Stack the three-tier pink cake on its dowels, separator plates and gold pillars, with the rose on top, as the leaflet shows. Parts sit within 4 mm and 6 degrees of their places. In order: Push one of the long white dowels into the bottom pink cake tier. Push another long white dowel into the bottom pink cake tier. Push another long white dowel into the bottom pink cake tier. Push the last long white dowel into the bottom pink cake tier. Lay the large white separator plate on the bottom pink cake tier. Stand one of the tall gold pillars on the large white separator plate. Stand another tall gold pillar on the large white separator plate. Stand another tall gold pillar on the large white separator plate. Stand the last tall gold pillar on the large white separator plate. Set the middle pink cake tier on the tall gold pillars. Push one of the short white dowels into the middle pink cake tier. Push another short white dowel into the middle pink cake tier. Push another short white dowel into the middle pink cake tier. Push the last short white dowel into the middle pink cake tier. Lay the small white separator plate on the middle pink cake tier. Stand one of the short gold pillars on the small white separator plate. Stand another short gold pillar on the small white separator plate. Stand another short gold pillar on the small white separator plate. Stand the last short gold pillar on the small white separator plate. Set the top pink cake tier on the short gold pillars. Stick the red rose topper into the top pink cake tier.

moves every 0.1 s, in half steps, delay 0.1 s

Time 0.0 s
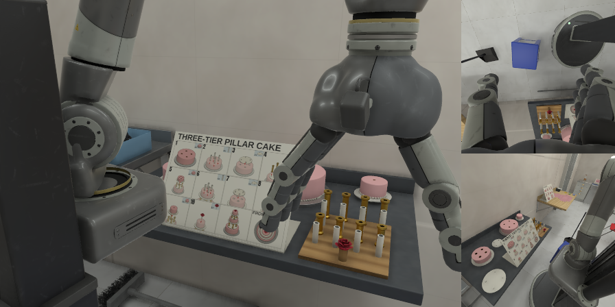C518 R535547335500600500415500553152t500408676i530590678m500590678r470590678e468445401

hold
Ri500503499r500503499
Ri500513494r500513494
Ri500521490r500521490
Ri500528482r500528482
Ri500521485r500521485
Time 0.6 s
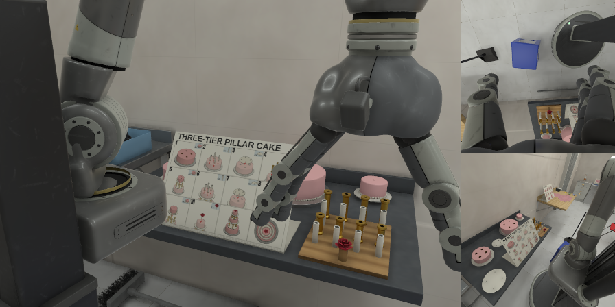C518 R535547335500600500415500553152t500408676i530606671m500590678r470606671e468445401

Ri500512490r500512490
hold
Ri500508494r500508494
Rt500501500i500507494m500499500r500507494
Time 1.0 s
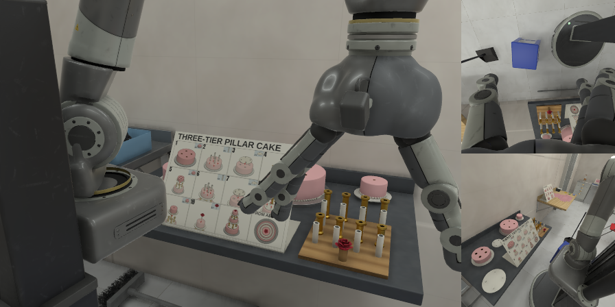C518 R535547335500600500415500553152t500407676i530618663m500590678r470618663e468445401

R500498500t500509500m500491500
R500496500t500512500m500488500
Rt500511500m500489500
Rt500509499m500490499
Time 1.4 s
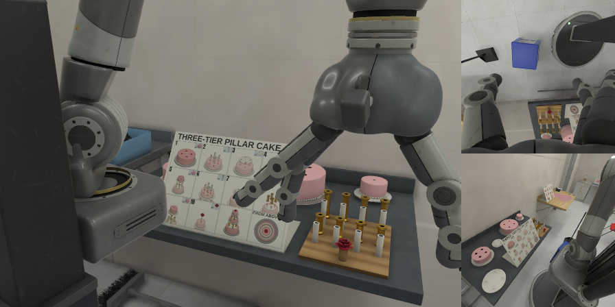C518 R535546335500600500415500553140t500416677i530624657m500580679r470624657e468445401

Rt500508499m500489499
Rt500507500m500489500
Rt500507500m500488500
Rt500507500m500488500
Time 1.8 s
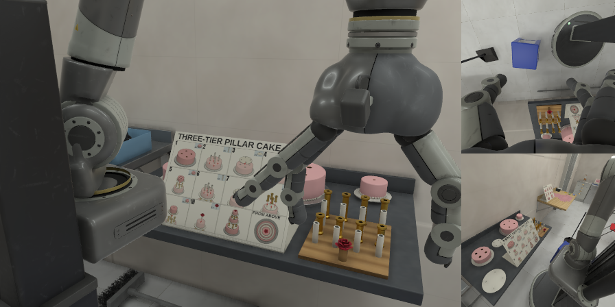C518 R535546335500600500415500553119t500425676i530625657m500568678r470625657e468445401

Rt500507500m500488500 B502500498
Rt500508500m500488500 B511500492
Rt500508500m500488500 B524500483
Rt500509500m500488500 B536499475
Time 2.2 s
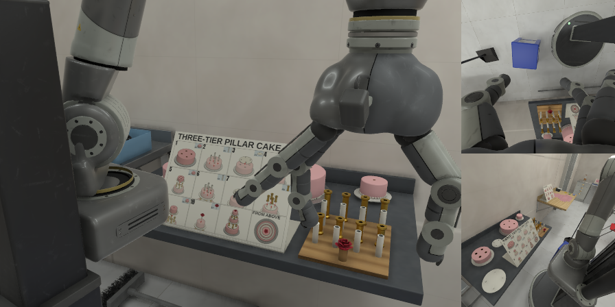C518 R535546336500600500416500555097t500433676i530625657m500553678r470625657e469445402

Rt500509500m500488500 B546499467
R499500499t500510500m500488500 B554498462
Rt500510500m500488500 B559498458
Rt500510500m500488500 B562497457
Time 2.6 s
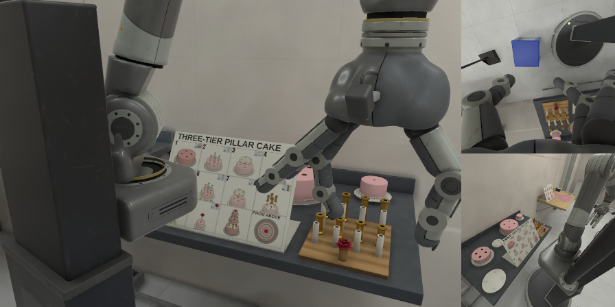C518 R541546343500600500423500563073t500443676i530625657m500540678r470625657e481445414

Rt500510500m500489500 B560498457
Rt500511500m500495500 B556498461
Rt500512500m500496500 B551498464
Rt500512500m500498500 B542499470
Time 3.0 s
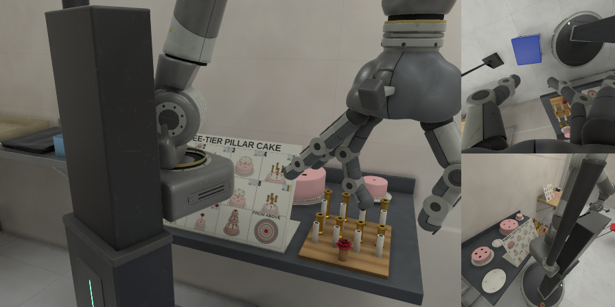C518 R549546350500600500431500573051t500454676i530625657m500529678r470625657e499445429

Rt500513499 B530499480
Rt500512499 B517499488
R498500499t500507498i500499501m500489497r500499501
R500500500t500505500i500500499m500499500r500500499
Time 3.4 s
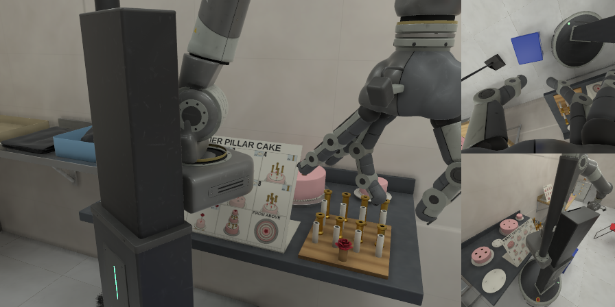C518 R553546353500600500436500576036t500467676i530625657m500527678r470625657e510445436

Rt500505499i500499501m500492498r500499501
Rt500502501i500501499m500505502r500501499
Ri500504496m500504501r500504496
Ri500503497r500503497
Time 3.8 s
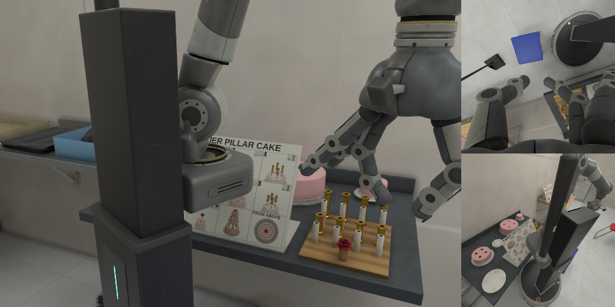C518 R553546353500600500435500576028t500471675i530623659m500522677r470623659e510445436

hold
Ri500503497r500503497
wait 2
R500478500500492500500
R500456500500482500500
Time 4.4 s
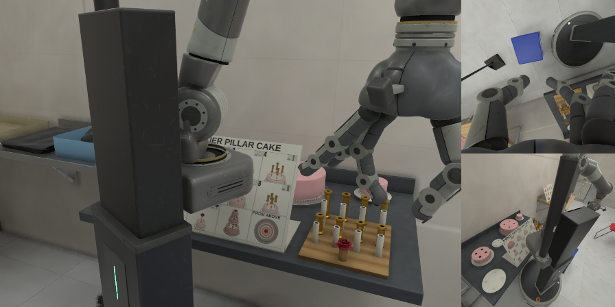C518 R553546353500600500435500576032t500471676i530622659m500526678r470622659e510445436

R499438502501474498500
R501430503503468499500
R501428503502464501500
R502432504502462501500
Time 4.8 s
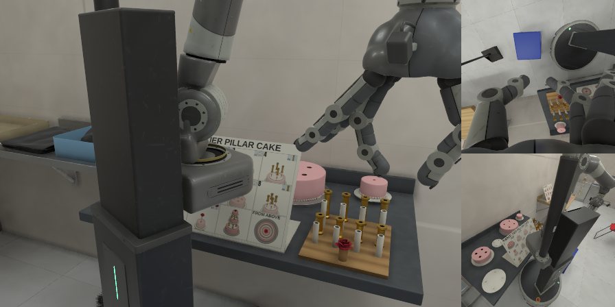C518 R553534354501600500422500563032t500471676i530622659m500526678r470622659e504444436

R503436506502462501500
R503438506503464499500
R503440506503464499500
R502444508502464501500
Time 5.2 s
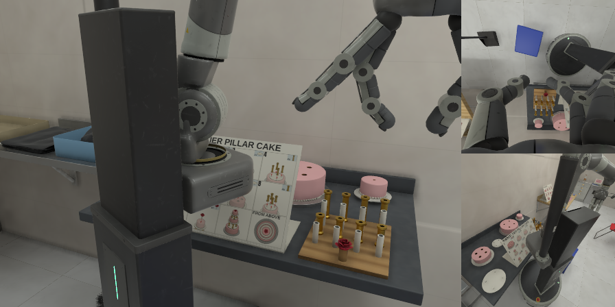C518 R554519355500600501408500538032t500471676i530622659m500526678r470622659e501443437

R503446511502464501500
R505448512502462501500
R504450514502464501500
R504452514502464501500
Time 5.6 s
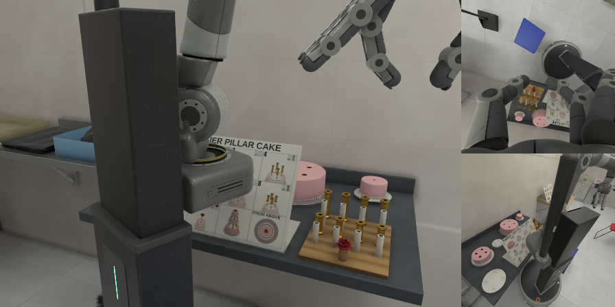C518 R554507357500600502401499510032t500471676i530622659m500526678r470622659e499442437

R505454516502464501500
R505456519502464501500
R507458520502464501500
R506460522503464502500
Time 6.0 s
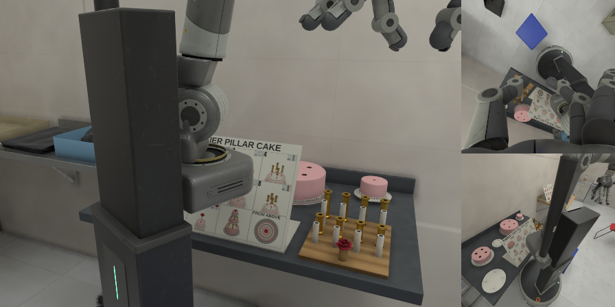C518 R555496361499600502402499482032t500471676i530622659m500526678r470622659e498442438

R508464527503462502500
R510468531502462501500
R508474534502464501500
R509478537502464501500
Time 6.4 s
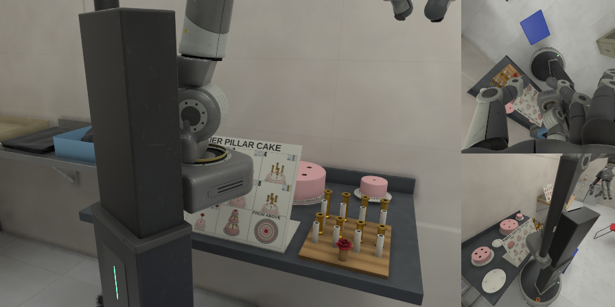C518 R557488366497600503411498454032t500471676i530622659m500526678r470622659e498442438

R512486539502464501500
R511492541502464501500
R510498543502464501500
R510502540502464501500
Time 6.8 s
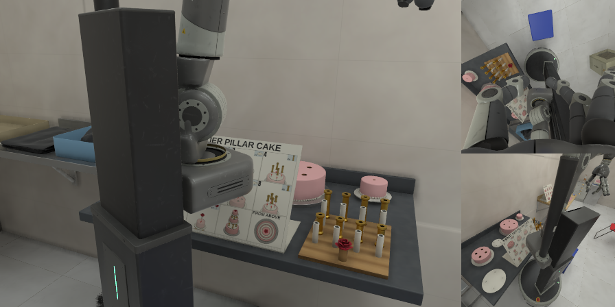C518 R559485375496600502427498431032t500471676i530622659m500526678r470622659e494441440

R511506541501464503500
R512510539501464503500
R511514538502464501500
R509516537502462501500
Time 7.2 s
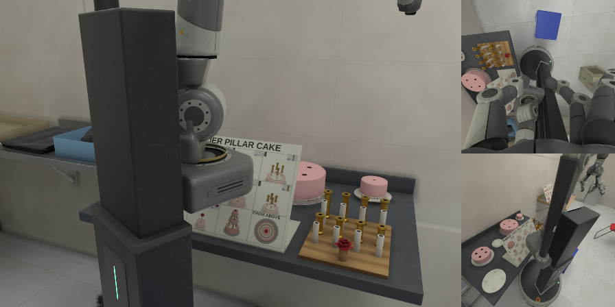C518 R562486384494600501449498414032t500471676i530622659m500526678r470622659e490441441

R510516535500462500500
R510518535500464500500
R508520534502464501500
R509520533501464503500
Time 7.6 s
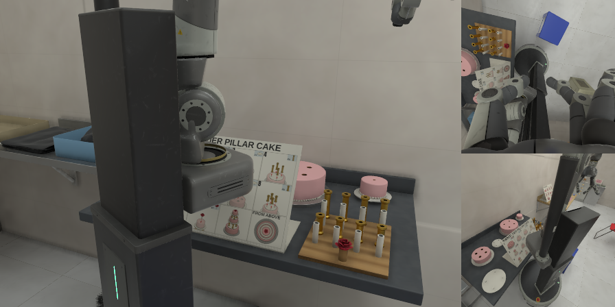C518 R564490392493600499476498403032t500471676i530622659m500526678r470622659e486441442

R509520533499464502500
R509522533500464500500
R507520532500464500500
R507520532500464500500
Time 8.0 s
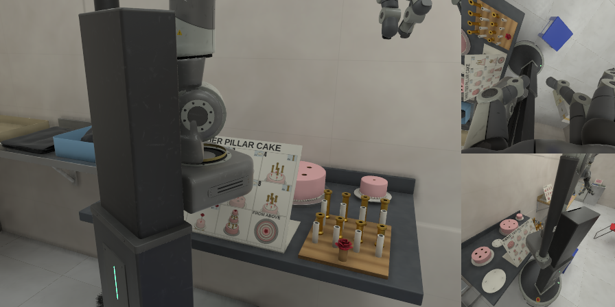C518 R566494399492600497505498400032t500471676i530622659m500526678r470622659e483441442

R507522532500464500500
R507522532499464502500
R508522530499464502500
R510522531500464500500
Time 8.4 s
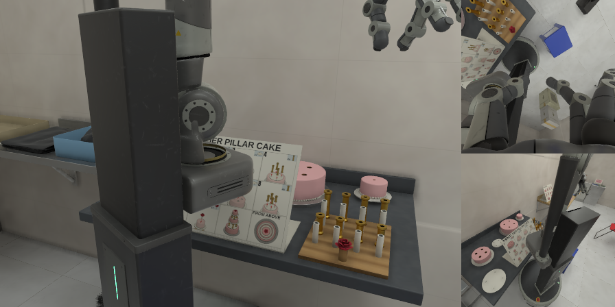C518 R567499406493600494533497405032t500471676i530622659m500526678r470622659e480441442

R507520532500464500500
R506520531500464500500
R507522532500464500500
R507522532500464500500
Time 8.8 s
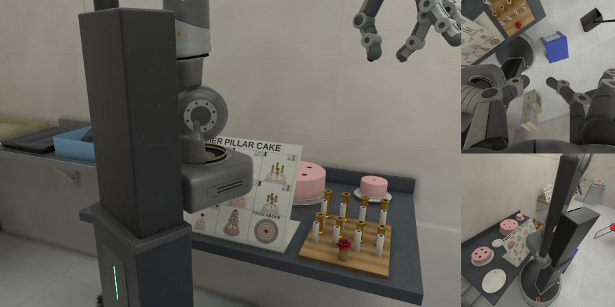C518 R569504413494600492558497419032t500471676i530622659m500526678r470622659e478441442

R507522532500464500500
R507522529500464500500
R507524529497462501500
R507522529498462499500
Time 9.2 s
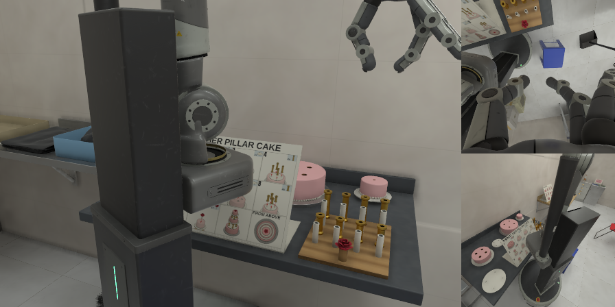C518 R571509420496599490579497438032t500471676i530622659m500526678r470622659e476441442

R506522531500464500500
R506522531500464500500
R508524530500464500500
R506524531498464499500
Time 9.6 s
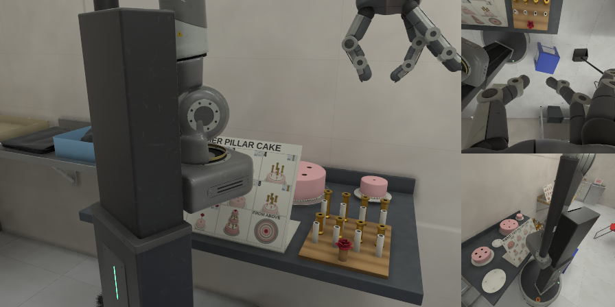C518 R573514427499599488593497463032t500471676i530622659m500526678r470622659e475441441

R506522531498464499500
R506522531500464500500
R507524529500464500500
R507526529501464498500
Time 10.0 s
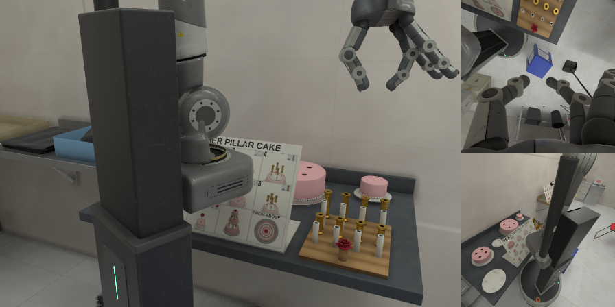C518 R574520433502599487600497491032t500471676i530622659m500526678r470622659e475441441

R507524529499464497500
R505524528498464499500
R506524531500464500500
R506526531501464498500
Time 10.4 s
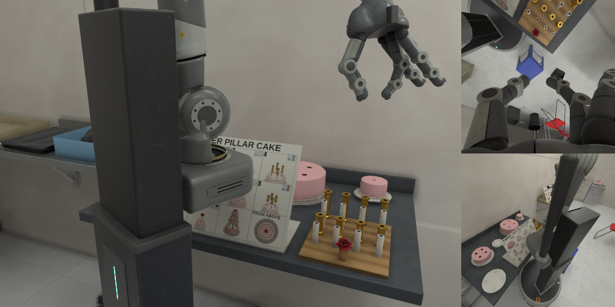C518 R576525440506599488598496519032t500471676i530622659m500526678r470622659e474441440

R507526529501462498500
R505526528498462499500
R506526531499464497500
R506526531501464498500
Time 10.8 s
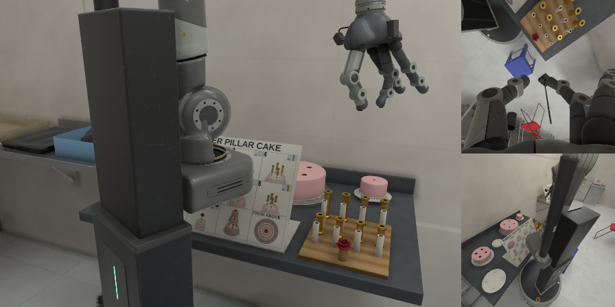C518 R577531447510599489588496547032t500471676i530622659m500526678r470622659e475441440

R505526528501464498500
R507528529501464498500
R506528531499464497500
R506528531499464497500
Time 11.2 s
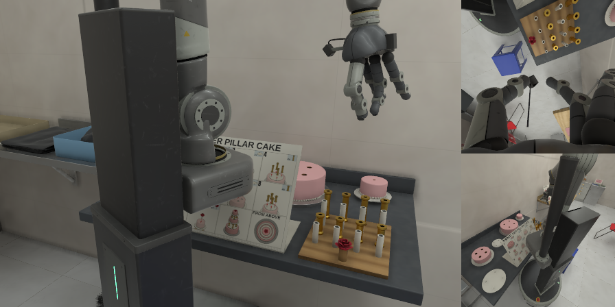C518 R578537453513599493572496569032t500471676i530622659m500526678r470622659e476441440

R505528528500464500500
R506530531501462498500
R506530531501462498500
R504530530501464498500
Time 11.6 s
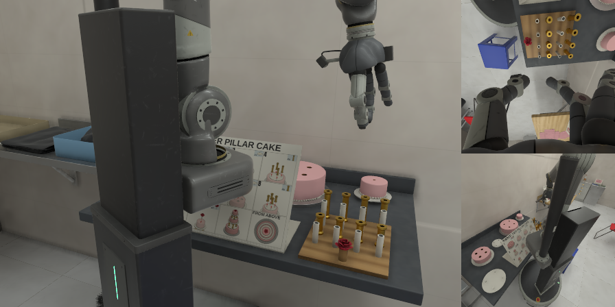C518 R580544460516599496549496587032t500471676i530622659m500526678r470622659e479441441

R506532531501464498500
R507532532501464498500
R507532532501464498500
R506534531501464498500
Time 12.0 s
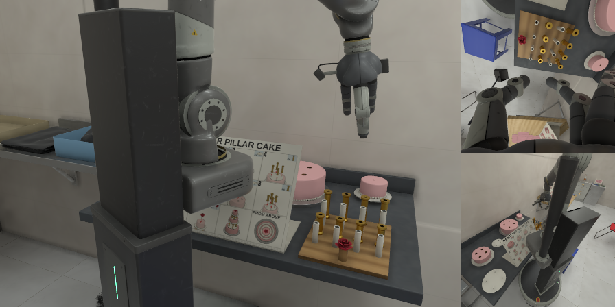C518 R581551467517599501523495597032t500471676i530622659m500526678r470622659e483440444

R506534533501464498500
R506532531501466498500
R503520520501478498500
hold
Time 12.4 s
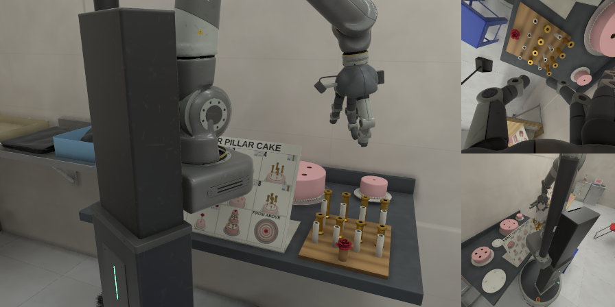C518 R583558475517598505495495600032t500471676i530622659m500526678r470622659e489441448

hold
hold
R503516515502484501500
R506532531503468499500
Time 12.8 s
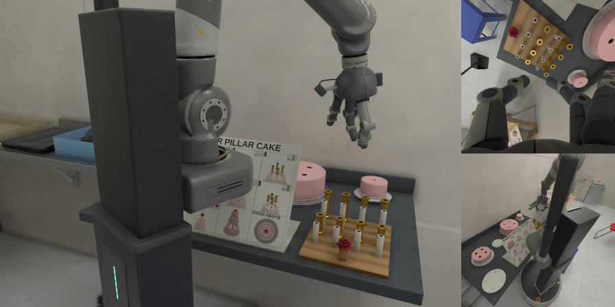C518 R582559475517598506492495600032t500471676i530622659m500526678r470622659e489441448

R510540535501464498500
R507540536501464498500
R506544533501464498500
R506548531501464498500
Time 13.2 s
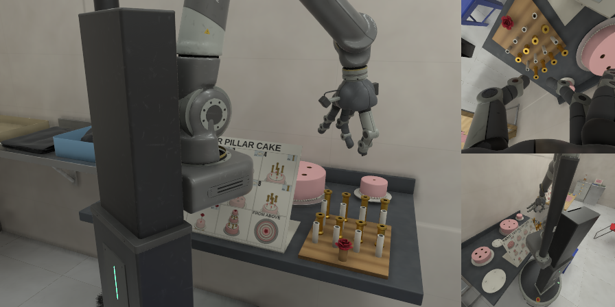C518 R584567483515598511466494594032t500471676i530622659m500526678r470622659e496442454

R506552531503462499500
R506558526503462499500
R505564524503464499500
R505568519503464499500
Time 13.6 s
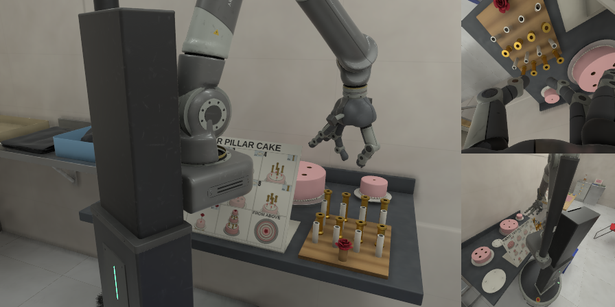C518 R585579490511598516441494580032t500471676i530622659m500526678r470622659e507445461

R504570514502466497500
R502570508502468497500
R501560503503480499500
R500546500503492499500
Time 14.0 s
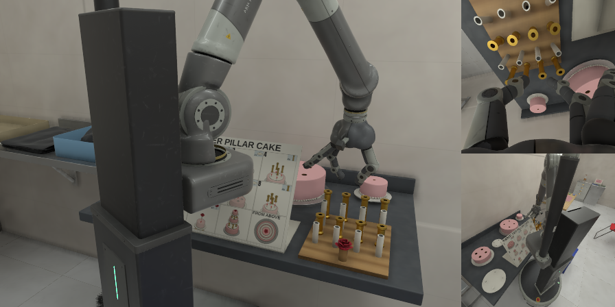C518 R586595493507598519422494562032t500471676i530622659m500526678r470622659e521450465

R500524500
R498506499500500500500
hold
hold
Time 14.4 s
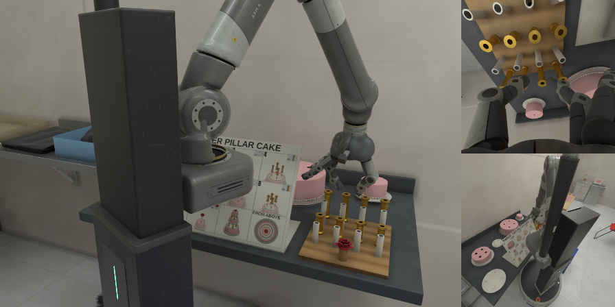C518 R586601493506598520419493559032t500471676i530622659m500526678r470622659e526453465

R500500500
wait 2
R493518496e515506486
R486538492e531512478
R487546490e537518480
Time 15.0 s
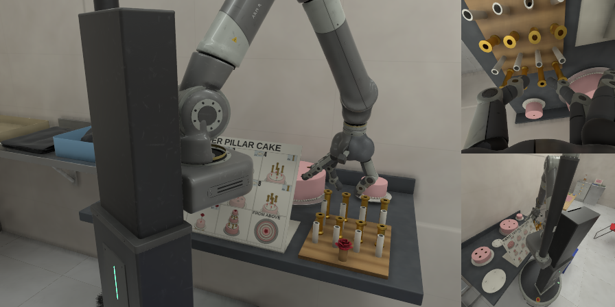C518 R585603493506598520419494559032t500471676i530622659m500526678r470622659e527453464

R490546494e540520481
R495540497e538520482
R498530499e530518483
R500516500
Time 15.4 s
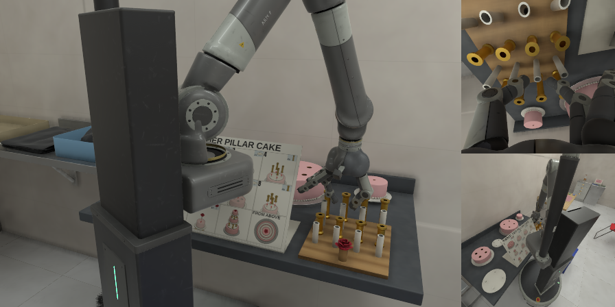C518 R583613492506598520419493559032t500471676i530622659m500526678r470622659e536458460

R500504500
hold
hold
hold
R498500499t500506500i500502498m500495500r500502498
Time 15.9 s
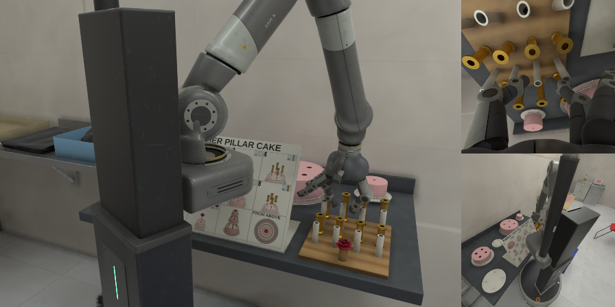C518 R583615492506598520419493559032t500471676i530622659m500526678r470622659e538459459

hold
Rm500495500
Rt500506500i500503497m500495500r500503497
Rt500505500m500495500
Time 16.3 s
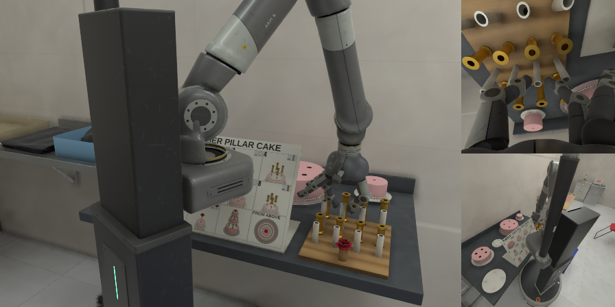C518 R583615491506598520419493559022t500476676i530621660m500522678r470621660e538459459

Rt500505500m500495500
Rt500505500m500495500
Rt500505500m500495500
Rt500503499m500496498
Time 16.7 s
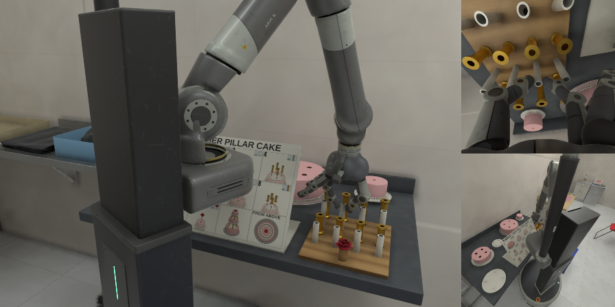C518 R583615491506598520419493559013t500481676i530621660m500517679r470621660e538459459

R498500499t500507497i500501499m500488495r500501499
Rt500511495i500497503m500481491r500497503
R500496500t500513494i500493505m500480491r500493505
R500478500t500513494i500492506m500479491r500492506e485488489
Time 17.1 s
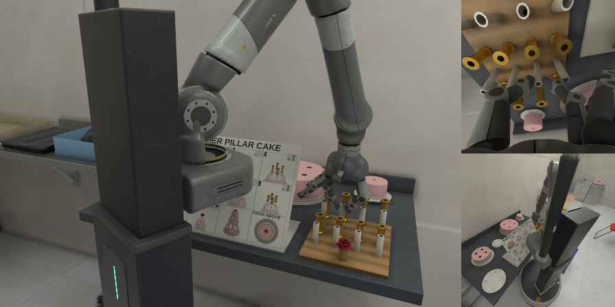C518 R583615491506598520419493559010t500482676i530619662m500516678r470619662e538459459

R500458500i500492506r500492506
R501440498i500492505r500492505
R500426504t500512495i500492505r500492505
R497414517i500496503r500496503
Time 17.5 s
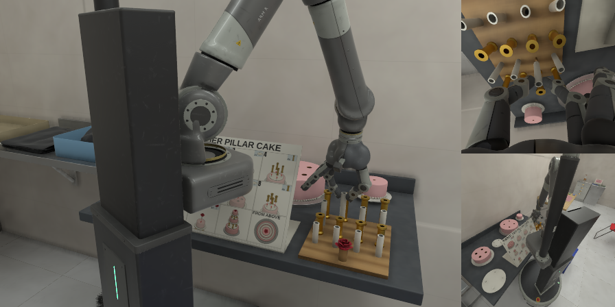C518 R583604491507598520419494559009t500483675i530608670m500516678r470608670e531454457

R496410535i500494503r500494503
R495424562
R494444584500502500500i500501499r500501499
R492468599
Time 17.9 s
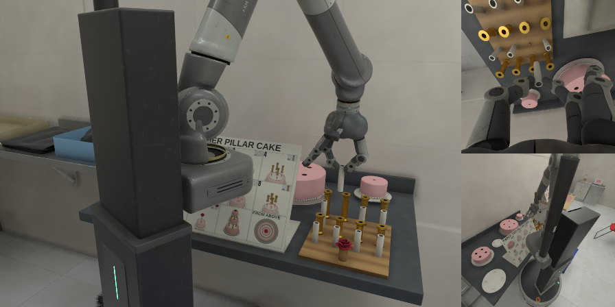C518 R582586501507598520420494559009t500483675i530598676m500516678r470598676e517447458

R491486605
R491496605
R491498605500502500500
R488498606
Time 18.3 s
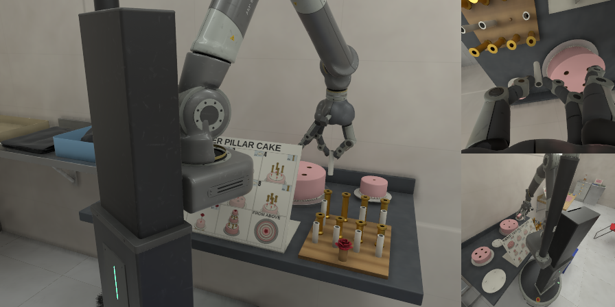C518 R580583524507598519420494560009t500483675i530603674m500516678r470603674e516448466

R488496606
R491496605
R491498605502502501500
R490498602
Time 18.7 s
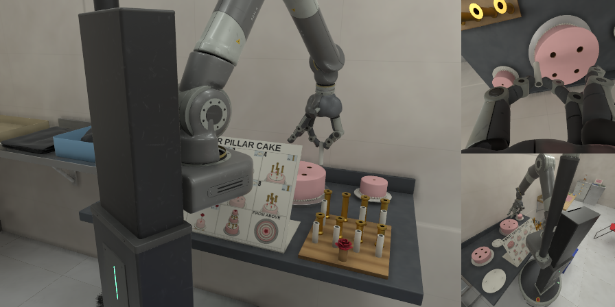C518 R578583548507598519421494561009t500483675i530603673m500516678r470603673e519453477

R489500600
R491510585501500498500e503528555
R495524566e505528549
R495534536e509524533
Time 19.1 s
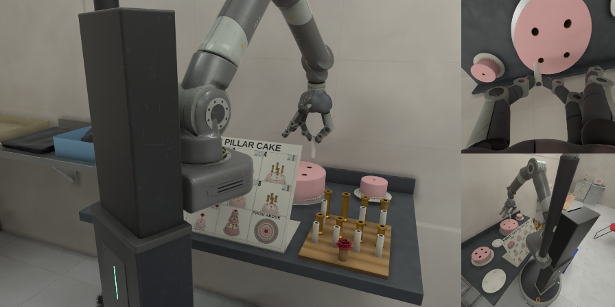C518 R576584568507598519421494561009t500483675i530603673m500516678r470603673e521459490

R499538511
R500524500
hold
hold
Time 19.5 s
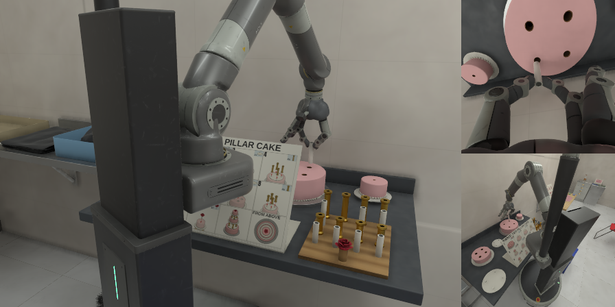C518 R575591571507598519421494561009t500483675i530603673m500516678r470603673e523463495

R501498498
hold
hold
hold
R498512499502500501500t500510496m500483493
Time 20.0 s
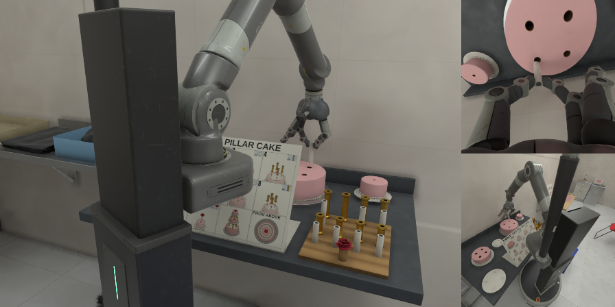C518 R575590571507598519421494561009t500483675i530603673m500516678r470603673e523463495

R497526498503500502500t500508497m500486495
R497528498t500506498m500488496
R498526499t500505498m500490496
R500530500m500491497
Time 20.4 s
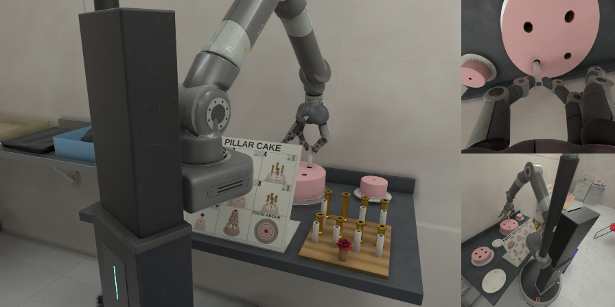C518 R575595571506598521421492561010t500483675i530603673m500516678r470603673e525465495

R501536498t500505498
R501540498i500506496m500492497r500506496
R500540500t500504499i500507495r500507495
R500536500i500508495m500493498r500508495
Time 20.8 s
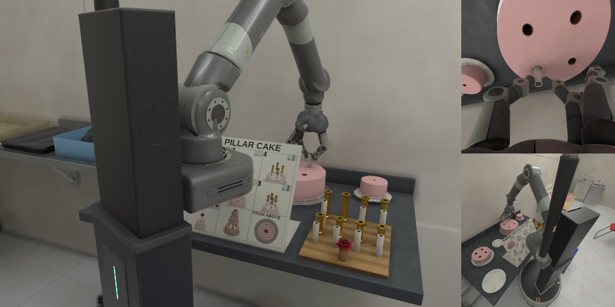C518 R575602571506598521421492561011t500482676i530603673m500516678r470603673e528468498

R500530500
R500516500i500507495r500507495
R498506499i500505497r500505497
hold
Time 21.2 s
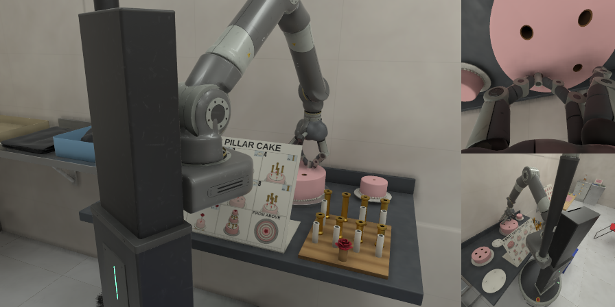C518 R575609571506598521421492561011t500482676i530610669m500516678r470610669e530471500

Ri500504497r500504497
hold
Ri500500499r500500499
hold
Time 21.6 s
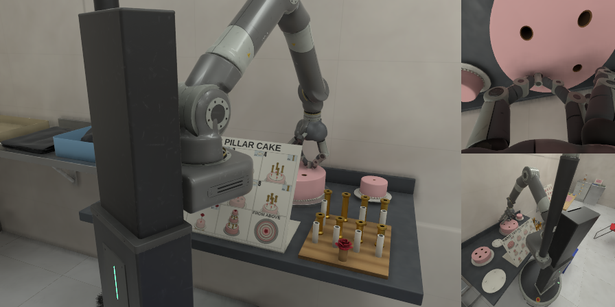C518 R575609571506598521421492561011t500482676i530612667m500516678r470612667e530471500

Ri500497502r500497502
Ri500494504r500494504
Rt500504499i500494503m500494498
Rt500502499i500499500m500497499r500499500
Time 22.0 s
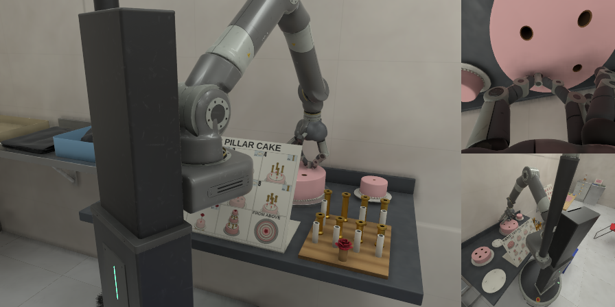C518 R575609571506598521421492561011t500482676i530610668m500516678r470610668e530471500

Rt500499500i500504497m500501500r500504497
Rt500498500m500502500
Rt500497500m500503500
Rt500496500m500504500
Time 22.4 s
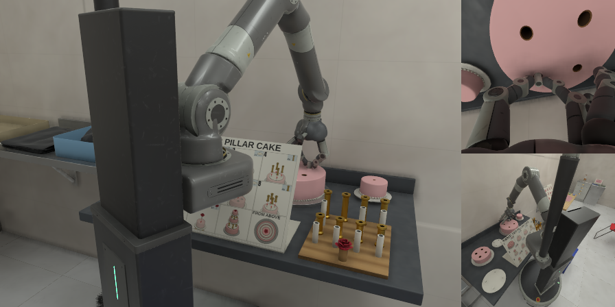C518 R575609571506598521421492561014t500481676i530610668m500518679r470610668e530471500

Rt500490500i500506496m500508500r500506496
Rt500490500i500510493r500509493
Rt500490500i500510492r500511492
Rt500493500i500508493r500508493
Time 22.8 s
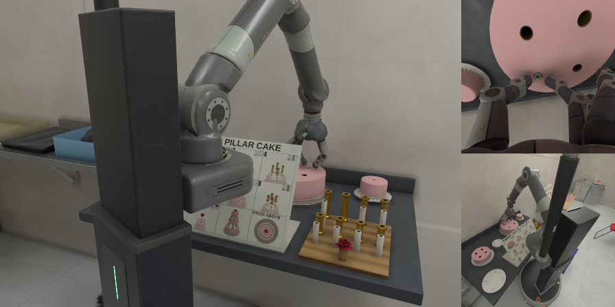C518 R575609571506598521421492561026t500474676i530615665m500524678r470615665e530471500

Rt500495500i500506495r500506496
R500486500i500504497
R500468500t500499500r500502498
R500452491500502500500t500503500r500501499
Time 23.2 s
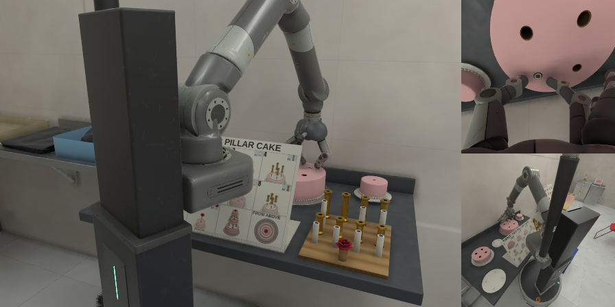C518 R575608571507598521421492561035t500468676i530624657m500526679r470623658e529470499

R499444477499502502500
R498452451496504502500
R496470422495504504500t500502500
R496484406495504504500
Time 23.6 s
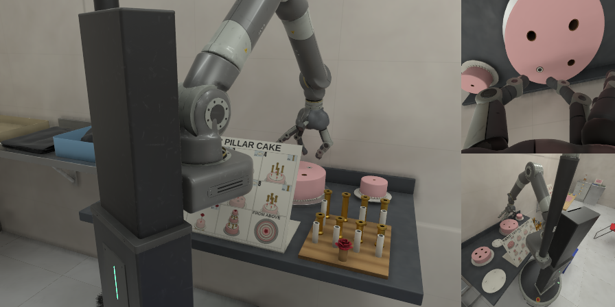C518 R574597565506598520423492563033t500470676i530624657m500526679r470624657e526463493

R496488401494506503500
R494488400493506505500
R493488402492508507500e480474459
R496488401492508507500e478476462
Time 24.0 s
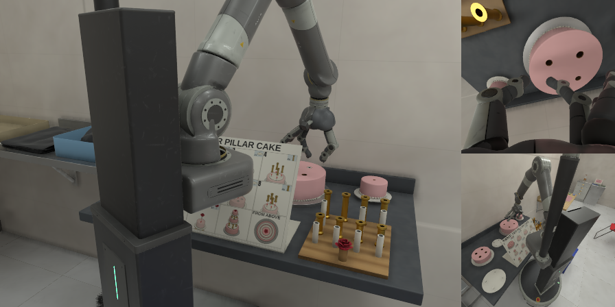C518 R573594544504599516425493566032t500471676i530624657m500526679r470624657e523456481

R495488403492506507500
R494488400492506507500
R494490400492508507500
R495502403494508506500
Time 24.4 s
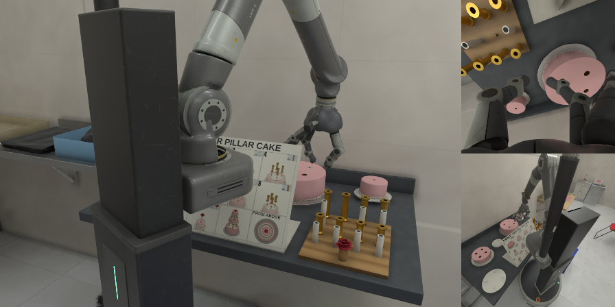C518 R572591522501599511429493570032t500471676i530624657m500526679r470624657e518451472

R496520406494506506500
R496546422494506506500
R498568446494506503500
R499578469494504503500
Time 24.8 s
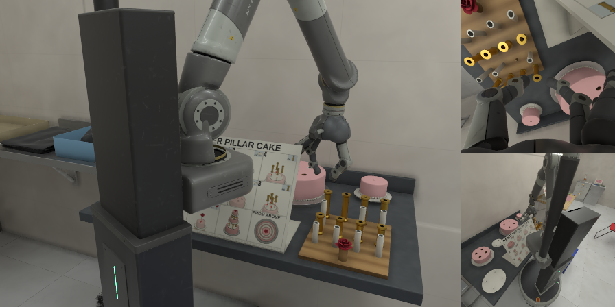C518 R571595502497600508433492574032t500471676i530624657m500526679r470624657e519450466

R499574486
R500560496
R498544499
R500526500
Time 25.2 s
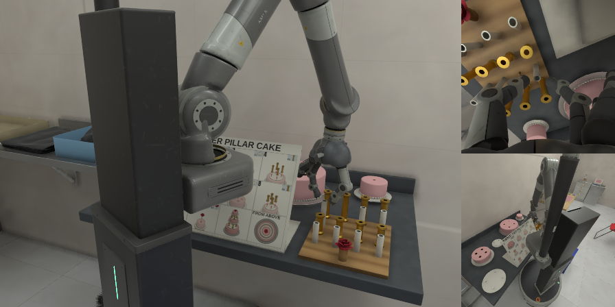C518 R571611498495600505435493576032t500471676i530624657m500526679r470624657e530457471

R500510500
hold
hold
hold
Rt500505500m500494499
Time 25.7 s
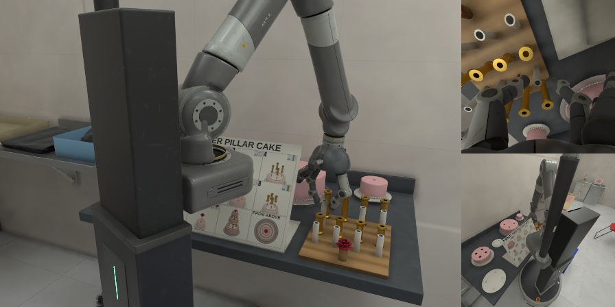C518 R571615498496600505435494576032t500471676i530624657m500526679r470624657e533458472

R499502497
Rm500494500
Rt500505500m500495500
Rt500505500m500496500
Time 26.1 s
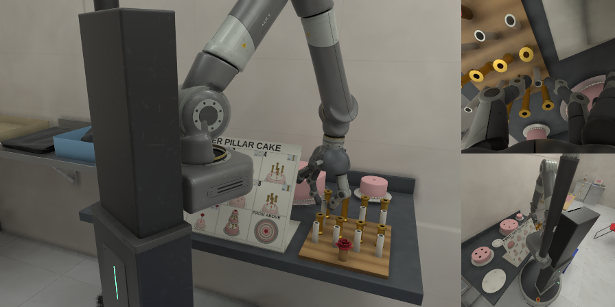C518 R571615497496600505435494576022t500475676i530624657m500521678r470624657e533459472

Rm500495500
Rt500505500m500495500
Rt500505500m500495500
Rt500502500m500497499
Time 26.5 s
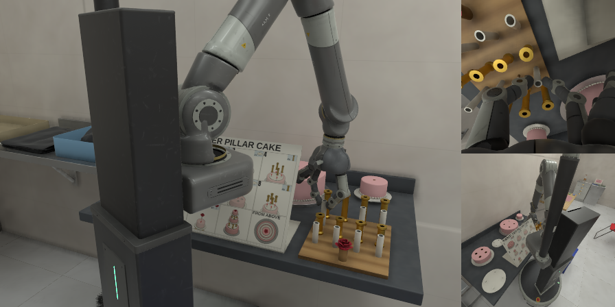C518 R571615497496600505435494576013t500480676i530624657m500517678r470624657e533459472

Rt500506497i500496504m500489495r500496504
Rt500510495i500493506m500482491r500493506
R500496500t500512495i500493506m500480491r500493506
R500478500t500513495i500492506r500492506
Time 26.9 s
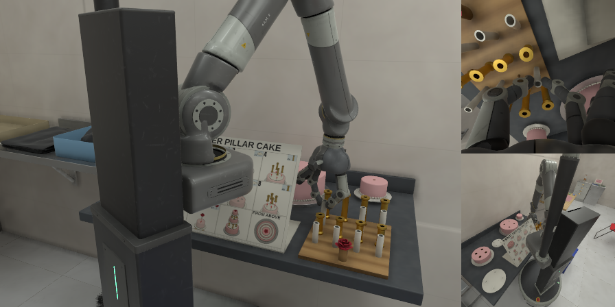C518 R571615497496600505435494576010t500481675i530620661m500515677r470620661e533458472

R500458500i500492506r500492506
R499438502i500492506r500492506
R497426505i500492505r500492505
R488420525500498500500i500492505r500492505
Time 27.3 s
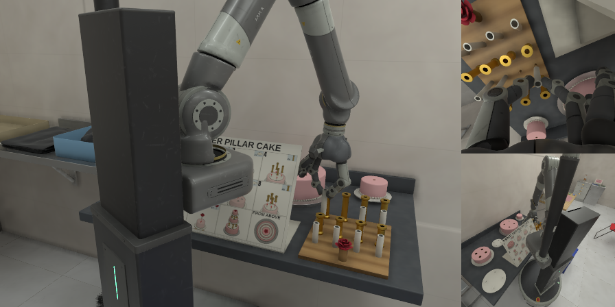C518 R570604498496600505435494575010t500482675i530611668m500515677r470611667e527454469

R477422549499496502500i500492505r500492505
R466444573499494502500i500492505r500492505
R460468590499494502500r500492504
R463482598499494502500
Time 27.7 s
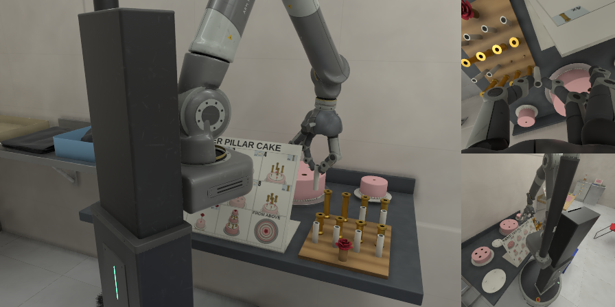C518 R565590510496600505432494573010t500482675i530602674m500515677r470602673e514448466

R467486603500492500500e493508540
R476488604500492500500r500496501e499512546
R482488605502494501500
R487490605502494501500
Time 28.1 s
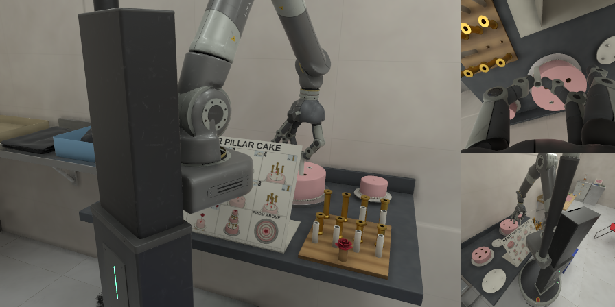C518 R558586533496600504428494570009t500482675i530600675m500515677r470596676e513450475

R491490605502492501500
R494492607502492501500
R497492606501494498500
R495492605501494498500
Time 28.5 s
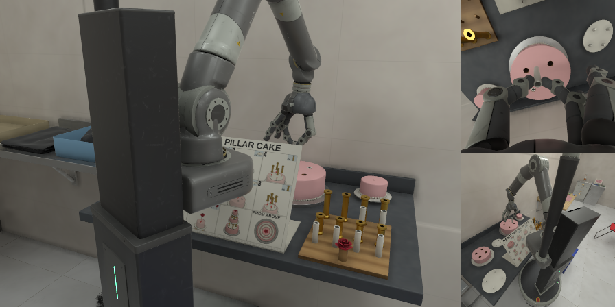C518 R556584556495600504425494566009t500482675i530600675m500515677r470594676e516455486

R496492601502494501500
R499506587502494501500
R499522566
R499532538
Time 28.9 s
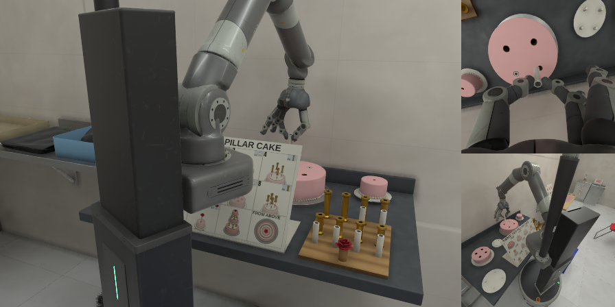C518 R556585577494600503422494562009t500482675i530600675m500515677r470594676e519464498

R499536513
R500524500
hold
R500498500
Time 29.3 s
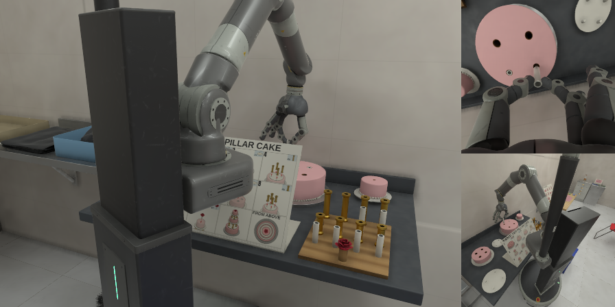C518 R555591580494600503422493562009t500482675i530600675m500515677r470594676e521469504

R500498500501498498500
hold
hold
R498512499501500498500t500510496m500485494
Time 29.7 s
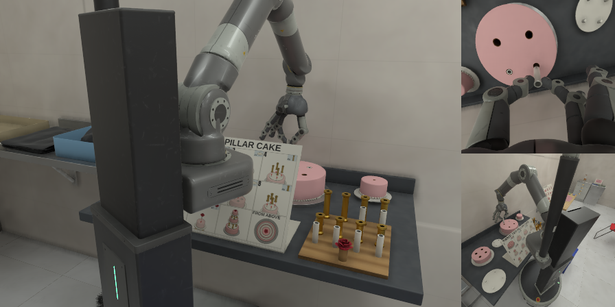C518 R555590580495600504422494562009t500482675i530600675m500515677r470594676e521468503

R497526498t500508497m500488496
R498528496t500506498m500490497
R501524498501500498500t500505498m500492497
R500528500m500492497
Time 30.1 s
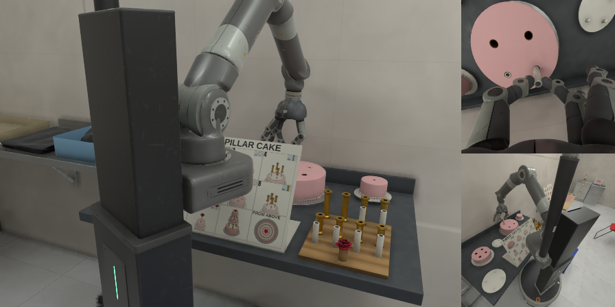C518 R555595580496600504422494562010t500482675i530600675m500515678r470594676e521469504

R500536500t500504499i500501499m500493498r500501500
R500540500i500502499r500503499
R500540500i500502498m500494498r500504499
R500538500t500504499r500505498
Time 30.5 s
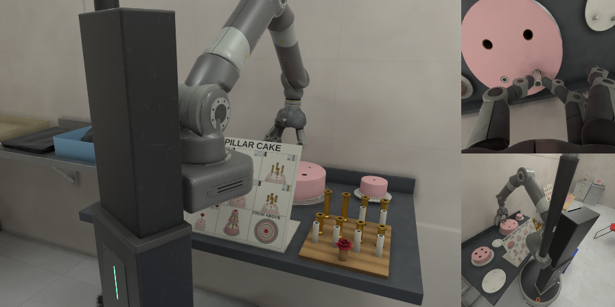C518 R555603580496600505421494562011t500481676i530601674m500516678r470596675e523473507

R500530500i500502499r500504498
R500516500i500501499r500504498
Ri500502499
Rm500495498r500503498
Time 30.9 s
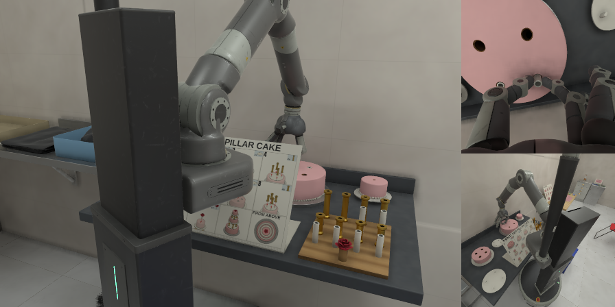C518 R555609580496600505422494562011t500481676i530602673m500516678r470601673e525476509

Ri500502499
Rr500502499
Rr500502499
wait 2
Rt500502499m500497499
Rt500499500m500499500
Rt500498500m500502500
Rt500497500m500503500
Rt500496500m500504500
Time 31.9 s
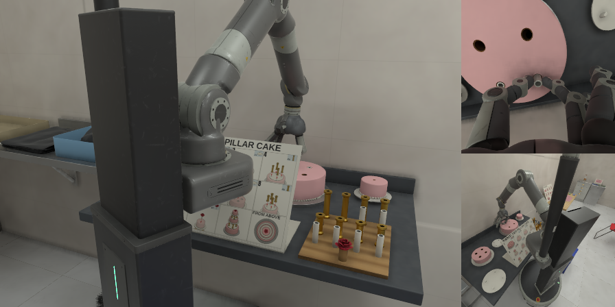C518 R555609580497600505421494562013t500480676i530603672m500517678r470604671e525476509

Rt500492500i500506496m500508500r500505497
Ri500513491m500508500r500513492
Ri500516489r500514490
Ri500513491r500514490
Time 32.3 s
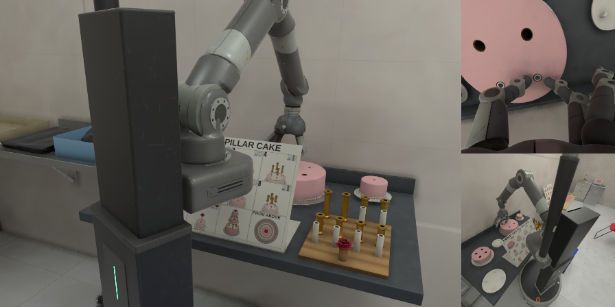C518 R555609580497600505421494562026t500474676i530608669m500523678r470609669e525476509

Ri500509493r500509493
R501490498i500506495r500506495
R501470498r500502498e487486495
R503454490r500501499
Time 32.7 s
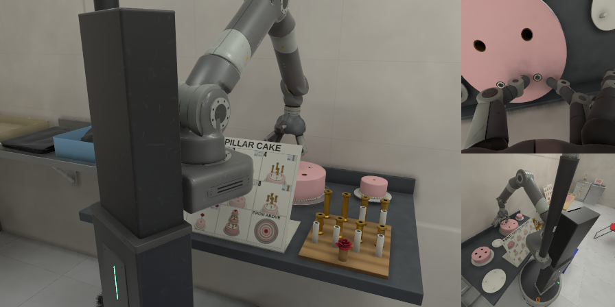C518 R555608580497600505421494562032t500471676i530622659m500527678r470624658e524475509

R512446475r500504496
R528458451500498500500
R540482426500496500500r500504496
R549500410500494500500
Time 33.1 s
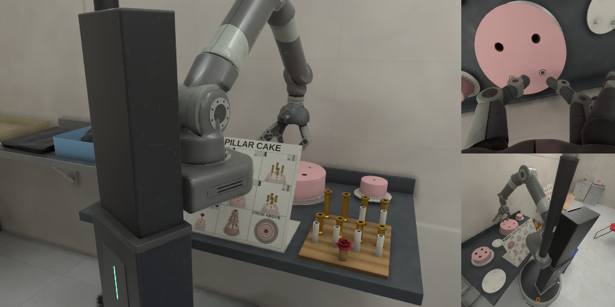C518 R558598574497600505421494561032t500471676i530624657m500527678r470622659e522468502

R550504407503494499500
R549504406503494499500
R549502406501494498500
R550504407501494498500
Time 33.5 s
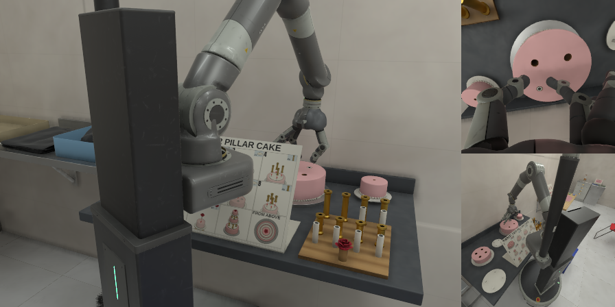C518 R569598554497600507418494557032t500471676i530624657m500527678r470622659e527463490

R550504407500492500500
R551504405500492500500
R551504407503492499500
R549504406503494499500
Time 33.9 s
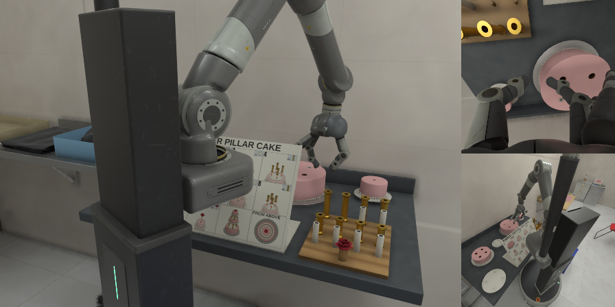C518 R580599533498600508415494552032t500471676i530624657m500527678r470622659e532460479

R549504406501494498500e516496456
R551504407501492498500e516498459
R551504407503494499500
R551504405503494499500
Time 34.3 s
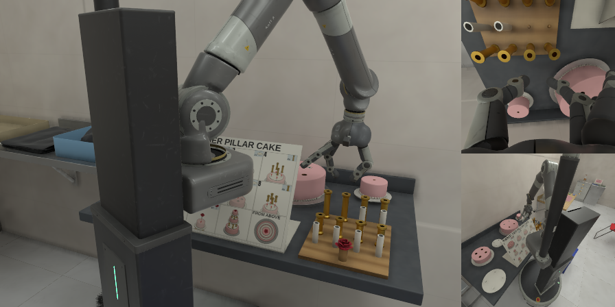C518 R591600512498600509412494547032t500471676i530624657m500527678r470622659e536459468

R551504405501494498500
R550506409501494498500
R547510409
R540524426500496500500
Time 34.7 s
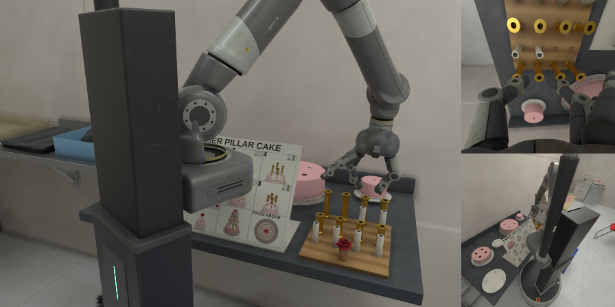C518 R602601492498599511410493542032t500471676i530624657m500527678r470622659e541461457

R523548456
R510560483
R502552497
R500534500501500498500
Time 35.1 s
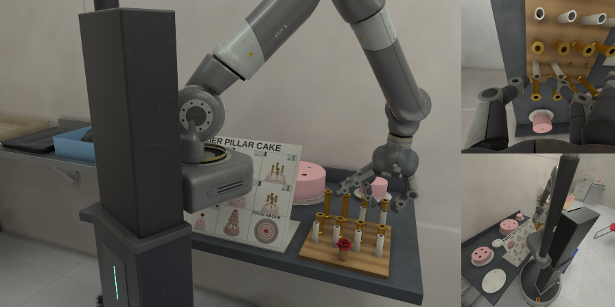C518 R608610480497599512409493540032t500471676i530624657m500527678r470622659e549467451

hold
hold
hold
hold
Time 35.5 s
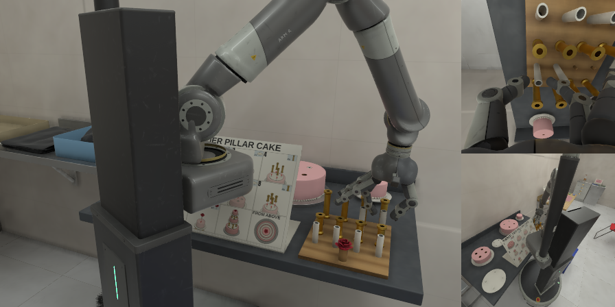C518 R608615480498599512409493540032t500471676i530624657m500527678r470622659e551469451

hold
R498500499t500505500m500494500r500503497
R497500498
Rt500505500
Rt500505500m500494500r500503497
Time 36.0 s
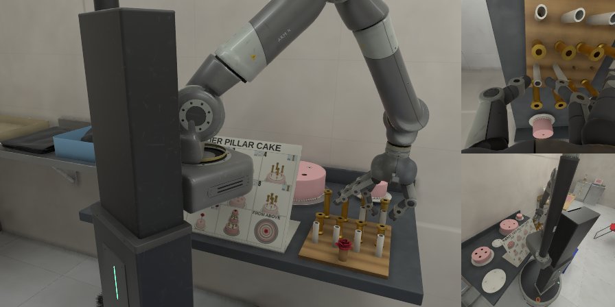C518 R608615480498599512409493540024t500475676i530624657m500522678r470621660e551469451

Rt500505500m500494500
Rt500505500m500494500
Rt500505500m500494500
Rt500501500m500498500
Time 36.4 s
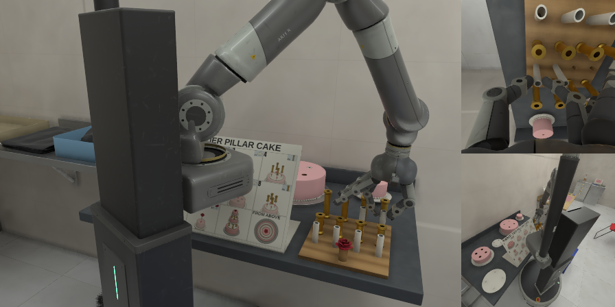C518 R608615480498599512409493540013t500480676i530624657m500516679r470621661e551469451

Rt500505498i500498502m500491496r500503498
Rt500509496i500493506m500484493r500499501
Rt500513494m500479490r500494504
R500496500i500492506r500492506
R500480500t500513495i500492506r500492506
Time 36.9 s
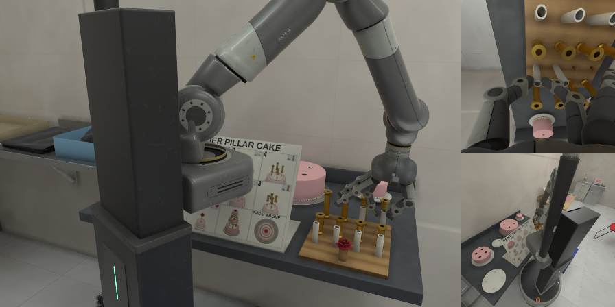C518 R608615480498599512409493540010t500481676i530619662m500515678r470620661e551469451

R500460500i500492506m500480491r500492505
R500440500i500492505r500492505e465468505
R499426502i500492505r500492505
R490414513i500492505r500492505
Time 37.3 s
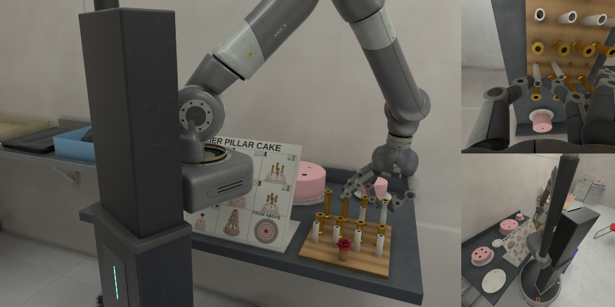C518 R608606480498599512409494541010t500481675i530610668m500515678r470609668e546464451

R481412526i500492505r500492505
R464424547i500493504r500492504
R452444565
R444468574
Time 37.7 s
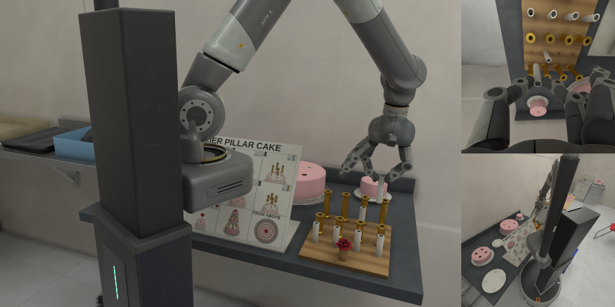C518 R604588486499599512409494541010t500481675i530601674m500515678r470600674e534455452

R439486580i500498501r500496501
R438494582
R438498582499498502500
R438498585
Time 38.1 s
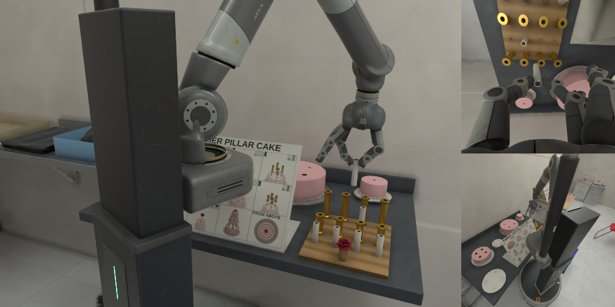C518 R590583503498599512409494541010t500481675i530598675m500515678r470595676e525451458

R437498584
R438498582
R438498582
R438498582502498501500
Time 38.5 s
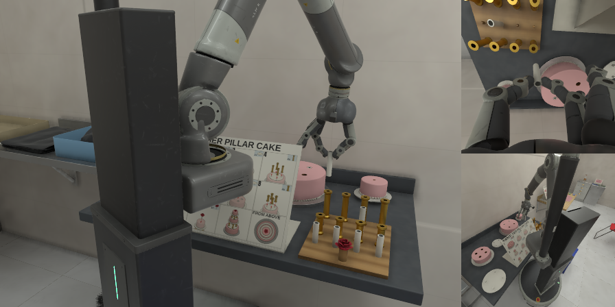C518 R576583522498599511409494540010t500481675i530598675m500515678r470594676e521450465

R438498582
R438498582
R437498584
R438498582
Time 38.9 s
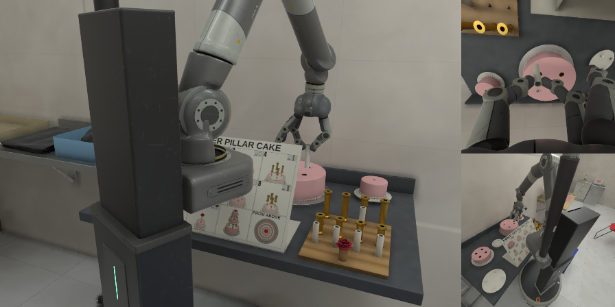C518 R563583540498599511408493539010t500481675i530598675m500515678r470594676e518451472

R441500577
R451512566
R462528550
R480536528
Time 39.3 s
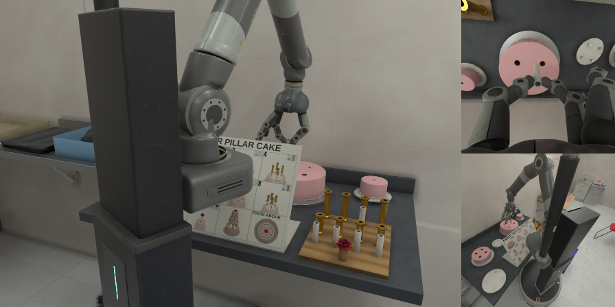C518 R550584557498599511408493539010t500481675i530598675m500515678r470594676e517453480

R493536508
R498522499
hold
R500500500
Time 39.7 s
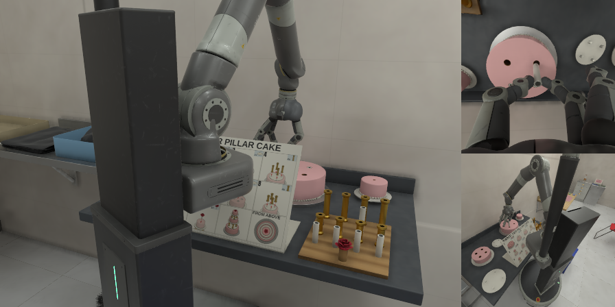C518 R547591561497599512408493539010t500481675i530598675m500515678r470594676e519456485

hold
hold
hold
R498512499503500499500t500511496i500499500m500482492
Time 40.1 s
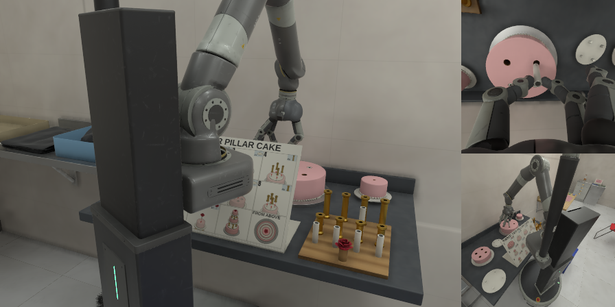C518 R547591561497599512408493539010t500481675i530598675m500515678r470594676e519456485

R497524498t500509497m500485494
R498526499t500507498i500499500m500487495
R500524500t500506498i500498501m500489496
R500528500t500506498m500491496
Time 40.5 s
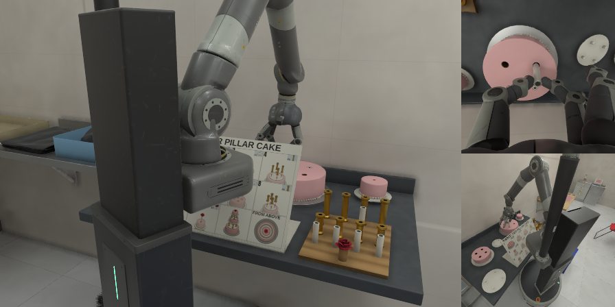C518 R547595560498599513408493539010t500481676i530597676m500515678r470594676e521457486

R500534500t500505498m500492497r500501500
R501540498i500500499r500502500
R501542498i500502498m500492497r500503499e509518521
R499538497i500504498m500493498r500504498e507516520
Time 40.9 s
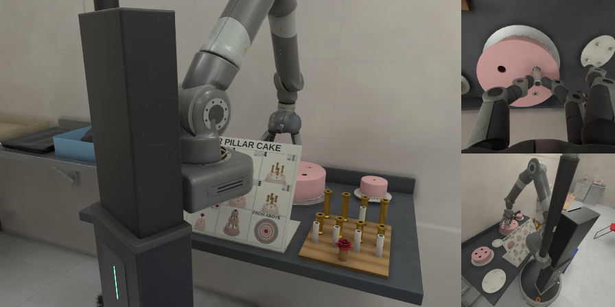C518 R547602561498599513408493539011t500480676i530595676m500515678r470595676e524460490

R498530499t500504499i500505498r500504498e507512516
R500516500i500505498r500505498
Ri500504498r500504498
R500500500
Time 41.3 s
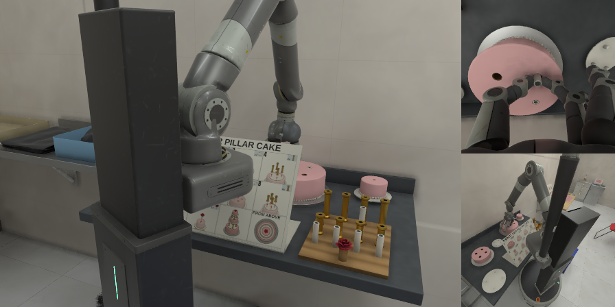C518 R546609560498599513408493539011t500480676i530600674m500515678r470600674e525463493

Ri500503498r500502499
Rr500502499
Ri500502499r500502499
Rm500494498
hold
Rt500503499m500495498
Rt500501500m500498500
Rt500499500m500501500
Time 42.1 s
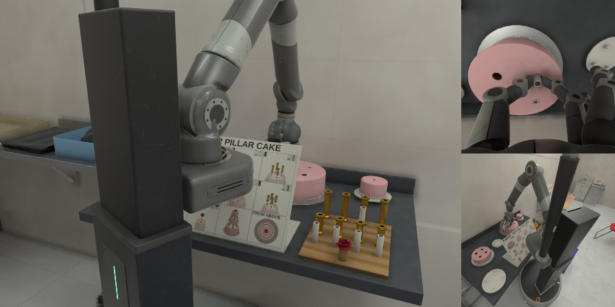C518 R546609560498599513408493539012t500480676i530604671m500515678r470604672e525463493

Rt500498500m500502500
Rt500496500m500503500
Rt500495500m500504500
Rt500490500i500510494m500510500r500510494
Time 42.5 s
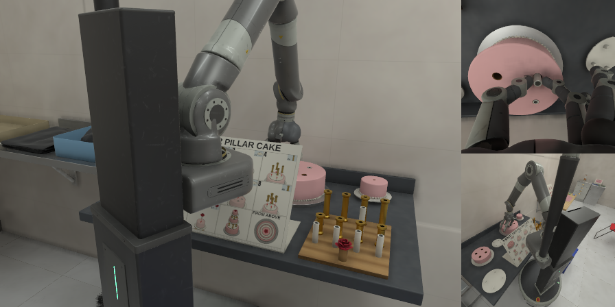C518 R546609560498599513408493539017t500478676i530604671m500518679r470604672e525463493

Rt500490500i500514490r500515490
Ri500515489m500506499r500516489
Ri500511491r500512491
R500498500t500498500i500508494r500507494
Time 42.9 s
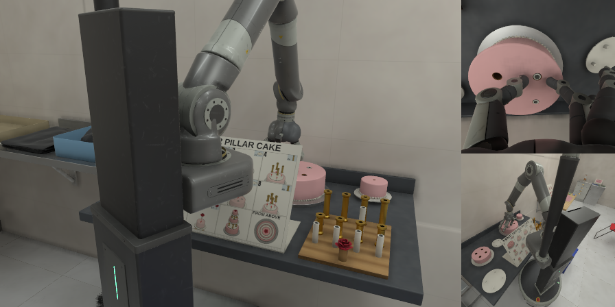C518 R546609560498599513408493539034t500469676i530618662m500526678r470619662e525463493

R500480500t500500499r500504496
R502460497t500503500
R510448483i500501499r500505496
R521450466r500505496
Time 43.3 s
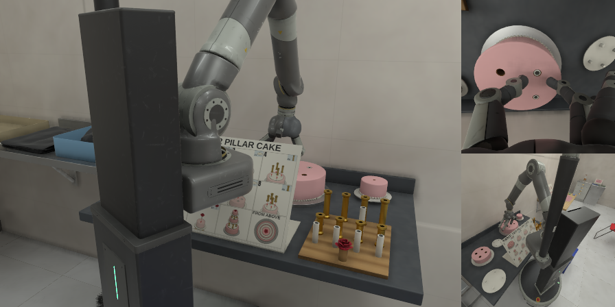C518 R547603560498599513408493539034t500469676i530624657m500527678r470620661e524461491

R539470444
R553494422
R559506412
R557506411
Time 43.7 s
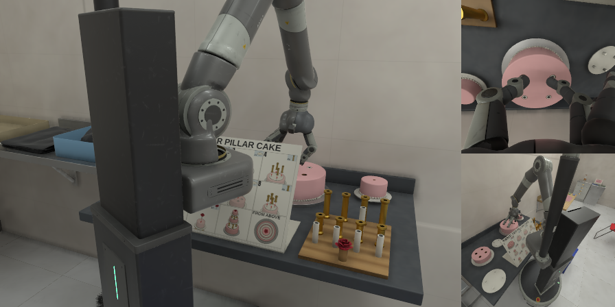C518 R556598546498599513408493539032t500471676i530625657m500527678r470624657e524456480

R556504412
R559504412
R560506410498502499500
R559506412
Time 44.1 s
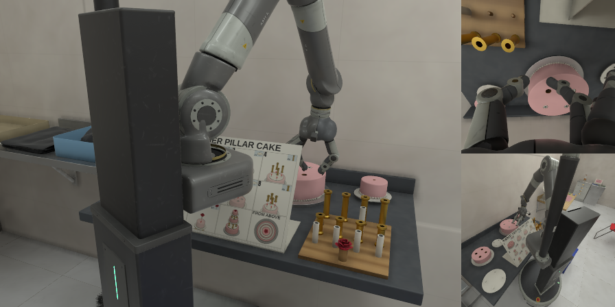C518 R569599526498599513408493539032t500471676i530625657m500527678r470625657e528455469

R558504413
R559504412e517504466
R557506411497502501500e516506468
R556506412
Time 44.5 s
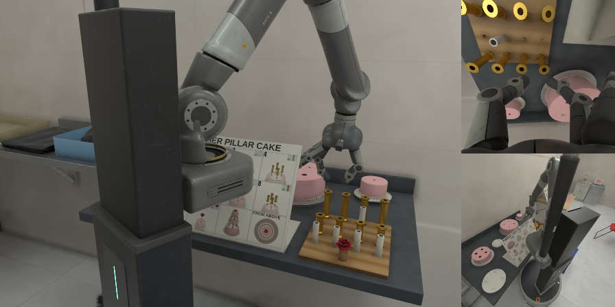C518 R582600506498599513409493540032t500471676i530625657m500527678r470625657e533455460

R558508413
R554516420
R536538445
R518556471
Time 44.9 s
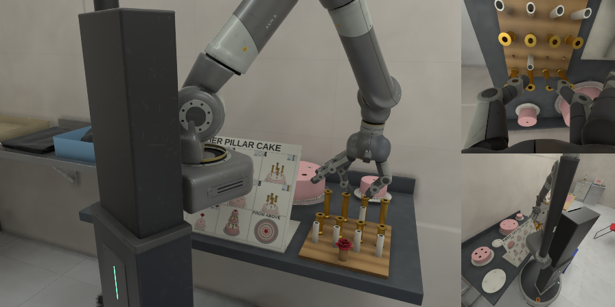C518 R594603488498599512409493540032t500471676i530625657m500527678r470625657e538458452

R506558490
R501544498
R499522502
R499506502
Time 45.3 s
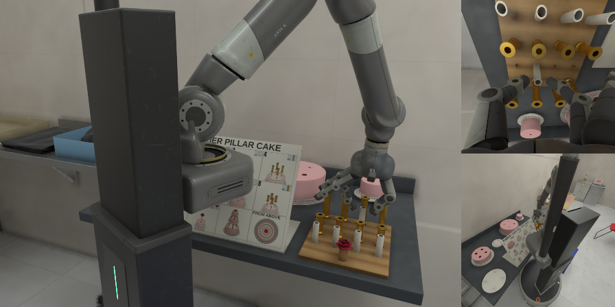C518 R596614486497599512409493540032t500471676i530625657m500527678r470625657e546465451

R500500500
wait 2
Rt500504500m500496500
R499500497t500505500
Rt500505500m500495500
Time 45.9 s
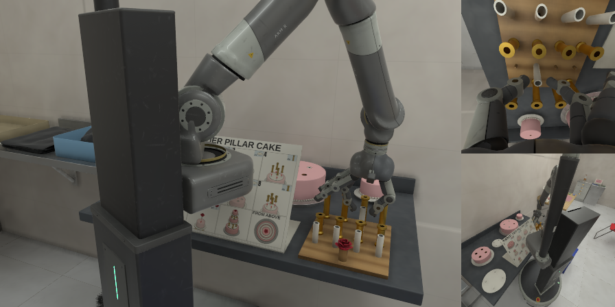C518 R596614486498599512409493540031t500471676i530625657m500526678r470625657e547465451

R500500500t500505500m500495500
Rt500505500m500496500
Rt500505500m500495500
Rt500505500m500495500
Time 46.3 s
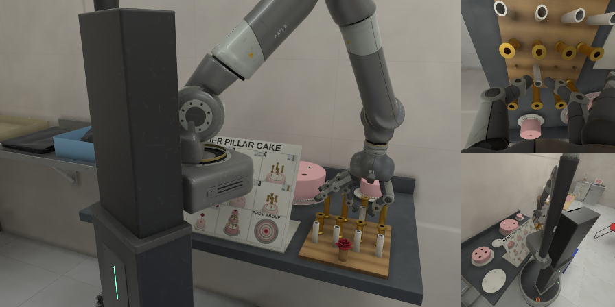C518 R596615486498599512409493541020t500477676i530625657m500520678r470625657e547465451

Rt500505500
Rt500505500m500495500
Rt500504498i500498502m500493497r500499501
Rt500508496i500493506m500485494r500495504
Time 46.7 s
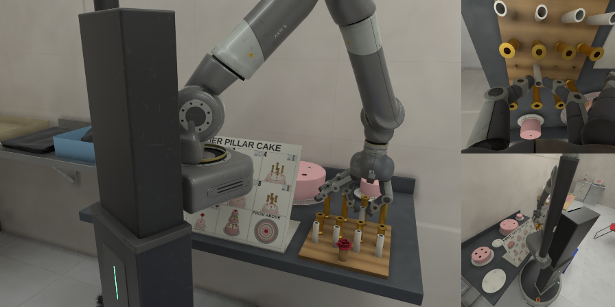C518 R596615486498599512409493541013t500481676i530625657m500518679r470625657e547465451

R500496500t500512494m500479490r500493506
R500478500i500493506r500492506
R500458500t500513495i500492506r500492506
R499436502i500492506r500492506
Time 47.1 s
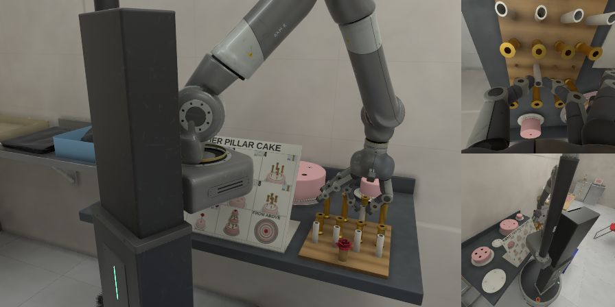C518 R596613486498599512409493541010t500482675i530619662m500516677r470619662e545464451

R497420505i500492506r500492505
R492410518i500492505r500492505
R484410537i500492505r500492505
R474428561r500492505
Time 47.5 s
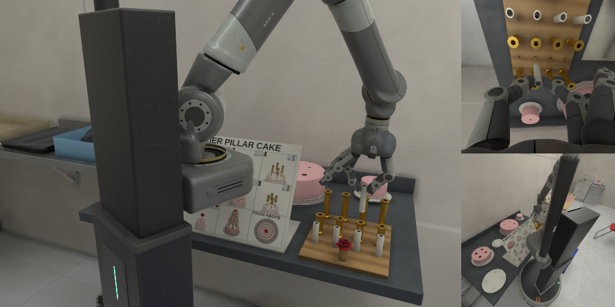C518 R595596488498599512409494541010t500482675i530610669m500516677r470609669e534456450

R464448583i500494503r500492505
R458472594499498502500r500493504
R457490600t500511496i500495502m500482493
R456496602t500512496i500495502m500480492
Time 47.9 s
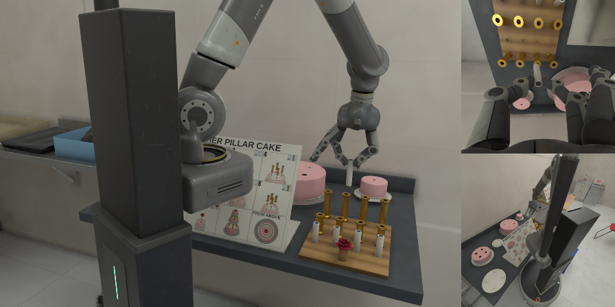C518 R587584504498599511409494540010t500482675i530601673m500516677r470600674e526451455

R456498602t500511496i500495502m500482493r500498501
R455498599t500512495i500496502m500480492
R455498599
R457496600501498498500
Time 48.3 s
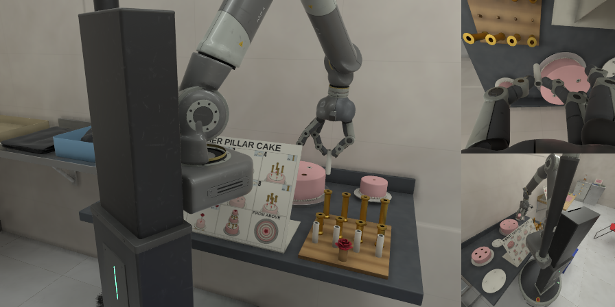C518 R578583527498599511409493540010t500482675i530596676m500516678r470597676e525452464

R457498595e497510549
R463510582e503514548
R472524565502500501500e511520541
R484536537
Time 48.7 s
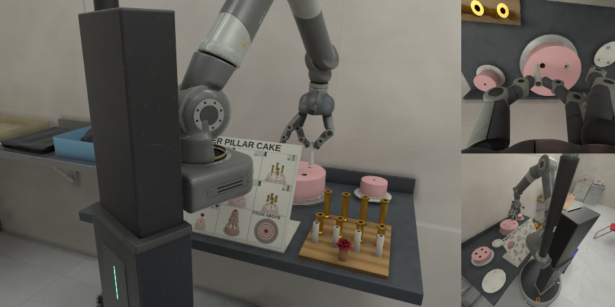C518 R569583547498599511408494539010t500482675i530595676m500516678r470597676e525455475

R495538513
R499524502
Rt500510496i500499500m500483493r500499500
Rt500506498m500489496
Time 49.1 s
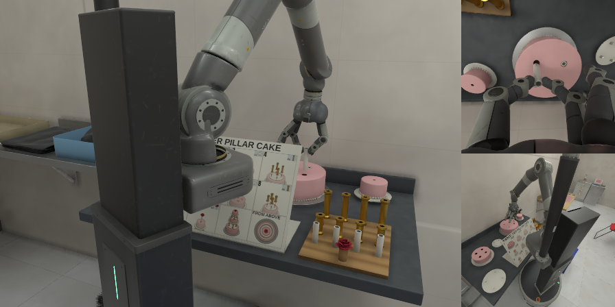C518 R566591552498599511408493539010t500482675i530595676m500516678r470597676e529459480

Rt500505499m500491497r500499500
Rr500498500
Rt500506498
hold
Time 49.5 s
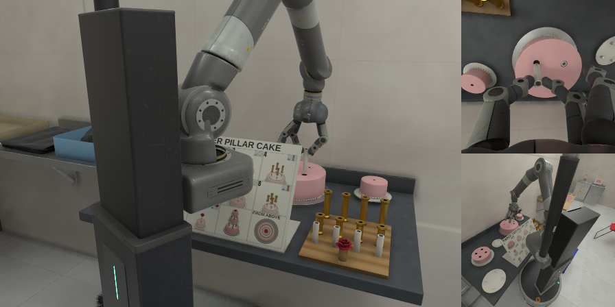C518 R566591552498599512408493539011t500481676i530594676m500516678r470595676e529458479

hold
R499512497502500501500t500505498i500502499m500493497r500502500
R498524496t500504499i500505498m500494498r500505498
R499526497502500501500t500503499i500508496m500495498r500508497
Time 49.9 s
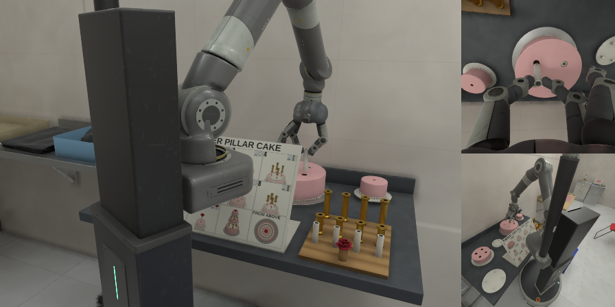C518 R566591552498599512408493539011t500481676i530594676m500516678r470594676e529459479

R500524500i500510495m500496498r500509495
R498530499i500509495r500509495
R500536500i500508496r500507496
R500540500r500506497
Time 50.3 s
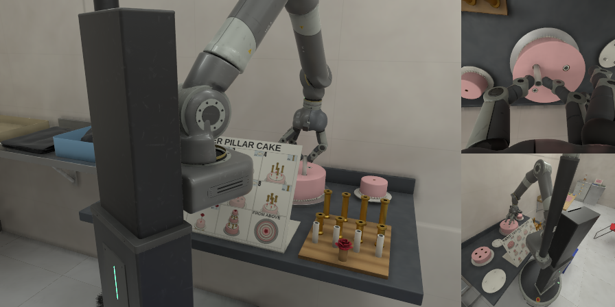C518 R566598552497599513408492539012t500481676i530604672m500517678r470604672e532461481

R500542500i500504498r500504498
R500536500
R500530500
R500516500
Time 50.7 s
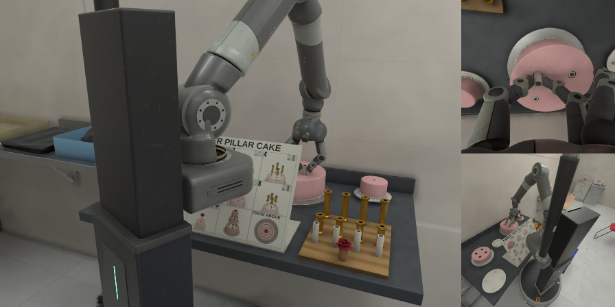C518 R566607552497599513408492539012t500481676i530609669m500517678r470610669e536465484

hold
hold
R499500497
hold
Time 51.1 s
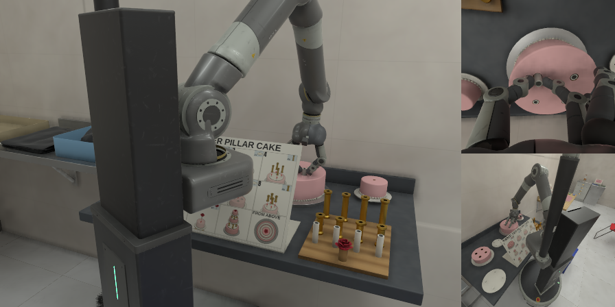C518 R566609552497599513408492539012t500482676i530610669m500517678r470610669e536466485

hold
R500500500
hold
Rt500502499m500496499
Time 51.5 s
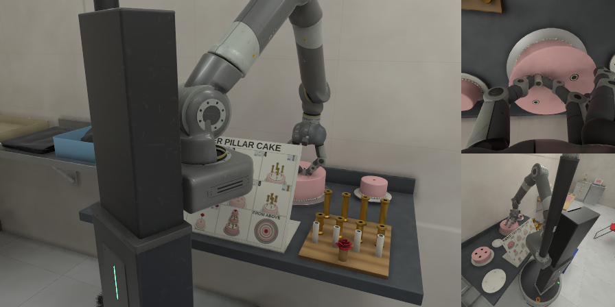C518 R566609552497599513408492539012t500482676i530610669m500517678r470610669e536466485

Rt500501500m500499500
Rt500499500m500501500
Rt500498500m500502500
Rt500496500m500503500
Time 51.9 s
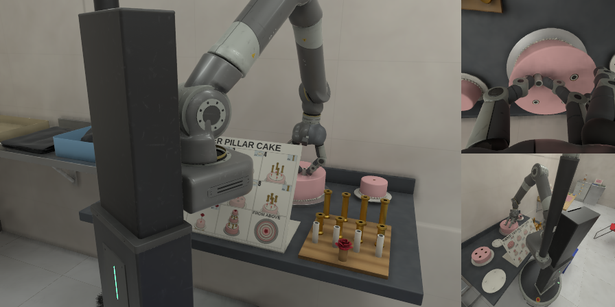C518 R566609552497599513408492539014t500481676i530610669m500518678r470610669e536466485

Rt500495500m500504500
Rt500488500i500507495m500509500r500507495
Rt500488500i500511492r500511492
Rt500489500i500512491r500512491
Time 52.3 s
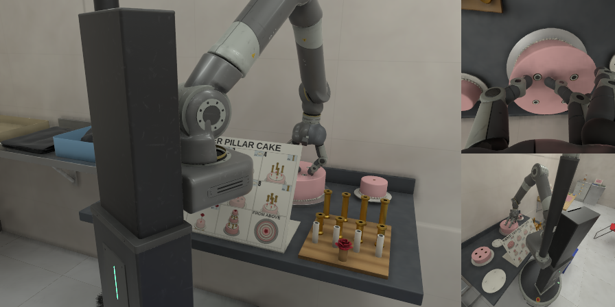C518 R566609552497599513408492539026t500474676i530613667m500524678r470613667e536466485

Rt500492500i500509493r500509493
R500498500
R500480500t500499500i500503497r500503497
R500460500t500502500
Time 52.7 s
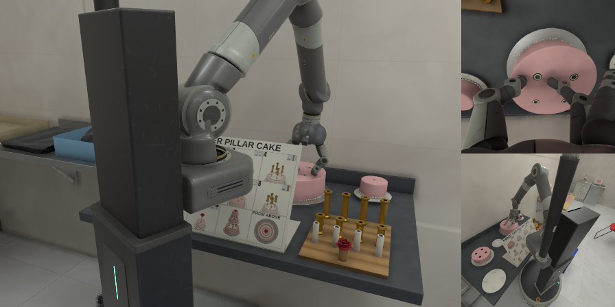C518 R566608552497599513408492539039t500465676i530623658m500528678r470622659e536466485

R500444500t500504500
R500438500i500503497r500504496
R500444500
R500456500i500505496
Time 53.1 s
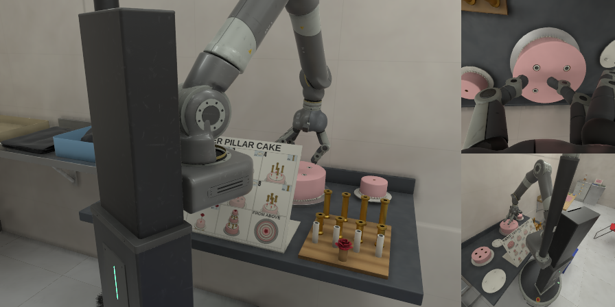C518 R566596552497599513408493539036t500469676i530621660m500528678r470621660e532461480

R500476500
Ri500503497
hold
hold
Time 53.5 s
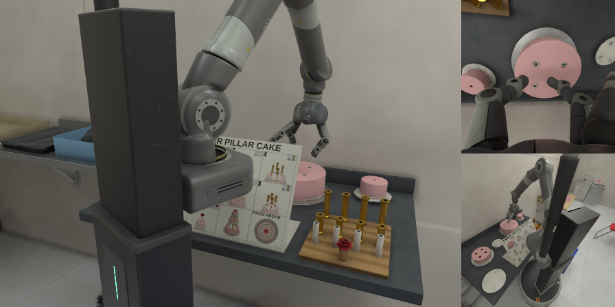C518 R566591552497599513408492539035t500469676i530625657m500528678r470622660e529458478

hold
Rt500499500m500501500
Rt500486503i500499501m500514502r500503496
Rt500457503i500497502m500541502r500504496
R500498500t500431493i500496503m500571492r500502497
Rt500426480i500497501m500572483r500499499
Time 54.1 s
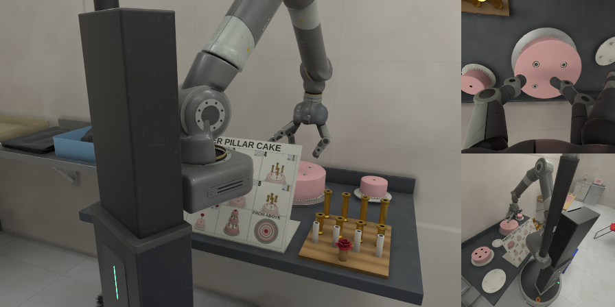C518 R566591552497599513408492539060t500458679i530624657m500541681r470621660e529459478

Rt500444476i500496501m500544485r500499498
Rm500529484r500500498
Rt500487491m500514491
Rt500493496r500501498
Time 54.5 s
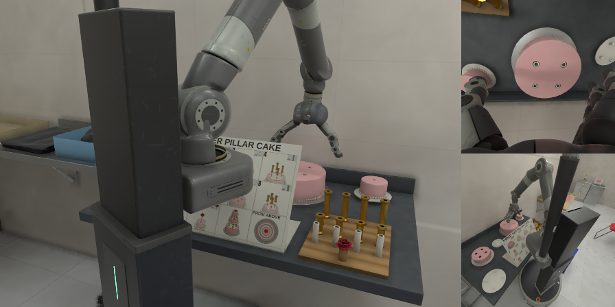C518 R566591552497599513408492539152t500387661i530618660m500609666r470618662e529458478

Rt500495496i500502499
hold
R497500501t500508507i500495503m500495503r500495503
R481502505t500512510i500487509m500487509r500487509
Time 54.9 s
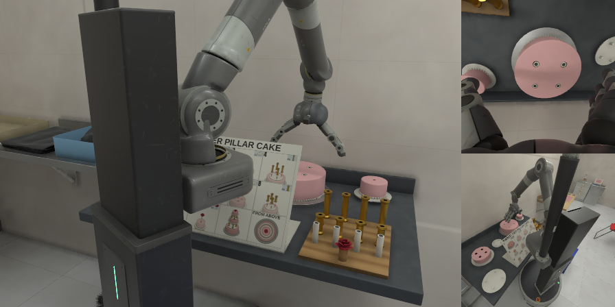C518 R566591552497599513408492539152t500381657i530618660m500618660r470619660e529458478

R462506511r500488508
R441508515i500491506m500491506r500490506
R428508517t500506504i500499500m500499500r500499499
R415508521498500499500t500502501i500498501m500498501r500498501
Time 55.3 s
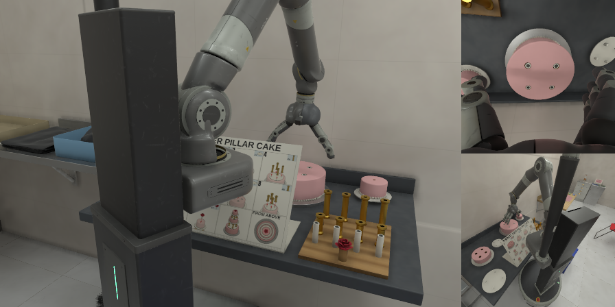C518 R558592554497599513408492539152t500392666i530606668m500607668r470607668e527457480

R405510522
R399512523497500501500
R399512523t500499500
R398512525
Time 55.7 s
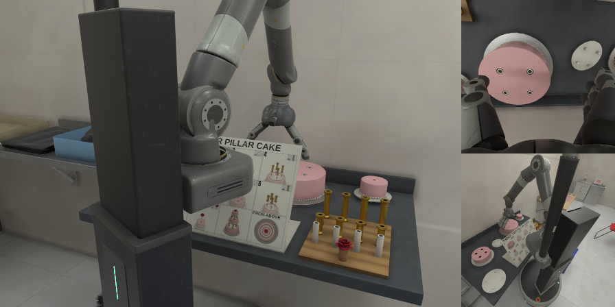C518 R538595559498599511408493540152t500394667i530605669m500605669r470605669e519456485

R398512525497498501500
R398512525
R399512523497500501500
R399512523
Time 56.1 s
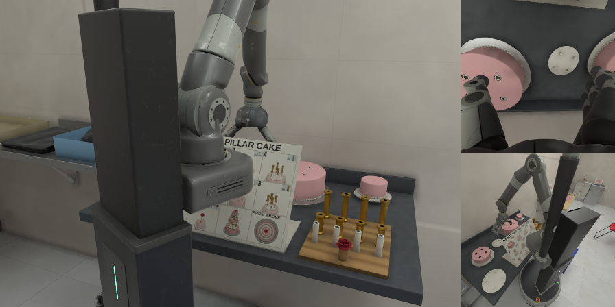C518 R515598564497599510408494539152t500393667i530604669m500605669r470605669e510456491

R399512523
R400512522497500501500e453508535
R399512521
R398512518497498501500
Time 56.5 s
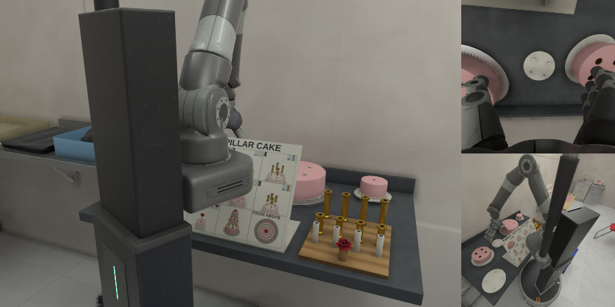C518 R493600569498600508408495540152t500393667i530604669m500605669r470605669e500457499

R399512512
R397512508
R395512503499500502500
R397514495497500501500
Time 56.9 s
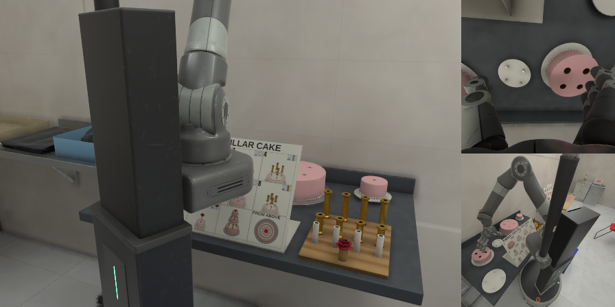C518 R470603572498600506408495539152t500393667i530604669m500605669r470605669e490460505

R398514488497500501500
R400514478
R404514466
R410512456497500501500
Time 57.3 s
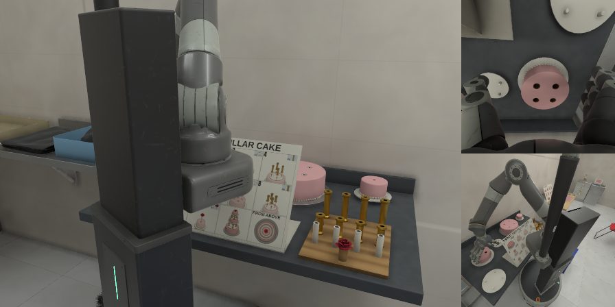C518 R447606570497600504408496540152t500393667i530604669m500605669r470605669e478463509

R414512445
R419512436
R424512432499498502500
R426512428497498501500
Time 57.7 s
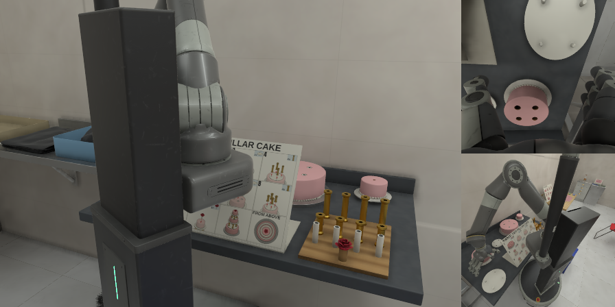C518 R428609558497600503408496540152t500393667i530604669m500605669r470605669e467463508

R428514432
R439522440
R455534454
R475542475
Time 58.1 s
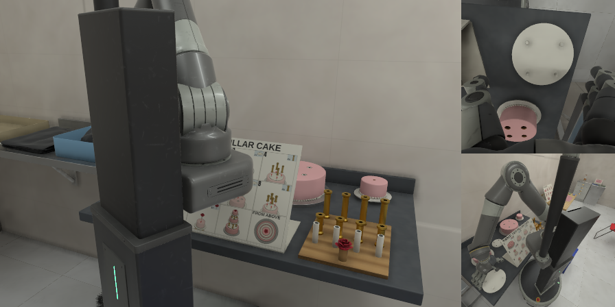C518 R412613543497600502408497539152t500393667i530604669m500605669r470605669e457463504

R493542492
R498526499499500502500
hold
R500498500500500500500
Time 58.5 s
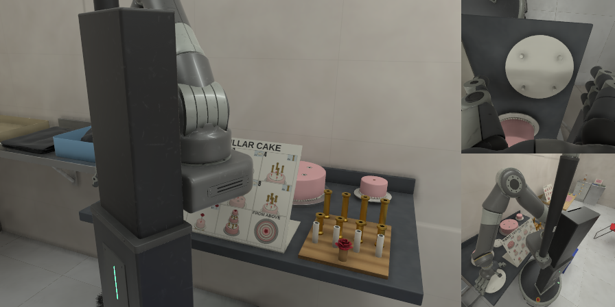C518 R409621540497600501408497540152t500393667i530604669m500605669r470605669e451468507

hold
hold
R499514502
R496528502
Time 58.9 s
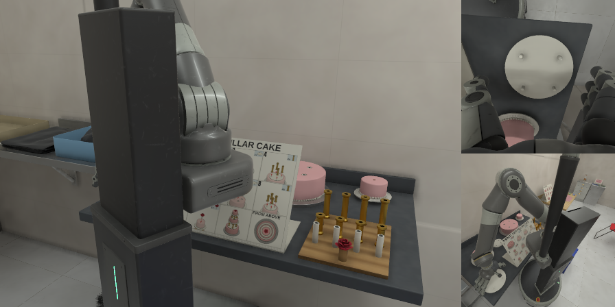C518 R409621540497600501408497540152t500393667i530604669m500605669r470605669e451468507

R495538504
R495542504
R497540501
R500532500
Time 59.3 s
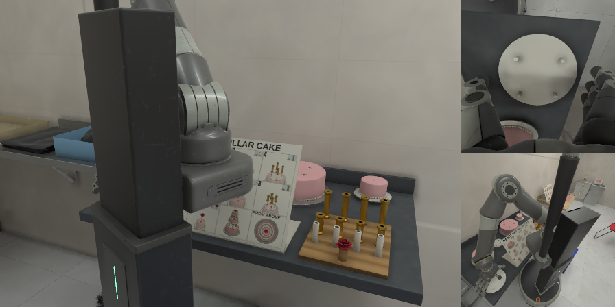C518 R408629541497600501408497540152t500393667i530604669m500605669r470605669e448473511

R500516500
R501504498
hold
hold
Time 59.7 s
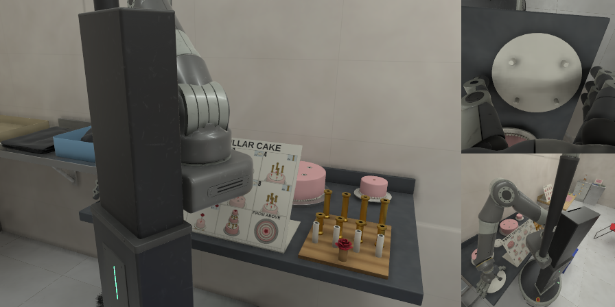C518 R408633541497600501408497540152t500393667i530604669m500605669r470605669e445476513

hold
Rt500511507i500492506m500492506r500492506
Rt500514509i500488508m500488508r500488508
Rt500514508i500488508m500487508r500488508
Rt500514505i500486505m500486505r500486505
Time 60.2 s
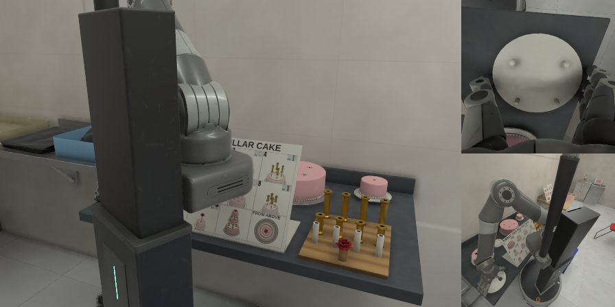C518 R408633541497600501408497540152t500400672i530597675m500597675r470597674e445476513

Ri500486502m500498501r500486503
Rt500499499i500487501r500488501
Rt500501501i500500501m500499501r500500501
Rt500508504i500499502m500494502r500499502
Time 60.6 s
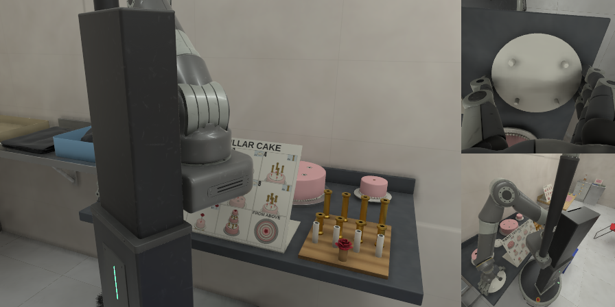C518 R408633541498600501408497540152t500401672i530586677m500595676r470586677e445476513

Rt500518508i500497503m500492503r500497503
Ri500493503r500493503
R500492500t500521509i500489503m500488505r500489502
R499476502m500487505
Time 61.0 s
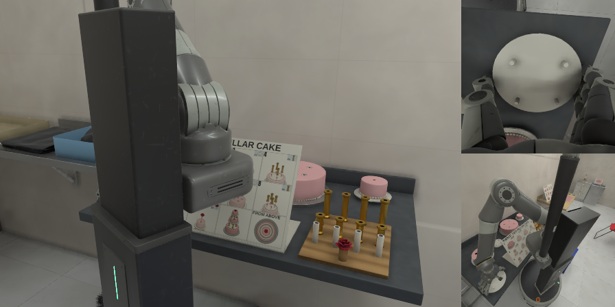C518 R408633540498600501408497540152t500403673i530588678m500594676r470588678e445476513

R501458503r500489502
R506440506i500490502
R515430513
R530424528e549458475
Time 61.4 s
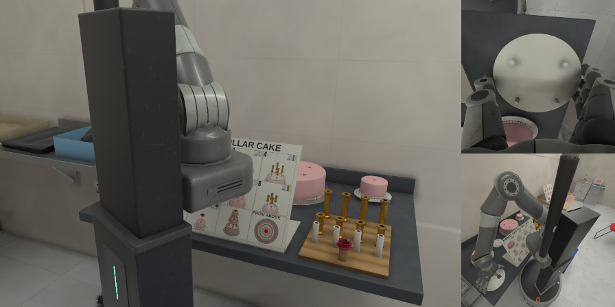C518 R409622542497600502408497540152t500403674i530587678m500593677r470587678e450470510

R546432544e554468482
R561452560
R572472568
R574484572
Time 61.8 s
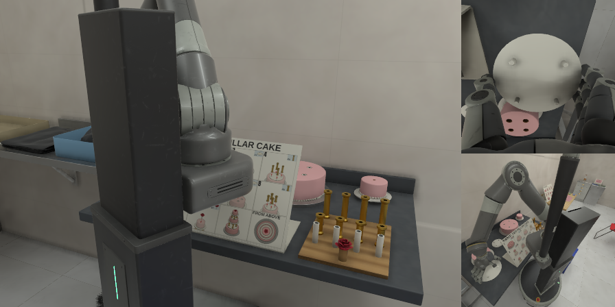C518 R420610552497600502408497539152t500403674i530587678m500593677r470587678e462463506

R578490569
R581492564
R589494555
R593494543
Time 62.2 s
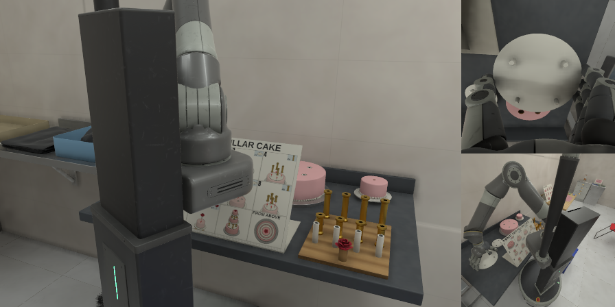C518 R438608567497600501408497539152t500403674i530587678m500593677r470587678e473464510

R597490536
R600490527
R602492519
R603492513
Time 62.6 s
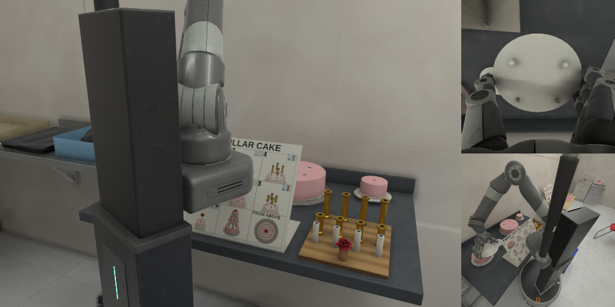C518 R460606574497600501408497539152t500403674i530587678m500593677r470587678e485464511

R603492505
R603492501
R603492496
R605492493
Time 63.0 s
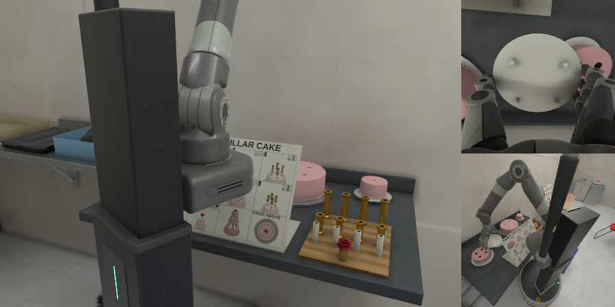C518 R482604576497600501408497539152t500403674i530587678m500593677r470587678e496463509

R604492490
R604492487
R604492487
R604492487e537500484
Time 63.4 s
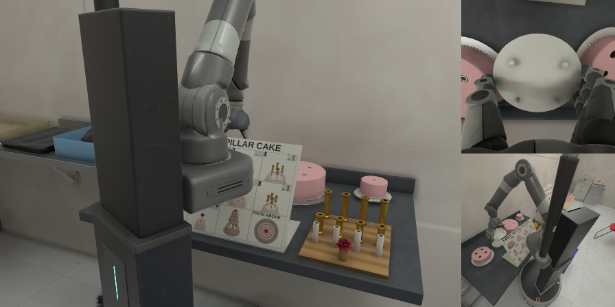C518 R506603573497600501408497539152t500403674i530587678m500593677r470587678e507463504

R604492487
R602494486
R602494486
R602492486
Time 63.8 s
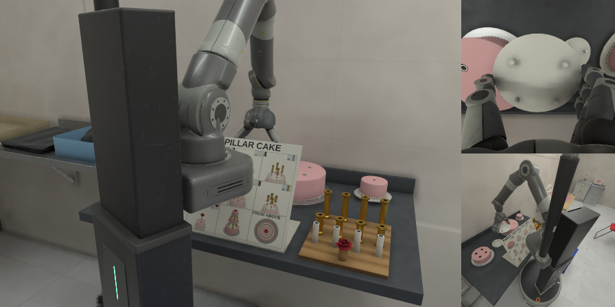C518 R529601570497600501408497539152t500403674i530587678m500593677r470587678e516463500

R604492487
R602492486
R592500488
R575512490
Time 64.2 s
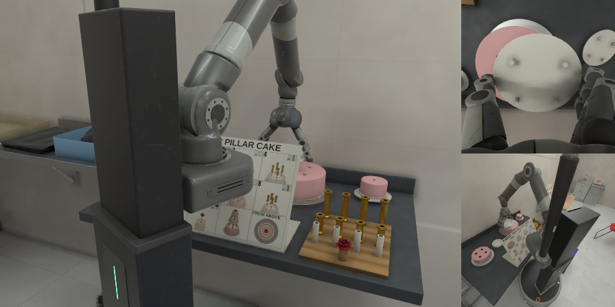C518 R551600568497600501408497539152t500403674i530587678m500593677r470587678e525466497

R552526493
R525536496
R507530499
hold
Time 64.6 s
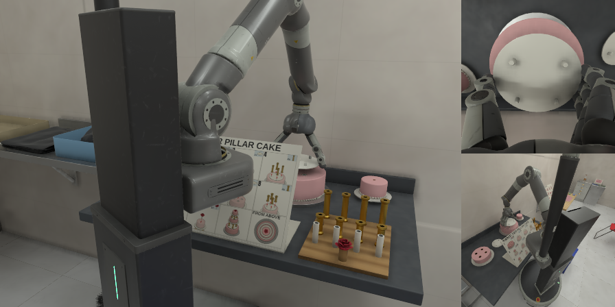C518 R561606566497600501408497540152t500403674i530587678m500593677r470587678e532471497

R500500500
hold
Rt500519507i500489503m500489504
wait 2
R498508499
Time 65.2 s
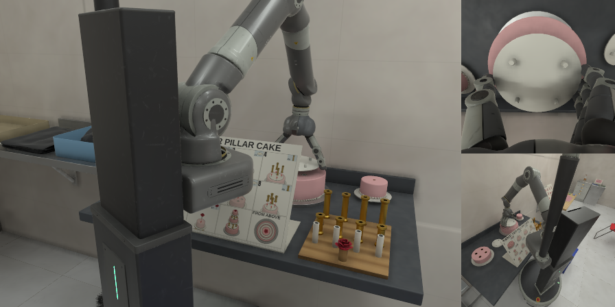C518 R561607566497600501408497540152t500403674i530587678m500593677r470587678e533472498

R497516498499500497500
R497514498
R497508501
hold
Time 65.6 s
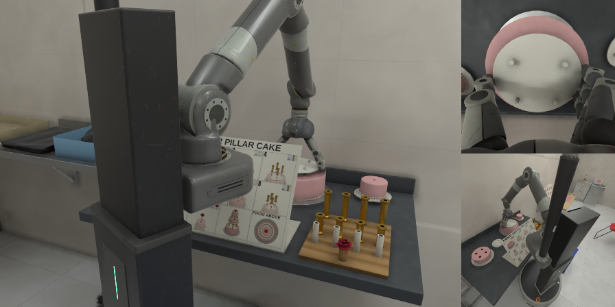C518 R560609566498600501408498540152t500403674i530587678m500593677r470587678e532473499

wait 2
Rt500515506i500492502m500492503r500493502
Rt500505502i500497501m500497501r500498501
Rt500499500i500501500m500501500r500501500
Rt500498499i500502500m500502499r500502500
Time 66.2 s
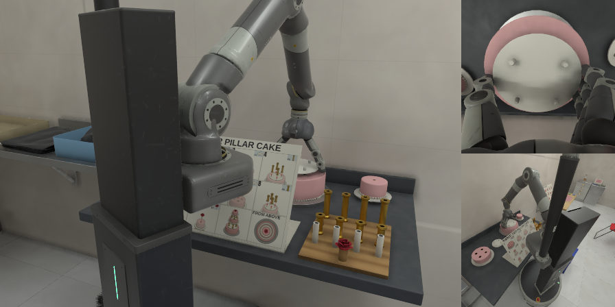C518 R560610566499600501408498540152t500402673i530587677m500594676r470587677e533473500

Rt500497498i500503500m500503498r500503500
Rt500497497i500505499m500504497r500505499
Rt500493495i500513494m500510493r500513494
Rt500495496m500507495r500511494
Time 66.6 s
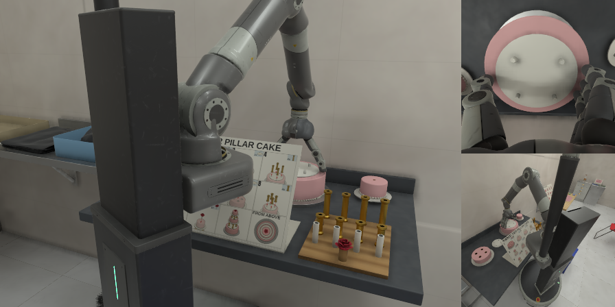C518 R560610566499600501408498540152t500400671i530592677m500597674r470592677e533473500

Rt500497498i500508495m500503498
Ri500503498r500503498
R500498500
R500486500t500501501
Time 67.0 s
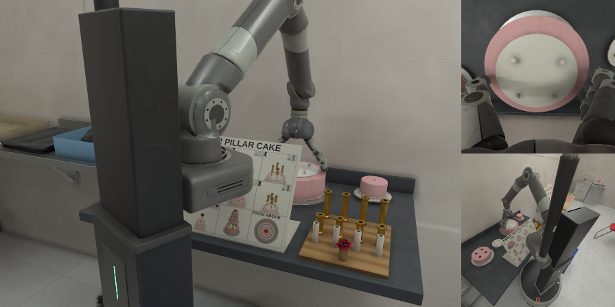C518 R560610566499600501408498540152t500396668i530601671m500602671r470601671e533473500

R500472500
R501460498
R500454500
R500458500
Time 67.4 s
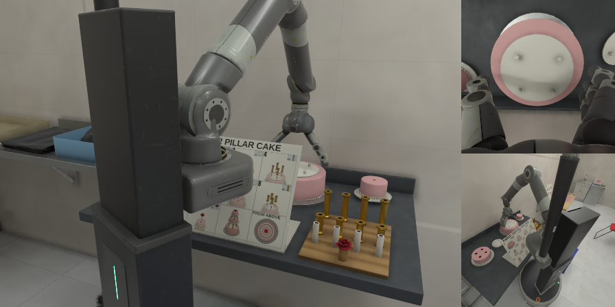C518 R560603566499600501408498540152t500396669i530601671m500601671r470601671e531470497

R500464500
R500480500
hold
hold
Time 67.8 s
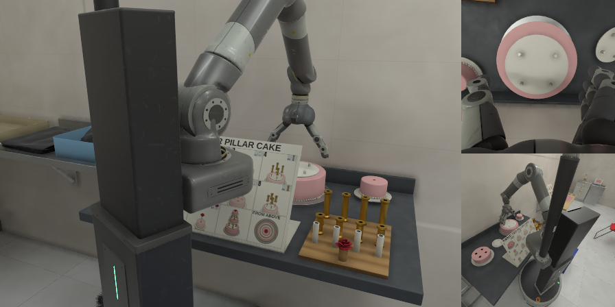C518 R560597566499600501408498540152t500397669i530601671m500601671r470601671e529467495

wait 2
Ri500501499m500499501r500501499
Rt500503502i500508496m500497502r500507496
Rt500507505i500514493m500493505r500514492
Rt500510506i500519489m500491506r500519489
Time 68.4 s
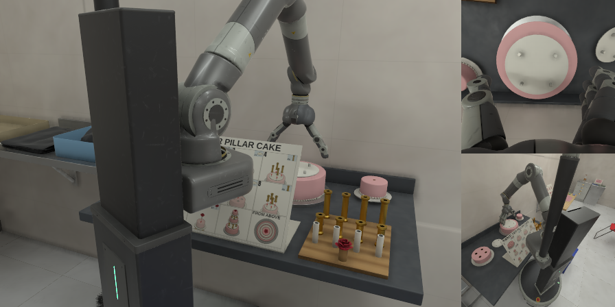C518 R560597566499600501408498540152t500397670i530605669m500600672r470605670e529467495

Rt500509505i500512492m500492505r500513492
Ri500510492m500494503r500507495
Rr500505496
hold
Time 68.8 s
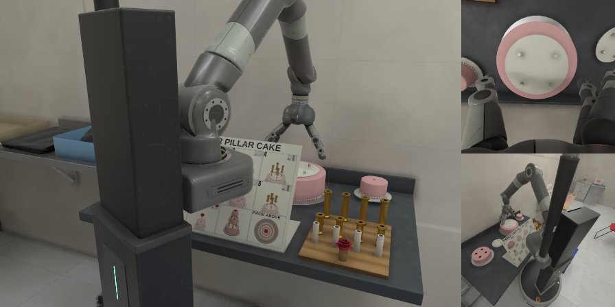C518 R560597566499600501408498540152t500406675i530622659m500591678r470620660e529467495

hold
R505496482500502500500t500509500m500491500r500501499
R511492460501506498500t500512500m500487500
R515486442503510499500t500512500m500488500
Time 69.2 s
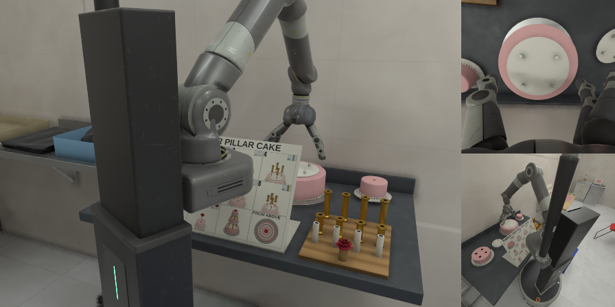C518 R561596564499600501409499541151t500412676i530624657m500586678r470624657e529466494

R518484432505512498500t500509500m500489500
R523484419508516498500t500508500m500488500
R524482408510520499500t500507500m500488500
R525480404510522499500t500507500m500489500
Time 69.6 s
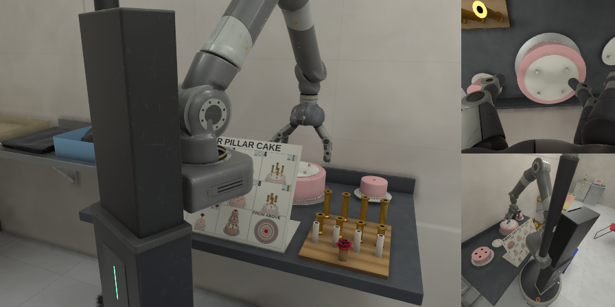C518 R566593547501600506414498550123t500423677i530624657m500570678r470624657e527459483

R526480402508522498500t500507499m500488500
R527480403509524496500t500507499m500488500
R526482405509524496500t500508499m500488500
R525496406507520495500t500508500m500488500
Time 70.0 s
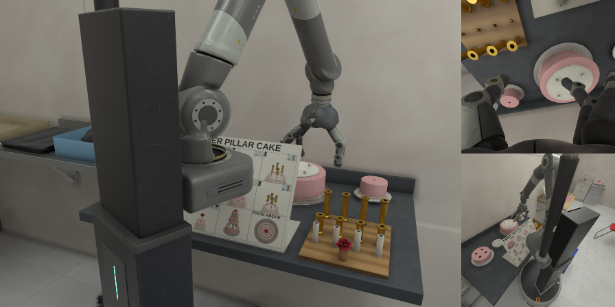C518 R572588526505599514424495565102t500431676i530624657m500557678r470624657e521451468

R522514416506518497500t500509500m500488500
R515538442504516498500t500509500m500488500
R509556468504510498500t500510500m500488500
R502556488501506498500t500510500m500488500
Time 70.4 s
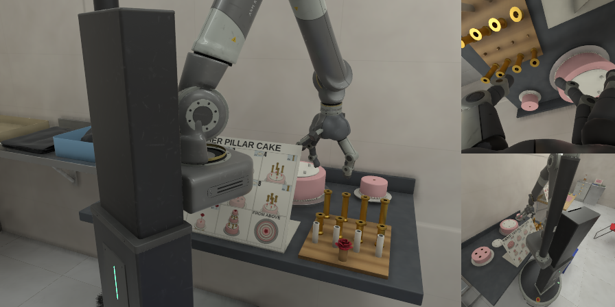C518 R576594510510598518433493574079t500440676i530624657m500543678r470624657e519449460

R500542496t500510500m500488500
R498522499t500511500m500495500
Rt500512500m500495500
Rt500512500m500497500
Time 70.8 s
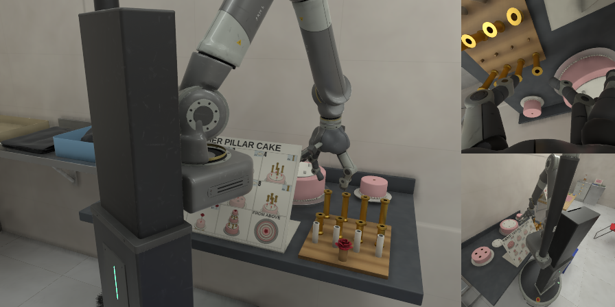C518 R576601509510598518434494575057t500451676i530624657m500532678r470624657e526452462

Rt500512500
Rt500512500
Rt500502499m500496499
Rt500506498i500496504m500489497r500495504
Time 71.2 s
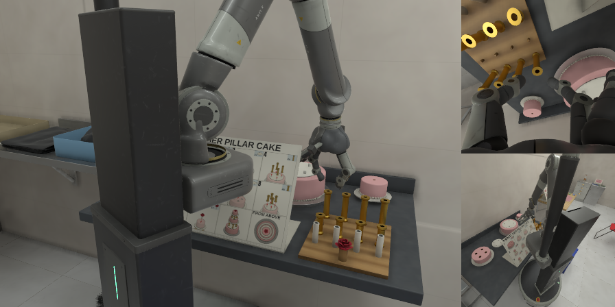C518 R576601509511598517434494575041t500464676i530624657m500529678r470624657e526452462

Rt500502500i500501500m500498500r500501500
R500504500t500508499i500497503m500492498r500497502
R500522500t500500501i500501499m500505502r500503498
R502542501t500502501m500505501
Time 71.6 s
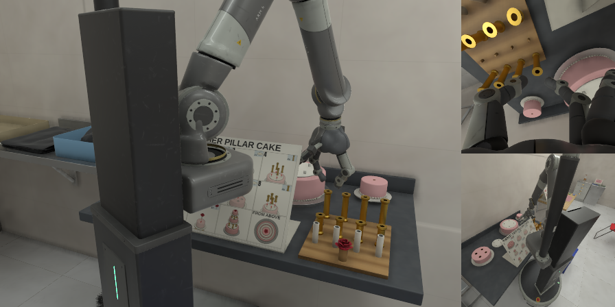C518 R576602509511598518434494575030t500468675i530623659m500522677r470622659e526452462

R502546501
R499538502t500501500i500503497
R497520501
R500506500
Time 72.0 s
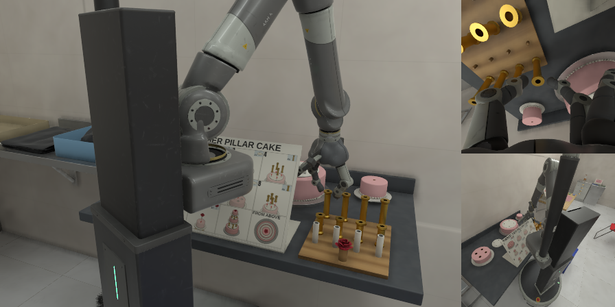C518 R576611510510598517434494575035t500469676i530623659m500528678r470625657e533457466

hold
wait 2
R498500499t500505500i500502498m500495500
R499500497
Rm500495500
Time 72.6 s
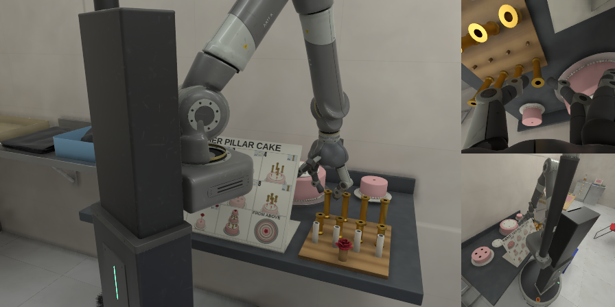C518 R576611510511598517434494575032t500471676i530622659m500526678r470625657e533457466

Rt500504500m500495500
Rt500504500m500495500
Rt500504500m500495500
Rt500504500m500499500
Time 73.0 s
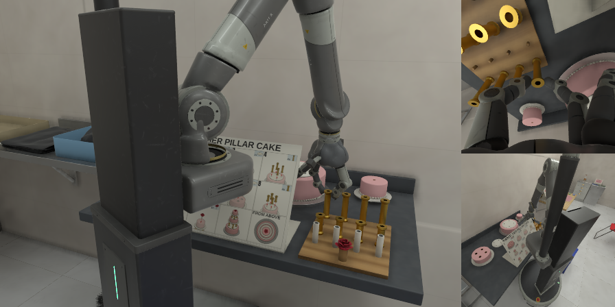C518 R576611509511598517434494575022t500476676i530621660m500521678r470625657e533457466

Rt500504499i500502498m500493498r500499501
Rt500508497i500499501m500485494r500495504
Rt500512495i500495504m500478491r500491507
Ri500492506r500492507
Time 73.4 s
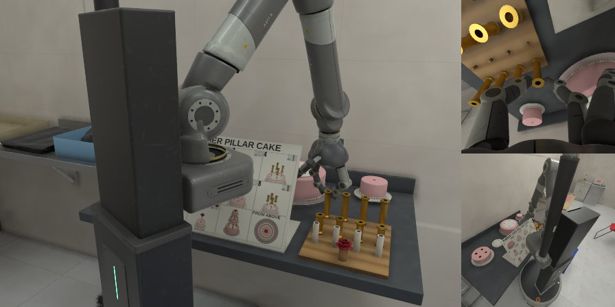C518 R576611509511598517434494575019t500477676i530620661m500519678r470622660e533457466

R500498500t500513495i500491507m500479492r500492506
R500480500i500492506r500492506
R500458500i500492505r500492506e466476487
R499436502i500496502r500492505e448468482
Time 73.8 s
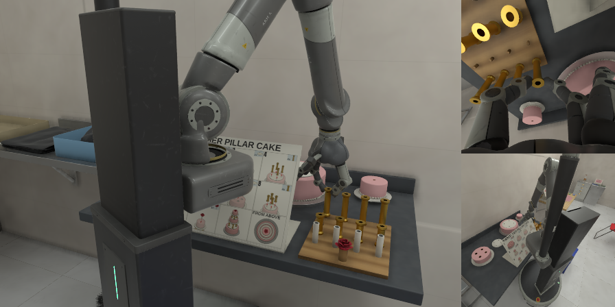C518 R576608509511598517434494575018t500478675i530611668m500519678r470612667e532456465

R498422508500498500500i500499501r500493504e441466478
R500418528500496500500i500496502r500497502e443470486
R500422553500494500500i500494503r500495502
R498442581499492502500i500496502r500495503
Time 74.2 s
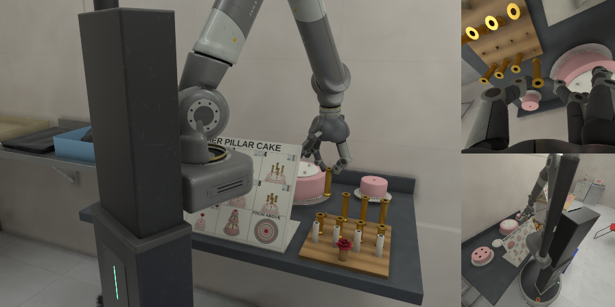C518 R576592513511598518433494574018t500478675i530606671m500519678r470606671e520449461

R498462598499490502500i500496502r500497502
R499476607500490500500i500495502r500496502
R499478607502492501500r500498501
R495478605502492501500i500496502r500499500
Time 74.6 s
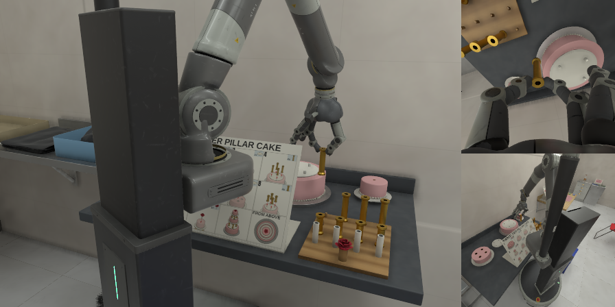C518 R575583535509598518428494569018t500478675i530599674m500519678r470600675e518449467

R498478605500490500500i500496501r500499500
R498478605501490498500
R497482602503492499500i500498501r500497501
R496494588503494499500
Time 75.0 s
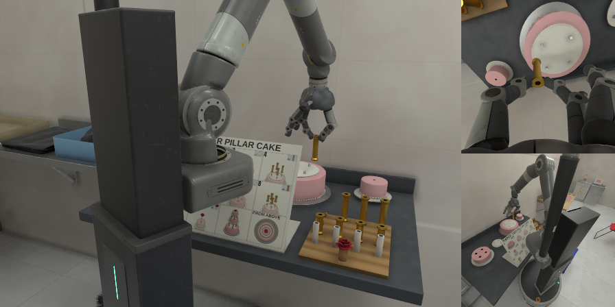C518 R575578559508598519423494564018t500478675i530594676m500519678r470598675e522454477

R499510571500496500500r500497501
R500528541500496500500
R499536513
R500524500
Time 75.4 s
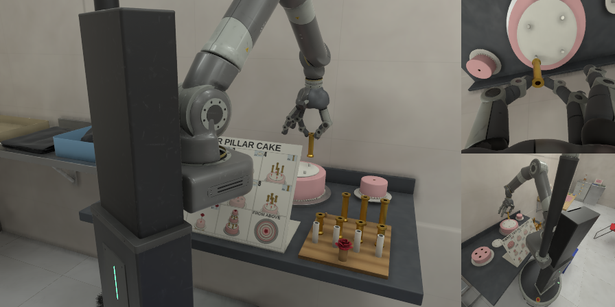C518 R574582572507598518421494561018t500478675i530595676m500519678r470595676e526460487

hold
hold
hold
hold
R499510497t500510497m500483494
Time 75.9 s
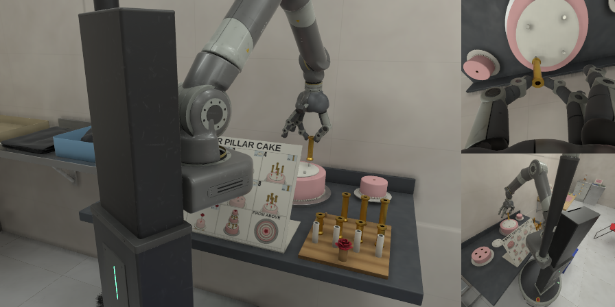C518 R574584571507598519421494561018t500478675i530595676m500519678r470595676e527461487

R499520497499500497500t500508497m500486495
R501522498t500506498m500488496
R500518500m500490496
R501516498t500505499m500491497
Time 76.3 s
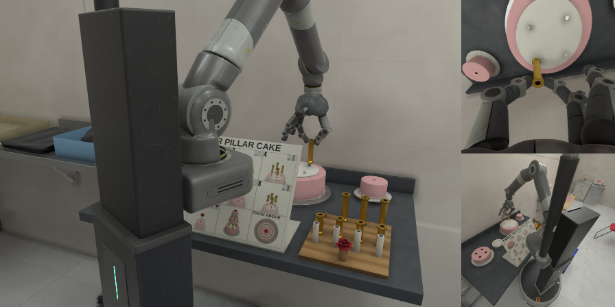C518 R574587571508598519421495561018t500477675i530595676m500519678r470595676e528462489

R501516498m500492497
R500510500t500504499i500502499r500502499
Ri500504498m500493498r500504498
R498500499i500505497r500505498
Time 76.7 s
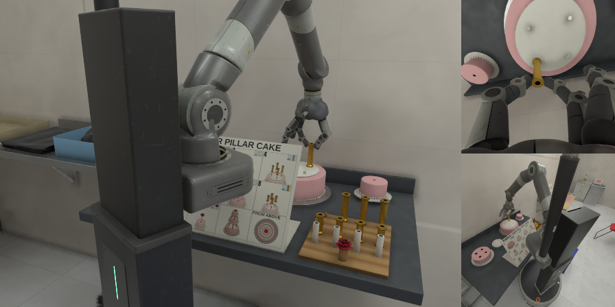C518 R575590571508598519421495561019t500477676i530595676m500519678r470595676e529464490

Ri500505497r500505498
Ri500504498r500504498
Ri500504498m500493498r500503498
Rr500503498
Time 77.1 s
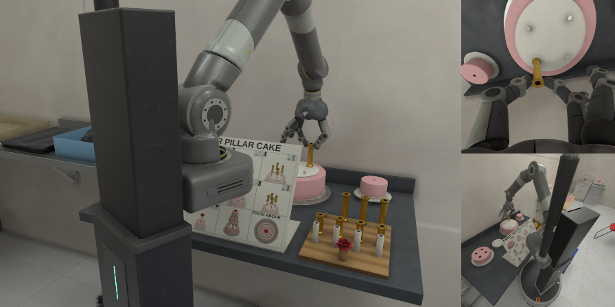C518 R574590571508598519421495561019t500477676i530601673m500520678r470601673e529463490

Ri500502499
Rt500503499m500495498
Rt500501500i500500501m500498500r500499500
Rt500499500i500499501m500501500r500499501
Rt500498500m500502500
Rt500496500m500503500
Rt500495500m500504500
Rt500494500i500511493m500507500r500510494
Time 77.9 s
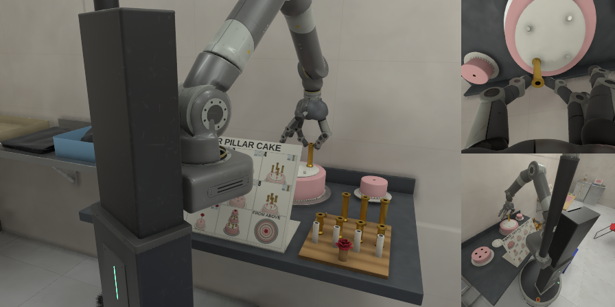C518 R574590571508598519421495561025t500474676i530602673m500522678r470602673e529463490

Rt500496500i500515490r500516490
Ri500516489r500516489
Ri500513490r500513490
R500498500i500509493r500506495
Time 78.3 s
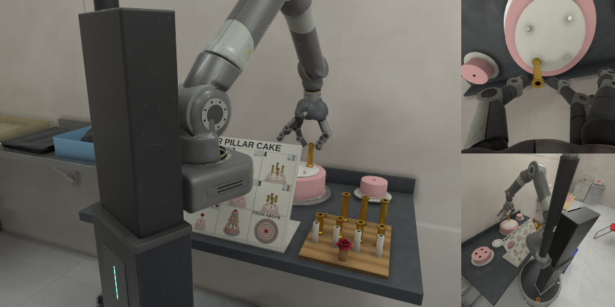C518 R574591571508598519421495561035t500470676i530616664m500528678r470618663e529464490

R500482500i500506495r500509492
R501464498r500505496
R504452484500502500500r500504497
R508456465499506502500i500501499
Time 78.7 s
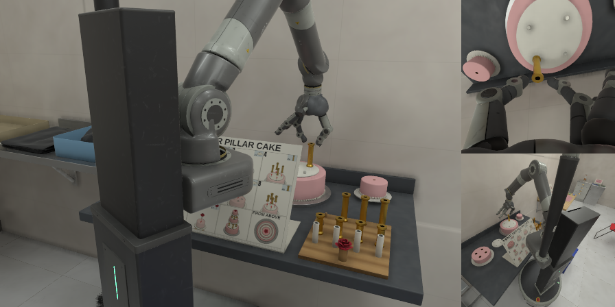C518 R574585571508598519421495561036t500469676i530624658m500529678r470623658e528462488

R514482439499510502500
R517510418500512500500
R518526407500516500500
R520528403500518500500
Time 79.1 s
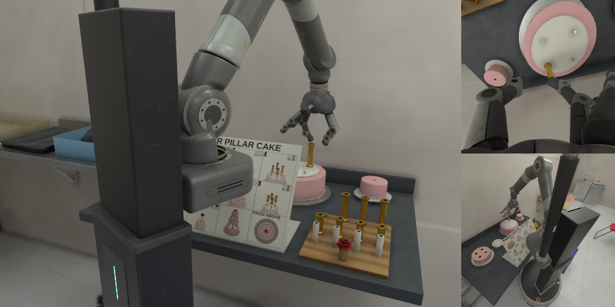C518 R578583556510598518426495567036t500469676i530624657m500529678r470624658e525457480

R521526406500518500500
R521526406499518502500
R519526405499518502500
R519528405500518500500
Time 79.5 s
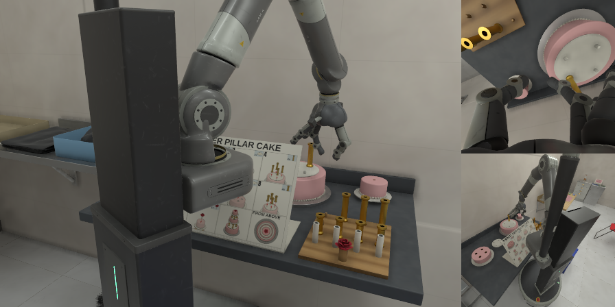C518 R582589535511598517436494577036t500469676i530624657m500529678r470624658e524454472

R519528405500518500500
R521528406500518500500
R521532411500516500500
R518538420500512500500
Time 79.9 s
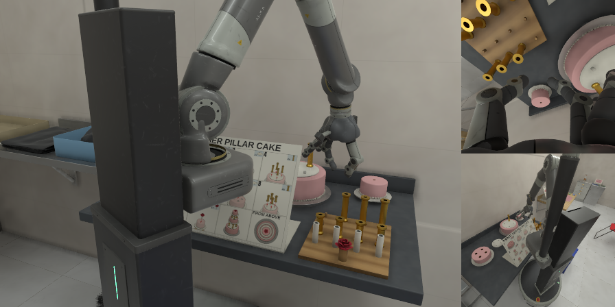C518 R587596514514598516448493585036t500469676i530624657m500529678r470624658e526453465

R509550448500508500500
R504560477
R501556494498502499500
R501542498
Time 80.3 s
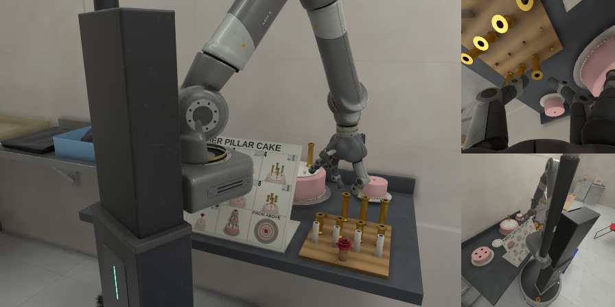C518 R589607504514598515452493588036t500469676i530624657m500529678r470624658e533456462

R498520499
R500506500
hold
hold
hold
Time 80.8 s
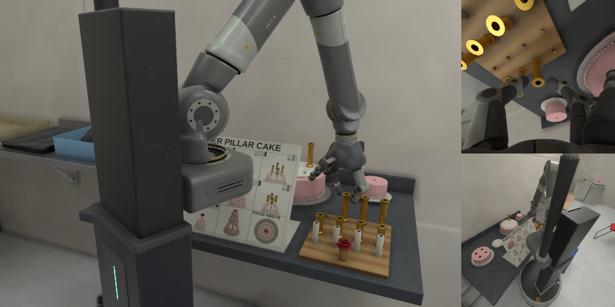C518 R589612504515598515452494588036t500469676i530624657m500529678r470624658e537459465

Rt500506500m500494500
hold
Rm500494500
Rt500506500m500494500
Rt500506500m500494500
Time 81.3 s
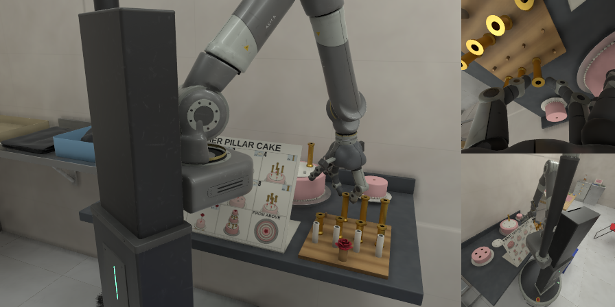C518 R589611504515598515452494588026t500474676i530624657m500524678r470624658e537459465

Rm500498500
Rt500504498i500499501m500492497r500500499
Rt500509496i500493506m500484493r500496503
Rt500512494m500477490r500493506
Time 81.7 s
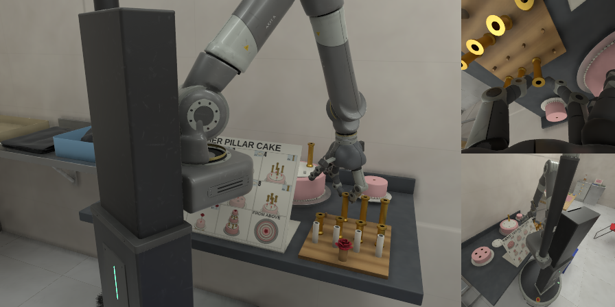C518 R589611504515598515452494588021t500477677i530624657m500522679r470623658e537459465

Ri500492506m500479491r500492506
R500488500t500513495i500492506m500479492r500494505
R500468500t500511497i500492506m500482494r500494504
R499446502t500506498i500492505m500488496r500497502e459472491
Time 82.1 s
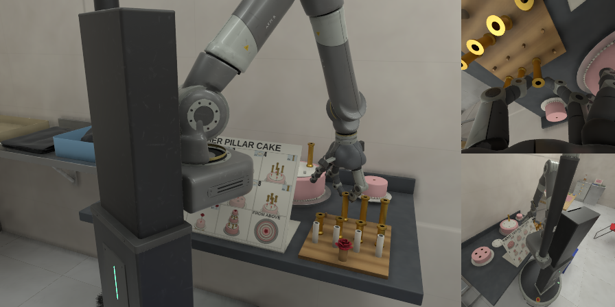C518 R589611504515598515452494588018t500478675i530616664m500520678r470611668e536458465

R497428505t500505499i500492505m500490497
R488426525500498500500t500506498i500492505m500489496r500496502
R474436554500494500500t500508498i500492505m500487496r500497502
R464450581499492502500t500510497i500492505m500485495r500497502
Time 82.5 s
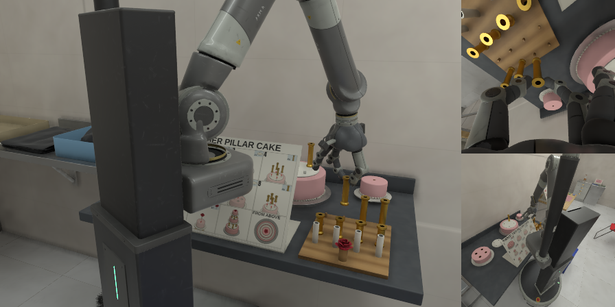C518 R588596506515598515452494588019t500477676i530606670m500520678r470608670e525452462

R459458589499492502500t500508497i500493504m500487495r500496502
R457462593500492500500t500507498m500489496r500498501
R457464593500490500500t500506498m500490497
R455464592500490500500r500498501
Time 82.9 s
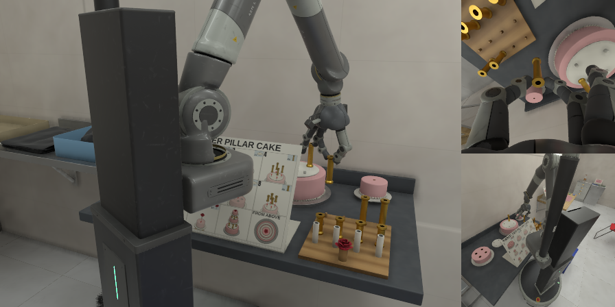C518 R579586525514598516447494584019t500478676i530598675m500520678r470603673e517449467

R458464591502492501500
R461474586502492501500i500499500
R465490574500494500500
R475512552500496500500i500499500r500498501
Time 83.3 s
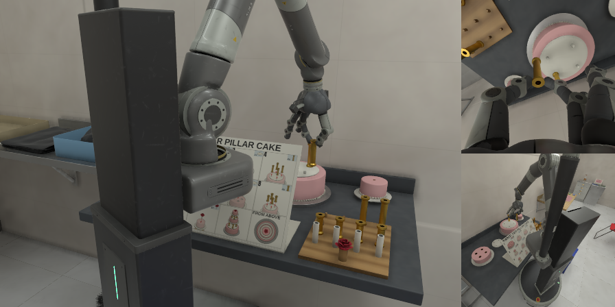C518 R569579545513598517441494581020t500477676i530597676m500521678r470601674e514449473

R489530524i500498500
R499530506502498501500
R500514500t500507498m500488496r500498500
R498502499t500506498m500490496
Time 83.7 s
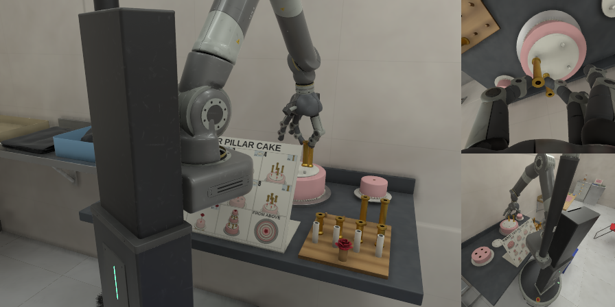C518 R566584552512598517439494579020t500477676i530594676m500521678r470600674e516452478

Rr500498501
Rr500496502
hold
hold
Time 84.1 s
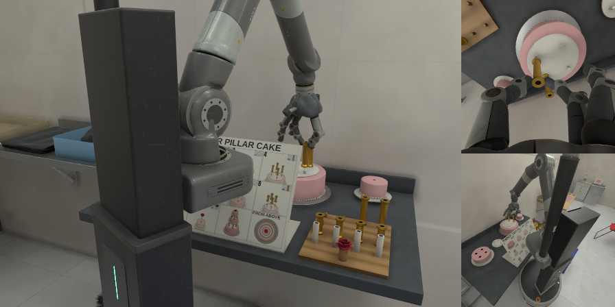C518 R566584552512598517439494579019t500477676i530594676m500521678r470597675e516452478

R503510499t500505498m500491497r500499500
R504520498499500502500t500504499i500503499m500493498r500502499
R504522498t500503499i500506498m500494498r500506497
R502516501i500509496r500509495
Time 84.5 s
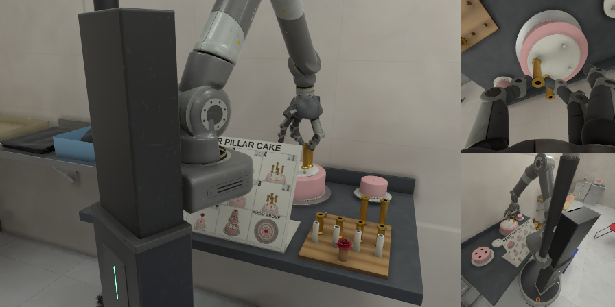C518 R566586552511598517439493579020t500477676i530595676m500521678r470594676e517453479

R498516499i500509495m500495498r500510495
R498518499i500508495r500509495
R500512500i500507496r500507496
Rt500503499
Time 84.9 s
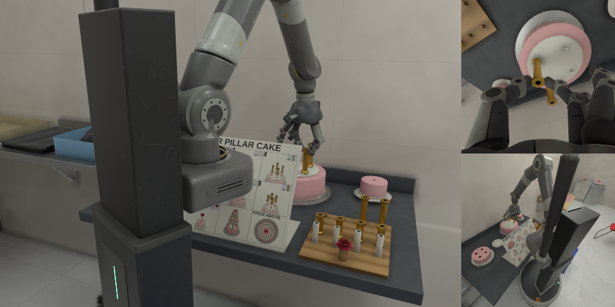C518 R566590552511598517439493579021t500477676i530605671m500521678r470605671e519454481

hold
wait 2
Rt500502499m500497499
Rt500501500m500499500
Rt500498500m500502500
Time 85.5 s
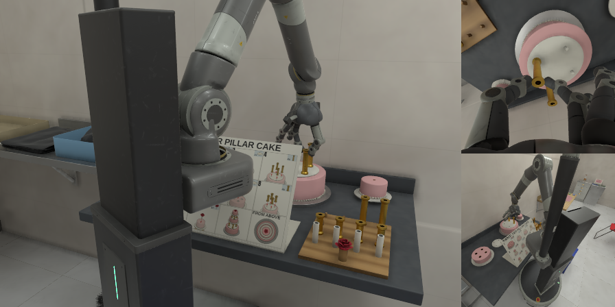C518 R566591552511598517439493579021t500477676i530609669m500521678r470609669e519454481

Rt500497500m500503500
Rt500495500m500504500
Rt500494500i500504497m500506500r500504497
Ri500510493r500510493
Ri500512491m500503500r500512492
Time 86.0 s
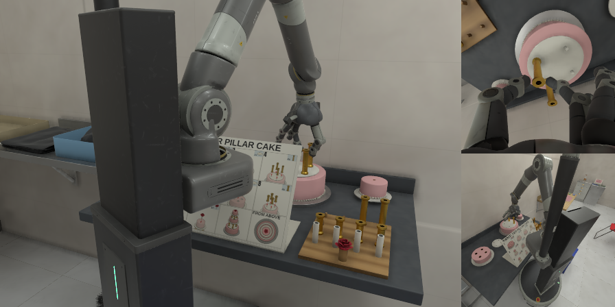C518 R566591552511598517439493579031t500472676i530611667m500527678r470610668e519454481

Ri500510492r500510493
Ri500507495r500507495
R500488500
R500468500i500503498r500502498
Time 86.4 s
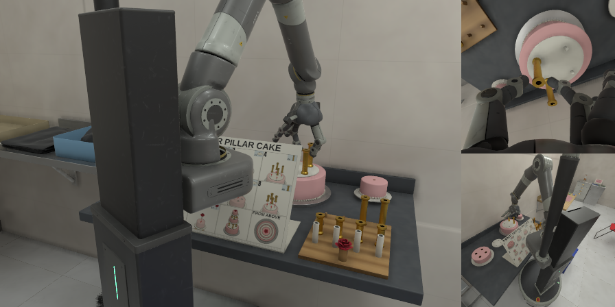C518 R566590552511598517439493579035t500470676i530623658m500528678r470623659e519454481

R506454490r500502498
R519454470500502500500r500503497
R535470446500504500500
R550498425500506500500
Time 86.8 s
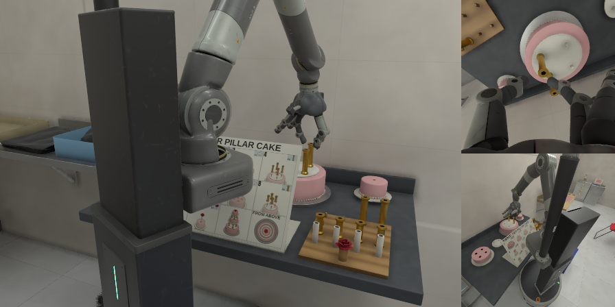C518 R569581547512598517440493580035t500470676i530625657m500528678r470622659e516451476

R557518415500508500500r500504496
R559522412500508500500
R558522409500508500500
R558522409498508499500
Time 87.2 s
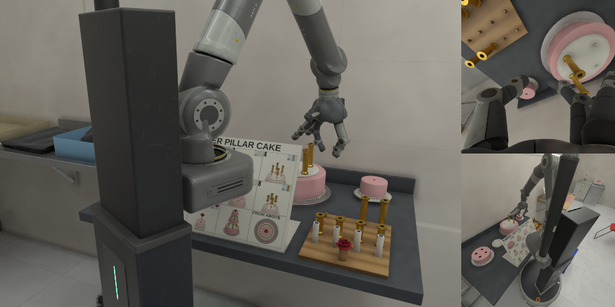C518 R582584529513598517444493583035t500470676i530625657m500528678r470622659e519450468

R558524409498508499500
R558524409500508500500
R555532416500506500500
R549550426500506500500
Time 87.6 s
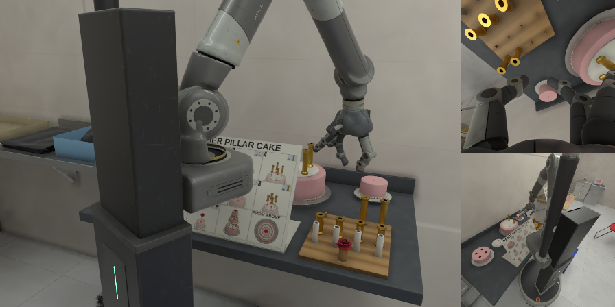C518 R595590508514598516449493586035t500470676i530625657m500528678r470622659e525452462

R535568446498506499500
R518576471499504497500
R506570490
R501556498
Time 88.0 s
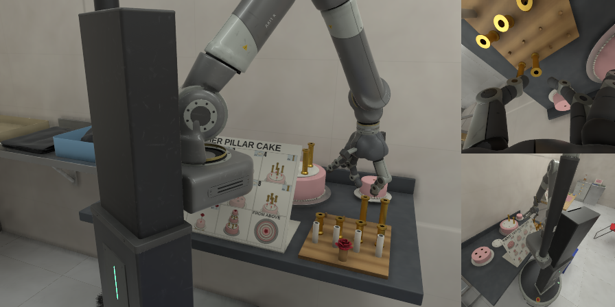C518 R601605499514598515452493588035t500470676i530625657m500528678r470622659e537458459

R500536500
hold
hold
hold
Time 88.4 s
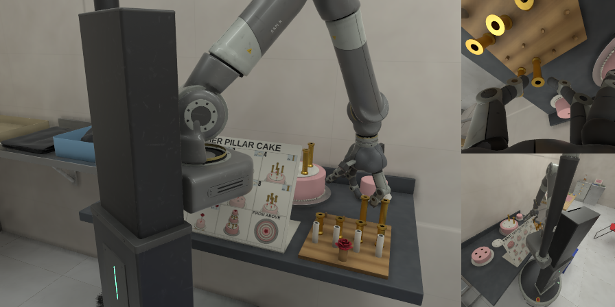C518 R601611498515598515452494588035t500470676i530625657m500528678r470622659e542462460

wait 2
Rt500505500m500494500r500503497
R497500501
Rt500505500
Rt500505500m500494500r500503497
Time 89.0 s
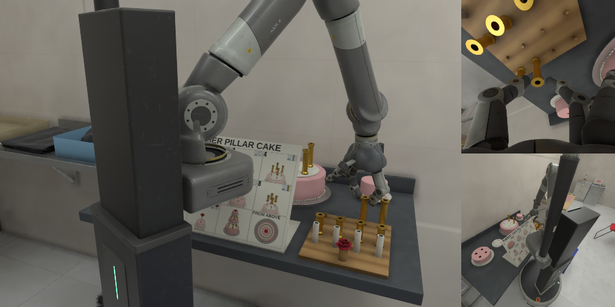C518 R601611499515598515452494588027t500473676i530625657m500524678r470621660e542462461

Rt500505500m500494500
Rt500505500
Rt500503499m500495498
Rt500508497i500496503m500487495r500500499
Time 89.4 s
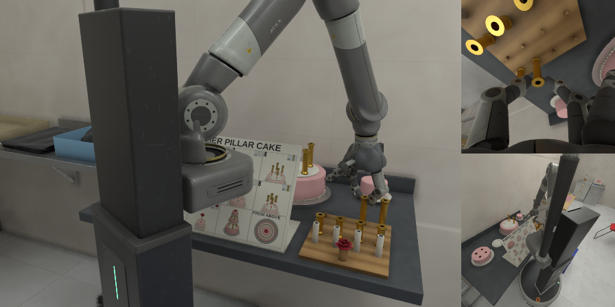C518 R601611499515598515452494588021t500476676i530625657m500521679r470621661e542462461

Rt500512495i500492507m500480491r500496503
Rt500513494i500492507m500480491r500493505
Rt500514495i500492506m500479492r500494504
R500496500i500492506r500496502
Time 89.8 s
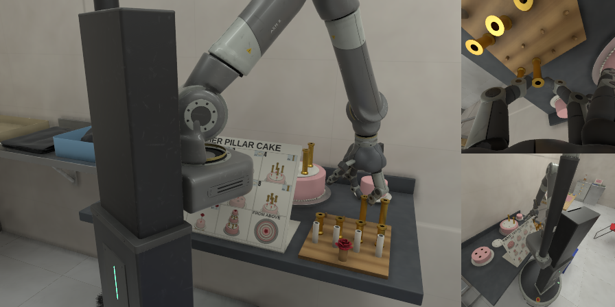C518 R601611499515598515452494588018t500478675i530618663m500519678r470611668e542462461

R500478500i500492506
R500458500i500492505r500502499
R500438500e457470494
R498422503
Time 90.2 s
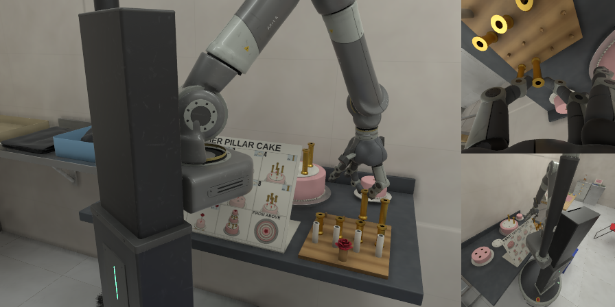C518 R601605499515598515452494588018t500478675i530608670m500520678r470605672e539460460

R489412519i500495503m500479491
R480410535499498502500i500494503r500501499
R470420557499496502500
R461432572499496502500
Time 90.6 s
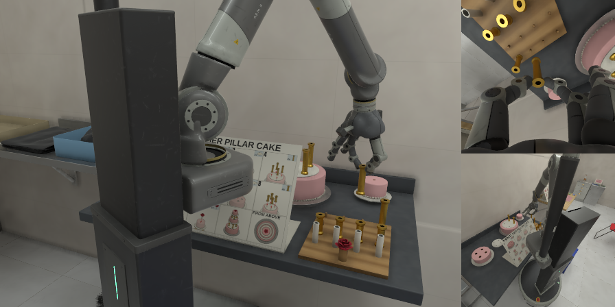C518 R598586504515598515451494587018t500478675i530601674m500520678r470607671e526452459

R456440578500496500500i500496502
R455444580500496500500
R454448582501496503500
R454452585499496502500
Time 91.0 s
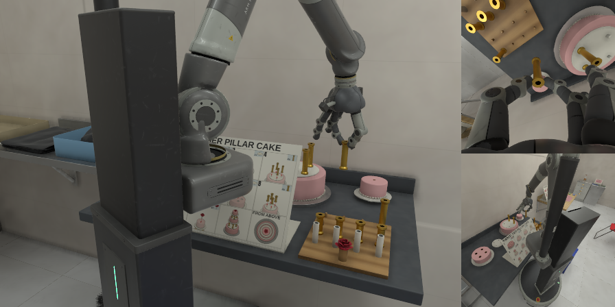C518 R588572521514598515449494586018t500478675i530597675m500520678r470603673e515447462

R453458586500494500500
R450464589
R450470589502496501500
R450478591500494500500
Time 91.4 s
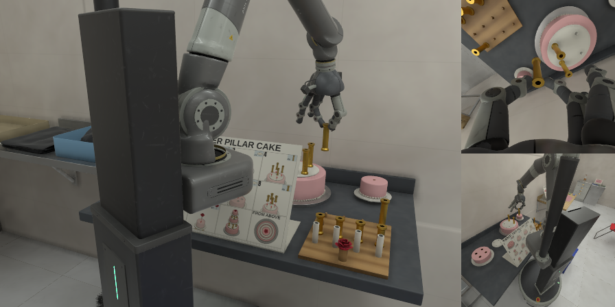C518 R577564541514598516446494584018t500478675i530597676m500520678r470603673e510446466

R450488593500494500500
R447496594502494501500
R448506592502496501500
R450518589500496500500
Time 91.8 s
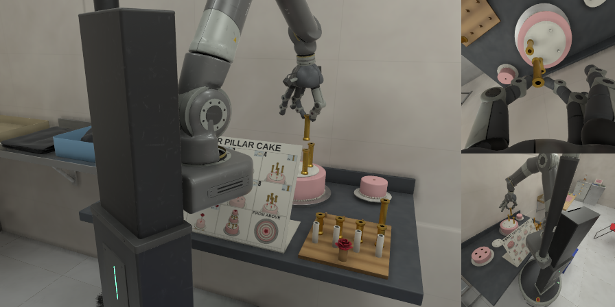C518 R565561561513598517442494582018t500478675i530597676m500520678r470603673e511449473

R454540582500496500500
R462560568502496501500
R475572544
R487572523503498499500
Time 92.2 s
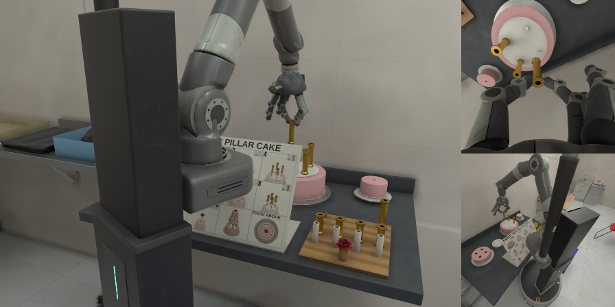C518 R556572578512598516440494580018t500478675i530597676m500520678r470603673e515455486

R495560509
R500546500
R501524498
R501506498500498500500
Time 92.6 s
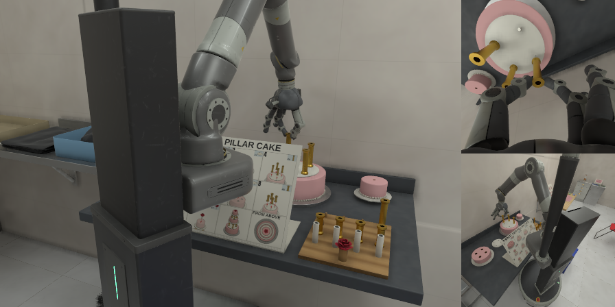C518 R555584580512598517440494580018t500478675i530597676m500520678r470603673e518459492

hold
hold
hold
R501510498503500499500t500510497i500499500m500483494
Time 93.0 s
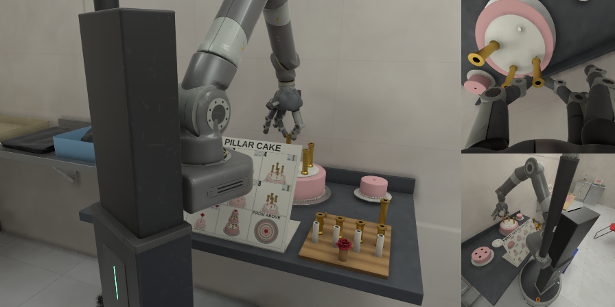C518 R555584580512598517439494579018t500478675i530597676m500520678r470603673e518460493

R499520497t500508497m500486495
R501522498503500499500t500507498i500498500m500488496
R500518500t500506498m500489496
R499518497m500490497
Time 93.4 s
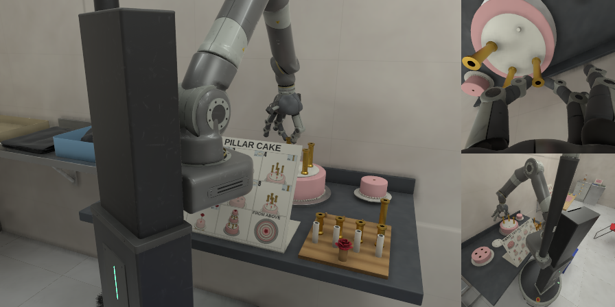C518 R555588580512597519439493579019t500477676i530595676m500520678r470603673e519460493

R499522497t500505498i500501500m500491497
R500516500t500504499i500503499m500492498r500506496
Ri500504498r500507496
Ri500504498r500507495
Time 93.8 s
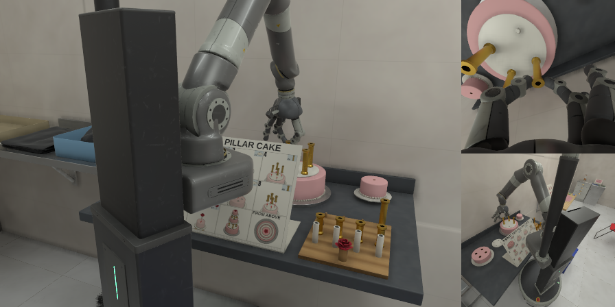C518 R555591580512597519439493579020t500477676i530596676m500520678r470604673e520461494

Ri500505498m500492497r500506496
Ri500504498
Ri500504498r500499500
Rm500493498r500502499
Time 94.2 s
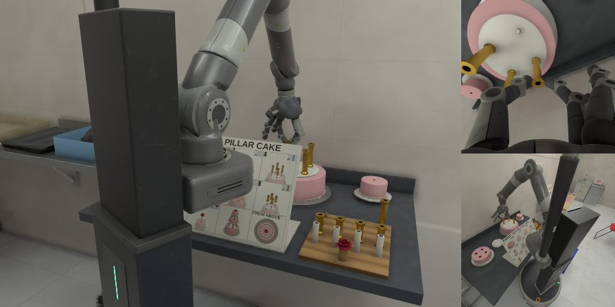C518 R555591580512597519439493579020t500477676i530601673m500520678r470611668e520461494

Ri500502499
Rt500503499m500495498r500500499
Rt500501500i500499500m500498500r500498502
Rt500499500m500501500
Rt500498500m500502500
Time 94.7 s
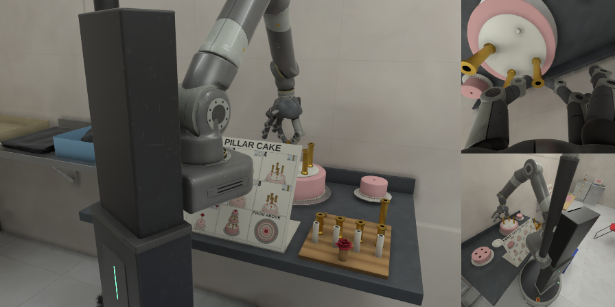C518 R555591580512597519439493579021t500477676i530602672m500521679r470610668e520461494

Rt500496500m500503500
Rt500495500m500504500
Rt500494500i500510494m500506500r500507495
Ri500517490r500509493
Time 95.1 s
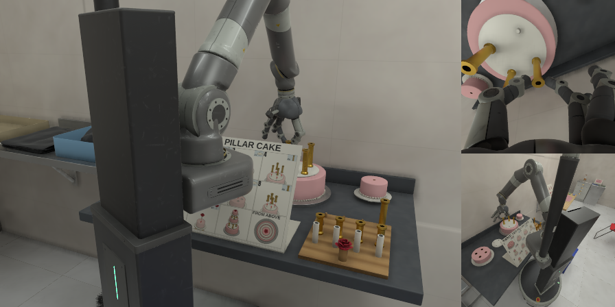C518 R555591580512597519439493579028t500473676i530602672m500524679r470610669e520461494

Ri500517489r500512490
Ri500513490r500509492
R500498500i500507494r500509492
R500480500i500506495r500507494
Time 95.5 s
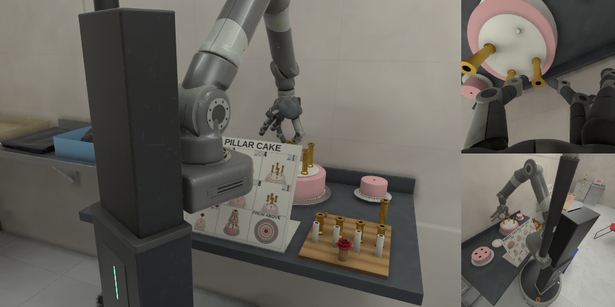C518 R555591580512597519439493579035t500469676i530620661m500528679r470617663e520461494

R501460498r500506494
R508446486r500503497
R519446470500498500500r500505496
R538460446499496502500
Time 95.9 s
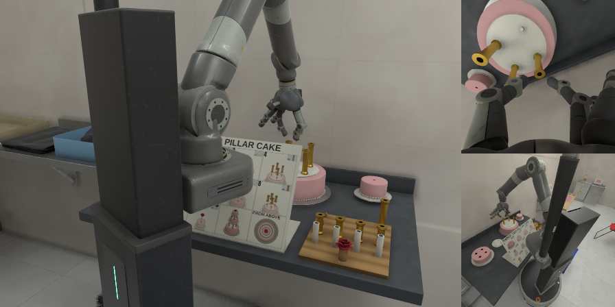C518 R556582578513597519439493579036t500469676i530625657m500528679r470619662e518458491

R552478424499494502500r500505496
R558488413499494502500r500504496
R558490413499494502500r500502498
R557494415498492499500
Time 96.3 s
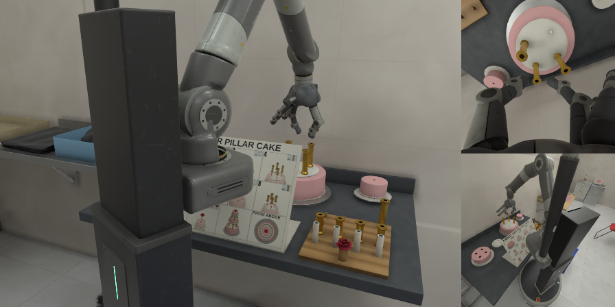C518 R568576561511597519435492576036t500469676i530625657m500528679r470624658e519453479

R558498413498492499500
R559504412499492502500
R560508414499490502500
R560516414498490499500
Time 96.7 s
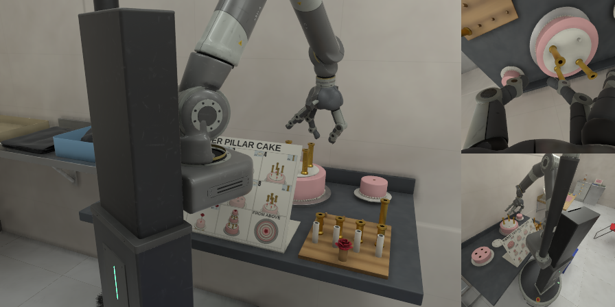C518 R581577542510598520430493571036t500469676i530625657m500528679r470625657e521451468

R557522415498492499500
R555526416500492500500
R555532419500492500500
R555538419498492499500
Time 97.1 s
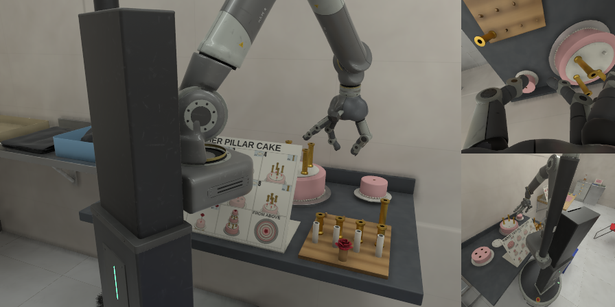C518 R593582523509598520425493566036t500469676i530625657m500528679r470625657e527452460

R554542420498492499500
R553542422500492500500
R552544421500494500500
R550548425498494499500
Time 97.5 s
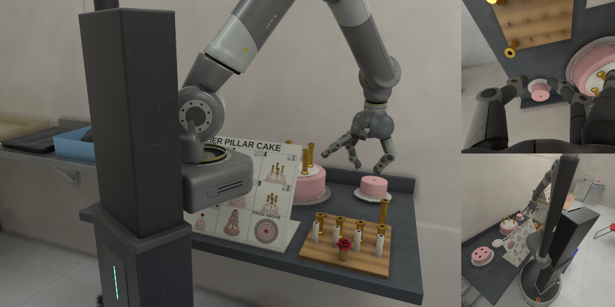C518 R605591505507598520421493561036t500469676i530625657m500528679r470625657e537457452

R546552432498496499500
R531560453498498499500
R515564478500498500500
R503558495
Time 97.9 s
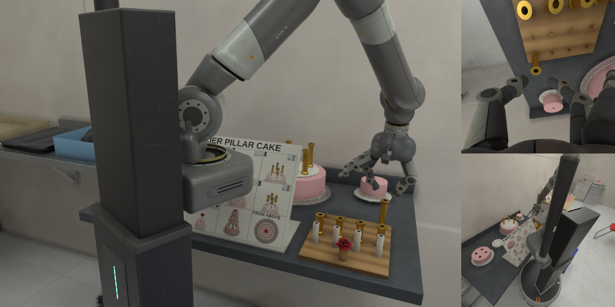C518 R614603493506598520419493558036t500469676i530625657m500528679r470625657e547465446

R500544500
R499522502
R497506501
hold
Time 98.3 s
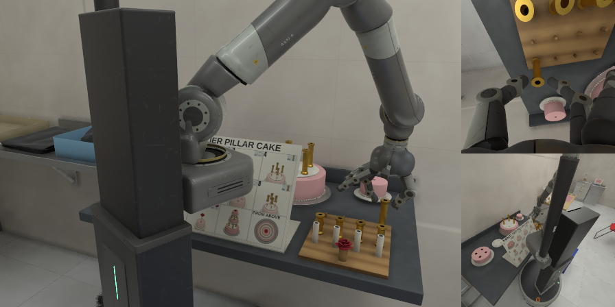C518 R614611493506598520419493558036t500469676i530625657m500528679r470625657e552470446

hold
hold
R501500498t500505500m500495500
R499500497m500494500
R499500497t500506500m500494500
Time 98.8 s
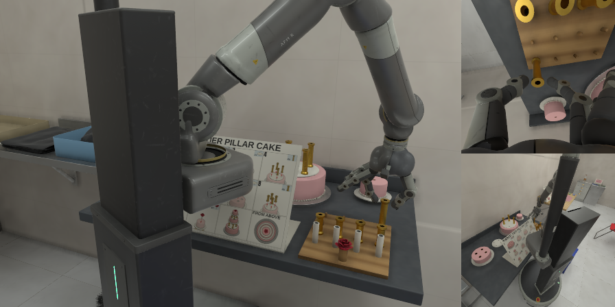C518 R614611492506598520419493558032t500471676i530625657m500527679r470625657e552470446

Rt500505500m500494500
Rt500505500m500494500
Rt500505500m500494500
Rt500503499m500495498
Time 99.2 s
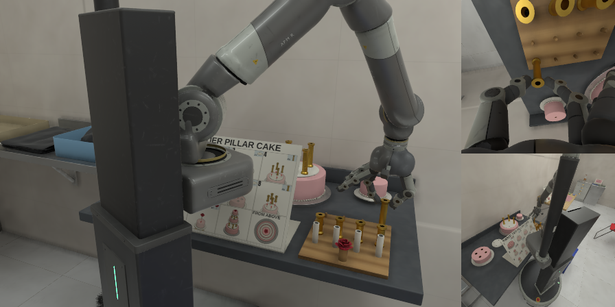C518 R614611492506598520419493558022t500476676i530625657m500521679r470625657e552470445

Rt500507497i500495504m500488495r500495504
Rt500512495i500493506m500480491r500493506
Rt500514495i500493506m500479491r500493506
Rt500514495i500492506r500492506
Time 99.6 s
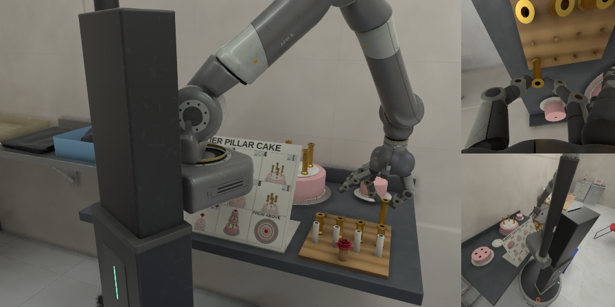C518 R614611492506598520419493558019t500477676i530620661m500519678r470620661e552470445

R500498500i500492506r500492506
R500480500i500492506r500492506
R500458500i500492505r500492505
R497438501i500492505r500492505e466466504
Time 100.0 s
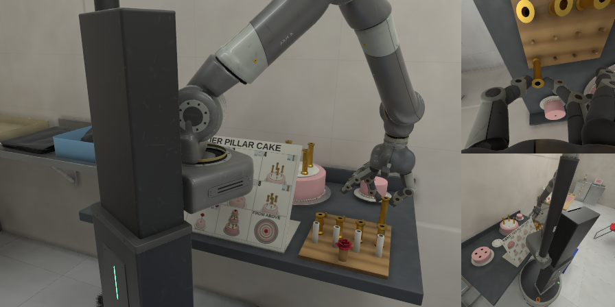C518 R614608492506598520419493558018t500477676i530611667m500519678r470611668e551469445

R490430506i500492505r500492505
R463436520i500492505r500492505
R435450534i500492504r500493504
R417464545
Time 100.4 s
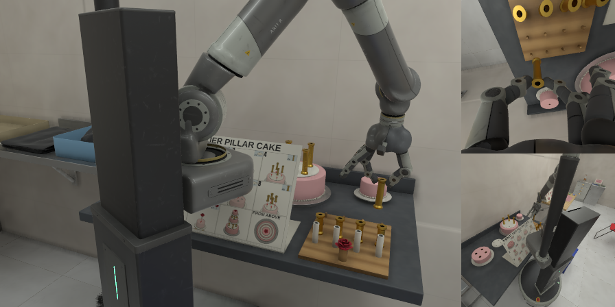C518 R608594495507598520419493558018t500477676i530602673m500519678r470602673e542461446

R411474548
R410478550500502500500i500497501r500498500
R412478554
R418478559r500498501
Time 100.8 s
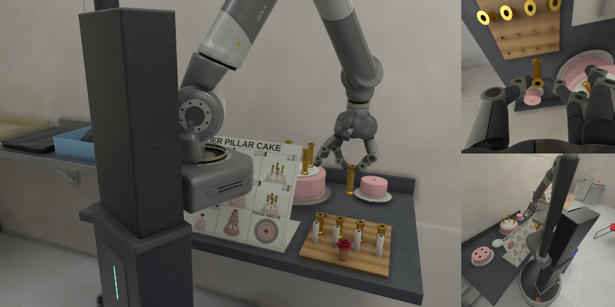C518 R588589506508598520420494559018t500477676i530596676m500519678r470597675e528452451

R421480566i500499501r500497501
R427480571499502502500
R433480577
R438482582
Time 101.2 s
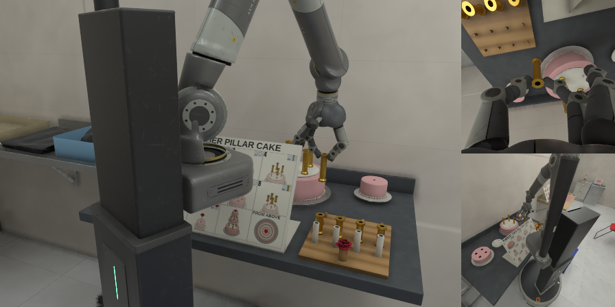C518 R571584521508598519420494560018t500477676i530595676m500519678r470594676e517447457

R441480584
R444480588
R447482590502500501500
R450484589
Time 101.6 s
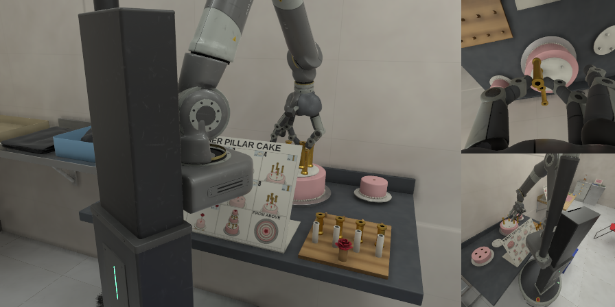C518 R558580540507598519420494560018t500477676i530595677m500519678r470594676e513447464

R452486585502502501500
R458498575
R466514559
R481530533
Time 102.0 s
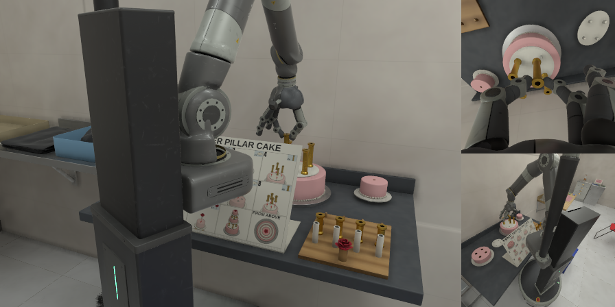C518 R548578558507598519421494561018t500477676i530595677m500519678r470594676e513449472

R494534510
R500522500
R501508498
hold
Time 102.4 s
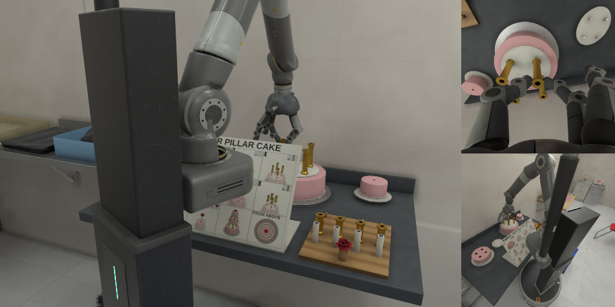C518 R547584561507598520421493561018t500477676i530595677m500519678r470594676e516451477

hold
hold
R498508499498500499500t500511496m500484494
R497518498498500496500t500509497m500487496
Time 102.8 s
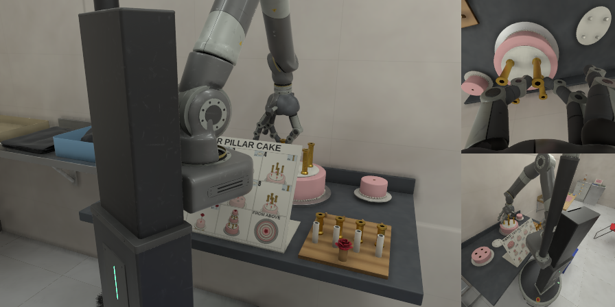C518 R547584560507598520421493561018t500477676i530595677m500519678r470594676e516451477

R497520498t500508497m500489496
R498516499t500507498m500490497
R500516500t500506498m500491497
R500518500t500505498i500500499m500492497r500501500
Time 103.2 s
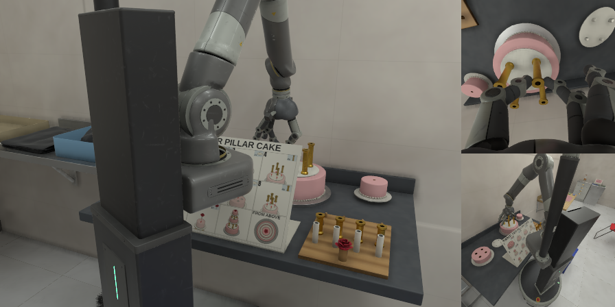C518 R546588560509598519421495561019t500477676i530595677m500520678r470594676e516452479

Ri500502499r500503499
R498502499i500504498m500493498r500504498
Ri500505498r500505498
R500500500t500505499i500505498r500505498
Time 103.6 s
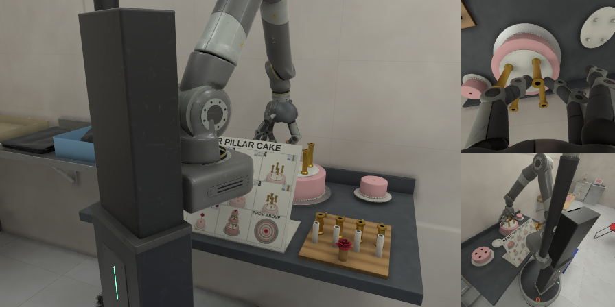C518 R546590560509598519421495561020t500477676i530597675m500520678r470597675e517453481

Rt500504499i500504498r500504498
Ri500504498r500503498
Rm500493498r500503498
Ri500502498
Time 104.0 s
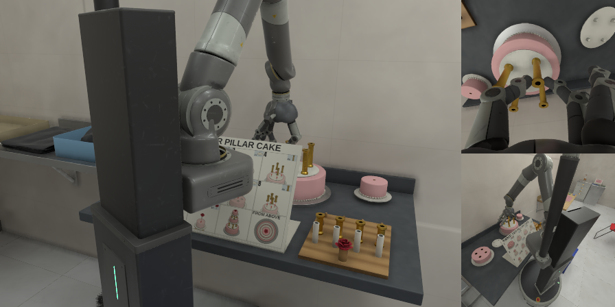C518 R546590560509598519421495561020t500477676i530602673m500520678r470602673e517453481

Rt500503499i500501499m500495498
Rt500501500i500499500m500498500r500499500
Rt500499500m500501500r500498501
Rt500498500i500499501m500502500
Rt500496500m500503500
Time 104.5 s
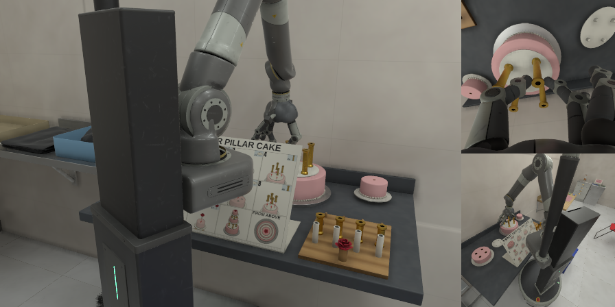C518 R546590560509598519421495561022t500476676i530602672m500521679r470602672e517453481

Rt500495500m500504500
Rt500492500i500511494m500509500r500511493
Rt500494500i500516489r500515491
Rm500505499r500515490
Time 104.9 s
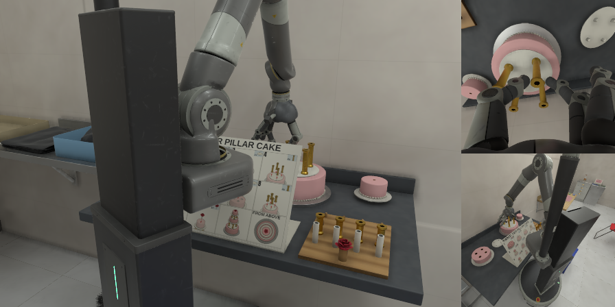C518 R546590560509598519421495561034t500470676i530608670m500527679r470606670e517453481

Rr500512492
R500498500i500506495r500509493
R500484500r500507494
R500468500
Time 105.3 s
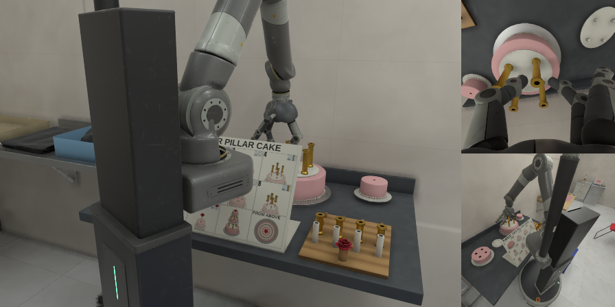C518 R546590560509598519421495561039t500467676i530614666m500530678r470622659e517453481

R500456500i500506495r500504496
R500452500r500505496
R500456500
R500464500i500505496r500505496
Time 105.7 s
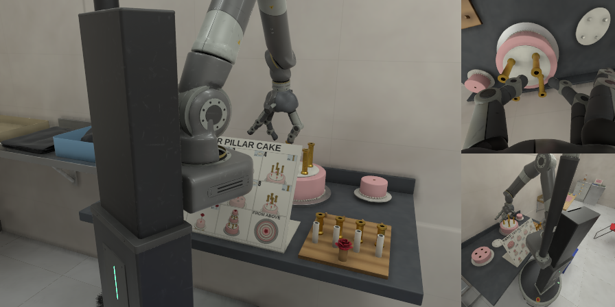C518 R546580560509598519421495561039t500467676i530617664m500530678r470622659e513450476

R502480501i500505496r500501499
Ri500505496
R500502500i500505495r500500499
Ri500504496r500502498
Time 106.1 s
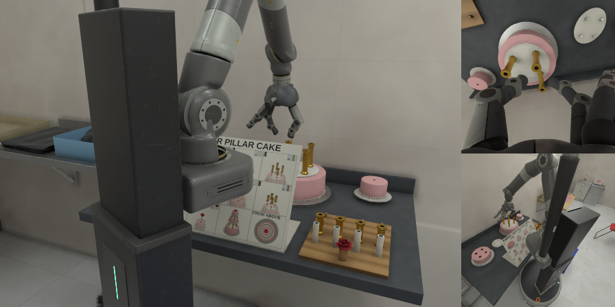C518 R546577560509598519421495561039t500467676i530621660m500530678r470623659e512449474

hold
Ri500503497r500505496
hold
Rr500502498
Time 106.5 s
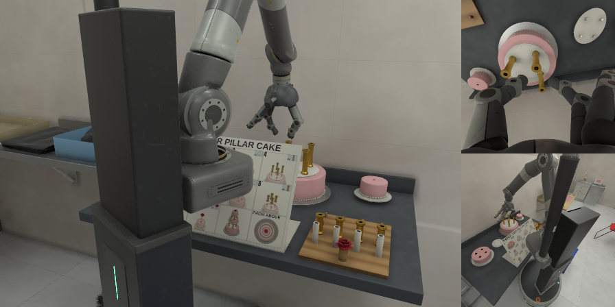C518 R546577560509598519421495561039t500467676i530620661m500530678r470624658e512449474

Ri500505495m500501500
Rt500491503i500501499m500509503r500495505
Rt500472506i500494505m500528505r500484512
Rt500452503i500483511m500542503r500475517
Rt500448498i500475514m500550498r500475516
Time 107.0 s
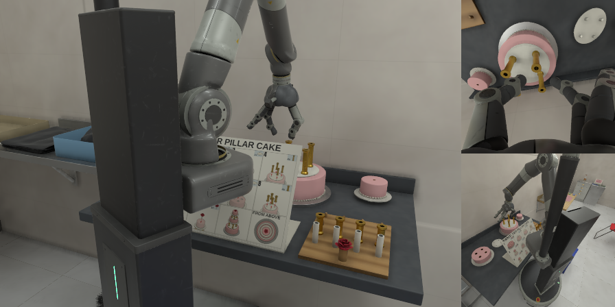C518 R546577560509598519421495561056t500460679i530617663m500539681r470621661e512449474

Rt500464495m500536495r500479511
Rt500481495i500486506m500521495r500487506
Rt500489496
Rm500503499
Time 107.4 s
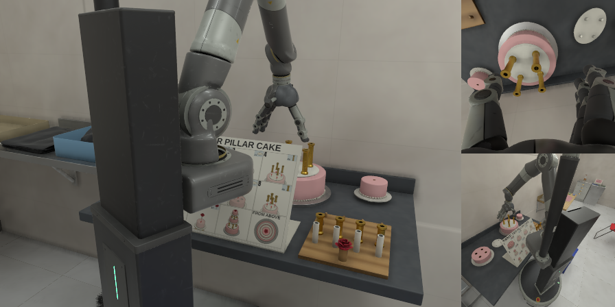C518 R546577560509598519421495561151t500413678i530593677m500588679r470593677e512449474

R497500501t500496499
R481504505
R462508511497498501500t500501500
R444514517497496501500
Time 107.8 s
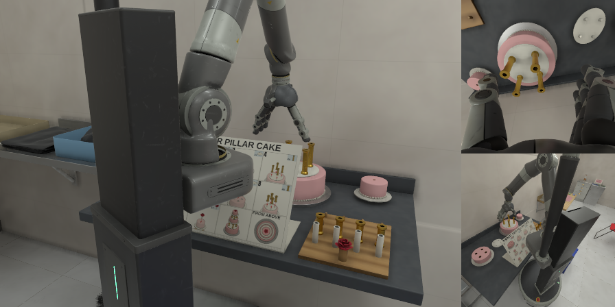C518 R544577561509598519421495561152t500406676i530591678m500591678r470591678e511449475

R433518522497496501500
R418520523496496502500
R409522527495494502500
R405524529495492502500
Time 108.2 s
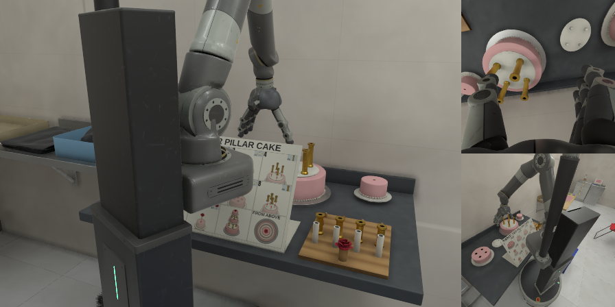C518 R530581565507598516419496559152t500408676i530591678m500591678r470591678e509450479

R403524530494492503500
R404524528494492503500
R404526528494492503500
R403524530494492503500
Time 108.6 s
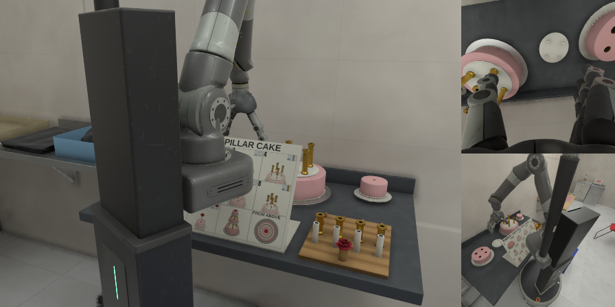C518 R508586571505599512416498554152t500408676i530591678m500591678r470591678e505453489

R403524530494490503500
R404524528495490502500
R404524528496492502500
R404524528495492504500
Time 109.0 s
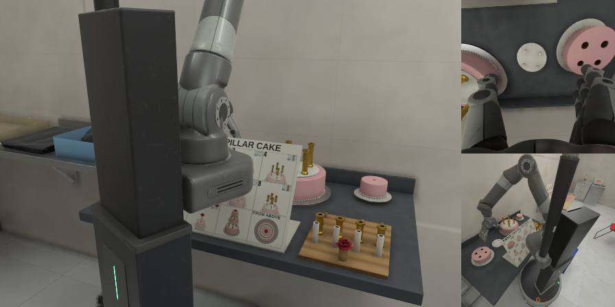C518 R487592578503600507413499548152t500408676i530591678m500591678r470591678e501458500

R405524529494492503500
R404526528495492502500
R406526527496494502500
R423534523497496501500
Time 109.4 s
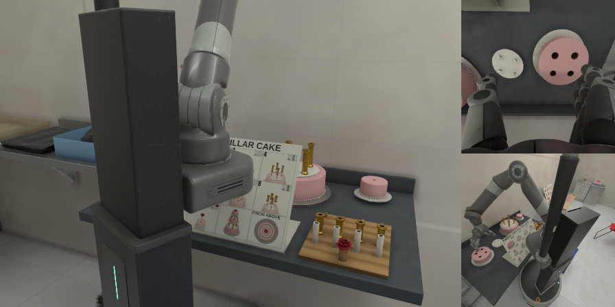C518 R465598584501600502410500543152t500408676i530591678m500591678r470591678e494466512

R444542517499496502500
R467546509
R489542503
R500526500500498500500
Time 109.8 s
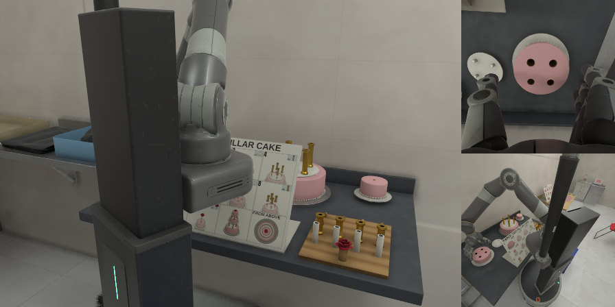C518 R452606588500600500409500541152t500408676i530591678m500591678r470591678e488474521

hold
hold
hold
hold
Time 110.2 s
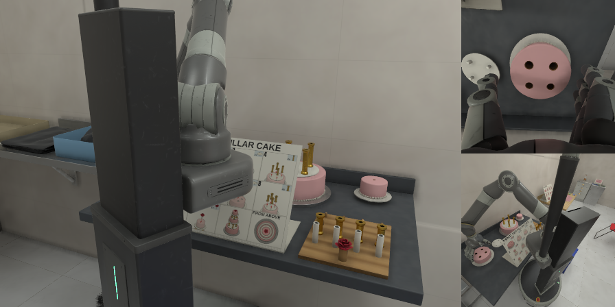C518 R452610588500600500408500540152t500408676i530591678m500591678r470591678e487476523

R499512502
R497526505
R497538505
R499542502
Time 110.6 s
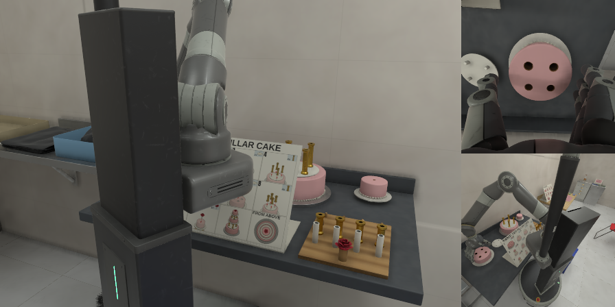C518 R451613589500600500408500540152t500408676i530591678m500591678r470591678e487478524

R501538498
R502530501
R500518500
hold
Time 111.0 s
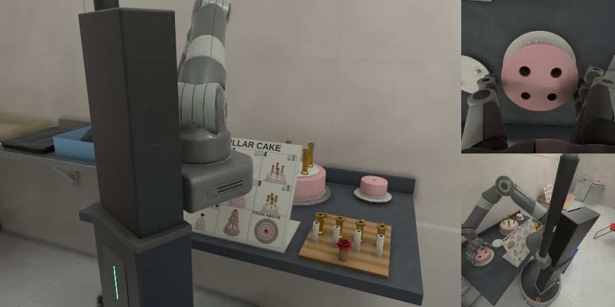C518 R451621589500600500408501540152t500408676i530591678m500591678r470591678e486483528

hold
hold
hold
Rt500505500i500495500m500495500r500494500
hold
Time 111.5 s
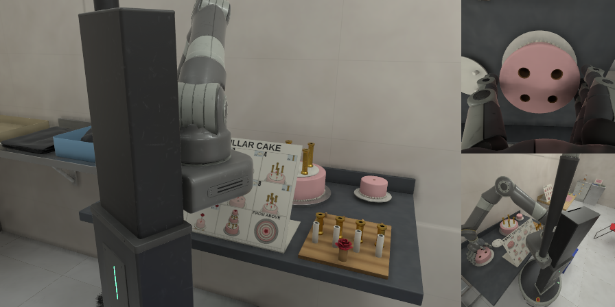C518 R451622589500600500408500540152t500408676i530590678m500591678r470591678e486483528

Ri500495500m500495500r500495500
Rt500503500i500495500m500495500r500495500
Rt500503500i500495500m500495500r500495500
Rt500503500i500495500m500499500r500495500
Rt500503500i500496500m500501501r500496500
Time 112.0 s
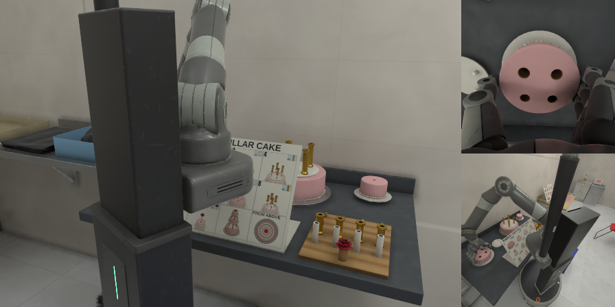C518 R451622589500600500408500540146t500414676i530582678m500584678r470582678e486483528

Rt500503500i500496500m500501501r500496500
Ri500496500r500496500
Rt500503499i500501500r500501500
Rt500499500i500501500r500499500
Rt500502501i500498501m500498501r500498501
Rt500506502i500495501m500496501r500495501
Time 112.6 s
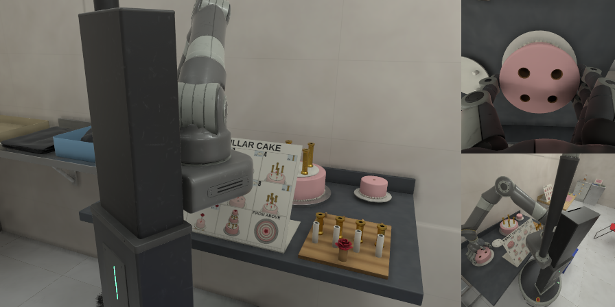C518 R451622589500600500408500540144t500418676i530578678m500585678r470578678e486483528

Rt500509502i500494501m500495501r500494501
Rm500495501
Rt500508502i500494501r500494501
Rm500496501r500494501
Ri500494501m500495501r500494501
Rt500507501
Ri500494501r500493501
hold
hold
Rt500506501i500493501m500495501r500493501
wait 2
Rt500507501r500493501
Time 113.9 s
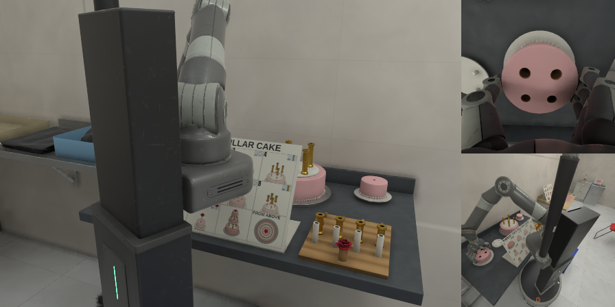C518 R451622589500600500408500540133t500423677i530574679m500580679r470574678e486483528

hold
hold
Ri500493501m500496501
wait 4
Rt500506500i500494500m500496500r500493500
hold
Ri500494500
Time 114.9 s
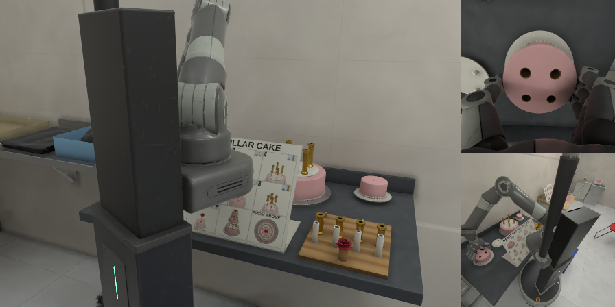C518 R451622589500600500408500540128t500426677i530571679m500577679r470571678e486483528

Rt500508501i500494501m500497500r500494501
Rm500497500r500494501
Rt500508501i500494501m500497500
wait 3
Rt500508500i500493500m500496500r500493500
hold
R501496498
hold
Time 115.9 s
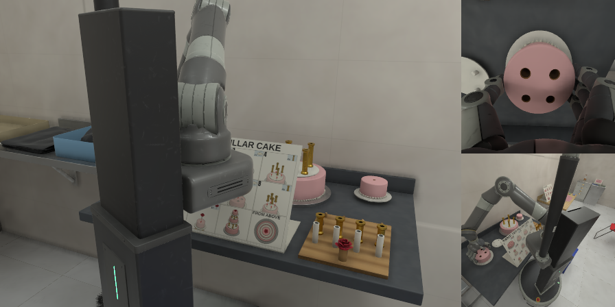C518 R451622589500600500408500540123t500428676i530568678m500574678r470568678e486483528

hold
Rt500509501i500493501m500496501r500493501
hold
hold
hold
hold
hold
Rt500509501i500494500
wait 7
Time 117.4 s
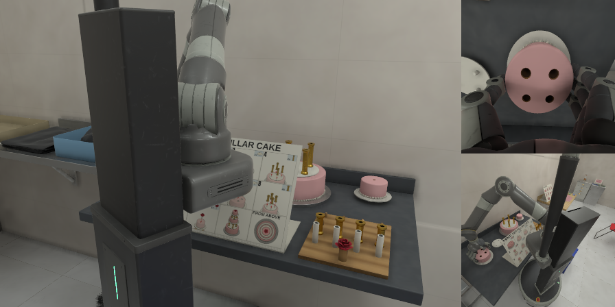C518 R451622589500600500408500540116t500431677i530566678m500571679r470565678e486483528

Rt500509501i500494500m500497500r500494500
hold
hold
hold
hold
hold
Rt500509500i500493500m500497500r500494500
hold
hold
hold
hold
hold
hold
hold
hold
hold
hold
hold
hold
hold
hold
Rt500509501i500492501m500497500r500494501
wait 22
R502494501
R502490501
R500486500
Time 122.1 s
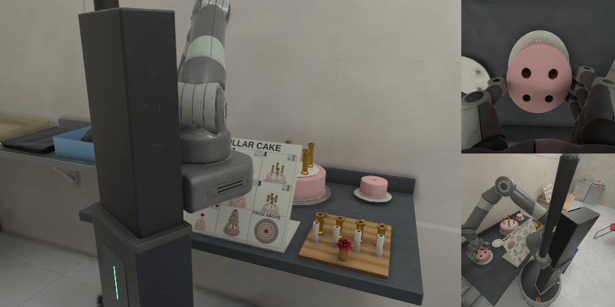C518 R451621589500600500408501540113t500432677i530564679m500569679r470563679e486483528

R499484497
R501484498
R500482500
hold
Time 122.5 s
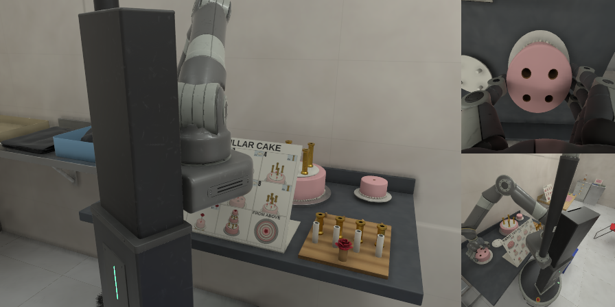C518 R451619589500600500408500540113t500432677i530564679m500569679r470563679e486482527

hold
hold
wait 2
R501488498
R503480499
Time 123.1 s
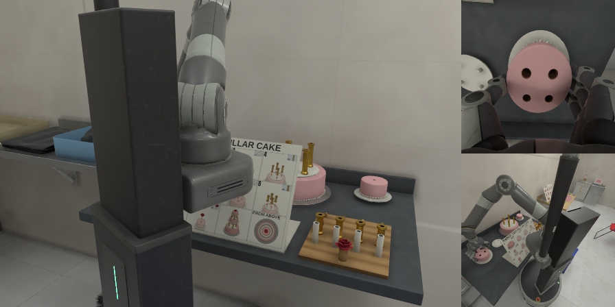C518 R451618589500600500408500540113t500432677i530564679m500569679r470563679e486481526

R505472498
R508468498
R516464495
R525462493
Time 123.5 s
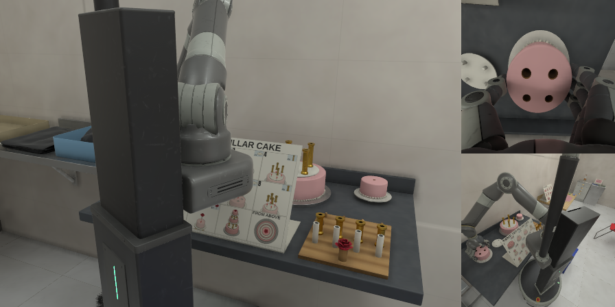C518 R452614589500600500408500540113t500432677i530564679m500569679r470563679e487478524

R536460493
R544462491
R554458489
R561454486
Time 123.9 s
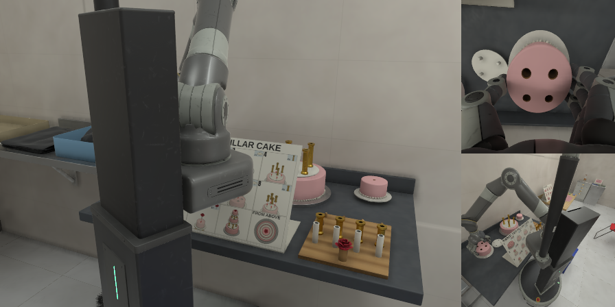C518 R460606587500600500408500540113t500432677i530564679m500569679r470563679e492473519

R566450485500500500500
R569448484
R573446484
R576444483
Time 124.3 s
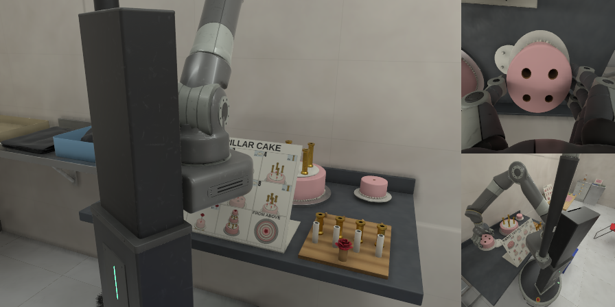C518 R474596584500600501408500540113t500432677i530564679m500569679r470563679e499465510

R578444484
R581448484
R582452482
R582454482
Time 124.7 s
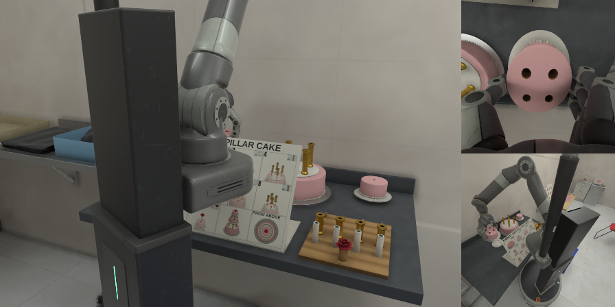C518 R492584581500600501408500540113t500432677i530564679m500569679r470563679e505459500

R583456483
R586460482
R587464480
R589466481501500498500
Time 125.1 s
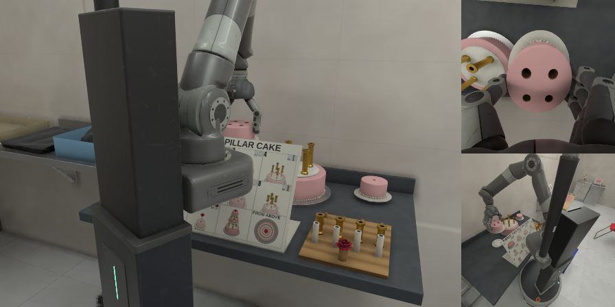C518 R510576577500600501408500540113t500432677i530564679m500569679r470563679e509455491

R589470481
R591474481
R590480480
R586482482
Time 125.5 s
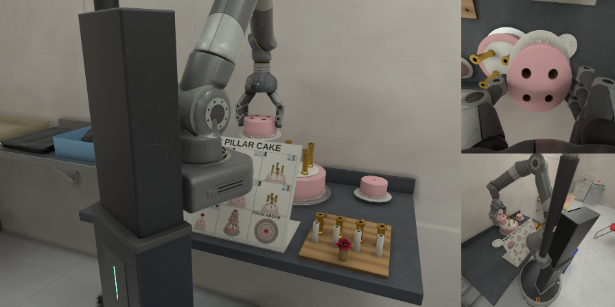C518 R530570572500600501408500540113t500432677i530564679m500569679r470563679e514454486

R579484483t500510500i500494500r500496499
R573484484
R566486485
R558488487
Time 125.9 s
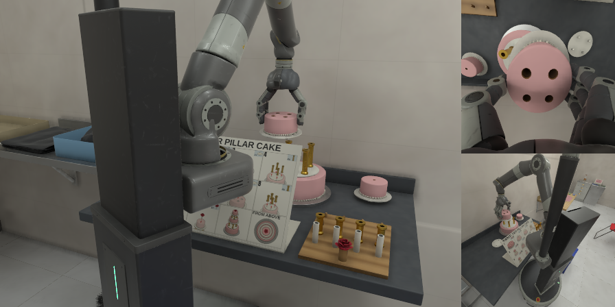C518 R548567569500600501408500540113t500433676i530564679m500569679r470563678e519455483

R550496489
R542506491
R526516494
R514520496
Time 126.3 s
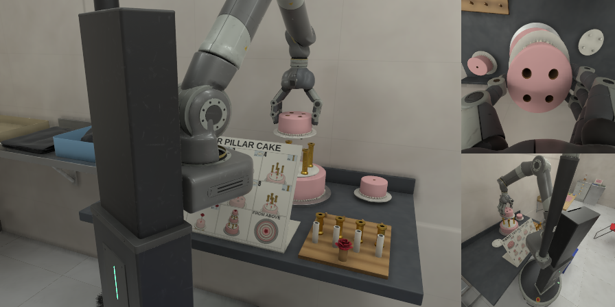C518 R559567566500600501408500540112t500433676i530564679m500569678r470563678e523457483

R504518498
R501514498
R500506500
hold
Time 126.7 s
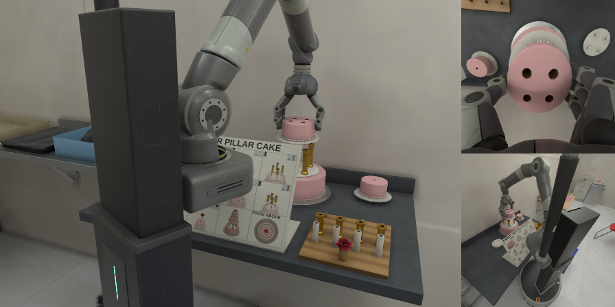C518 R561572566500600501408500540112t500433676i530564679m500569678r470563678e525459484

hold
hold
hold
R498500499
R499504497500502500500
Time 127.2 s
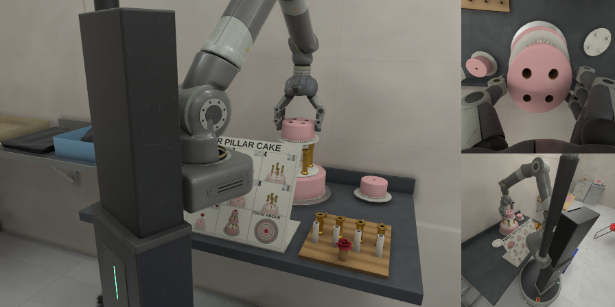C518 R561572566501600501408500540112t500433676i530564679m500569678r470563678e525459484

R501506498
R501506498
R500504500
R500502500
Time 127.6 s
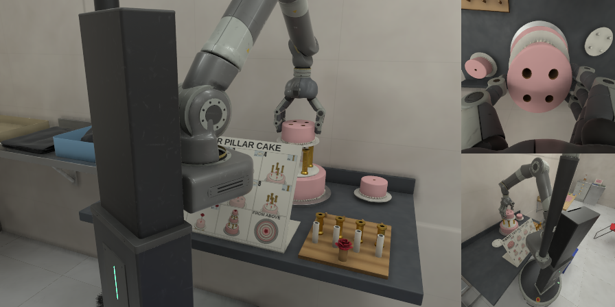C518 R562574566500600501409500541112t500433676i530564679m500569678r470563678e526459485

R500502500
R498502499
hold
hold
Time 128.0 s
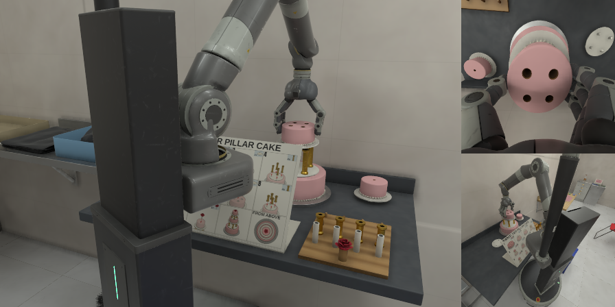C518 R561575566501600501409500541112t500433676i530564679m500569678r470563678e526460485

hold
R501500498t500504500i500496500m500498500r500497500
Rt500499500i500500501m500500501r500501500
R500500500t500498500i500502500m500502500r500502500
Rt500497500i500503500m500503500r500503500
Rt500497500i500504500m500504500r500504500
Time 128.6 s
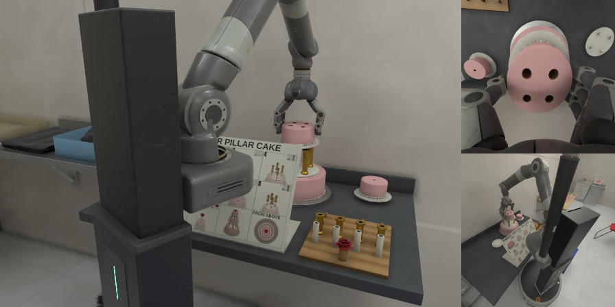C518 R562575566501600501409500541115t500432676i530565679m500570679r470564678e526460485

Rt500491500i500508500m500508500r500510500
Rt500485500i500516500m500516500r500517500
Rt500476498i500517500m500511500r500518501
Rt500482499i500513500m500508500r500512501
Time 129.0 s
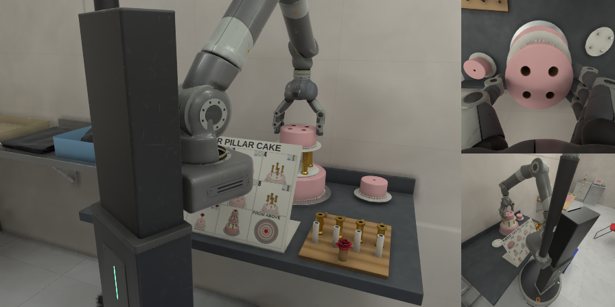C518 R561575566501600501409500541132t500424676i530574679m500579679r470574678e526460485

Rt500492500i500509499m500506499r500507500
Rt500498500r500505499
Rm500503500
R500492500r500503500
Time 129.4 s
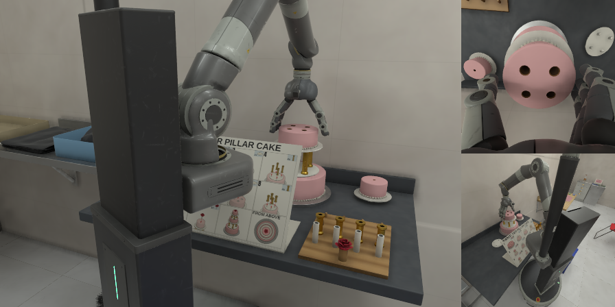C518 R561575566501600501409500541152t500408676i530589678m500590678r470588678e526460485

R500480500i500501500r500501500
R500466500
R499454497
R501450498
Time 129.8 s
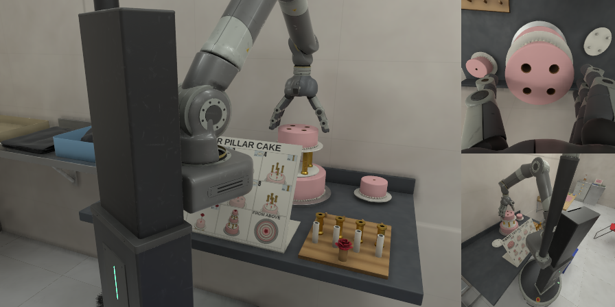C518 R561571566501600501409500540152t500407675i530591678m500591678r470590678e525458484

R500456500
R500470500
R500488500500500500500
hold
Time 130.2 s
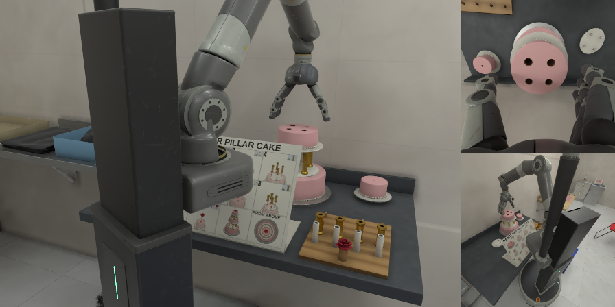C518 R561562566501600501409500541152t500407675i530591678m500591678r470590678e522456482

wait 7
Ri500502499r500502499
Ri500511495r500511495
Ri500520490r500521489
Ri500520489r500523487
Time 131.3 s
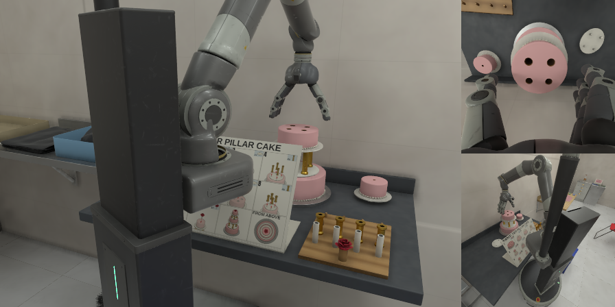C518 R561562566501600501409500541152t500407675i530593677m500591678r470593677e522456482

Ri500520487r500524484
Ri500515489r500517487
Ri500513490
hold
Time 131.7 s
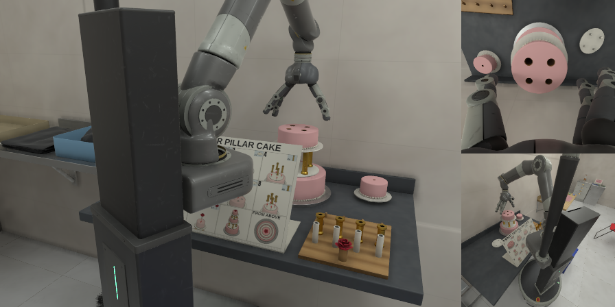C518 R561562566501600501409500541152t500407675i530617663m500591678r470620661e522456482

hold
R505502480500504500500t500510501m500491500
R510504458500506500500t500513501m500488500
R514504434502508501500t500512500
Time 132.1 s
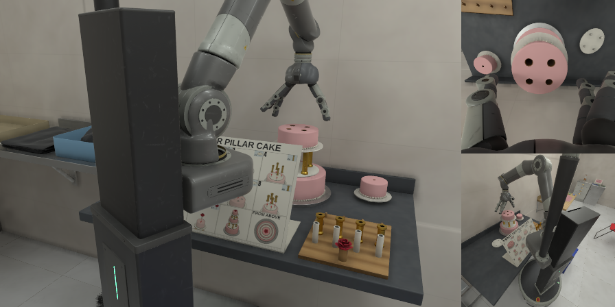C518 R562562564501600501409500542152t500409676i530625657m500589679r470625657e522455481

R517504422501512503500t500509499m500491499
R520504408499516502500t500507499m500490499
R522506400499520502500t500507500m500489500
R522510395499524502500t500507500m500489500
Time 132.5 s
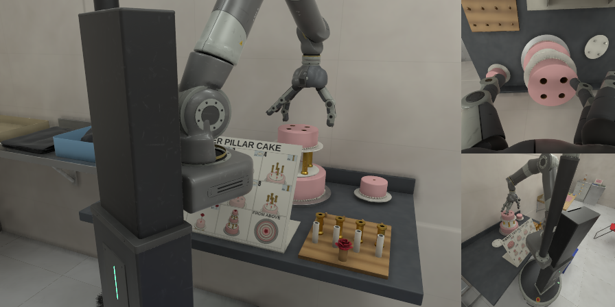C518 R566563547500600502413499550128t500422676i530625657m500574678r470625657e518450471

R522514395501526503500t500507500m500488500
R524520396501526503500t500507500m500489500
R524524396499528502500t500507500m500488500
R523530398499528502500t500508500m500488500
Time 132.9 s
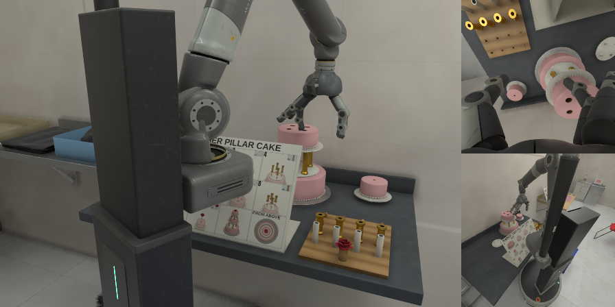C518 R571566524499600503424497565107t500430676i530625657m500560678r470625657e512446462

R521536402501528503500t500508500m500488500
R520542403501530503500t500509500m500488500
R520546403500530500500t500509500m500488500
R519550405500528500500t500510500m500488500
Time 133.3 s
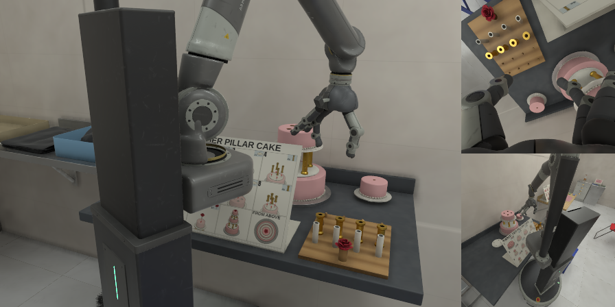C518 R576574502498600504441496581085t500438676i530625657m500547678r470625657e511445457

R520554408500526500500t500509500m500488500
R521556411502526501500t500509500m500488500
R519556410502524501500t500511500m500488500
R519556410500522500500t500512500m500495500
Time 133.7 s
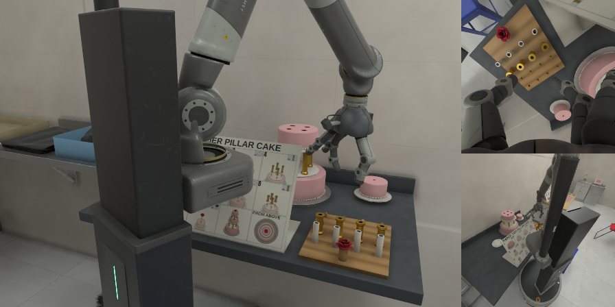C518 R580586482498600506459494591062t500448676i530625657m500533678r470625657e517447453

R518556416500520500500t500512500m500495500
R514562434500516500500t500512500m500497500
R509564457500512500500t500513500
R505556480t500513499m500498500
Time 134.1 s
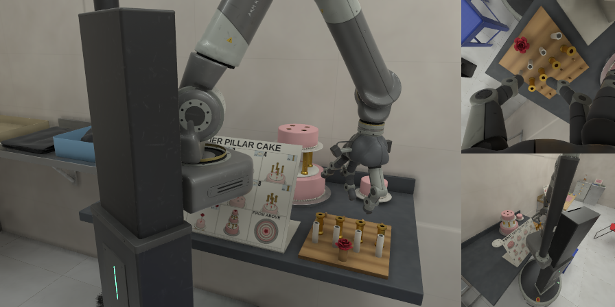C518 R584599464498600507474493596042t500460677i530625657m500526678r470625657e527451448

R502544497t500503499i500499501m500495499r500499501
R499524502t500504498i500497503m500491497r500497503
Rt500501500i500499500m500499500r500500501
Rt500505499i500499500m500497499r500499502
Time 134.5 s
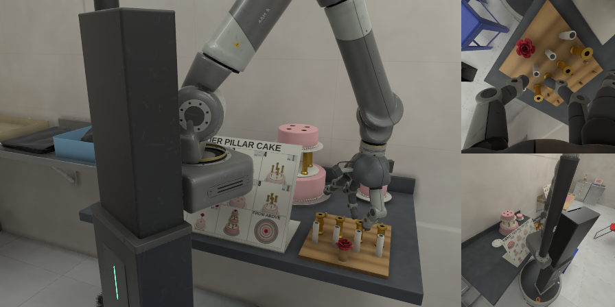C518 R584609461498600507476493597028t500469676i530624658m500521677r470624657e535456447

Rt500508499i500497503m500494498r500493506
R500500500t500500501i500502498m500503501r500500499
Rt500501501m500505502r500503497
Rr500505496
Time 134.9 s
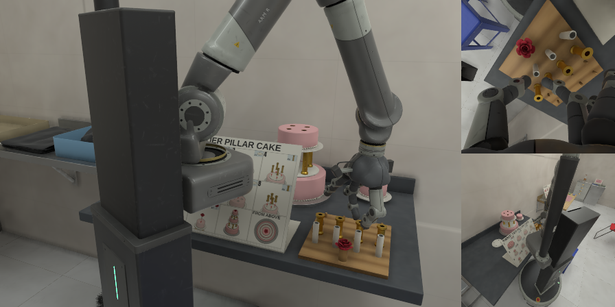C518 R584609461498600507476493597018t500475675i530622659m500516676r470618663e535456447

Rm500504501r500505496
R500504500r500505496
R501522498
R501542498r500502498
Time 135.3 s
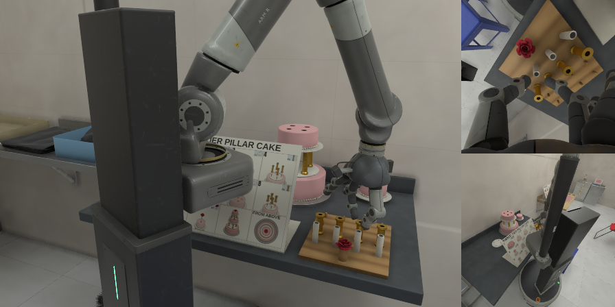C518 R584610461498600507476493597026t500474676i530624657m500523678r470623659e535456447

R501548498
R500538500
R500520500
R500506500
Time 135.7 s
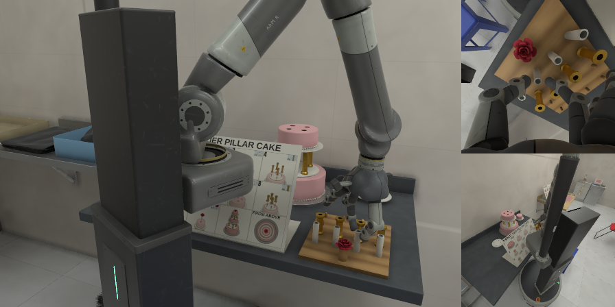C518 R585619461498600507476493597026t500474676i530624657m500524678r470624657e543461447

hold
hold
hold
Rt500505500m500494500
hold
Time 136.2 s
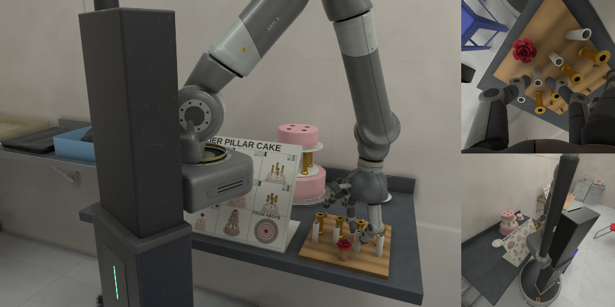C518 R585619461498600507476493597026t500474676i530624657m500524678r470624657e543462447

R498500499t500505500
Rt500505500m500494500
R500500500t500505500m500494500
Rt500505500m500494500
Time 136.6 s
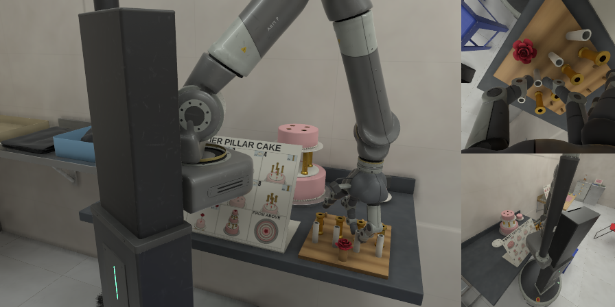C518 R584619461498600507476493597014t500479676i530624657m500517679r470624657e543462447

Rt500503499m500495498
Rt500507497i500497503m500488494r500495504
Rt500512494i500494505m500480490r500493506
Rt500513494i500492506m500480490r500493506
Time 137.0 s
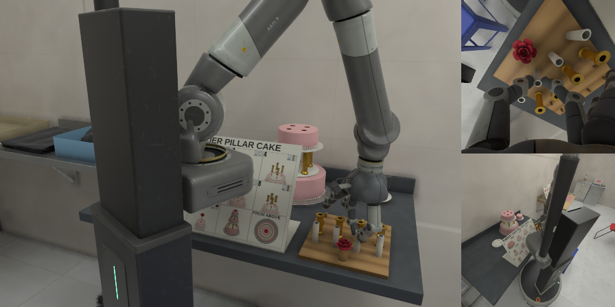C518 R584619461498600507476493597010t500481676i530623658m500515678r470622659e543462447

Rt500514494i500492506m500480491r500492506
Ri500492506r500492506
Rt500513495i500492505r500492506
Ri500492505r500492505
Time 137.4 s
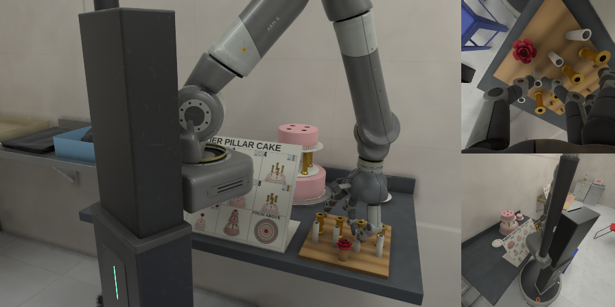C518 R584619461498600507476493597009t500482675i530614665m500514678r470613666e543462447

Ri500492505r500492505
Ri500493504r500492505
Ri500494504r500492505
Ri500494504
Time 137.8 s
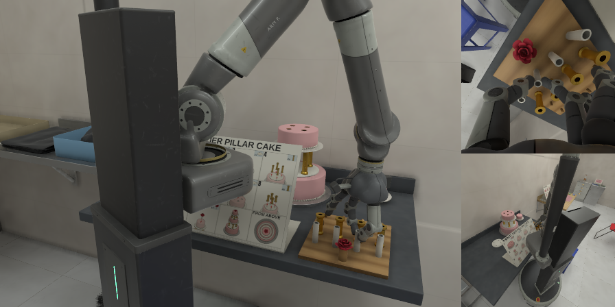C518 R584619461498600507476493597009t500482675i530605671m500514678r470604672e543462447

Ri500494503r500497502
Ri500493504r500499500
R500490500
R500470500
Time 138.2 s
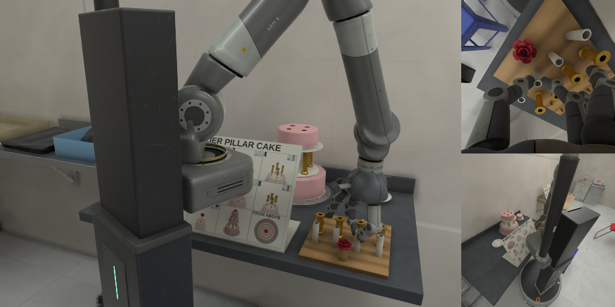C518 R584619461498600507476493597009t500482675i530598675m500514678r470599675e543462447

R499446502i500497501r500498501
R498430503
R496422519500498500500r500497501
R495422545500496500500
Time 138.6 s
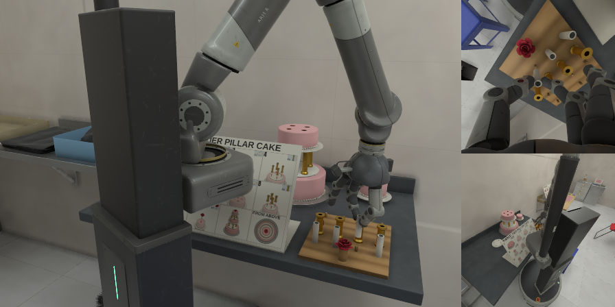C518 R584607462499600507476493597009t500482675i530594676m500514678r470598675e534456447

R492426567499494502500
R490430579499492502500r500498501
R488434585499492502500
R488436585500490500500
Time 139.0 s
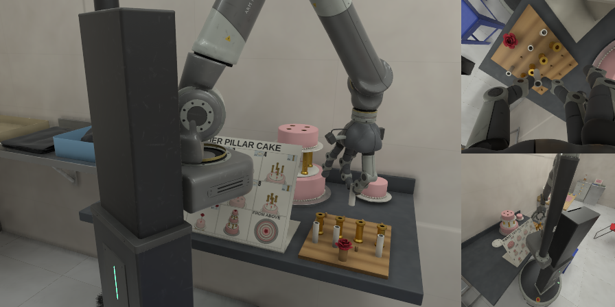C518 R582590477499600506471494595009t500482675i530594676m500514678r470595676e521449451

R488438585502490501500
R491436585502490501500
R490438586501490503500
R488442590499488502500
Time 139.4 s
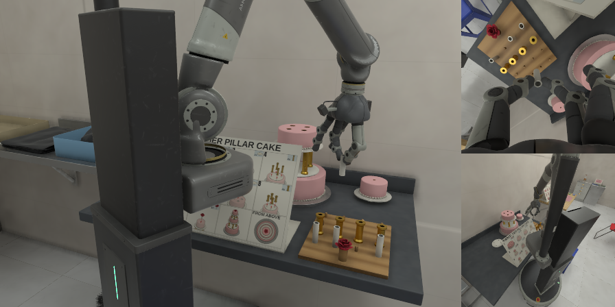C518 R580576496498600506464494593009t500482675i530594676m500514678r470594677e513446455

R488446590500488500500
R487448592502488501500
R488452594502488501500
R490458595500490500500
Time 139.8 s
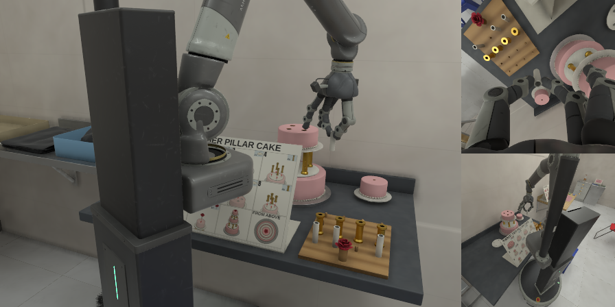C518 R577564516497600506455494589009t500482675i530594676m500514678r470594677e511445459

R488462599500490500500
R487466601502488501500
R487470601502490501500
R487474601500490500500
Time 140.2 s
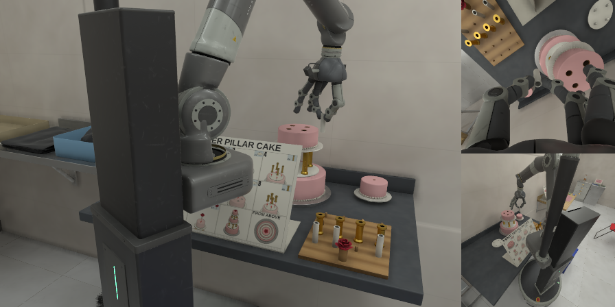C518 R574555538496600505448494585009t500482675i530594676m500514678r470594677e515448466

R486476602500492500500
R486476602502492501500
R489486593503492499500
R491502577501494498500
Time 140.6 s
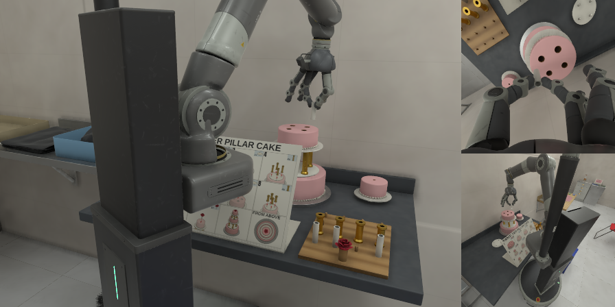C518 R571550560496600505443494582009t500482675i530594676m500514678r470594677e521453476

R493520553
R497534526502498501500
R499530506503498499500
R501514498
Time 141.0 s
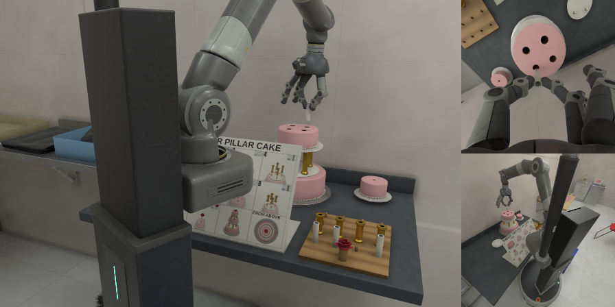C518 R570555570496600504441494580009t500482675i530594676m500514678r470594677e525459484

hold
hold
hold
hold
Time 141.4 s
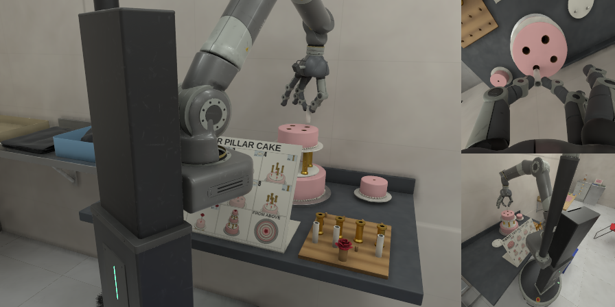C518 R570556570496600505441494580009t500482675i530594676m500514678r470594677e525459484

hold
R497514498t500511496m500484494
R497526498t500509497m500487495
R498528496t500507497m500489496
R501524498503500499500t500506498m500490496
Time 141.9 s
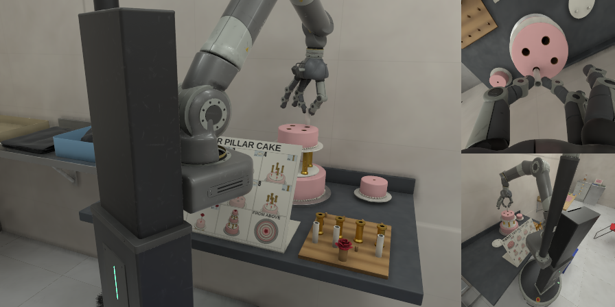C518 R569559570496600505441494580010t500482675i530594676m500515678r470594677e526459484

R501528498m500491497
R500534500t500505498i500501500m500492497r500501499
R499534502i500503499r500503499
R498530499i500504498m500493497r500504498
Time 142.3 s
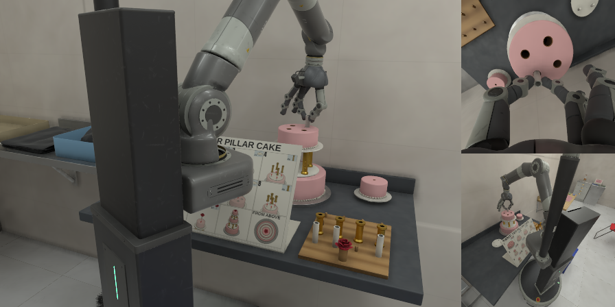C518 R570565570497600506441493580010t500481676i530594676m500515678r470594677e527460485

R498516499t500505499i500505498r500505498
R500504500i500505498m500493498r500504498
Rt500504499i500505498r500504498
Ri500503498r500504498
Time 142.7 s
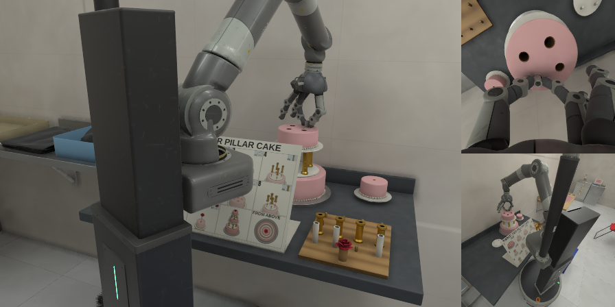C518 R569569570496600506441493580011t500481676i530600674m500515678r470599675e528461486

Rr500503498
Ri500502499r500503498
Ri500502499
Ri500502499
Rt500503499m500495498
Rt500501500i500499500m500498500
Rt500499500m500501500r500499500
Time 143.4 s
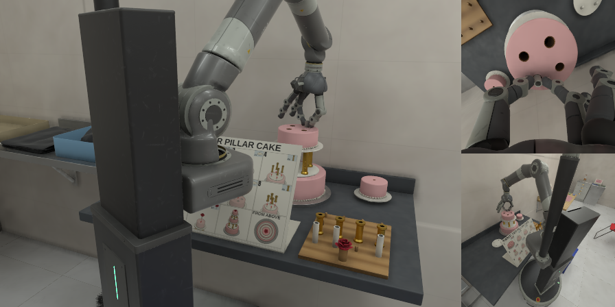C518 R569569570497600506441493580011t500481676i530604671m500516679r470604672e528461486

Rt500498500m500502500
Rt500496500m500503500
Rt500495500m500504500
Rt500492500i500510494m500507499r500509495
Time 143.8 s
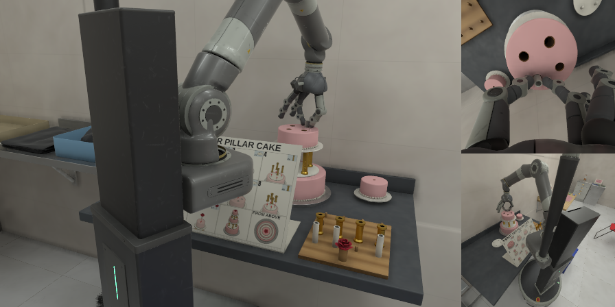C518 R569569570497600506441493580015t500480676i530603672m500518679r470603672e528461486

Rt500492500i500516490m500505499r500516490
Ri500517489r500517489
Rt500495500i500513491m500501500r500512491
R500496500i500507494r500508494
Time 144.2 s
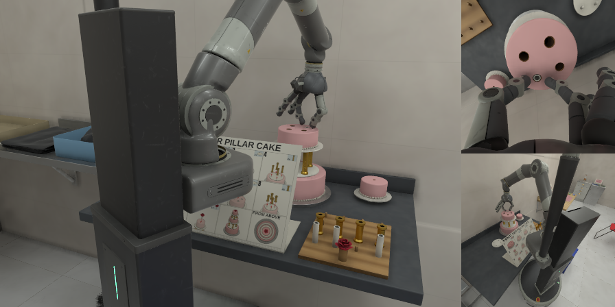C518 R569569570497600506441493580028t500472676i530616664m500524678r470616664e528461486

R500478500i500504497
R502460497t500502500i500502498r500503497
R504452477500502500500t500504500i500505496
R510456453
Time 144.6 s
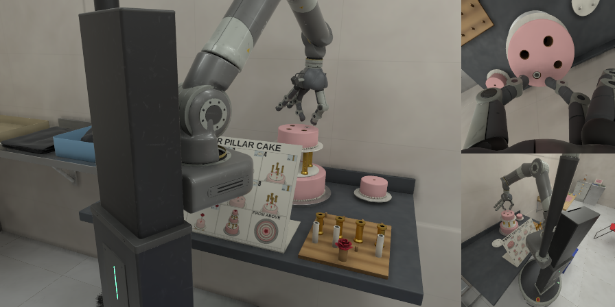C518 R570565569497600507441493580031t500470676i530621660m500524678r470624658e527460485

R519480426499506502500t500503500i500503497
R525504404497508501500
R525516395498508499500
R525518395500508500500
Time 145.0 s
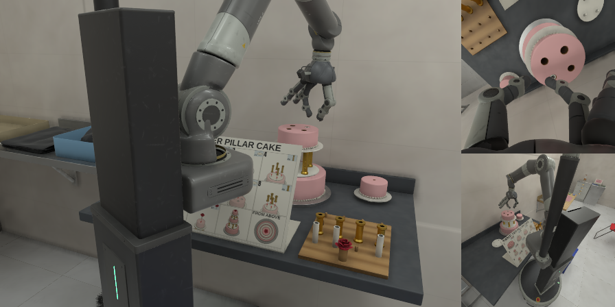C518 R573560554497600506444493583027t500474676i530625657m500524678r470624657e523454475

R525520395499510502500
R527522396499510502500
R524526396497510501500
R523530398498512499500
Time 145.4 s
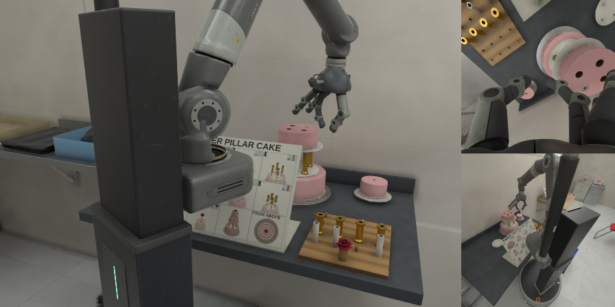C518 R579565531497600507450493586026t500474676i530625656m500524678r470624657e519449465

R524536401500512500500
R524542401499512502500
R523546403497512501500
R524548405498510499500
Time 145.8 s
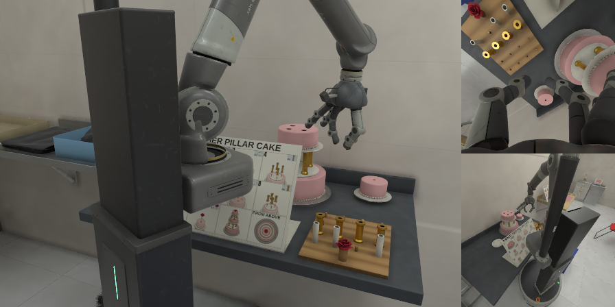C518 R584573508497600507458493590026t500474676i530625656m500524678r470624657e518448459

R523552407500510500500
R523556407500512500500
R521558411498512499500
R520558412498510499500
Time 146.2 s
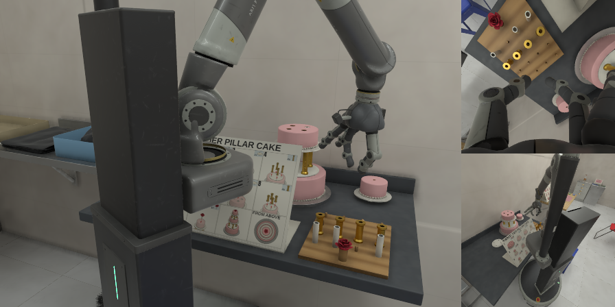C518 R589584487497600507466493594026t500474676i530625656m500524678r470624657e523450454

R521560411500508500500
R522560412500508500500
R522562413498508499500
R518564420498508499500
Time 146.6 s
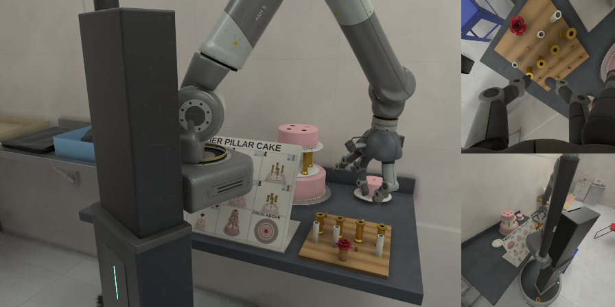C518 R594598468497600507472493596026t500474676i530625656m500524678r470624657e533454448

R512568447
R506572473499504497500
R502562492
R500546500
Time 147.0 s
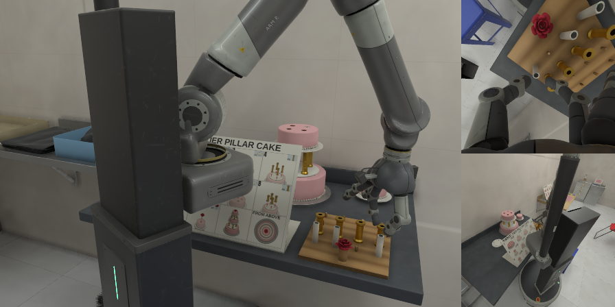C518 R597613455498600507476493597026t500474676i530625656m500524678r470624657e544462443

R500524500
hold
hold
hold
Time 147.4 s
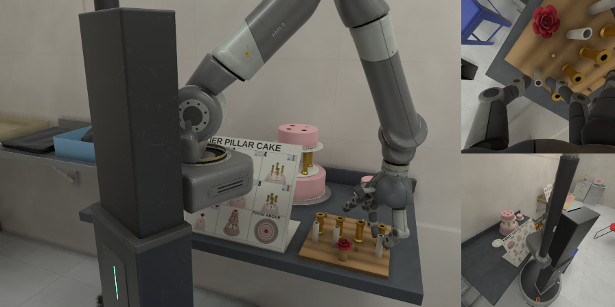C518 R597620455499600506477493597026t500474676i530625656m500524678r470624657e548466443

R499500502
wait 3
Rt500505500m500495500
hold
Rt500505500m500495500
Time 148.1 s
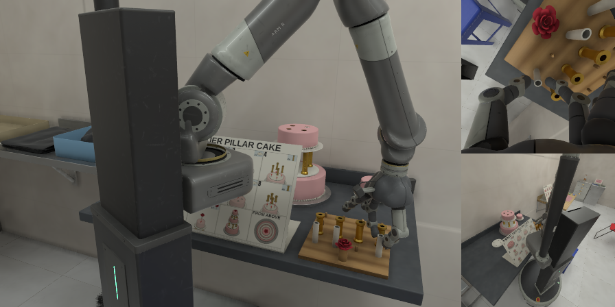C518 R597619455499600506477494597025t500475676i530625656m500523678r470624657e548466443

Rt500505500m500494500
Rt500505500m500495500
Rt500505500m500494500
Rt500502499i500499501m500496498
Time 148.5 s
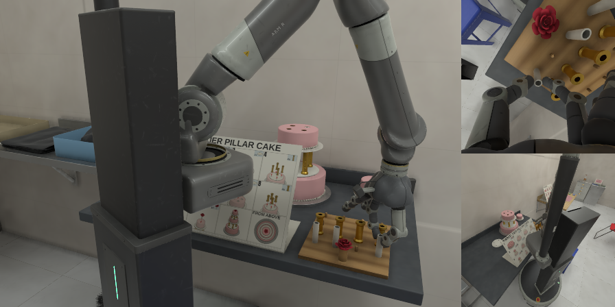C518 R597619455499600506477494597013t500480676i530625656m500517679r470624657e548466443

Rt500506497i500495504m500488495r500497503
Rt500511495i500493506m500481491r500494505
Rt500513495i500493506m500480491r500493506
R500488500t500513495i500492506r500492506
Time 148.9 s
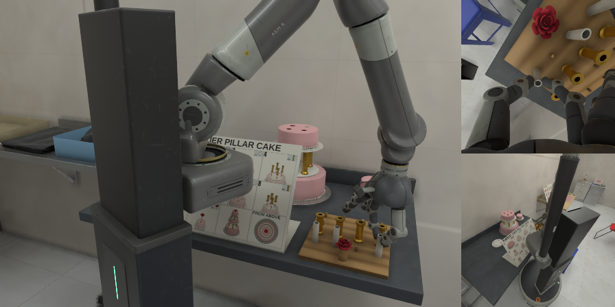C518 R597619455499600506477494597010t500481675i530621659m500515678r470622659e548466443

R500468500i500492506r500492506
R499446502i500492506r500492506
R498430503i500492505r500492505
R494422519499498502500i500492505r500492505
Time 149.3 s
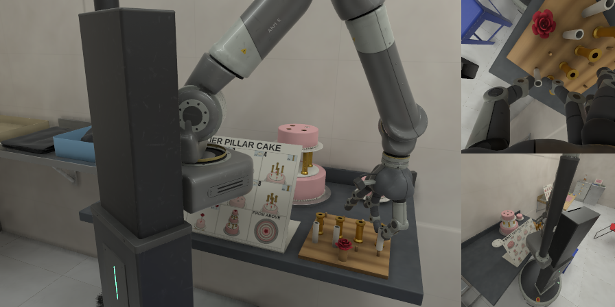C518 R597613455499600506477494597009t500482675i530613666m500515678r470613666e543462443

R485424547499494502500i500492505r500492505
R478430571500494500500i500492505r500492505
R474436582502494501500i500492505r500492504
R472438585501492503500i500494503r500492504
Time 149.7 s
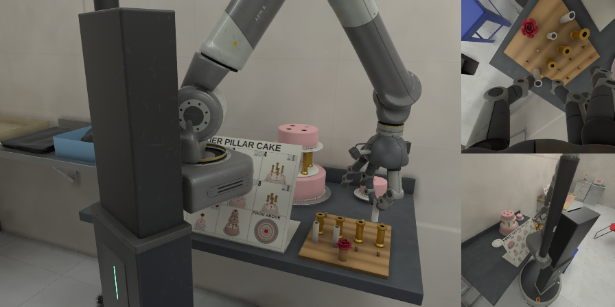C518 R594596465499600506473494596009t500482675i530603672m500515678r470604672e530453447

R472440585499492502500
R471440587499492502500r500496502
R471442587502490501500i500498500
R471444587502490501500
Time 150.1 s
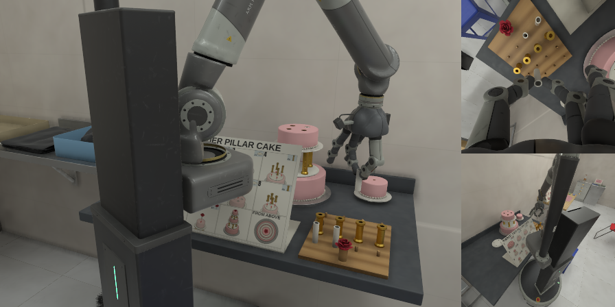C518 R588582484498600506468494595009t500482675i530597675m500515678r470596676e520448453

R471446587501490503500i500498501
R472448590499490502500
R472450590500490500500
R470454593502488501500
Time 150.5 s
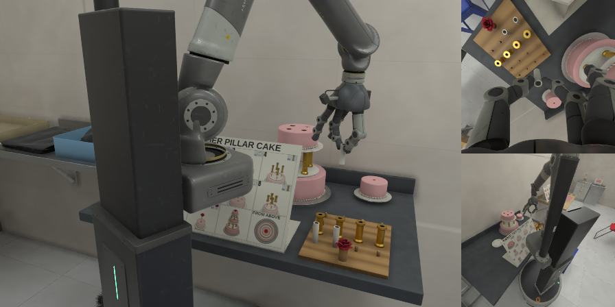C518 R581570503498600505461494592009t500482675i530595676m500515678r470595676e513446457

R469456595502488501500
R469460595502490501500
R468464597500490500500
R469468600500490500500
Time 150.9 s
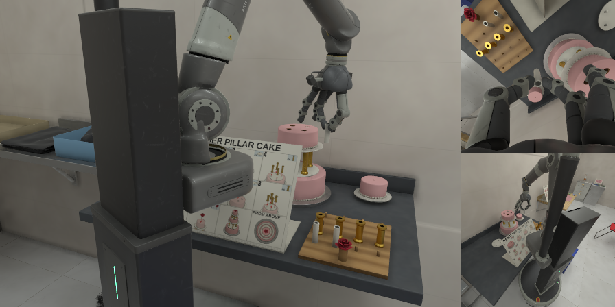C518 R574560524497600506453494588009t500482675i530595676m500515678r470595676e511446461

R469472600502490501500
R467478599502492501500
R466478600500492500500
R468480601500492500500
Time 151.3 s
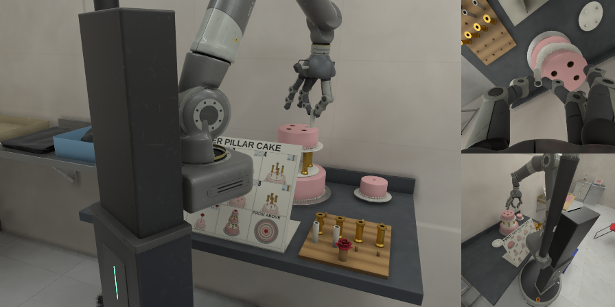C518 R567554546496600505447494585009t500482675i530595676m500515678r470595676e515449469

R469480600502492501500
R470488589503494499500
R474504575501494498500
R481520554
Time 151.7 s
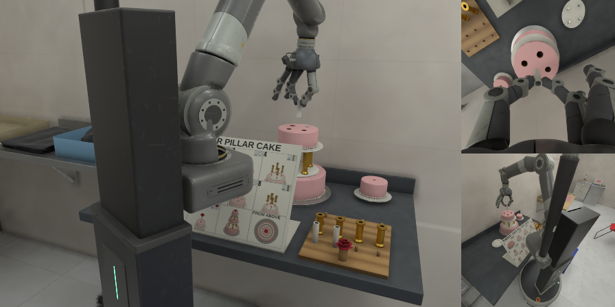C518 R560550568496600505442494581009t500482675i530595676m500515678r470595676e519454480

R494534527502498501500
R500530504
R501514498
hold
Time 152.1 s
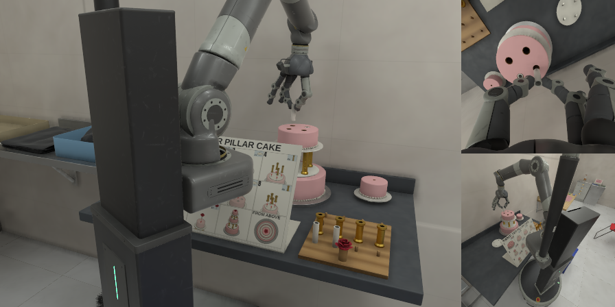C518 R558556575496600505441494580009t500482675i530595676m500515678r470595676e522458486

hold
hold
hold
hold
R498512499501500498500t500510496i500499500m500485494
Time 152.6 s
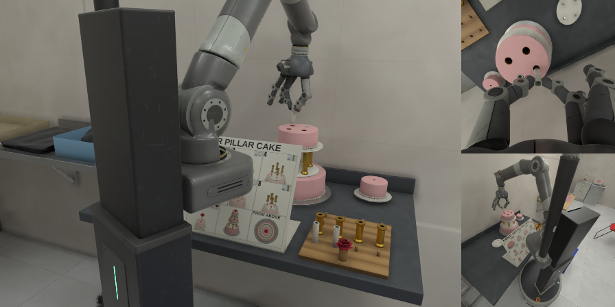C518 R558556575496600505441493580009t500482675i530595676m500515678r470595676e522458485

R498524496502500497500t500508497m500488496
R498526496502500497500t500507498m500490497
R498524499t500506498m500491497
R500528500t500505498m500492497
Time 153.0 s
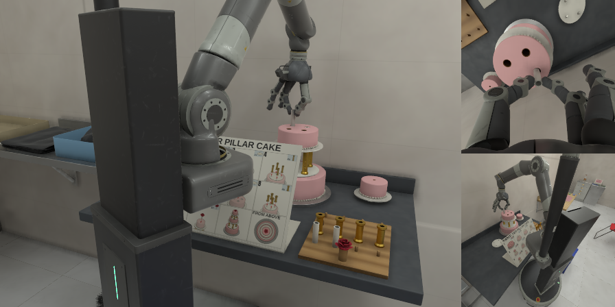C518 R557561575498600506441494580010t500482675i530594677m500516678r470595676e522457485

R500534500t500504498i500502499
R500534500i500503499m500493497r500502499
R500528500i500504498m500493498r500503498
R500516500t500504499i500505498m500494498r500505498
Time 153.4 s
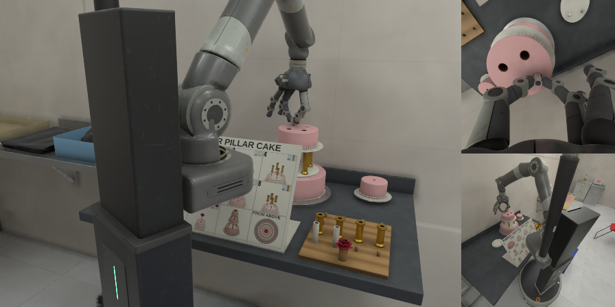C518 R557568575498600506441494580011t500481675i530596676m500516678r470596676e524459487

Ri500505498r500505498
Ri500505498r500505498
Ri500503498
Ri500502498r500502498
Rm500494498r500502499
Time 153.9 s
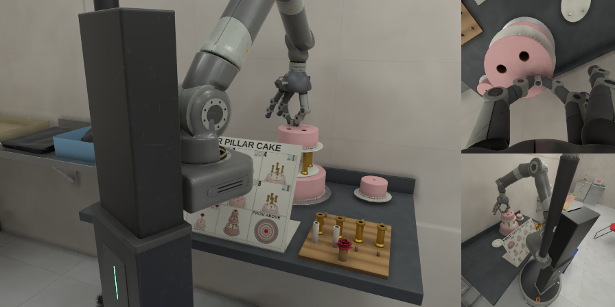C518 R557569575498600506441494580011t500481676i530602673m500516678r470602673e524460487

Ri500502499r500502499
Ri500502499r500502499
Rt500503499m500496499
Rt500501500i500499500m500499500r500499500
Rt500499500m500501500
Rt500498500m500502500
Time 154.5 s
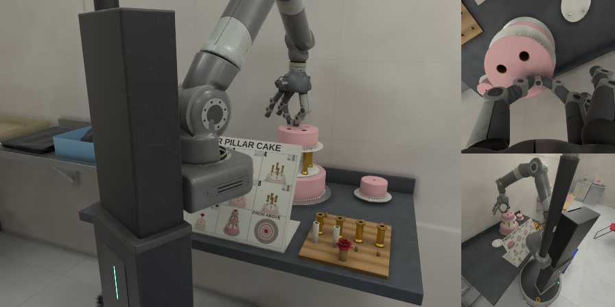C518 R557569575498600506441494580013t500481676i530603672m500517679r470603672e524459487

Rt500496500m500503500
Rt500495500m500504500
Rt500495500i500510495m500506500r500510494
Ri500512493m500504499r500513492
Ri500514491r500514491
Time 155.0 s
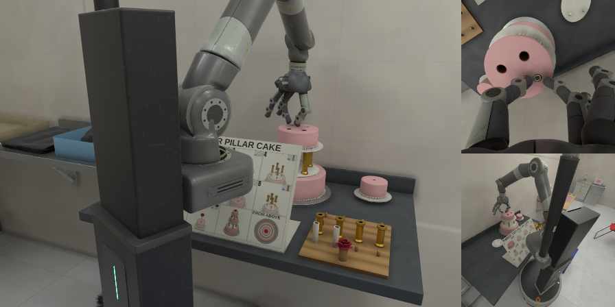C518 R557569575498600506441494580021t500476676i530605671m500521679r470604671e524459487

Ri500512490r500512491
R501496498i500510492r500510493
R501480498
R501460498i500504497r500504497
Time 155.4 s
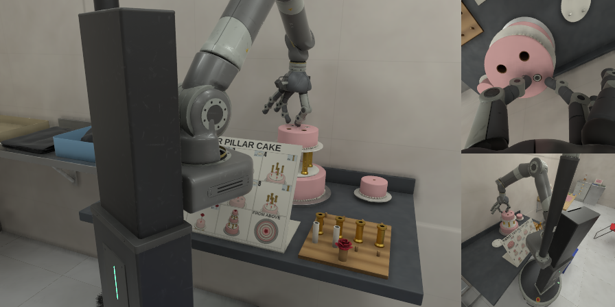C518 R557569575498600506441494580025t500475676i530621660m500523678r470620660e524459487

R503440490500504500500
R507434479500506500500r500501499
R516456447499510502500
R526486418498514503500
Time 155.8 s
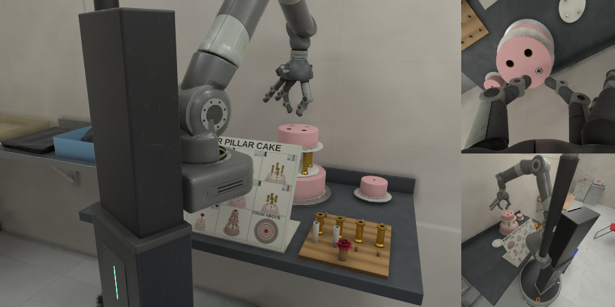C518 R558557572498600507442494582025t500475676i530625657m500523678r470625657e521456483

R534510404498516503500
R533524401499516502500
R532528403497518501500
R530528402496520502500
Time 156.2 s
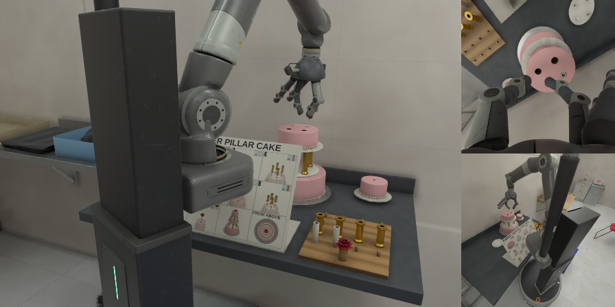C518 R565558553497600507452493588025t500475676i530625657m500523678r470625657e517450472

R530530402498520503500
R532530403498520503500
R529528404499520502500
R526530402499522502500
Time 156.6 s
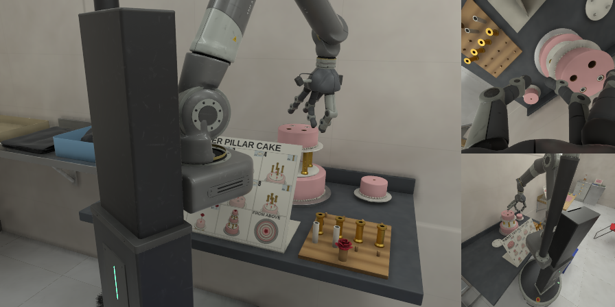C518 R571565531496600506466493594025t500475676i530625657m500523678r470625657e514447465

R519530401498524503500
R518532400498522503500
R511532400499522502500
R501532402499522502500
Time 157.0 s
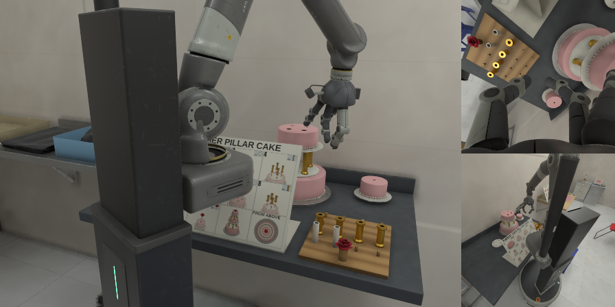C518 R576572509495600506483493598025t500475676i530625657m500523678r470625657e513446459

R484532402499522502500
R470534407498520503500
R452538418498520503500
R443548431499520502500
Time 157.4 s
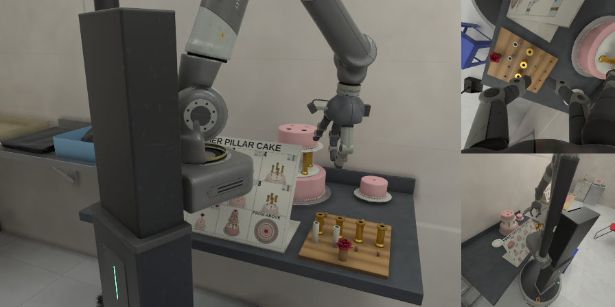C518 R573579487494600507500493600025t500475676i530625657m500523678r470625657e509444454

R447566447499518502500
R458582460499516502500
R474594474499514502500
R482596483499512502500
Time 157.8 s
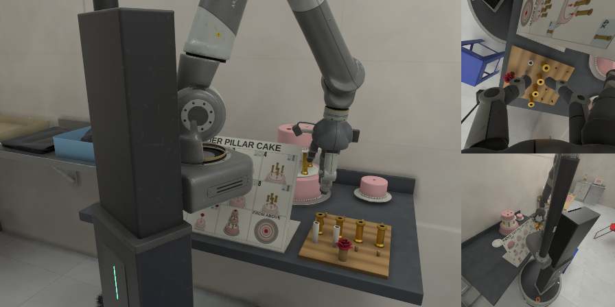C518 R562594475494599508514493599025t500475676i530625657m500523678r470625657e511445452

R489588491500508500500
R497576498500506500500
R498560499
R500544500
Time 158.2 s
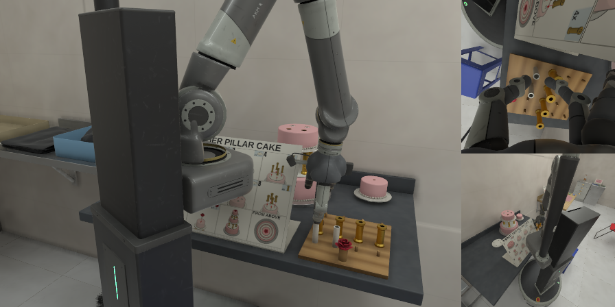C518 R560613472493599508522493597025t500475676i530625657m500523678r470625657e530453453

R500524500
hold
hold
hold
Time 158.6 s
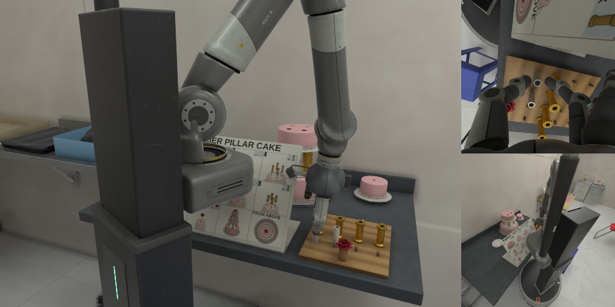C518 R560620472493599508522493597025t500475676i530625657m500523678r470625657e536457454

hold
Rt500504500m500497500
Rt500505500m500496500
Rt500505500m500496500
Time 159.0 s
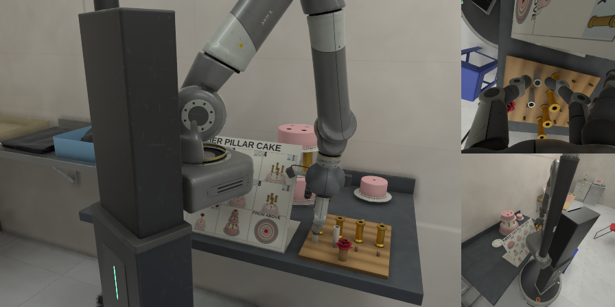C518 R560619472493599508522493597025t500475676i530625657m500523678r470625657e536457454

Rt500505500m500496500
Rt500505500m500496500
Rt500505500m500496500
Rt500505500m500496500
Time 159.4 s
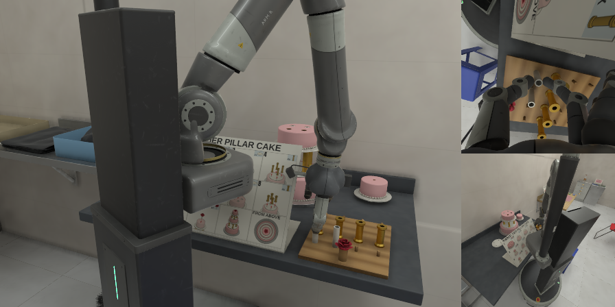C518 R560619472493599508522493597014t500481676i530625657m500518678r470625657e536457454

Rt500504498i500498501m500493497r500498502
Rt500508496i500493506m500486494r500493506
Rt500512494i500493506m500479490
R500496500i500492506m500481492r500492506
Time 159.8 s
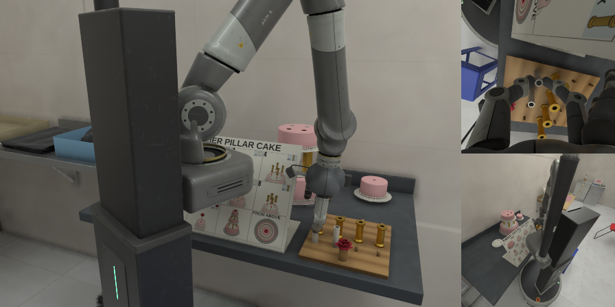C518 R560619472493599508522493597011t500483676i530622659m500517678r470623658e536457454

R500480500t500513495i500492506m500481492r500492506
R500462500i500492506r500492506
R501442503t500512495i500492505r500492505
R503428506500498500500i500492505r500492505
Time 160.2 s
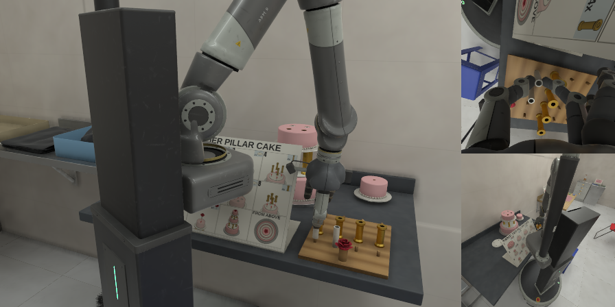C518 R560615472493599508522493597009t500483675i530613666m500516677r470613666e531454453

R512424527500492500500i500492505r500492505
R523426550500488500500i500492505r500492505
R531432568499484502500i500492505r500492505
R533438576499482502500
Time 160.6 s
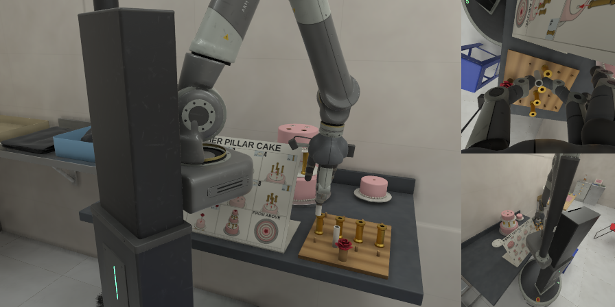C518 R562599478494599508517493598009t500483675i530604672m500516677r470604672e516447454

R528440580500480500500
R521438581500480500500
R511438582502478501500
R504438583502478501500
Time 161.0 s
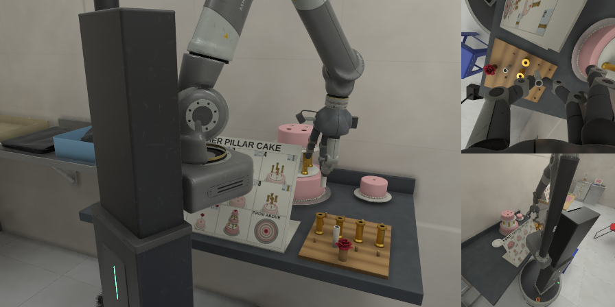C518 R568585495493600506502494600009t500483675i530598675m500516677r470599675e512446457

R497440583500476500500
R490438582500476500500
R486438582500476500500
R481440581502476501500
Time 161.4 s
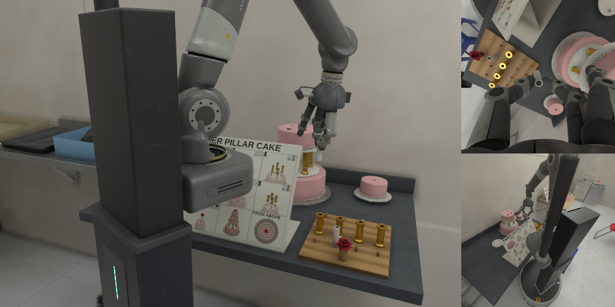C518 R567571514492600505484494599009t500483675i530598675m500516677r470598675e510445460

R479440582501476503500
R477440581499476502500
R475442580500476500500
R474442579500478500500
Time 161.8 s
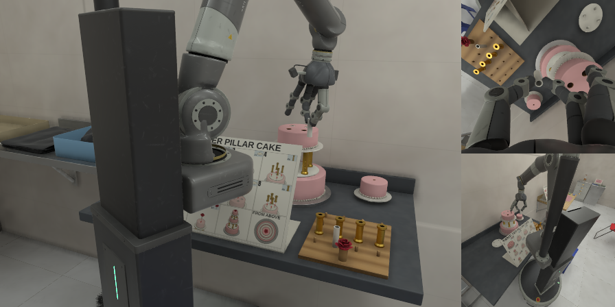C518 R563557532490599503466494594009t500483675i530598675m500516677r470598675e509446464

R474442579500480500500
R474448582502480501500
R473472584502482501500
R474500579500484500500
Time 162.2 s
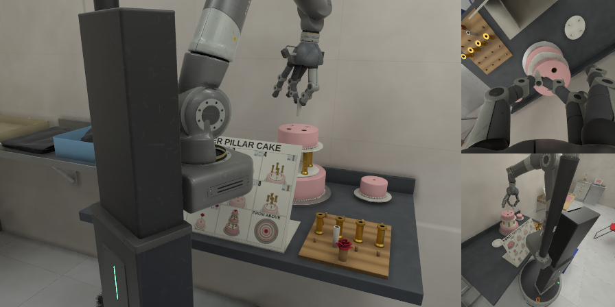C518 R557544550490600502451494587009t500483675i530598675m500516677r470598675e511448470

R482534556500488500500
R490556529502490501500
R497556510502494501500
R499544502
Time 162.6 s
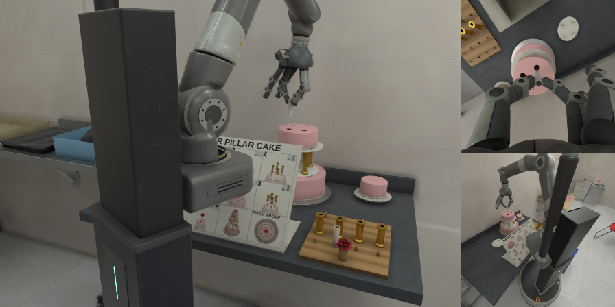C518 R553550562490599500442494581009t500483675i530598675m500516677r470598675e517452478

R500524500503498499500
hold
R501500498500500500500
hold
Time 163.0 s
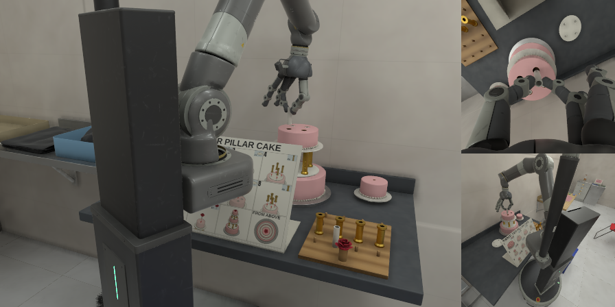C518 R552556563490599501441493580009t500483675i530598675m500516677r470598675e519453479

R500500500
hold
hold
hold
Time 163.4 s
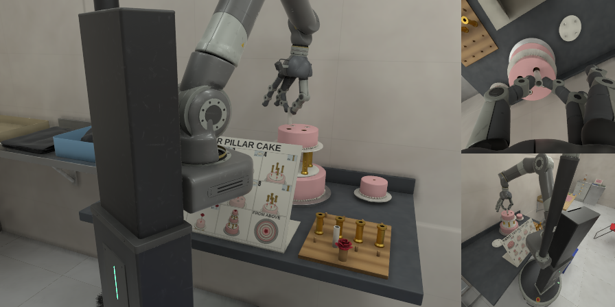C518 R552556563490599500441493580009t500483675i530598675m500516677r470598675e519453479

R499514497503500499500t500511496m500483494r500499500
R498526495504500500500t500509497m500486495
R499526497t500507497m500489496
R500524500t500506498m500490497r500498501
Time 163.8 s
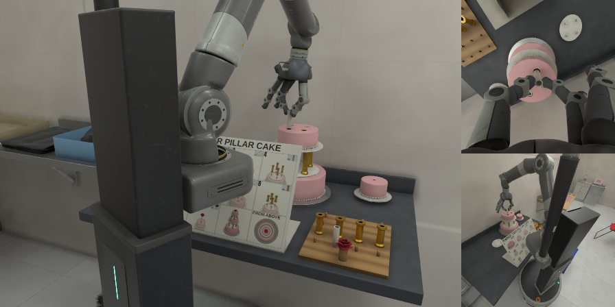C518 R552559562490599502441492580010t500483675i530598675m500516677r470597675e519453479

R500528500t500505498m500492497r500497501
R501534498r500498501
R501534498t500504499i500500499m500493498r500500499
R500530500i500501499r500503498
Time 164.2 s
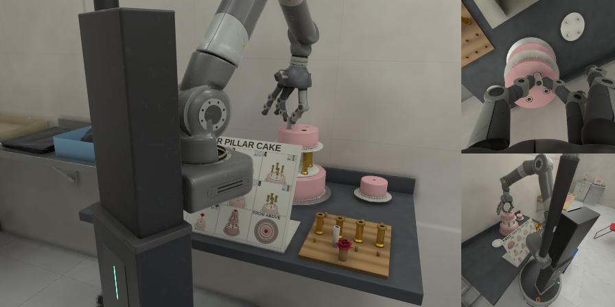C518 R552565562489599502441492580011t500483676i530598675m500517678r470595676e521455480

R500516500m500494498r500504498
R500504500i500503498r500505498
Ri500503498r500505498
Rt500504499i500504498r500504498
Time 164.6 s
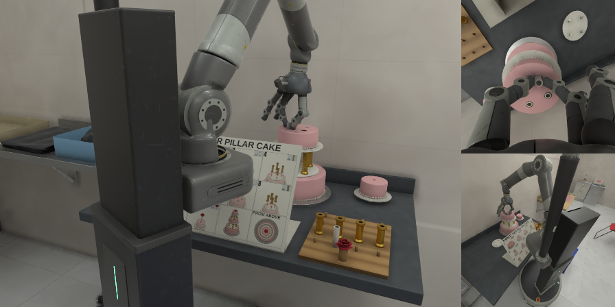C518 R552569562489599502441492580011t500483676i530599674m500517678r470599674e522456481

hold
Ri500503499r500503499
Ri500502499m500494498r500502499
hold
Rt500503499m500496499
Rt500501500m500499500
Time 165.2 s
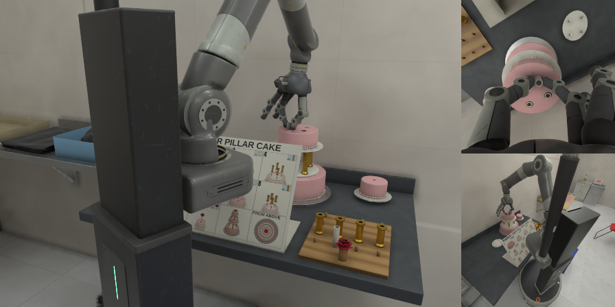C518 R552570562489599502441492580011t500482676i530604672m500517678r470604672e522456481

Rt500499500i500499500m500501500
Rt500498500m500502500
Rt500496500m500503500
Rt500495500m500504500
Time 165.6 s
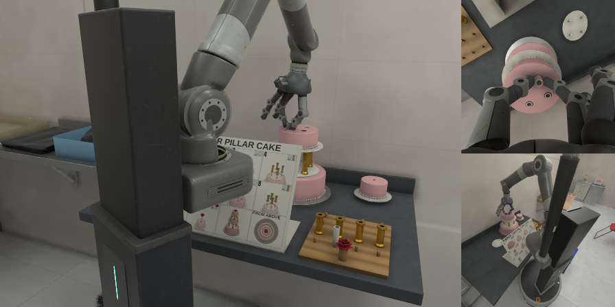C518 R552569562489599502441492580014t500481676i530603672m500519678r470604672e522456481

Rt500492500i500510494m500505500r500510494
Rt500492500i500513492m500503500r500515490
Rt500493500i500514491r500516489
Rt500494500i500512491r500512491
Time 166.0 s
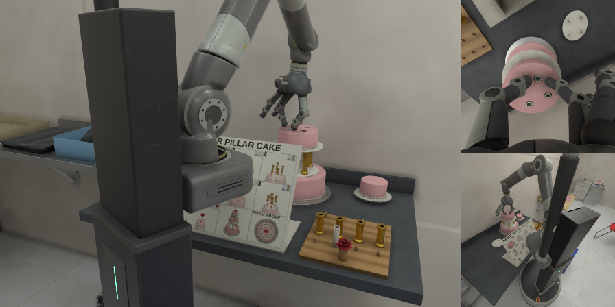C518 R552569562489599502441492580025t500475676i530612666m500524679r470614666e522456481

R500496500i500510493r500507494
R500480500
R502462497t500502500i500504497r500503498
R509452480500508500500t500503500i500502498r500504496
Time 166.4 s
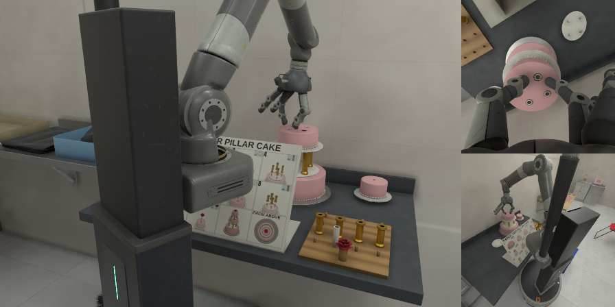C518 R552566562489599502441492580030t500470676i530623658m500524679r470621660e521455481

R518458460501516498500t500504500r500503497
R529486436502524497500
R540514417502530497500
R543524412502532497500
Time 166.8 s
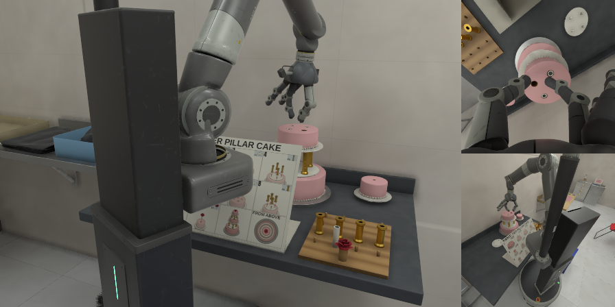C518 R557561551492600505453492588026t500474676i530624657m500524679r470624657e516450473

R541524415500534496500
R538522420500536496500
R536522424501536494500
R535520426499536493500
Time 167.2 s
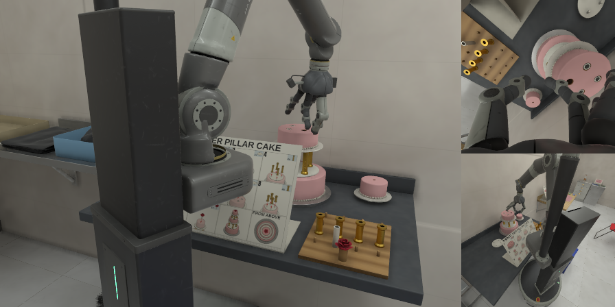C518 R567566533497600508478491597026t500474676i530624657m500524679r470624657e512447466

R531520428498534495500
R530520432498534495500
R529520433498534495500
R525518431499536493500
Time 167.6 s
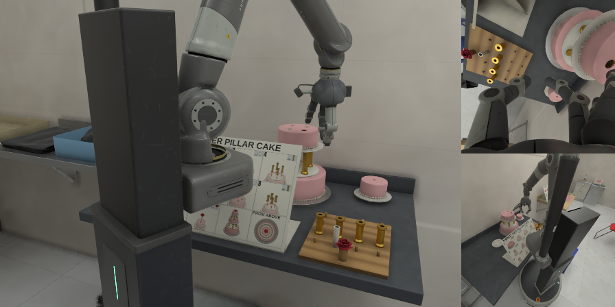C518 R574571517503600508504492600026t500474676i530624657m500524679r470624657e509445461

R521518431497536494500
R516520431497536494500
R517520429497534494500
R512520426497534494500
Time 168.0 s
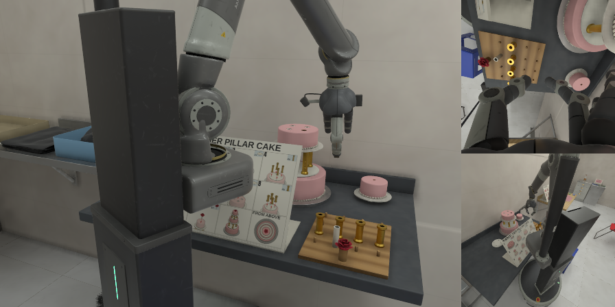C518 R579575502510599505532492595026t500474676i530624657m500524679r470624657e507444459

R505520427496536495500
R495520428496536495500
R486522428496534495500
R477530427496534495500
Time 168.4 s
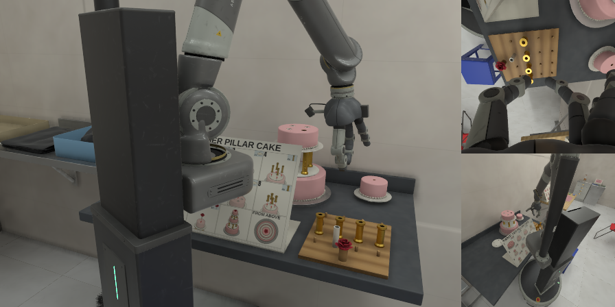C518 R579580485514599499556493583026t500474676i530624657m500524679r470624657e505443456

R472542431496536495500
R475560442495536497500
R477578455495534497500
R485592469493532496500
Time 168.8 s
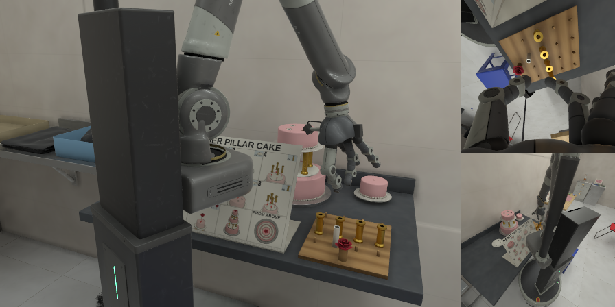C518 R574591471515599493576493564026t500474676i530624657m500524679r470624657e506444456

R490598481495528497500
R496590491497520498500
R498578496497514498500
R498560499
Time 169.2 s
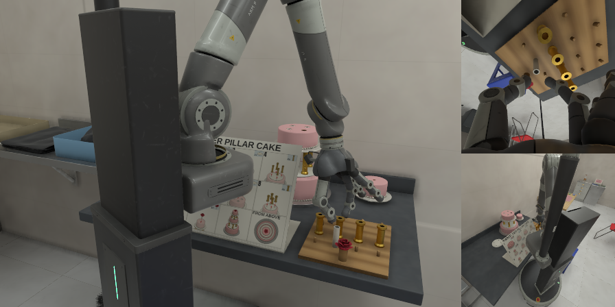C518 R572611467515598486587494549026t500474676i530624657m500524679r470624657e522451468

R499546502
R502524501
hold
hold
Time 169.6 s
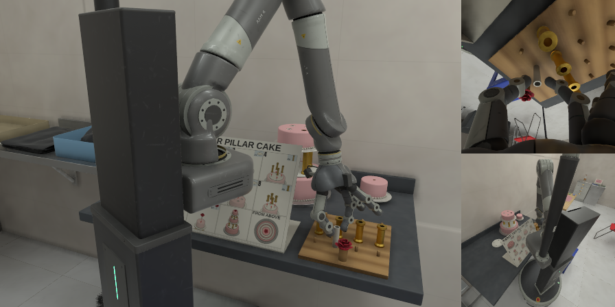C518 R572620467515598486588494547026t500474676i530624657m500524679r470624657e530458477

R498500499
hold
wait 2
Rt500505500m500494500
hold
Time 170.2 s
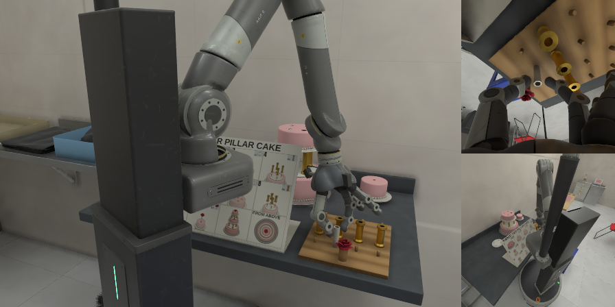C518 R572620467515598486588493548026t500474676i530624657m500524679r470624657e530458477

Rt500505500m500494500
Rt500505500m500494500
Rt500505500m500494500
Rt500505500m500494500
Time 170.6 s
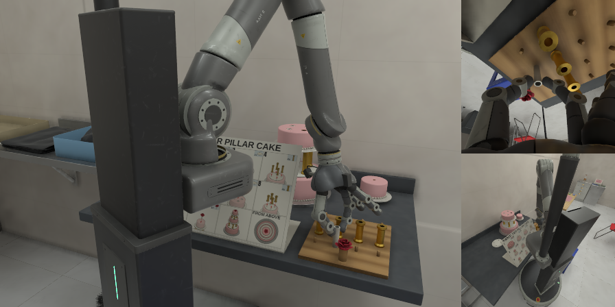C518 R572620467515598486588493548015t500479676i530624657m500517679r470624657e530458477

Rt500503498i500499501m500494497
Rt500508496i500496504m500487493r500494505
Rt500512494i500493506m500479489r500493506
Rt500513495i500492506r500493506
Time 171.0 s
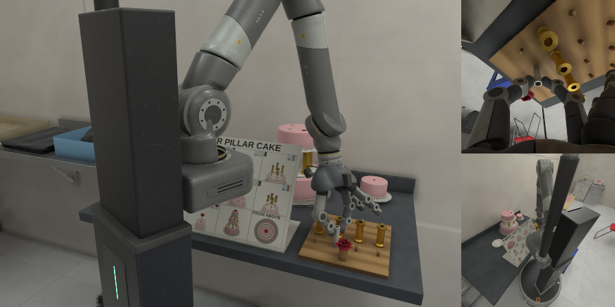C518 R572620467515598486588493548011t500481676i530624658m500515678r470624658e530458477

R500490500t500513495i500492506m500480492r500492506
R500470500i500492506r500492506
R500450500i500492505r500492506e463466452
R500434500500496500500i500492505r500492505e449458439
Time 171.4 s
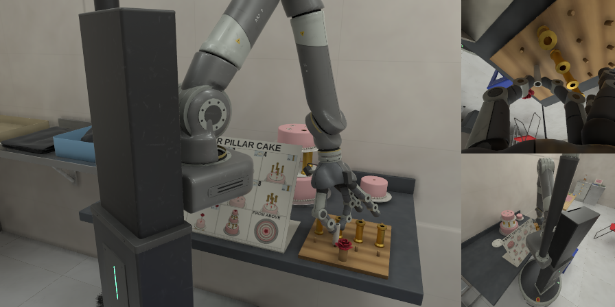C518 R572617467515598486588493548009t500481675i530614665m500514678r470614665e527456475

R500420504500488500500i500492505r500492505
R498408512499480502500i500492505r500492505
R497406521499472502500i500492505r500492505
R497410533500466500500i500491504
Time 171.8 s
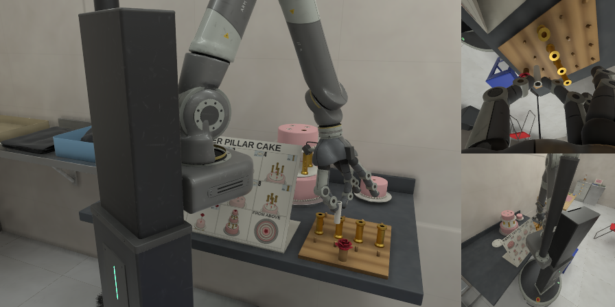C518 R572599468517598487583493555009t500481675i530605671m500514678r470605671e513446461

R496422544499464502500
R495434553499464502500i500495502r500499500
R497446558501466503500
R497454563502466501500
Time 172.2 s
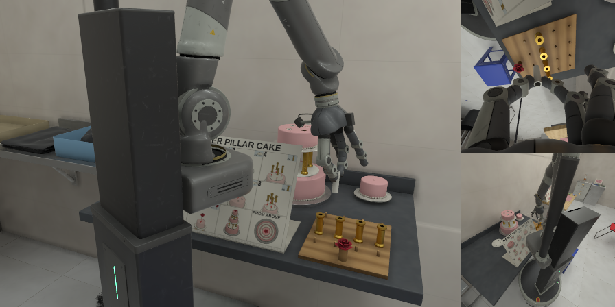C518 R571582477520598491566493575009t500481675i530596675m500514678r470599675e496442454

R494462563500464500500r500498501
R496468564500464500500
R496474564501466503500
R496476564502466501500
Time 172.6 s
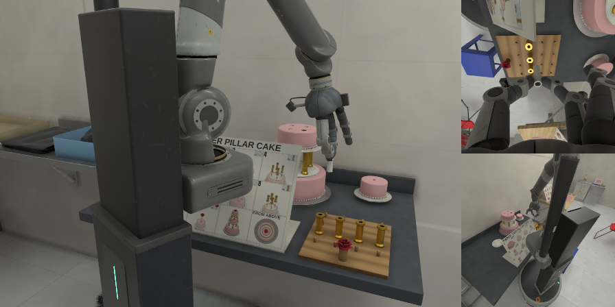C518 R570573491521598497543493590009t500481675i530595676m500514678r470598675e491441453

R494476563500464500500
R492476562500464500500
R496476564502466501500
R497476563502466501500
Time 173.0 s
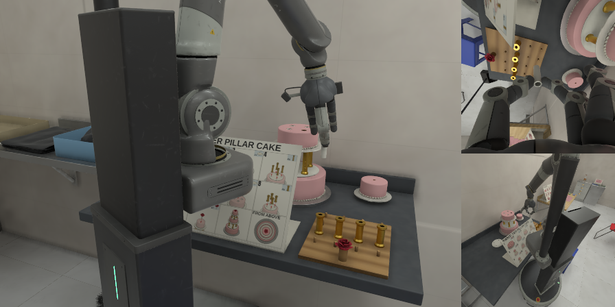C518 R568567506521598502517494598009t500481675i530595676m500514678r470597676e491441454

R496476564500464500500
R495476566500464500500
R495476566502466501500
R494474568502466501500
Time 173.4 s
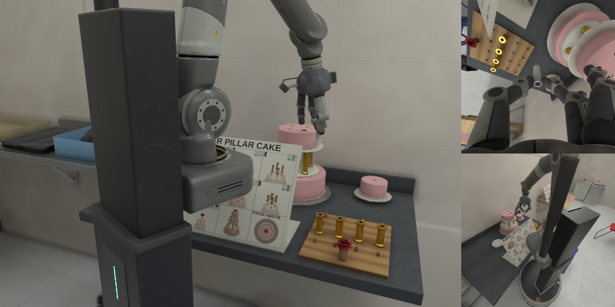C518 R567562520519598508490494599009t500481675i530595676m500514678r470597676e494442457

R495472573501464498500
R496472576500466500500
R494470579502466501500
R494468584502466501500
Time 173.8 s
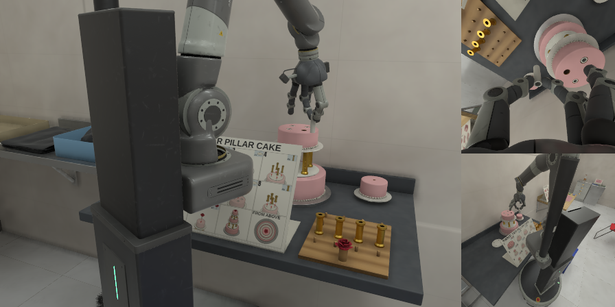C518 R566556536516598512464494593009t500481675i530595676m500514678r470597676e498443461

R493476581501470498500
R495494573501476498500
R496514551502482501500
R499530522502490501500
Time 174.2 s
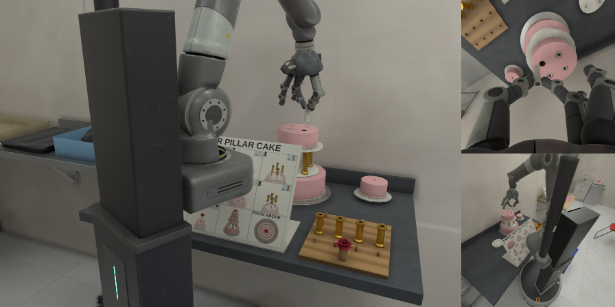C518 R564551554513598516443494582009t500481675i530595676m500514678r470597676e504445468

R500528504
R500514500
hold
R501500498500498500500
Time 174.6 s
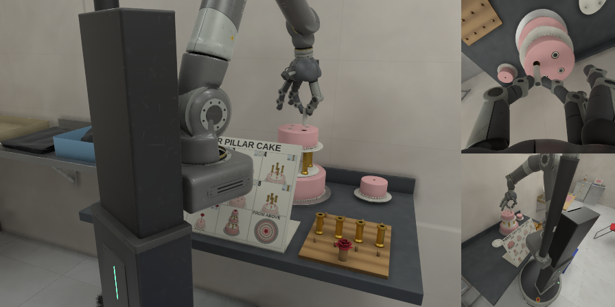C518 R564556557512598517440494580009t500481675i530595676m500514678r470597676e507447470

hold
hold
hold
R498512499503500499500t500510496m500485493r500499500
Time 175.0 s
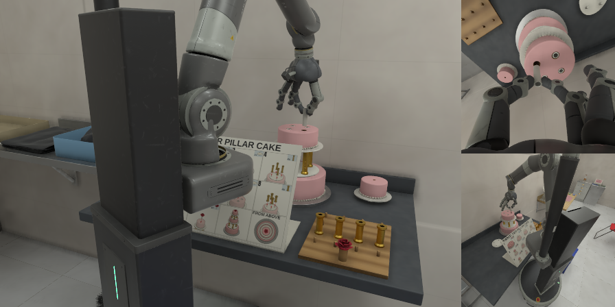C518 R564556557512598517439494579009t500481675i530595676m500514678r470597676e507447470

R498524499505500498500t500508497m500488495
R500526500t500507498m500490496r500499500
R500524500t500506498m500491496r500499500
R500528500t500505498m500492497
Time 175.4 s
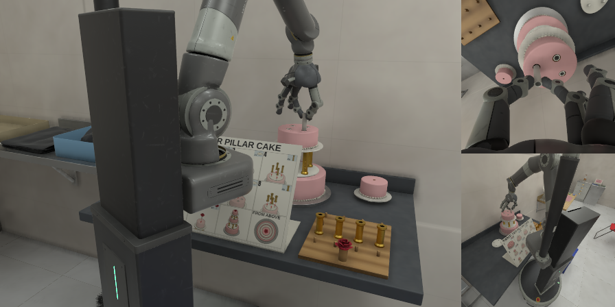C518 R564561557512597519439492579010t500481676i530595676m500515678r470596676e508447470

R500534500t500505498
R500534500i500502499m500493498r500502499
R500530500t500504499i500504499r500504498
R498518499i500505498m500494498r500505498
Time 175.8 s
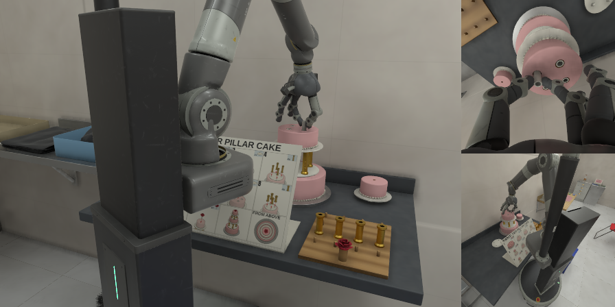C518 R564568557512597519439492579011t500481676i530596676m500515678r470595676e510448473

Ri500505498r500505498
Rr500504498
Ri500503498r500503498
Ri500503498r500503498
hold
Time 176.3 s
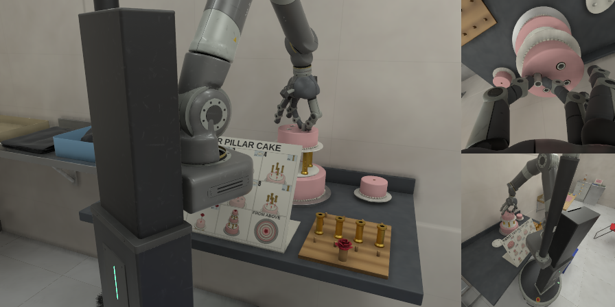C518 R564569557513597519439492579011t500481676i530601673m500516678r470601673e511449473

Ri500502499r500502499
Ri500502499
Rt500503499i500501500m500495498
Rt500501500i500499500m500498500
Rt500499500m500501500r500499500
Rt500498500m500502500
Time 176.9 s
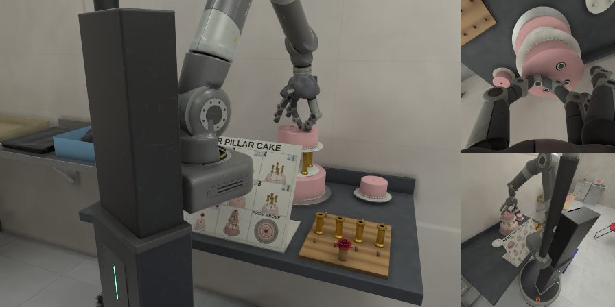C518 R564569557512597519439492579012t500481676i530603672m500516679r470604672e511449473

Rt500496500m500503500
Rt500495500m500504500
Rt500490500i500510495m500508500r500510495
Rt500490500i500513492m500507499r500516490
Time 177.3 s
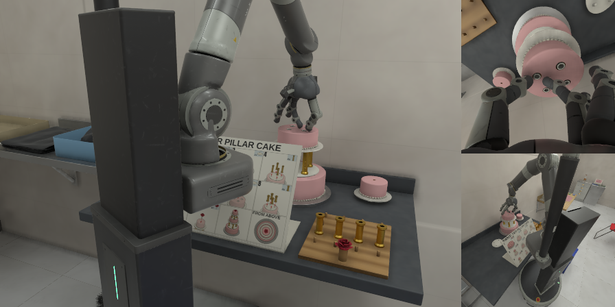C518 R564569557512597519439492579019t500477676i530603672m500520679r470603672e511449473

Rt500491500i500514491r500517489
Rt500493500i500513490r500512491
R501496498r500507494
R501480498i500506495r500503497
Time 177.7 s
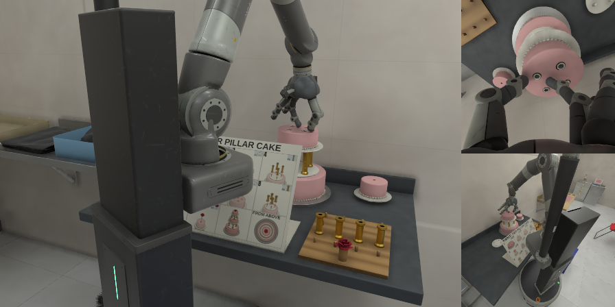C518 R564569557512597519439492579034t500468676i530620661m500526678r470622659e511449473

R500460500t500503500i500503497r500503497
R500444500t500505500r500503497
R502438501
R502444501
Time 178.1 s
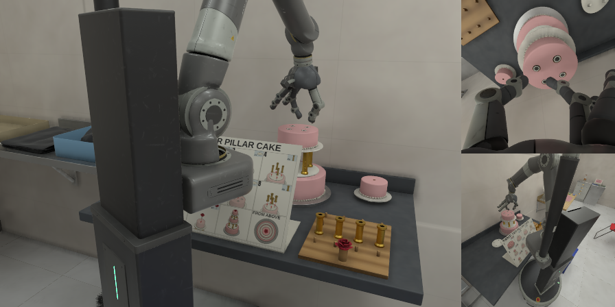C518 R564560557513597519439492579033t500470676i530624657m500526678r470620661e508447471

R500456500t500502500r500503497
R500476500
Rr500503497
Rr500503497
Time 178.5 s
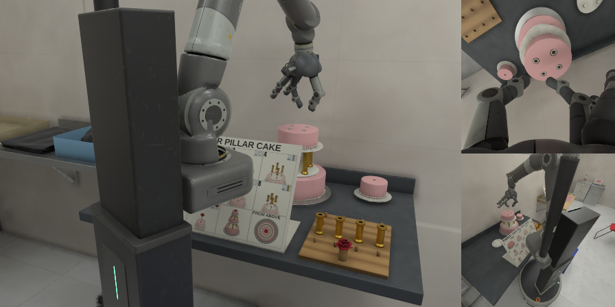C518 R564552557513597519439492579030t500472676i530624657m500526678r470619662e505445468

Rr500506494
Rr500507494
hold
Rr500503497
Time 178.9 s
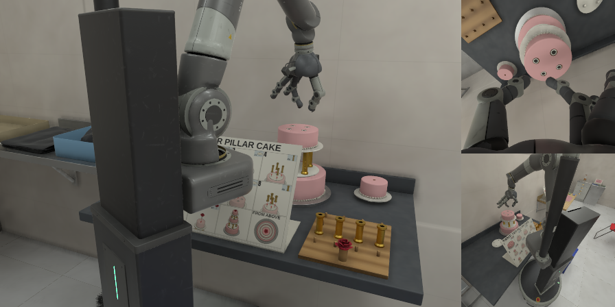C518 R564552557512597519439492579030t500472676i530624657m500526678r470620661e505446468

Rr500503497
hold
Rt500491504i500496504m500509503r500498502
Rt500470507i500485512m500530506r500486511
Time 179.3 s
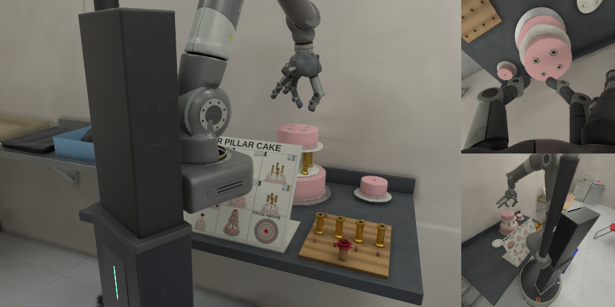C518 R564552557512597519439492579030t500472676i530624657m500526678r470624657e505446468

Rt500448504i500474518m500545504r500475517
Rt500444497i500473517m500553498r500476516
Rt500460494i500478511m500539494r500479511
Rm500523495r500487506
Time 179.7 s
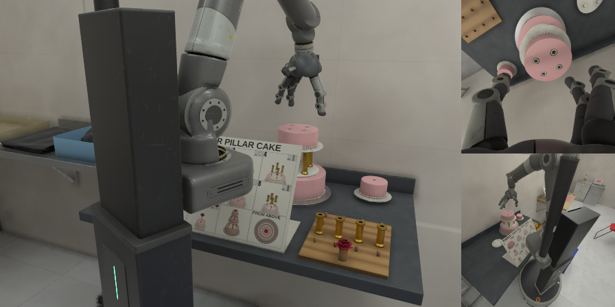C518 R564552557512597519439492579128t500423681i530599675m500575682r470601674e505446468

Rt500488496
Rm500504499
R497500501t500500498i500495500m500496499r500494500
R481504505499500502500t500511499i500488500m500488499r500487500
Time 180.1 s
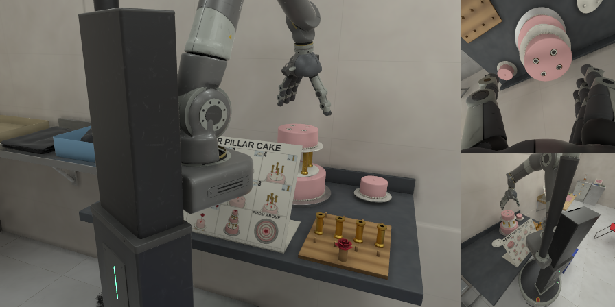C518 R564552557512597519439492579152t500408676i530590678m500590678r470591678e505446468

R462508511t500503501i500498500m500499500r500499500
R444512514497500501500t500501500i500498500m500499500r500499500
R430516518497500501500t500502500i500497500m500497500r500497500
R418522523496500502500t500504499i500495500m500495500r500496500
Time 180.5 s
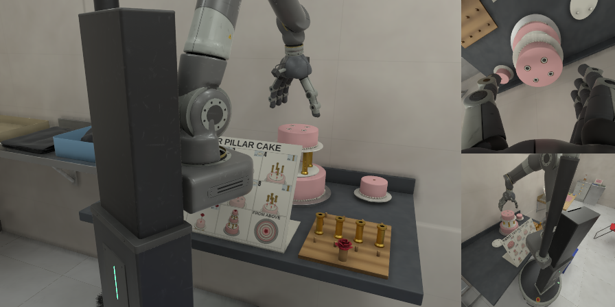C518 R554554560511598518439493579149t500412676i530584678m500585678r470586678e503445469

R410526525495498504500i500496500m500496500r500496500
R407536526495498504500t500503500m500498500r500498500
R412544526495498504500t500501501i500499500m500499500r500499500
R415554523494498506500t500502500m500499500r500498500
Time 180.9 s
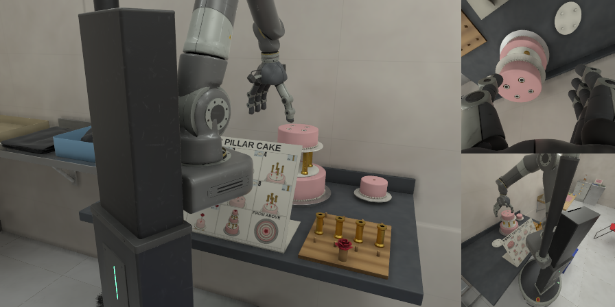C518 R535561565509598515439494579138t500417676i530579678m500579678r470580679e501445472

R418560523493498505500t500501500i500499500r500500499
R424564521494498503500t500503501i500498500m500498500r500499500
R426568520495498504500t500501500i500499500m500500499r500501500
R430572518494498506500t500504500i500498500m500498500r500499500
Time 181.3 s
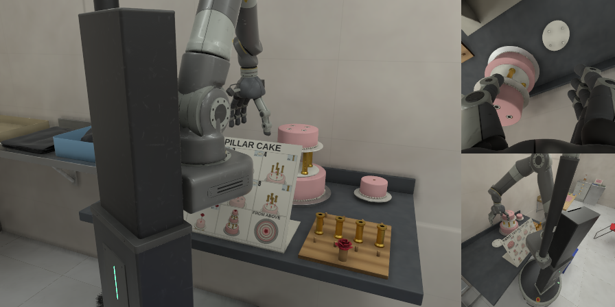C518 R517575570506599509438496578135t500419677i530577678m500578679r470579678e502449482

R435576518494498506500t500500499i500501500m500501500r500499500
R439582518495498504500m500501500r500499500
R444586517495498504500
R456590512497498505500
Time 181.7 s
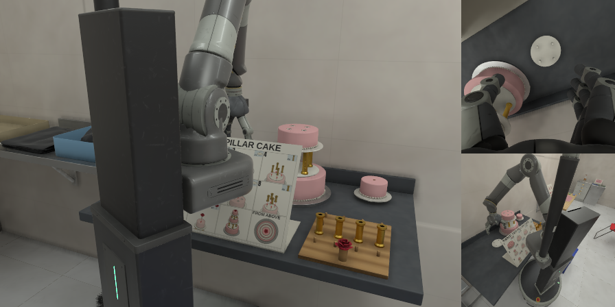C518 R502593574502600504437498578135t500420676i530578678m500578678r470578678e503456496

R467592509498498503500
R479586504498498503500
R487578502
R496562500499500502500
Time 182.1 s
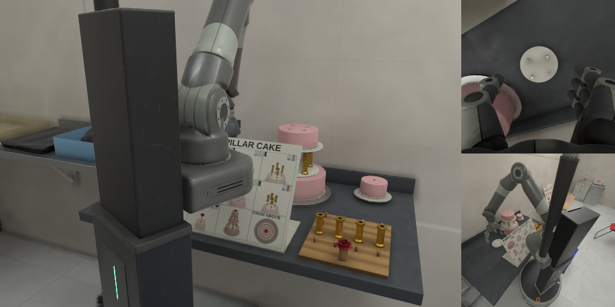C518 R496612576500600501436499577136t500419676i530578678m500578678r470578678e505467510

R498546499
R500524500
hold
hold
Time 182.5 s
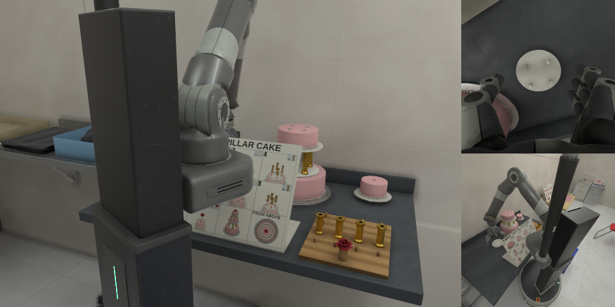C518 R495621576499600501436499577136t500419676i530578678m500578678r470578678e505473516

R500500500
hold
hold
hold
R501512503
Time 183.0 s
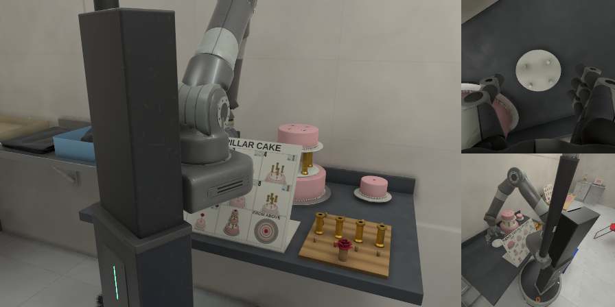C518 R495621576499600501436499577136t500419676i530578678m500578678r470578678e505473516

R501526503
R501536503
R499540502
R499536502
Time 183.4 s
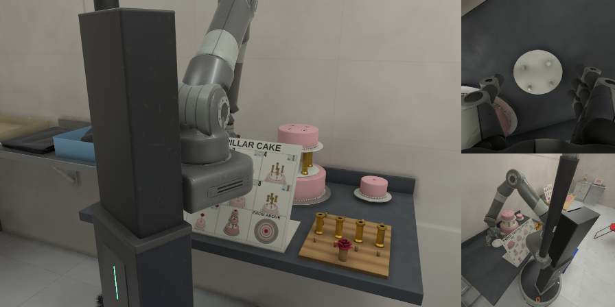C518 R495626576499600501436499577136t500419676i530578678m500578678r470578678e506476519

R499528502
R500516500
hold
hold
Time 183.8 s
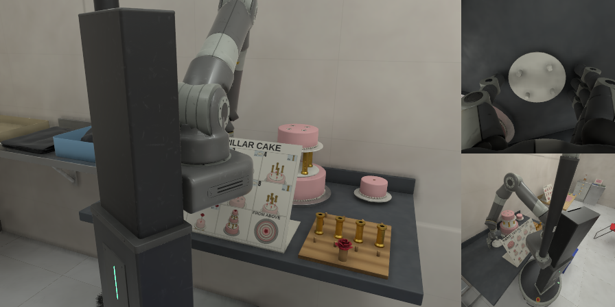C518 R495632577499600501436499577136t500419676i530578678m500578678r470578678e505481523

hold
hold
Rt500509500i500492500m500492500r500492500
Rt500512500i500489500m500488500r500489500
Rt500511500i500489500m500488500r500489500
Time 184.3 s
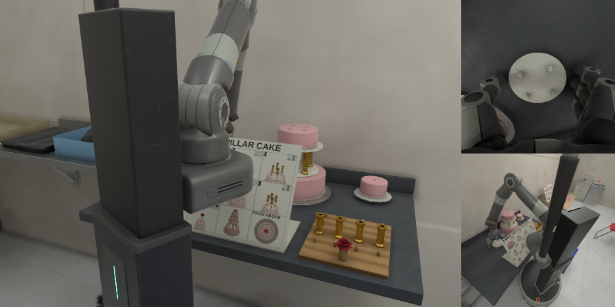C518 R495632576499600501436499577128t500423676i530575678m500575678r470574678e505480522

Rt500508500i500489500m500488500r500489500
Rt500505500i500489500m500488500r500489500
Rt500503500i500489500m500499500r500489500
Rt500497500i500501500m500499500r500501500
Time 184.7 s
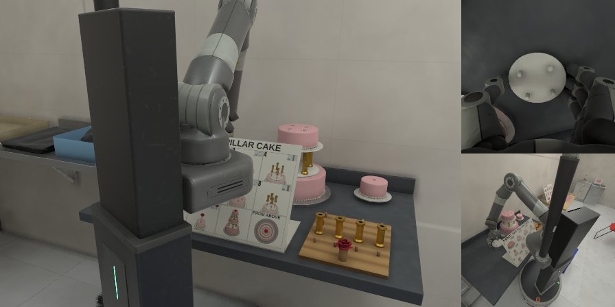C518 R495632576499600501436499577110t500430676i530561678m500564678r470561678e505480522

Rt500504501i500501500m500496500r500501500
Rt500510502i500499500m500492501r500499500
Rt500514502i500495500m500491501r500495500
R500490500t500516501i500490500m500486501r500490500
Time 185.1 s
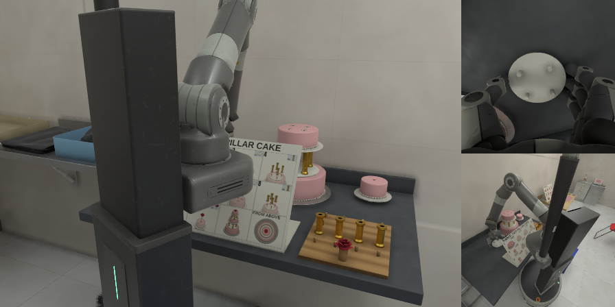C518 R495632576499600501436499577109t500431677i530559678m500564678r470559678e505480522

R500474500t500516500i500491500m500483500r500491500
R500456500500498500500i500491500
R503438499t500516500r500493500
R505422498500498500500t500517500i500493500m500485500r500494500
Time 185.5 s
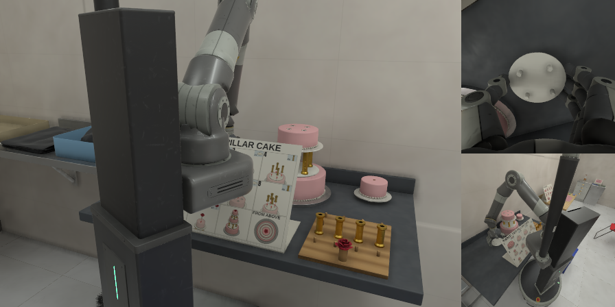C518 R495625577499600501436499577108t500432676i530557678m500563678r470556678e505477520

R508408498500496500500
R513400498500494500500
R520398497497494501500
R527398497497494501500
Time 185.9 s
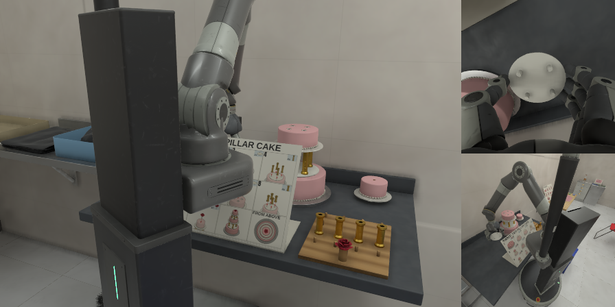C518 R498604576499600502433498574108t500432676i530557678m500563678r470556678e506466508

R535400495499492502500
R545404493500492500500
R557410493498492499500
R568418490497492501500
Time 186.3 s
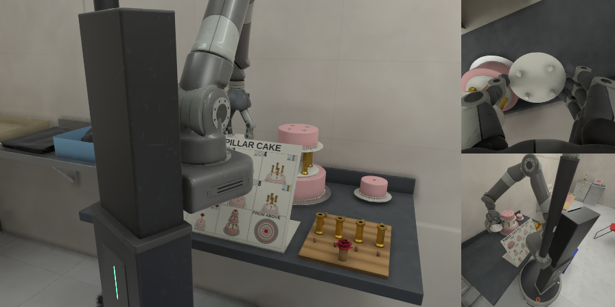C518 R506583575499600502429498570108t500432676i530557678m500563678r470556678e506456495

R578426489497492501500
R583434487498492499500
R588442488500494500500
R595452487500494500500
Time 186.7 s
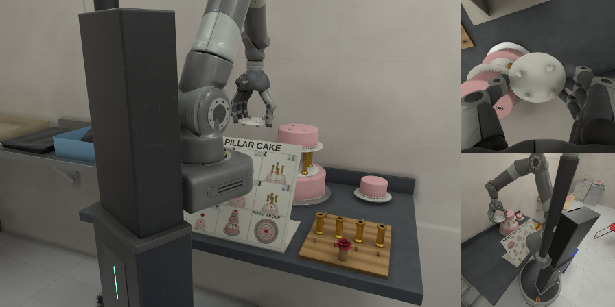C518 R523567572499600501424499565108t500432676i530557678m500563678r470556678e508452486

R601462484498494499500
R601476484497494501500
R601486484500494500500
R596500485500494500500
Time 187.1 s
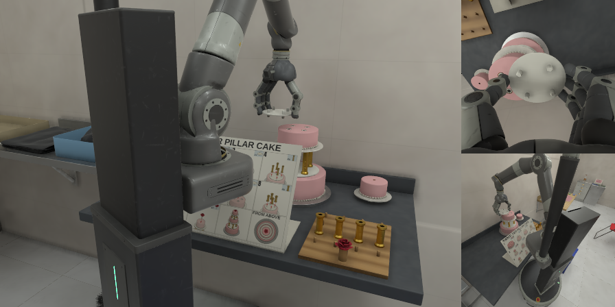C518 R545559569498600501421498562108t500432676i530557678m500563678r470556678e514453482

R580514488
R555526492499498497500
R527536497
R505530498
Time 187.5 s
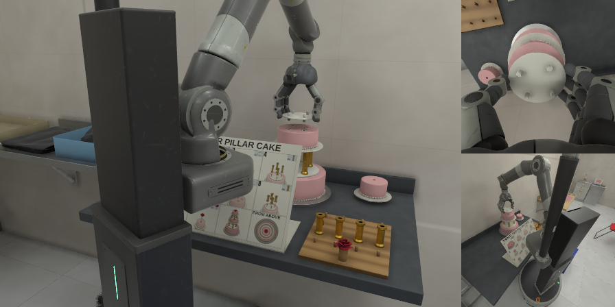C518 R561563566499600501420499559108t500432676i530557678m500563678r470556678e521456483

R500514500500500500500
hold
hold
hold
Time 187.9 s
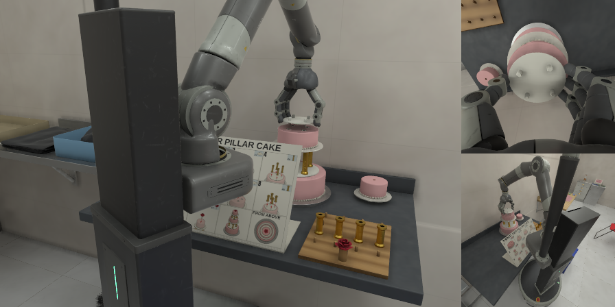C518 R561566566499600501420499559108t500432676i530557678m500563678r470556678e523457484

hold
R497510501501498498500
R496518500502498497500
R497514501
R500506500
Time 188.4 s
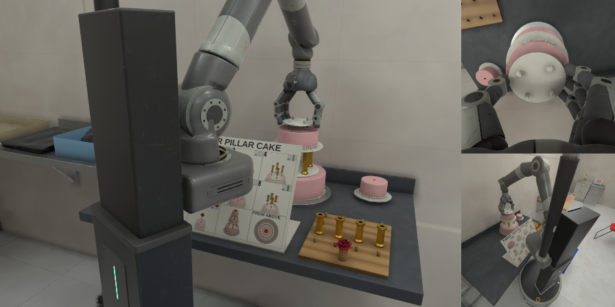C518 R560568566500600501419499559108t500432676i530557678m500563678r470556678e522457484

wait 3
Rt500509501i500497500m500492500r500497500
R500500500t500499500i500499500m500500501r500499500
Rt500498500i500502500m500502500r500502500
Rt500498500i500503500m500503500r500503500
Rt500497500i500504500m500504500r500505500
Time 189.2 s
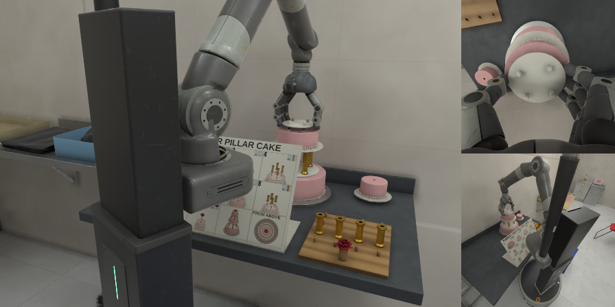C518 R560569566500600501419499559111t500430676i530557678m500564678r470556678e523457485

Rt500494500i500511500m500508500r500512500
Rt500493500i500514500m500510500r500515500
Rt500496500m500505500
hold
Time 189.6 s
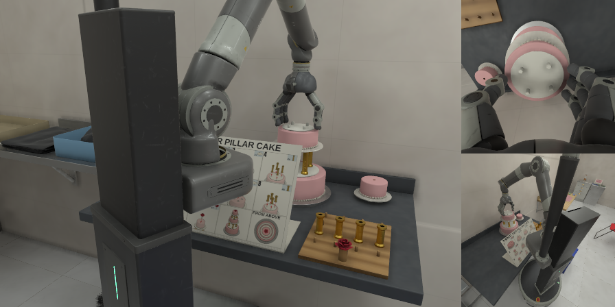C518 R560569566500600501419499559123t500425676i530567679m500572678r470567679e523457485

hold
hold
hold
R500492500t500500499
R500480500t500501500
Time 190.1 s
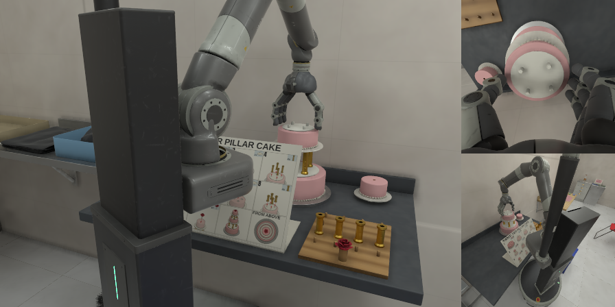C518 R560569566500600501419499559126t500424676i530573678m500573678r470573679e523457485

R500466500
R500456500
R498454499
R500460500
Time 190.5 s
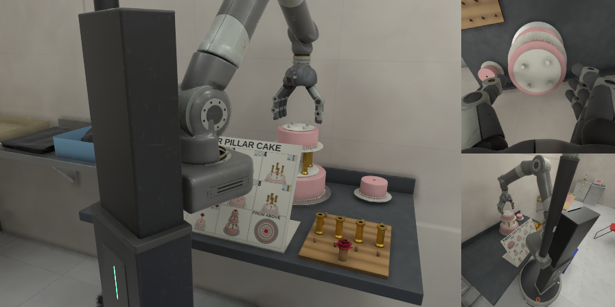C518 R561562566500600502419499559125t500425676i530573678m500573678r470573679e521456483

R500472500t500499500
hold
R500498500
hold
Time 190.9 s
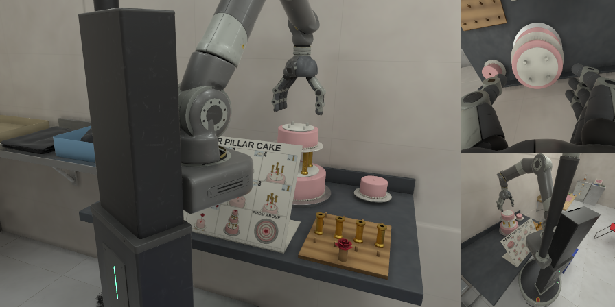C518 R560556566500600502419499559125t500424676i530573678m500573678r470573679e519454481

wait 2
Rt500499500i500504499m500501500r500503499
Rt500495501i500516497m500505500r500513498
Rt500491502i500535490m500511501r500532491
Rt500487501i500538487m500515500r500542484
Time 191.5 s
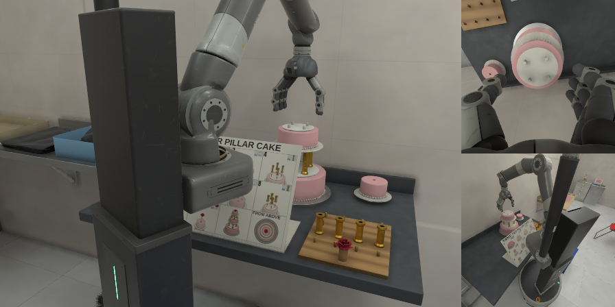C518 R560556566500600501419499559128t500423676i530577678m500575678r470576678e519455482

Rt500488499i500536482m500512499r500533485
Ri500521486m500506499r500520488
Ri500511491r500510493
Rm500501500r500507494
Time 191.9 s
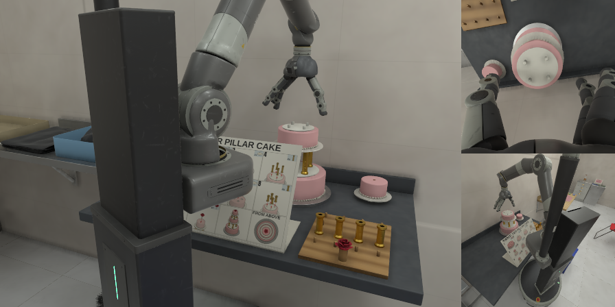C518 R560556566500600501419499559152t500409676i530621660m500590678r470618663e519455482

Ri500503497
R503502490t500509500i500505496m500491500
R509504473500502500500t500512500m500487500
R514506451503504499500t500512500m500488500
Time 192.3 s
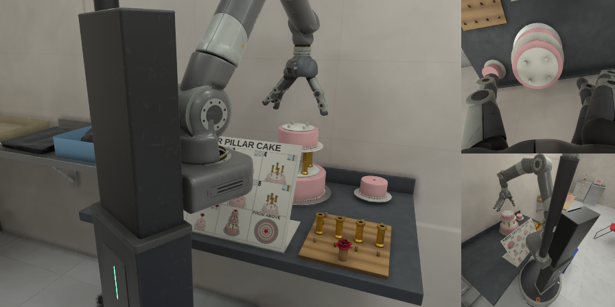C518 R561556566500600501419499559152t500409676i530620661m500589678r470620661e519454481

R520506436503504499500t500509500m500489500
R524508422503506499500t500508500m500488500
R528512410503508499500t500507500m500488500
R529514404504510498500t500506500m500489500
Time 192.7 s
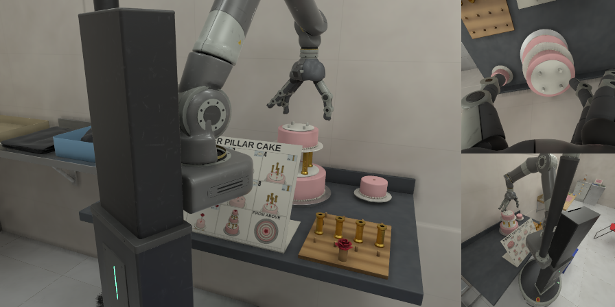C518 R565558552501600503421499561126t500423676i530623659m500573678r470619662e516450473

R530516402504510498500t500506499m500488500
R529522404505510498500t500507499m500488500
R528528406505512498500t500508499m500488500
R528534406504512498500t500509500m500488500
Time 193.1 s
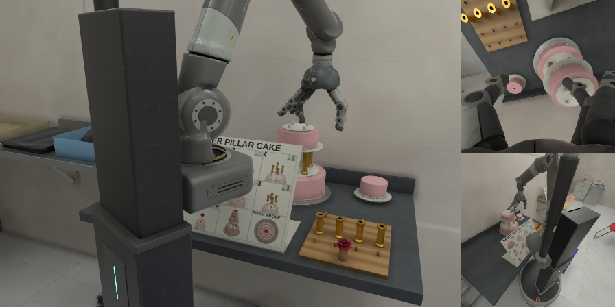C518 R571562531503600507426497567105t500430676i530623659m500558678r470619662e510446463

R529540408504512498500t500509500m500488500
R527546412504512498500t500509500m500488500
R526550414505512496500t500510500m500488500
R525554415505514496500t500510500m500488500
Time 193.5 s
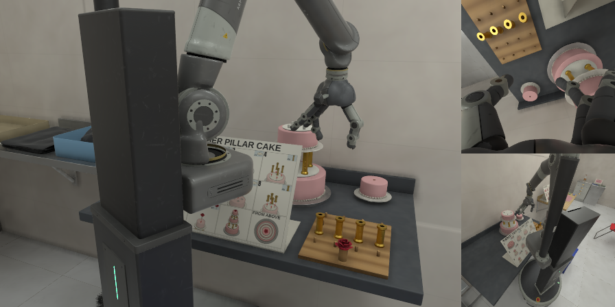C518 R578571511505599511432496574082t500439676i530623659m500544678r470619662e508445457

R524556417505512496500t500510500m500488500
R525560420505512496500t500511500m500495500
R525560420505512496500t500512500m500495500
R524560422504510498500t500512500m500497500
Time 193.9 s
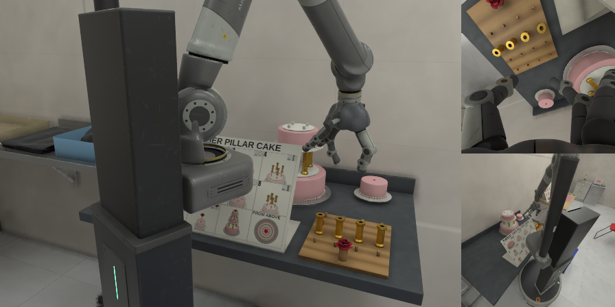C518 R583584492509599514440494580058t500450676i530623659m500532678r470619662e514446454

R523560423502508497500t500512500
R520562436502508497500t500512500
R511564456502506497500t500502500i500501499m500495499r500505496
R507560476t500505499i500499501m500489497r500502498
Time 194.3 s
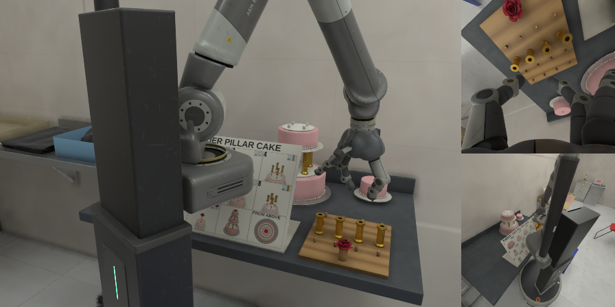C518 R589598476512598516445493583042t500463676i530623659m500529678r470619662e524450448

R502548492t500502500i500502498m500499500r500505495
R501530498t500508498i500500499m500494498r500502498
R499512502t500503500i500503497m500506501r500505496
R497502501500502500500t500502500m500505501
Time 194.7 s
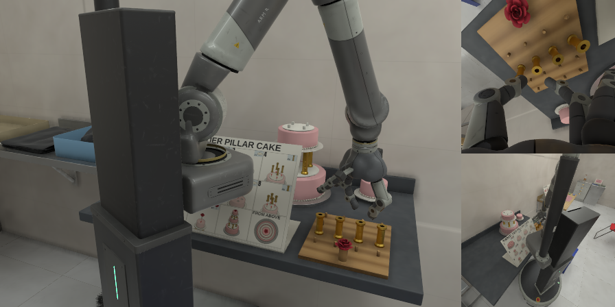C518 R590608473513598516446493584033t500467676i530622659m500524677r470619662e534455446

Ri500503497
Ri500505496r500504496
hold
Ri500503497r500503497
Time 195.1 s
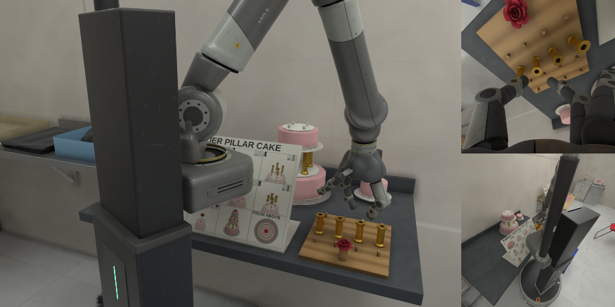C518 R589609473513598516447493584035t500469676i530621660m500528678r470622659e534455446

Ri500504496r500504496
Ri500503497r500503497
R502512501r500503497
R503536502i500505496
R503548502r500503497
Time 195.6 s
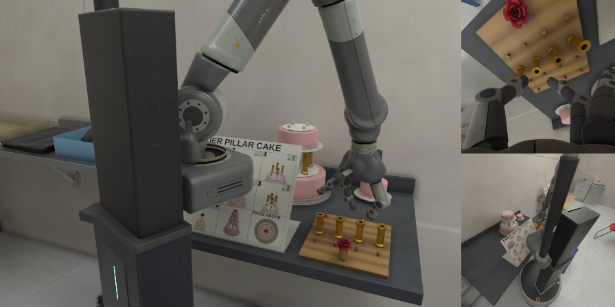C518 R589610473513598516447493584036t500469676i530622660m500528678r470621661e535456446

R502544501i500503497
R499530502
Rr500503497
R500502500
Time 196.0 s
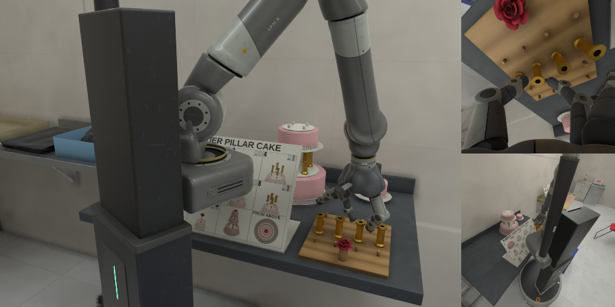C518 R590619473513598516447493584036t500469676i530625657m500528678r470619662e543462446

Rr500503497
Rr500506494
hold
Rr500507494
hold
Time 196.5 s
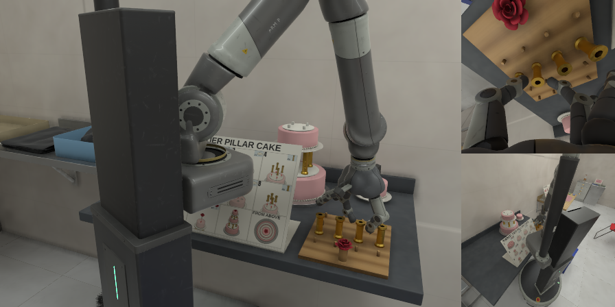C518 R590619473513598516447493584036t500469676i530625656m500528678r470618662e543462446

Rr500503497
R498498499t500504500m500495500r500503497
hold
R498498499t500504500
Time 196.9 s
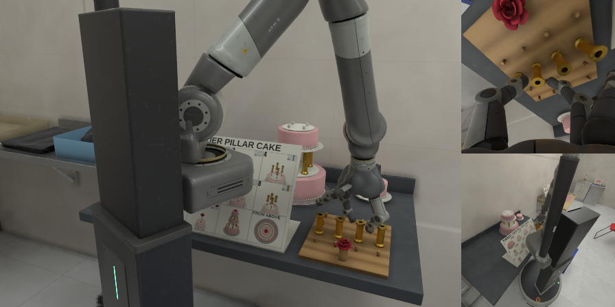C518 R590619473513598516447493584035t500469676i530625656m500528678r470621660e543462446

Rt500504500m500495500
Rt500504500m500495500
Rt500504500
Rt500504500m500495500
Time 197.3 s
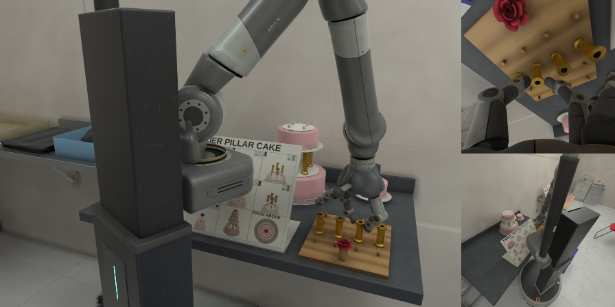C518 R590619473513598516447493584024t500474675i530625656m500522678r470622660e542461446

Rt500502499i500499501m500495498r500503498
Rt500506497i500493506m500488495r500499500
Rt500511496m500481492r500495504
Rt500512495i500493506m500481492r500492506
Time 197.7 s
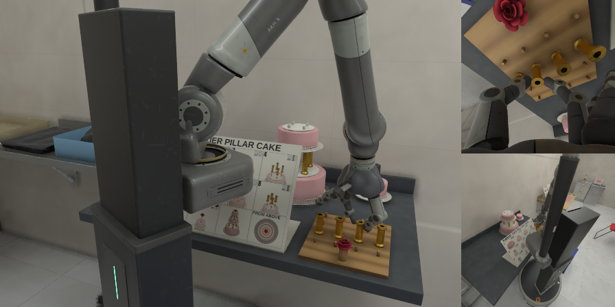C518 R590619473513598516447493584020t500475675i530624658m500519678r470622659e542461446

Rt500512496i500492506r500492506
R500490500i500492506m500482493r500492506
R500472500t500512496i500492506r500492505
R498450499i500492505r500492505
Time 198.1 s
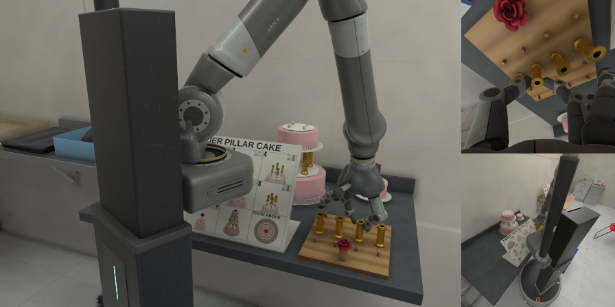C518 R590618473513598516447493584018t500476675i530614665m500518677r470613666e542461446

R498434499i500492505r500492505
R500422504i500492505r500492505
R498412515500498500500i500492505r500492505
R494408531r500493504
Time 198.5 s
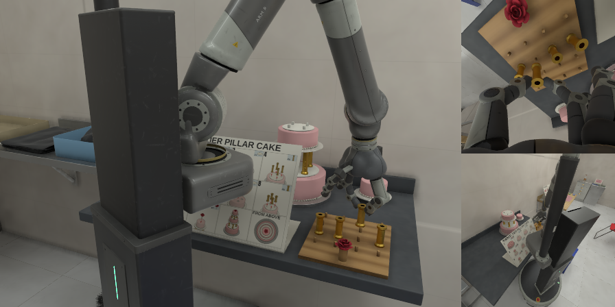C518 R589604473514598516447494584018t500476675i530605671m500518677r470604672e530453446

R491412548
R489426565499498502500
R485438579
R484448585502498501500
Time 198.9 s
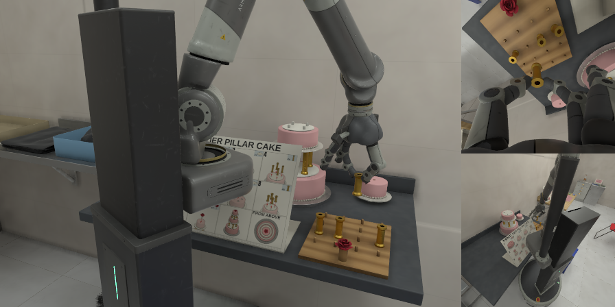C518 R587585483514598516445494584018t500476675i530599675m500518677r470598675e514446450

R482454589502496501500
R481458590
R482458593500498500500
R480460592500496500500
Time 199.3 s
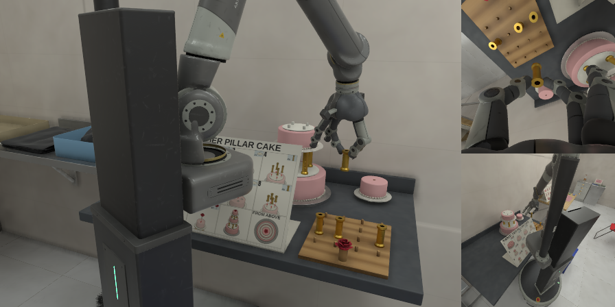C518 R584574503513598516444494583018t500476675i530599675m500518677r470598676e508444454

R481460590
R483458591
R480458592502498501500
R480458592502496501500
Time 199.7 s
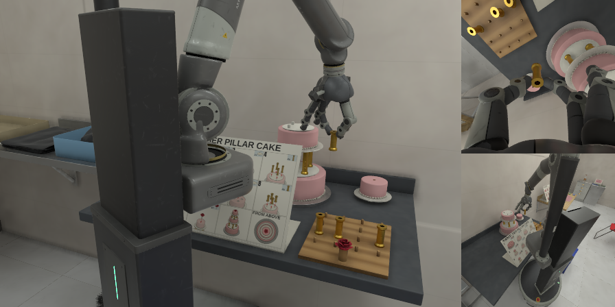C518 R579565523513598516443494582018t500476675i530599675m500518677r470598676e507444458

R481458590500496500500
R483458591
R483458591500498500500
R481458590
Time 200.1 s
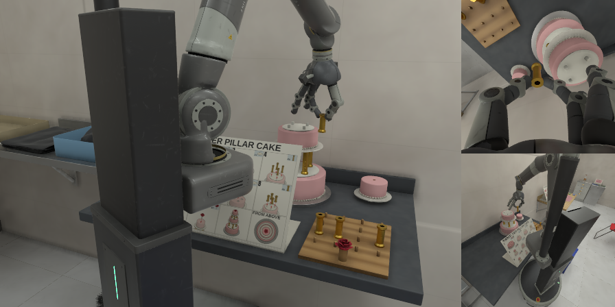C518 R575556544512598516441494580018t500476675i530599675m500518677r470598676e509446464

R482460589503498499500
R482472580
R486488570500498500500
R490510550500498500500
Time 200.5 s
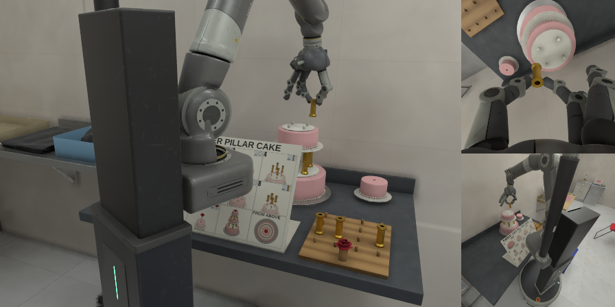C518 R571547563512598517440494580018t500476675i530599675m500518677r470598676e513449472

R496530523
R498528503
R499512497
hold
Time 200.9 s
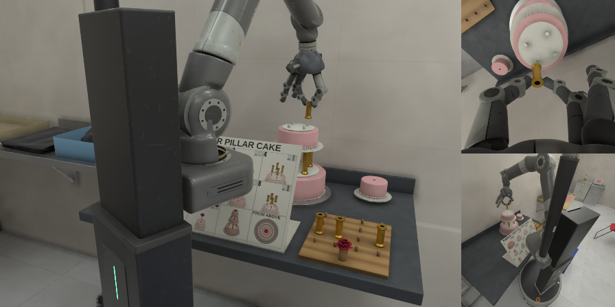C518 R569552570512598517439494579018t500476675i530599675m500518677r470598676e516451477

R500500500
hold
hold
hold
R498510499t500509497m500486495r500499500
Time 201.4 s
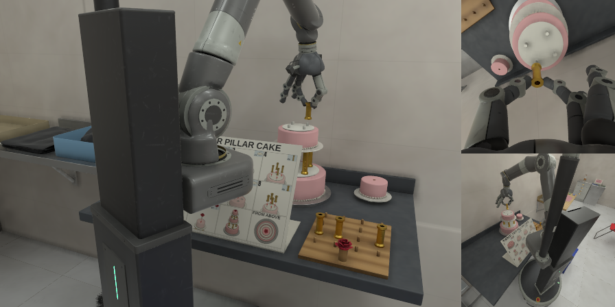C518 R569552570512598517439494579018t500476675i530599675m500518677r470598676e516451476

R498518499t500507498m500489496
R498520499t500506498m500491497r500499500
R500516500t500505499m500492498r500498501
R500516500t500504499m500493498
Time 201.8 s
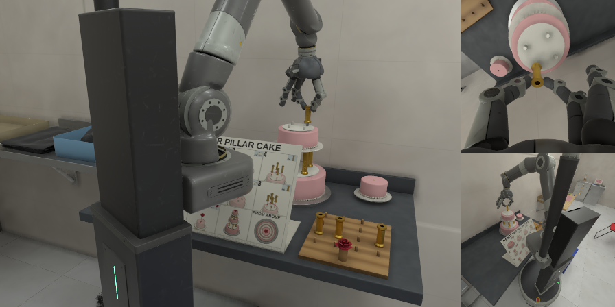C518 R569556569512598517439494579019t500476675i530599675m500519677r470596676e517452477

R498518499i500501499m500494498r500499500
R498512499t500504499i500502499r500502499
Ri500502498m500495498r500504498
Rt500503499r500505498
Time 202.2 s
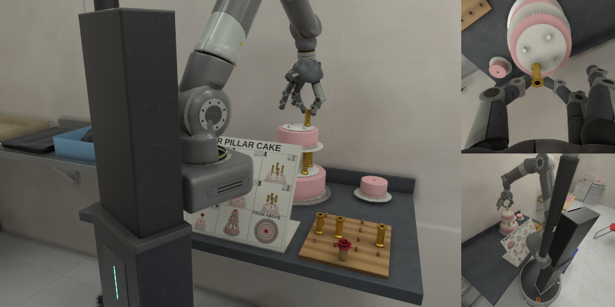C518 R569558569512598517439494579020t500476675i530600674m500519678r470596676e517452478

Ri500502499r500505498
Ri500502499r500504498
Ri500502499r500503498
Ri500501499r500503498
Rm500495499
Rt500502499m500497499
Rt500501500m500499500r500499500
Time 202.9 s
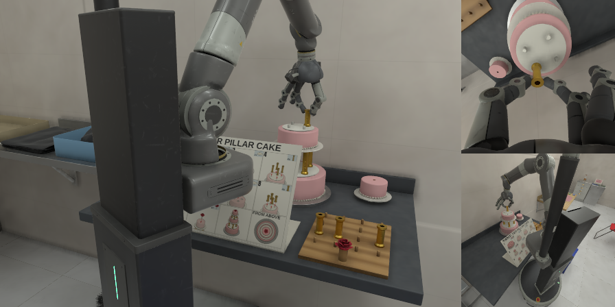C518 R569558569512598517439494579021t500475675i530603672m500520678r470603672e517452478

Rt500499500i500499501m500501500r500498501
Rt500498500m500502500
Rt500496500m500503500
Rt500495500m500504500
Rt500495500i500511493m500506500r500511493
Rt500497500i500515490m500506500r500515490
Ri500515489m500504500r500516489
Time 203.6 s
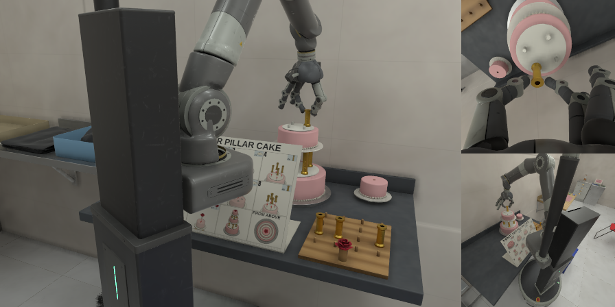C518 R569558569512598517439494579030t500471675i530604672m500524678r470603672e517452478

Ri500513490r500512492
R500496500i500509493r500508494
R500480500r500506495
R502460497i500503498r500504497
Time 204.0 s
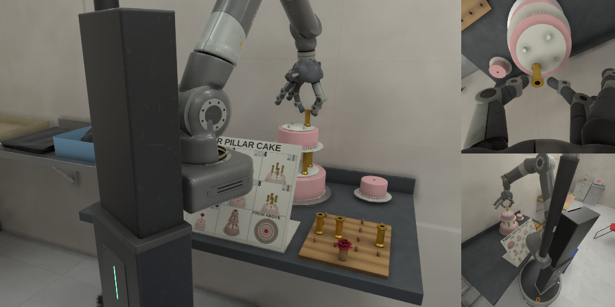C518 R569558569512598517439494579035t500469675i530622660m500528678r470621660e517452478

R507452479i500501499
R515458458
R523484430500502500500i500501499
R529510408
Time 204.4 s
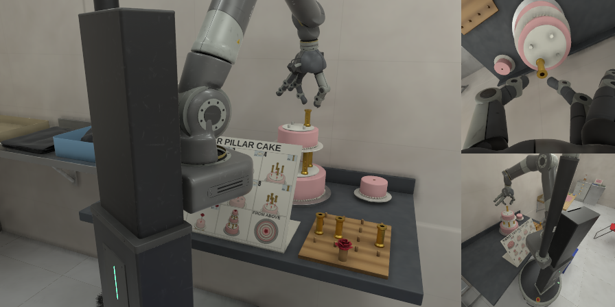C518 R571549565512598517439494579035t500469675i530623659m500528678r470625657e514449473

R534522400i500503497
R534522400499502502500
R533526401
R531530400498504499500i500503497
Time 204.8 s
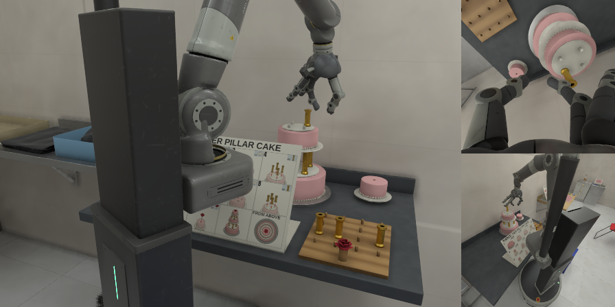C518 R578553544512598517440493580035t500469675i530623659m500528678r470625657e509446464

R532536403
R531540405500502500500
R532544408499502502500
R529548408499504502500
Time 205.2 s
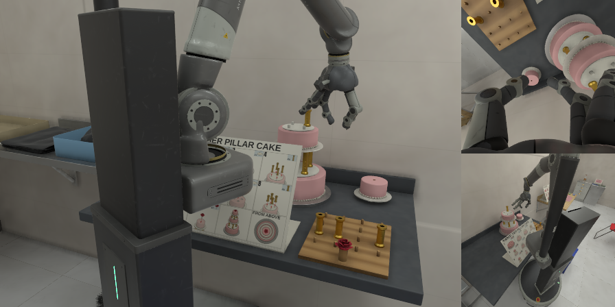C518 R585560522513598517442494581035t500469675i530622659m500528678r470625657e507444458

R528554410
R529556413498502499500
R529560416498504499500
R528562417
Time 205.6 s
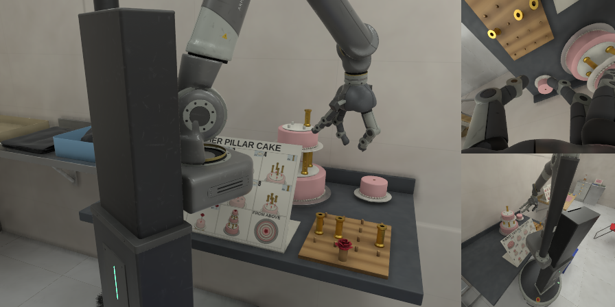C518 R591572502512598516443493582035t500469675i530622659m500528678r470625657e512445454

R526564418500502500500
R526564418501502498500
R525566420
R523570423500502500500
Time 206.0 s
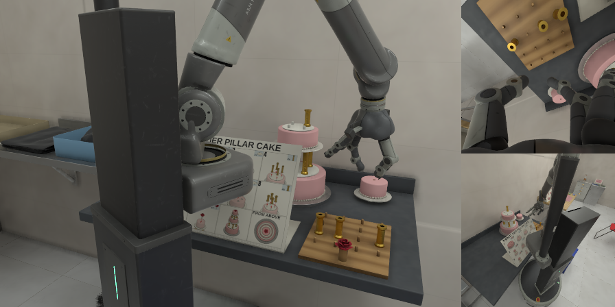C518 R597586484513598517445493583035t500469675i530622659m500528678r470625657e522449450

R521578434498504499500
R517586450
R510584471
R504576489
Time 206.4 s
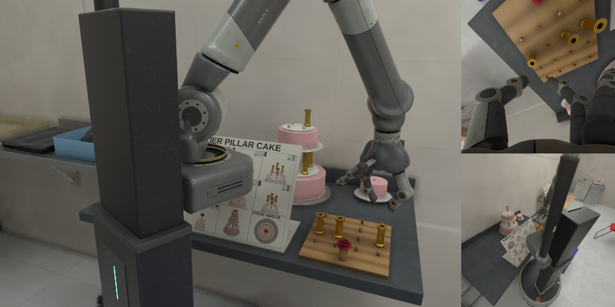C518 R602604469513598516446493584035t500469675i530622659m500528678r470625657e536457443

R499562497
R500546500
R500524500
hold
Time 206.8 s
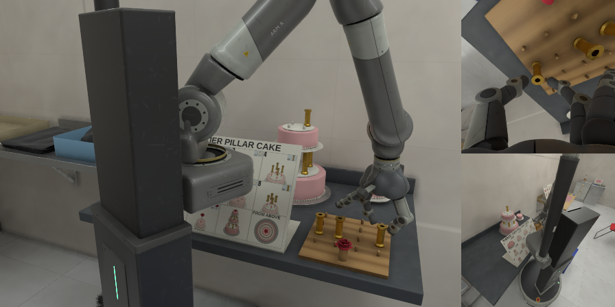C518 R603618468513598516446494584035t500469675i530622659m500528678r470625657e546465442

hold
hold
hold
R499498502t500503500i500502498m500496500
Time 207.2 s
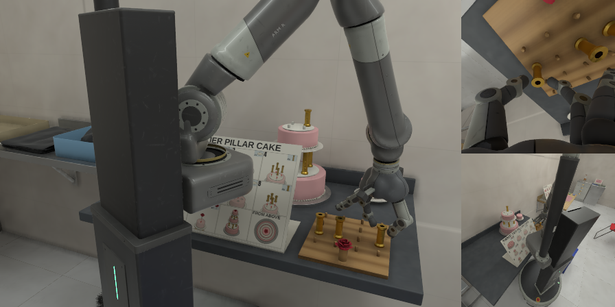C518 R602619468514598516446494584035t500469675i530622659m500528678r470625657e547465442

R497498501t500504500m500495500
Rm500495500
Rt500504501i500503497m500495500
Rt500504501m500495500
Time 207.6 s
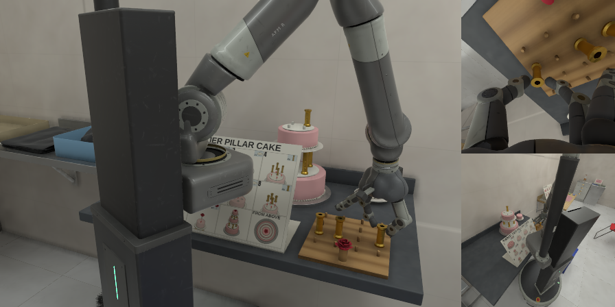C518 R602619468514598516446494584027t500473675i530621660m500524678r470625657e547465442

Rt500504500m500495500
Rt500505500m500495500
Rt500503499m500496499
Rt500508497i500501499m500488495r500497503
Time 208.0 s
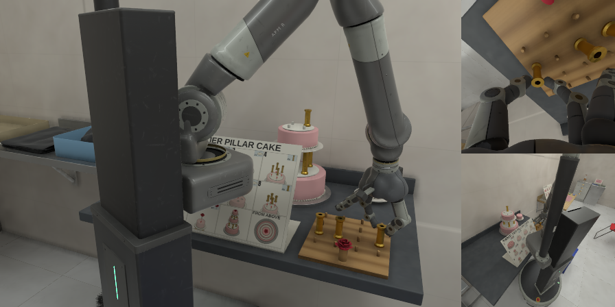C518 R602619468514598516446494584021t500476676i530621661m500521679r470625657e547465442

Rt500512495i500497503m500481491r500493506
Rt500513495i500493505m500480491r500493506
R500496500t500513495i500492506m500480492r500492506
R500478500i500492505r500492506
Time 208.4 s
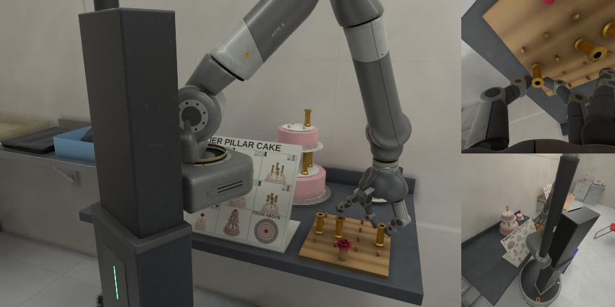C518 R602619468514598516446494584018t500477675i530615665m500519677r470619662e547465442

R500458500i500492505r500492506
R497438501i500492505r500492505
R494426506502502501500i500492505r500492505
R480424528i500492505r500493504
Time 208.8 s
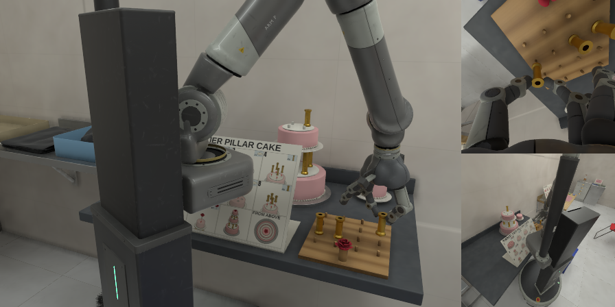C518 R602608468514598516446494584018t500477675i530606671m500519677r470609669e540460442

R464426551499502502500r500492504e430456538
R455432567499502502500e429460545
R451440571500504500500r500494503
R449444570500504500500r500494503
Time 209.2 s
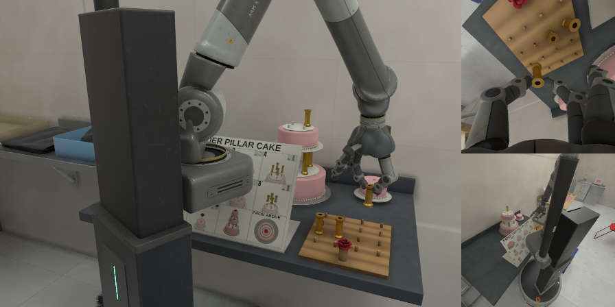C518 R594592480514598516448494585018t500477675i530600675m500519677r470600674e525450448

R449442574
R451444578501504503500
R454444577
R457446579500504500500
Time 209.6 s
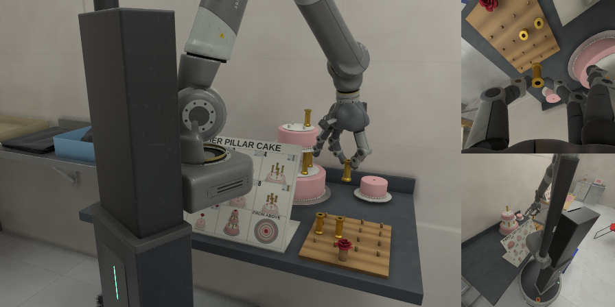C518 R583580496515598515451494587018t500477675i530599675m500519677r470596676e510445454

R460446583500504500500
R463448585501504503500
R467450587501504503500
R469452588500504500500
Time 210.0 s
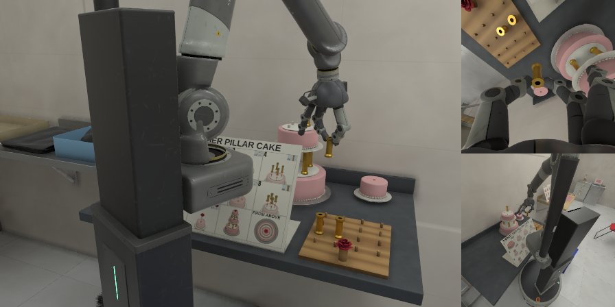C518 R574568514515598515454494588018t500477675i530599675m500519677r470595676e500442456

R469452591500504500500
R471452592502504501500
R476454592502504501500
R477456593500504500500
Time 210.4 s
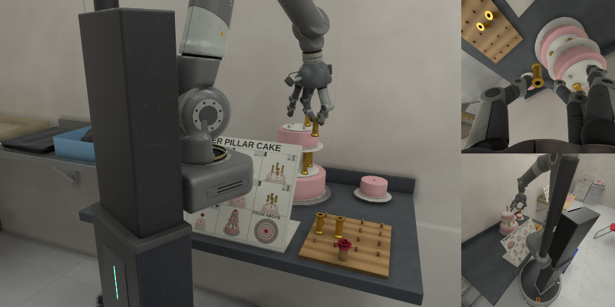C518 R567557535515598514457494590018t500477675i530599675m500519677r470595676e498442459

R477456593500504500500
R476456595
R476456595502502501500
R476462595502504501500
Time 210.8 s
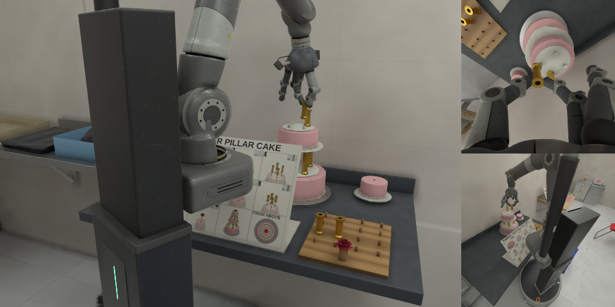C518 R562547555516598514459494591018t500477675i530599675m500519677r470595676e503444465

R478472591
R482504573500502500500
R489538549
R495550525
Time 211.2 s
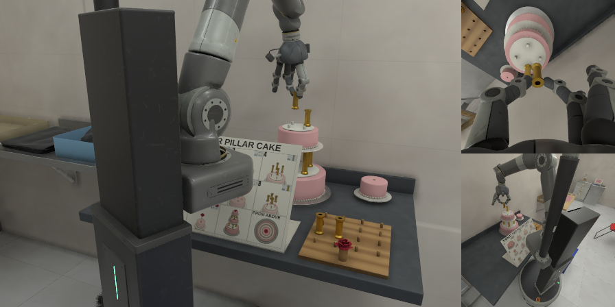C518 R557545573515598513462494592018t500477675i530599675m500519677r470595676e509449476

R498542508503500499500
R498524499
hold
hold
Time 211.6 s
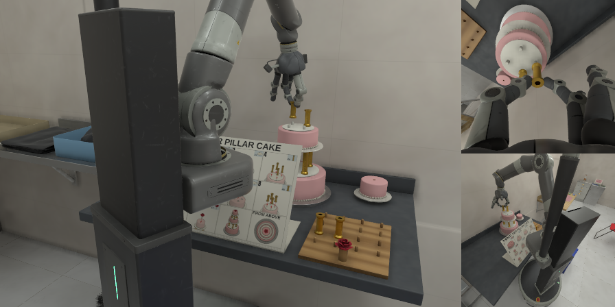C518 R557552575516598513462494592018t500477675i530599675m500519677r470595676e512451480

hold
hold
R501510498t500510497m500484494r500499500
R502520497498500499500t500508498m500487496
R501520498t500507498m500489496
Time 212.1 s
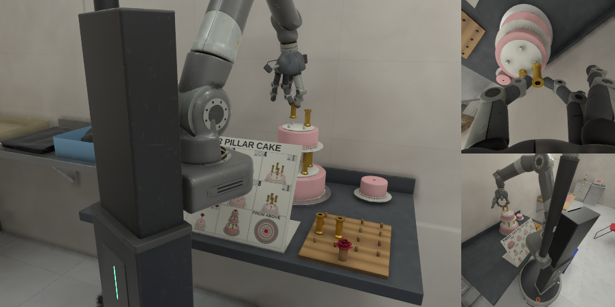C518 R557553575516598514462493592018t500477675i530599675m500519677r470595676e512451480

R500516500t500506498m500491497
R500518500
R498518499t500505499i500500499m500492498r500501500
R498512499i500501499m500493498r500503499
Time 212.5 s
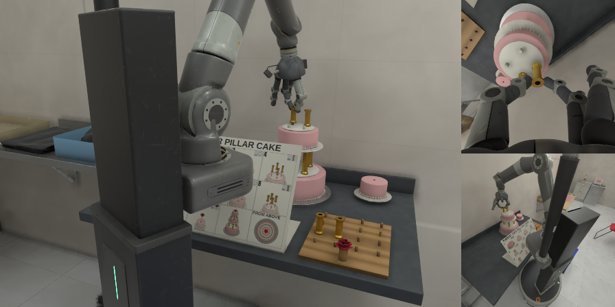C518 R557557575516598513462494592019t500477676i530599675m500519678r470594676e513452481

Rt500504499r500504498
Ri500501499r500504498
Ri500501499m500493498r500505498
Ri500502499r500504498
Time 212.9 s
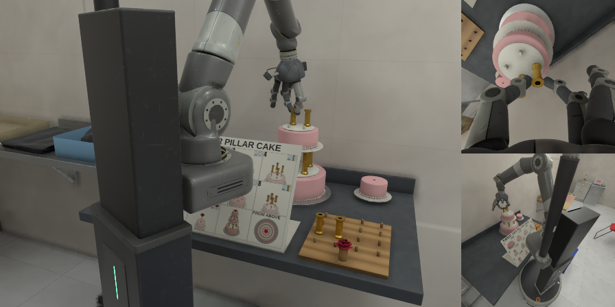C518 R557558575516598513462494592020t500476676i530600674m500520678r470599674e513452481

Ri500503498m500494498r500504498
Ri500503498
hold
Rt500503499m500495498
Rt500501500i500500501m500498500
Rt500499500i500499501m500501500r500499500
Rt500498500m500502500
Rt500496500m500503500
Rt500495500m500504500
Rt500494500i500511493m500507500r500510494
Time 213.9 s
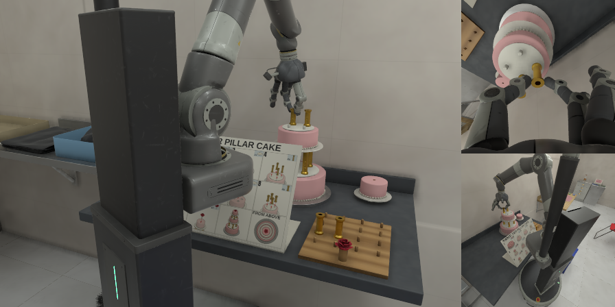C518 R557559575516598513462494592024t500474676i530602673m500522678r470602673e513452481

Rt500496500i500516490r500514492
Ri500518488r500515491
Ri500513490r500513491
R500496500i500508494r500509492
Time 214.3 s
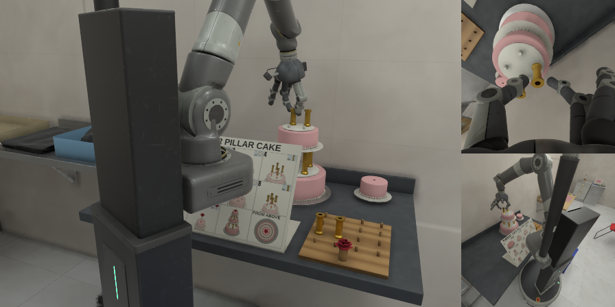C518 R557559575516598513462494592035t500469676i530616664m500528678r470614665e513452481

R500480500r500506494
R501460498i500503498r500503497
R503442490r500505496
R506436478r500505496
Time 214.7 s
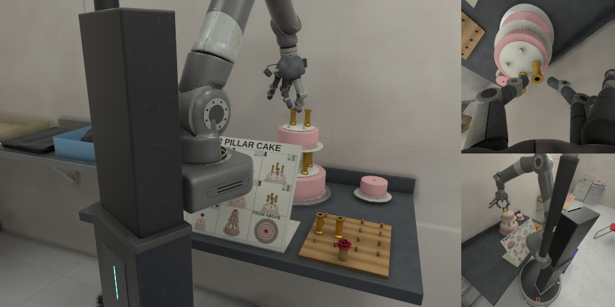C518 R557554575516598513462494592036t500469676i530624658m500529678r470619662e512451480

R512458447499498502500r500505496
R517488418i500502498
R520516403499498502500
R521530402498498503500
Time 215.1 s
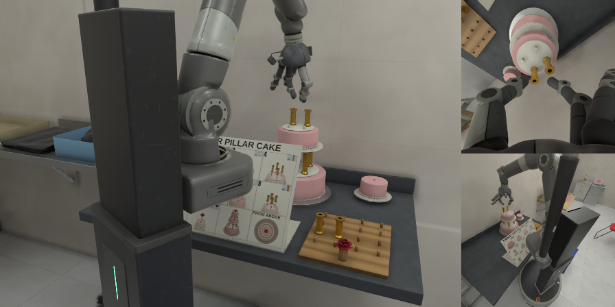C518 R559545564516598513461494592036t500469676i530623659m500529678r470624657e506446471

R520538403498498503500
R521542406498498503500
R520544408
R519548410498498503500
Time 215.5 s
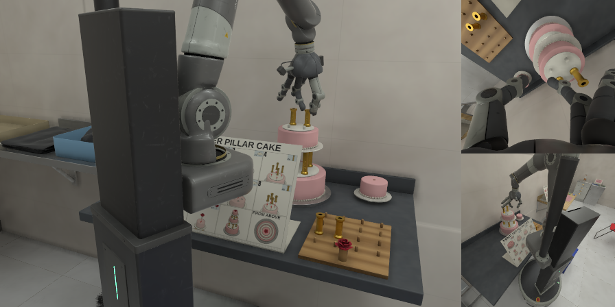C518 R564553542513598513459494591036t500469676i530623659m500529678r470625657e501443462

R518554411498496503500
R519558414
R519562419496498502500
R518564420498498503500
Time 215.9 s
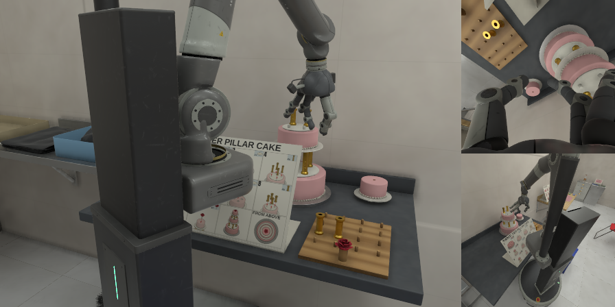C518 R568565523511599513457493590036t500469676i530623659m500529678r470625657e500443458

R517566422498498503500
R517568422499498502500
R515572426499496502500
R515572426
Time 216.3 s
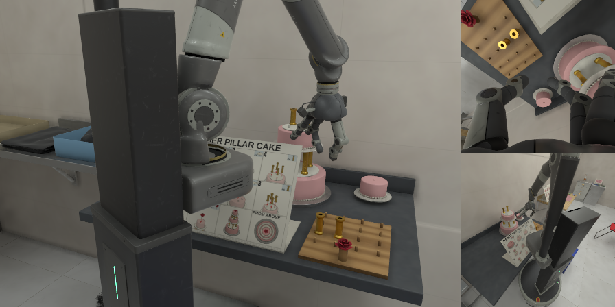C518 R572580505508599512456493589036t500469676i530623659m500529678r470625657e506444457

R516572427497498501500
R515572428497498501500
R516572431499498502500
R512574438
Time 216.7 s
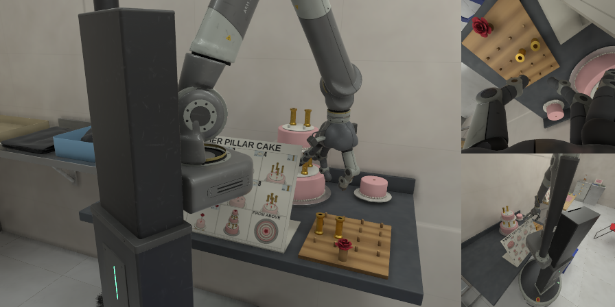C518 R575597489507599511454493588036t500469676i530623659m500529678r470625657e519448455

R508574458
R504570481498500499500
R500558496
R498544499
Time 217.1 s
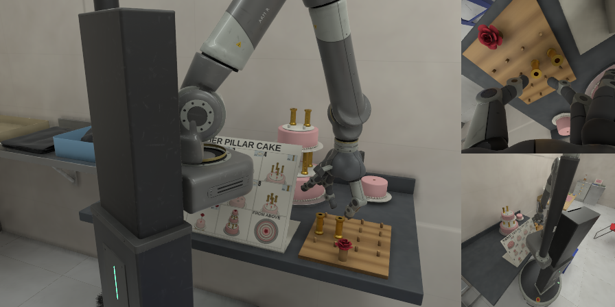C518 R577613479505599511453493588036t500469676i530623659m500529678r470625657e534456453

R498522499
R500506500
hold
hold
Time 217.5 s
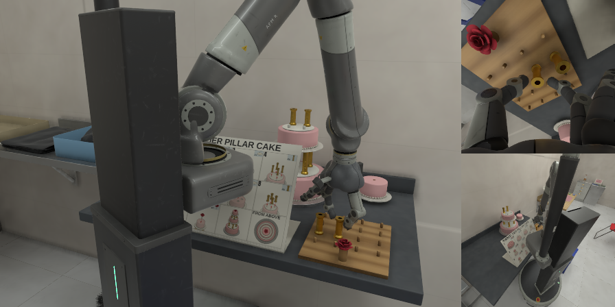C518 R577619479506599510453493588036t500469676i530623659m500529678r470625657e539459454

hold
Rt500506500i500502498m500495500
hold
Rm500495500
Rt500506500m500495500
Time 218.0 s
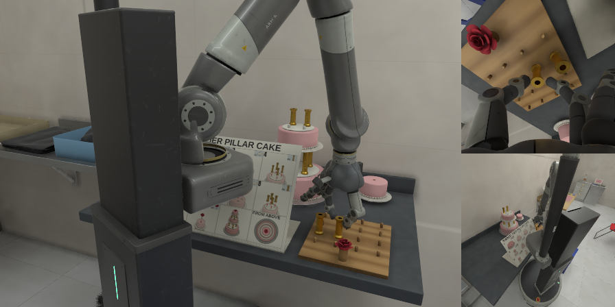C518 R577619479506599510453494588028t500473676i530622659m500525678r470625657e539459455

Rt500506500m500495500
Rt500506500m500495500
Rt500503499i500502498m500495499r500499501
Rt500507497i500499500m500487495r500496504
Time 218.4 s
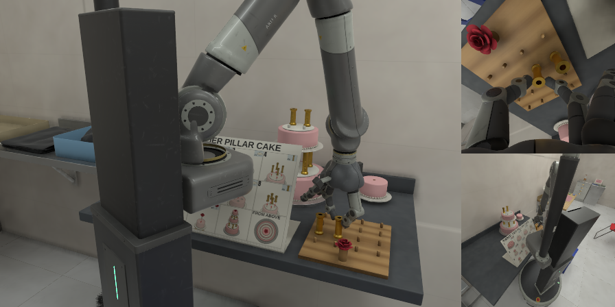C518 R577619479506599510453494588022t500478677i530622659m500523679r470625657e539459455

Rt500511495i500496504m500480492r500493506
Rt500513495i500493506m500479491r500492506
R500490500t500514495i500493505m500479492r500490508
R500472500t500513495i500493505m500479492r500493505
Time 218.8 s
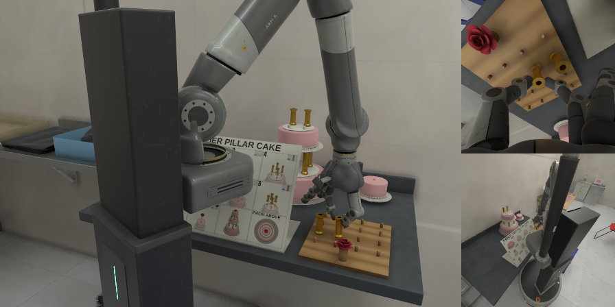C518 R577619479506599510453494588019t500479676i530616664m500521678r470615665e539459455

R500450500i500493505r500496503
R500434500500498500500t500509497i500492505m500485495r500497502
R501420503t500507498m500487496
R503408506t500509497m500485495
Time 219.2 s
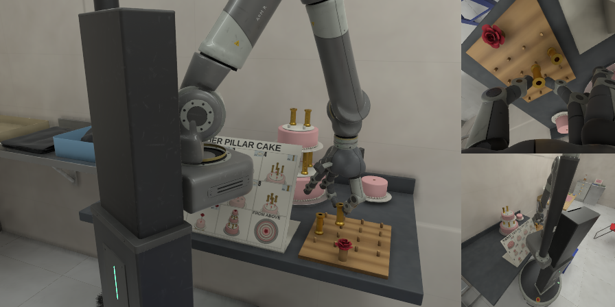C518 R577607479506599510453494588019t500479676i530607671m500521678r470608670e530453452

R507404516499498502500t500510496i500496502m500482493
R512404527499496502500t500512496i500496502m500480493r500499500
R520410541t500513495i500496502m500478491
R526422556502496501500i500496502r500498501
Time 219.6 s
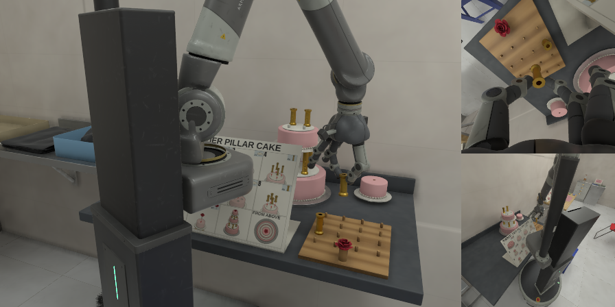C518 R579585484506599510451494587018t500479676i530602673m500521678r470607671e513446451

R529436571i500496502r500495503
R528450585499496502500r500494503
R517460592499494502500
R500462594t500509497i500498501m500485494
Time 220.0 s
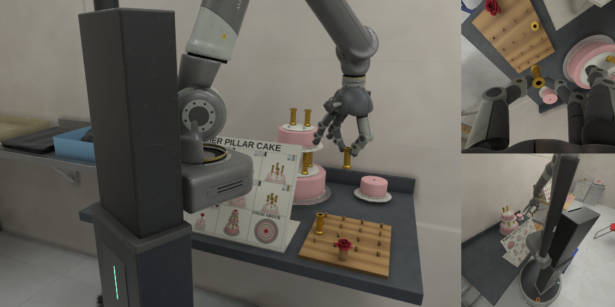C518 R585572500505599510448494585018t500479675i530598675m500521678r470601674e511445454

R483460591501496498500t500505499i500498501m500490497r500496502
R470460589501494498500r500496502
R462460587
R457462584502496501500t500506498
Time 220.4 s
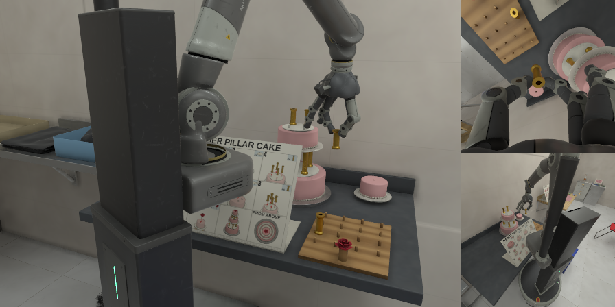C518 R580563520505599510446494584020t500478676i530596676m500521678r470597675e511445458

R452462581502494501500t500507497m500489496r500498500
R449462582t500508497m500488496
R446464580500496500500r500499500
R444466579500496500500m500486495
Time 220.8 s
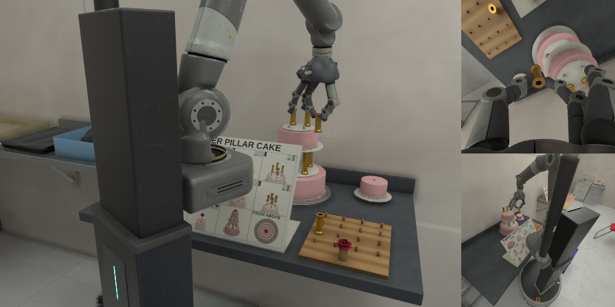C518 R569555538505599511443494582019t500478676i530596676m500521678r470595676e508445462

R447466578500496500500t500506498i500499500m500489496r500499500
R448464576
R452476569502496501500
R458494559i500499500r500501500
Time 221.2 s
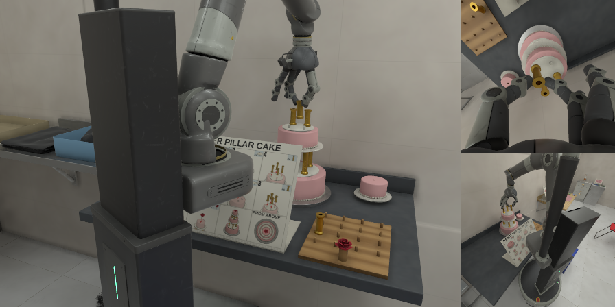C518 R557547556505599511441494580019t500478676i530595676m500521678r470594676e507446467

R470514541t500507498m500487496
R486530520t500506498m500490496
R498528503
R501514498
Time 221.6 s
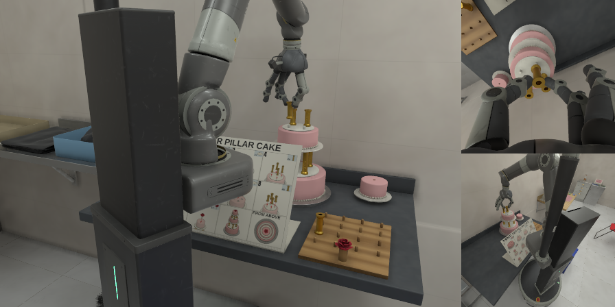C518 R552551563504599511440494580019t500478676i530594676m500521678r470595676e509447472

hold
hold
hold
hold
R498508499502500504500t500505499i500502499m500492498r500501500
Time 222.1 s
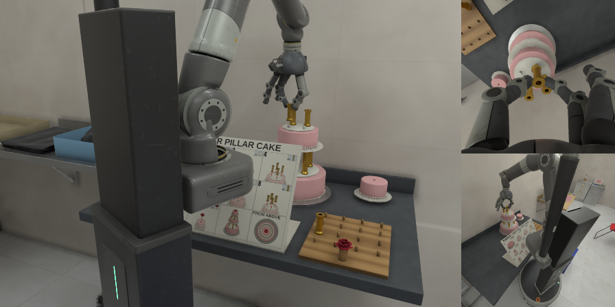C518 R552552563504599512440493580019t500478676i530594676m500521678r470595676e510448472

R499518497506500506500t500504499i500505498m500493498r500504498
R502520497t500503499i500508496m500494499r500507497
R501516498i500509495m500494499r500509495
R497516501i500509495r500509495
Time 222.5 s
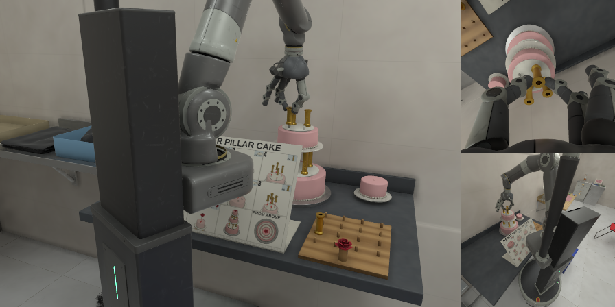C518 R552556562502599514440490580020t500478676i530599674m500522678r470600674e511448471

R498518499i500508496m500494498r500508496
R501512498i500506497r500506497
hold
hold
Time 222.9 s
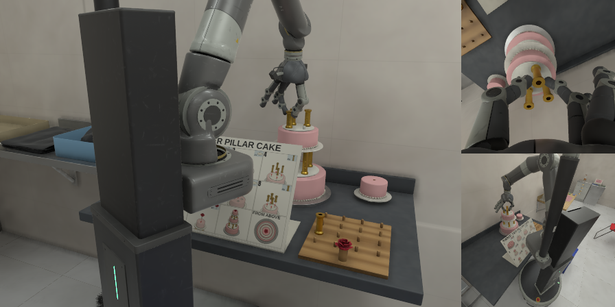C518 R552559562502599514440490580020t500478676i530609669m500521678r470609669e512448472

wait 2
Rt500502499m500497499
Rt500501500m500499500
Rt500498500m500502500
Rt500497500m500503500
Rt500496500m500504500
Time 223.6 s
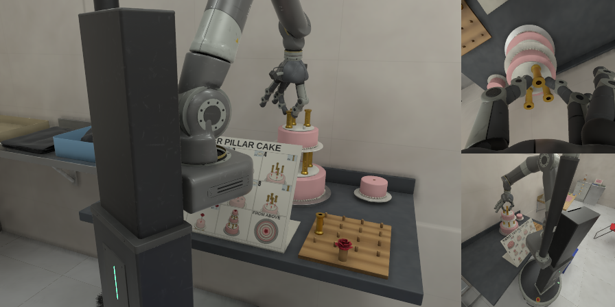C518 R552559562502599514440490580022t500477676i530609669m500523679r470609669e512448472

Rt500493500i500504497m500506500r500504497
Ri500510493r500510493
Ri500512491r500512491
Ri500510492m500501499r500510492
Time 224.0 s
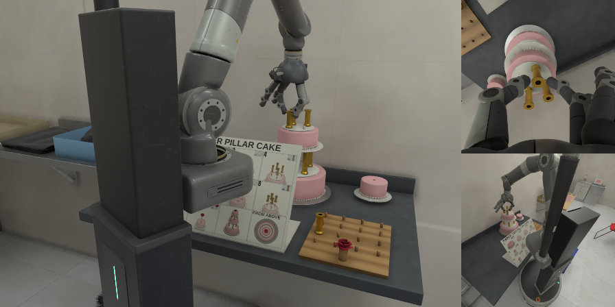C518 R552559562502599514440490580033t500471676i530613666m500528679r470613667e512448472

Ri500507494r500506495
R500490500r500505496
R500472500
R500456491
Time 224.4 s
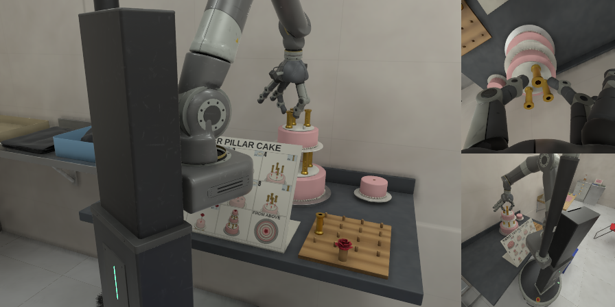C518 R552558562502599514440490580036t500469676i530623658m500529678r470622659e511448472

R503450474499502502500i500501499
R508464449499506502500
R514492423497508501500
R516514408497508501500
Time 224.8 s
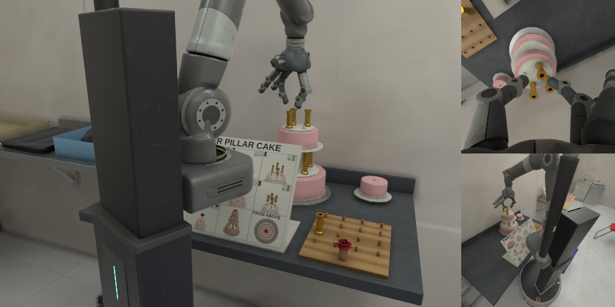C518 R553549557502599514442489581036t500469676i530624657m500529678r470625657e506445467

R517522404496510502500
R517526404496512502500
R516534406496512502500
R516542408496512502500
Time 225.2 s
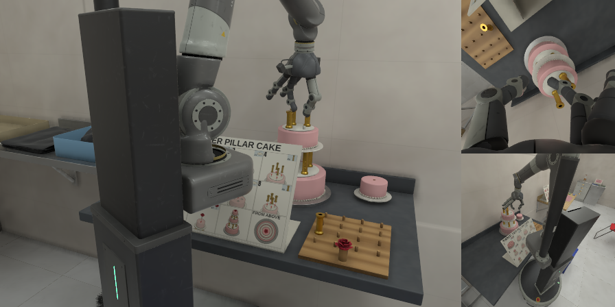C518 R557553536502599512448490585036t500469676i530625657m500529678r470625657e498442459

R514548414496514502500
R515554417496514502500
R514558418496514502500
R514564423496514502500
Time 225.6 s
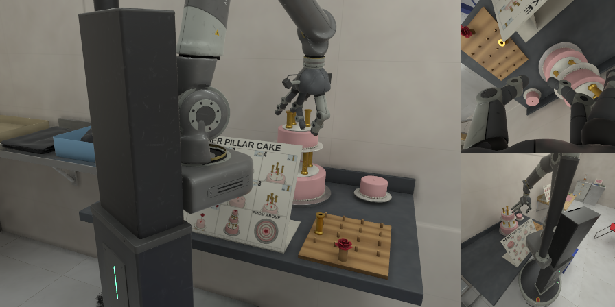C518 R560563516501599510457491590036t500469676i530625657m500529678r470625657e495442455

R514568427497514501500
R513570429497514501500
R512572431497512501500
R509578439497512501500
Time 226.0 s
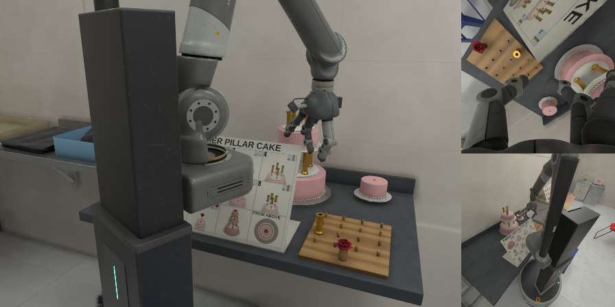C518 R563578499500600509468492594036t500469676i530625657m500529678r470625657e501443455

R508584449497512501500
R507588460497510501500
R503592470497508501500e586534507
R504588481500506500500e584538511
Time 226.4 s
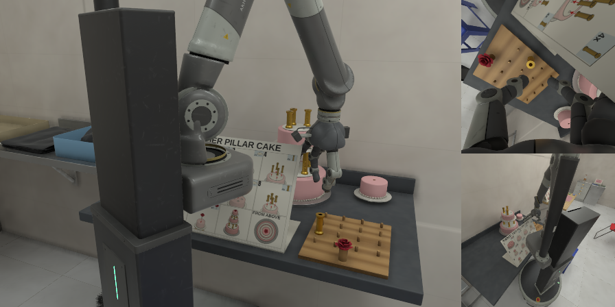C518 R565597488499600507476493597036t500469676i530625657m500529678r470625657e516447456

R502578492500504500500e571538517
R499564497
R499550502
R500532500
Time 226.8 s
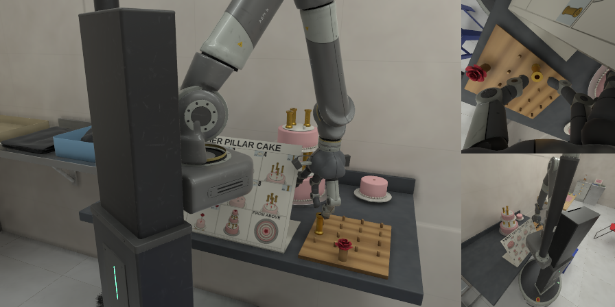C518 R565615485498600506480493598036t500469676i530625657m500529678r470625657e533455459

hold
R500500500
hold
hold
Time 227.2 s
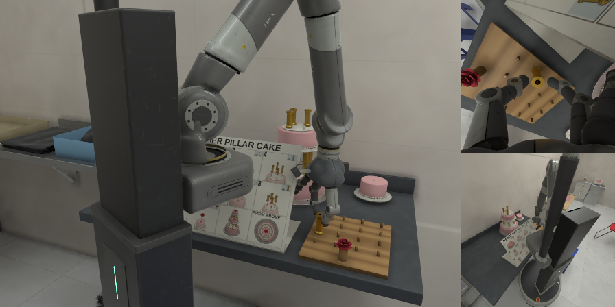C518 R565619485498600506479493598036t500469676i530625657m500529678r470625657e536458461

hold
Rt500505499m500497500
Rt500506499m500496500
Rm500496500
Rt500505500m500496500
R498500499t500504500m500496500
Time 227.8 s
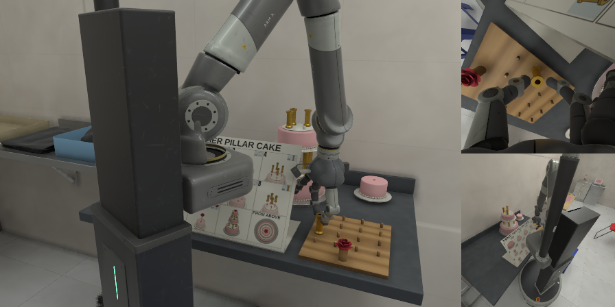C518 R565619485499600506479493598029t500474676i530625657m500526678r470625657e536458461

Rt500504500m500496500
Rt500504500m500496500
Rt500501499m500498499
Rt500506498i500496504m500490497r500496503
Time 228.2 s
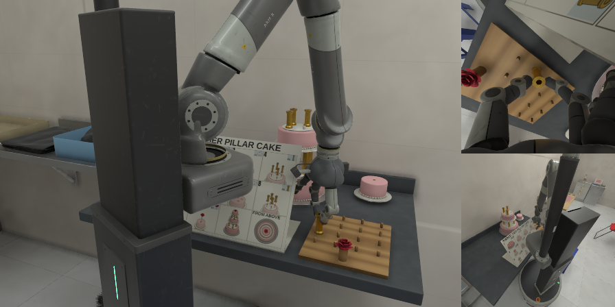C518 R565619485499600506479493598022t500477676i530625657m500523678r470625657e536458461

Rt500511496i500493506m500482493r500493506
Rt500513495i500493506m500480492r500493506
R500496500i500492506m500481493r500492506
R500480500t500513495i500492506r500492506
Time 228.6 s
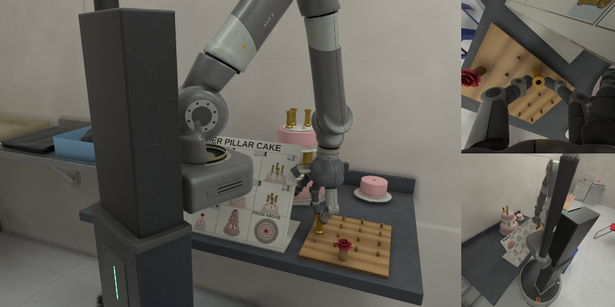C518 R565619485499600506479493598019t500478675i530619662m500520677r470619661e536458461

R500460500i500492506r500492506
R500440500i500492505r500492505
R499426502i500492505r500492505
R499414513i500492505r500492505
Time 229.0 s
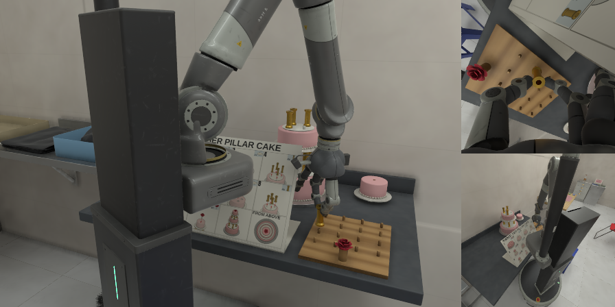C518 R565611485499600507479493598018t500478675i530610668m500520677r470610668e528453458

R500406525500498500500i500492505r500492505
R500408541499496502500i500492504r500492504
R501414556499494502500
R501420567499494502500
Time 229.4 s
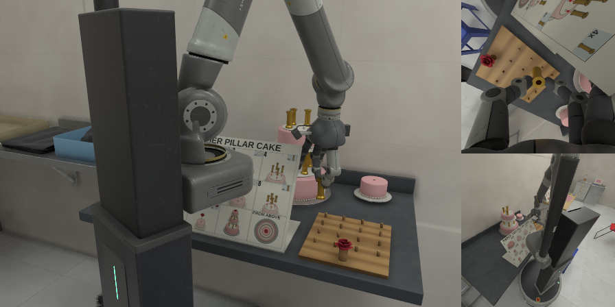C518 R565591490499600506478494597018t500478675i530601674m500520677r470601674e511445455

R499422571499494502500i500497501r500497501
R499424571501494503500
R501426572502494501500
R501428576502494501500
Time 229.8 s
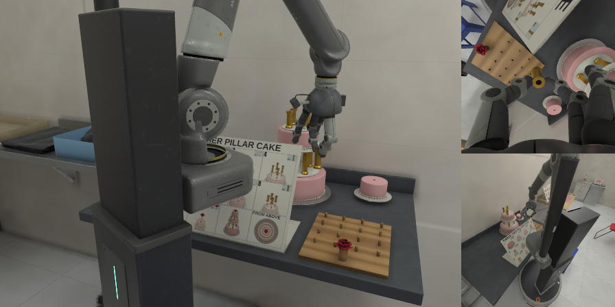C518 R565573505499600506473494596018t500478675i530596676m500520677r470596676e502443456

R500432581499494502500
R500438585499494502500
R501444588500494500500
R500452590502494501500
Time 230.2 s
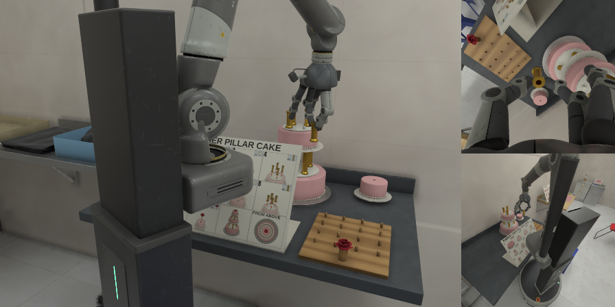C518 R565558523498600506469494595018t500478675i530596676m500520677r470596676e502443458

R500458594502496501500
R500466597500496500500
R499472596500496500500
R499490582502496501500
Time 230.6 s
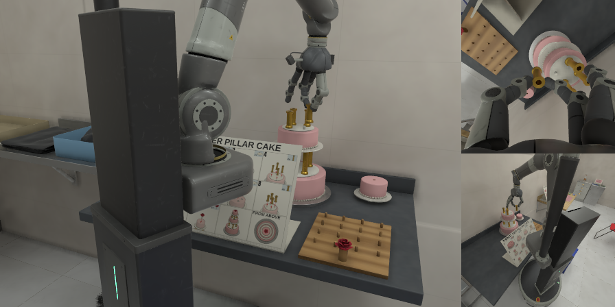C518 R565548543498600506465494594018t500478675i530596676m500520677r470595676e509446466

R500508564
R500526537501498498500
R499534513
R500522500
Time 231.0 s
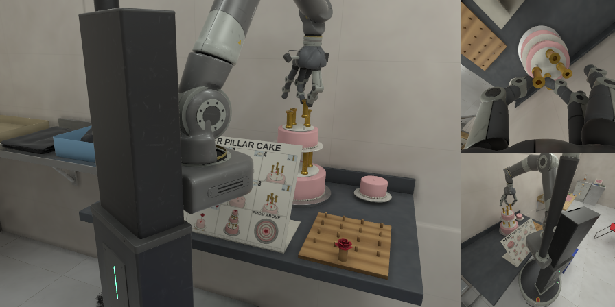C518 R565549558497600505463494593018t500478675i530596676m500520677r470596676e517451474

hold
R501500498
hold
hold
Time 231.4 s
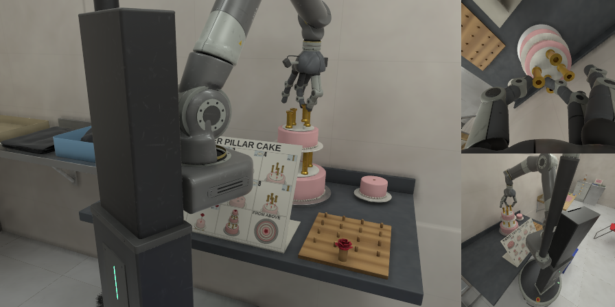C518 R565552558498600506463494593018t500478675i530596676m500520677r470595676e517451474

hold
R499508497502500504500t500510497i500499501m500485495r500499501
R500518496501500507500t500508498m500488497
R502520497t500506498m500490497
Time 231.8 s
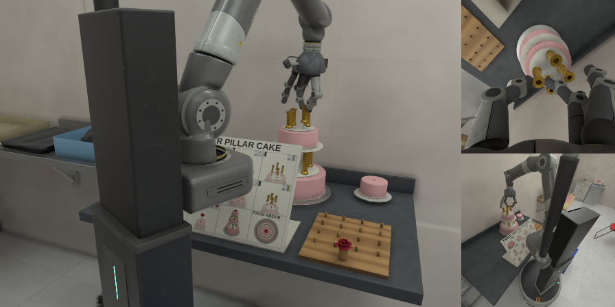C518 R564553557496600507463492593019t500478675i530595676m500521677r470595676e518451474

R500518500501500503500t500505498i500499500m500492497r500499500
R498518499m500492497
R498516499t500504499i500501499m500493498r500501499
R500510500i500503499m500494498r500503499
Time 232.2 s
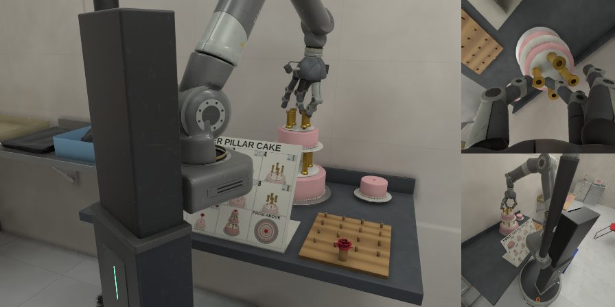C518 R565558557494600506463492593020t500478675i530594677m500521678r470594677e520452475

Ri500504498r500504498
Rt500504499i500505498r500505498
Ri500504498r500505498
R500500500i500504498m500495499r500504498
Ri500504498r500503498
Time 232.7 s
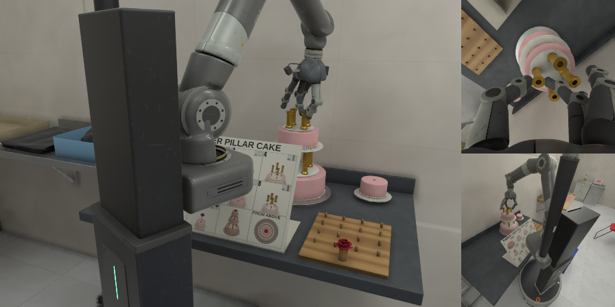C518 R565558557494600507463492593020t500477676i530599674m500521678r470600674e520453475

Rr500502498
Ri500503498r500503498
Rt500503499i500501499m500496498r500502499
Rt500501500i500499500m500499500r500500501
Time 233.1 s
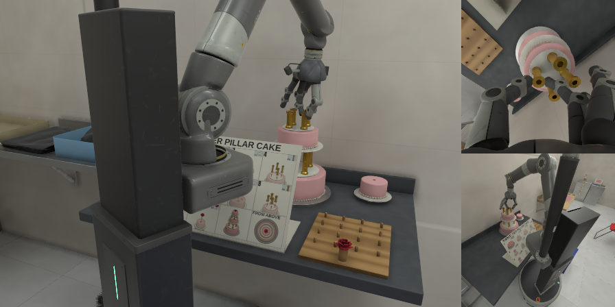C518 R565558557494600507463492593021t500478676i530603672m500522678r470603672e520453475

Rt500499500i500499501m500501500r500498501
Rt500497500i500499501m500502500
Rt500496500m500503500
Rt500495500m500504500
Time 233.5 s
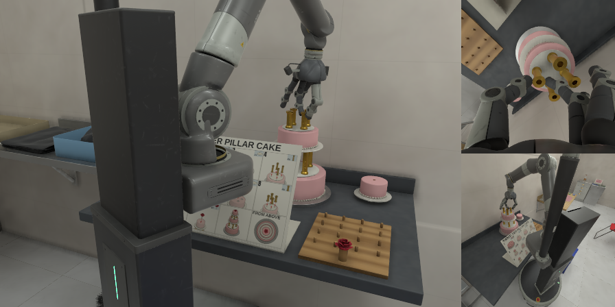C518 R565558557494600507463492593024t500476676i530602673m500524678r470601673e520453475

Rt500492500i500511493m500507500r500511493
Ri500516489r500517489
Ri500516489r500518488
Ri500513490r500514490
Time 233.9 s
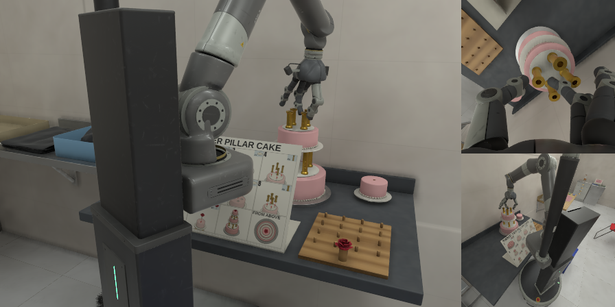C518 R564558557494600507463492593037t500469676i530613666m500530678r470613666e520453475

R500498500i500509493
R500484500r500505496
R500468500
R500456500i500501499
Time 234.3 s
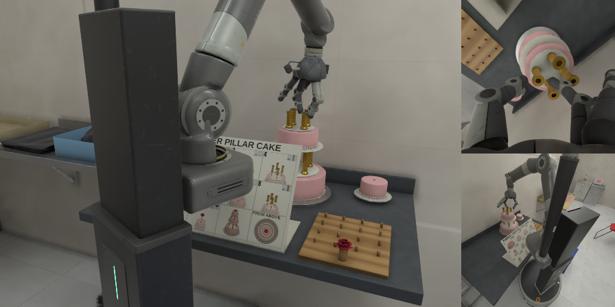C518 R565556557494600507463492593040t500468676i530624658m500531678r470623658e520452475

R498452499
R500456500
R500464500
R500482500
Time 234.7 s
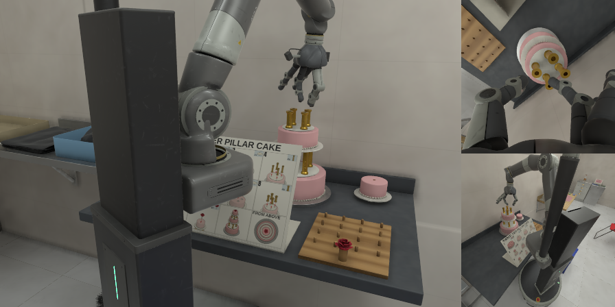C518 R564546557494600507463492593040t500468676i530624657m500531678r470624657e517451473

hold
hold
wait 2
Rt500497501i500499501m500503501r500499501
Rt500483505i500491507m500517504r500491507
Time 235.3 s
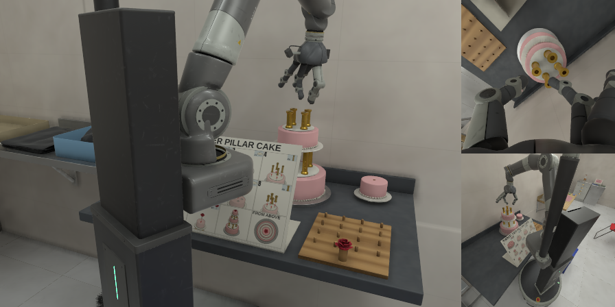C518 R564545557494600507463492593040t500468676i530624657m500531678r470624657e516450473

Rt500461506i500479515m500532504r500479515
Rt500446500i500471518m500550500r500471518
Rt500453496i500474515m500545496r500474515
Rt500470494
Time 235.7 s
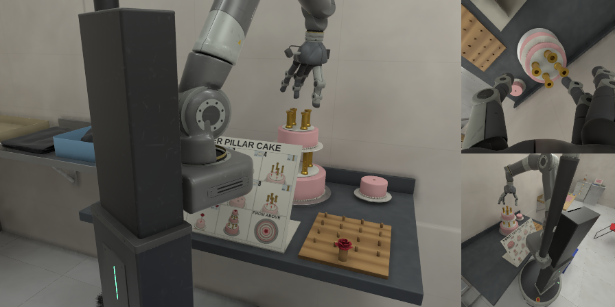C518 R564545557494600507463492593117t500429682i530602672m500569683r470602673e516450473

hold
Rr500497501
hold
R511498497501500498500t500506499i500491500m500492500r500491500
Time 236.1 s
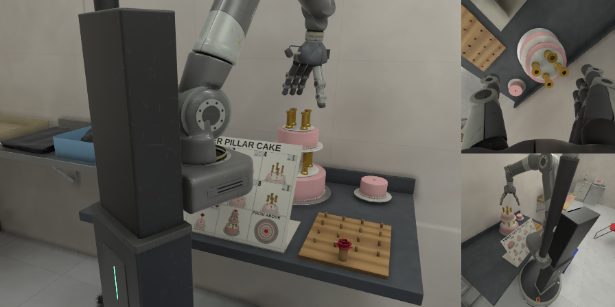C518 R564545557494600507463492593152t500409677i530591678m500590678r470590678e516450473

R531494494501498494500t500511499i500487500m500488500r500488500
R552494490504496489500m500489500
R567500487506496485500t500508498i500489499m500490499r500490499
R580506481508494482500t500507499i500489499m500489499r500490499
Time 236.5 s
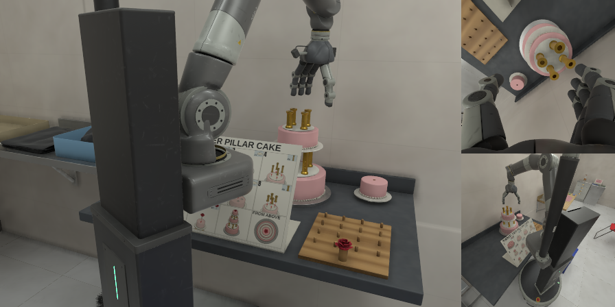C518 R573544556500600509461492592135t500419676i530578678m500578679r470578679e517450472

R588516474512492479500t500507500i500488500m500489500r500489500
R591530469513492477500t500507500i500495500m500495500r500490500
R587544464513492477500t500508500i500494500m500495500r500495500
R579556462513490477500t500508500m500496500r500496500
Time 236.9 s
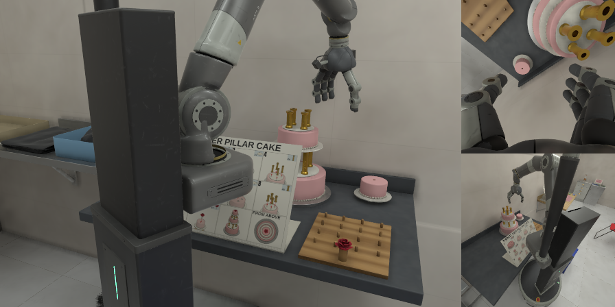C518 R592549550514598517455491589117t500426676i530567678m500567678r470566678e520451469

R569566459514490476500t500498500i500498500m500498500r500499500
R558574455514490476500t500500501i500496500m500496500r500496500
R547580453514490476500t500503500i500499501m500499500r500499500
R538586453516490477500t500503500m500499500
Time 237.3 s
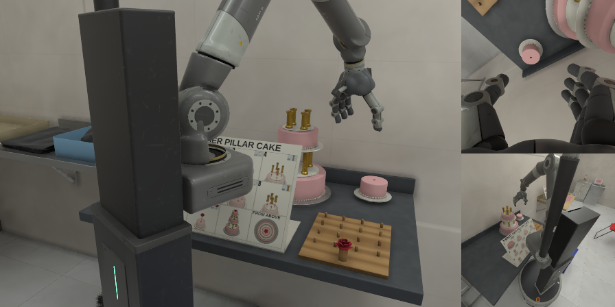C518 R607564541528592527446492584112t500428677i530563678m500563678r470563678e524452465

R530592451516490477500t500506499i500499500m500498500r500499500
R522594448516492477500t500501499i500500499m500500501r500501500
R511596449517492478500t500504500i500498500m500498500r500498500
R499596449517490478500t500501500i500501500m500501500r500501500
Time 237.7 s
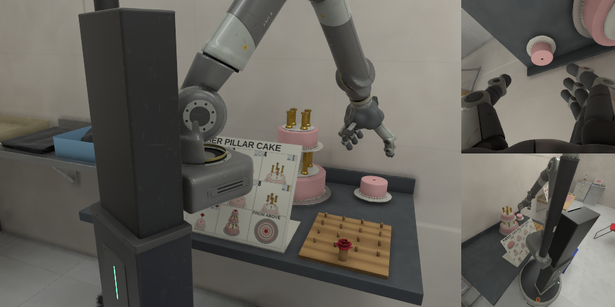C518 R614584531541582540439492579106t500433676i530562678m500563678r470563678e533455459

R489594446518490476500
R476592445519488474500
R464586445519488474500i500501500e585576435
R454576444519490474500e584592421
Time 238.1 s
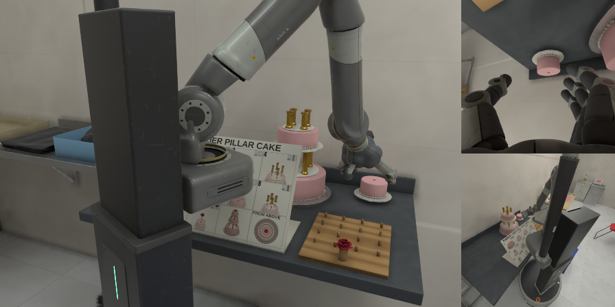C518 R611604519550568553431494572105t500434676i530563678m500563678r470563678e548466451

R443566442522490473500
R432552450522490473500
R430534458521490475500
R436522466517492478500
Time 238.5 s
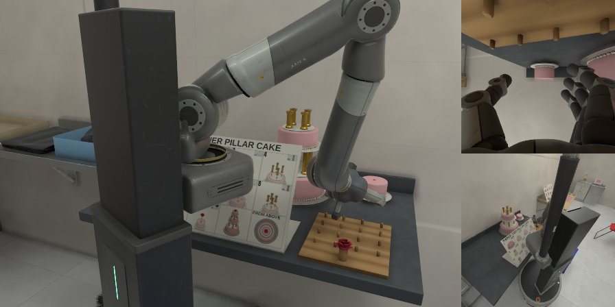C518 R599617508557549566426497567105t500434676i530563678m500563678r470563678e564486434

R448514475514494483500
R463508484510496490500
hold
R496502500
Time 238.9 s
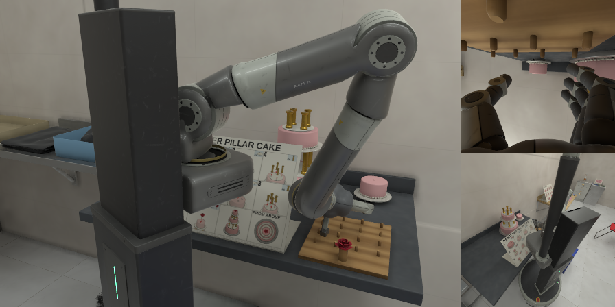C518 R589619503559537572423500564105t500434676i530563678m500563678r470563678e569502422

hold
hold
hold
R518490501491498504500
R538478501482496508500
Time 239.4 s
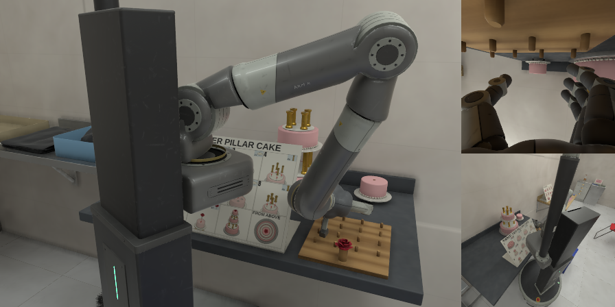C518 R589619503559537572423500564105t500434676i530563678m500563678r470563678e569503421

R553472505474494513500
R564472504471494515500
R573474505468494516500e443406564
R573478505465496517500e449428554
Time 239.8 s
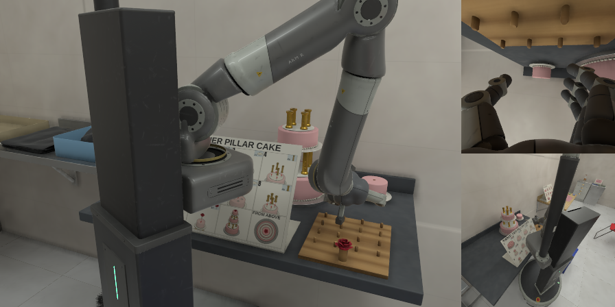C518 R600614504552553567420504560105t500434676i530563678m500563678r470563678e561482434

R575480506465498517500
R573484509466498515500
R566488510471500515500
R556492511474500513500
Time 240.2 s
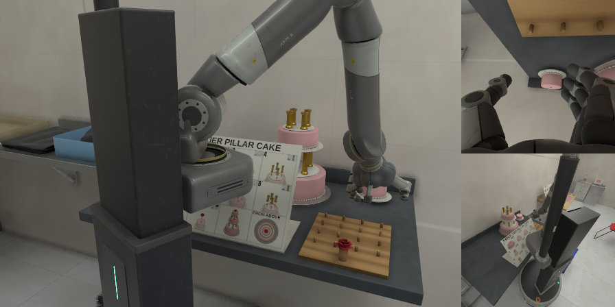C518 R616611505543574552417509556105t500434676i530563678m500563678r470563678e553471443

R551494511475502511500
R552494518477504512500
R552494522477504512500
R550494529476504514500e533540519
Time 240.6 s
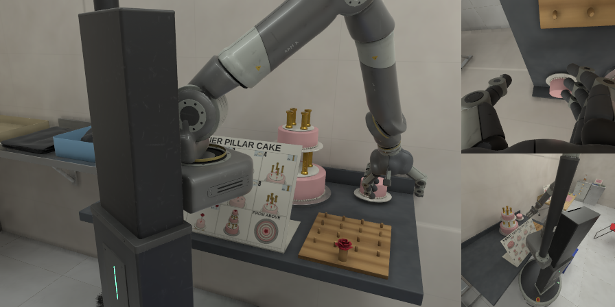C518 R628609508536586537417511555105t500434676i530563678m500563678r470563678e556476437

R548494550474504517500
R540494571472506521500
R526496584474508522500
R508496596477510521500
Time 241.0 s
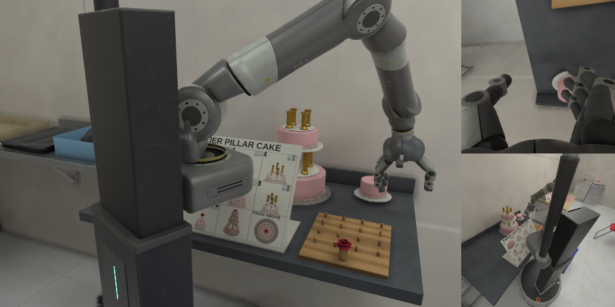C518 R639608517525595519417511555105t500434676i530563678m500563678r470563678e565486447

R486498602481510521500
R472504602485508519500
R466510589488508516500
R462512575494506515500
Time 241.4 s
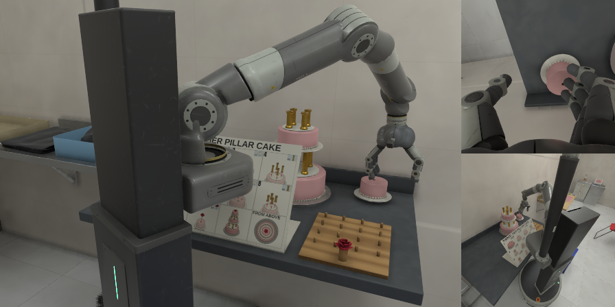C518 R637608539509600504420505559105t500434676i530563678m500563678r470563678e568499471

R467514555497504510500
R477514537499502506500
R486508520
hold
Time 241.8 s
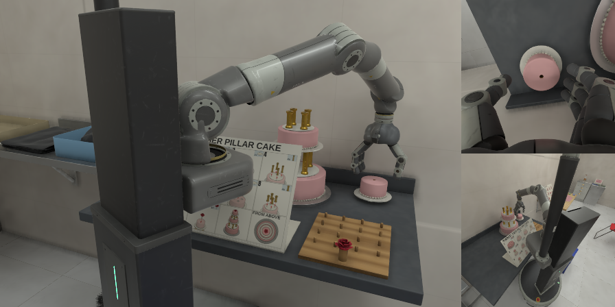C518 R630611552501600500421500562105t500434676i530563678m500563678r470563678e567507483

R500498500500500500500
R500500500
hold
hold
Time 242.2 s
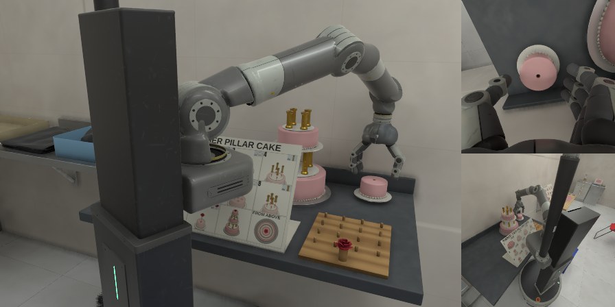C518 R629611552500600500421500562105t500434676i530563678m500563678r470563678e567507484

R500502500
R502514501
R503528502
R502540501
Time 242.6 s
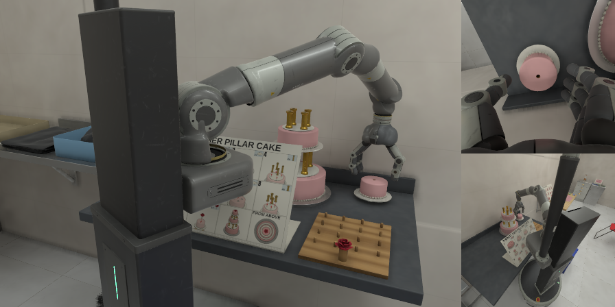C518 R629612552500600500421500562105t500434676i530563678m500563678r470563678e567508484

R500544500
R500540500
R500532500
R500518500
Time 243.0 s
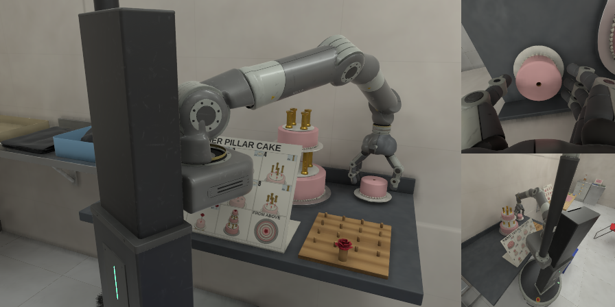C518 R630621553500600500421500562105t500434676i530563678m500563678r470563678e568514485

hold
hold
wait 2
Rt500505500i500495500m500495500r500495500
hold
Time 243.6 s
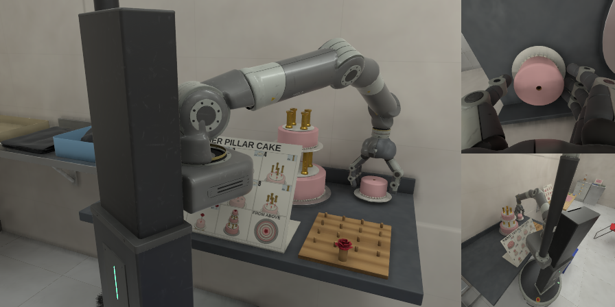C518 R630624553500600500421500562105t500434676i530563678m500563678r470563678e569515486

Rt500505500i500495500m500495500r500495500
Ri500495500m500495500r500495500
Rt500502500i500495500m500495500r500495500
Rt500502500i500495500m500495500r500495500
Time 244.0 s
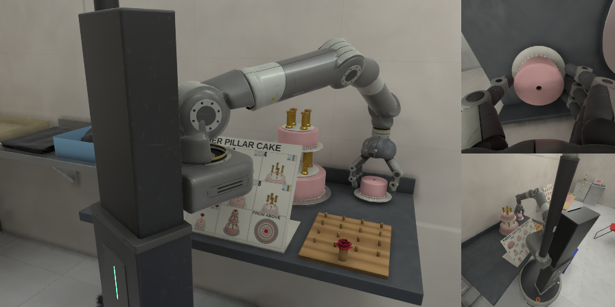C518 R630624553500600500421500562095t500439676i530558678m500558678r470558678e569515486

Rt500503500i500495500m500495500r500495500
Rt500504500i500495500m500501500r500495500
Rt500504500i500495500m500501500r500495500
Rt500504500i500495500r500495500
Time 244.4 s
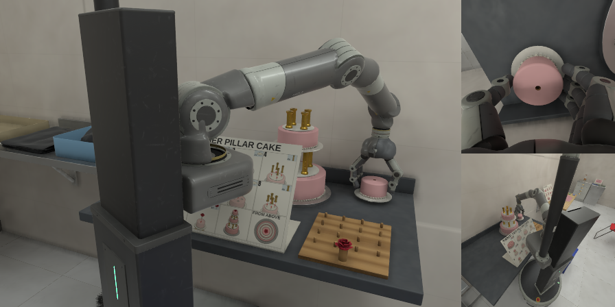C518 R630624553500600500421500562090t500441676i530552678m500554678r470552678e569515486

Rt500504500i500495500r500495500
Rt500505500i500495500r500495500
Rt500499500i500495500r500495500
Rt500499500i500495500r500495500
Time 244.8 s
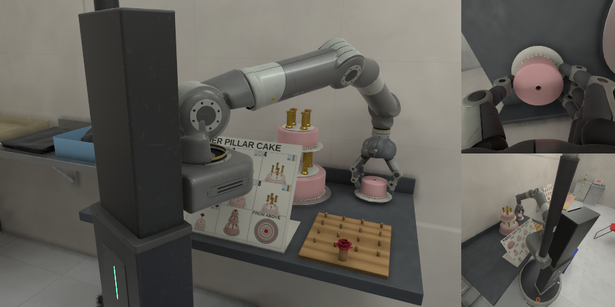C518 R630624552500600500421500562088t500444676i530547678m500556678r470547678e569515486

Rt500501500i500499500m500499500r500499500
Rt500506500m500498500
Rt500509500i500499500m500496500r500499500
Ri500498500r500498500
Rt500508499i500496499m500496500r500496499
hold
Ri500495499m500496500
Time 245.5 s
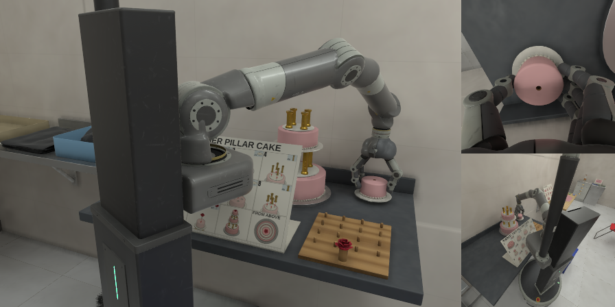C518 R630624552500600500421500562084t500447676i530545678m500554678r470545678e569515486

Ri500496500m500496500r500496500
hold
hold
hold
Rt500508500i500495500m500496500r500495500
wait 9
Rt500507499i500495499m500495499r500495499
hold
hold
hold
hold
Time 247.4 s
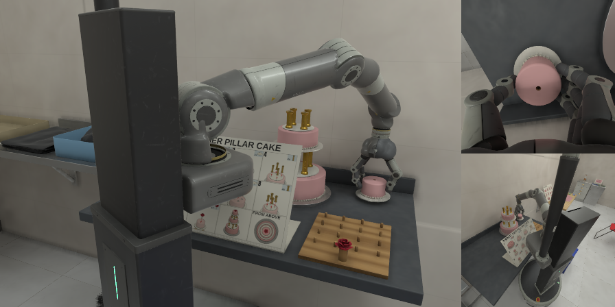C518 R630624553500600500421500562076t500450676i530541678m500550677r470541678e569515486

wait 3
R500496500t500508500i500496500r500495500
R500492500
R500488500
R498486499
R498488499
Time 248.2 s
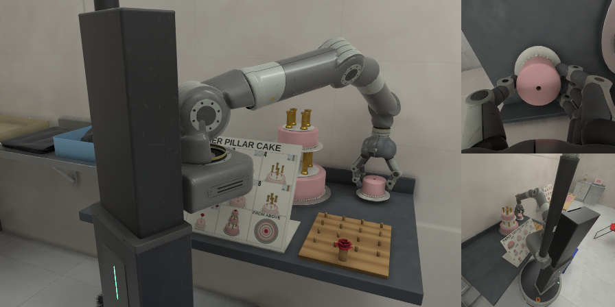C518 R630623553500600500421500562075t500451676i530541678m500550677r470541678e568514486

R500488500
R500490500
hold
hold
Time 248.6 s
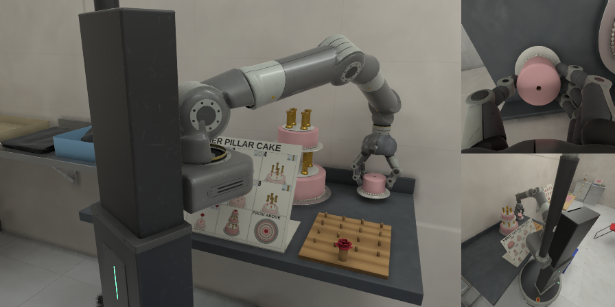C518 R630620553500600500421500562075t500451676i530541678m500549677r470541678e568513485

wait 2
R500492500
R500484500
R500474500e500490491
R498466499500498500500
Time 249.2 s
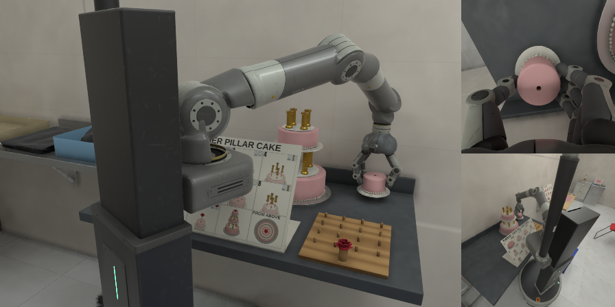C518 R630619553500600500421500562074t500452676i530541678m500549677r470541678e568512485

R498460499
R497452501500498500500t500507499i500494499m500496500r500495499
R497444501500498500500
R496438500499496502500
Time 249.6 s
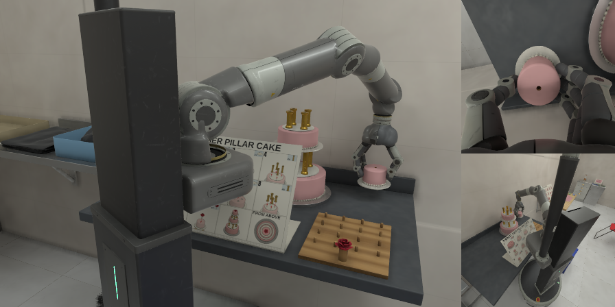C518 R629610553500600500421500561073t500452676i530540678m500549677r470540678e567507483

R493430501499496502500
R489422503500496500500
R483414502500494500500
R477410503500494500500
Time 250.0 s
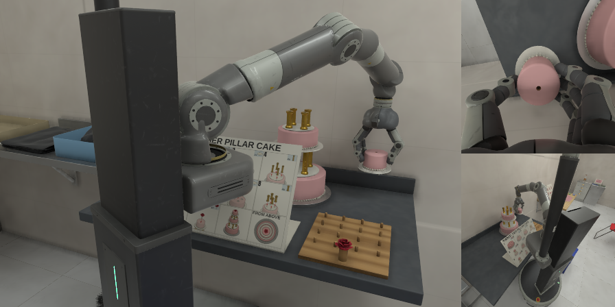C518 R628595553500600500419500558073t500452676i530539678m500548678r470540678e564499482

R474408506499494502500
R467410506499492502500
R458410509500492500500e473452487
R451414509500492500500e471452486
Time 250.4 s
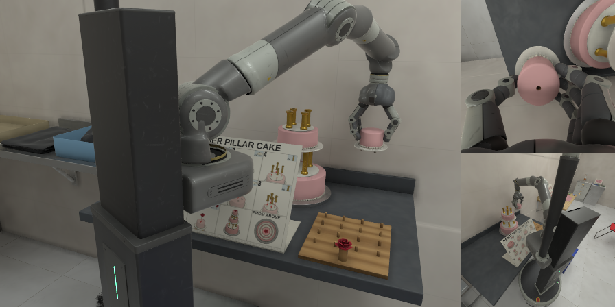C518 R622576554500600500416500554072t500452676i530539678m500548678r470540678e558487480

R446420511499492502500
R438426513499492502500
R432430514499492502500
R428432514501492503500
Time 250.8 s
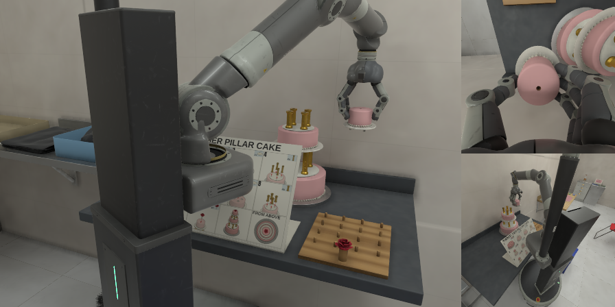C518 R610558556500600501413500548072t500452676i530539678m500548678r470540678e551476477

R425440515501492503500
R420446515499492502500
R418452515500492500500
R418460515500494500500
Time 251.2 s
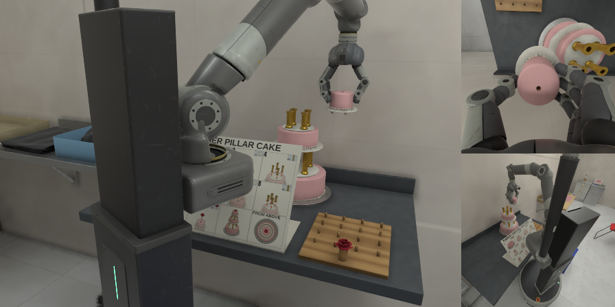C518 R593545560500600501410499543072t500452676i530539678m500548678r470540678e541466475

R420470515499494502500
R424478517
R432484514499496502500
R439486511
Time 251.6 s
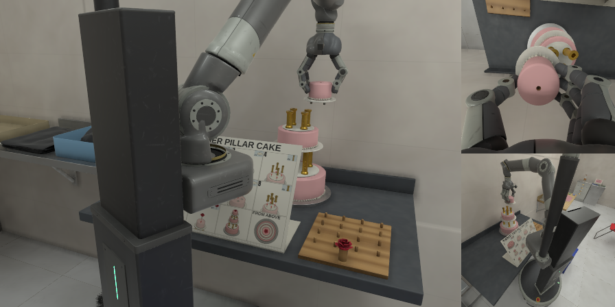C518 R575538563500600501408500539072t500452676i530539678m500548678r470540678e533459474

R447494509500496500500
R456504509e491494495
R469516506e502500497
R487522502501498503500e503502499
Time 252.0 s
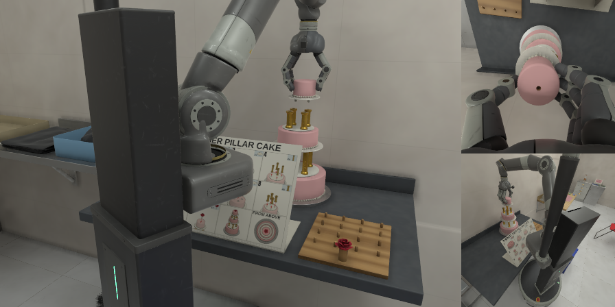C518 R563537566500600501407500537072t500452676i530539678m500548678r470540678e528456473

R495522502e503502502
R497516501e504502500
R498508499
hold
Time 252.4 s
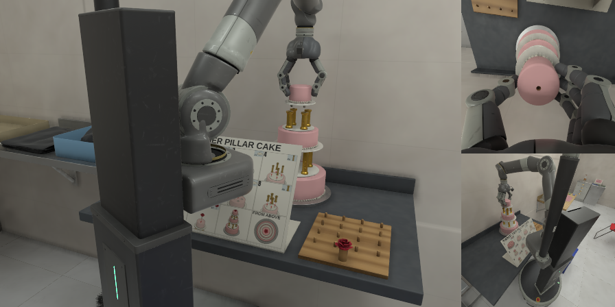C518 R561542566499600501407499536072t500452676i530539678m500548678r470540678e529457474

hold
hold
hold
R500502500
R500506500501500498500
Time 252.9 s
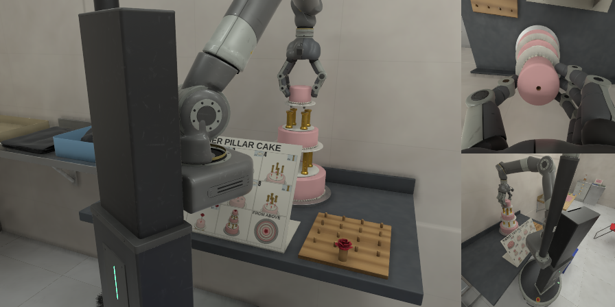C518 R561542566499600501407499536072t500452676i530539678m500548678r470540678e529457473

R500508500
R501506498
R501506498
R500506500
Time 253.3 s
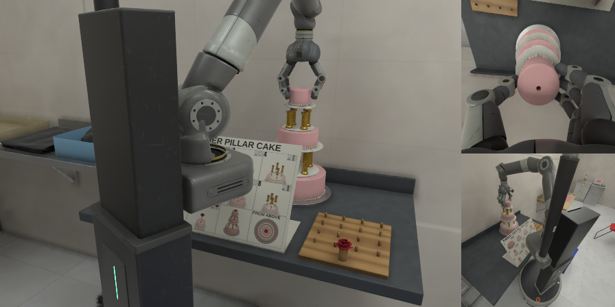C518 R561544566500600501407499536072t500452676i530539678m500548678r470540678e529457473

R500504500
R500504500
hold
hold
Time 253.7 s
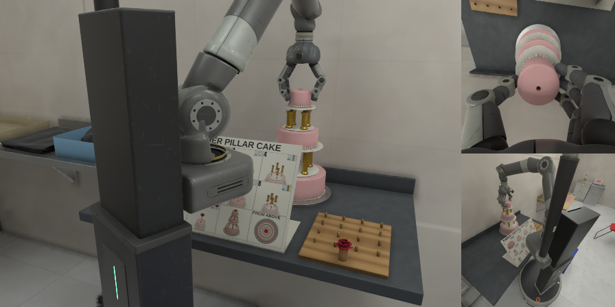C518 R561545566500600501407499536072t500452676i530539678m500548678r470540678e530457474

Rt500505500i500497500m500498501
R500500500t500502500i500499500m500499500r500499500
Rt500499500i500501500m500501500r500501500
Rt500498500i500502500m500502500r500502500
Rt500497500i500504500m500504500r500504500
Rt500496500i500505500m500505500r500505500
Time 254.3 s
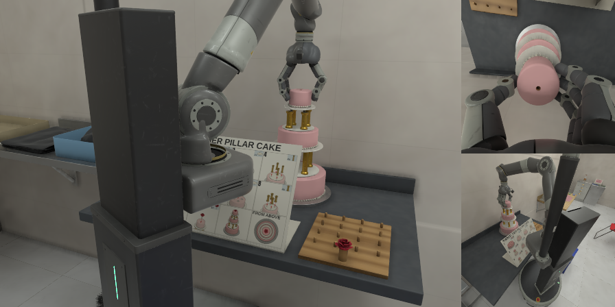C518 R561545566500600501407499536075t500450676i530540678m500549678r470541678e530457474

Rt500487500i500517500m500512500r500516500
R498500499t500479499i500521500m500516500r500521500
Rt500483499m500511500
Rt500493500m500504500r500510500
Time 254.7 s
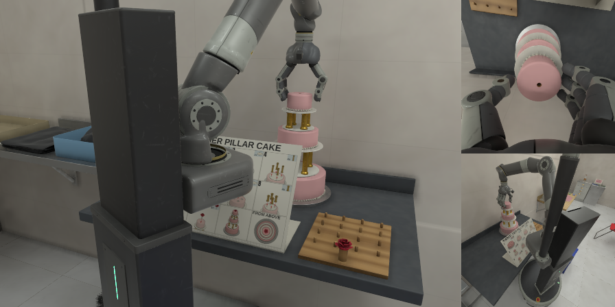C518 R561545566500600501407499536102t500437676i530557678m500562678r470557678e530457474

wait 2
Rt500502500
hold
R500498500
R500486500
R500472500
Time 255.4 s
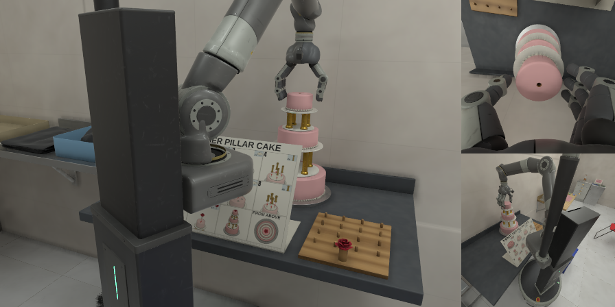C518 R561545566500600501407499536105t500435676i530563678m500564678r470563678e529457474

R500458500
R500452500
R500452500
R500462500
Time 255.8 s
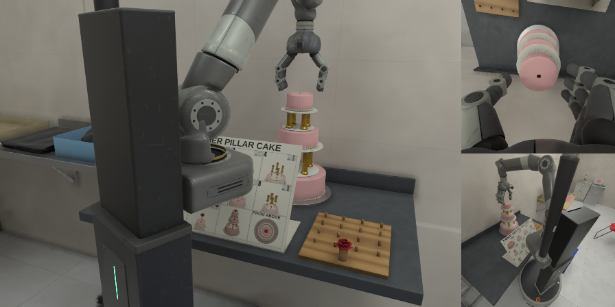C518 R561536566500600502407499536105t500435676i530563678m500564678r470563678e527455473

R500478500
hold
hold
hold
hold
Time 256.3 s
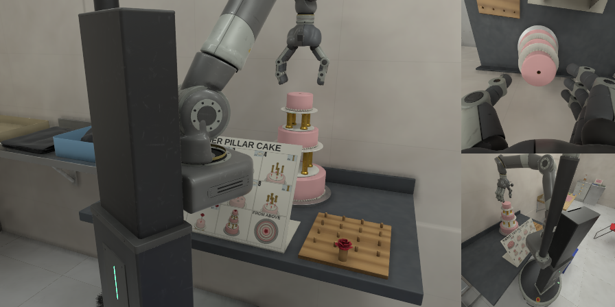C518 R561532566500600501407499536105t500435676i530563678m500564678r470563678e526455473

Rt500498500i500504500m500501500r500504500
Rt500491502i500514499m500508501r500519499
Rt500482502i500540493m500518501r500537494
Rt500478501i500554482m500521501r500550484
Rt500480498i500541485m500519499r500543480
Rt500488498i500523487
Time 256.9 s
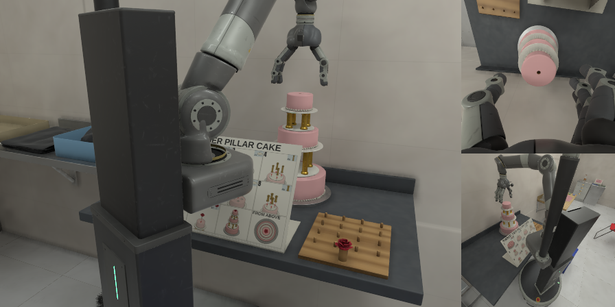C518 R561532566500600501407499536137t500420678i530598673m500580679r470598674e526455473

Rt500493498i500511492m500505499r500512491
Rt500497499
Rt500499500
R501500489500504500500t500509500m500491500
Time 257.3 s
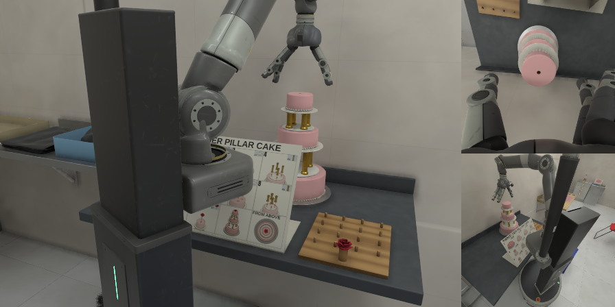C518 R561532566500600501407499536152t500407676i530622659m500591678r470625657e526455473

R503502470503510499500t500512500m500488500
R505500447503516499500t500511500m500489500
R506500428503522499500t500509499m500489499
R509500420503528499500t500508500m500489500
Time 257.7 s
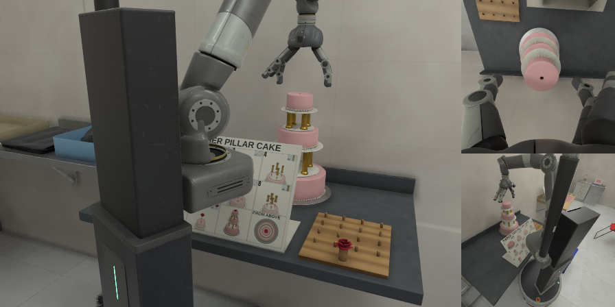C518 R562532560500600502409499542138t500418676i530625657m500579678r470623658e522452468

R509500415504532498500t500508500m500489500
R507502414504534498500t500507500m500488500
R507502419503536499500t500507500m500488500
R507504426501536498500t500507499m500488500
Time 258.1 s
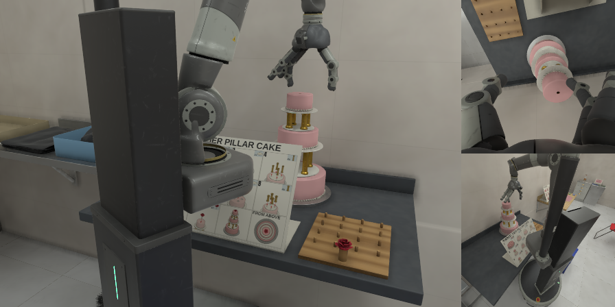C518 R564532541503600506422499563117t500426676i530625657m500567678r470623659e507444457

R507508431502536497500t500507499m500488500
R505512434502536497500t500508499m500488500
R506516437502536497500t500509500m500488500
R507520439502536497500t500509500m500488500
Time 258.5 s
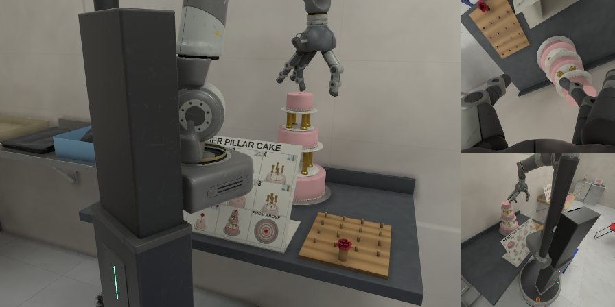C518 R565534526507600507443498582095t500434676i530625657m500552678r470623659e492441454

R505522443502536497500t500510500m500495500
R504524445500534496500t500510500m500495500
R505528447499534497500t500510500m500497500
R505530450499536497500t500511500
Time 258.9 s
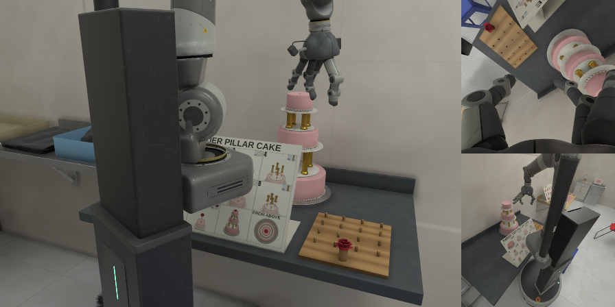C518 R567539513512599506467498594075t500444676i530625657m500543678r470623659e482441454

R505530450500536496500t500512500
R504532452501536494500t500502500i500499501m500494499r500501499
R502532455500534496500t500502500i500500499m500499500r500502498e481502510
R504534456498534495500t500501500i500499500m500498500
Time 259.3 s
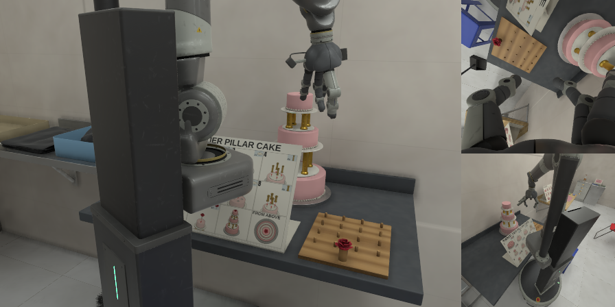C518 R568546502516599503495498600061t500455676i530625657m500539678r470623659e478441454

R504536456498536495500t500506499i500497502m500495499r500500499
R503538458498536495500t500501500i500501499m500501500r500502498
R503538458498536495500t500503500m500502500r500504496
R504540461498534495500r500503497
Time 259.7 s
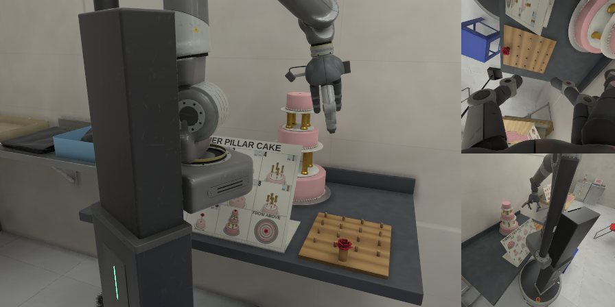C518 R569554492519598498522498597055t500457675i530622658m500535677r470620661e476441455

R504540461498534496500r500505496
R504542461498536496500
R505544464498536495500
R503544463498536495500
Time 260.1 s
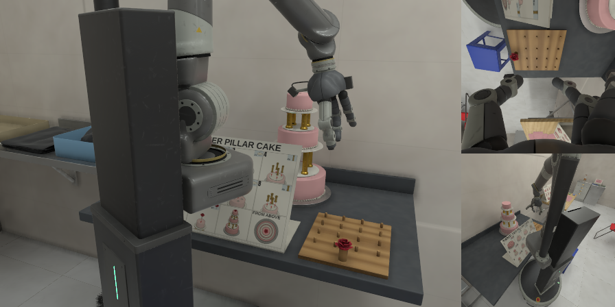C518 R570563483521597491548498588057t500458676i530624657m500539678r470622660e481441455

R504544461498534496500
R504546461496534495500
R504548461496536495500
R503550458497536498500
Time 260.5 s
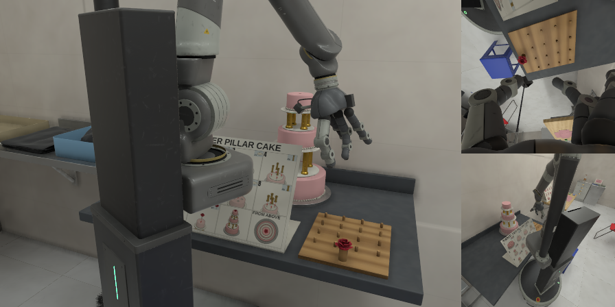C518 R571574474520597484570498571057t500458676i530624657m500539678r470623658e491441452

R504550456497536498500
R505552455496536495500
R505556455495534497500
R505562455495534497500e584526478
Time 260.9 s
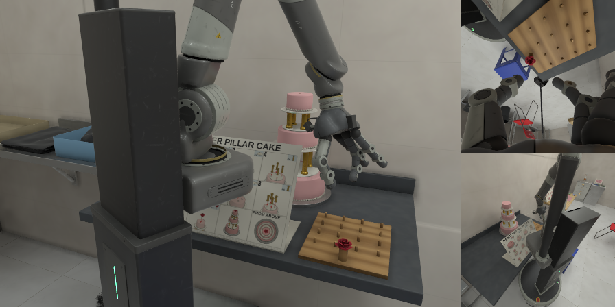C518 R572585464516596476587497549057t500458676i530624657m500539678r470623658e506443447

R508568454495536497500
R505574459495534497500
R502576471495530497500
R502570485497522498500
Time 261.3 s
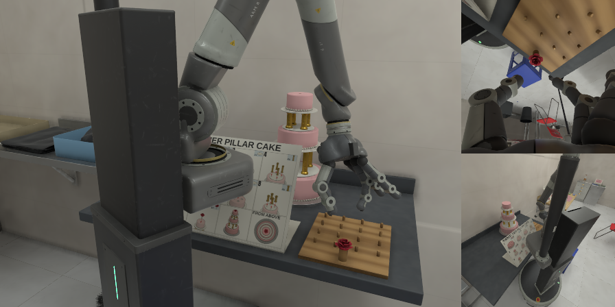C518 R573600454510595469597498524057t500458676i530624657m500539678r470623658e526451443

R501558494497514498500
R499536497498508499500
R500514500
hold
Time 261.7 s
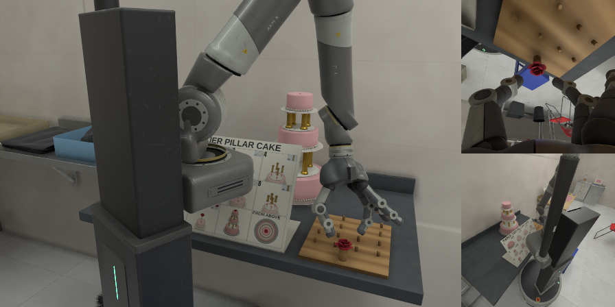C518 R573613452506594466599498511057t500458676i530624657m500539678r470623658e539459445

R500500500
hold
hold
hold
R497518501
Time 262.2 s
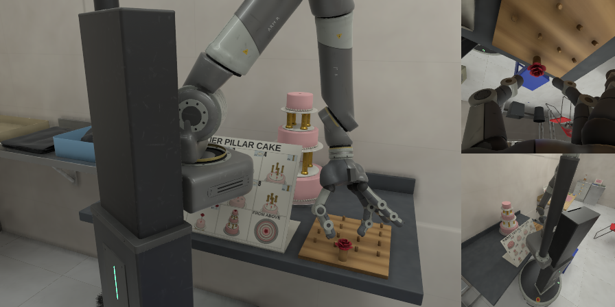C518 R573613452506594466599497511057t500458676i530624657m500539678r470623658e539459445

R496536500e531526502
R497540501e536530502
R500534500
R499520502
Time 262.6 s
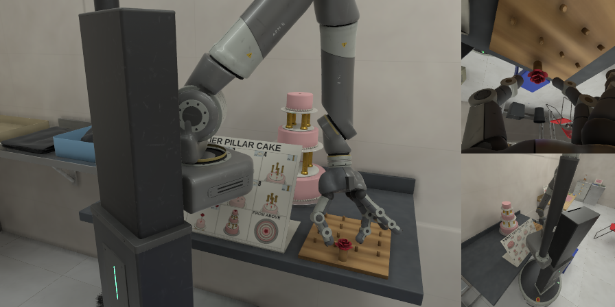C518 R572620452506594466599498511057t500458676i530624657m500539678r470623658e545463445

hold
hold
hold
hold
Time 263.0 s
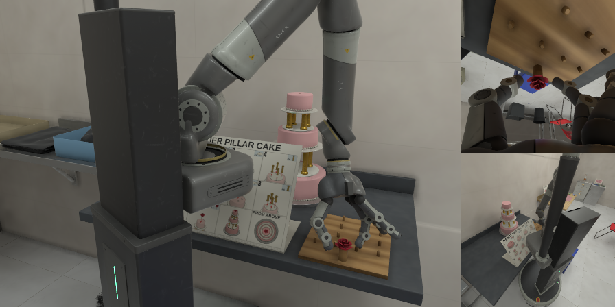C518 R572622452506594466599497511057t500458676i530624657m500539678r470623658e547465446

Rt500505500m500495500r500501499
hold
Rt500505500
Rt500505500m500495500r500502498
Rt500505500m500496500
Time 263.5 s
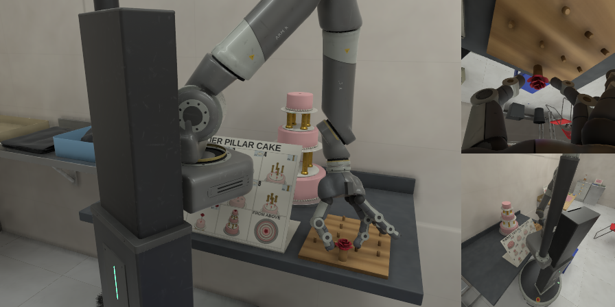C518 R572622452506594466599497511049t500462676i530624657m500535678r470622659e547465446

Rt500505500m500496500
Rt500505500m500496500
Rt500505500m500496500
Rt500502499i500500501m500497499
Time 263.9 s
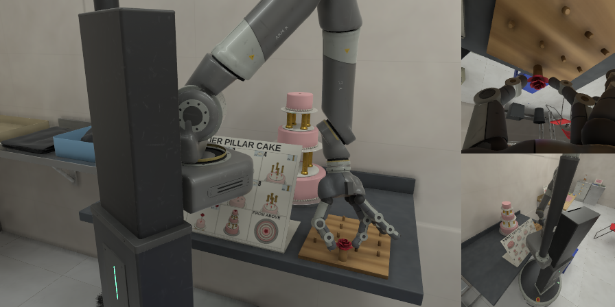C518 R572622452506594466599497511040t500467676i530624657m500531678r470622659e547465446

Rt500504499i500498502m500493498r500500499
Rt500506498i500493506m500488497r500496504
Rt500507498i500493506r500492506
R500490500t500508498i500492506m500488497r500492506
R500474500i500492506r500492506
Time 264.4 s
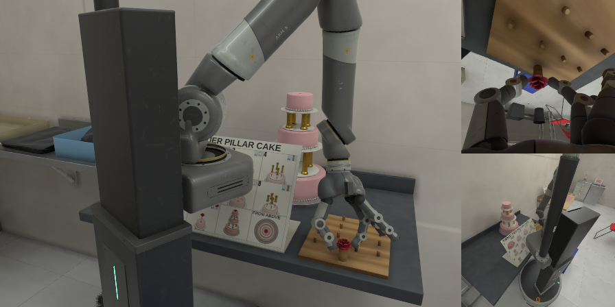C518 R572622452506594466599497511038t500468676i530620661m500529678r470617664e547465446

R500454500i500492506r500492505
R500438500i500492505r500493505
R501422503t500508498i500492505
R499408511i500492505r500495503
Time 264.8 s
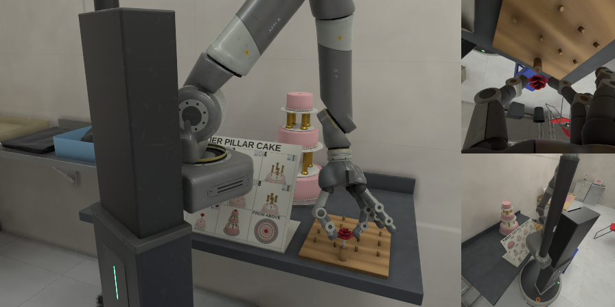C518 R572613452507594466599497511038t500468676i530611668m500529678r470607670e539458445

R497402521i500492505r500499500
R496402535i500492505r500502499
R496406551i500493503r500499500e427470511
R494414563
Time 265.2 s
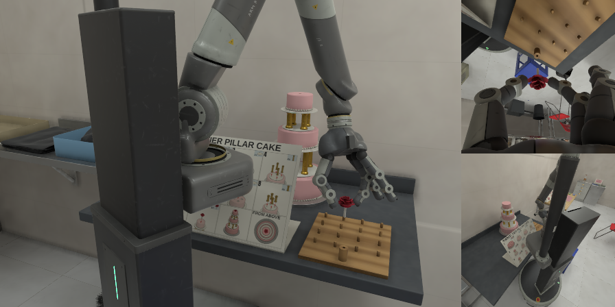C518 R572591457507594467599496512038t500468676i530601674m500529678r470605672e519447446

R494422572r500498501
R494428579i500498501r500497502
R494430584i500498501r500496502
R493430581r500497501
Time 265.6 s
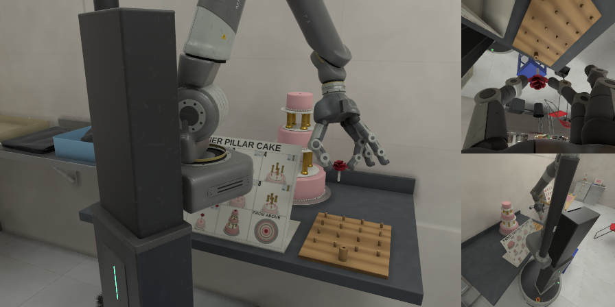C518 R570574473507594467599497511038t500468676i530596675m500529678r470604673e507444450

R492430583
R494432584r500498501
R495434587r500496502
R494438588
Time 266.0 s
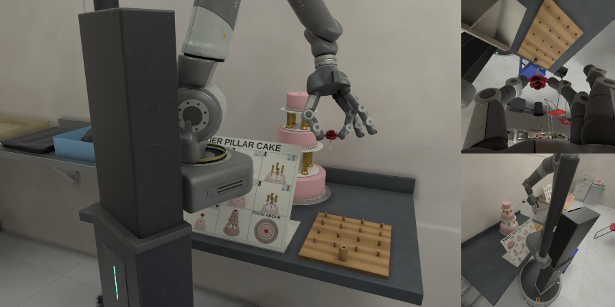C518 R568558491507594467599497511038t500468676i530595676m500529678r470600674e504443453

R493440590
R492442592500498500500e545514518
R492446595
R492448595
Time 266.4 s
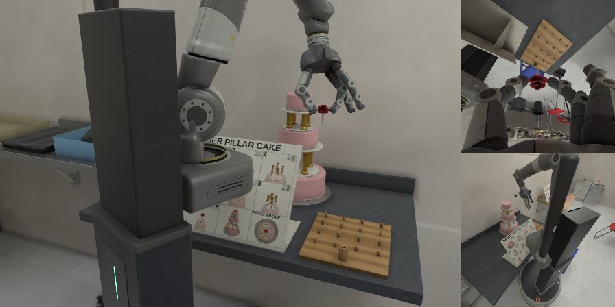C518 R566544510507594467599497512038t500468676i530595676m500529678r470596676e510445456

R490454598
R491458601
R493462602
R493464602
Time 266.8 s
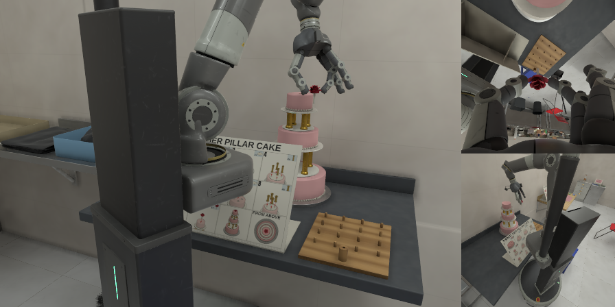C518 R564533532507594467599497512038t500468676i530595676m500529678r470596676e520450466

R492466603
R490466602
R492476595
R492490583
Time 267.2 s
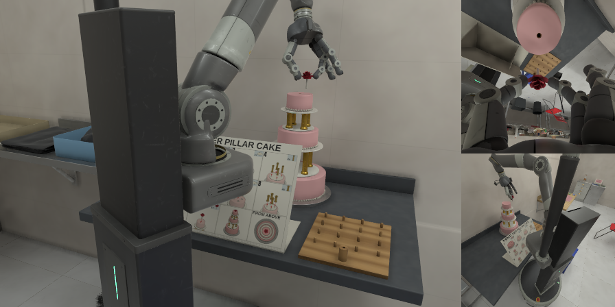C518 R562525554507594467599497512038t500468676i530595676m500529678r470596676e527459483

R496510560e510542559
R498530531
R501532510
R502516501500500500500
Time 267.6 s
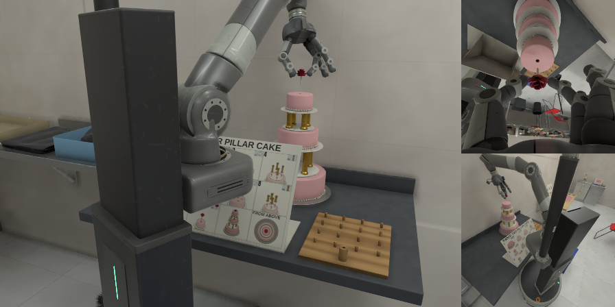C518 R561526567507594466599497512038t500468676i530595676m500529678r470596676e528467496

R500504500
hold
hold
hold
hold
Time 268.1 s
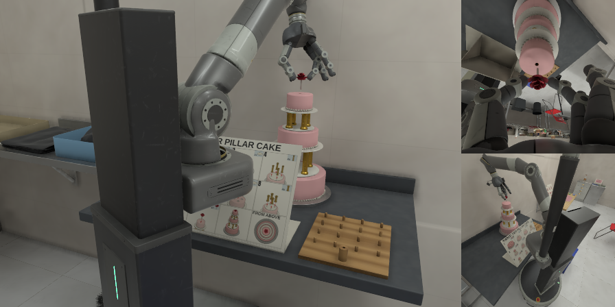C518 R561529567507594466599497512038t500468676i530595676m500529678r470596676e529468496

R498510499
R497520498
R497522501
R500520500
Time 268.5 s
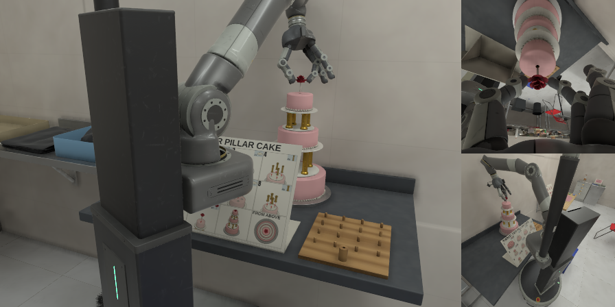C518 R561531567507594466599497512038t500468676i530595676m500529678r470596676e530468495

R500524500
R501526498
R500526500
R499520502
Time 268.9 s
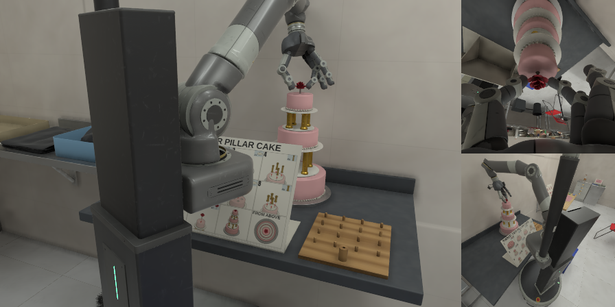C518 R561537567507594466599497512038t500468676i530595676m500529678r470596676e531468495

R499512502
hold
hold
hold
hold
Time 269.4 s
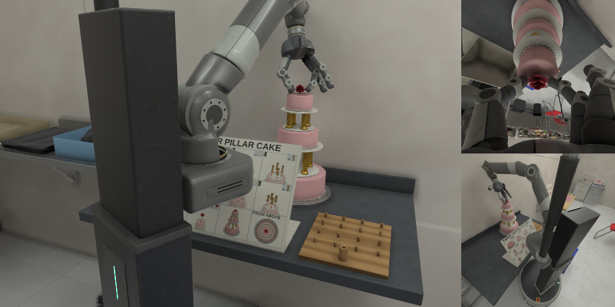C518 R561539567507594466599497512038t500468676i530595676m500529678r470596676e532469495

hold
Rt500504499m500494499
Rt500501500m500499500
Rt500498500m500501500
Rt500497500m500502500
Rt500496500m500503500
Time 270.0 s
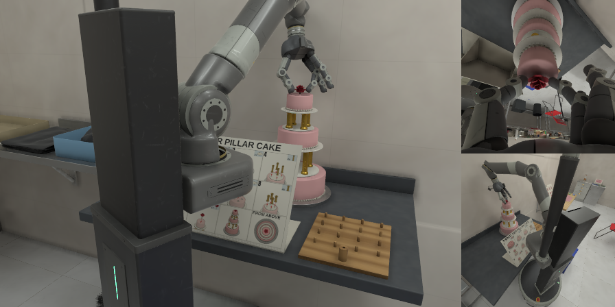C518 R561539567507594466599497512040t500467676i530595676m500531678r470596676e532469495

Rt500491500i500508496m500508500r500508496
Rt500489500i500519490m500508500r500517490
Rt500489500i500520488m500507500
Rt500492500i500518488r500516489
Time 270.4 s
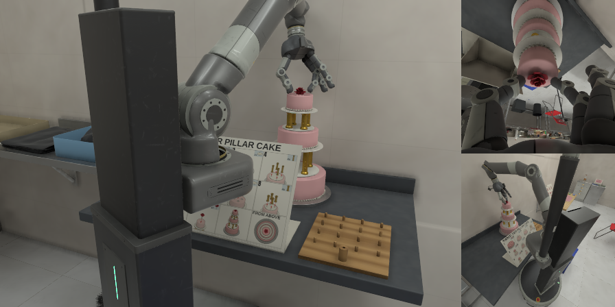C518 R561539567507594466599497512053t500461676i530602673m500537678r470602673e532469495

Rt500498500i500512491r500514489
R501492498t500502500i500510492r500512491
R501476498
R500460500
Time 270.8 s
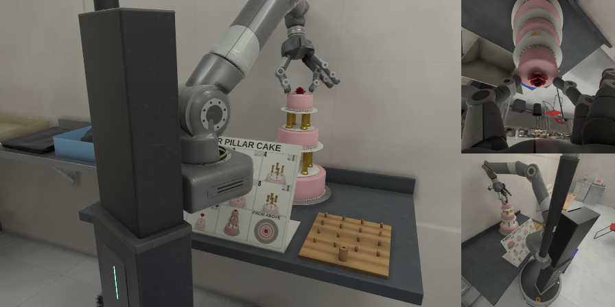C518 R561538567507594466599497512062t500455676i530622659m500540678r470621660e532469495

R500450500i500504497
R497440494e485490498
R490430485i500503497e482482492
R486432476
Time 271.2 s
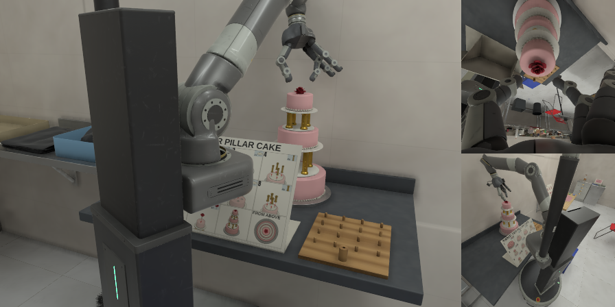C518 R560528567507594467599497512060t500456676i530624658m500540678r470624657e528467495

R480442470r500500499
R482456471
R484464475r500501499
R488476484r500505496
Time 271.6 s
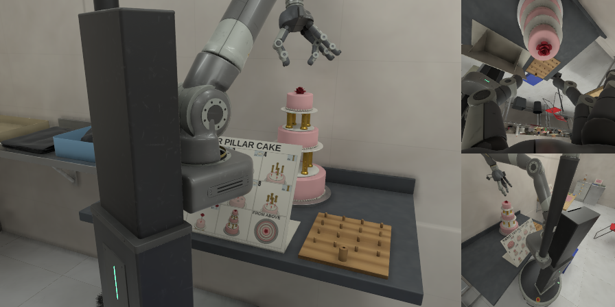C518 R557515561507594467599497512060t500457676i530625657m500540678r470622660e523461490

R495490493r500505496
Rr500503497
hold
hold
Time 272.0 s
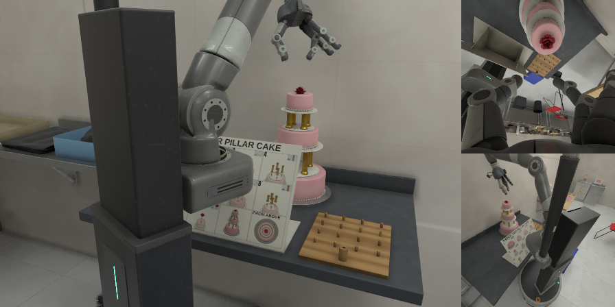C518 R555511559507594467599497512060t500457676i530625657m500540678r470625657e521459488

Rr500503497
hold
hold
hold
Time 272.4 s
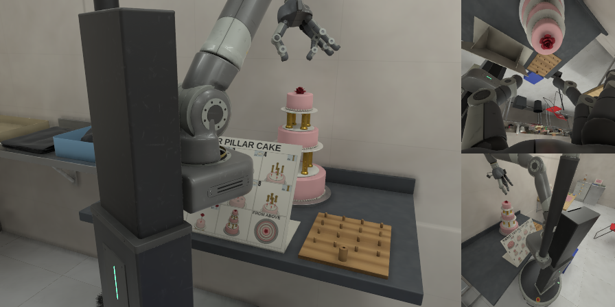C518 R555511559507594466599497512060t500457676i530625657m500540678r470622659e522459489

hold
hold
hold
hold
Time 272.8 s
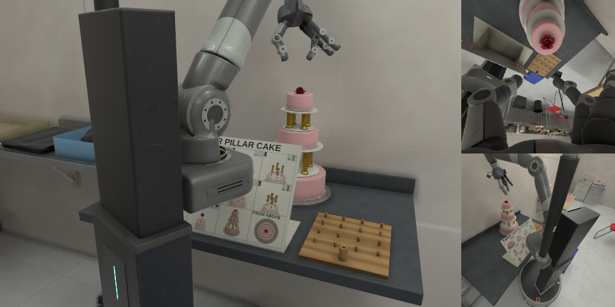C518 R555511559507594466599497512060t500457676i530625657m500540678r470623659e522459489

done
